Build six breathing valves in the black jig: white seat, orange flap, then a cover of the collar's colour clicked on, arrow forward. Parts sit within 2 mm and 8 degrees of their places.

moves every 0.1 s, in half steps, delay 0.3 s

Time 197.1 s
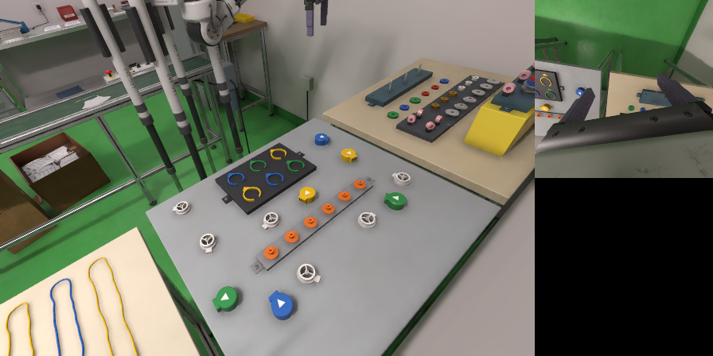C543 R536563497500600500550500587110e500523577

hold
B503498495
B512491483
B524482467
B536473451
B544467439
B549462431
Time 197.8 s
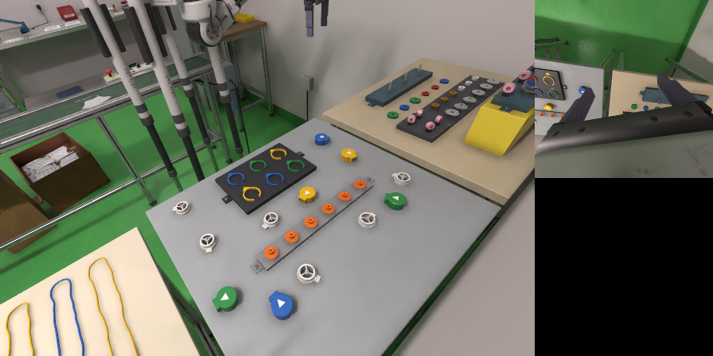C543 R536563490500600500552500585110e501523574

B550461429
B548462431
B543467439
B535474451
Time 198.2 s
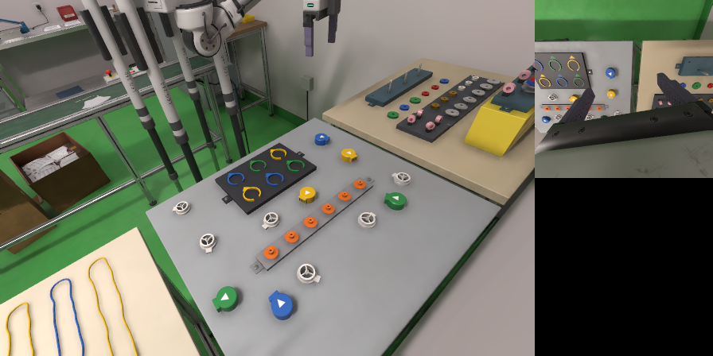C543 R529563436500600500568500573110e511523523

B524483466
B511492483
hold
hold
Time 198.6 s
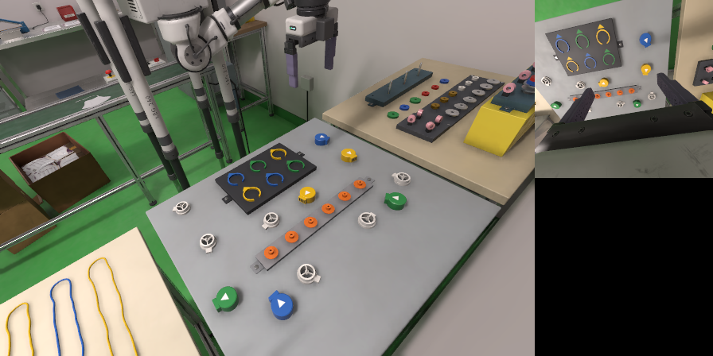C543 R517564398500600501578499563110e513523487

hold
hold
hold
hold
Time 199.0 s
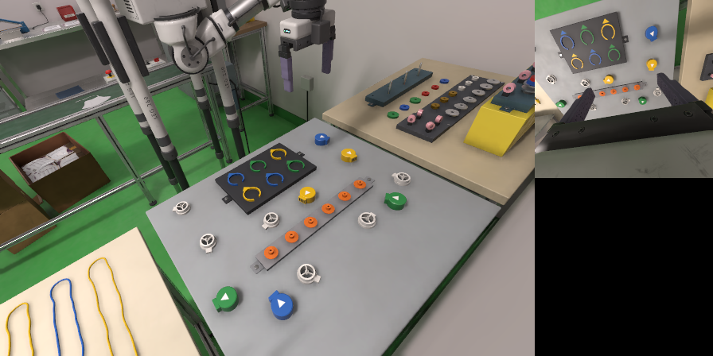C543 R516563397500600500578500562110e512523485

hold
hold
E505502
E526509
E555518
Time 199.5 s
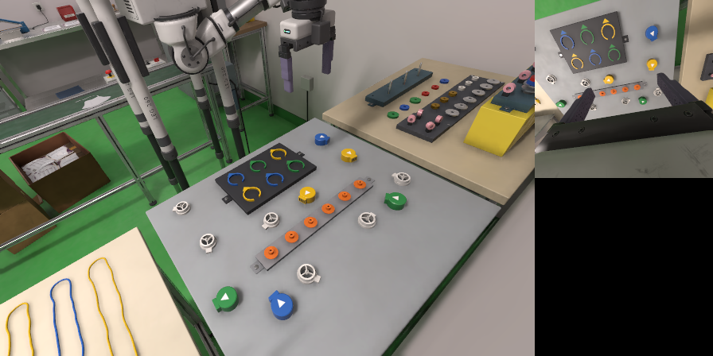C543 R516563397500600500578500562110e512523485

E581526
E588528
E571523
hold
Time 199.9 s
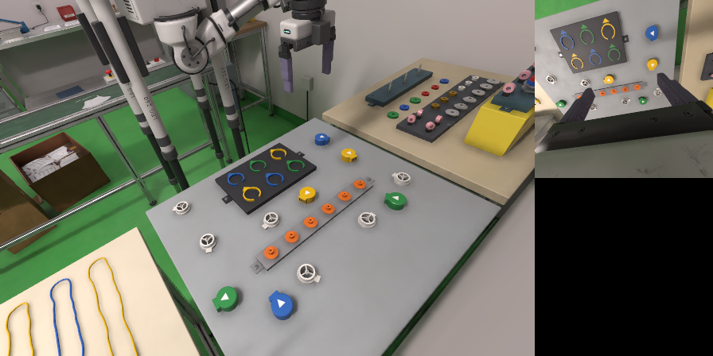C543 R516563397500600500578500562110e512523485

hold
hold
hold
hold
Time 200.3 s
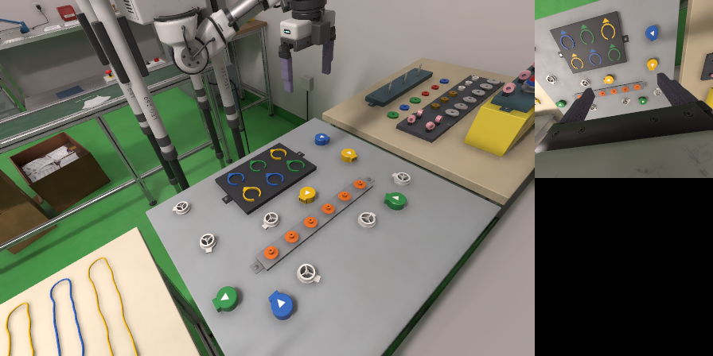C543 R516563397500600500578500562110e512523485

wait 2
R502506494500500500460
R506514485500500500460
R519536462500500500460
R531560439500500500460
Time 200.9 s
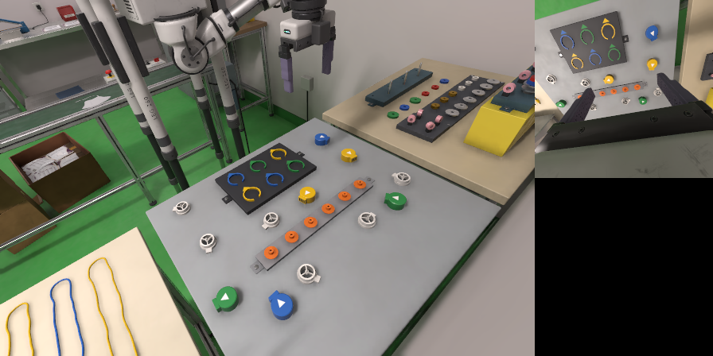C543 R516563397500600500578500562110e512523485

R543580417500500500460e529538424
R548592403e526538412
R549596399e524548405
R550598397499500502500e518552403
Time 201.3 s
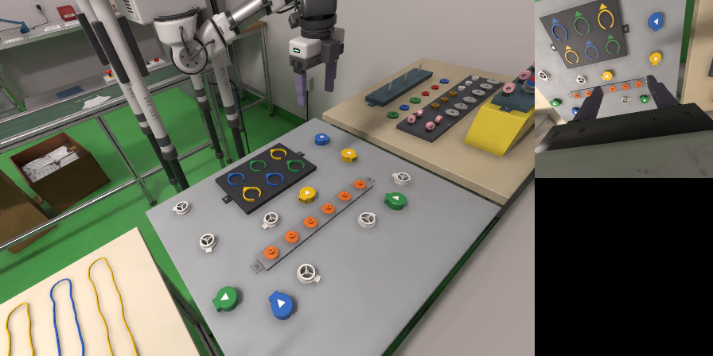C543 R521572388500600500578500562071e515526479

R552598399
R552598399
R549600399
R547598405e487558398
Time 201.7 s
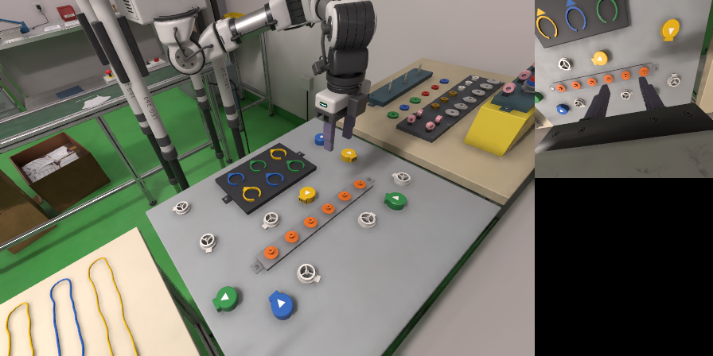C543 R531592368499600501578500562052e520536460

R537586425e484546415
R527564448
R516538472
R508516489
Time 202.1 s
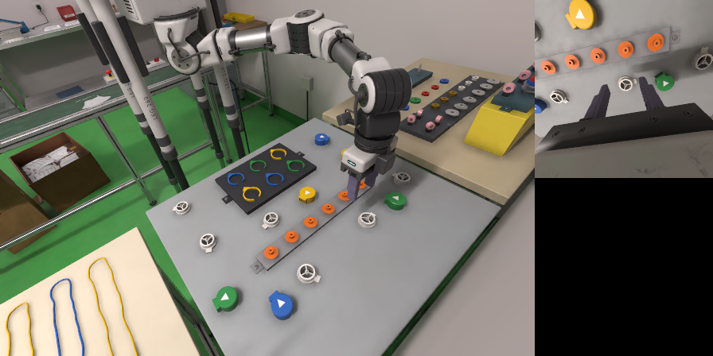C543 R541613347499600501579500562052e519550434

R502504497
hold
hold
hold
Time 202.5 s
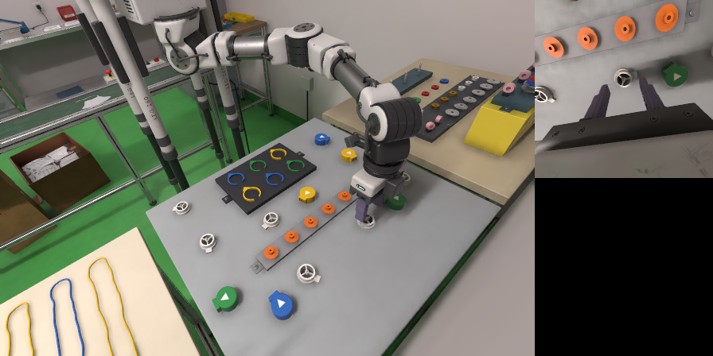C543 R544618344500600500579500562052e518554430

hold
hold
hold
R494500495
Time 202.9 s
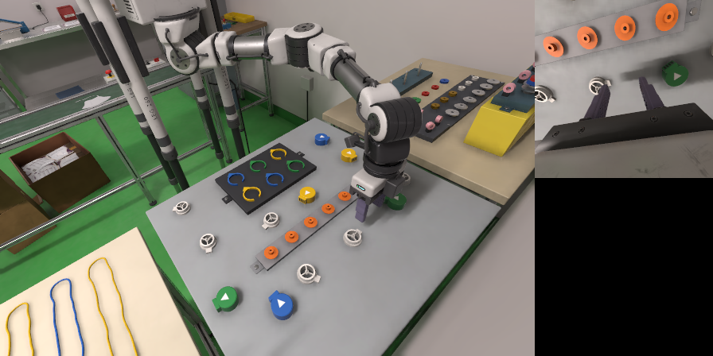C543 R544618343500600500579500562052e518554430

R487500488
R472500471
R459500459
R454500455e485498461
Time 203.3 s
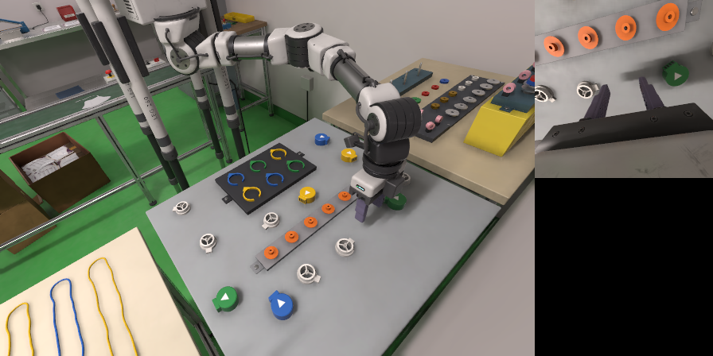C543 R543618343500600500579500562052e518554430

R463500462e486498469
R480498477e490496483
R492500491
hold
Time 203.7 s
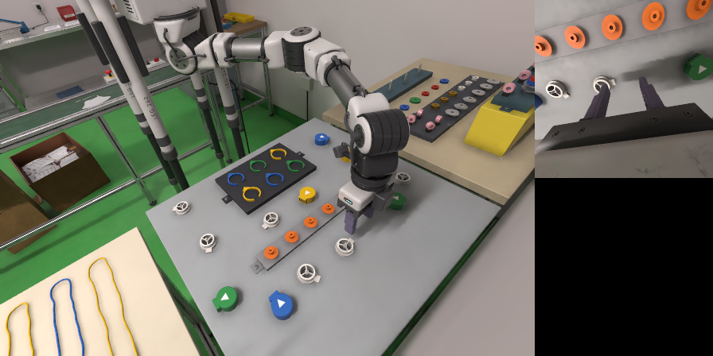C543 R535618335500600500579500562052e515554424

hold
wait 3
R494500495
R488500489
R480502480
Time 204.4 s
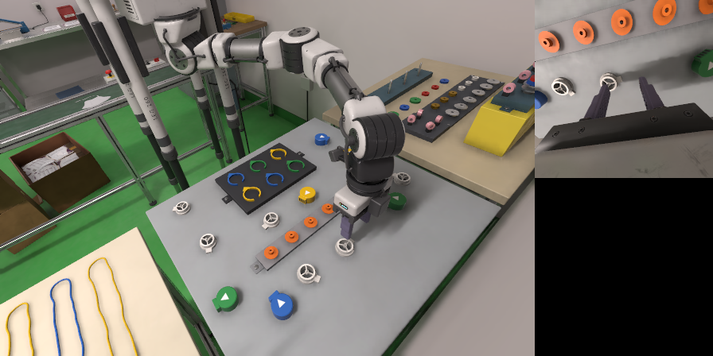C543 R533618333500600500579500562052e514553421

R476504475
R477510478
R482516481
R490526490
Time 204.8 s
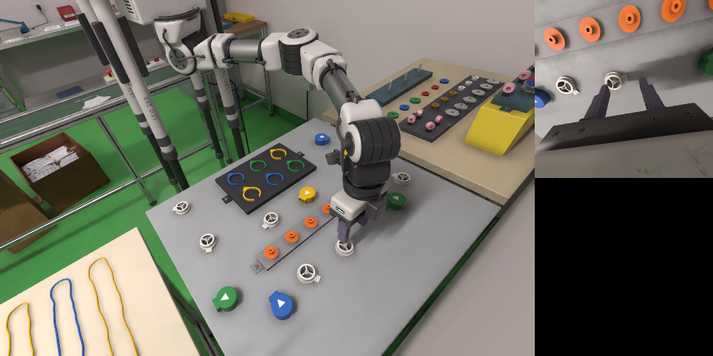C543 R531618330500600500578500562052e513554419

R495530496
R500530500
R500524500500498500472
R500516500e500500497
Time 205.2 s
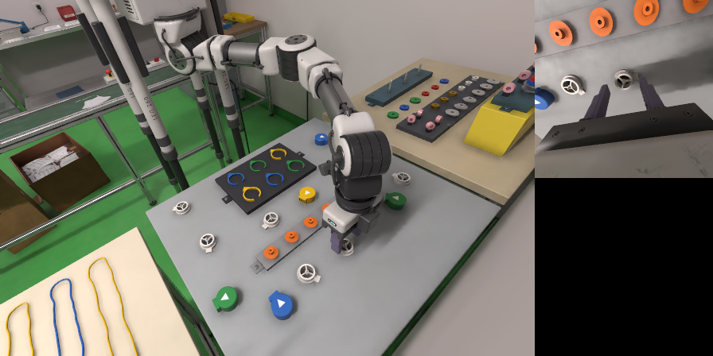C543 R528622327500600500579500562052e511556416

R498508499500500500500
hold
R500500500
hold
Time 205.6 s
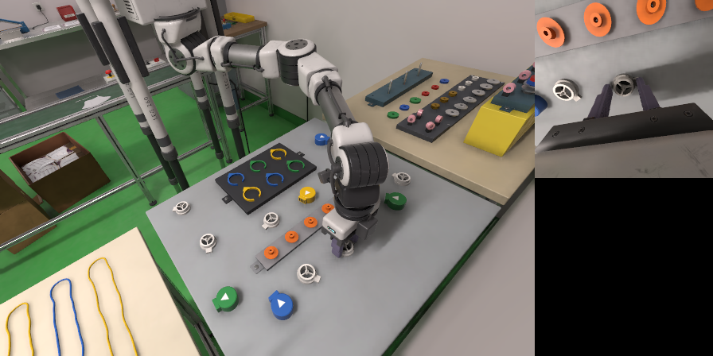C543 R528627327500600500578500563036e511558416

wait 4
R500488500
R500474500
R498448506500506500500
R496434519500514500500
R487442548500532500500
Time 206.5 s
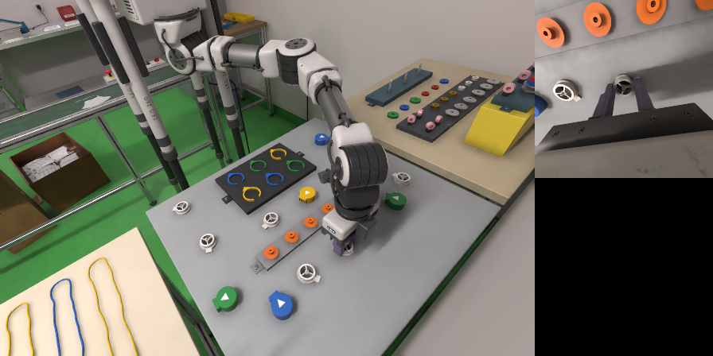C543 R527626327500600500578500562033e511558415

R478464579500552500500e537472588
R469484604499572502500e541476609
R465494619500584500500
R462500627500588500500
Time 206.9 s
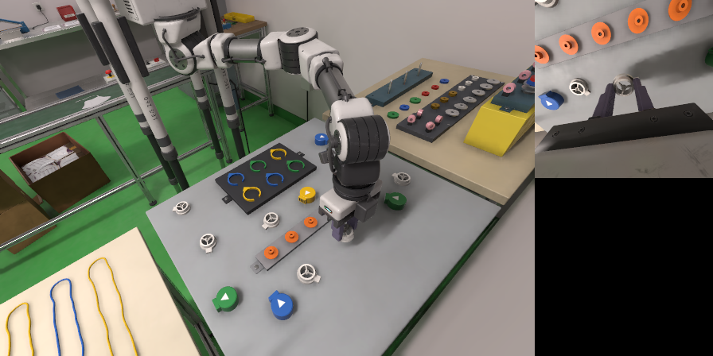C543 R526615331500600500584500554033e514552421

R461502628500590500500e520496623
R462502627502590501500e511496621
R462502627502590501500e502496620
R462506624502586501500e496506618
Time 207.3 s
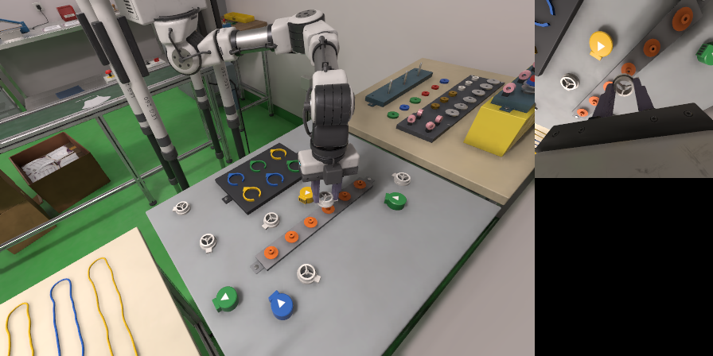C543 R518613357501600499600499494033e522549451

R464512618500582500500e488506612
R472516594500566500500
R479520567502548501500
R489516534502526501500
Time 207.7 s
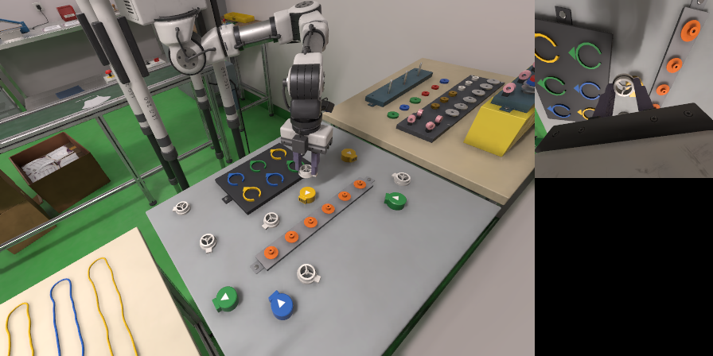C543 R511613379500600500583499444033e522549469

R495510514
R499504502500502500500
hold
hold
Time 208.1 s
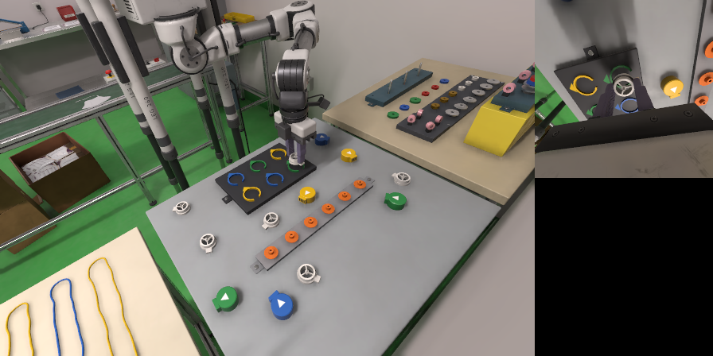C543 R507617394500600500557500418033e520551483

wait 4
R502504501
R500508503
R502514504
R500518503500498500500
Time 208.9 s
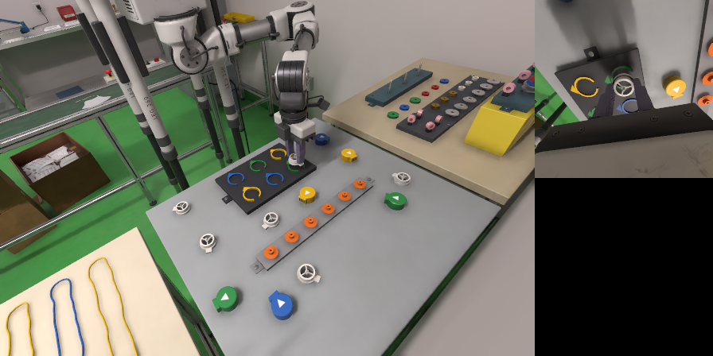C543 R507617394500600500557500418033e520551483

R502520501
R500518500
R500516500
R500512500
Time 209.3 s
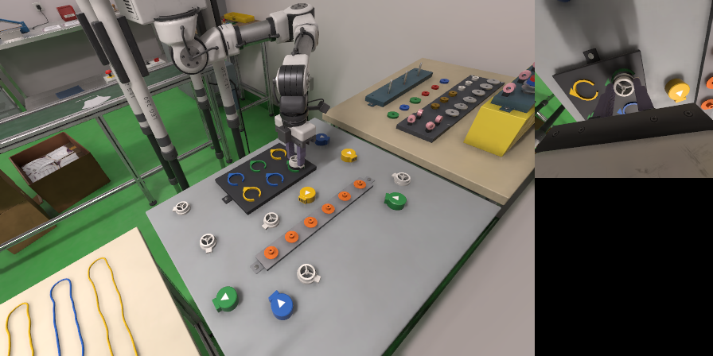C543 R507621394500600500558500418033e520553484

R500508500
R500506500
hold
hold
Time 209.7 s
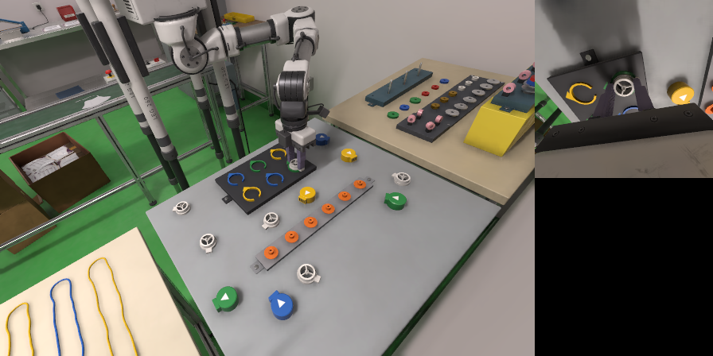C543 R507623394500600500558500418033e520554483

R500502500500500500519
hold
hold
hold
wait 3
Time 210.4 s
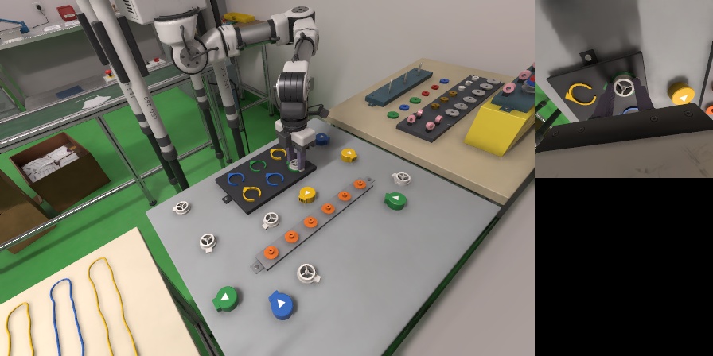C543 R507623394500600500558500418035e520554483

hold
R500490500
R498480499e499482494
R496464492500504500500
R491458478500512500500
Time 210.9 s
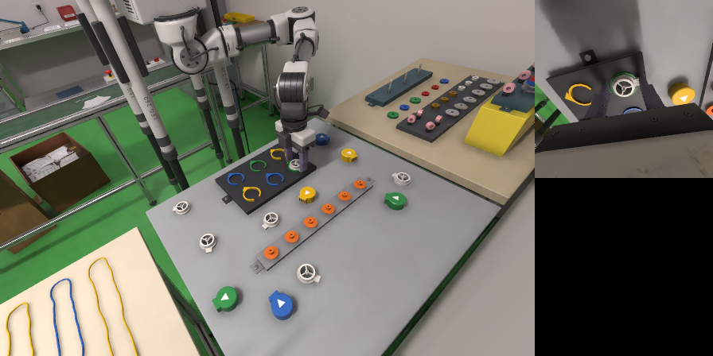C543 R507624394500600500558500418052e520555483

R479468449500530500500
R464484418500548500500
R452496388500564500500e514498372
R444500372500572500500e505502354
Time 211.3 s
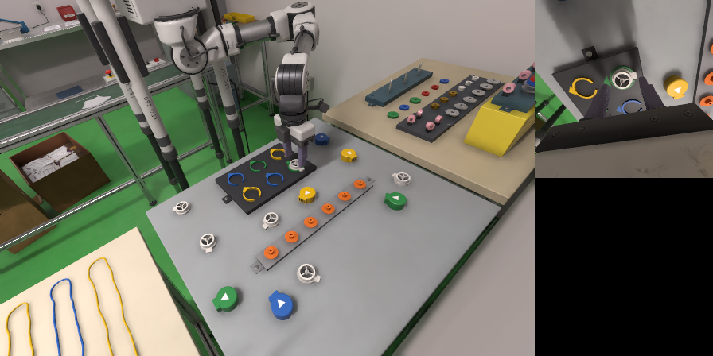C543 R506616392500600500553500415052e521550478

R441504365500574500500e495506351
R445510373499572502500e485516364
R456516399497558500500e481514393
R469520429498540499500
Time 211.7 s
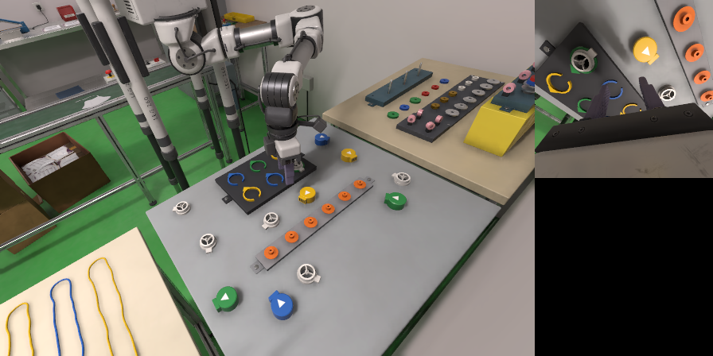C543 R496615369500600501511501401052e522551451

R483516462498520499500
R494508485
R501502498497502500500
hold
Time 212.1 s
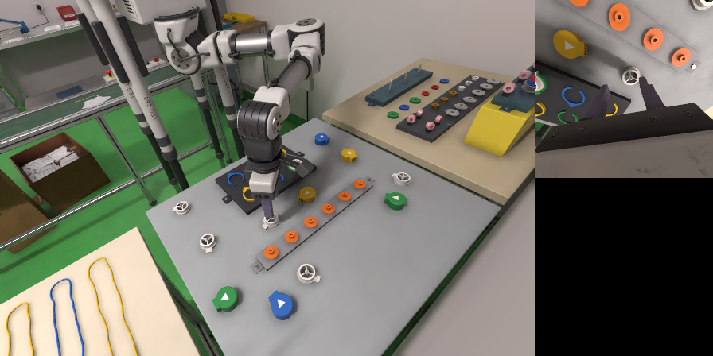C543 R488619350500600501474501403052e519554433

R500500500500500500500
hold
hold
hold
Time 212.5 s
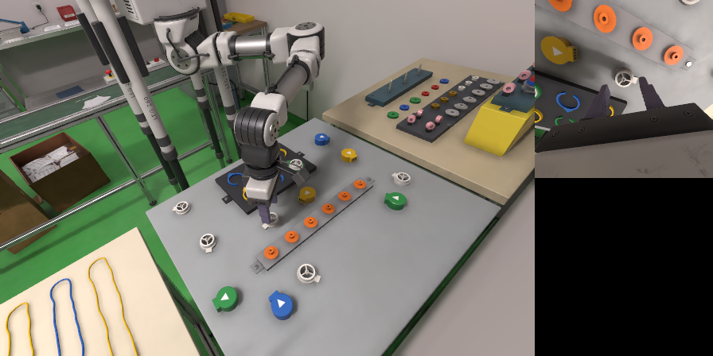C543 R488619349500600500472500404052e519554434

R502512501
R503524500
R501534498
R498534499500500500472
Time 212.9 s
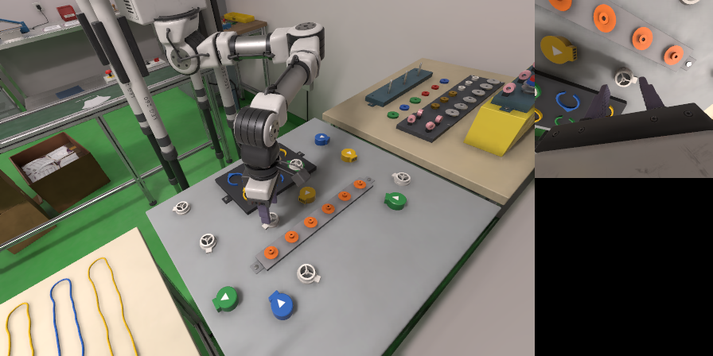C543 R487619349500600500473500404052e519554433

R500526500
R500512500
R500504500
hold
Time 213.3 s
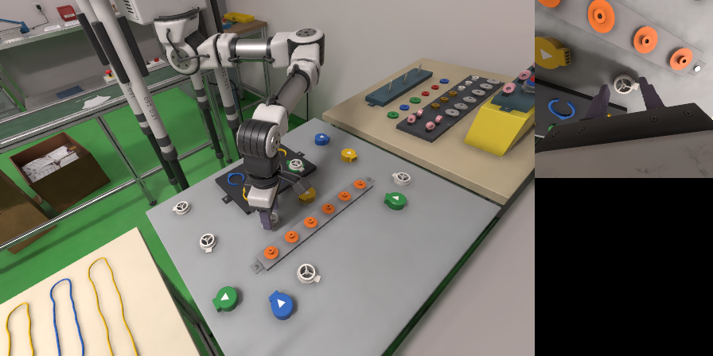C543 R488626349500600500473500404045e519558433

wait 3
R500490500
R500476500
R501450506500494500500e503470510
R502432517500482500500e504456518
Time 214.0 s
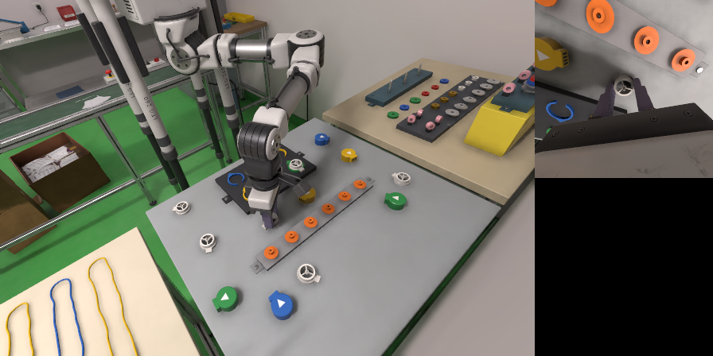C543 R488626349500600500473500404033e519558433

R505440539500454500500e508462536
R507466563502424501500e512478557
R510486583502398501500e515484579
R510496593502386501500e514484594
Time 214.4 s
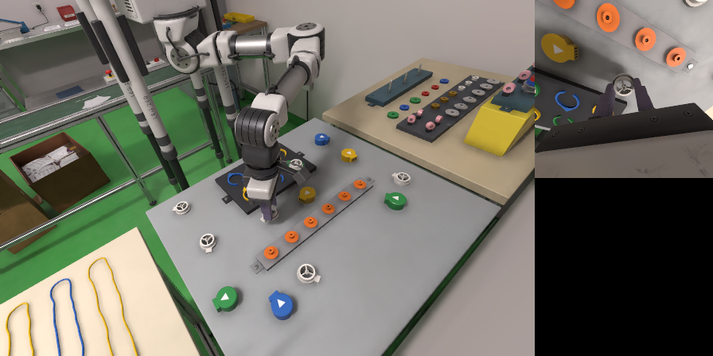C543 R488616351500600500481500402033e520552437

R509506597502380501500e509490594
R510512593502386501500e504492594
R509518574503408500500
R506518552502434501500
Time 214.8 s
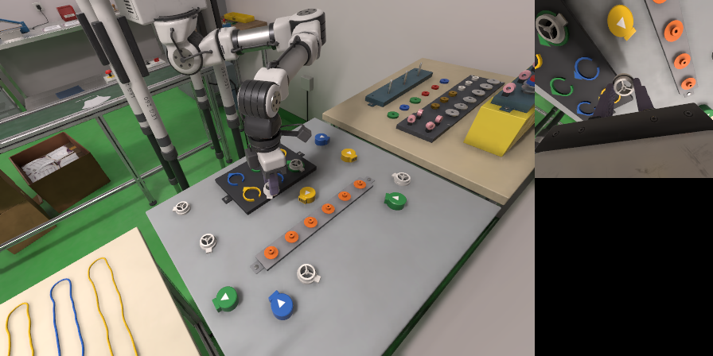C543 R489613365500600500541500409033e522549450

R502516527500464500500
R502508511500486500500
hold
R500500500
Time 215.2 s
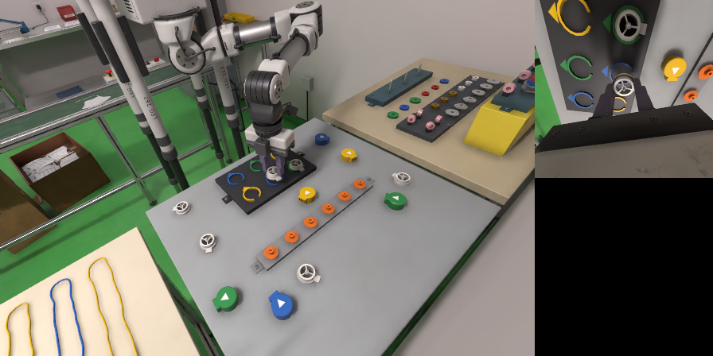C543 R491616381500600500588500453033e522549465

hold
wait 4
R498506499500498500500
R498512499
R500518500500498500500
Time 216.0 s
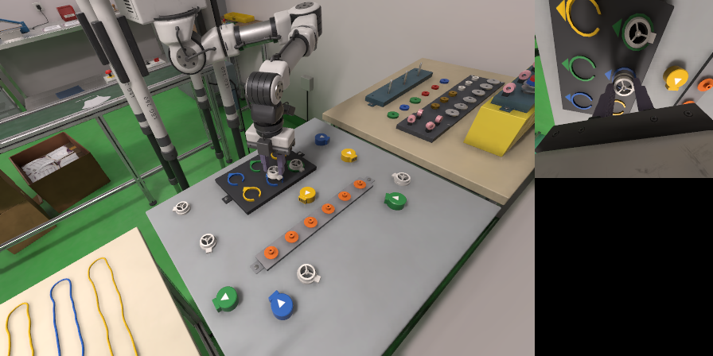C543 R491617382500600500591500458033e522549467

R501520498
R501520498
R500516500
R500512500
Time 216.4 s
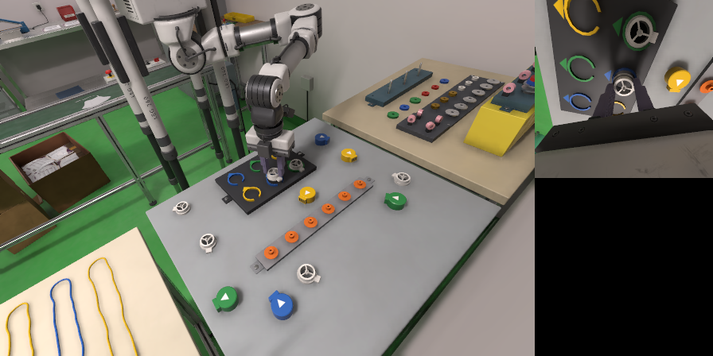C543 R491619382500600500591500459033e522550466

R500508500500500500519
hold
R500502500
hold
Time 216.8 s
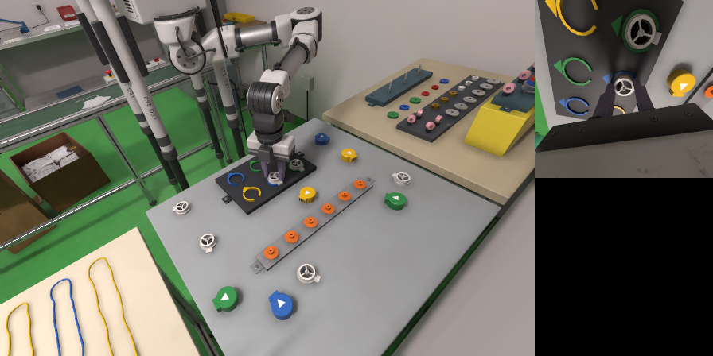C543 R491623382500600500591500459033e523552466

hold
hold
hold
hold
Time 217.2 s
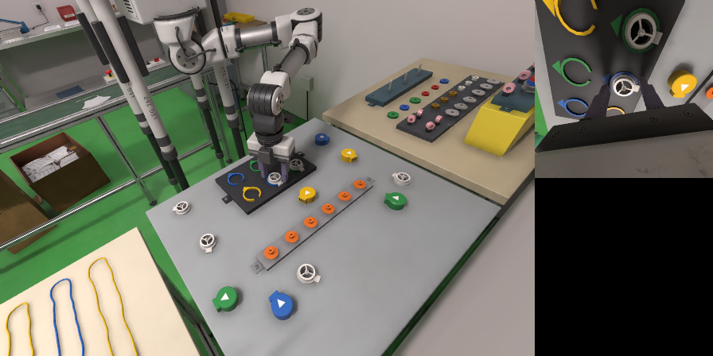C543 R491623382500600500591500459052e523553466

R500490500
R500480500
R494466495500502500500e500476497
R485460484500506500500
R465470461500516500500
R443486437500526500500
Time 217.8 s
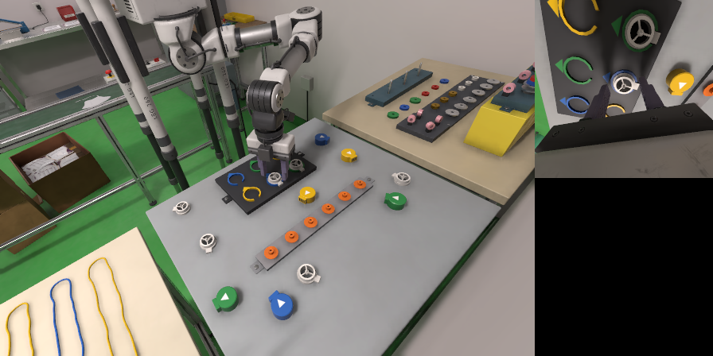C543 R491621382500600500591500459052e523552466

R422498414500534500500e490502377
R409500401500540500500e481502363
R404500395500542500500e467500355
R404500395500544500500e458508360
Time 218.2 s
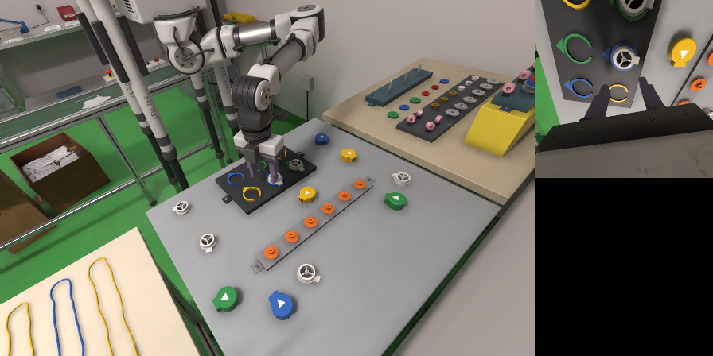C543 R483615373500600500585500448052e522549457

R404506398500542500500e449512369
R410510404499540502500e442514381
R428516423497532500500e449516409
R451518445497522500500e463514442
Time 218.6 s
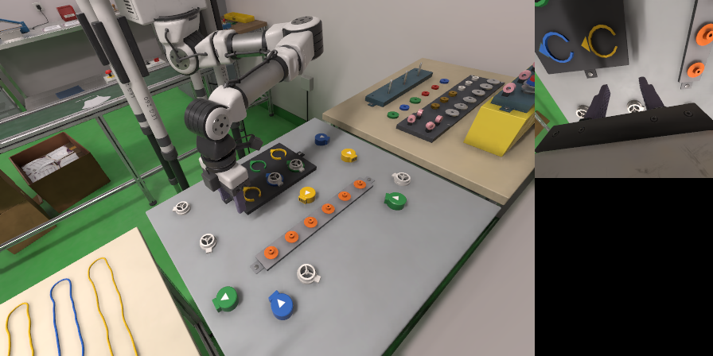C543 R463615351500600501566501425052e517549428

R477514470
R491508488500504500500
R500500497
hold
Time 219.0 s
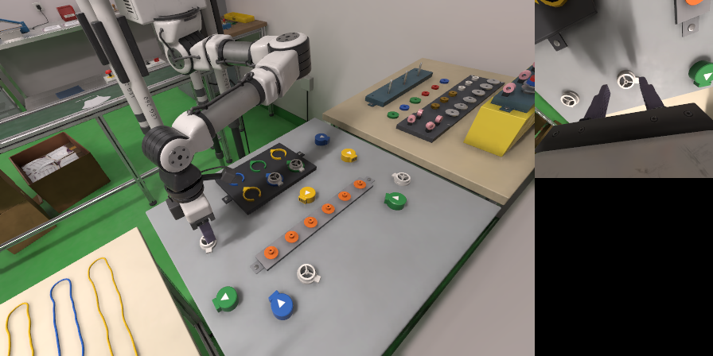C543 R450619337500600500549500413052e506553407

hold
hold
hold
R500512500
R502524501
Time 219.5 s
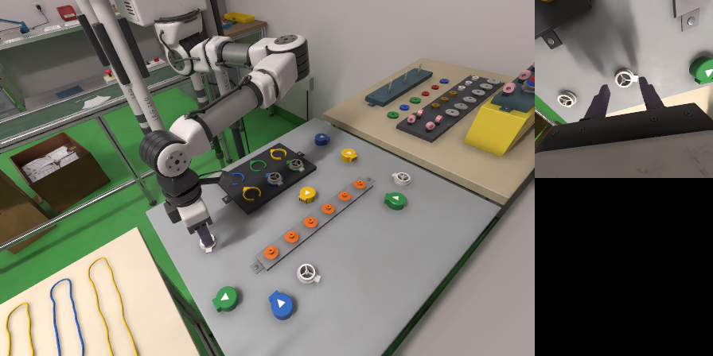C543 R450619336500600500549500413052e505553407

R502534501
R500534500500500500472
R501524498
R500512500
R500504500
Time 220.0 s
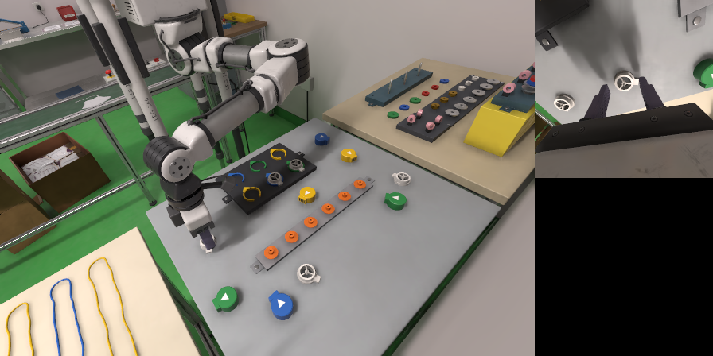C543 R450624336500600500549500413052e505556407

hold
hold
hold
hold
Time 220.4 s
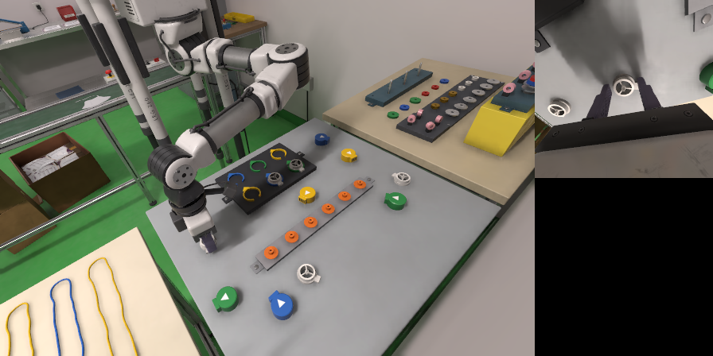C543 R450627336500600500549500413034e505557407

hold
R500490500
R502474501e504480505
R505450506500498500500e506466509
R512434517500494500500
R529442537500486500500
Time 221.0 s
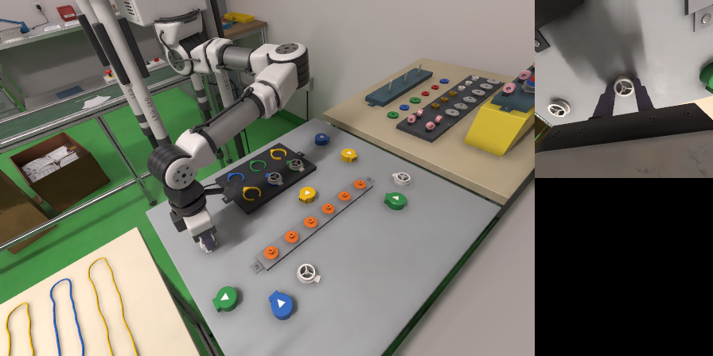C543 R450625336500600500549500413033e505556407

R546464562500478500500
R565486584500470500500e550486593
R572498594500466500500e551490609
R574506598502464501500e545490617
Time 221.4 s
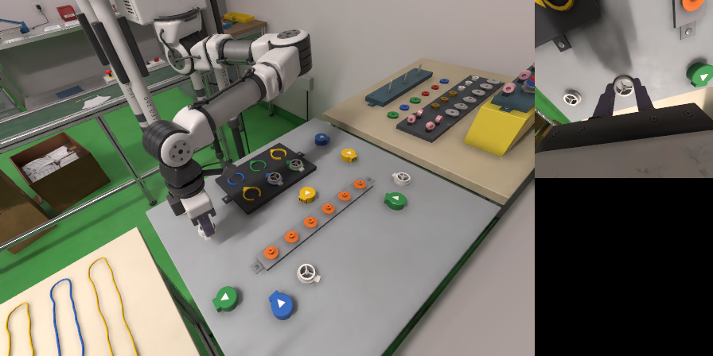C543 R452615340500600500553500415033e508551411

R570512593503466500500
R556516575503472500500
R539518552500480500500
R521516526500490500500
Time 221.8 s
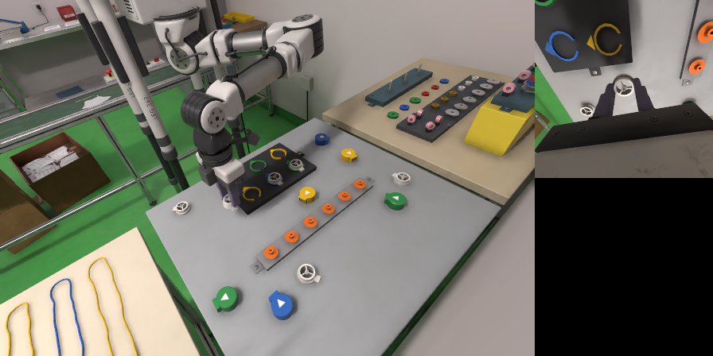C543 R468614360500600500573500431033e520548438

R510510510
hold
hold
hold
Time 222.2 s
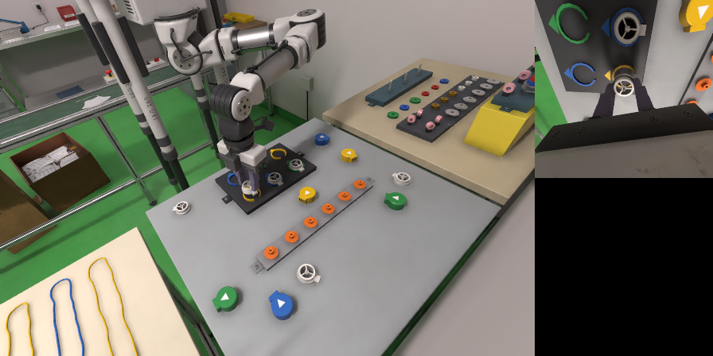C543 R475617370500600500581500441033e522550447

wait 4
R500506500
R501512498
R500518497
R498520499
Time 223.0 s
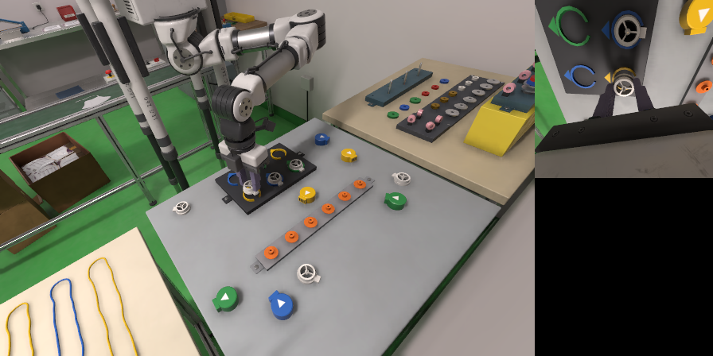C543 R475617370500600500580500441033e522550447

R500520500
R502518501
R500512500
R500508500500500500519
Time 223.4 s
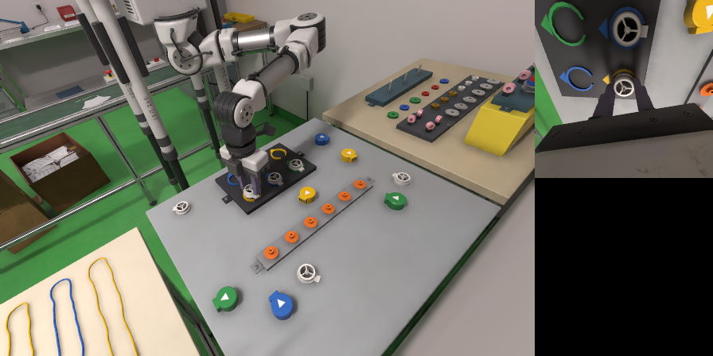C543 R475621370500600500580500440033e522552446

R500504500
R500504500
Re500492500
hold
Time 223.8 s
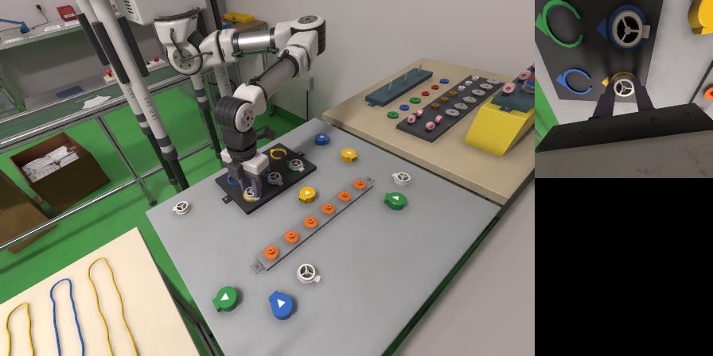C543 R475623370500600500580500440033e522553446

hold
hold
hold
R500490500
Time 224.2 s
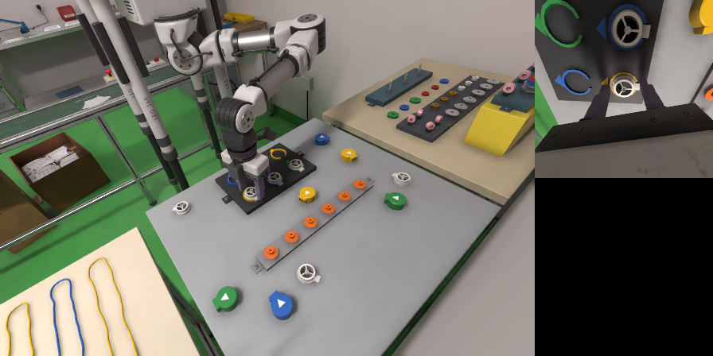C543 R475624370500600500580500440052e522552446

R501480498
R505464494
R510458480
R525468451
R541486419e490494450
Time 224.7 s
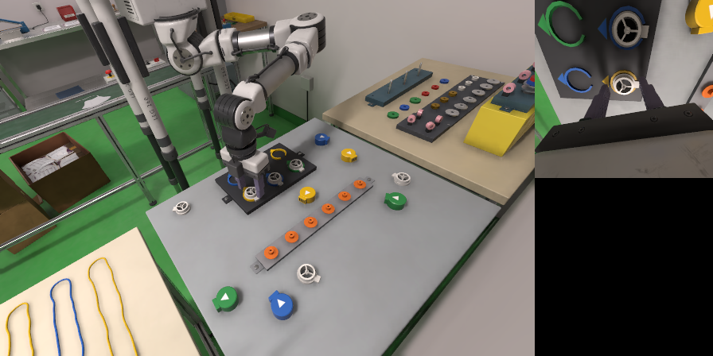C543 R475621370500600500580500440052e522552446

R556498392e483502427
R564500375e477508415
R567500368e470514410
R568502366e460512400
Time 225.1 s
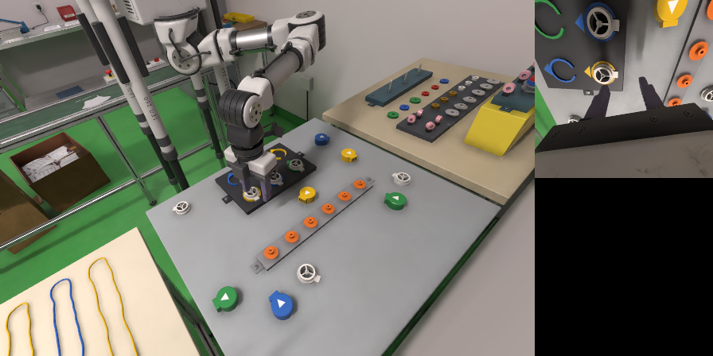C543 R482615358500600500580500441052e520549441

R568508371e454514402
R563512377e445516401
R551518403e448520416
R536522429498500499500e455516436
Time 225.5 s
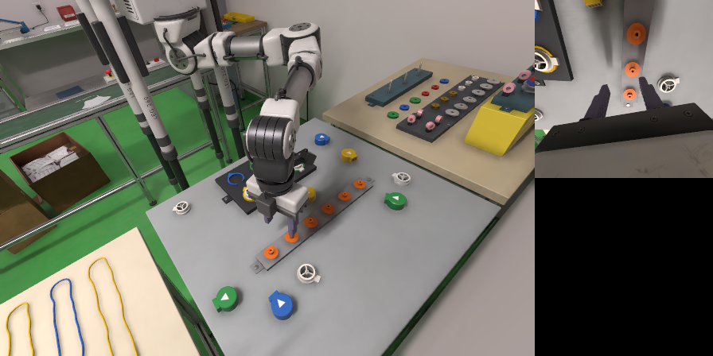C543 R495616332500600501580501441052e515551423

R521516463e475514466
R509508484e490504487
Re500502497
hold
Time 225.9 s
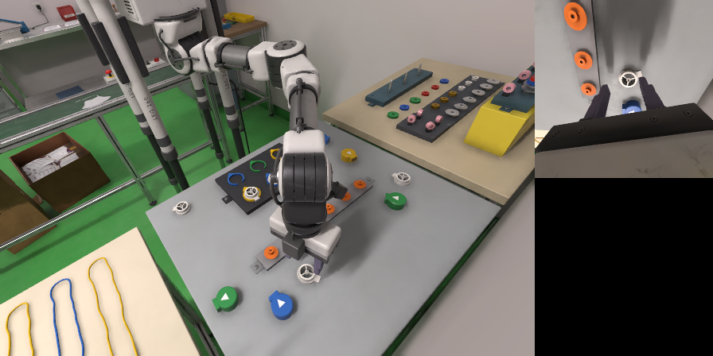C543 R505619314500600501580500440052e503556404

hold
R500502500
hold
hold
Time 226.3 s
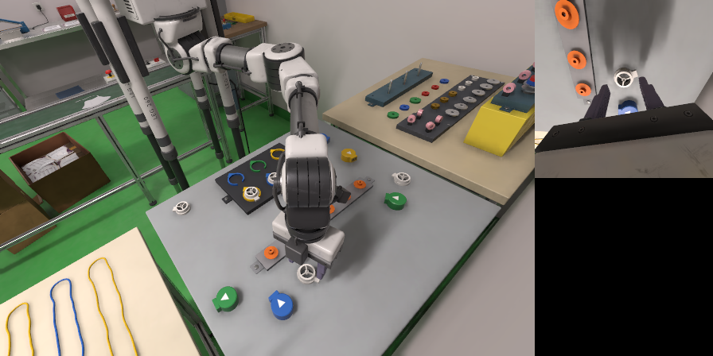C543 R505619313500600500580500440052e503556403

R500510500
R502522501
R502534501
R502534501500500500472
R499524502
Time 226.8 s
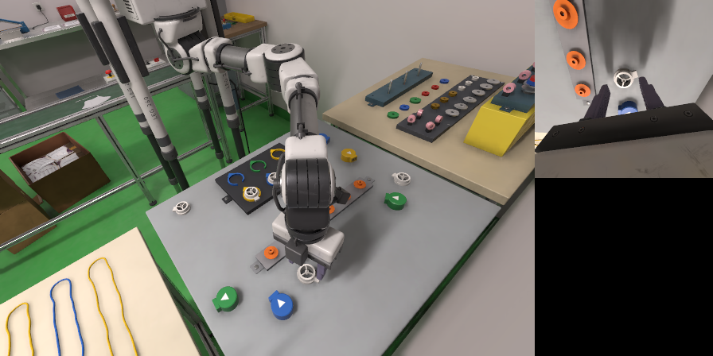C543 R505621313501600500580500440052e503556403

R500512500
hold
hold
hold
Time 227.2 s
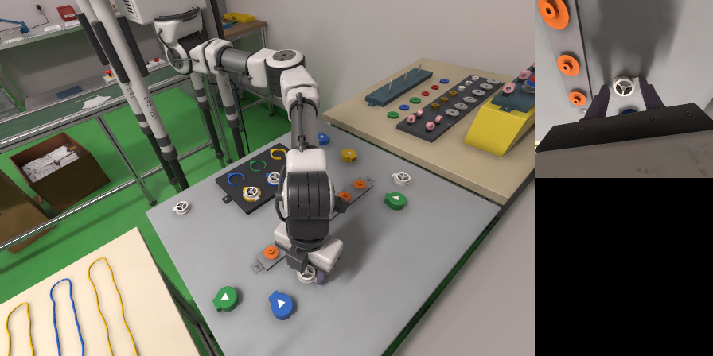C543 R506626314501600500580500440044e503560404

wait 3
R500488500
R499474502
R498450509
R498436523500502500500e518458523
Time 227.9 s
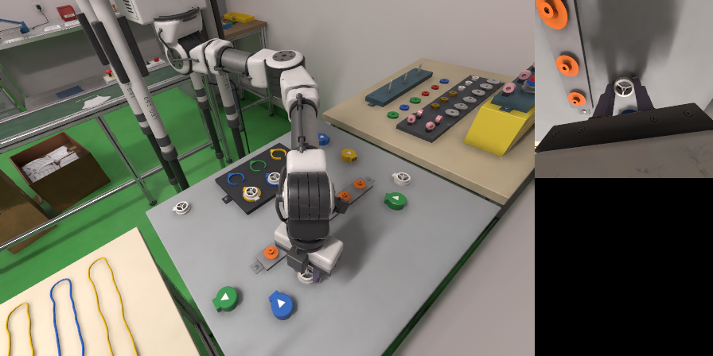C543 R506626313501600500580500440033e503560404

R495444556500506500500
R492464594502512501500
R489486627502516501500e565488617
R486494645502518501500e560486630
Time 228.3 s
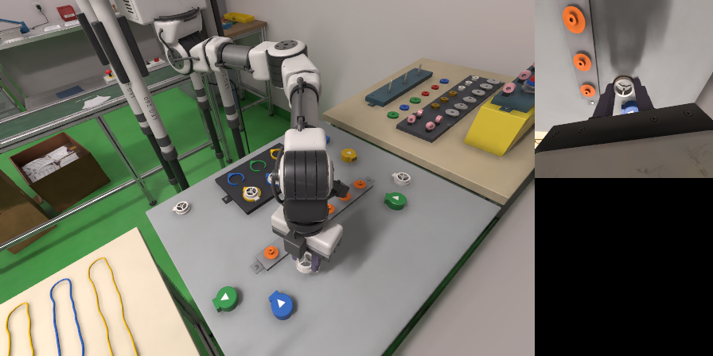C543 R505615318501600500579499439033e507553409

R484500654502518501500e551488641
R483500655502518501500e538490639
R484500654502518501500e527490643
R484502654502518501500e516496645
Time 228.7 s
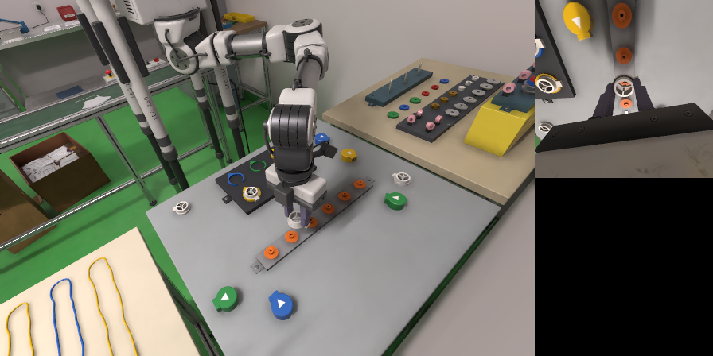C543 R502613346501600500572499430033e519550435

R484502654502520501500e504494648
R484502654502520501500e491498648
R484506651502518501500e478498649
R484510641502516501500
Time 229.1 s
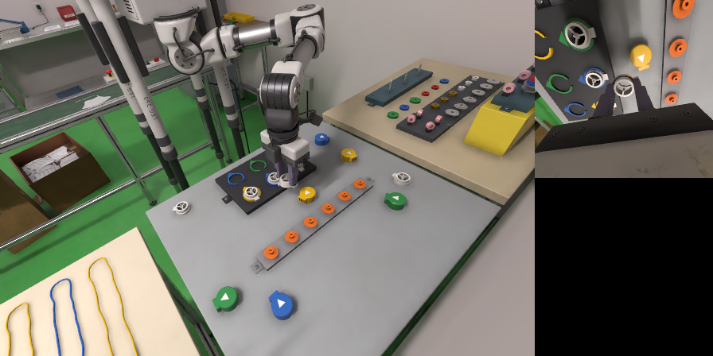C543 R499613377501600500562499422033e522548464

R487518613502514501500
R493520580500510500500
R496516542500506500500
R498508516
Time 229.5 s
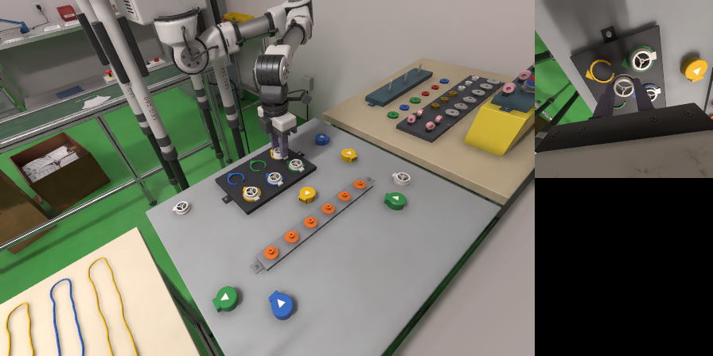C543 R495615402500600500553500416033e519548486

hold
hold
hold
hold
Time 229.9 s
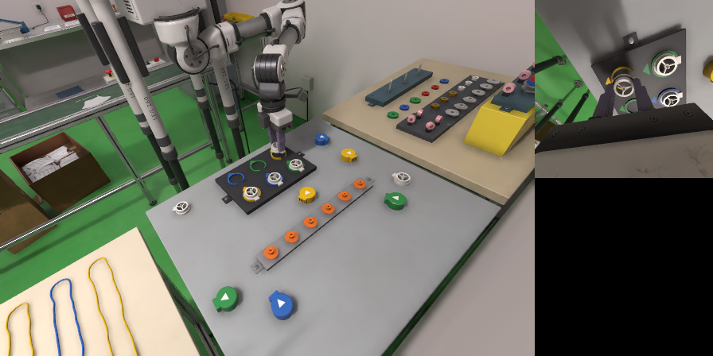C543 R495617410500600500550500414033e514550498

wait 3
R502506501
R502514501
R502520501
R500520500
R500518500
R499516502
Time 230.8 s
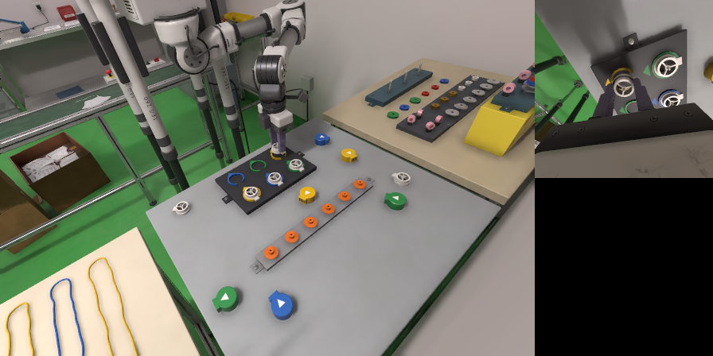C543 R495619410500600500550500414033e514551498

R500512500
R500508500500502500519
R500504500
hold
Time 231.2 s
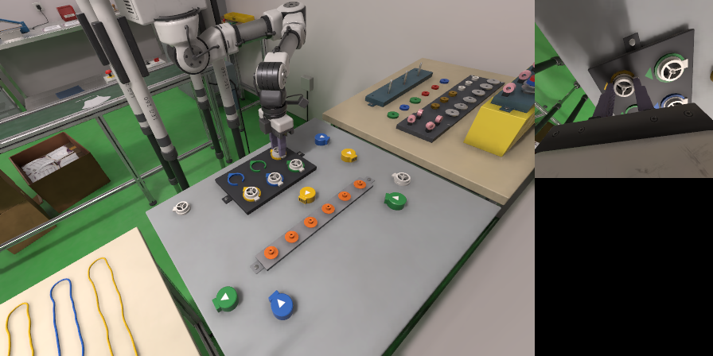C543 R495622410500600500550500414033e515553498

R500502500
hold
hold
hold
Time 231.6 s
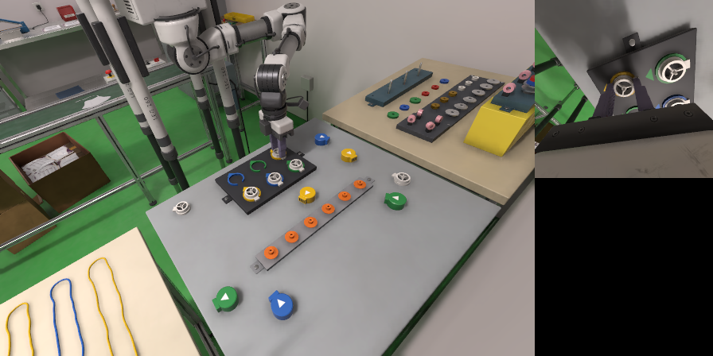C543 R495623410500600500549500413038e515554498

hold
R500490500e500488497
R500480500e499482502
R492464497500504500500e500478493
R481458488500514500500e505480484
R454466468500536500500e519484452
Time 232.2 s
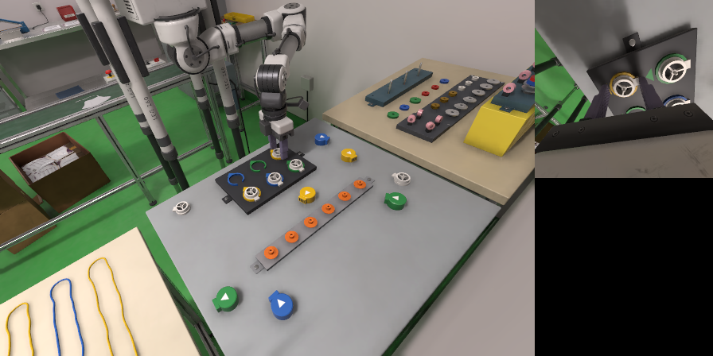C543 R495623410500600500550500413052e515553498

R424486448500558500500e530492410
R396496429500578500500
R381500422500588500500
R374500418500594500500e521508323
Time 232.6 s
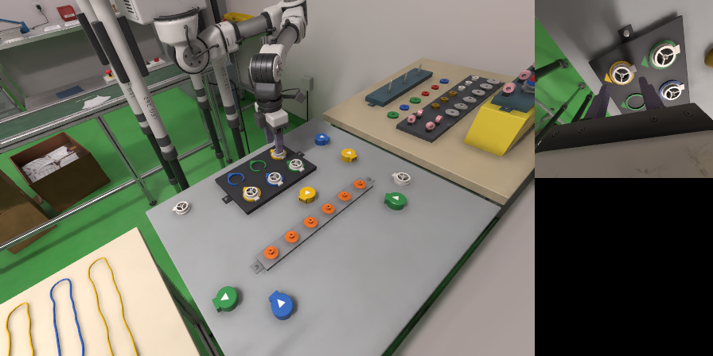C543 R489615406500600500534500406052e518549488

R374500415500594500500e503504314
R374502415499594502500e483504317
R374502415499594502500e464506322
R377506417499592502500e448510333
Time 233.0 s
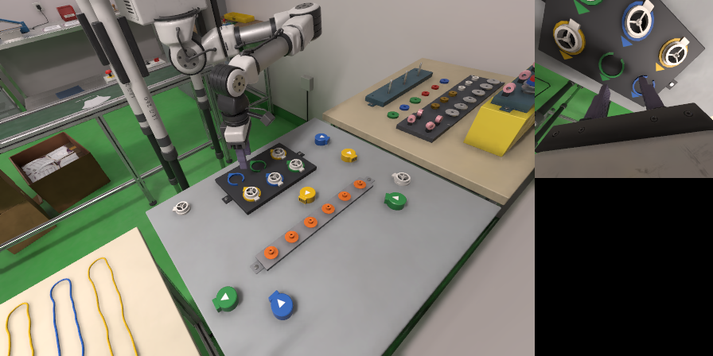C543 R468615392501600500482500402052e523550463

R383510422500588500500e439512349
R407518437500570500500e442516384
R434520455499548502500e455516423
R466518475499526502500
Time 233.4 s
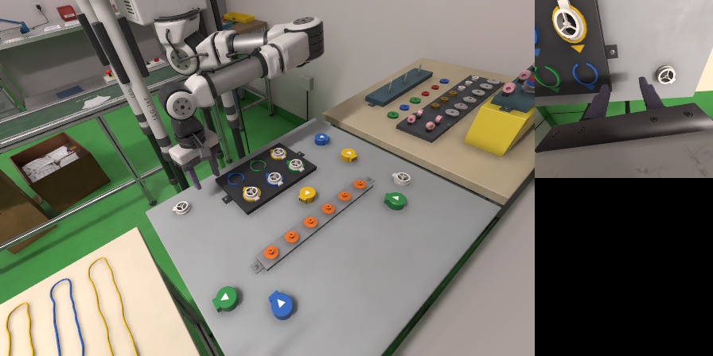C543 R443616374500600500425500434052e516551426

R487508490
R500502497
hold
hold
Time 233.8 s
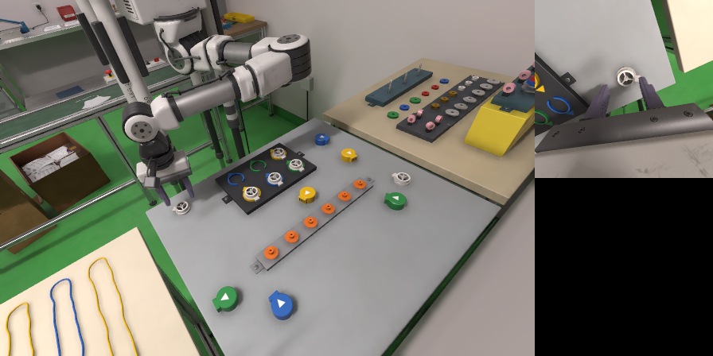C543 R428620364500600501405501467052e506554408

R500500500
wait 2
R498510499
R498522499
R498532499
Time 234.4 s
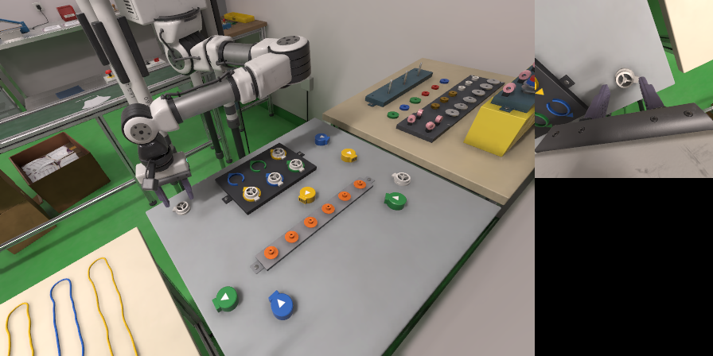C543 R428620364500600500406500467052e506554408

R498532499500500500472
R498524499
R500512500
hold
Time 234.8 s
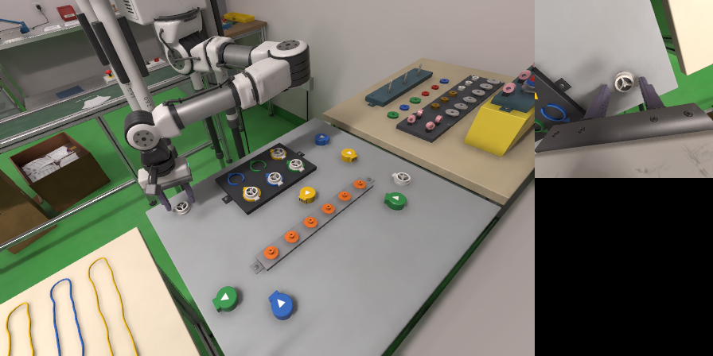C543 R427625364500600500406500467052e506557407

hold
hold
hold
hold
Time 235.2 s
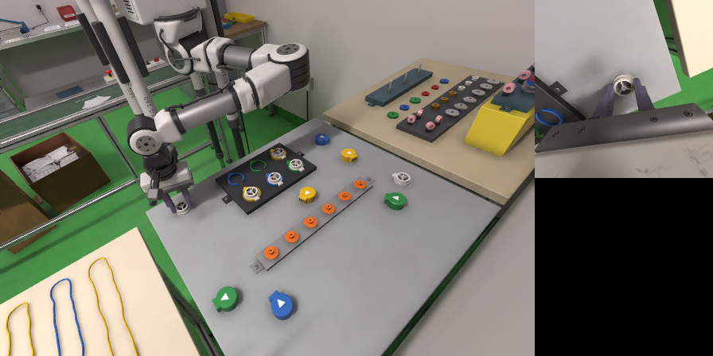C543 R427627364500600500406500467033e506558407

R500488500
R502474501
R506450505500494500500e506470509
R514434511500482500500e514464521
R535442524500454500500e527468543
R558466539502426501500e540476570
R580488550502400501500e551482599
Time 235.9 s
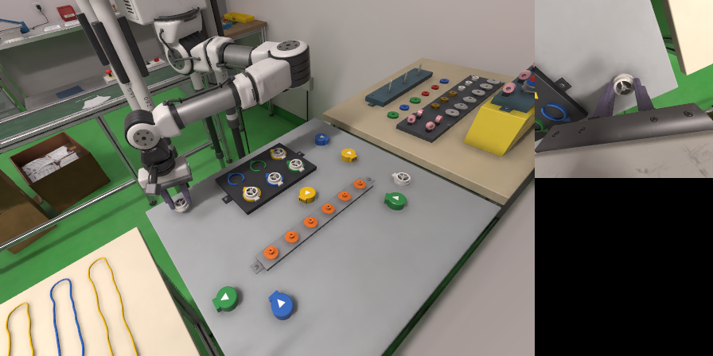C543 R428622364500600500406500466033e506555408

R591496559500386500500e552486617
R596498562501380498500e546490625
R597500564503378500500e535492629
R597502564503376500500e526490635
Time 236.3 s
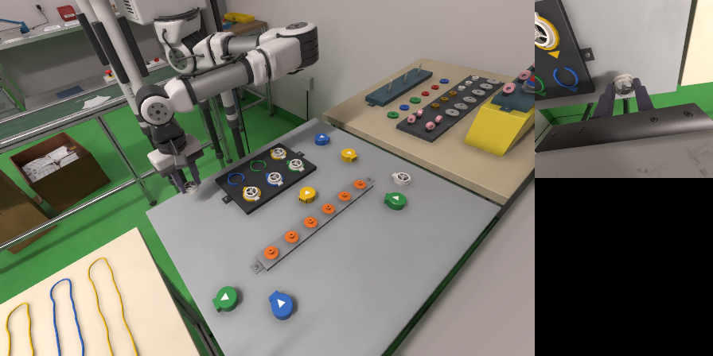C543 R438613371500600500432499427033e514549421

R596502562501378498500e514490634
R593506560501380498500e506490632
R588510556500388500500e496496625
R571516546500410500500e490500596
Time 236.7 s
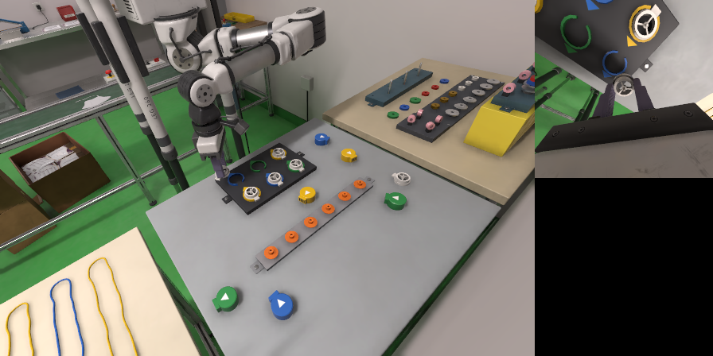C543 R460613386500600500521500402033e522547455

R550520533500436500500
R526516515500466500500
R511508506500486500500
hold
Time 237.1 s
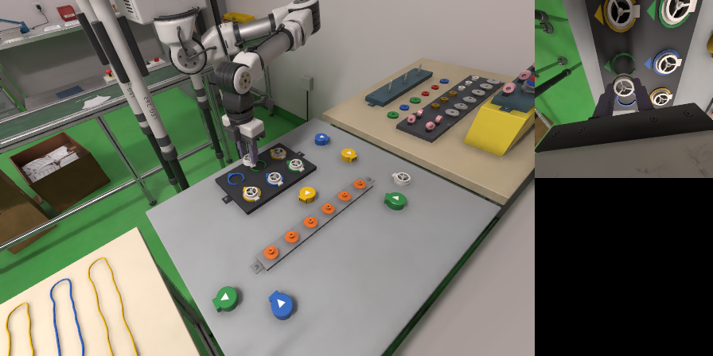C543 R476616397500600500580500440033e521547476

hold
hold
hold
hold
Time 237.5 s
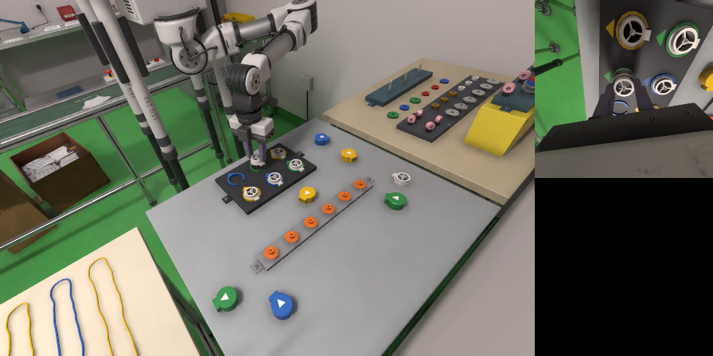C543 R479617398500600500586500449033e521548478

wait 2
R500506500
R500512500
R498518499
R498520499
R500518500
R500516500
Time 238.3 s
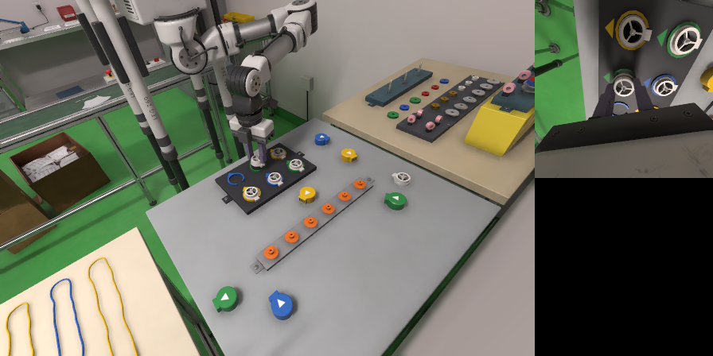C543 R479619398500600500586500448033e521549478

R500512500
R500510500500500500519
hold
hold
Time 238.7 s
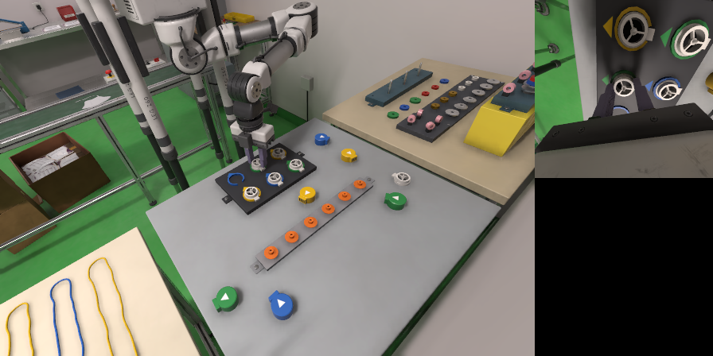C543 R479622398500600500586500448033e521551477

hold
hold
hold
hold
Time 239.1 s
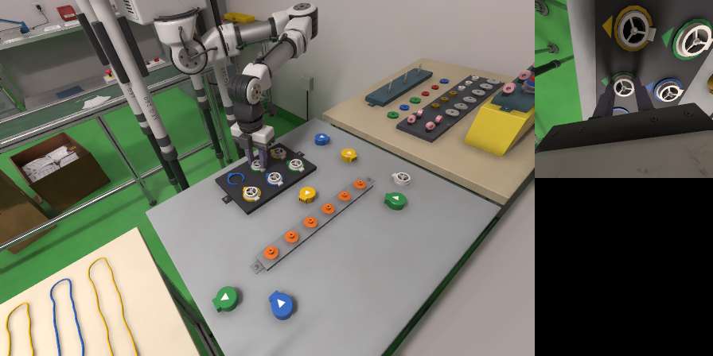C543 R479623398500600500586500448044e521551477

hold
R500490500
R500480500
R508466499500496500500
R521458496502490501500e495474506
R550468487500478500500e495478516
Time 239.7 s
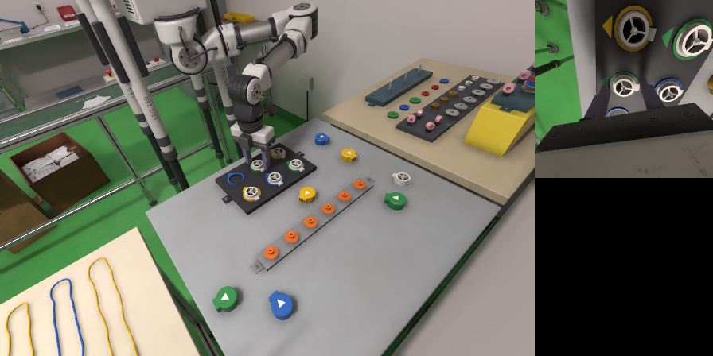C543 R479622398500600500586500448052e521551477

R578484479500466500500e495488514
R606496472500456500500e498502513
R624500468500450500500e499504504
R630502468500446500500e501504498
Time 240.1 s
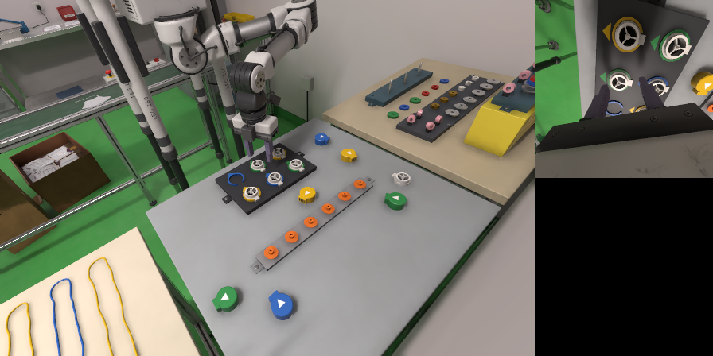C543 R483616397500600500589500455052e520547479

R631502466500444500500e504504485
R631500466500444500500e505504476
R631500466500444500500e507506468
R631500466501444498500e508508456
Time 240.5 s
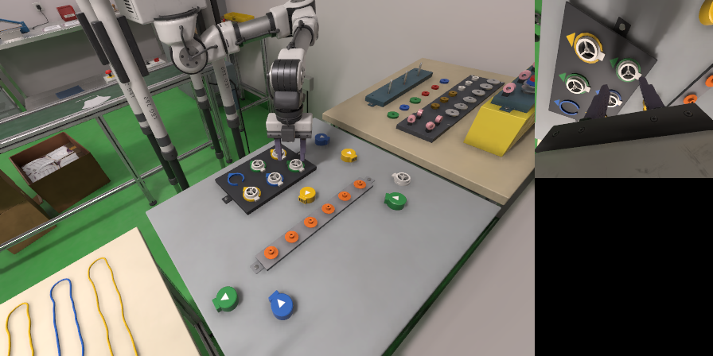C543 R507615391500600500599500487052e520548480

R632500464501444498500e508506446
R632502464500446500500e506506442
R632504464498446499500
R628508466500446497500
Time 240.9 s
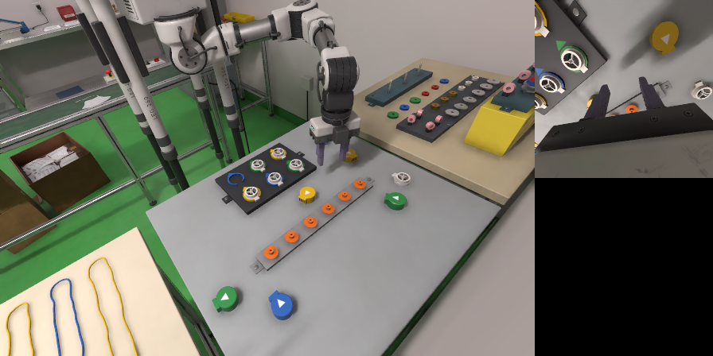C543 R534615385499600500597501526052e521549474

R620512468501448498500
R596518472501460498500
R568520479500472500500
R537516488500484497500
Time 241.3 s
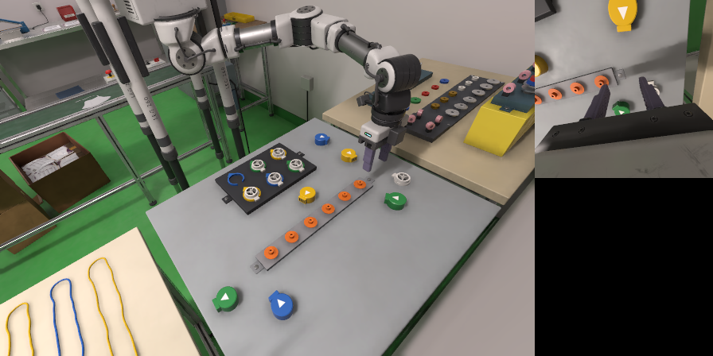C543 R563616378499600500577500564052e523552456

R516508495
hold
R500502500500500500500
hold
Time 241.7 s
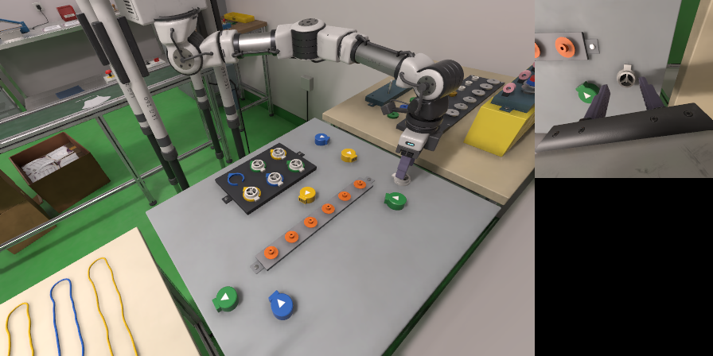C543 R575619375499600500564500576052e522555447

hold
hold
R500506500e499496502
R500512503
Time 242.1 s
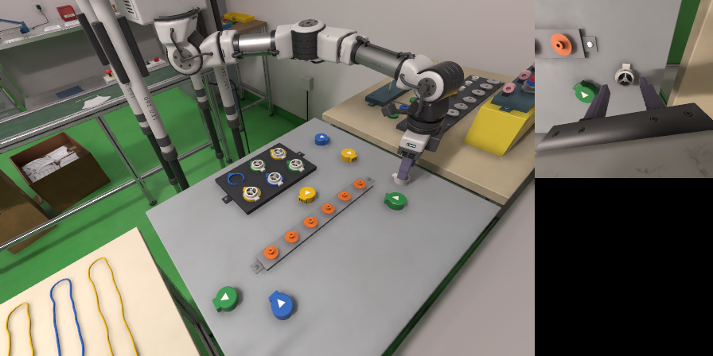C543 R576619374500600500564500577052e522556447

R500520503
R499526504
R500528503
R502524501500500500472
R500514500
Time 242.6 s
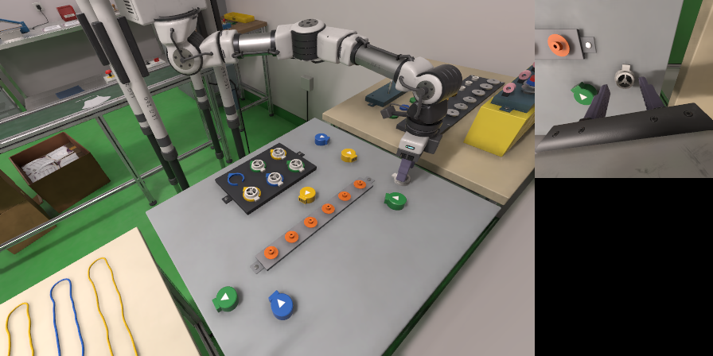C543 R576622375500600500564500577052e522557447

R500508500
R500502500
hold
hold
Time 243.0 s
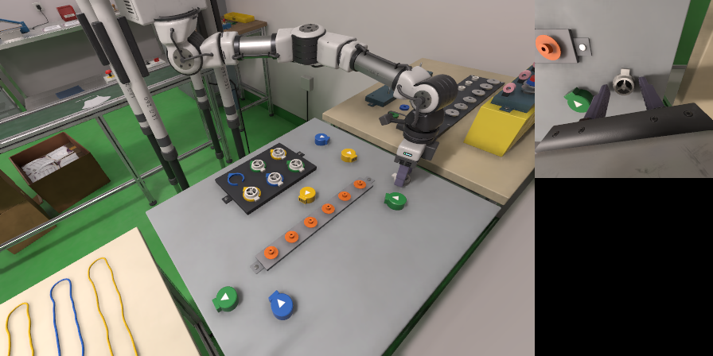C543 R576626375500600500564500577052e522559447

hold
hold
R500488500
R497474500
R492450501500506500500
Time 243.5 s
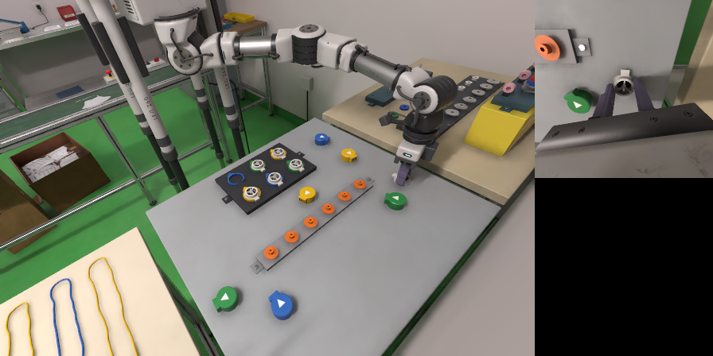C543 R576626375500600500564500577033e522559447

R480434503500516500500e501460518
R451442505500540500500e501458541
R420464510498564499500e503470562
R390486512500586500500e501486571
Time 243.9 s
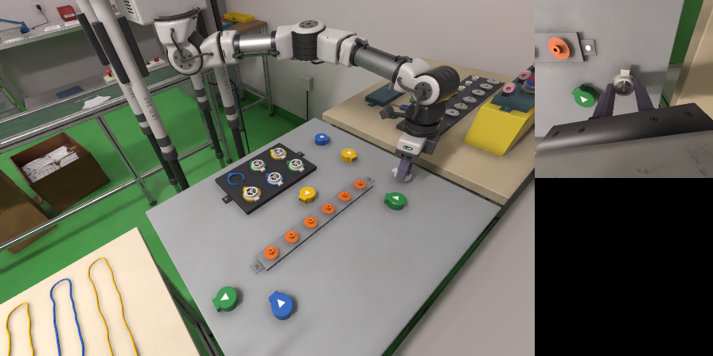C543 R575620375500600500566500575033e522557448

R374494515500598500500e499488567
R365500513500604500500e499496554
R364500515499606502500e498498546
R364500515500606503500e497500533
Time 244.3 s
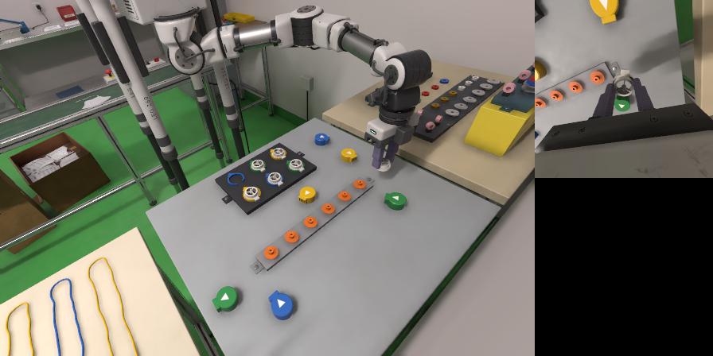C543 R557613377501600500593499537033e523550459

R364500515500606500500e497496528
R365500513500606500500e498500519
R365500513500608500500e500500507
R364500515502608501500e502506494
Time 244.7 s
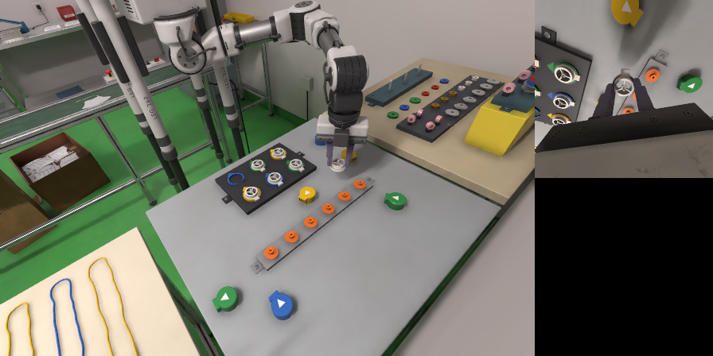C543 R527613380500600500590500456033e522548470

R364502515500606500500e502506484
R365502513499606502500e502502474
R365502513500606503500
R368504513502602501500
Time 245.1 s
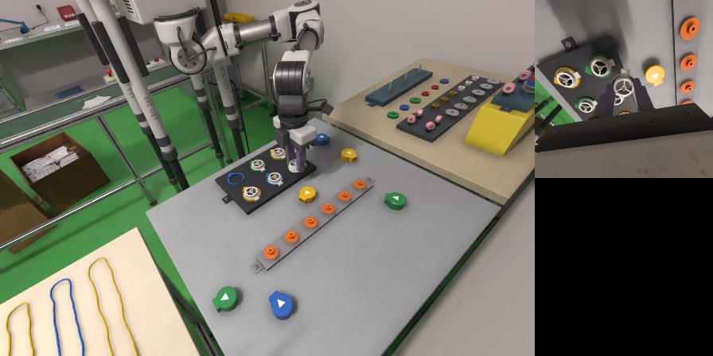C543 R503613382501600500545500411033e522549471

R376512512500596500500e503512437
R403518509500578500500e501510443
R431520508499554502500e497512455
R462514504500528503500e498512473
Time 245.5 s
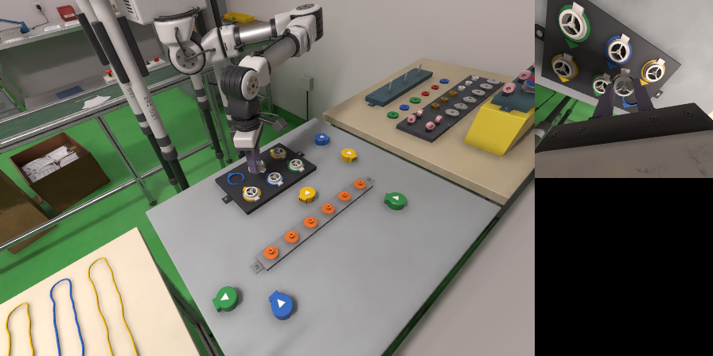C543 R475614385500600500474500404033e523550463

R484506501e500506490
R497502500500502500500e500500497
hold
hold
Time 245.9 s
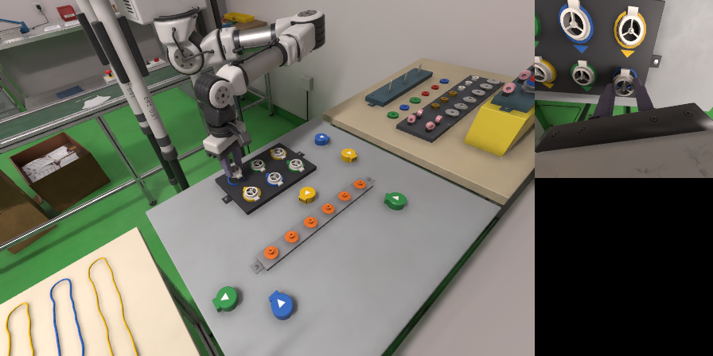C543 R463617386500600500443500418033e522552454

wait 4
R501506498
R500514497
R500520497500498500500
R498522499
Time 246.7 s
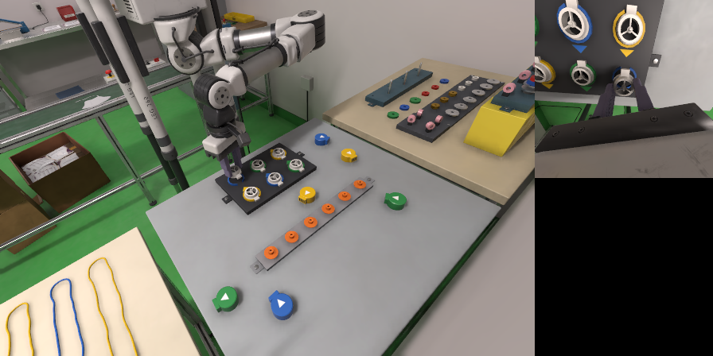C543 R463617386500600500443500418033e522552453

R500520500
R500516500
R501512498
R501510498500500500519
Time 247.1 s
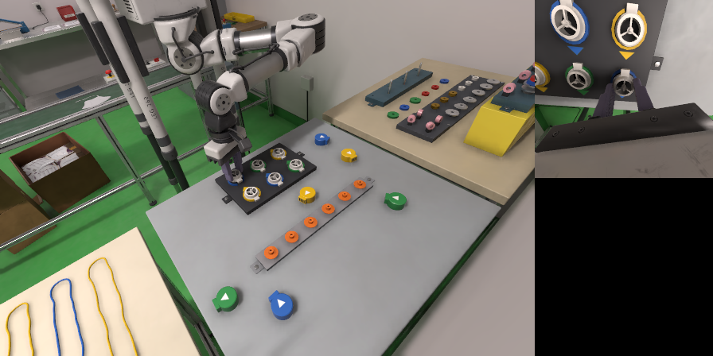C543 R463621385500600500444500417033e523554453

R500506500
hold
hold
hold
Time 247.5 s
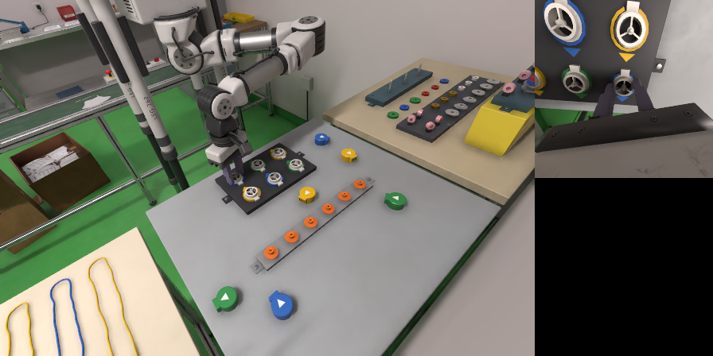C543 R463623385500600500444500417041e523555452

hold
R500490500500500500473
R500480500
R507464498500498500500
R517458490500496500500
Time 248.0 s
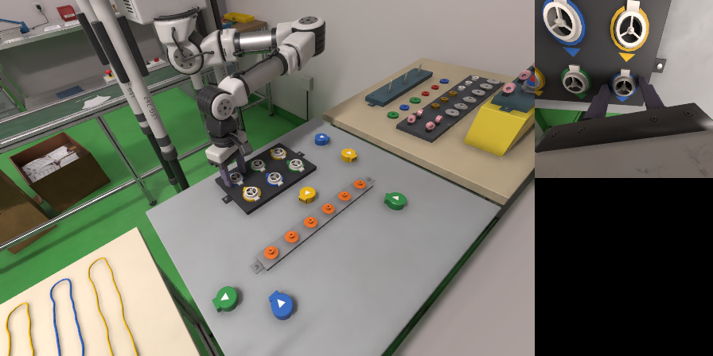C543 R463624385500600500444500417052e523555452

R542468477500490500500e499478512
R569484462500482500500e501490516
R591496449500476500500e500498510
R605498441500472500500e501500506
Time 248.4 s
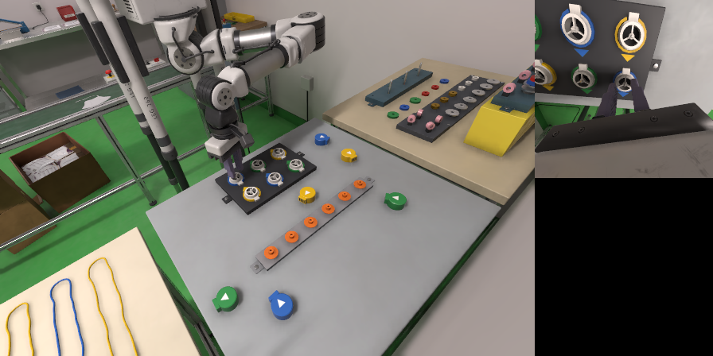C543 R465616384500600500445500416025e523552453

R610500438500470500500e501502498
R613500437500470500500e500504487
R613502437500470500500e498502476
R613502437498470499500e497502470
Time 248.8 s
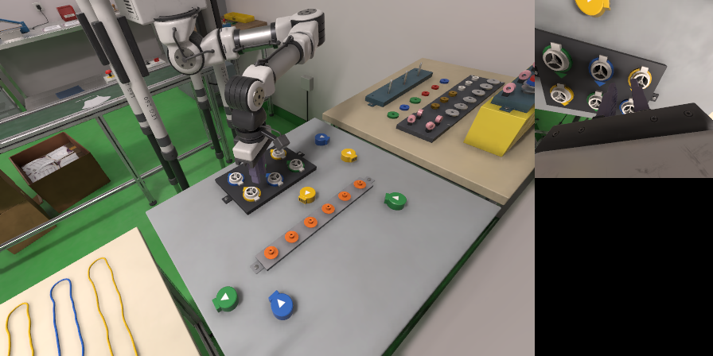C543 R484615374500600500460500408025e523551455

R610504438498472499500
R603510440498474499500
R582520451498478499500
R558522466500484497500
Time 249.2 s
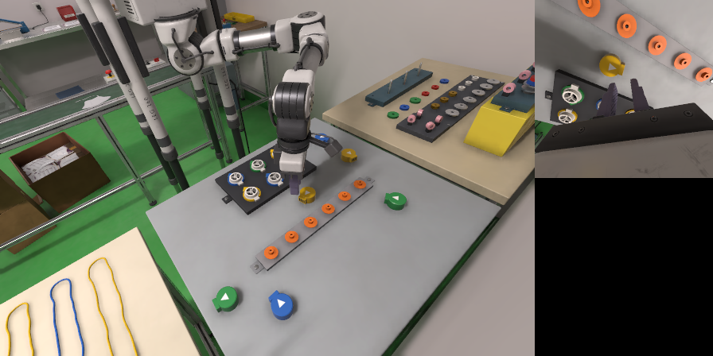C543 R507615362499600500481500402025e522552451

R532516481501492498500e496502485
R512508491
hold
R500502500498500499500
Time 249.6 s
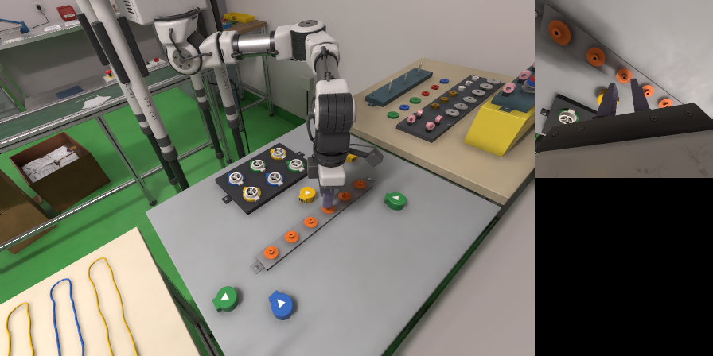C543 R523619353500600500494500400025e521555443

hold
hold
hold
R500506500
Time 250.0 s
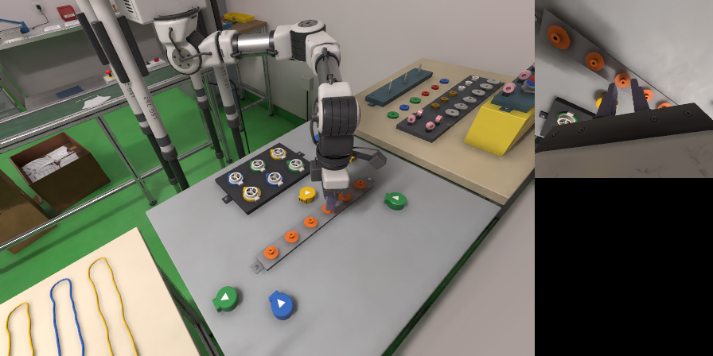C543 R523620353500600500495500400025e521555443

R502514501
R502522501
R502522501500498500484
R500516500
R500508500
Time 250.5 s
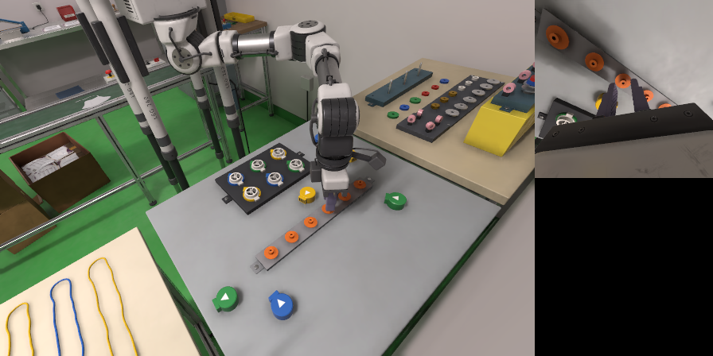C543 R523621353500600500495500400025e521556443

hold
hold
hold
hold
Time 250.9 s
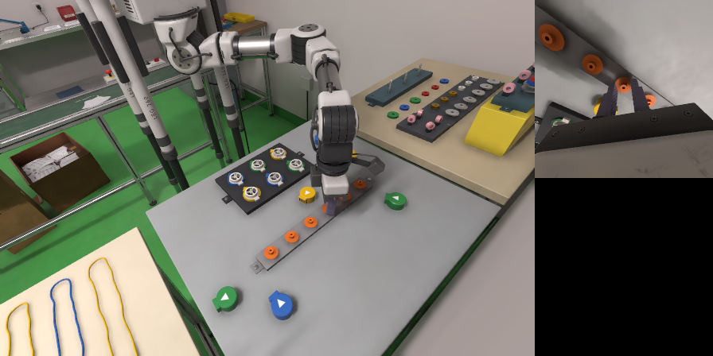C543 R523624353500600500495500400025e521558443

hold
R500500500500500500497
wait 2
R500490500
R499478502
R499458502
R498448506e501472506
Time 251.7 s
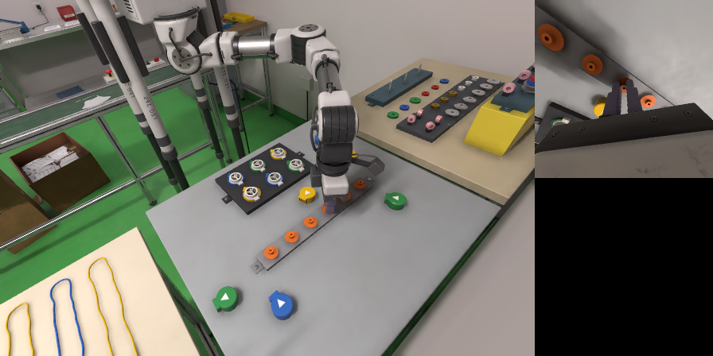C543 R523624353500600500495500400011e521558443

R491458526e504472525
R479480554e507484553
R466496592e509492592
R455496619e505488616
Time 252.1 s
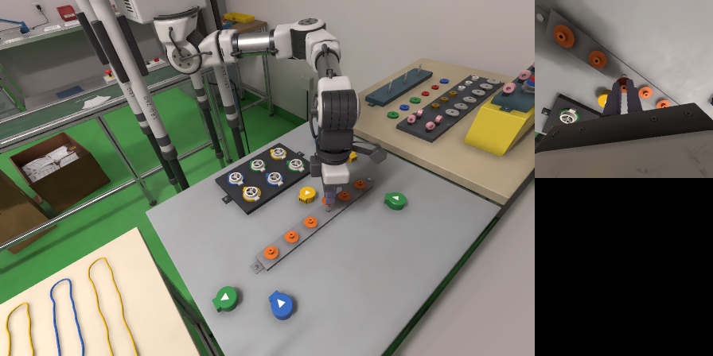C543 R523615354500600500495500400011e521554444

R446500637e498492626
R446500635e489496627
R455504609e485498606
R469506577
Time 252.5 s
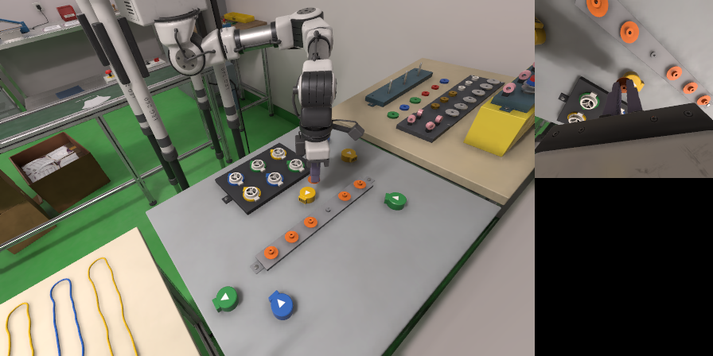C543 R514614377500600500495500400011e522551467

R484504541
R492502517
hold
R500500500
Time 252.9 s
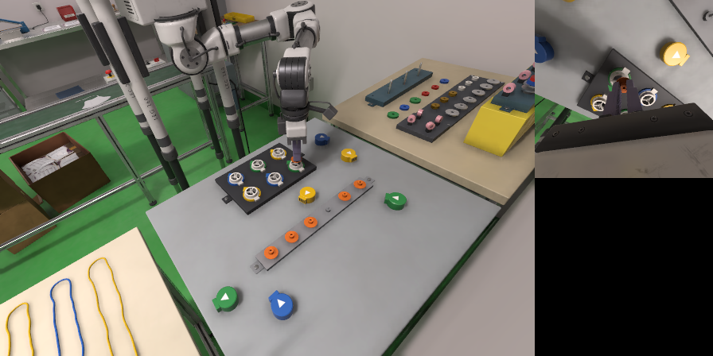C543 R507615393500600499496499400011e520551483

hold
hold
hold
hold
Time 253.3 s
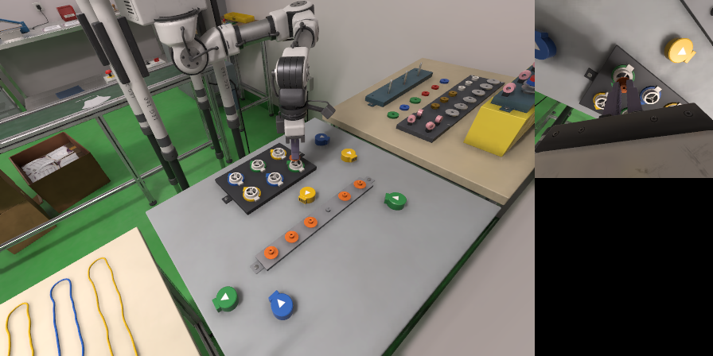C543 R507615394500600500496500400011e520551483

hold
R502504501
R502508501
R503512502
R502514501
R502516501
R500516500
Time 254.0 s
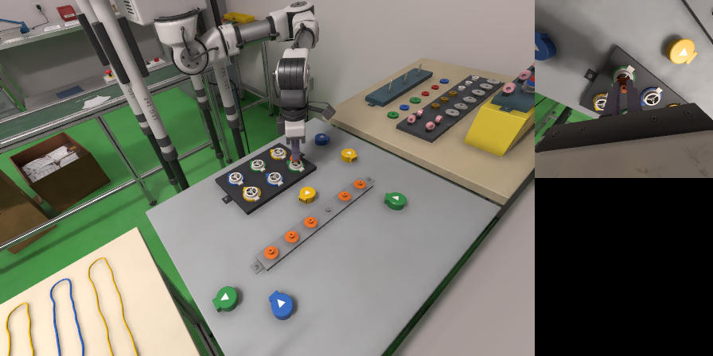C543 R507616394500600500495500400011e520551484

R500514500
R500510500
R500506500
R500504500500500500514
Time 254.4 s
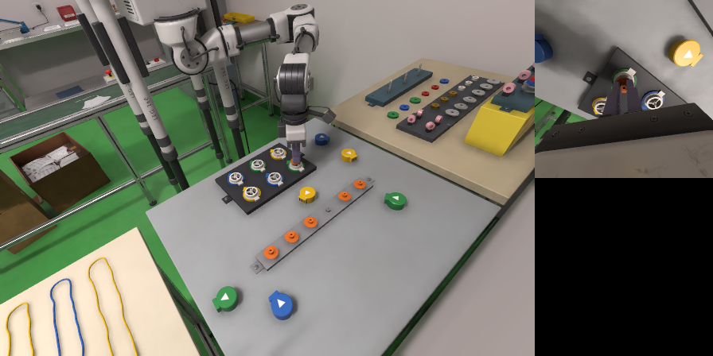C543 R507619394500600500495500400011e520553484

hold
hold
hold
hold
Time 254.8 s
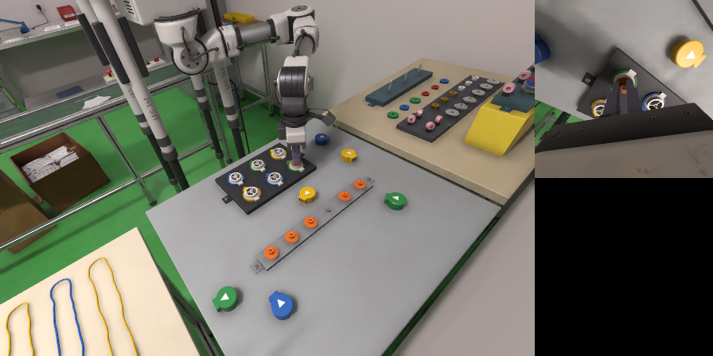C543 R507620394500600500495500400011e520554484

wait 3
R500494500
R501486498
R505476494
R512472484
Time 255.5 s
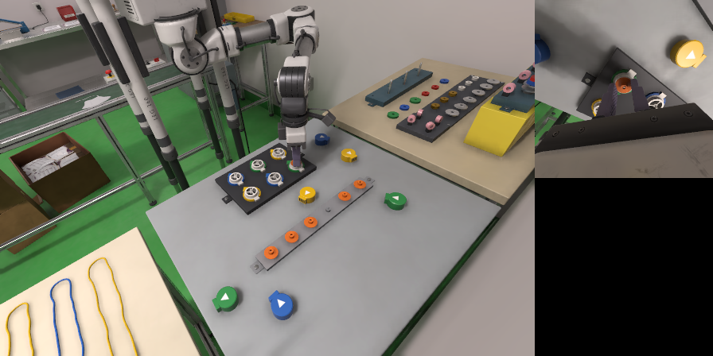C543 R507620394500600500495500400025e520554484

R531480463e507484468
R550492440
R569500419
R579502409e512506411
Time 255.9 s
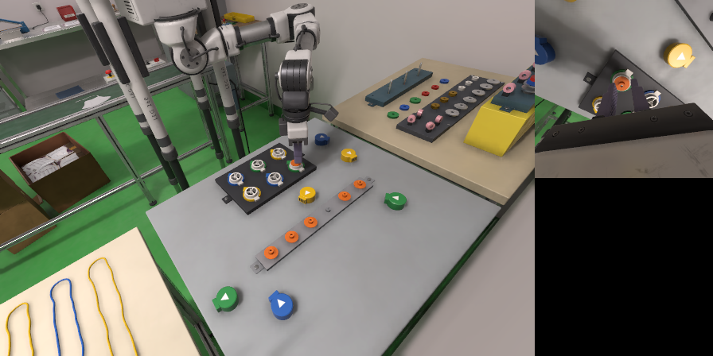C543 R509616392500600500495500400025e520552482

R582506404e508506403
R577512408e503510410
R561520426e499514424
R544522448
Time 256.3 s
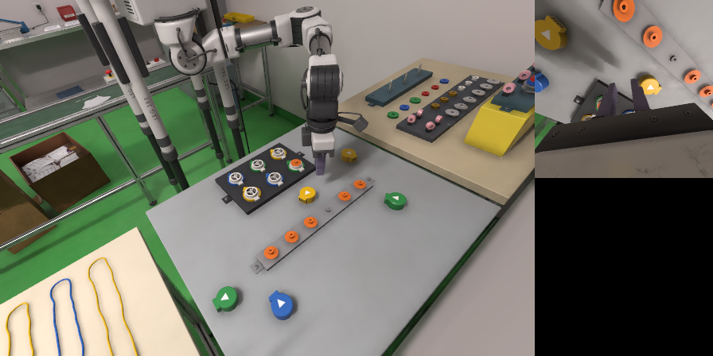C543 R523615376499600500495500400025e522552469

R525516474
R510508490
hold
hold
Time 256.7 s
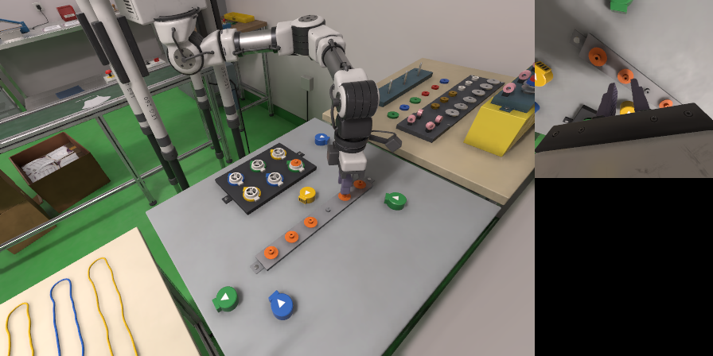C543 R535619363500600501495501400025e523554453

R500500500
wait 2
R500506500
R500514500
R500522500
R500524500500500500484
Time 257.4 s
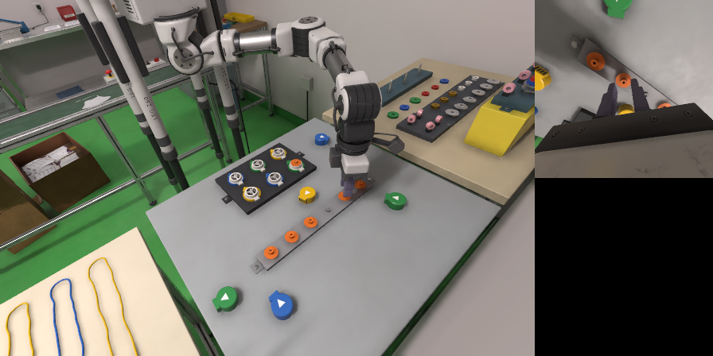C543 R535619362500600500495500400025e522555451

R500516500
R500508500
hold
hold
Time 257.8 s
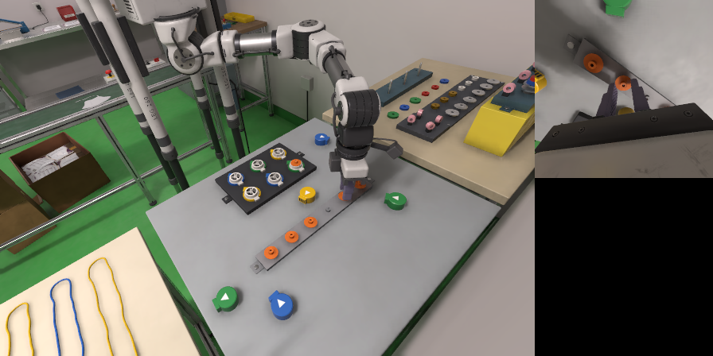C543 R535623362500600500495500400025e522557451

hold
hold
R500500500500500500497
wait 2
R500490500
R500478500
R499458502
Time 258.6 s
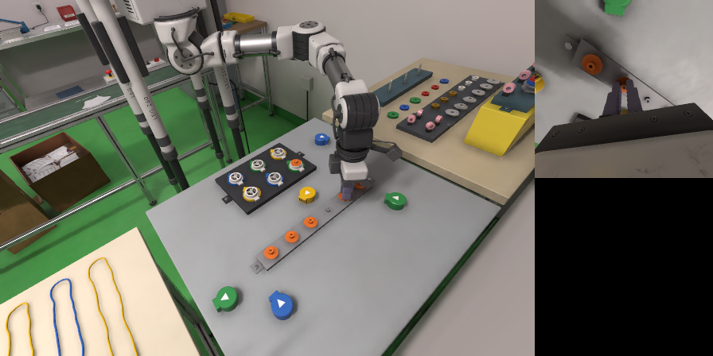C543 R535624362500600500495500400011e522558451

R495448504e500470507
R480458510e500474513
R458480519e501484526
R430494533e502494534
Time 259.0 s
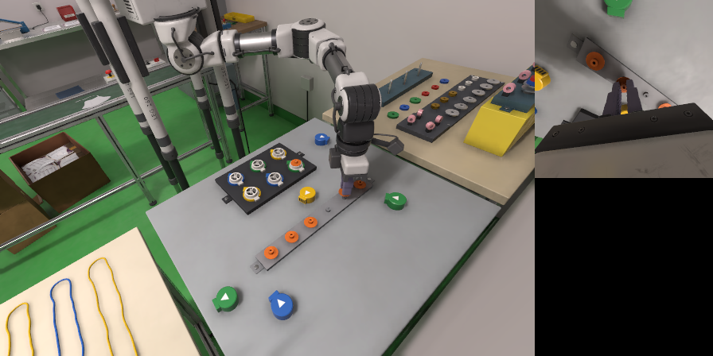C543 R535618362500600500495500400011e522556451

R407498543e501492541
R391498551e501494546
R386500554e499492542
R387502553e497492533
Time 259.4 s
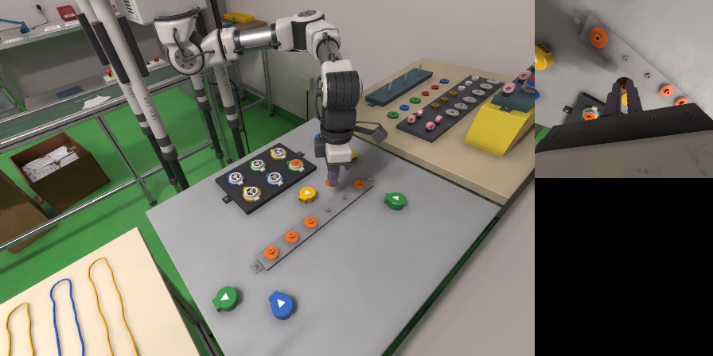C543 R525614367500600500495500400011e523552456

R393502549
R414502538
R440504527
R469504514
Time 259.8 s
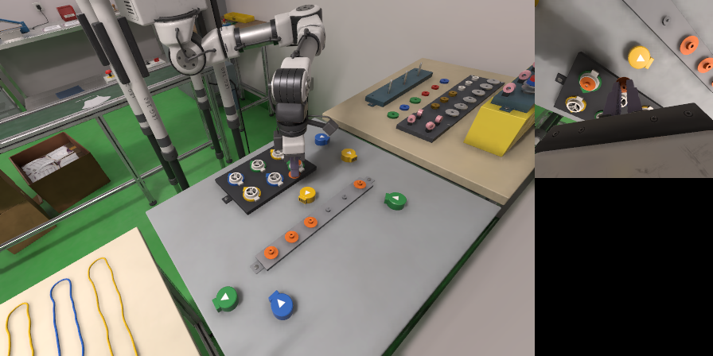C543 R502614377500600500495500400011e522550465

R485504506
hold
hold
hold
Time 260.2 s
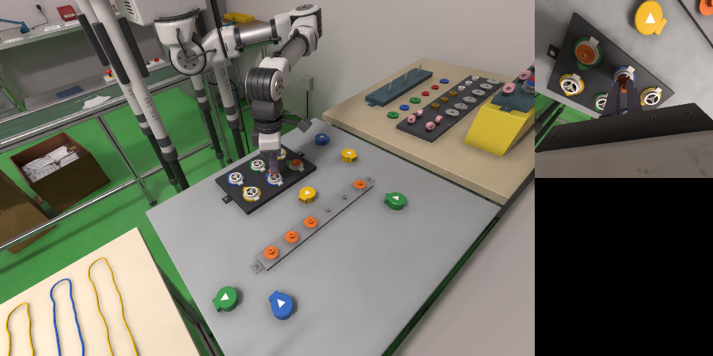C543 R491615382500600500496500400011e522550467

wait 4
R501504498
R503510500
R500516500
R500518500
R500518500
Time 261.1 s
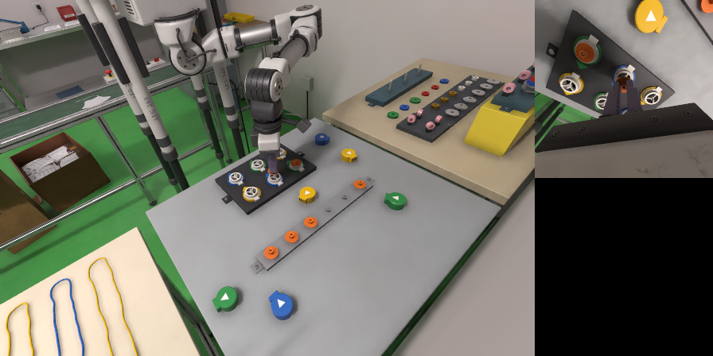C543 R491615382500600500495500400011e522551467

R500514500
R500512500
R500508500500500500514
hold
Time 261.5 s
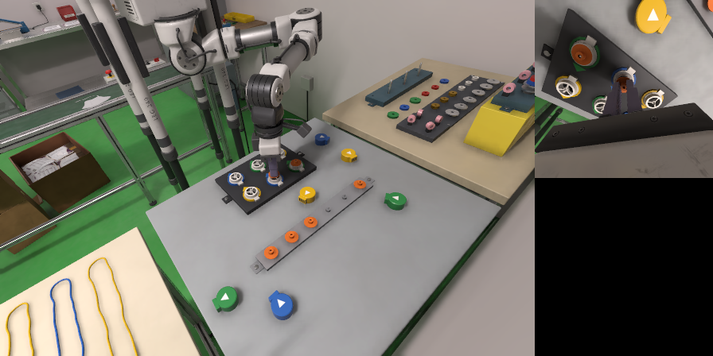C543 R491619382500600500495500400011e523553466

hold
hold
hold
hold
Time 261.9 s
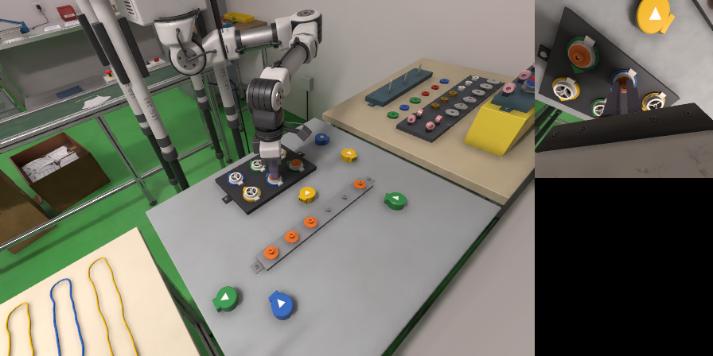C543 R491620382500600500495500400011e523554466

hold
hold
R500494500
R500486500
R503476492e499480492
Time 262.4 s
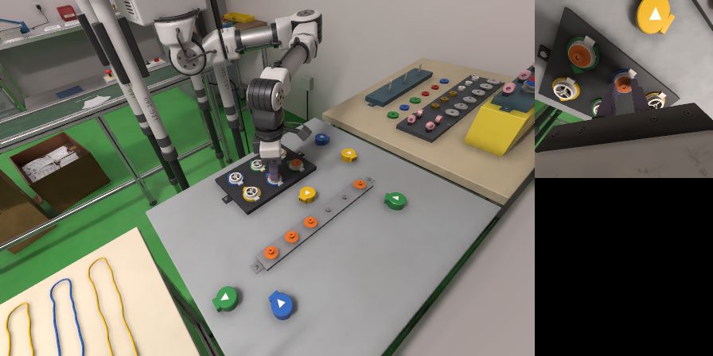C543 R491620382500600500495500400025e523554466

R509474482
R523480457
R537492431
R550498405
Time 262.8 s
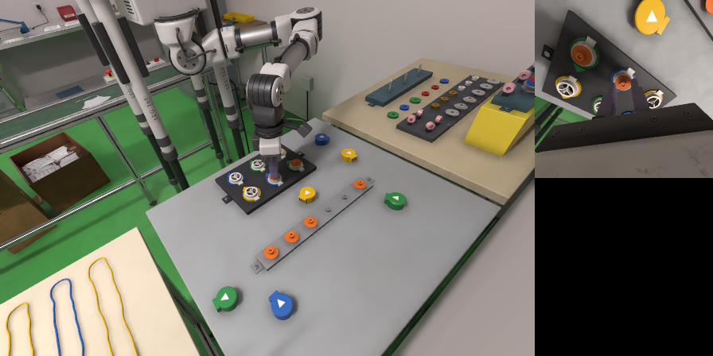C543 R492617381500600500495500400025e523552466

R556502389e494506408
R558506386e488502403
R556512392e484506408
R545518414
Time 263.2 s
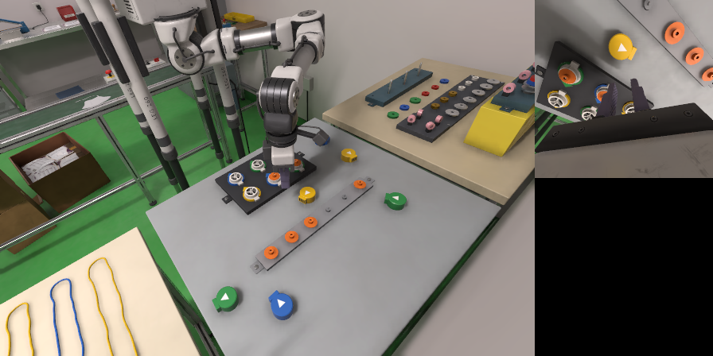C543 R501615363499600500495500400025e522552451

R531520439
R517518468
R507510488
hold
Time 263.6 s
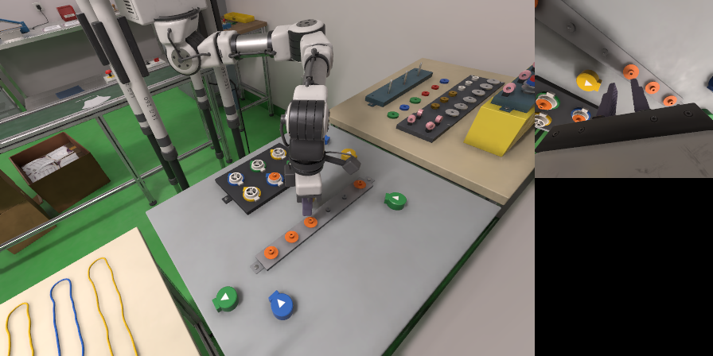C543 R510618346500600501495501400025e520553437

R500500500
hold
hold
hold
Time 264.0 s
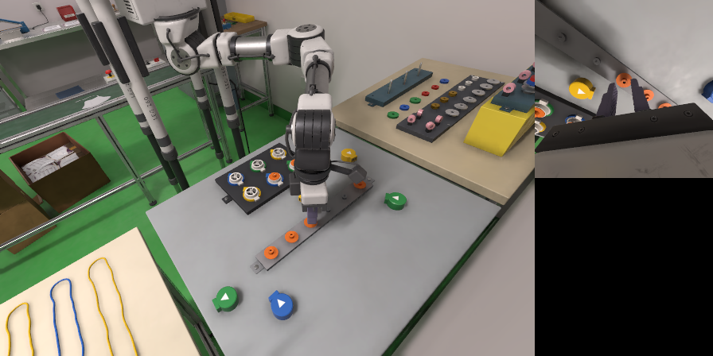C543 R511619344500600500495500400025e519555434

R498508499
R498516499
R498522499
R500522500500500500484
R500516500
hold
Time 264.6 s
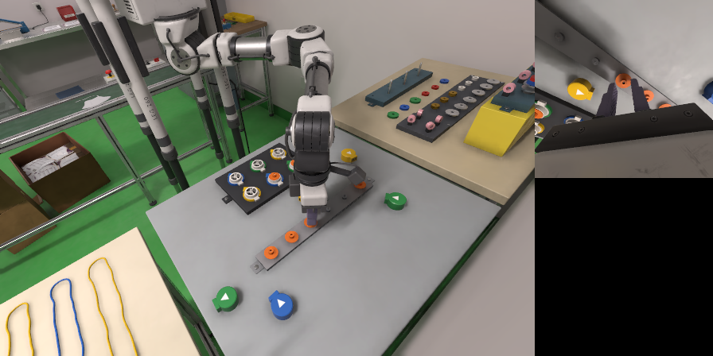C543 R511621344500600500495500400025e519556434

R500502500
hold
hold
hold
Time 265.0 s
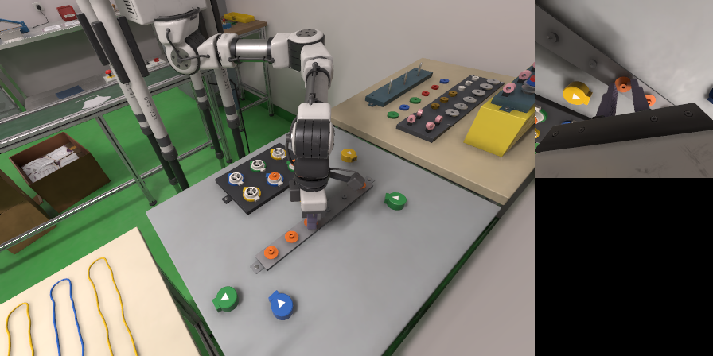C543 R511624343500600500495500400025e519558433

R500502500500500500497
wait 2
R500490500
R500478500
R499458502e500474503
R495448506e501464506
R478458516
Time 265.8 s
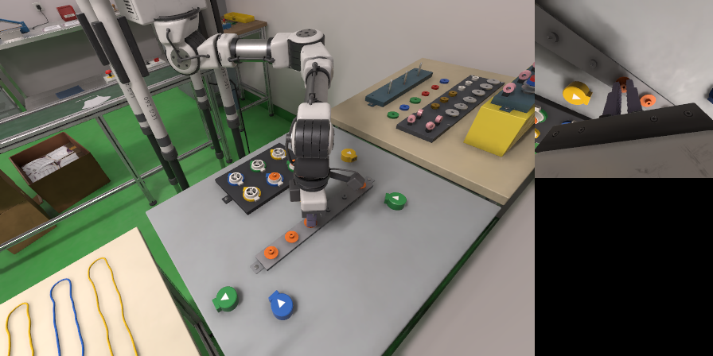C543 R511624344500600500495500400011e519558433

R455478533
R424494558
R397498577e511492548
R381500588e509488547
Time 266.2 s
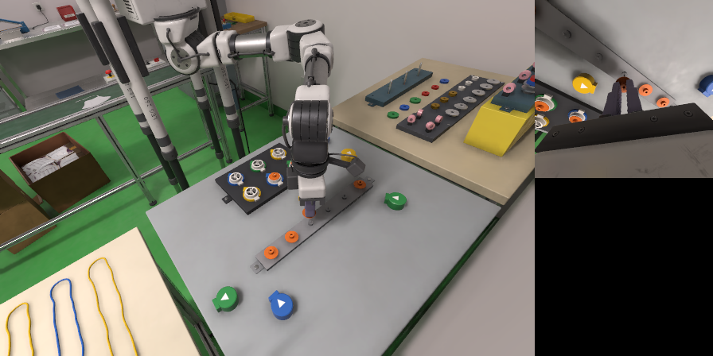C543 R509615345500600500495500400011e519552435

R384502588e505490534
R405504569e503494522
R433504549502500501500
R464502528
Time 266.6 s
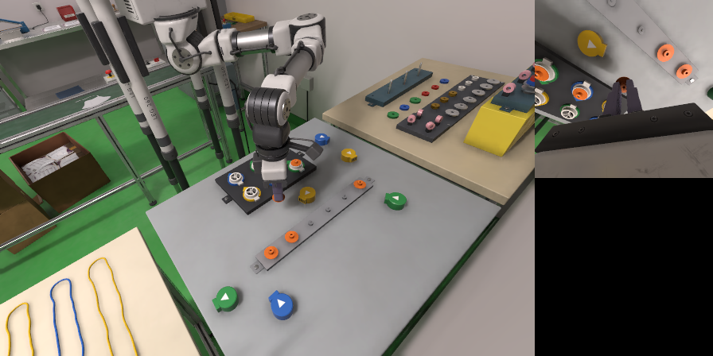C543 R487614361500600499495499400011e521550446

R484502511
hold
hold
hold
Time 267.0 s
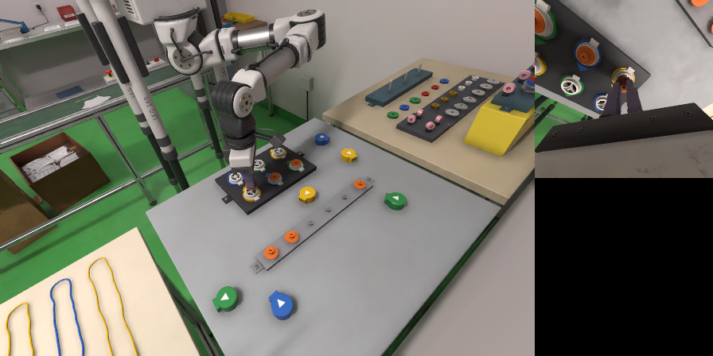C543 R475615370500600500496500400011e522550447

hold
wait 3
R500506500
R500510500
R500516500
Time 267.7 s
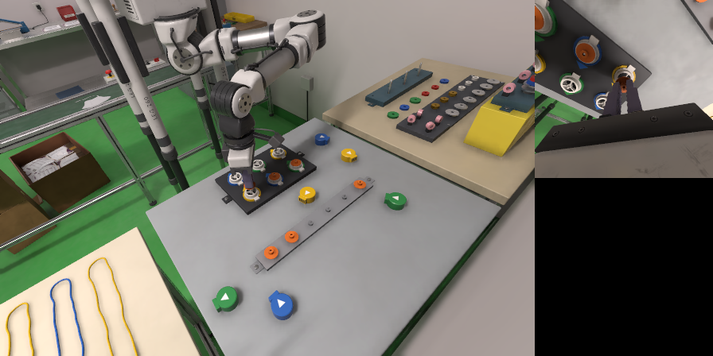C543 R475615370500600500495500400011e522550447

R500518500
R500518500
R500516500
R498512499
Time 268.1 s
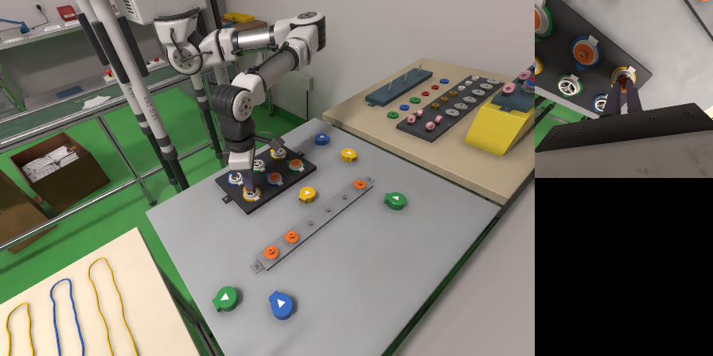C543 R475617370500600500495500400011e522551447

R498508499500500500514
hold
hold
hold
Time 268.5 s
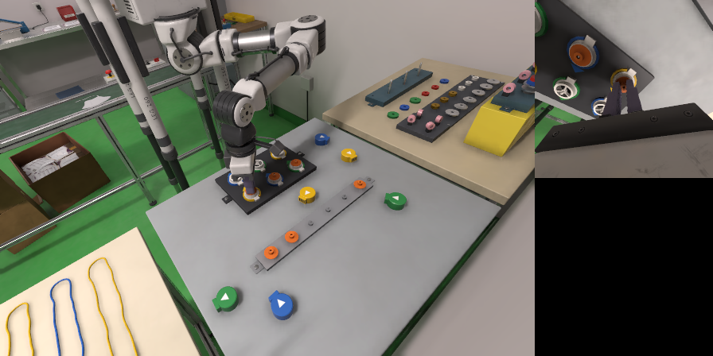C543 R475620369500600500495500400011e522553447

hold
hold
hold
hold
hold
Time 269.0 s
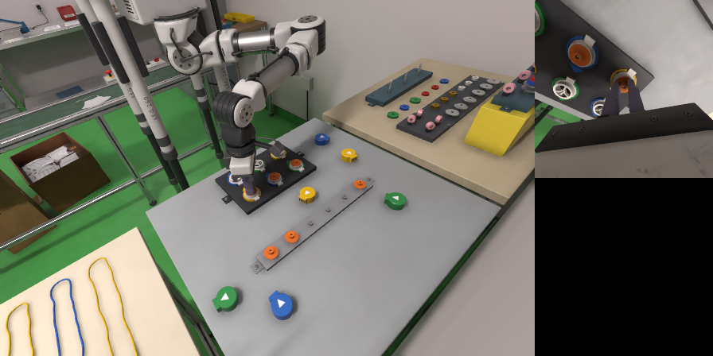C543 R475620369500600500495500400025e522553446

hold
R500494500
R501486498
R505476494
R512472484
R527480460e496488479
R544492435e494496465
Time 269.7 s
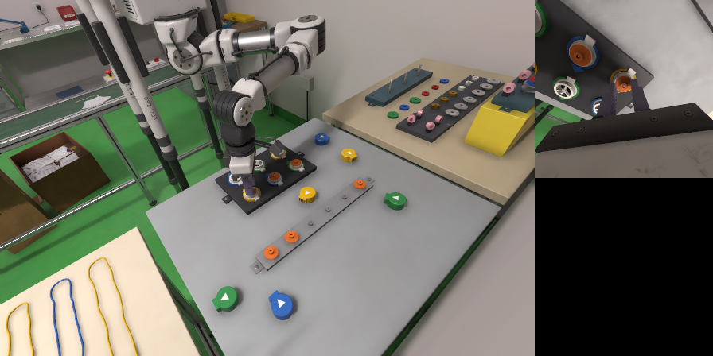C543 R475619369500600500495500400025e522553446

R559500412e488502446
R568502401e484506435
R571506396e480508430
R568512401e477512430
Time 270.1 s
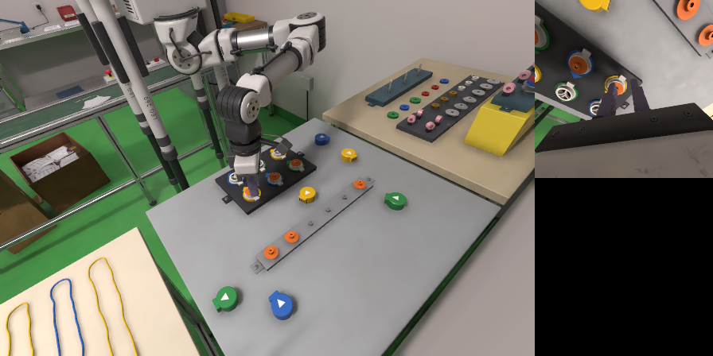C543 R482615360500600500495500400025e520551440

R555518421e479516442
R537522445e485514461
R520516470
hold
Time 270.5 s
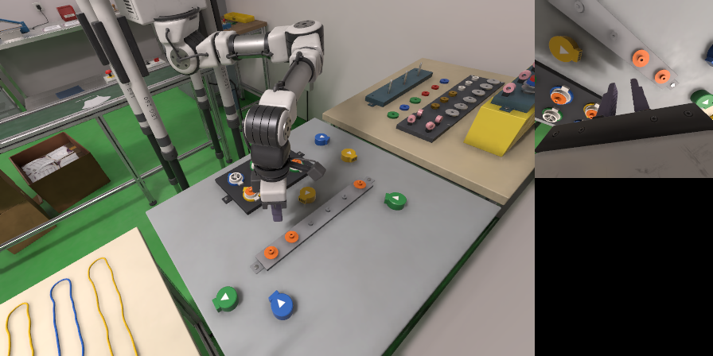C543 R494616342500600501495501400025e517553429

R502504497
hold
R500500500
hold
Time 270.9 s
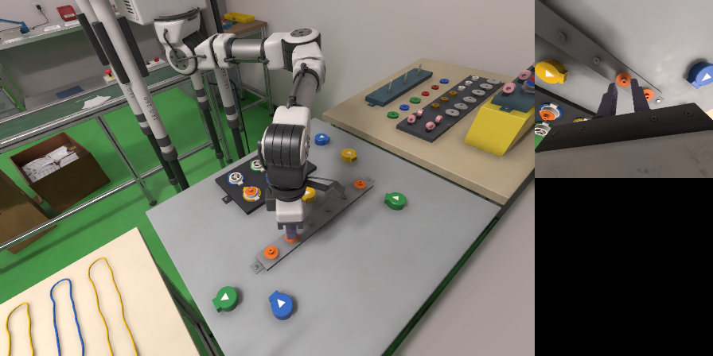C543 R499619335500600500495500400025e515555423

hold
hold
R500508500
R499514502
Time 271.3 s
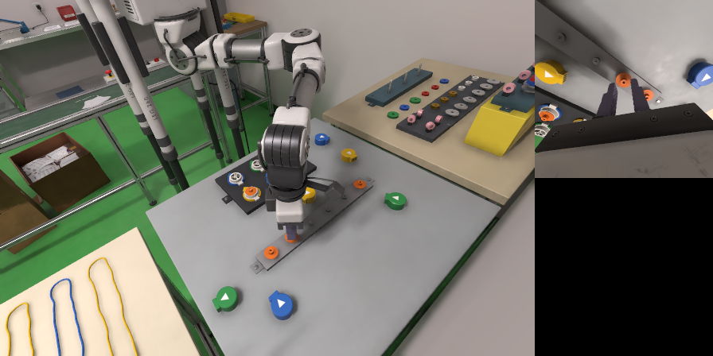C543 R499619334500600500495500400025e515555423

R499522502
R500522500499500502484
R500518500
R500508500500500500500
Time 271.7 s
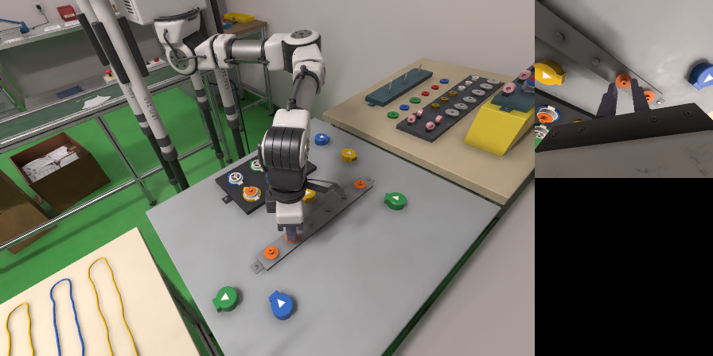C543 R499622335500600500495500400025e515556423

hold
hold
hold
R500500500500500500497
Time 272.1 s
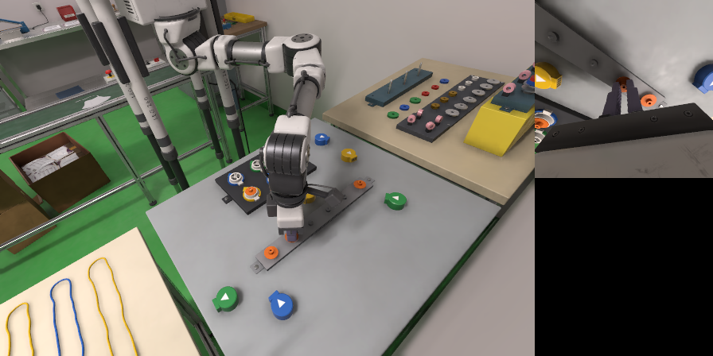C543 R499624335500600500495500400011e515558423

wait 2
R500490500
R500478500
R500460500
R500450507e503470510
R500458527
R498478556
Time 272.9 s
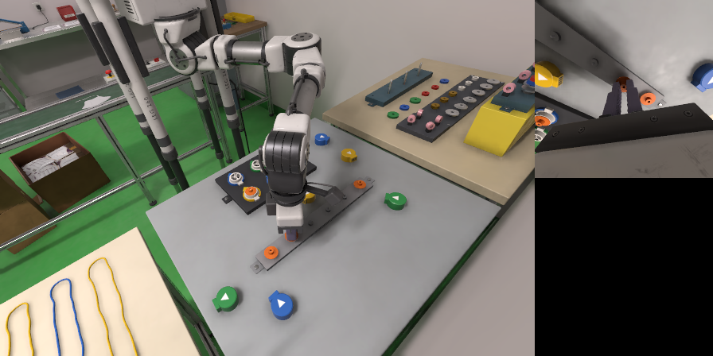C543 R499621335500600500495500400011e515556424

R498494596
R494498628e532490614
R494498648e528488636
R493500655e518488646
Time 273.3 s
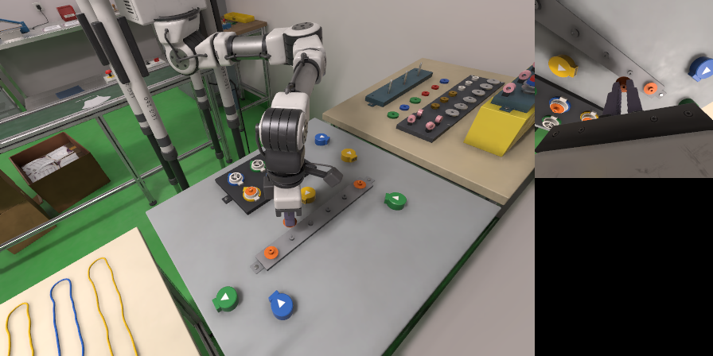C543 R499614340500600500495500400011e517552429

R493500658e505494652
R492500657e491492651
R493500652
R493504645
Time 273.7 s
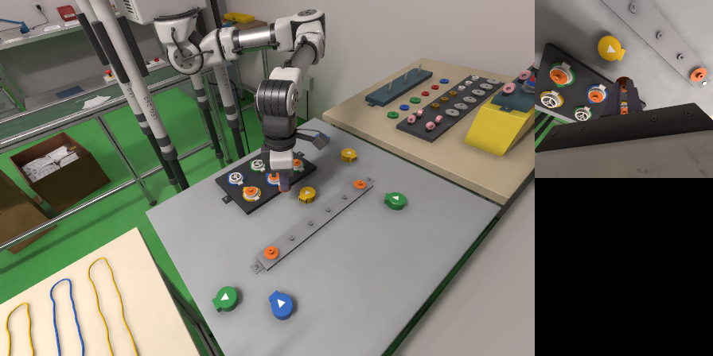C543 R497614372500600499495499400011e523550463

R495504616
R496504582501500498500e469496581
R499504542e482492547
R500502517
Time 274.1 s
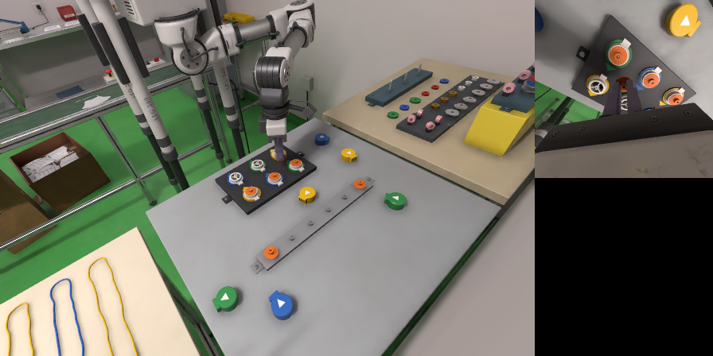C543 R495614402500600499495499400011e517551492

hold
R500500500502500501500
hold
hold
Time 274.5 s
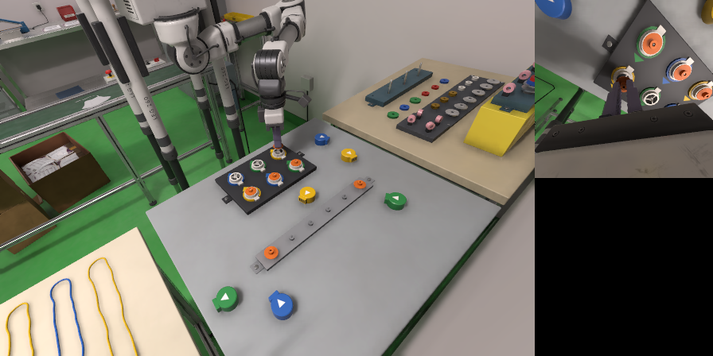C543 R495615410500600500495500400011e514550498

hold
hold
hold
R500504500
R499508502
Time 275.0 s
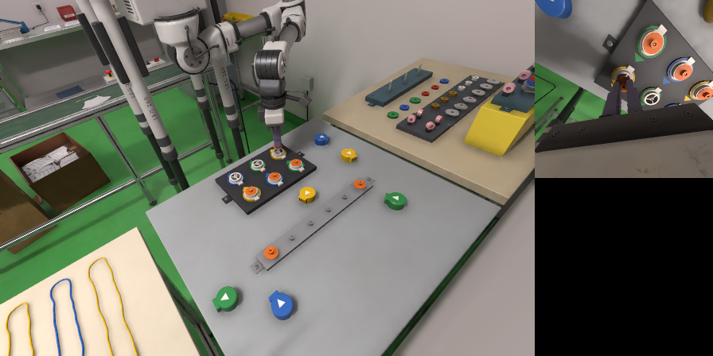C543 R495615410500600500495500400011e514550498

R499512502
R497514500
R497516500
R500516500
R500512500
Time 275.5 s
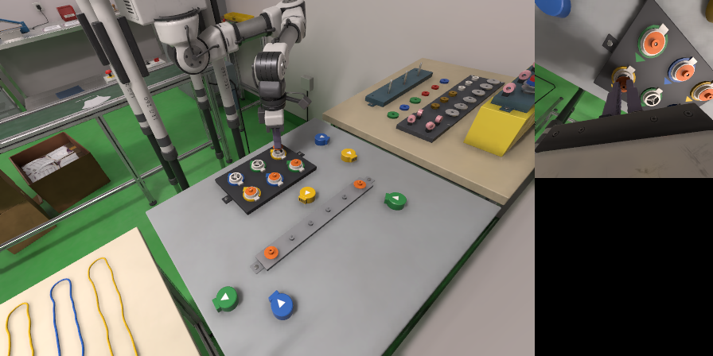C543 R495616410500600500495500400011e514550498

R500510500
R500506500
R500504500500500500514
R500502500
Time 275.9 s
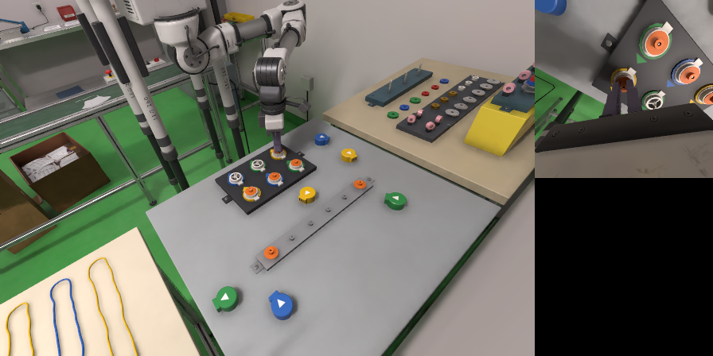C543 R495619410500600500495500400011e515552498

hold
hold
hold
hold
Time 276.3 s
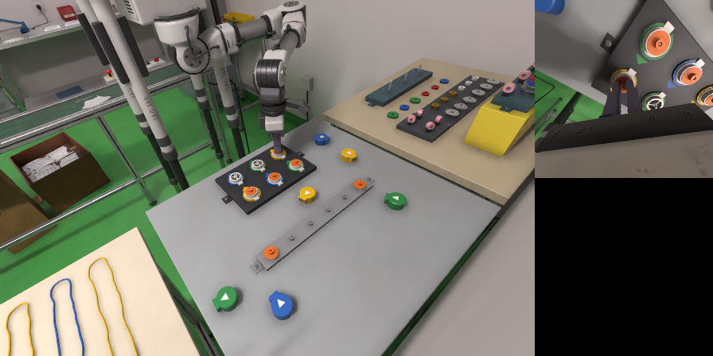C543 R494620410500600500495500400011e515553498

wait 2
R500494500
R501486498
R506476495
R518472486
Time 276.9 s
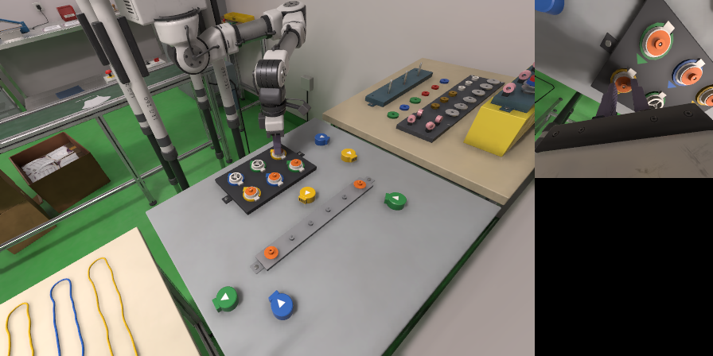C543 R494620410500600500495500400025e515553498

R545480467
R575492444e518496456
R599500425e523500442
R614500416e524502428
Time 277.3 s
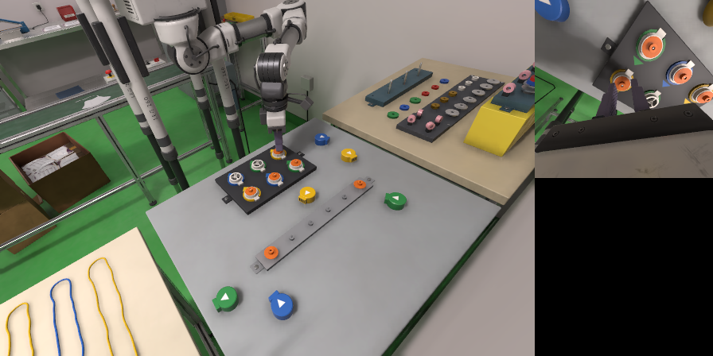C543 R497616408500600500495500400025e515551497

R620500410e523506420
R621502409e520506410
R619506409498500499500e516512409
R612510414e511512406
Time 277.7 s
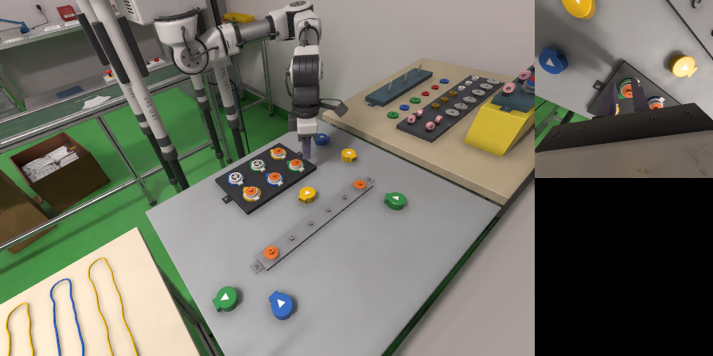C543 R517615393500600501495501400025e519551485

R589518432e505514424
R563522453498500499500
R534516475
R516508489
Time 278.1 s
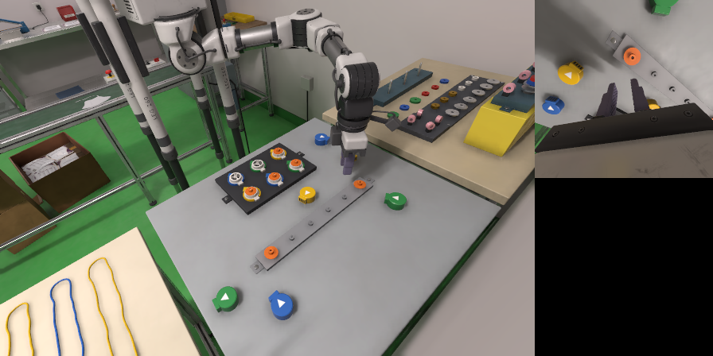C543 R541617376499600500495500400025e523553466

hold
hold
hold
hold
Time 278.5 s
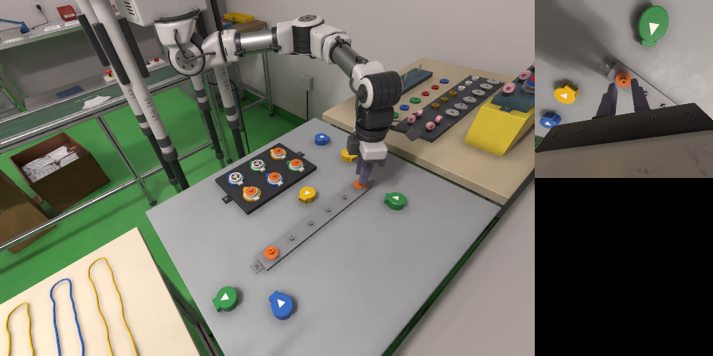C543 R547619371500600500495500400025e523556458

hold
R500506500
R500514500
R500522500
R500524500500500500484
R500516500
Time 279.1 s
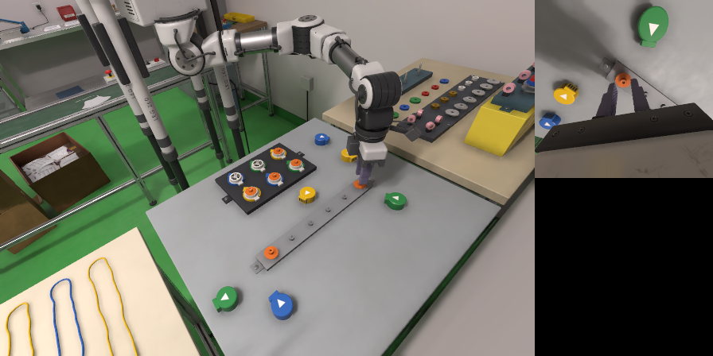C543 R547620371500600500495500400025e523556458

R500508500
hold
hold
hold
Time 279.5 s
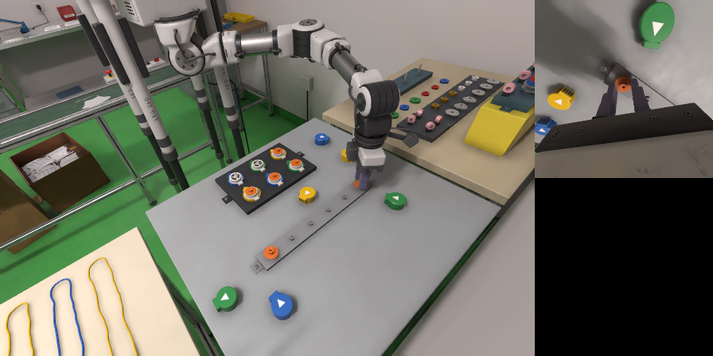C543 R547624371500600500495500400025e523558458

hold
R500500500500500500497
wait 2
R500490500
R499478502
R499458502e500472500
R495448504
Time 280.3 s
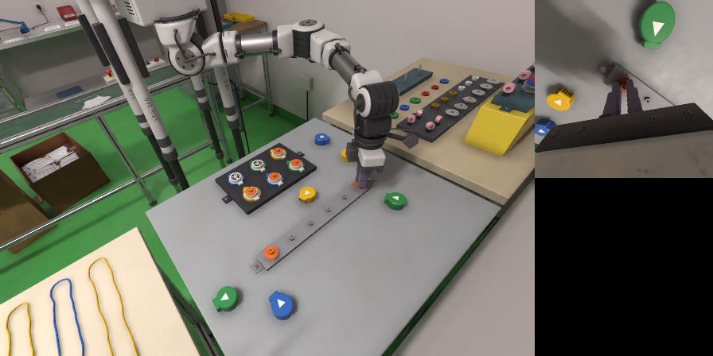C543 R547624371500600500495500400011e523558458

R476458509
R450480520
R415494536
R387498547e497490558
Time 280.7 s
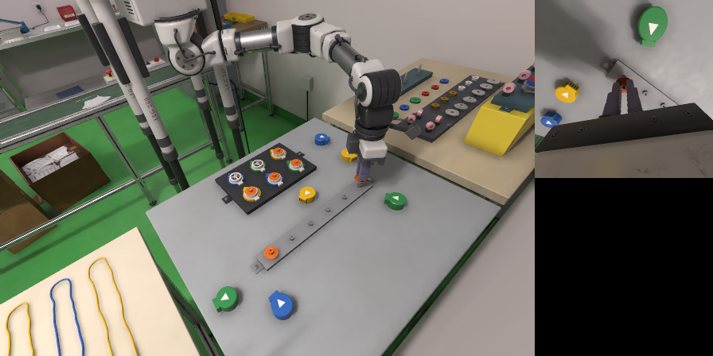C543 R547617371500600500495500400011e523554459

R366498554e494484558
R361500555e493488552
R359502557502500501500e493494542
R359500557e494496531
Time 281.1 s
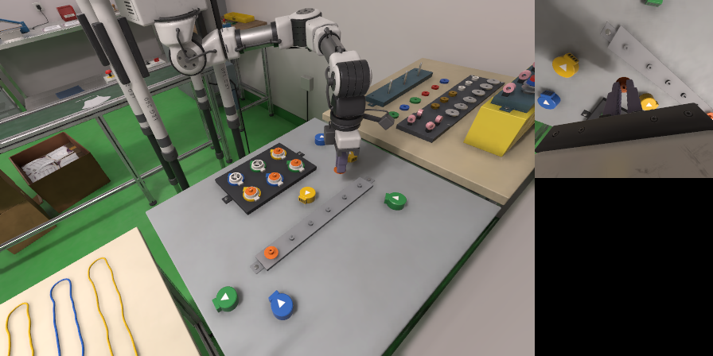C543 R531614378500600499495499400011e522552468

R361502555e496494519
R370504552e497496510
R396504542502500501500
R426504529
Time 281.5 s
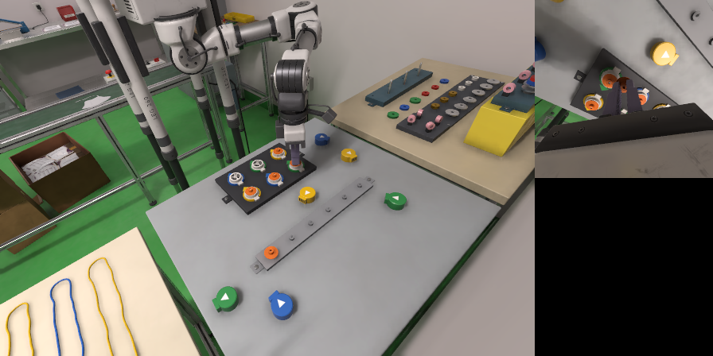C543 R499614390500600500495500400011e521550478

R458504516
hold
hold
R500500500
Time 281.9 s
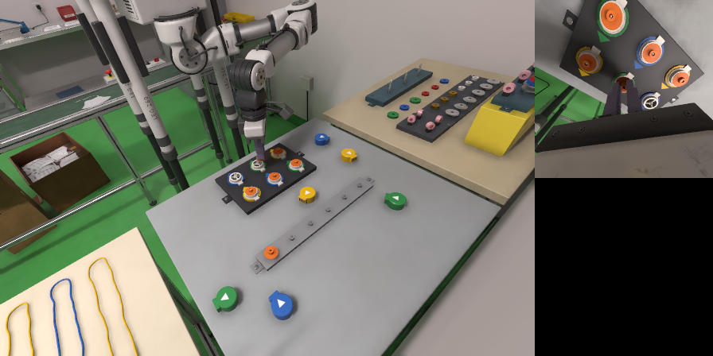C543 R481615397501600500495500400011e521549478

hold
hold
hold
hold
hold
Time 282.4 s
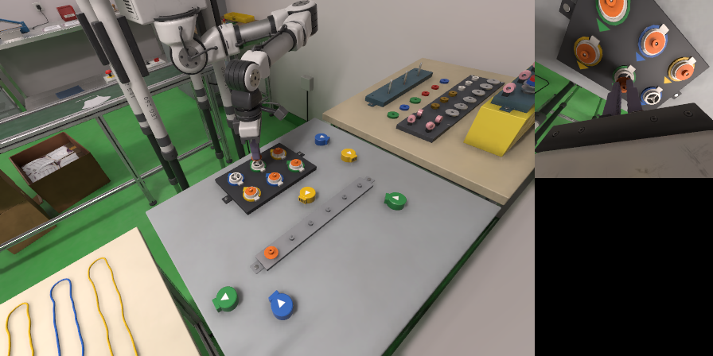C543 R479615398500600500495500400011e521550478

R500506500
R498510499
R498516499
R498518499
R500516500
R500514500
R500510500
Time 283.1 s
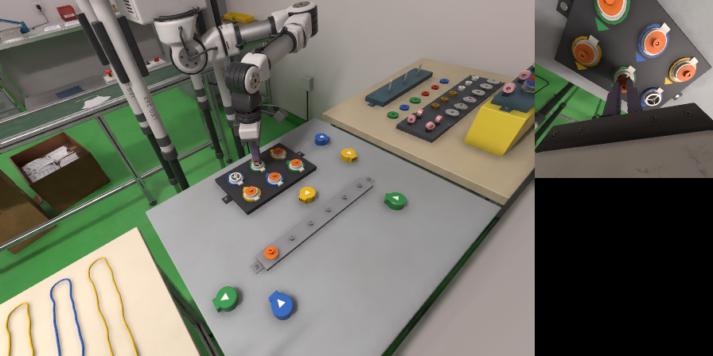C543 R479617398500600500495500400011e521551477

R501508498500500500514
hold
R500502500
hold
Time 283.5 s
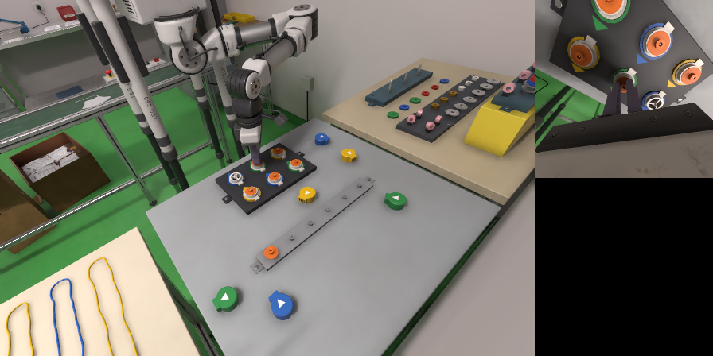C543 R479620398500600500495500400011e521552477

hold
hold
R500494500
R500486500
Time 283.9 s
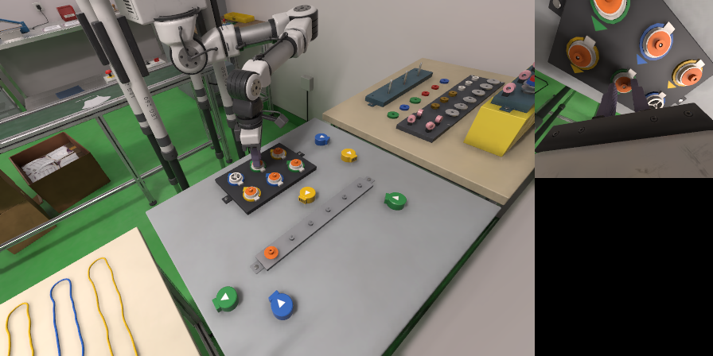C543 R479620398500600500495500400025e521553477

R500476493
R503472480
R506480449e505484446
R510492417e509490419
R512500388e506498392
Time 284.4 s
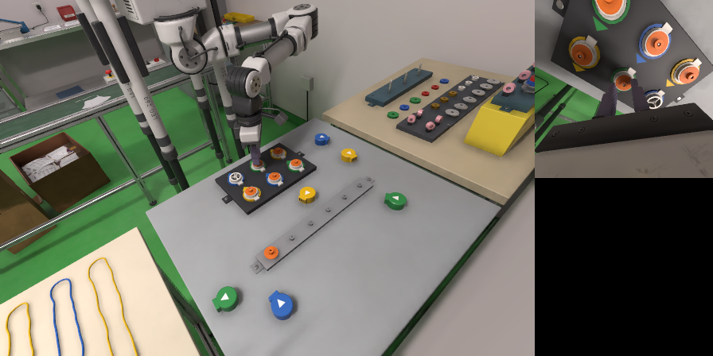C543 R479618397500600500495500400025e521551477

R514500372e501506383
R514500365e493508380
R515500364e485508384
R515500364e477508385
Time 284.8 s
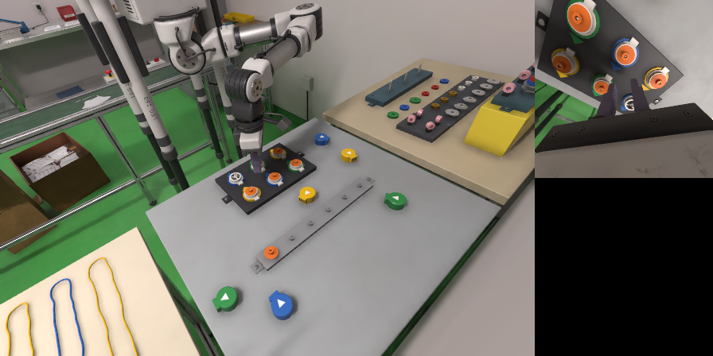C543 R481615382500600501495501400025e523550462

R515502364e468508386
R516506366e462508391
R515512374e457516397
R512516398e462514421
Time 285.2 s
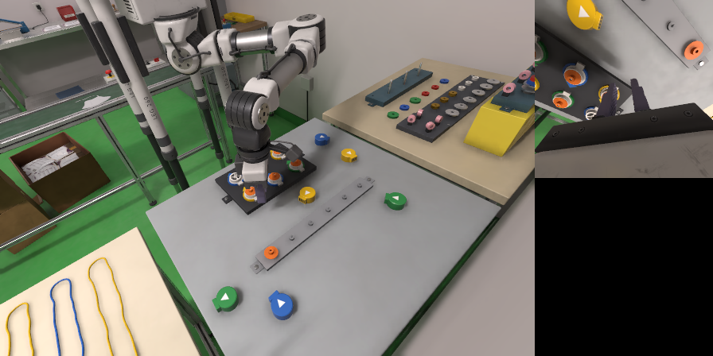C543 R484615355500600501495501400025e520551437

R509520429e471516446
R506518462e483510470
hold
R501504498
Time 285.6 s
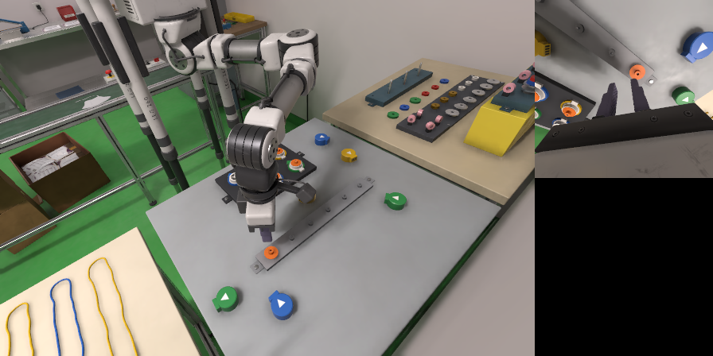C543 R486617330500600501495501400025e512554417

hold
R500500500499500502500
hold
hold
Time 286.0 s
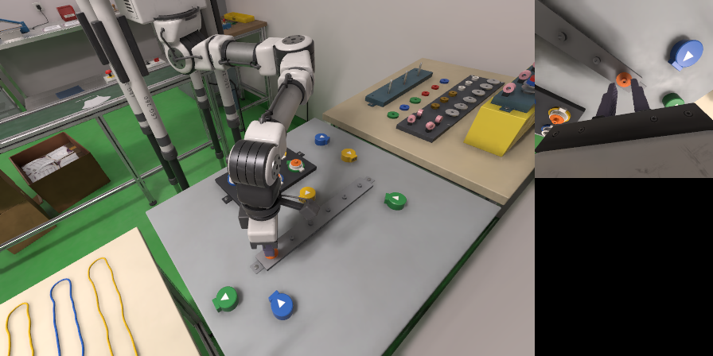C543 R487619325501600500495500400025e510555413

R500508500
R501516498
R501522498
R500520500500500500484
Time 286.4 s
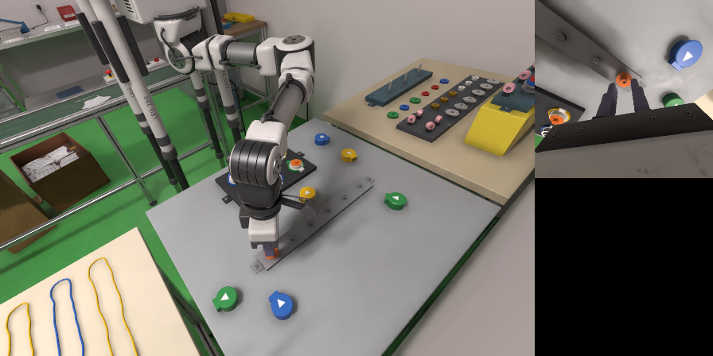C543 R487619325500600500495500400025e510555413

R500516500
hold
hold
hold
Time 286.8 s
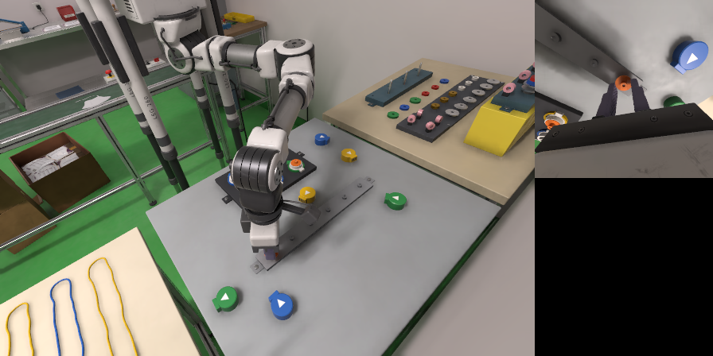C543 R487623325500600500495500400025e510557413

hold
R500500500500500500497
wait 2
R500490500
R500478500
R499458502
R498448506e502470504
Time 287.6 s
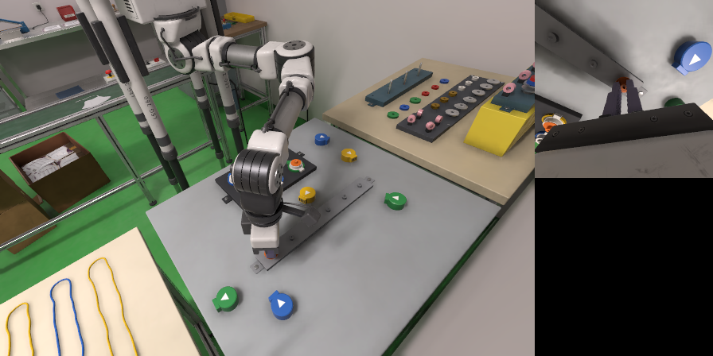C543 R487624325500600500495500400011e510558413

R492458521e510470520
R483478545
R472494577
R460498603e534494571
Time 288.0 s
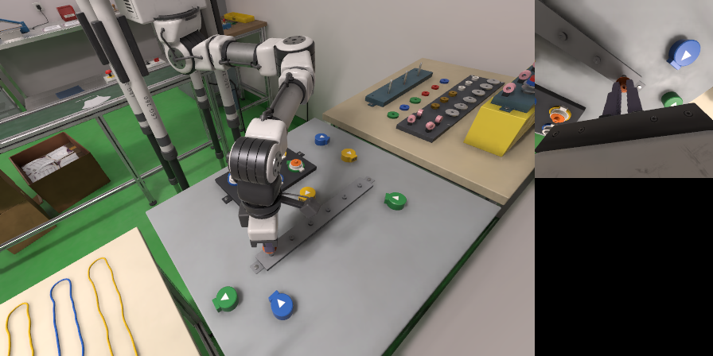C543 R487616326500600500495500400011e510553414

R452500619501500498500e534488581
R450500625e530486583
R450500625e526492582
R450500625e521492581
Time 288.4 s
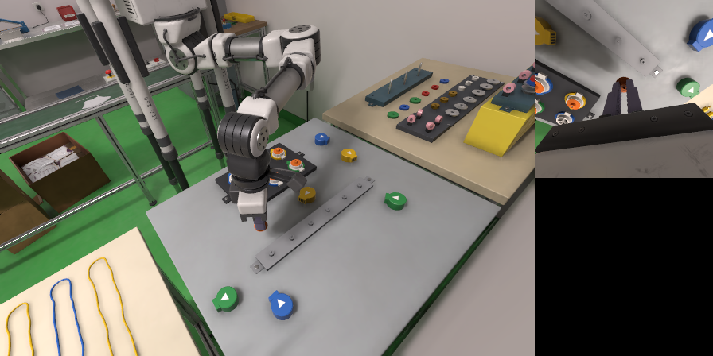C543 R482614339500600500495500400011e515552424

R452502624e517494578
R455502616e513496572
R464504593e508502556
R473504565e505502539
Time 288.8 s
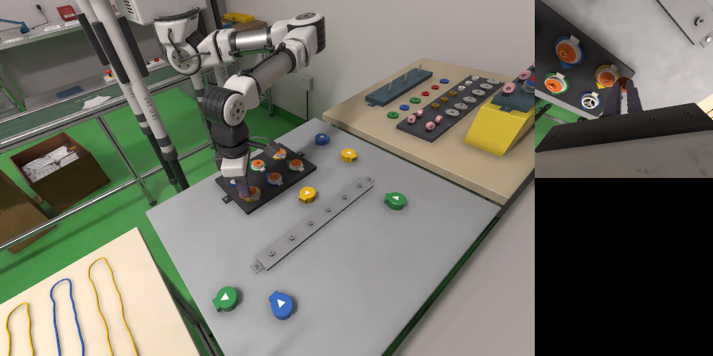C543 R470614368501600500495500400011e521549444

R486504535e501502518
R495502514e501498508
hold
hold
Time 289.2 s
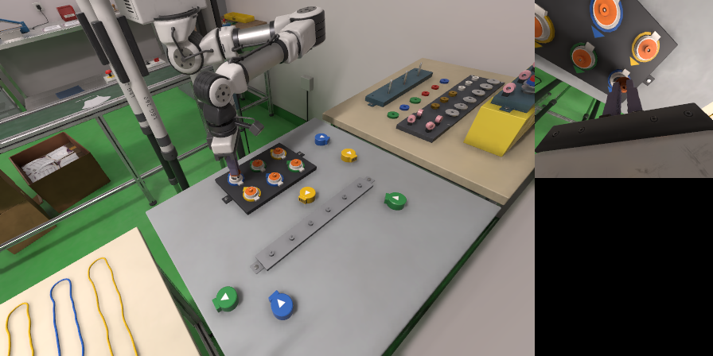C543 R464615384500600500495500400011e522549452

hold
hold
hold
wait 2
R498506499
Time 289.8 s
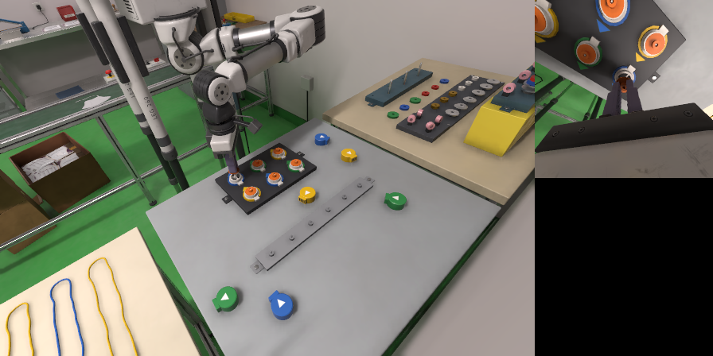C543 R463615385500600500495500400011e522549453

R498512499
R498516499
R498518499
R500518500
R500514500
R500510500
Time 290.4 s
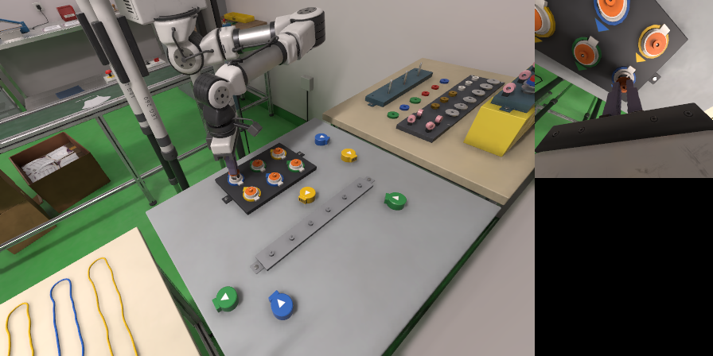C543 R463617385500600500495500400011e522550453

R500508500500500500514
hold
hold
hold
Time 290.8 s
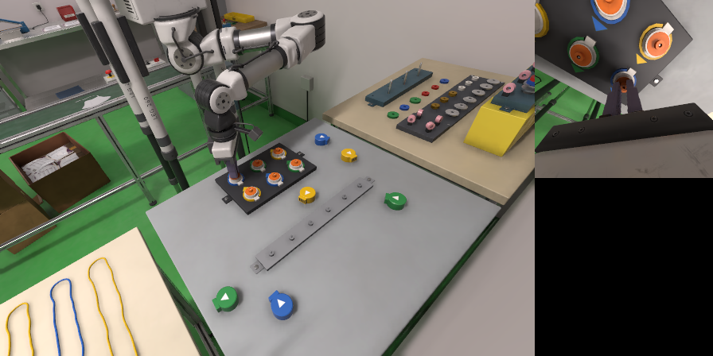C543 R463620385500600500495500400011e522552452

hold
hold
hold
hold
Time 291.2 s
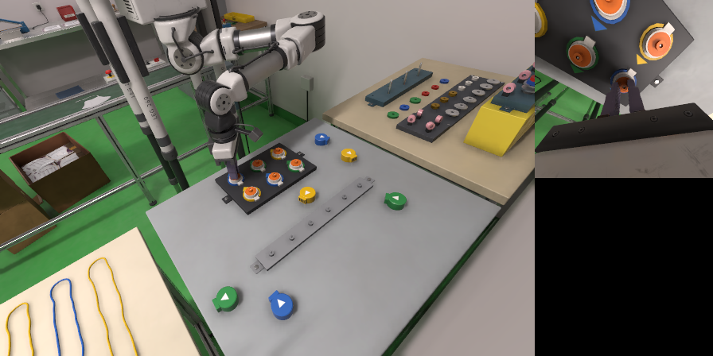C543 R463620385500600500495500400022e522552452

R500494500500500500532
R501486498
R507476498
R520472493
R552480484
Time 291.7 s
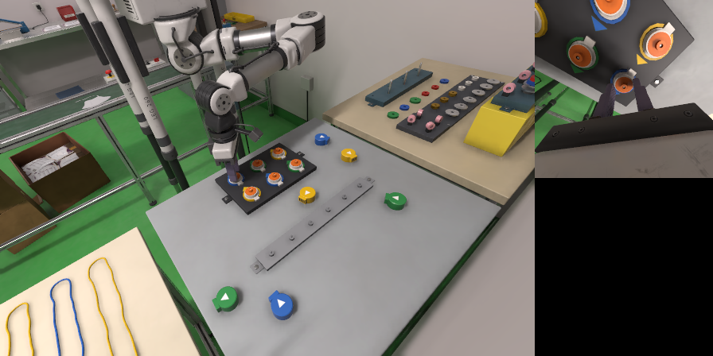C543 R463620385500600500495500400039e522552452

R585492474e502496537
R613498467e501498538
R629500462e500500530
R636500460e500504520
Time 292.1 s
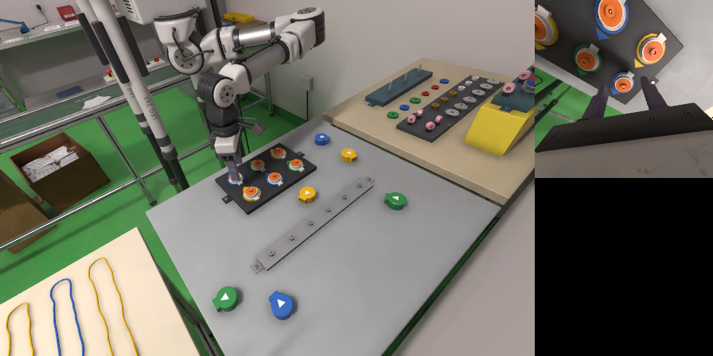C543 R467615384500600500495500400057e522550455

R640500458498500499500e500504510
R640500458e501508496
R638500456e500506483
R638500456e500508473
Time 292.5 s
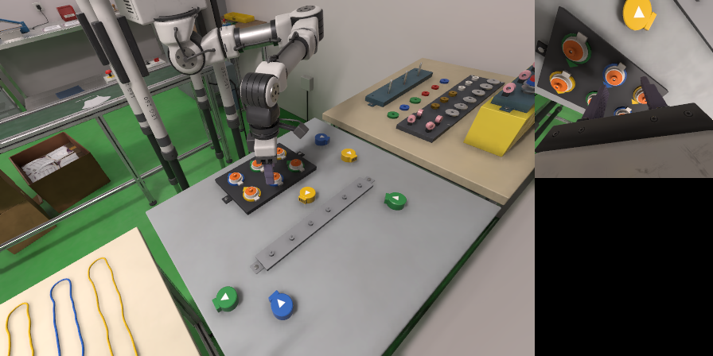C543 R492615377500600501495501400057e523550461

R638502456e499506462
R638500456e497506450
R638502456498500499500e495510436
R634508458e493512427
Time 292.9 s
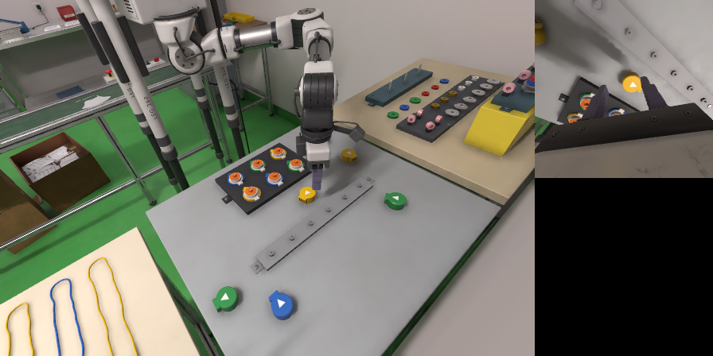C543 R521615369500600500495500400057e523552459

R626516460e488518416
R600520468e485516426
R571524476
R538518486
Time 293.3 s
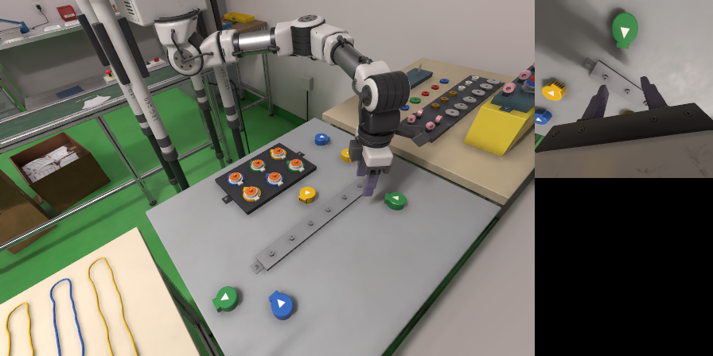C543 R549616361499600500495500400057e522554447

R516510492
hold
R500500497500500500500
hold
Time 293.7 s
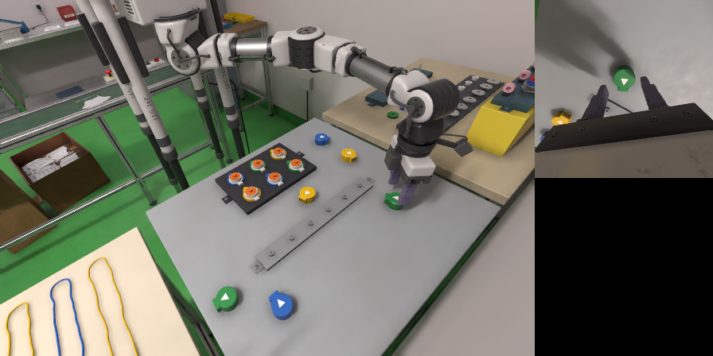C543 R564619356500600500495500400057e519557434

hold
hold
R498512499
R498524499
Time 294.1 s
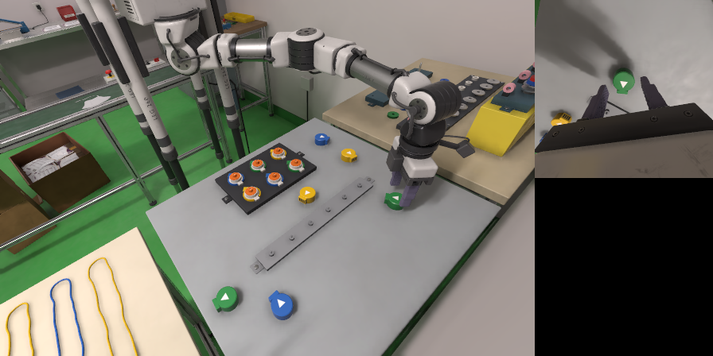C543 R565620356500600500495500400057e519557434

R497534500
R500534500500500500474
R500524500
R500512500
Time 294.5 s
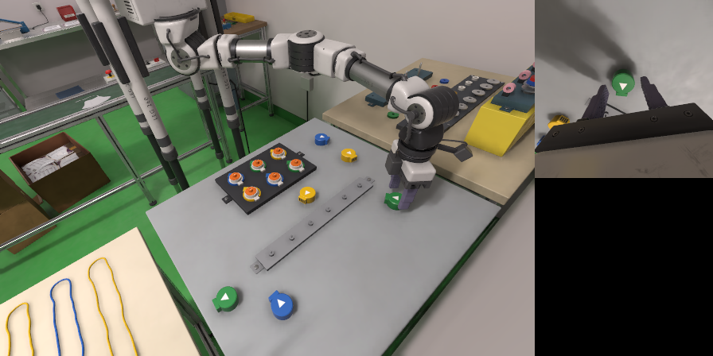C543 R565623356500600500495500400057e519559433

hold
hold
hold
hold
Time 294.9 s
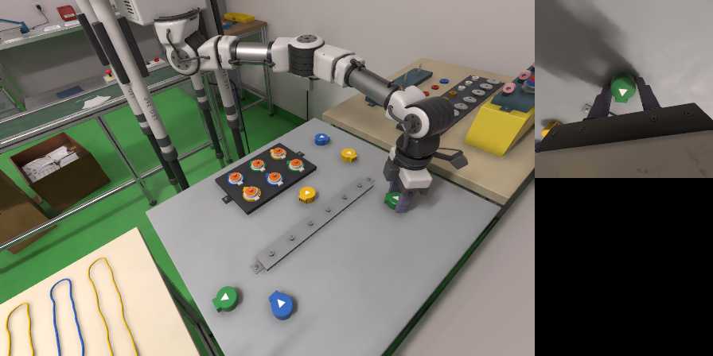C543 R565627356500600500495500400041e519561433

hold
R500490500
R500476500
R495448504e505470514
R484432511500504500500e506456525
R460440527500510500500
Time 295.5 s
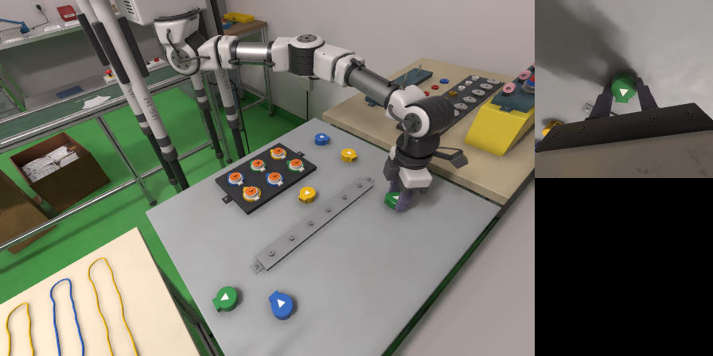C543 R565626356500600500495500400040e519561433

R435464546500516500500
R411484561500522500500
R400494570500526500500e512492604
R392500574500526503500e505492599
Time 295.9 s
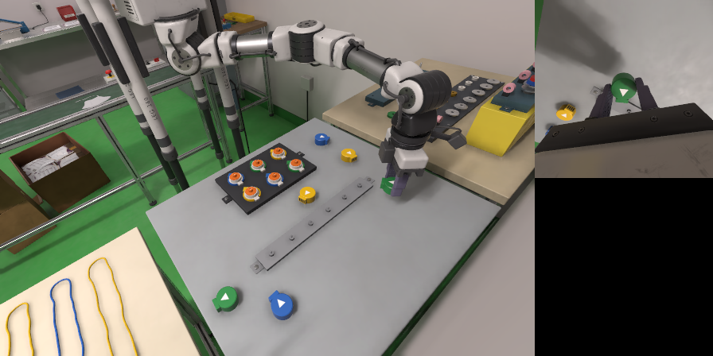C543 R559615359501600500491500400040e520554439

R392500574500526503500e500492590
R389500574502528501500e495494586
R390500572502528501500e492494577
R393500572502526501500e490494570
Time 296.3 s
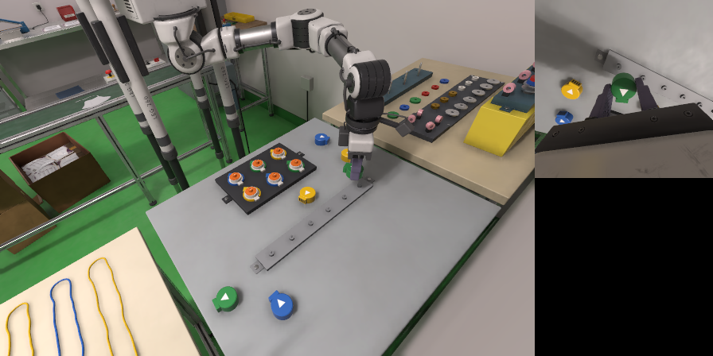C543 R536613375501600500472500404040e523552464

R401500568502524501500e489498564
R421502555502520501500e490498550
R444502538500514503500e493500530
R470502520500508503500
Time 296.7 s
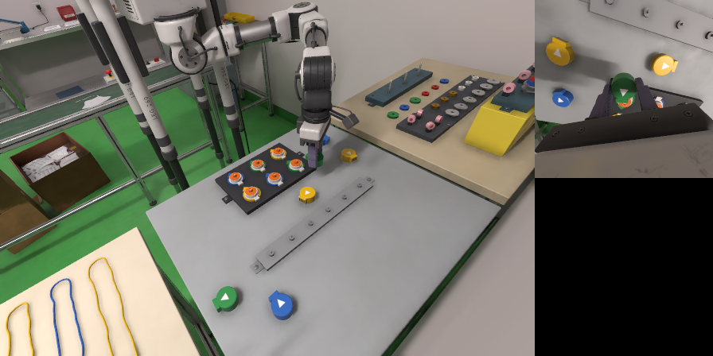C543 R515613389501600500455500411040e521550479

R488500506
R497502500
hold
R500500500
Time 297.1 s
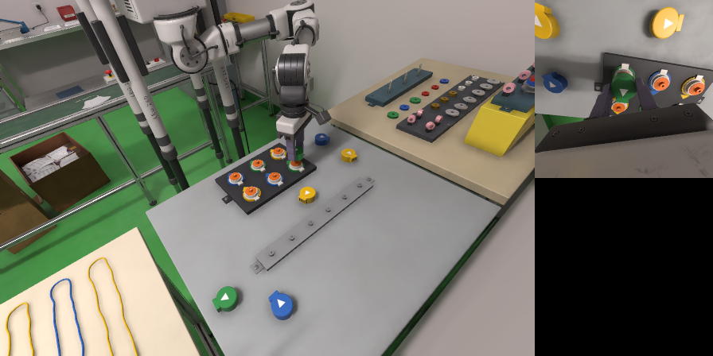C543 R507614394500600500449500414040e520550483

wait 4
R500504500
R499510502498500499500
R500520503
R500524503
R500526500
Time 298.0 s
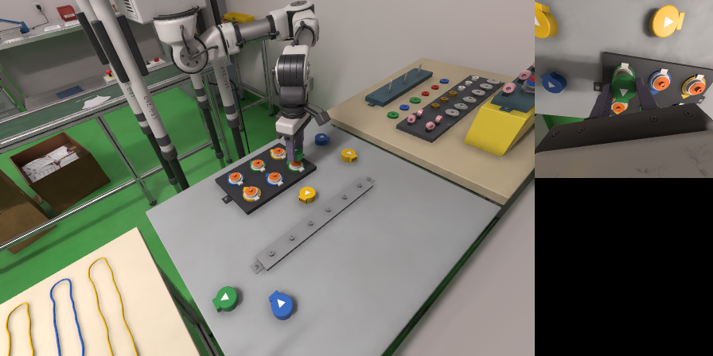C543 R507615394500600500449500414040e520551484

R500524500
R500520500
R500514500
R500510500
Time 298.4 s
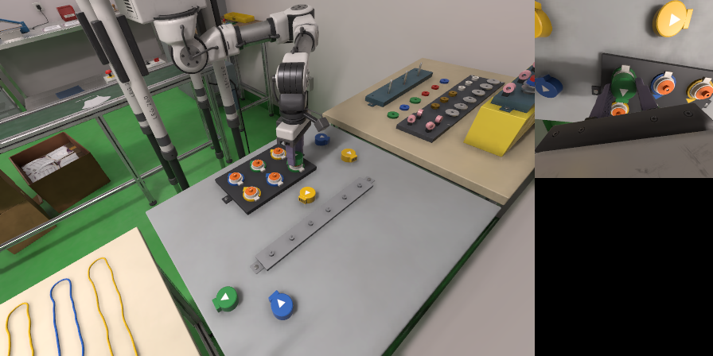C543 R507620394500600500449500414040e520554484

R500508500
hold
hold
R500502500500500500517
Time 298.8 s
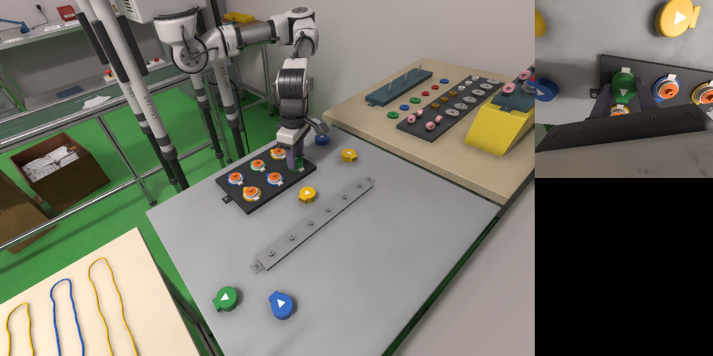C543 R507622394500600500449500414040e520555484

hold
hold
hold
hold
hold
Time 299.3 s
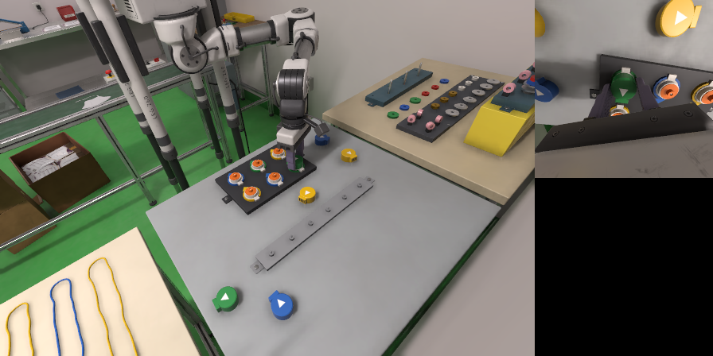C543 R507622395500600500449500414057e520555484

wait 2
R500490500
R500480500
R504466505e497474508
R511458516500502500500e492470517
R528466536501504498500
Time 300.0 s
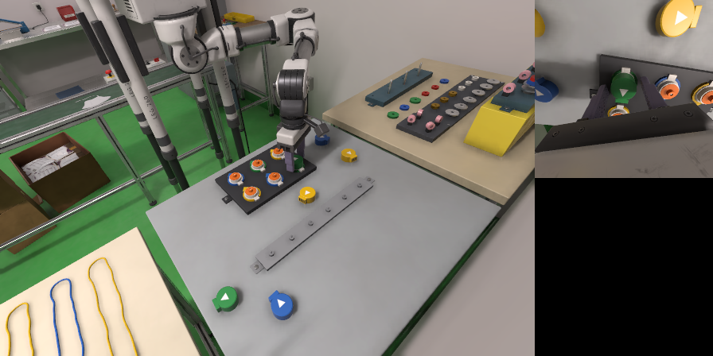C543 R507622394500600500449500414057e520555484

R544484558500506500500
R559498577500508500500
R567502588500508500500e462504587
R570506590500508500500e459500581
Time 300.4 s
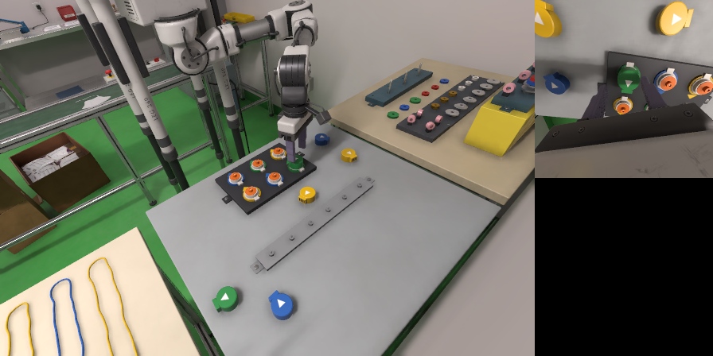C543 R509614398500600500448500415057e518550488

R565514587500508500500e460506570
R553526570502506501500e469510551
R538528549500504500500
R521522526
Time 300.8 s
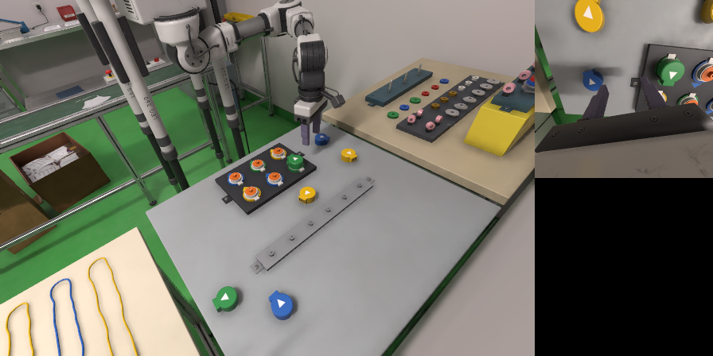C543 R522614415500600500443500418057e511551505

R507512510
R502504501
hold
hold
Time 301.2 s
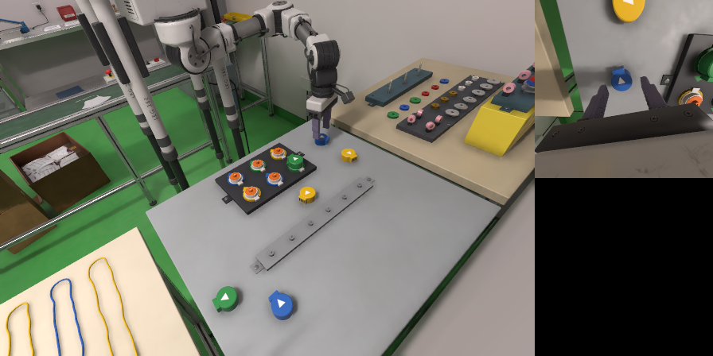C543 R530619426500600499440499420057e506554513

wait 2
R499510502
R499522504
R499532504
R500534503500500500474
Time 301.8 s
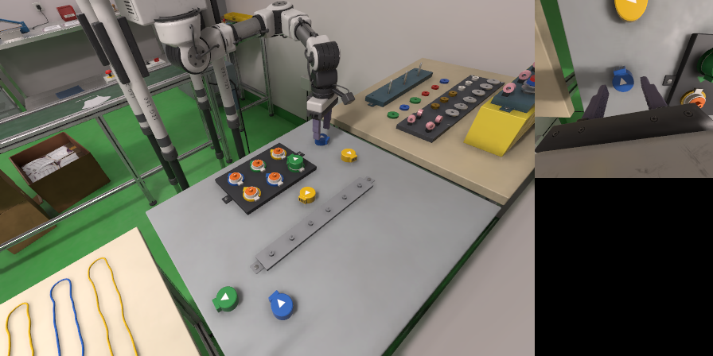C543 R530620426500600500440500420057e506554513

R500526500
R500512500
R500504500
hold
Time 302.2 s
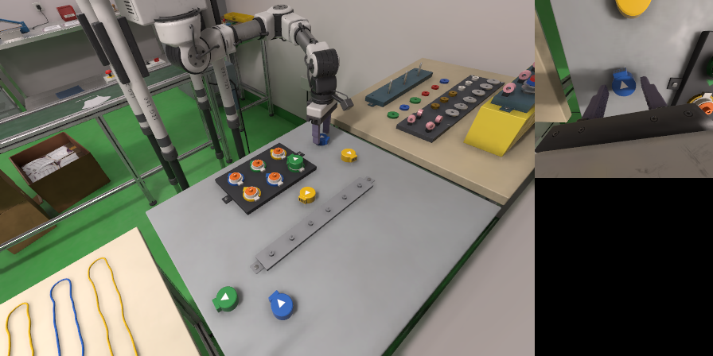C543 R530626427500600500440500420057e506558513

hold
hold
hold
R500488500
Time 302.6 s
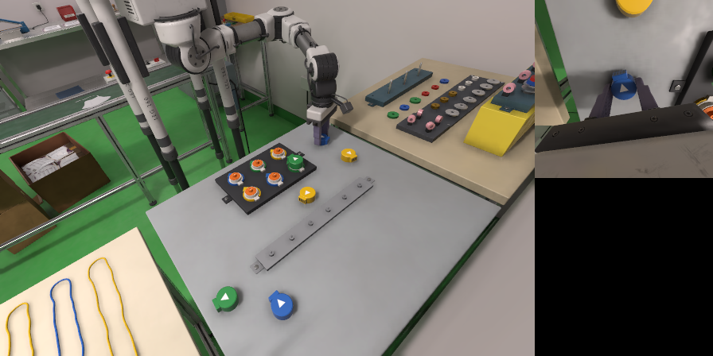C543 R530627427500600500440500420040e506558513

R498474499
R497448498500494500500
R492430491500484500500e502458494
R480436477502460501500
R467460465502434501500
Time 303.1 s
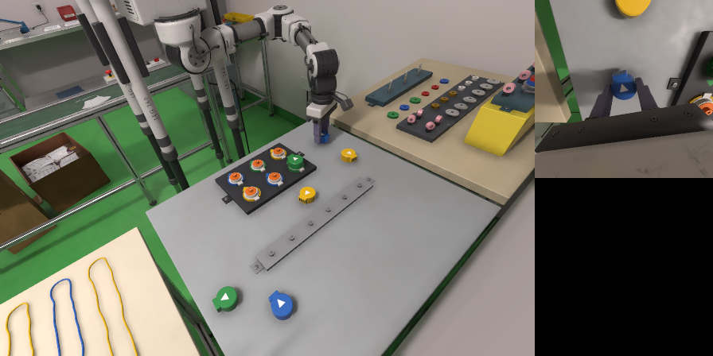C543 R530622426500600500441500419040e505556513

R455484451502410501500e523482462
R451494443500396500500e527484455
R447498440500390500500e527482450
R447500440500390500500e528486443
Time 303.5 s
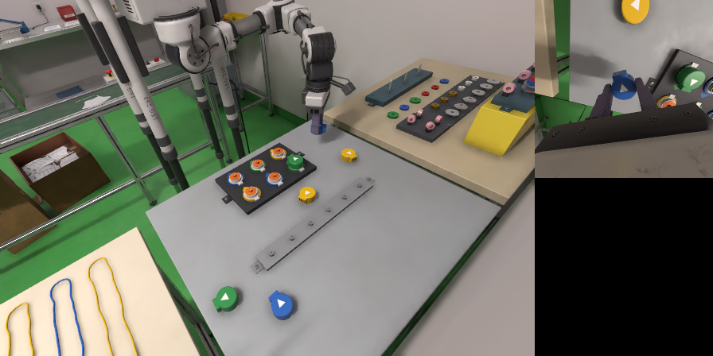C543 R524612420500600500479500402040e508550509

R447500440500390500500e527488440
R446502439499388502500e526488439
R445502441499388502500e524488435
R445500441500388503500e523488430
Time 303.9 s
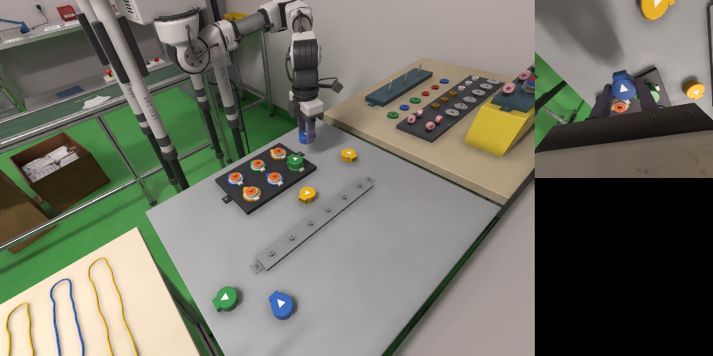C543 R513612407501600500553500415040e514546497

R447500440502388501500e521488426
R447500440500388500500e517484425
R449502441500390500500e512484424
R451502445500396500500e510486427
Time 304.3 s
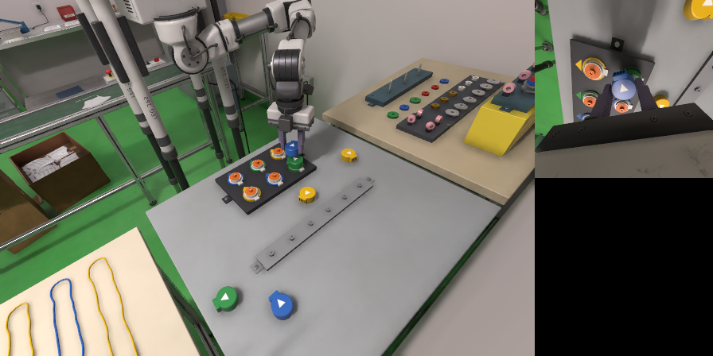C543 R504612397500600500595500467040e518544487

R461506455500418500500e507494440
R471508468499442502500e503494457
R485506484499468502500e501500478
R495502494500486500500
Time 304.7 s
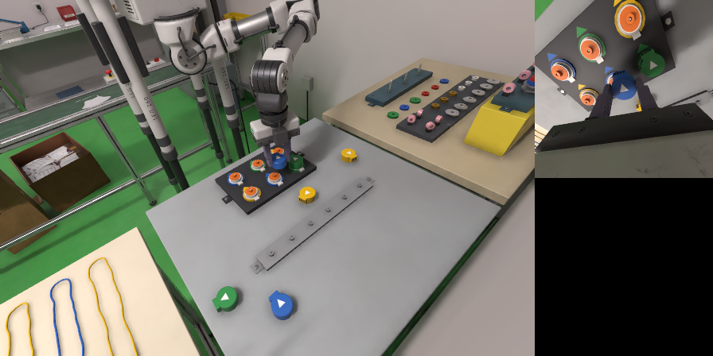C543 R493613384501600500590499544040e521541469

R500500500500496500500
hold
hold
R500500500
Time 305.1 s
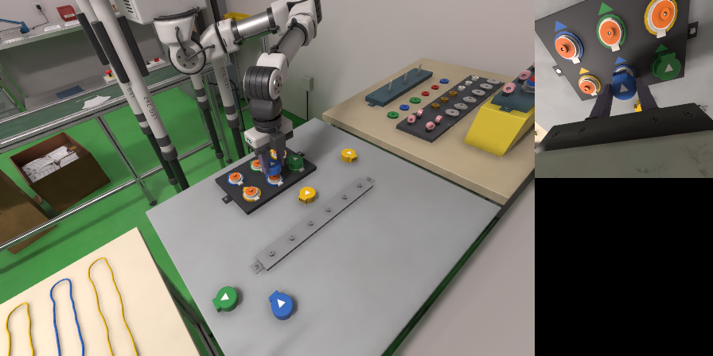C543 R491614382500600500582500557040e521541466

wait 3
R500508500
R500514500
R500522500500502500500
R500524500
R498522499
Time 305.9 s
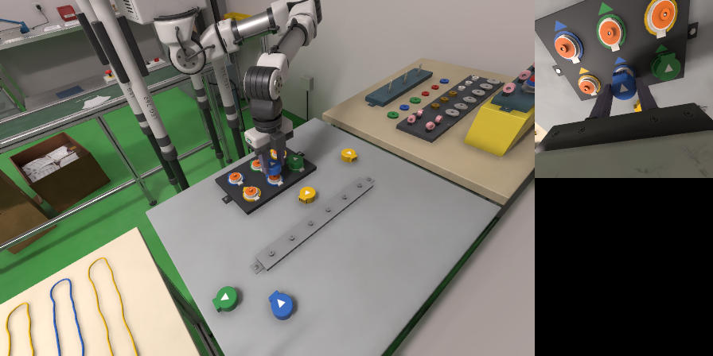C543 R491615382500600500582500557040e521542466

R498518499
R500516500
R500512500
R500510500
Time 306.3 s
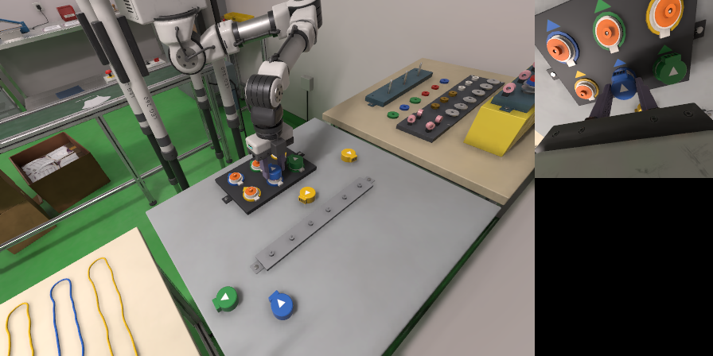C543 R491619382500600500582500557040e522544465

R500508500
hold
hold
R500504500500500500517
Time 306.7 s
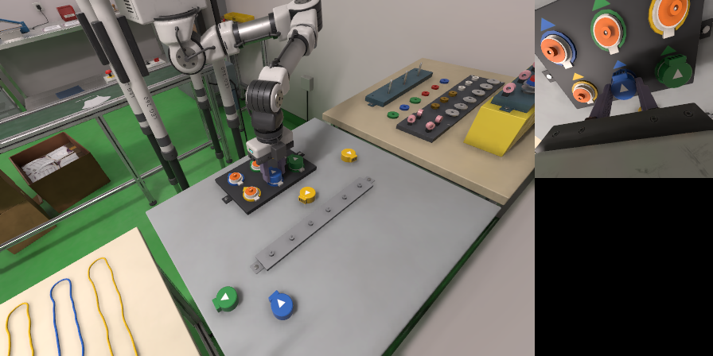C543 R491622382500600500582500557040e522545465

hold
hold
hold
hold
R500500500
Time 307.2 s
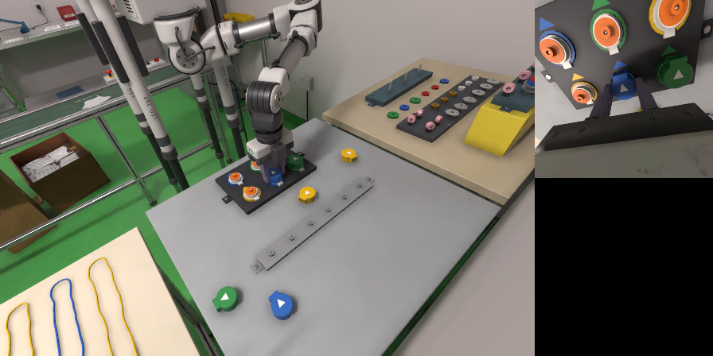C543 R491622382500600500582500557040e522545465

hold
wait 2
R500490500
R500480500
R505466496500506500500e496478499
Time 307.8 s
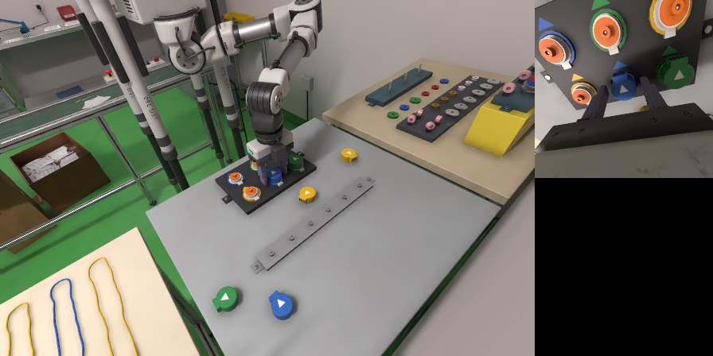C543 R491622382500600500582500557057e522546465

R514460491500516500500
R535468474500542500500
R557486458500568500500
R572504444500590500500e504520468
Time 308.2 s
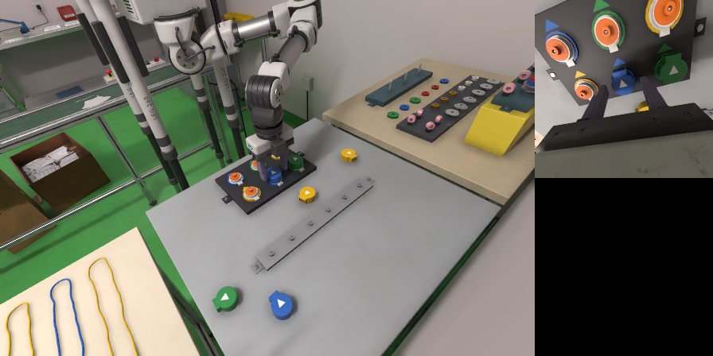C543 R492617381500600500584500554057e522543465

R577516441500596500500e503522462
R565524451500582500500e503528462
R548530466500560500500e502524474
R527522480498534499500
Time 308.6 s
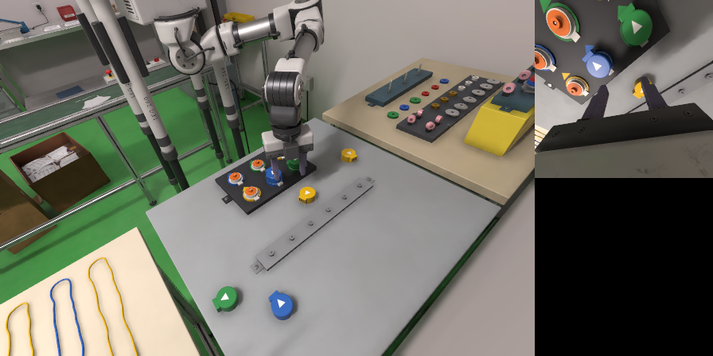C543 R503615373500600500600500508057e522544461

R512512491498514499500
hold
hold
hold
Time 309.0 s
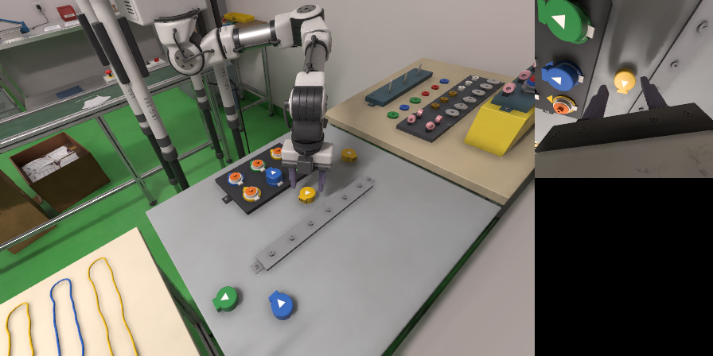C543 R512620366500600500596500471057e522549455

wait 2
R500512500498500496500
R498526499496500495500
R498536499496500495500
R498536499497500498474
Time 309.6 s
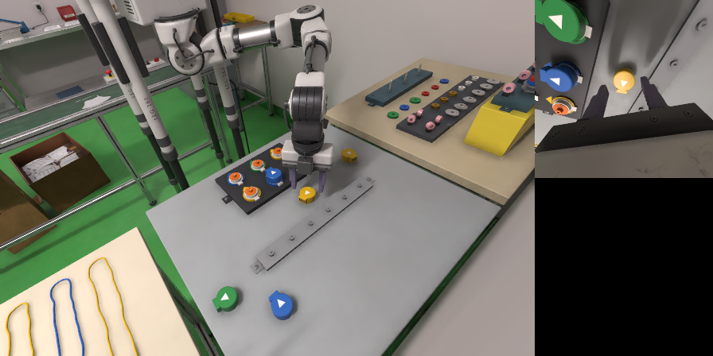C543 R512620366501600500596499471057e522549455

R500528500
R501514498500500500500
hold
hold
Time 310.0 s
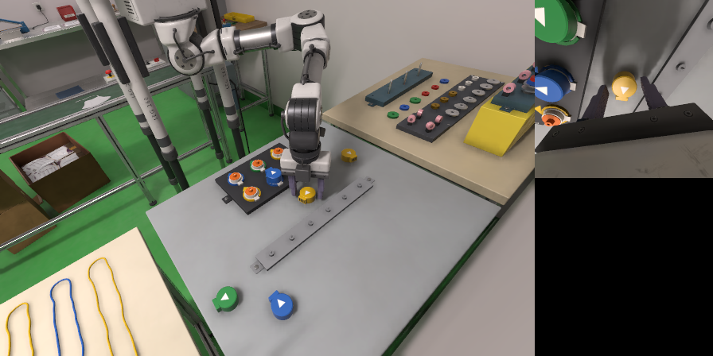C543 R512627366503600498596496471055e523552456

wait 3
R500490500
R499474502
R496446502500506500500e498466503
R488426503501518498500
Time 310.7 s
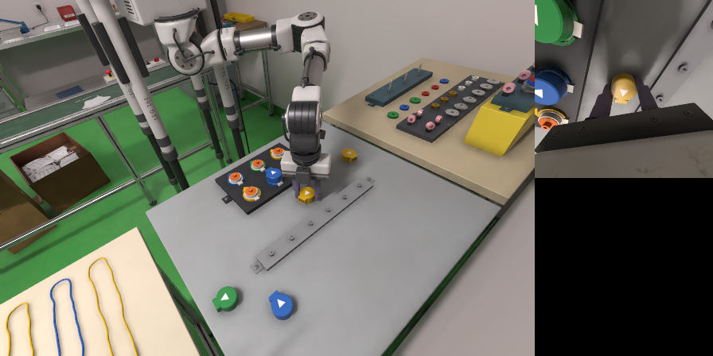C543 R512627366503600498596496471040e523553455

R468432503503546500500
R446456505503572500500e498482496
R430480507504596501500e499490492
R420492510504610501500e500500487
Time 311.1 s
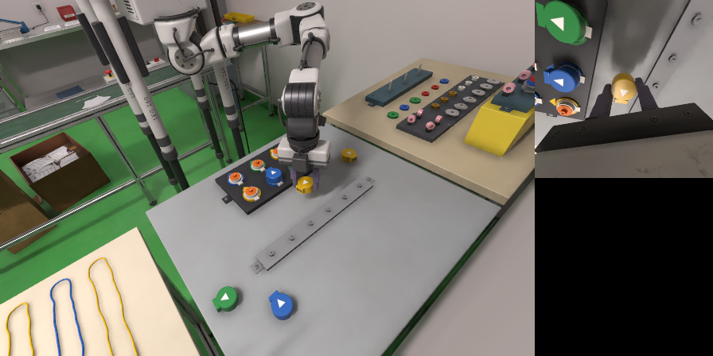C543 R510616366504600498593496463040e522548456

R416500509504618501500e500506483
R416502509502620501500e498508476
R417502507502616501500e500508477
R421504508502610501500e497510470
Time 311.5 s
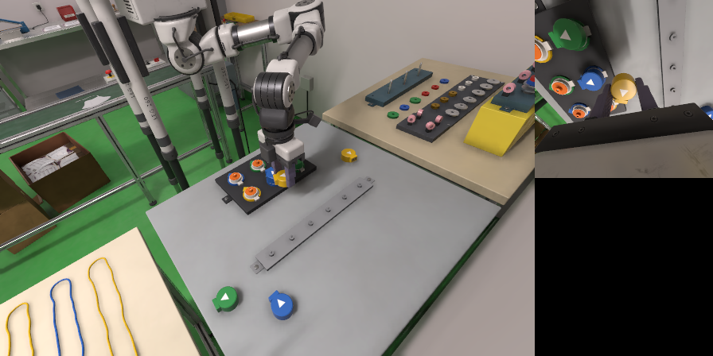C543 R496612368502600499548498412040e522545454

R438506506503588502500e499512474
R456508505502562504500e499510482
R478506503500534503500
hold
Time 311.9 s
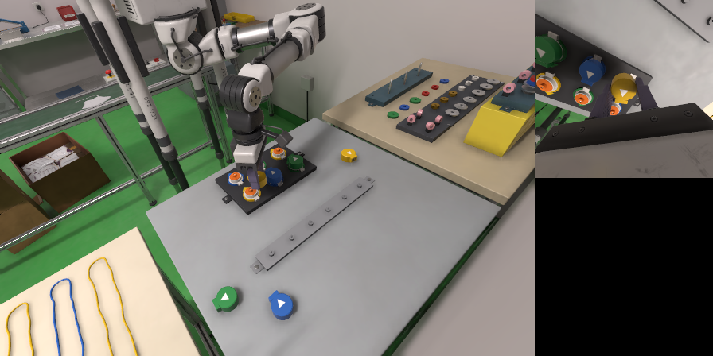C543 R479613369501600500471500404040e522547449

hold
R500500500500500500500
hold
hold
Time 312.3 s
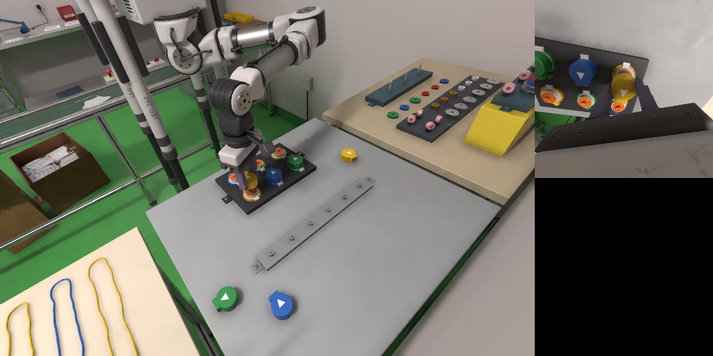C543 R475614370500600500451500413040e521548447

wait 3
R500508500
R497516500
R497524500
R498526499
R498526499
R500522500
R500518500
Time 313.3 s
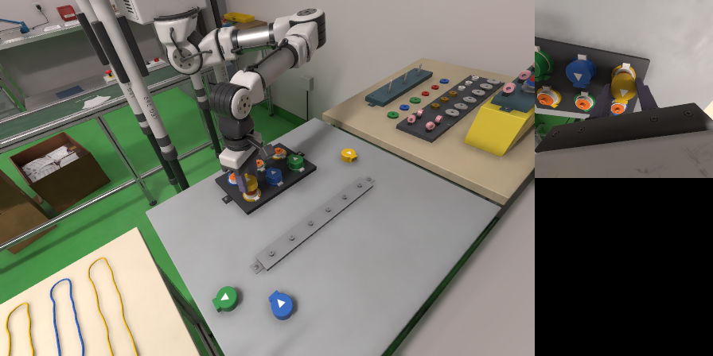C543 R475616370500600500451500413040e522550447

R500514500
R500510500
R500508500
hold
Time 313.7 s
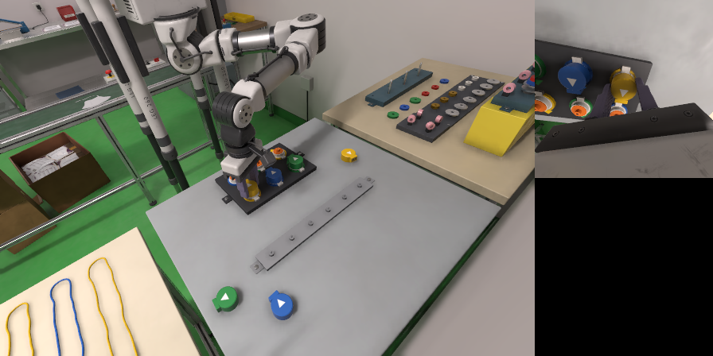C543 R474621370500600500451500413040e522552446

hold
hold
R500504500500500500517
hold
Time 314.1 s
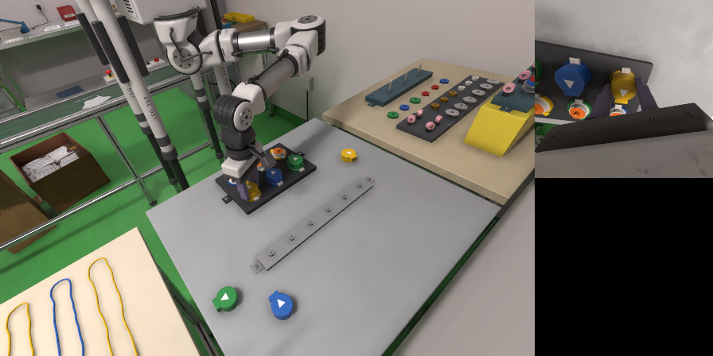C543 R474622370500600500451500413040e522553446

hold
hold
hold
hold
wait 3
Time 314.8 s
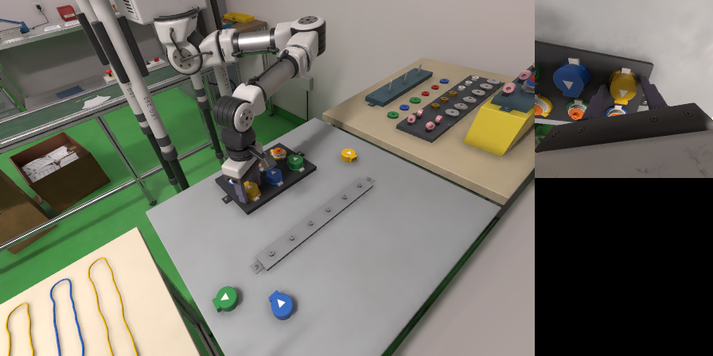C543 R474623370500600500451500413057e522554446

hold
R502490501
R502480501
R508464503500502500500e500474510
R520456510500504500500
R550464523500508500500
R582482537500514500500
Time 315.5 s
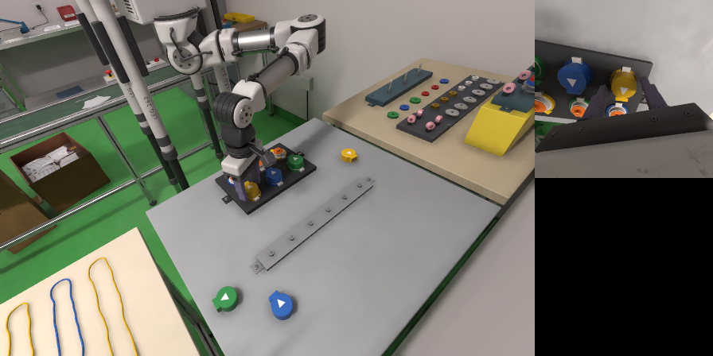C543 R475620370500600500451500413057e522553447

R611496549500520500500e504500598
R628500556500524500500e497498603
R634500561501524498500e492498600
R636500562501524498500e489508587
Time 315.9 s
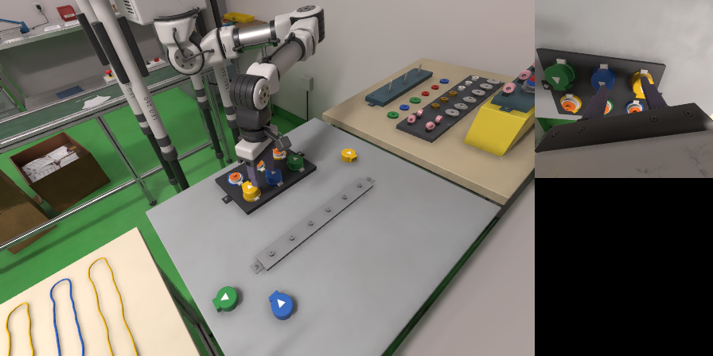C543 R487614375500600500445500417057e522549456

R635500560500524500500e487506580
R635502560500524500500e486506565
R631508559498524499500e487508550
R623514556500524497500e491512536
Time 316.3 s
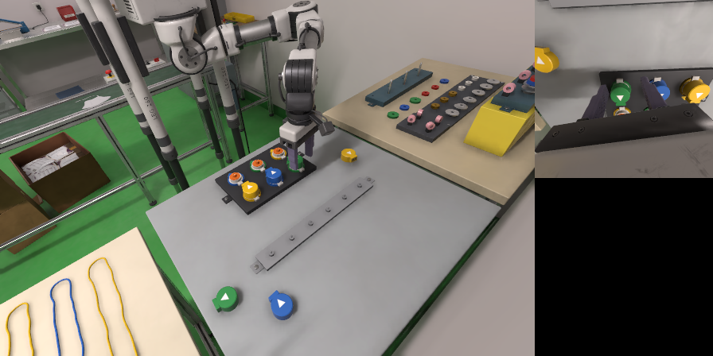C543 R514614388500600500432500427057e521550476

R599524545501518498500e494514525
R570528530500512500500
R538524516500506500500
hold
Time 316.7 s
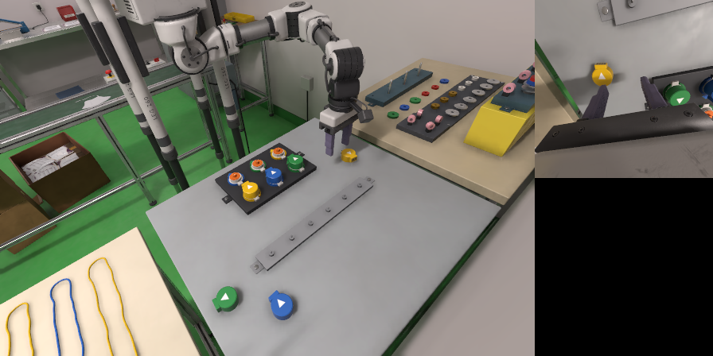C543 R540616400500600500421500439057e519552487

R503502500
hold
hold
hold
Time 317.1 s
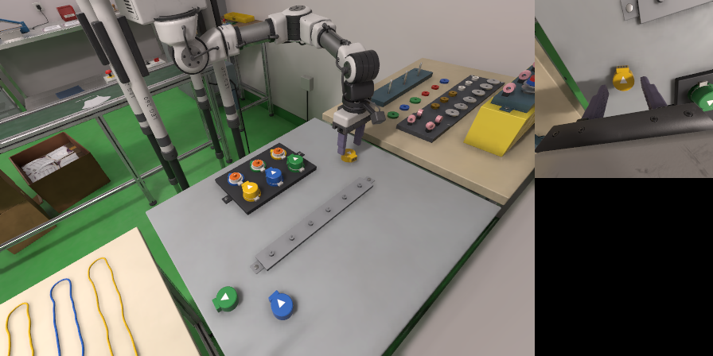C543 R547620403500600500419500442057e518554489

hold
R500512500
R502524501
R502532501
R500532500500502500474
R500524500
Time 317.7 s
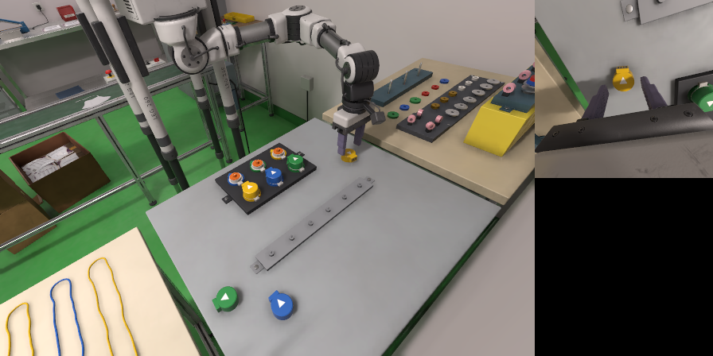C543 R547621403500600500419500442057e518556488

R500512500
R500504500
hold
hold
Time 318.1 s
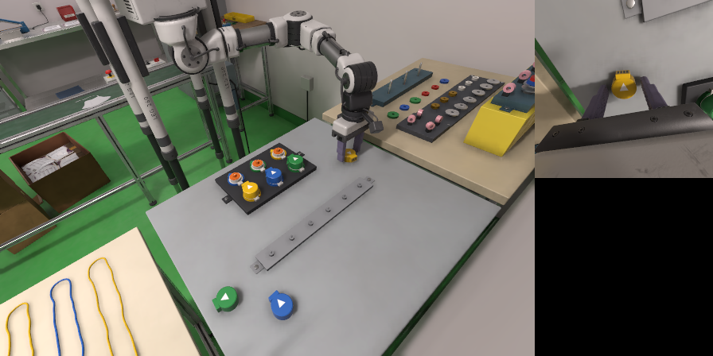C543 R547626403500600500418500443057e518558488

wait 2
R499490502
R499474502500498500500
R497446500500492500500e499466502
R492428501500482500500e498456503
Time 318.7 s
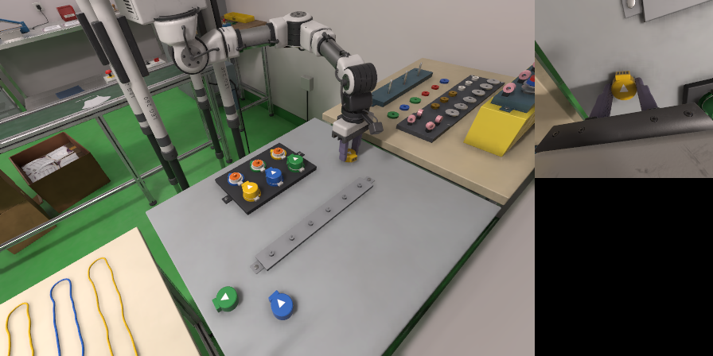C543 R547627403500600500418500443040e518558488

R476436505500458500500e494460511
R461460505500432500500e492474517
R448482506502408501500e492482517
R442494507502394501500e492484517
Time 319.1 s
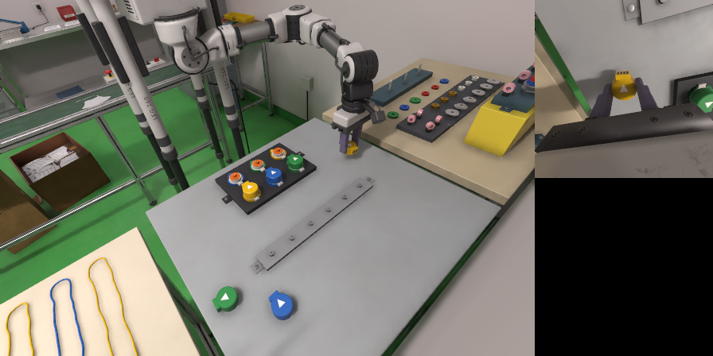C543 R546616403500600500424500436040e518551490

R438500509500386500500e491486518
R438500509500384500500e491486518
R438500509500384500500e492484514
R440500507500384503500e493484512
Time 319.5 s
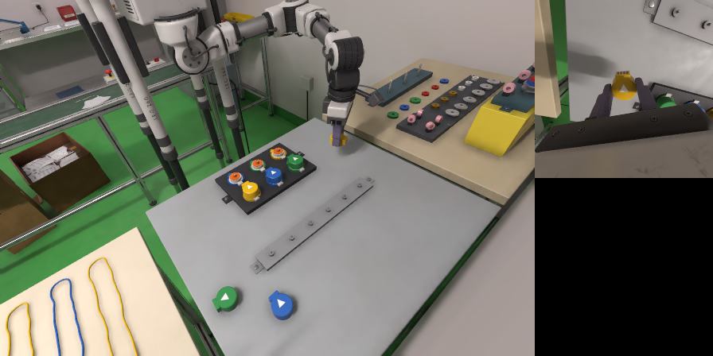C543 R537612404500600500469500405040e516548492

R438502509500384503500e493482510
R438500509502384501500e494480508
R437500510502384501500e494480505
R438500509500384500500e494480505
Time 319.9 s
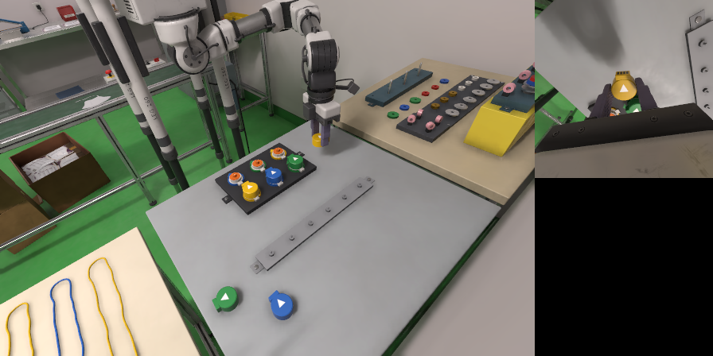C543 R524612406501600500547500412040e515545496

R438500509500384500500e494480508
R438500509500384500500e494478501
R440502507500386503500e497480498
R444504508500394503500e497480498
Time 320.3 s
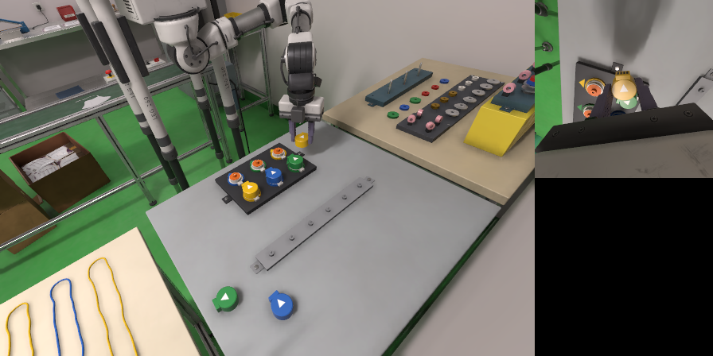C543 R511612408500600500596500473040e513541497

R455506506499414502500e496484495
R468508506500438500500
R482506501500466500500
hold
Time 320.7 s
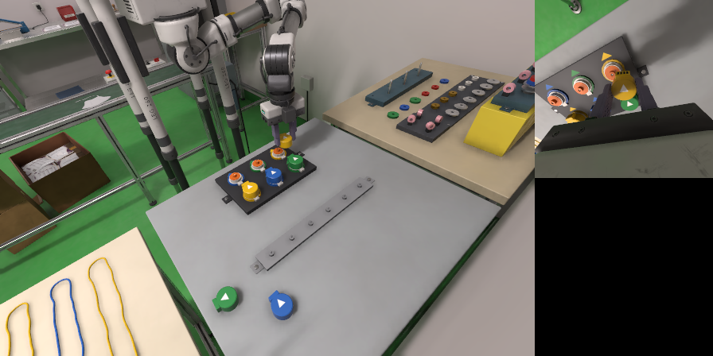C543 R499612409500600500587500549040e512537497

hold
R500500500500500500500
hold
hold
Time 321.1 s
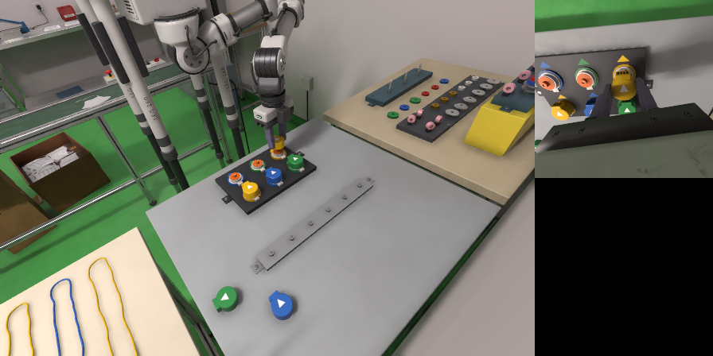C543 R495614410500600500569500572040e512535496

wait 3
R499504502
R499510502
R499518502
R499524502
R499524502
R500522500
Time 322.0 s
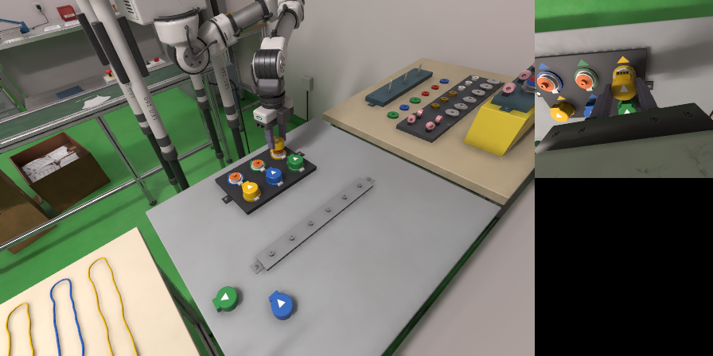C543 R495615410500600500569500572040e513536496

R500518500
R500516500
R500510500
R500506500
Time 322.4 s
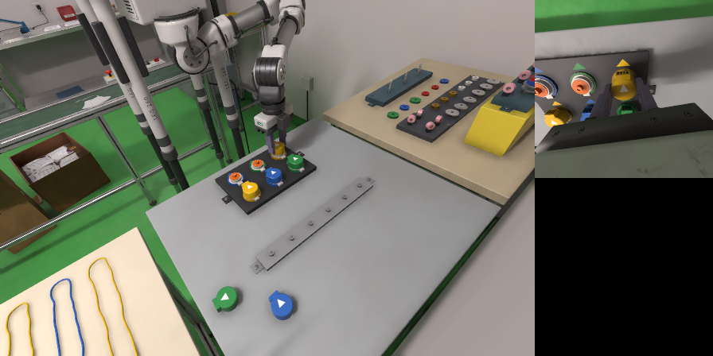C543 R494620410500600500569500572040e514539496

hold
hold
R500502500500500500517
hold
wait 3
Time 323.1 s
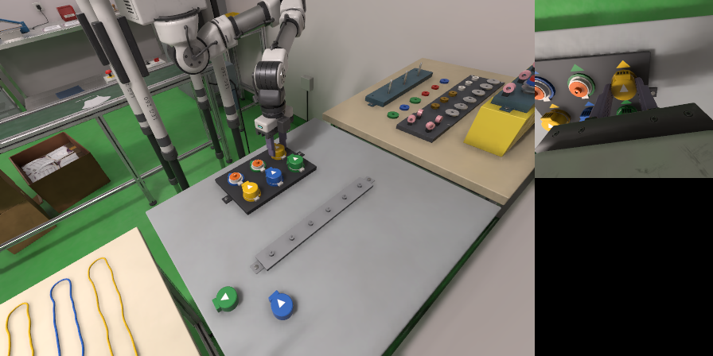C543 R494621410500600500569500572040e514540495

hold
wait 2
R500492500
R500480500
R498466493500504500500
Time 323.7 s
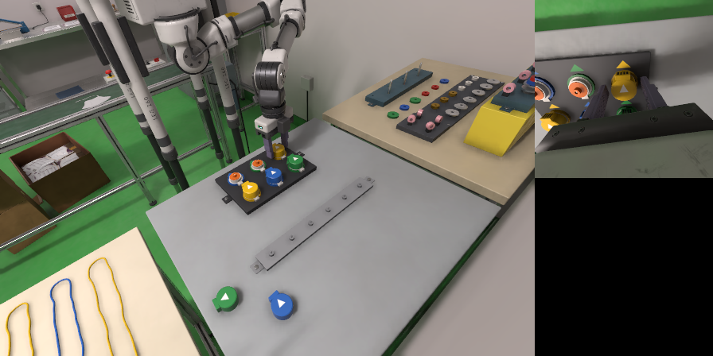C543 R494622410500600500569500572057e514540495

R494460478500508500500e503476480
R487470445500520500500e520486440
R476486412500534500500e533498397
R466498379502548501500e539510359
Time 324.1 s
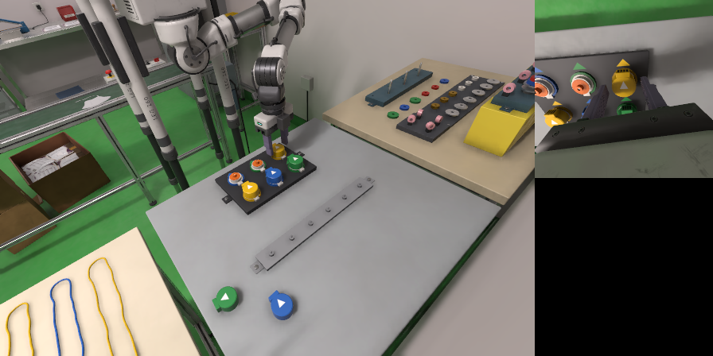C543 R494617409500600500571500571057e514537494

R461500363500554500500e529514342
R460500354500556500500e517518338
R460500354499556502500e501518343
R460500354499558502500
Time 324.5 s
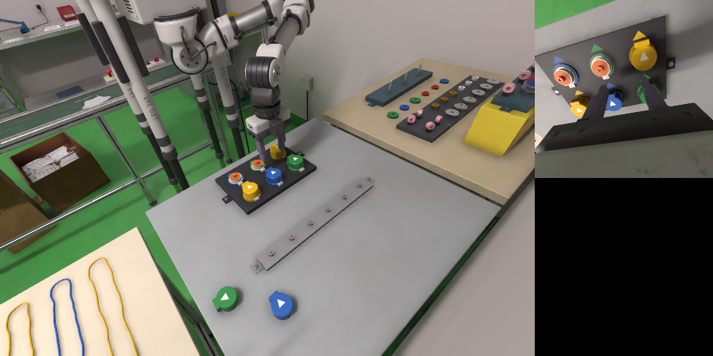C543 R490614394500600500584500555057e519537477

R460500354497558500500
R460500354498558499500e463526357
R458500353498556499500e451522363
R459500351498556499500e437518365
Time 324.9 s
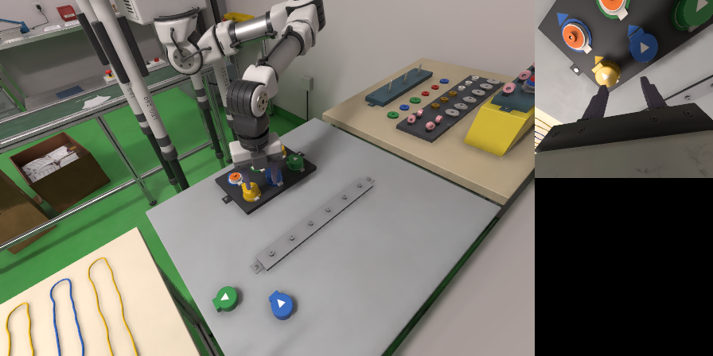C543 R482614364500600501598500518057e520541444

R461504353497558500500e428524373
R463508357499556502500e418528380
R466516366499552502500e410530390
R472524391497542500500e419526414
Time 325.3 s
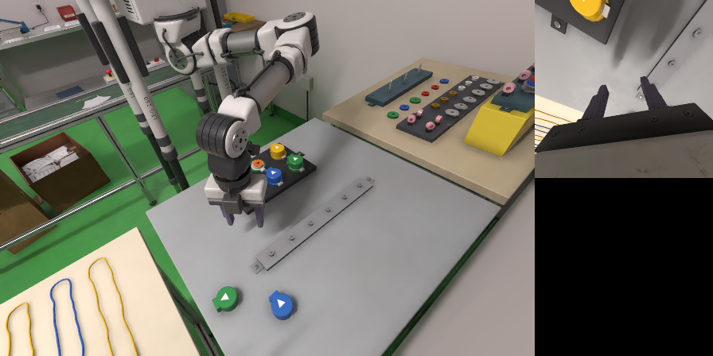C543 R473614330500600501596500473057e506547409

R482530424496530499500
R493522460497516498500
R500512483498506499500
hold
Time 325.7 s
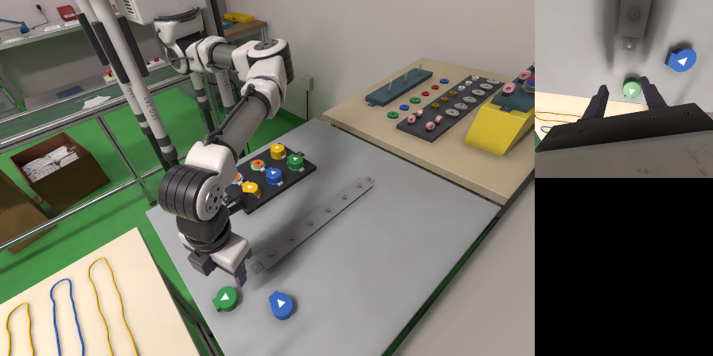C543 R466617308499600501583501445057e493551393

hold
hold
hold
hold
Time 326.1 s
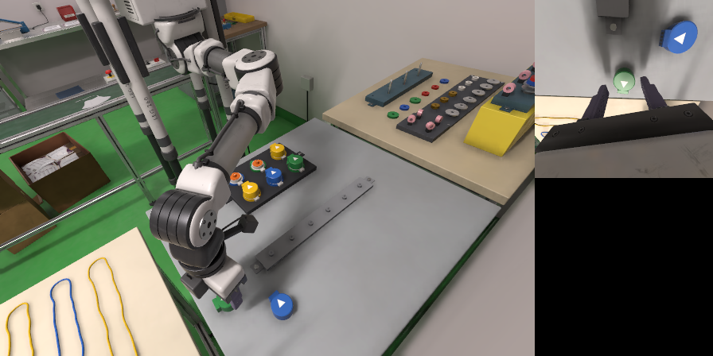C543 R465620302500600500579500439057e488554389

R500510500
R500522500
R500534500
R501534498500500500474
R500524500
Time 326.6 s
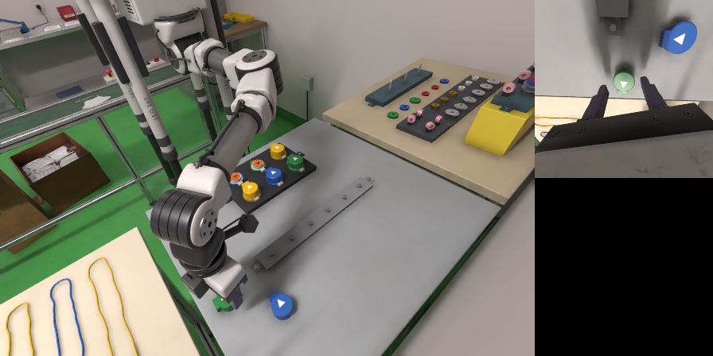C543 R465620302500600500579500439057e489554389

R500512500
hold
hold
hold
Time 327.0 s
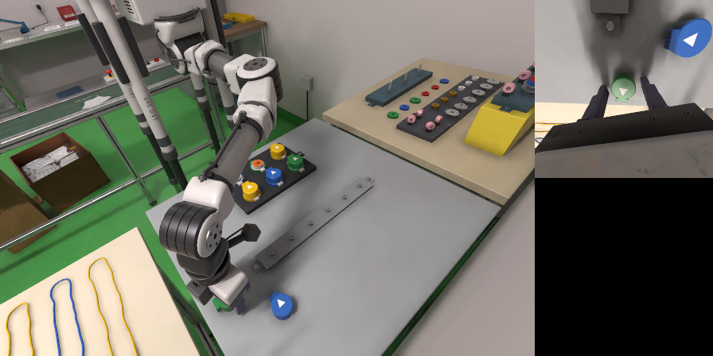C543 R465627302500600500579500439046e488558389

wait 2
R500490500
R502476501
R501446508500504500500e510468510
R503428522500510500500e522454521
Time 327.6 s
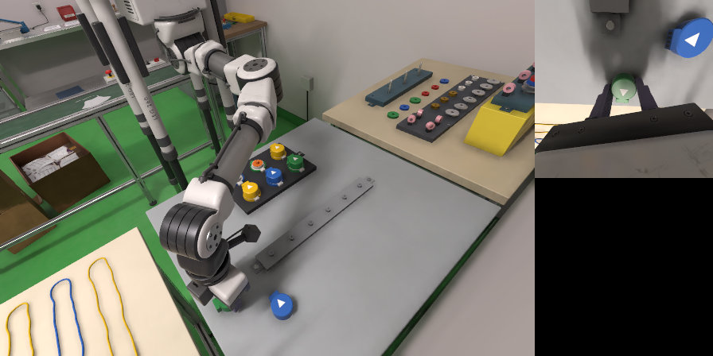C543 R465627302500600500579500439040e488558389

R508434556500526500500
R514458594500540500500
R522482624500554500500e588480599
R523492642500562500500e587484613
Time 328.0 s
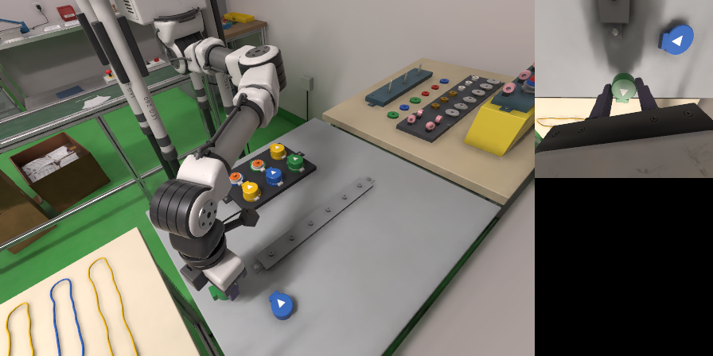C543 R466616305500600500576500435040e490552391

R521498651502566501500e578486619
R521500654502568501500e569494625
R523502652502568501500e558496629
R523502652500568500500e549500637
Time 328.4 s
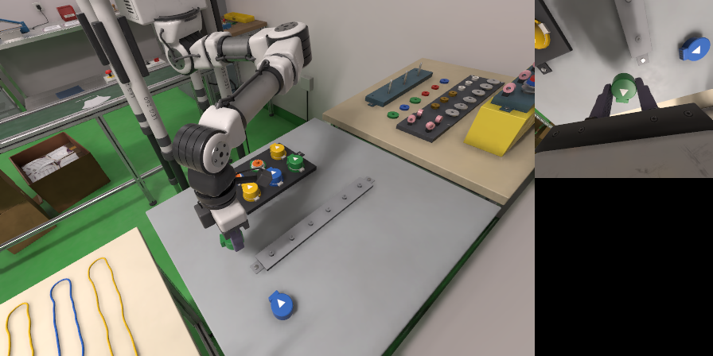C543 R470612334501600499541499409040e510546415

R523502652500568500500e537500641
R521500651501568498500e528502646
R522502647503566500500e515504646
R521506638503562500500e503508645
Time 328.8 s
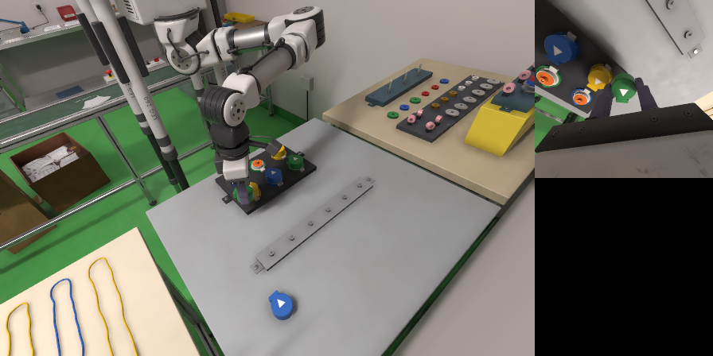C543 R474612361500600499501499400040e519546436

R516508612502550501500e493504622
R511508578500536500500
R506506542502520501500
R502504517
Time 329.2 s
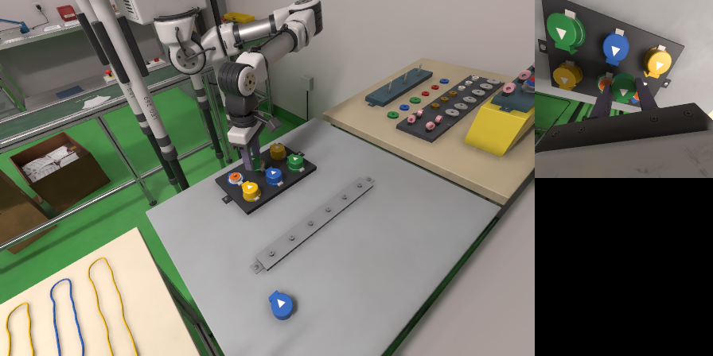C543 R478613390500600500458500409040e522546465

hold
hold
hold
hold
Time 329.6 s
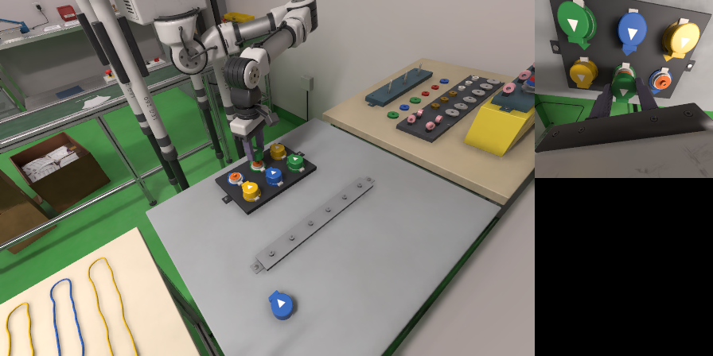C543 R479614398500600500447500415040e521547478

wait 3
R500508500
R498514499
R498522499498502499500
R498524499
R499524502
R500520500
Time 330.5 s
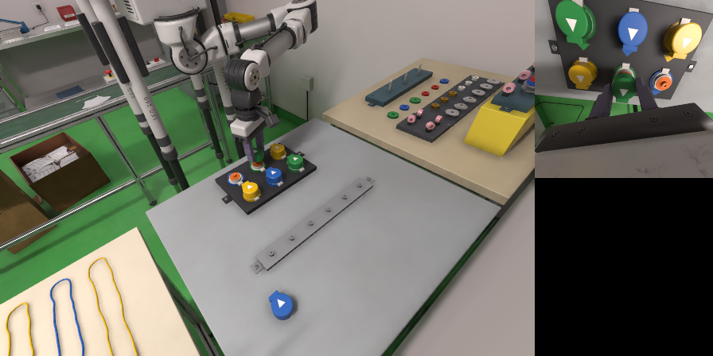C543 R479615398500600500447500415040e521548477

R500516500
R501512498
R500510500
R500508500
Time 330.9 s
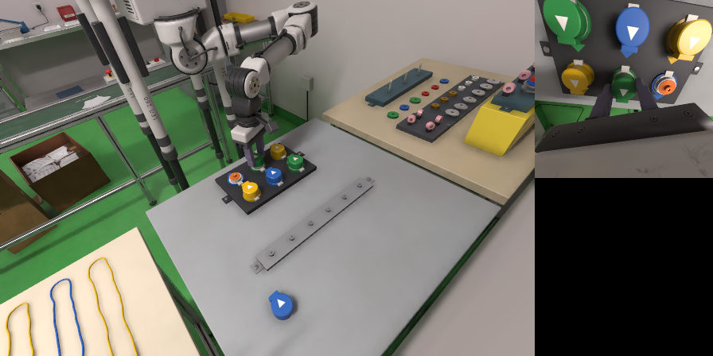C543 R478620398500600500446500416040e521551477

hold
hold
R500504500502500501517
hold
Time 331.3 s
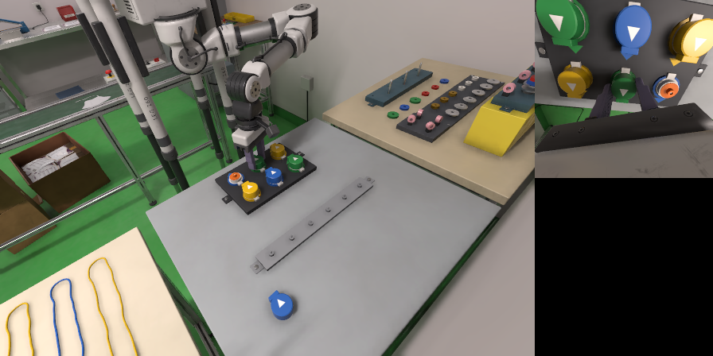C543 R478622398500600500446500416040e521552477

hold
hold
hold
hold
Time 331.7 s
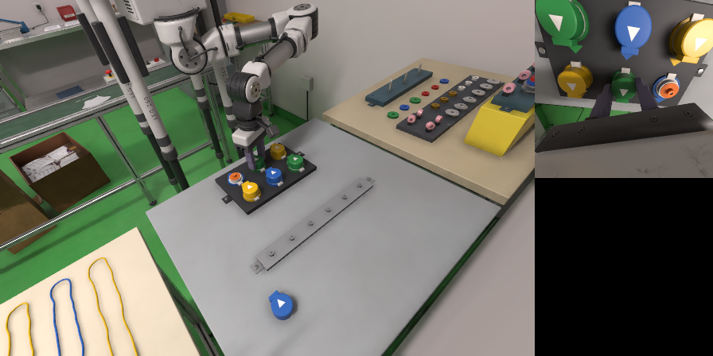C543 R478622398500600500446500416040e521552476

hold
hold
R500490500
R500480500
R500464493
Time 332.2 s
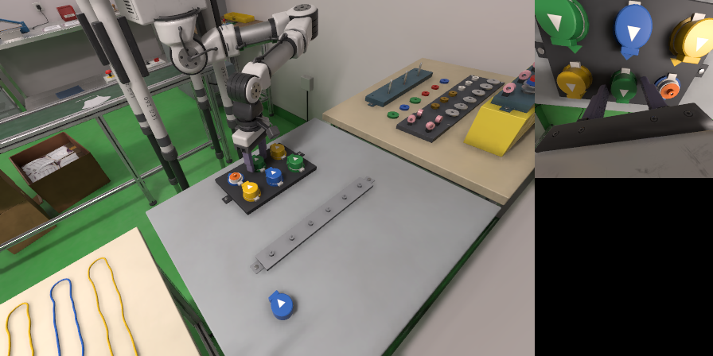C543 R478622398500600500446500416057e521552476

R503458480
R507468448e506480452
R510486417e509492422
R514496388e507496395
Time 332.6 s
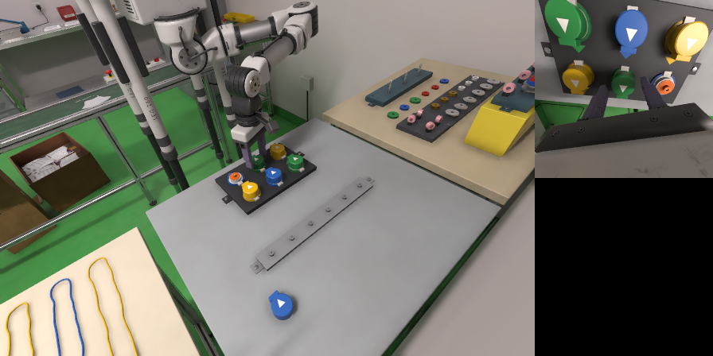C543 R479617397500600500446500416057e521550476

R516500372e501504383
R517500365500502500500e493506380
R516500362e485510381
R516500362e477506385
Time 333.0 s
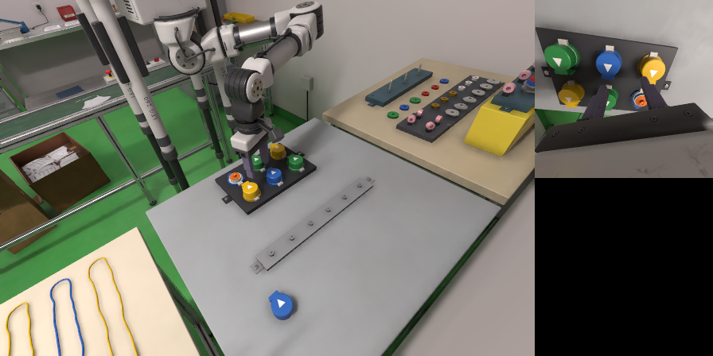C543 R481614379500600501446500416057e522548462

R516502362497500500500e470512390
R518500363e462508391
R518502363498502499500e454510392
R519502362498502499500e443510389
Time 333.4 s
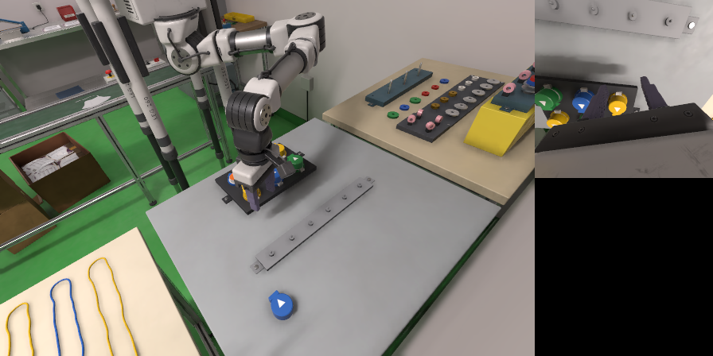C543 R485614348500600501446500416057e518550431

R516504362e432512388
R518510366e420518390
R515518374e408522393
R514526398e412520411
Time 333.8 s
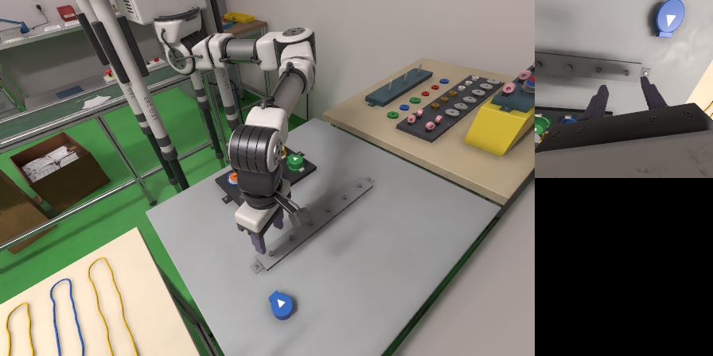C543 R488614324499600501445500417057e510551414

R510530427498502499500
R507522460
R505512484
hold
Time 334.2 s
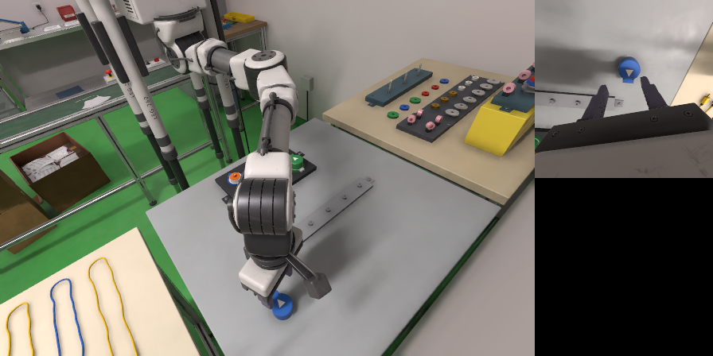C543 R491618299500600501444500417057e489556389

hold
hold
hold
hold
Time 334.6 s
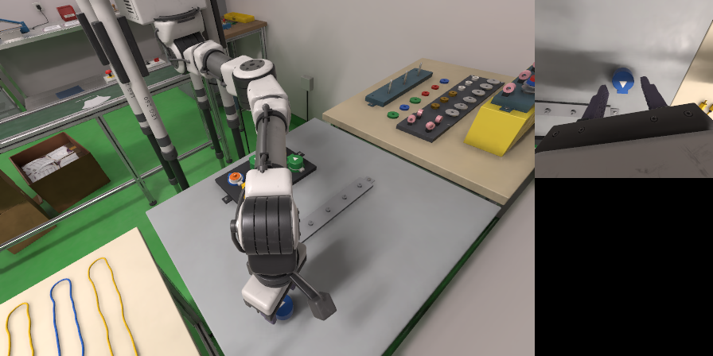C543 R492619297500600500444500417057e486557387

R502512501
R502524501
R502534501
R500534500500500500474
R500524500
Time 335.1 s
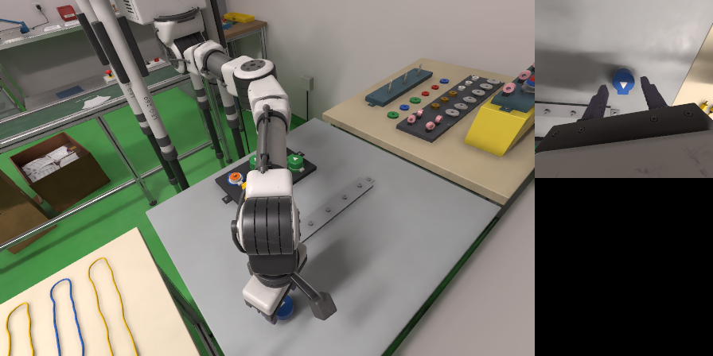C543 R492622297500600500444500417057e487558388

R500512500
hold
hold
hold
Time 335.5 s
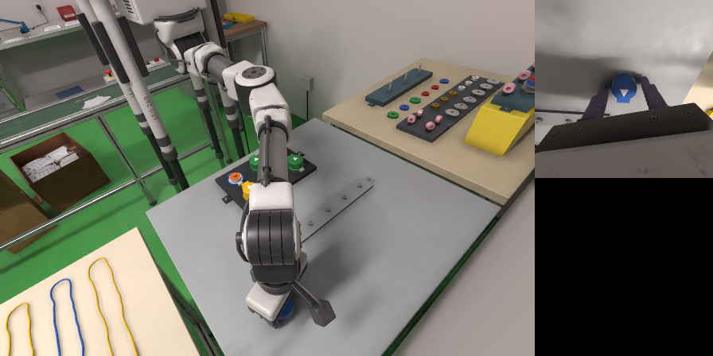C543 R492626297500600500444500417057e486561387

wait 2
R500488500
R499474502
R498446509
R494430521e529460524
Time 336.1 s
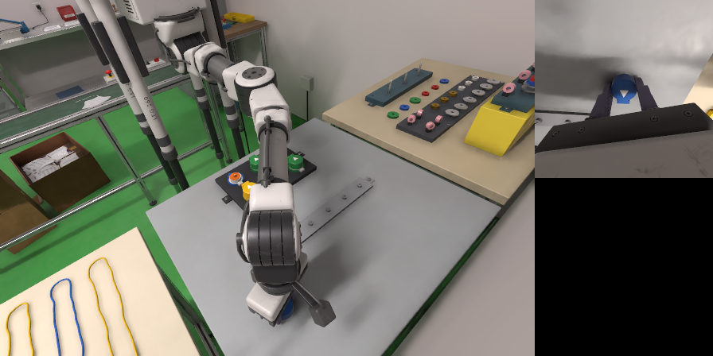C543 R492626297500600500444500417040e486561388

R484434551e559458552
R473458585e579466575
R463482615e589476597
R458494631502502501500e583484605
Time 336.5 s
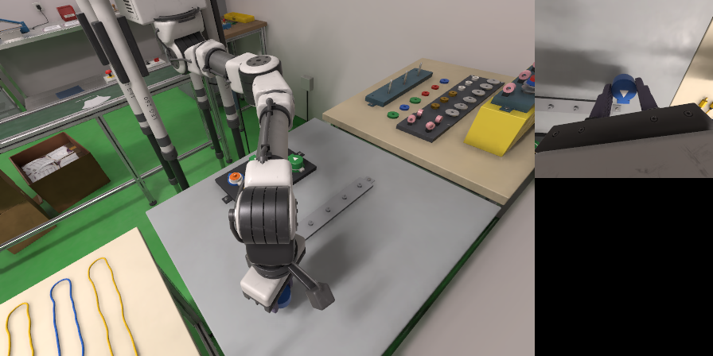C543 R491616300500600500444500417040e489556390

R454498641e574490608
R456498642502502501500e560490603
R456500642502502501500e550490600
R454500641502502501500e540492596
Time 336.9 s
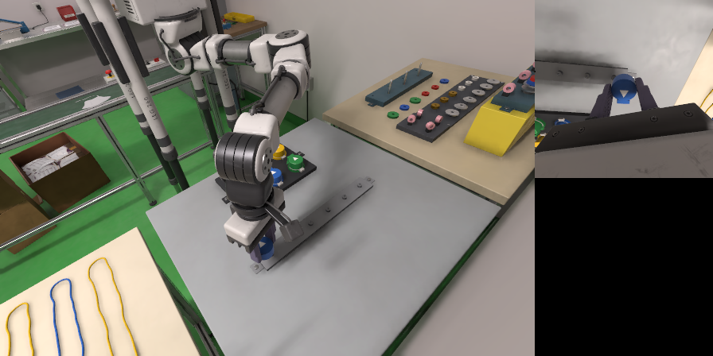C543 R482612327501600499443500418040e510550413

R454500641502502501500e533494593
R455502639502502501500e527492593
R456504637502502501500e521492591
R458506629503502500500e516496582
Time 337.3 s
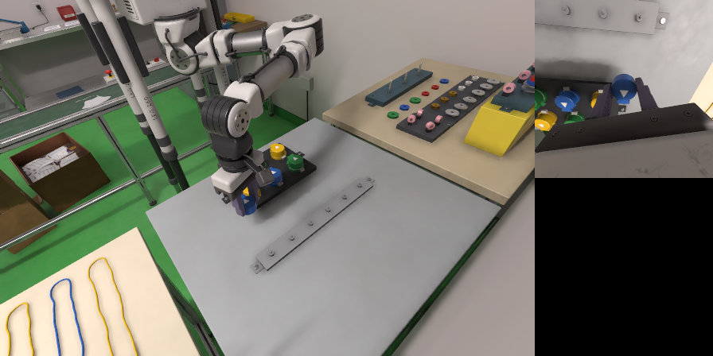C543 R473612355500600499442499418040e518548434

R466506602e510500563
R476508572502502501500e507502548
R487506538
R495504516
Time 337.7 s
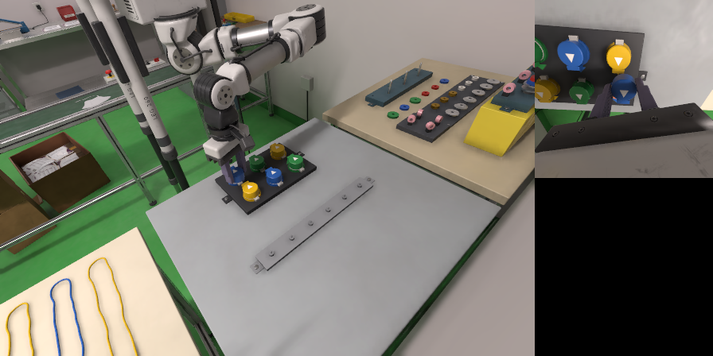C543 R465613378501600500441500419040e521547447

hold
hold
hold
hold
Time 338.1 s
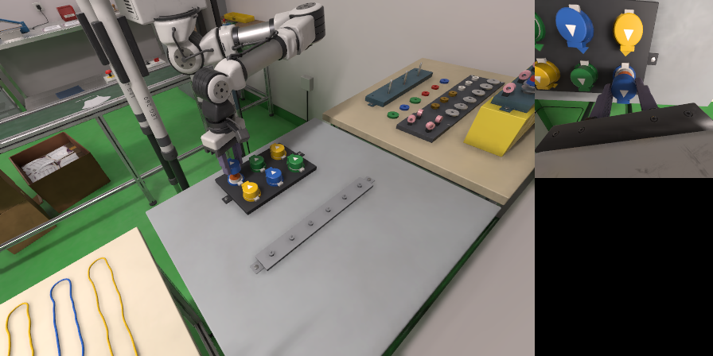C543 R463614386500600500441500419040e522547454

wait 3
R498504499
R498510499
R500520497500502500500
R500524497
R500526497
R500524500
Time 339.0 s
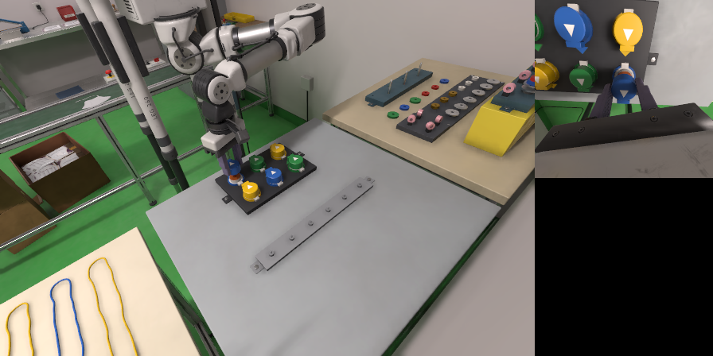C543 R463615385500600500441500419040e522548453

R500520500
R500514500
R500510500
R500508500
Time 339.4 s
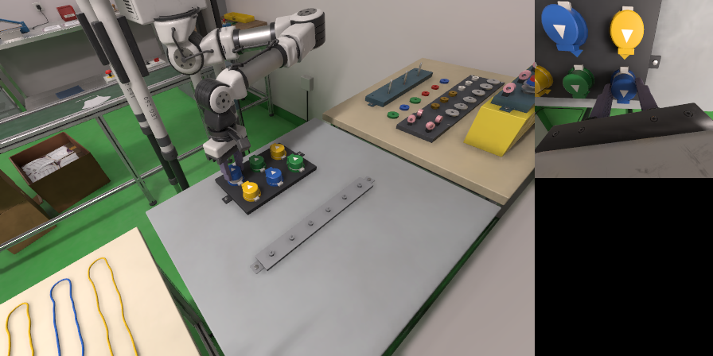C543 R463620385500600500440500420040e522551452

hold
hold
R500502500500500500517
hold
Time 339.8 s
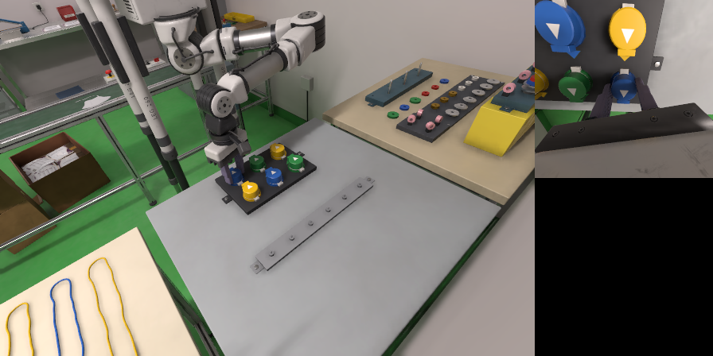C543 R463622385500600500440500420040e522552452

hold
hold
hold
hold
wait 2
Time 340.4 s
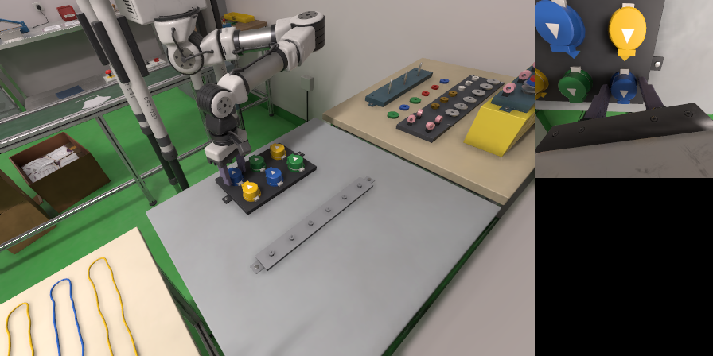C543 R463622385500600500440500420057e522552452

R500490500
R500478500
R500470500
R500472500500500500460
R500480500500500500460
R500490500500500500460
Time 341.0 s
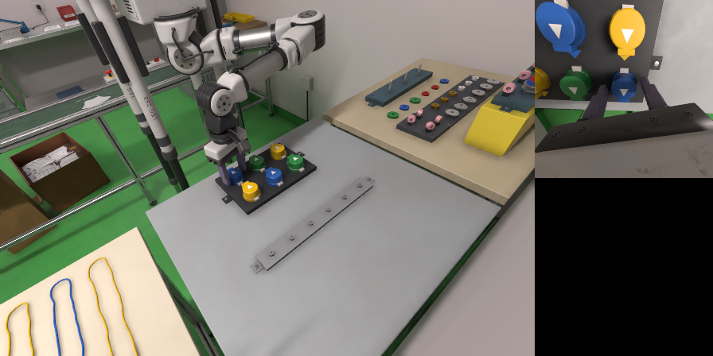C543 R463620385500600500440500420057e522551452

hold
R500500500
R500500500500500500475
hold
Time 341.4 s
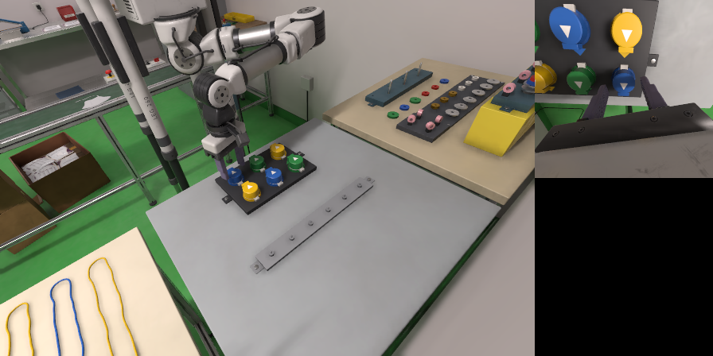C543 R463616385500600500440500420056e522549453

hold
hold
hold
R500506500e500494500
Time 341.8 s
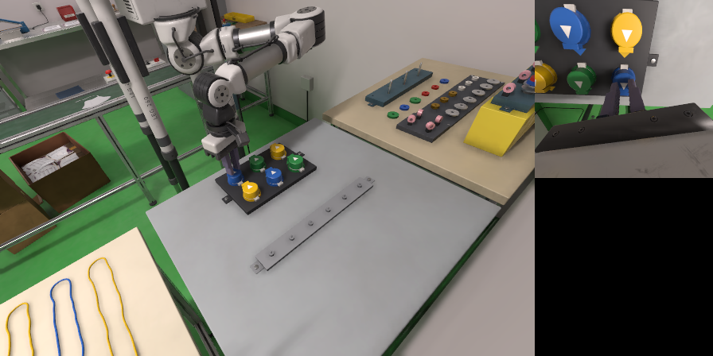C543 R463616385500600500440500420017e522549453

R500512503
R500516503
R500518500
R500518500
R500524500
R500528500
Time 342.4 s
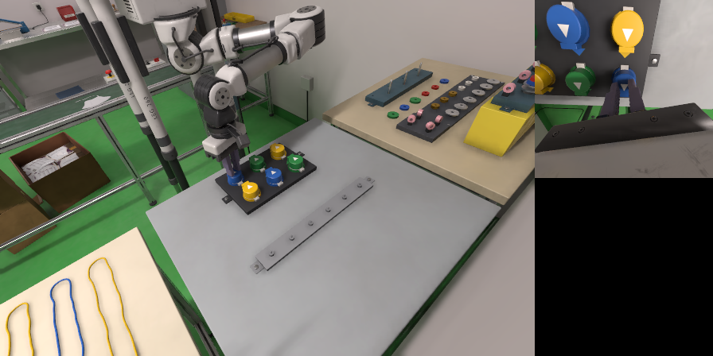C543 R463618385500600500440500420017e522549453

R498530499
hold
hold
R498530499502500501500
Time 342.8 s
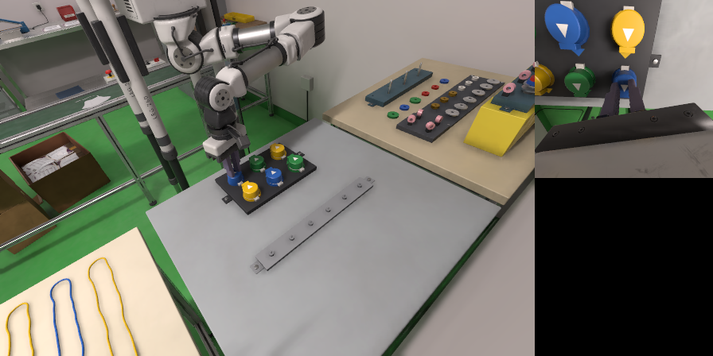C543 R463618385500600499440500420017e522550453

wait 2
R498520499
R500508500
R502498501
R506488505
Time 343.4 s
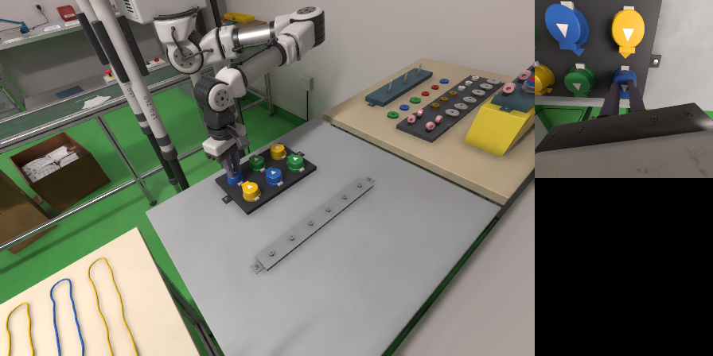C543 R463618385501600500440500420017e522550452

R522484517
R542486531e501486566
R561494546
R567500551
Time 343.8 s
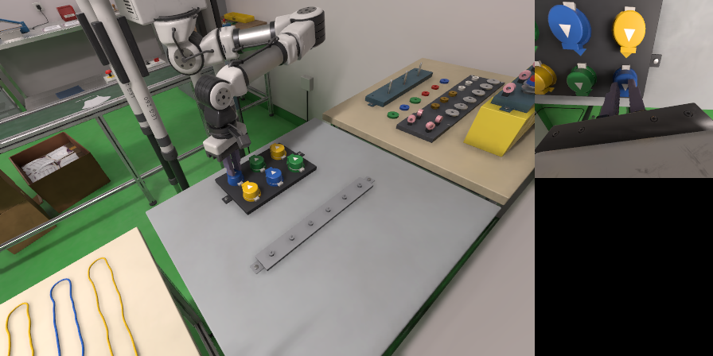C543 R465617387500600500440500420017e522549456

R556506542
R535512527
R516516512
R505518504
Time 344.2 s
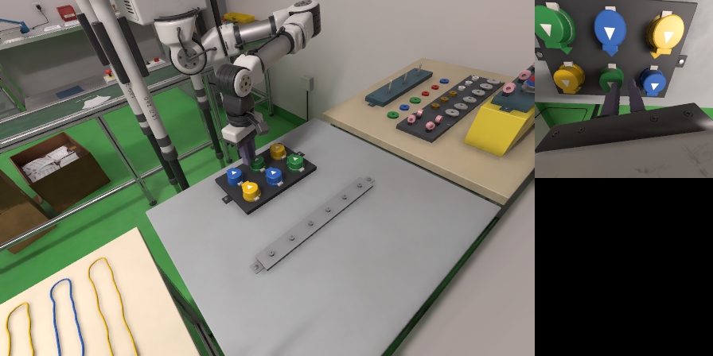C543 R476616395500600500440500420017e522548470

R500520500
R500524500
R500528500
R500530500e501506496
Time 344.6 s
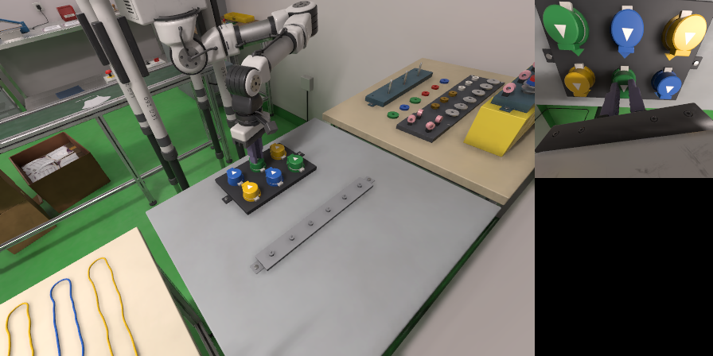C543 R479618398500600500440500420017e521550477

hold
hold
hold
R500520500
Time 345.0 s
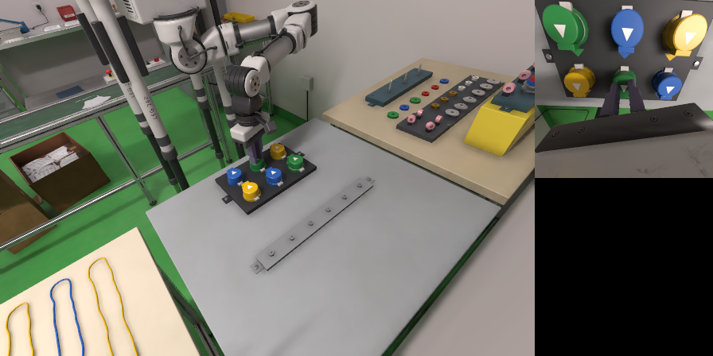C543 R479618398500600499440500420017e521550477

R500508500
R502498501
R506488505
R524484518
R541486531
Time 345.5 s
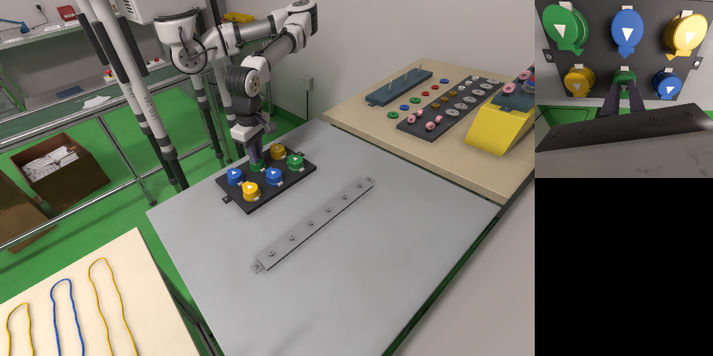C543 R479618398500600500440500420017e521549477

R559494545e477492578
R565500549
R556508542
R537512528
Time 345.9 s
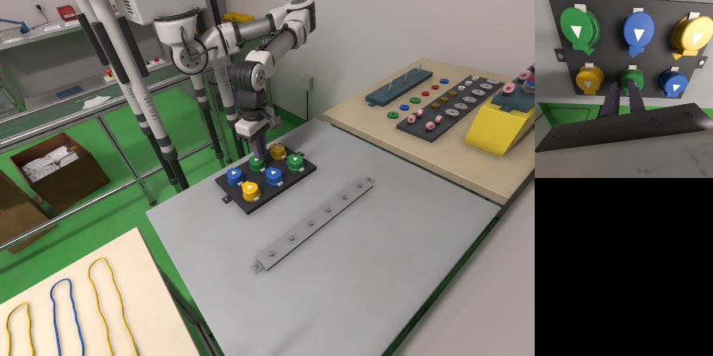C543 R484616402500600500440500420017e518548487

R517516510
R506518502
R500520500
R500524500
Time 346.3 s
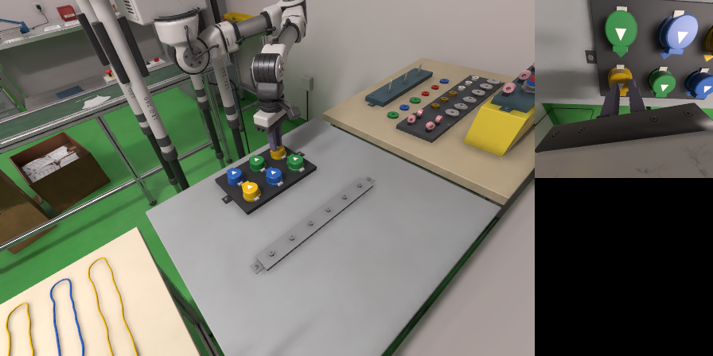C543 R494617409500600500440500420017e515549497

R498528499
R498530499
hold
hold
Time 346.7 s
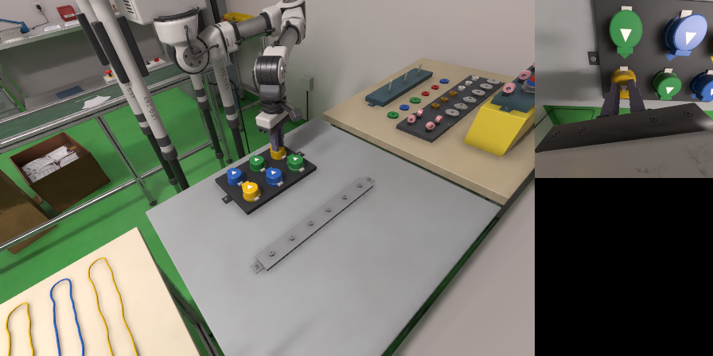C543 R495618410500600500440500420017e515550497

hold
R500520500
R498508499
R500498497
R503488492e502488494
R518484476e508486483
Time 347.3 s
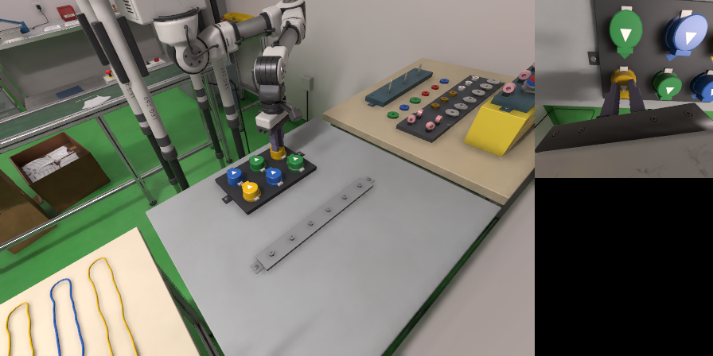C543 R495618410500600500440500420017e515550497

R531486459e515490461
R545494441e520498447
R551500433
R542508444
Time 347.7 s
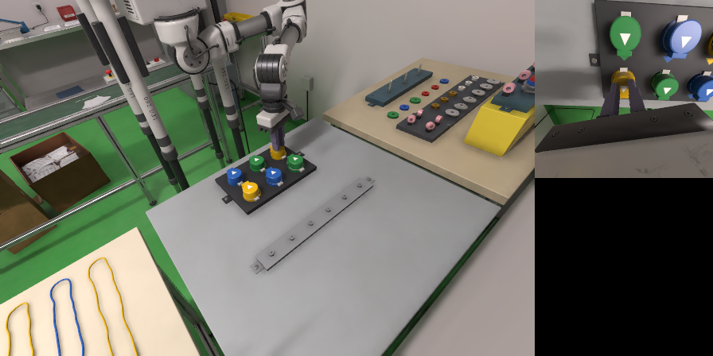C543 R497616407500600500440500420017e516549493

R528512463
R512516484
R504518495
R500518500
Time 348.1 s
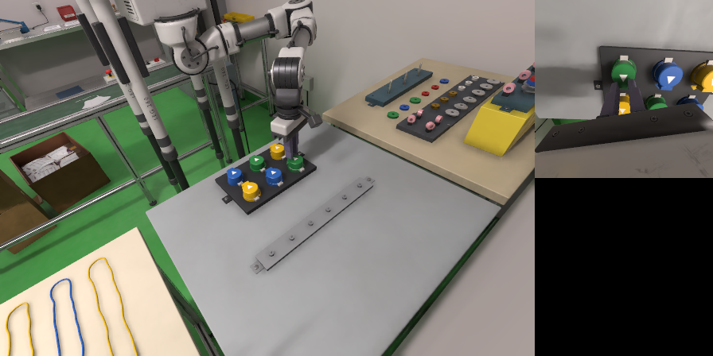C543 R505616396500600501440500420017e519549485

R500524500
R500528500
R500530500
hold
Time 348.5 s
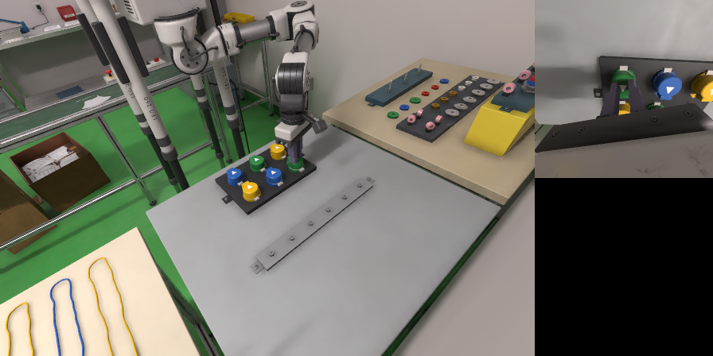C543 R507618394500600500440500420017e520551483

hold
hold
R500520500
R500508500
R498498499e500492497
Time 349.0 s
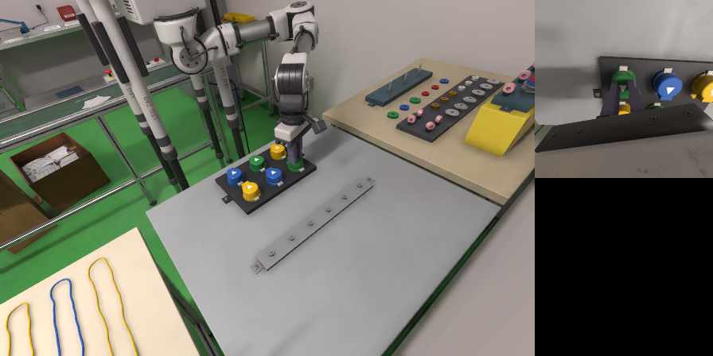C543 R507618394501600500440500420017e520551483

R494488495
R476484482
R456486469
R439494454
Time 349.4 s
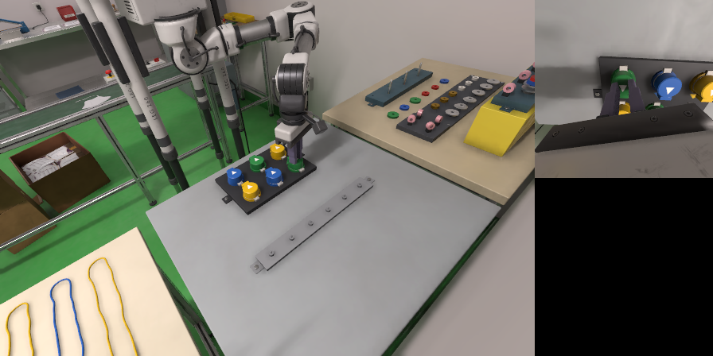C543 R507618394500600501440500420017e520551483

R435500451e510496430
R446508459e507498440
R462512474e505502461
R482516487
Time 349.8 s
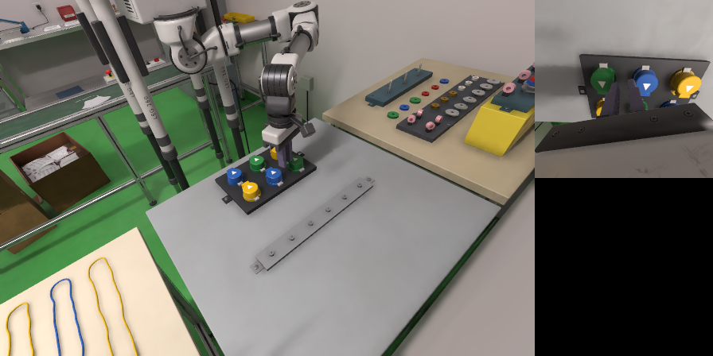C543 R497616386500600500440500420017e521550475

R494518495
R500518500
R500522500
R500526500
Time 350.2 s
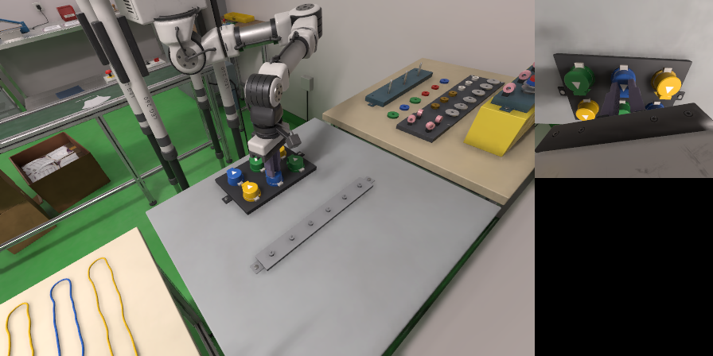C543 R491618382500600500440500420017e522550466

R500530500
hold
hold
hold
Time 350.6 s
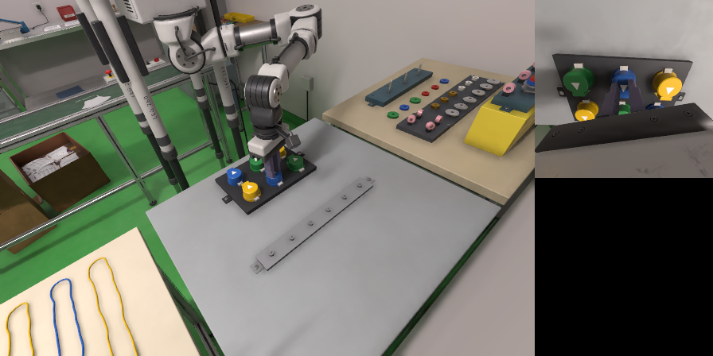C543 R491618382501600500440500420017e523551465

R500520500
R500508500
R498498499
R494488495
R476484482e501488478
R458486469e501490453
R441494455e499494429
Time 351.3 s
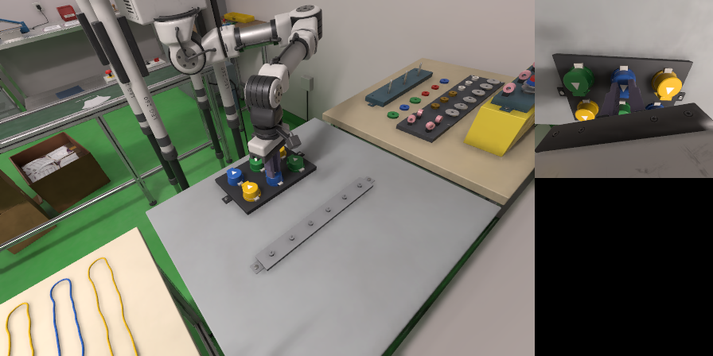C543 R491618381500600500440500420017e523551465

R433500449e496498419
R444508458
R463512472
R484516488
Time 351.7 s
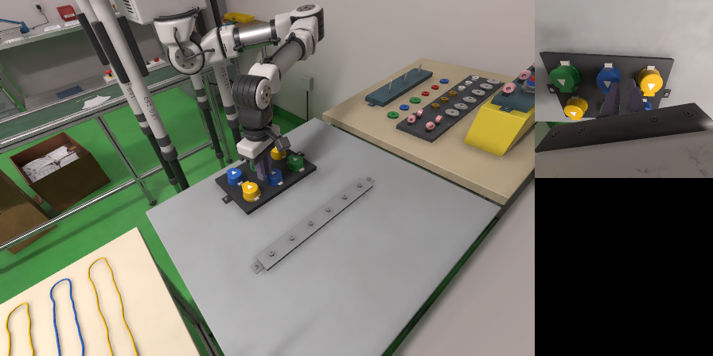C543 R483616376500600500440500420017e522549457

R494518498
R500520500
R500524500
R500528500
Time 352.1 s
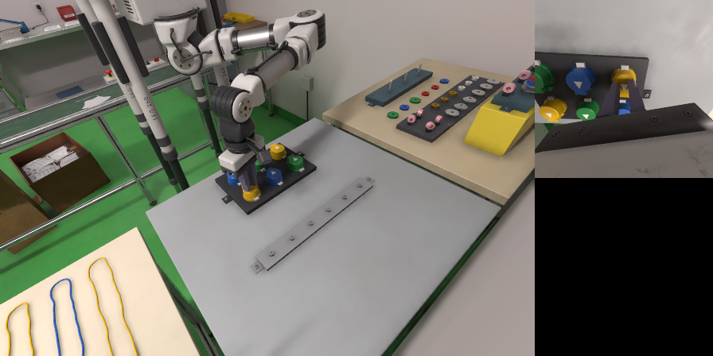C543 R475618369500600500440500420017e522550446

R500532500
hold
hold
hold
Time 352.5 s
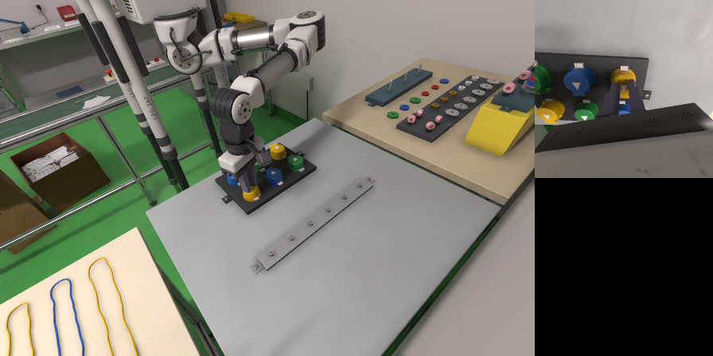C543 R475618369501600500440500420017e522551446

R500524500
R500514500
R500488500
R500458500502500501540e499474504
R503426500e498456509
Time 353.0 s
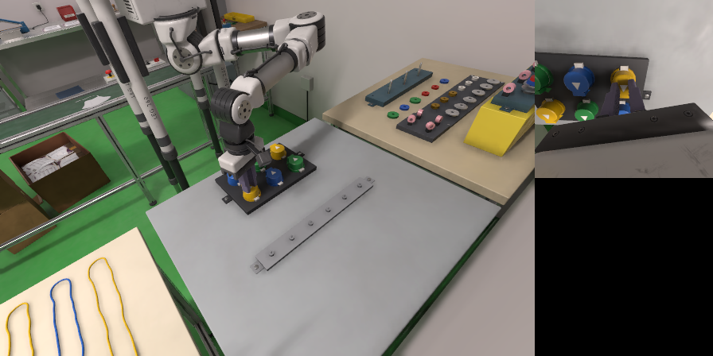C543 R475618369501600500440500420017e522551446

R504412498e497452508
R510412490e494458501
R516418479500500500500e494464495
R519432474e493470490
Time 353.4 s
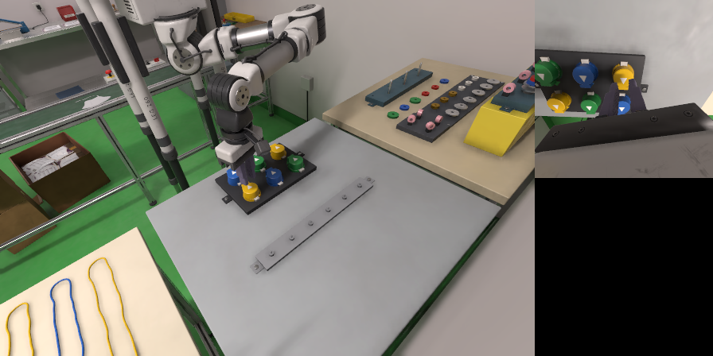C543 R475606369500600500440500420034e521544447

R518448476e494478491
R513470482e496486492
R507488490
hold
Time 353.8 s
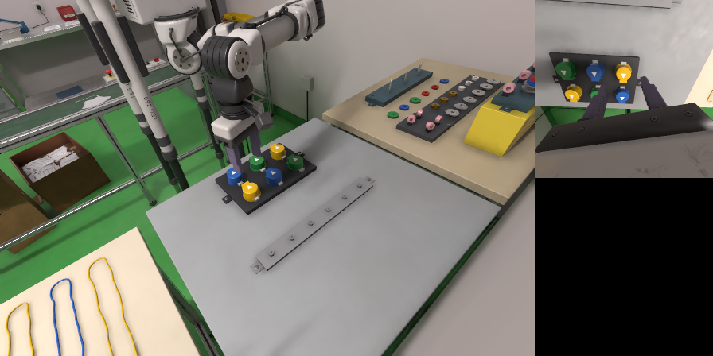C543 R478593365500600500440500420057e520539446

hold
hold
hold
hold
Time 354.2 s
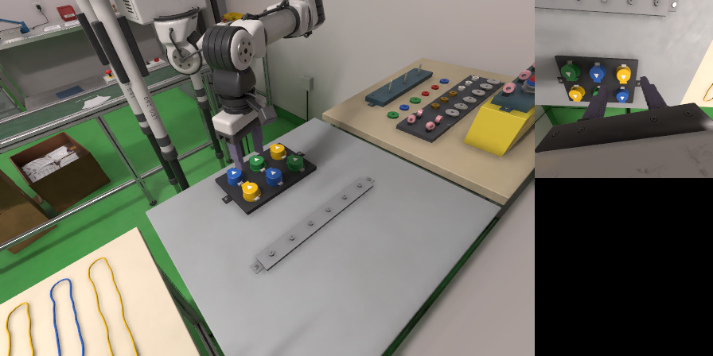C543 R479590364500600500440500420057e519537444

hold
hold
hold
hold
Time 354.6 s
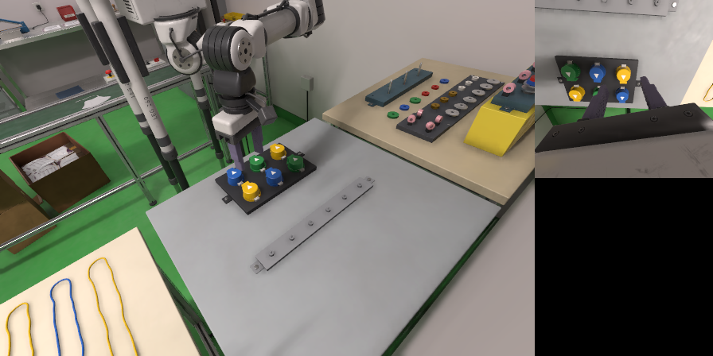C543 R479590364500600500440500420057e519537444

hold
hold
hold
hold
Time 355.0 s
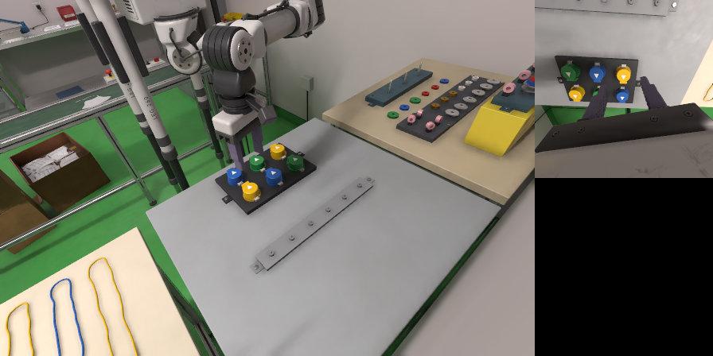C543 R479590364500600500440500420057e519537444

done
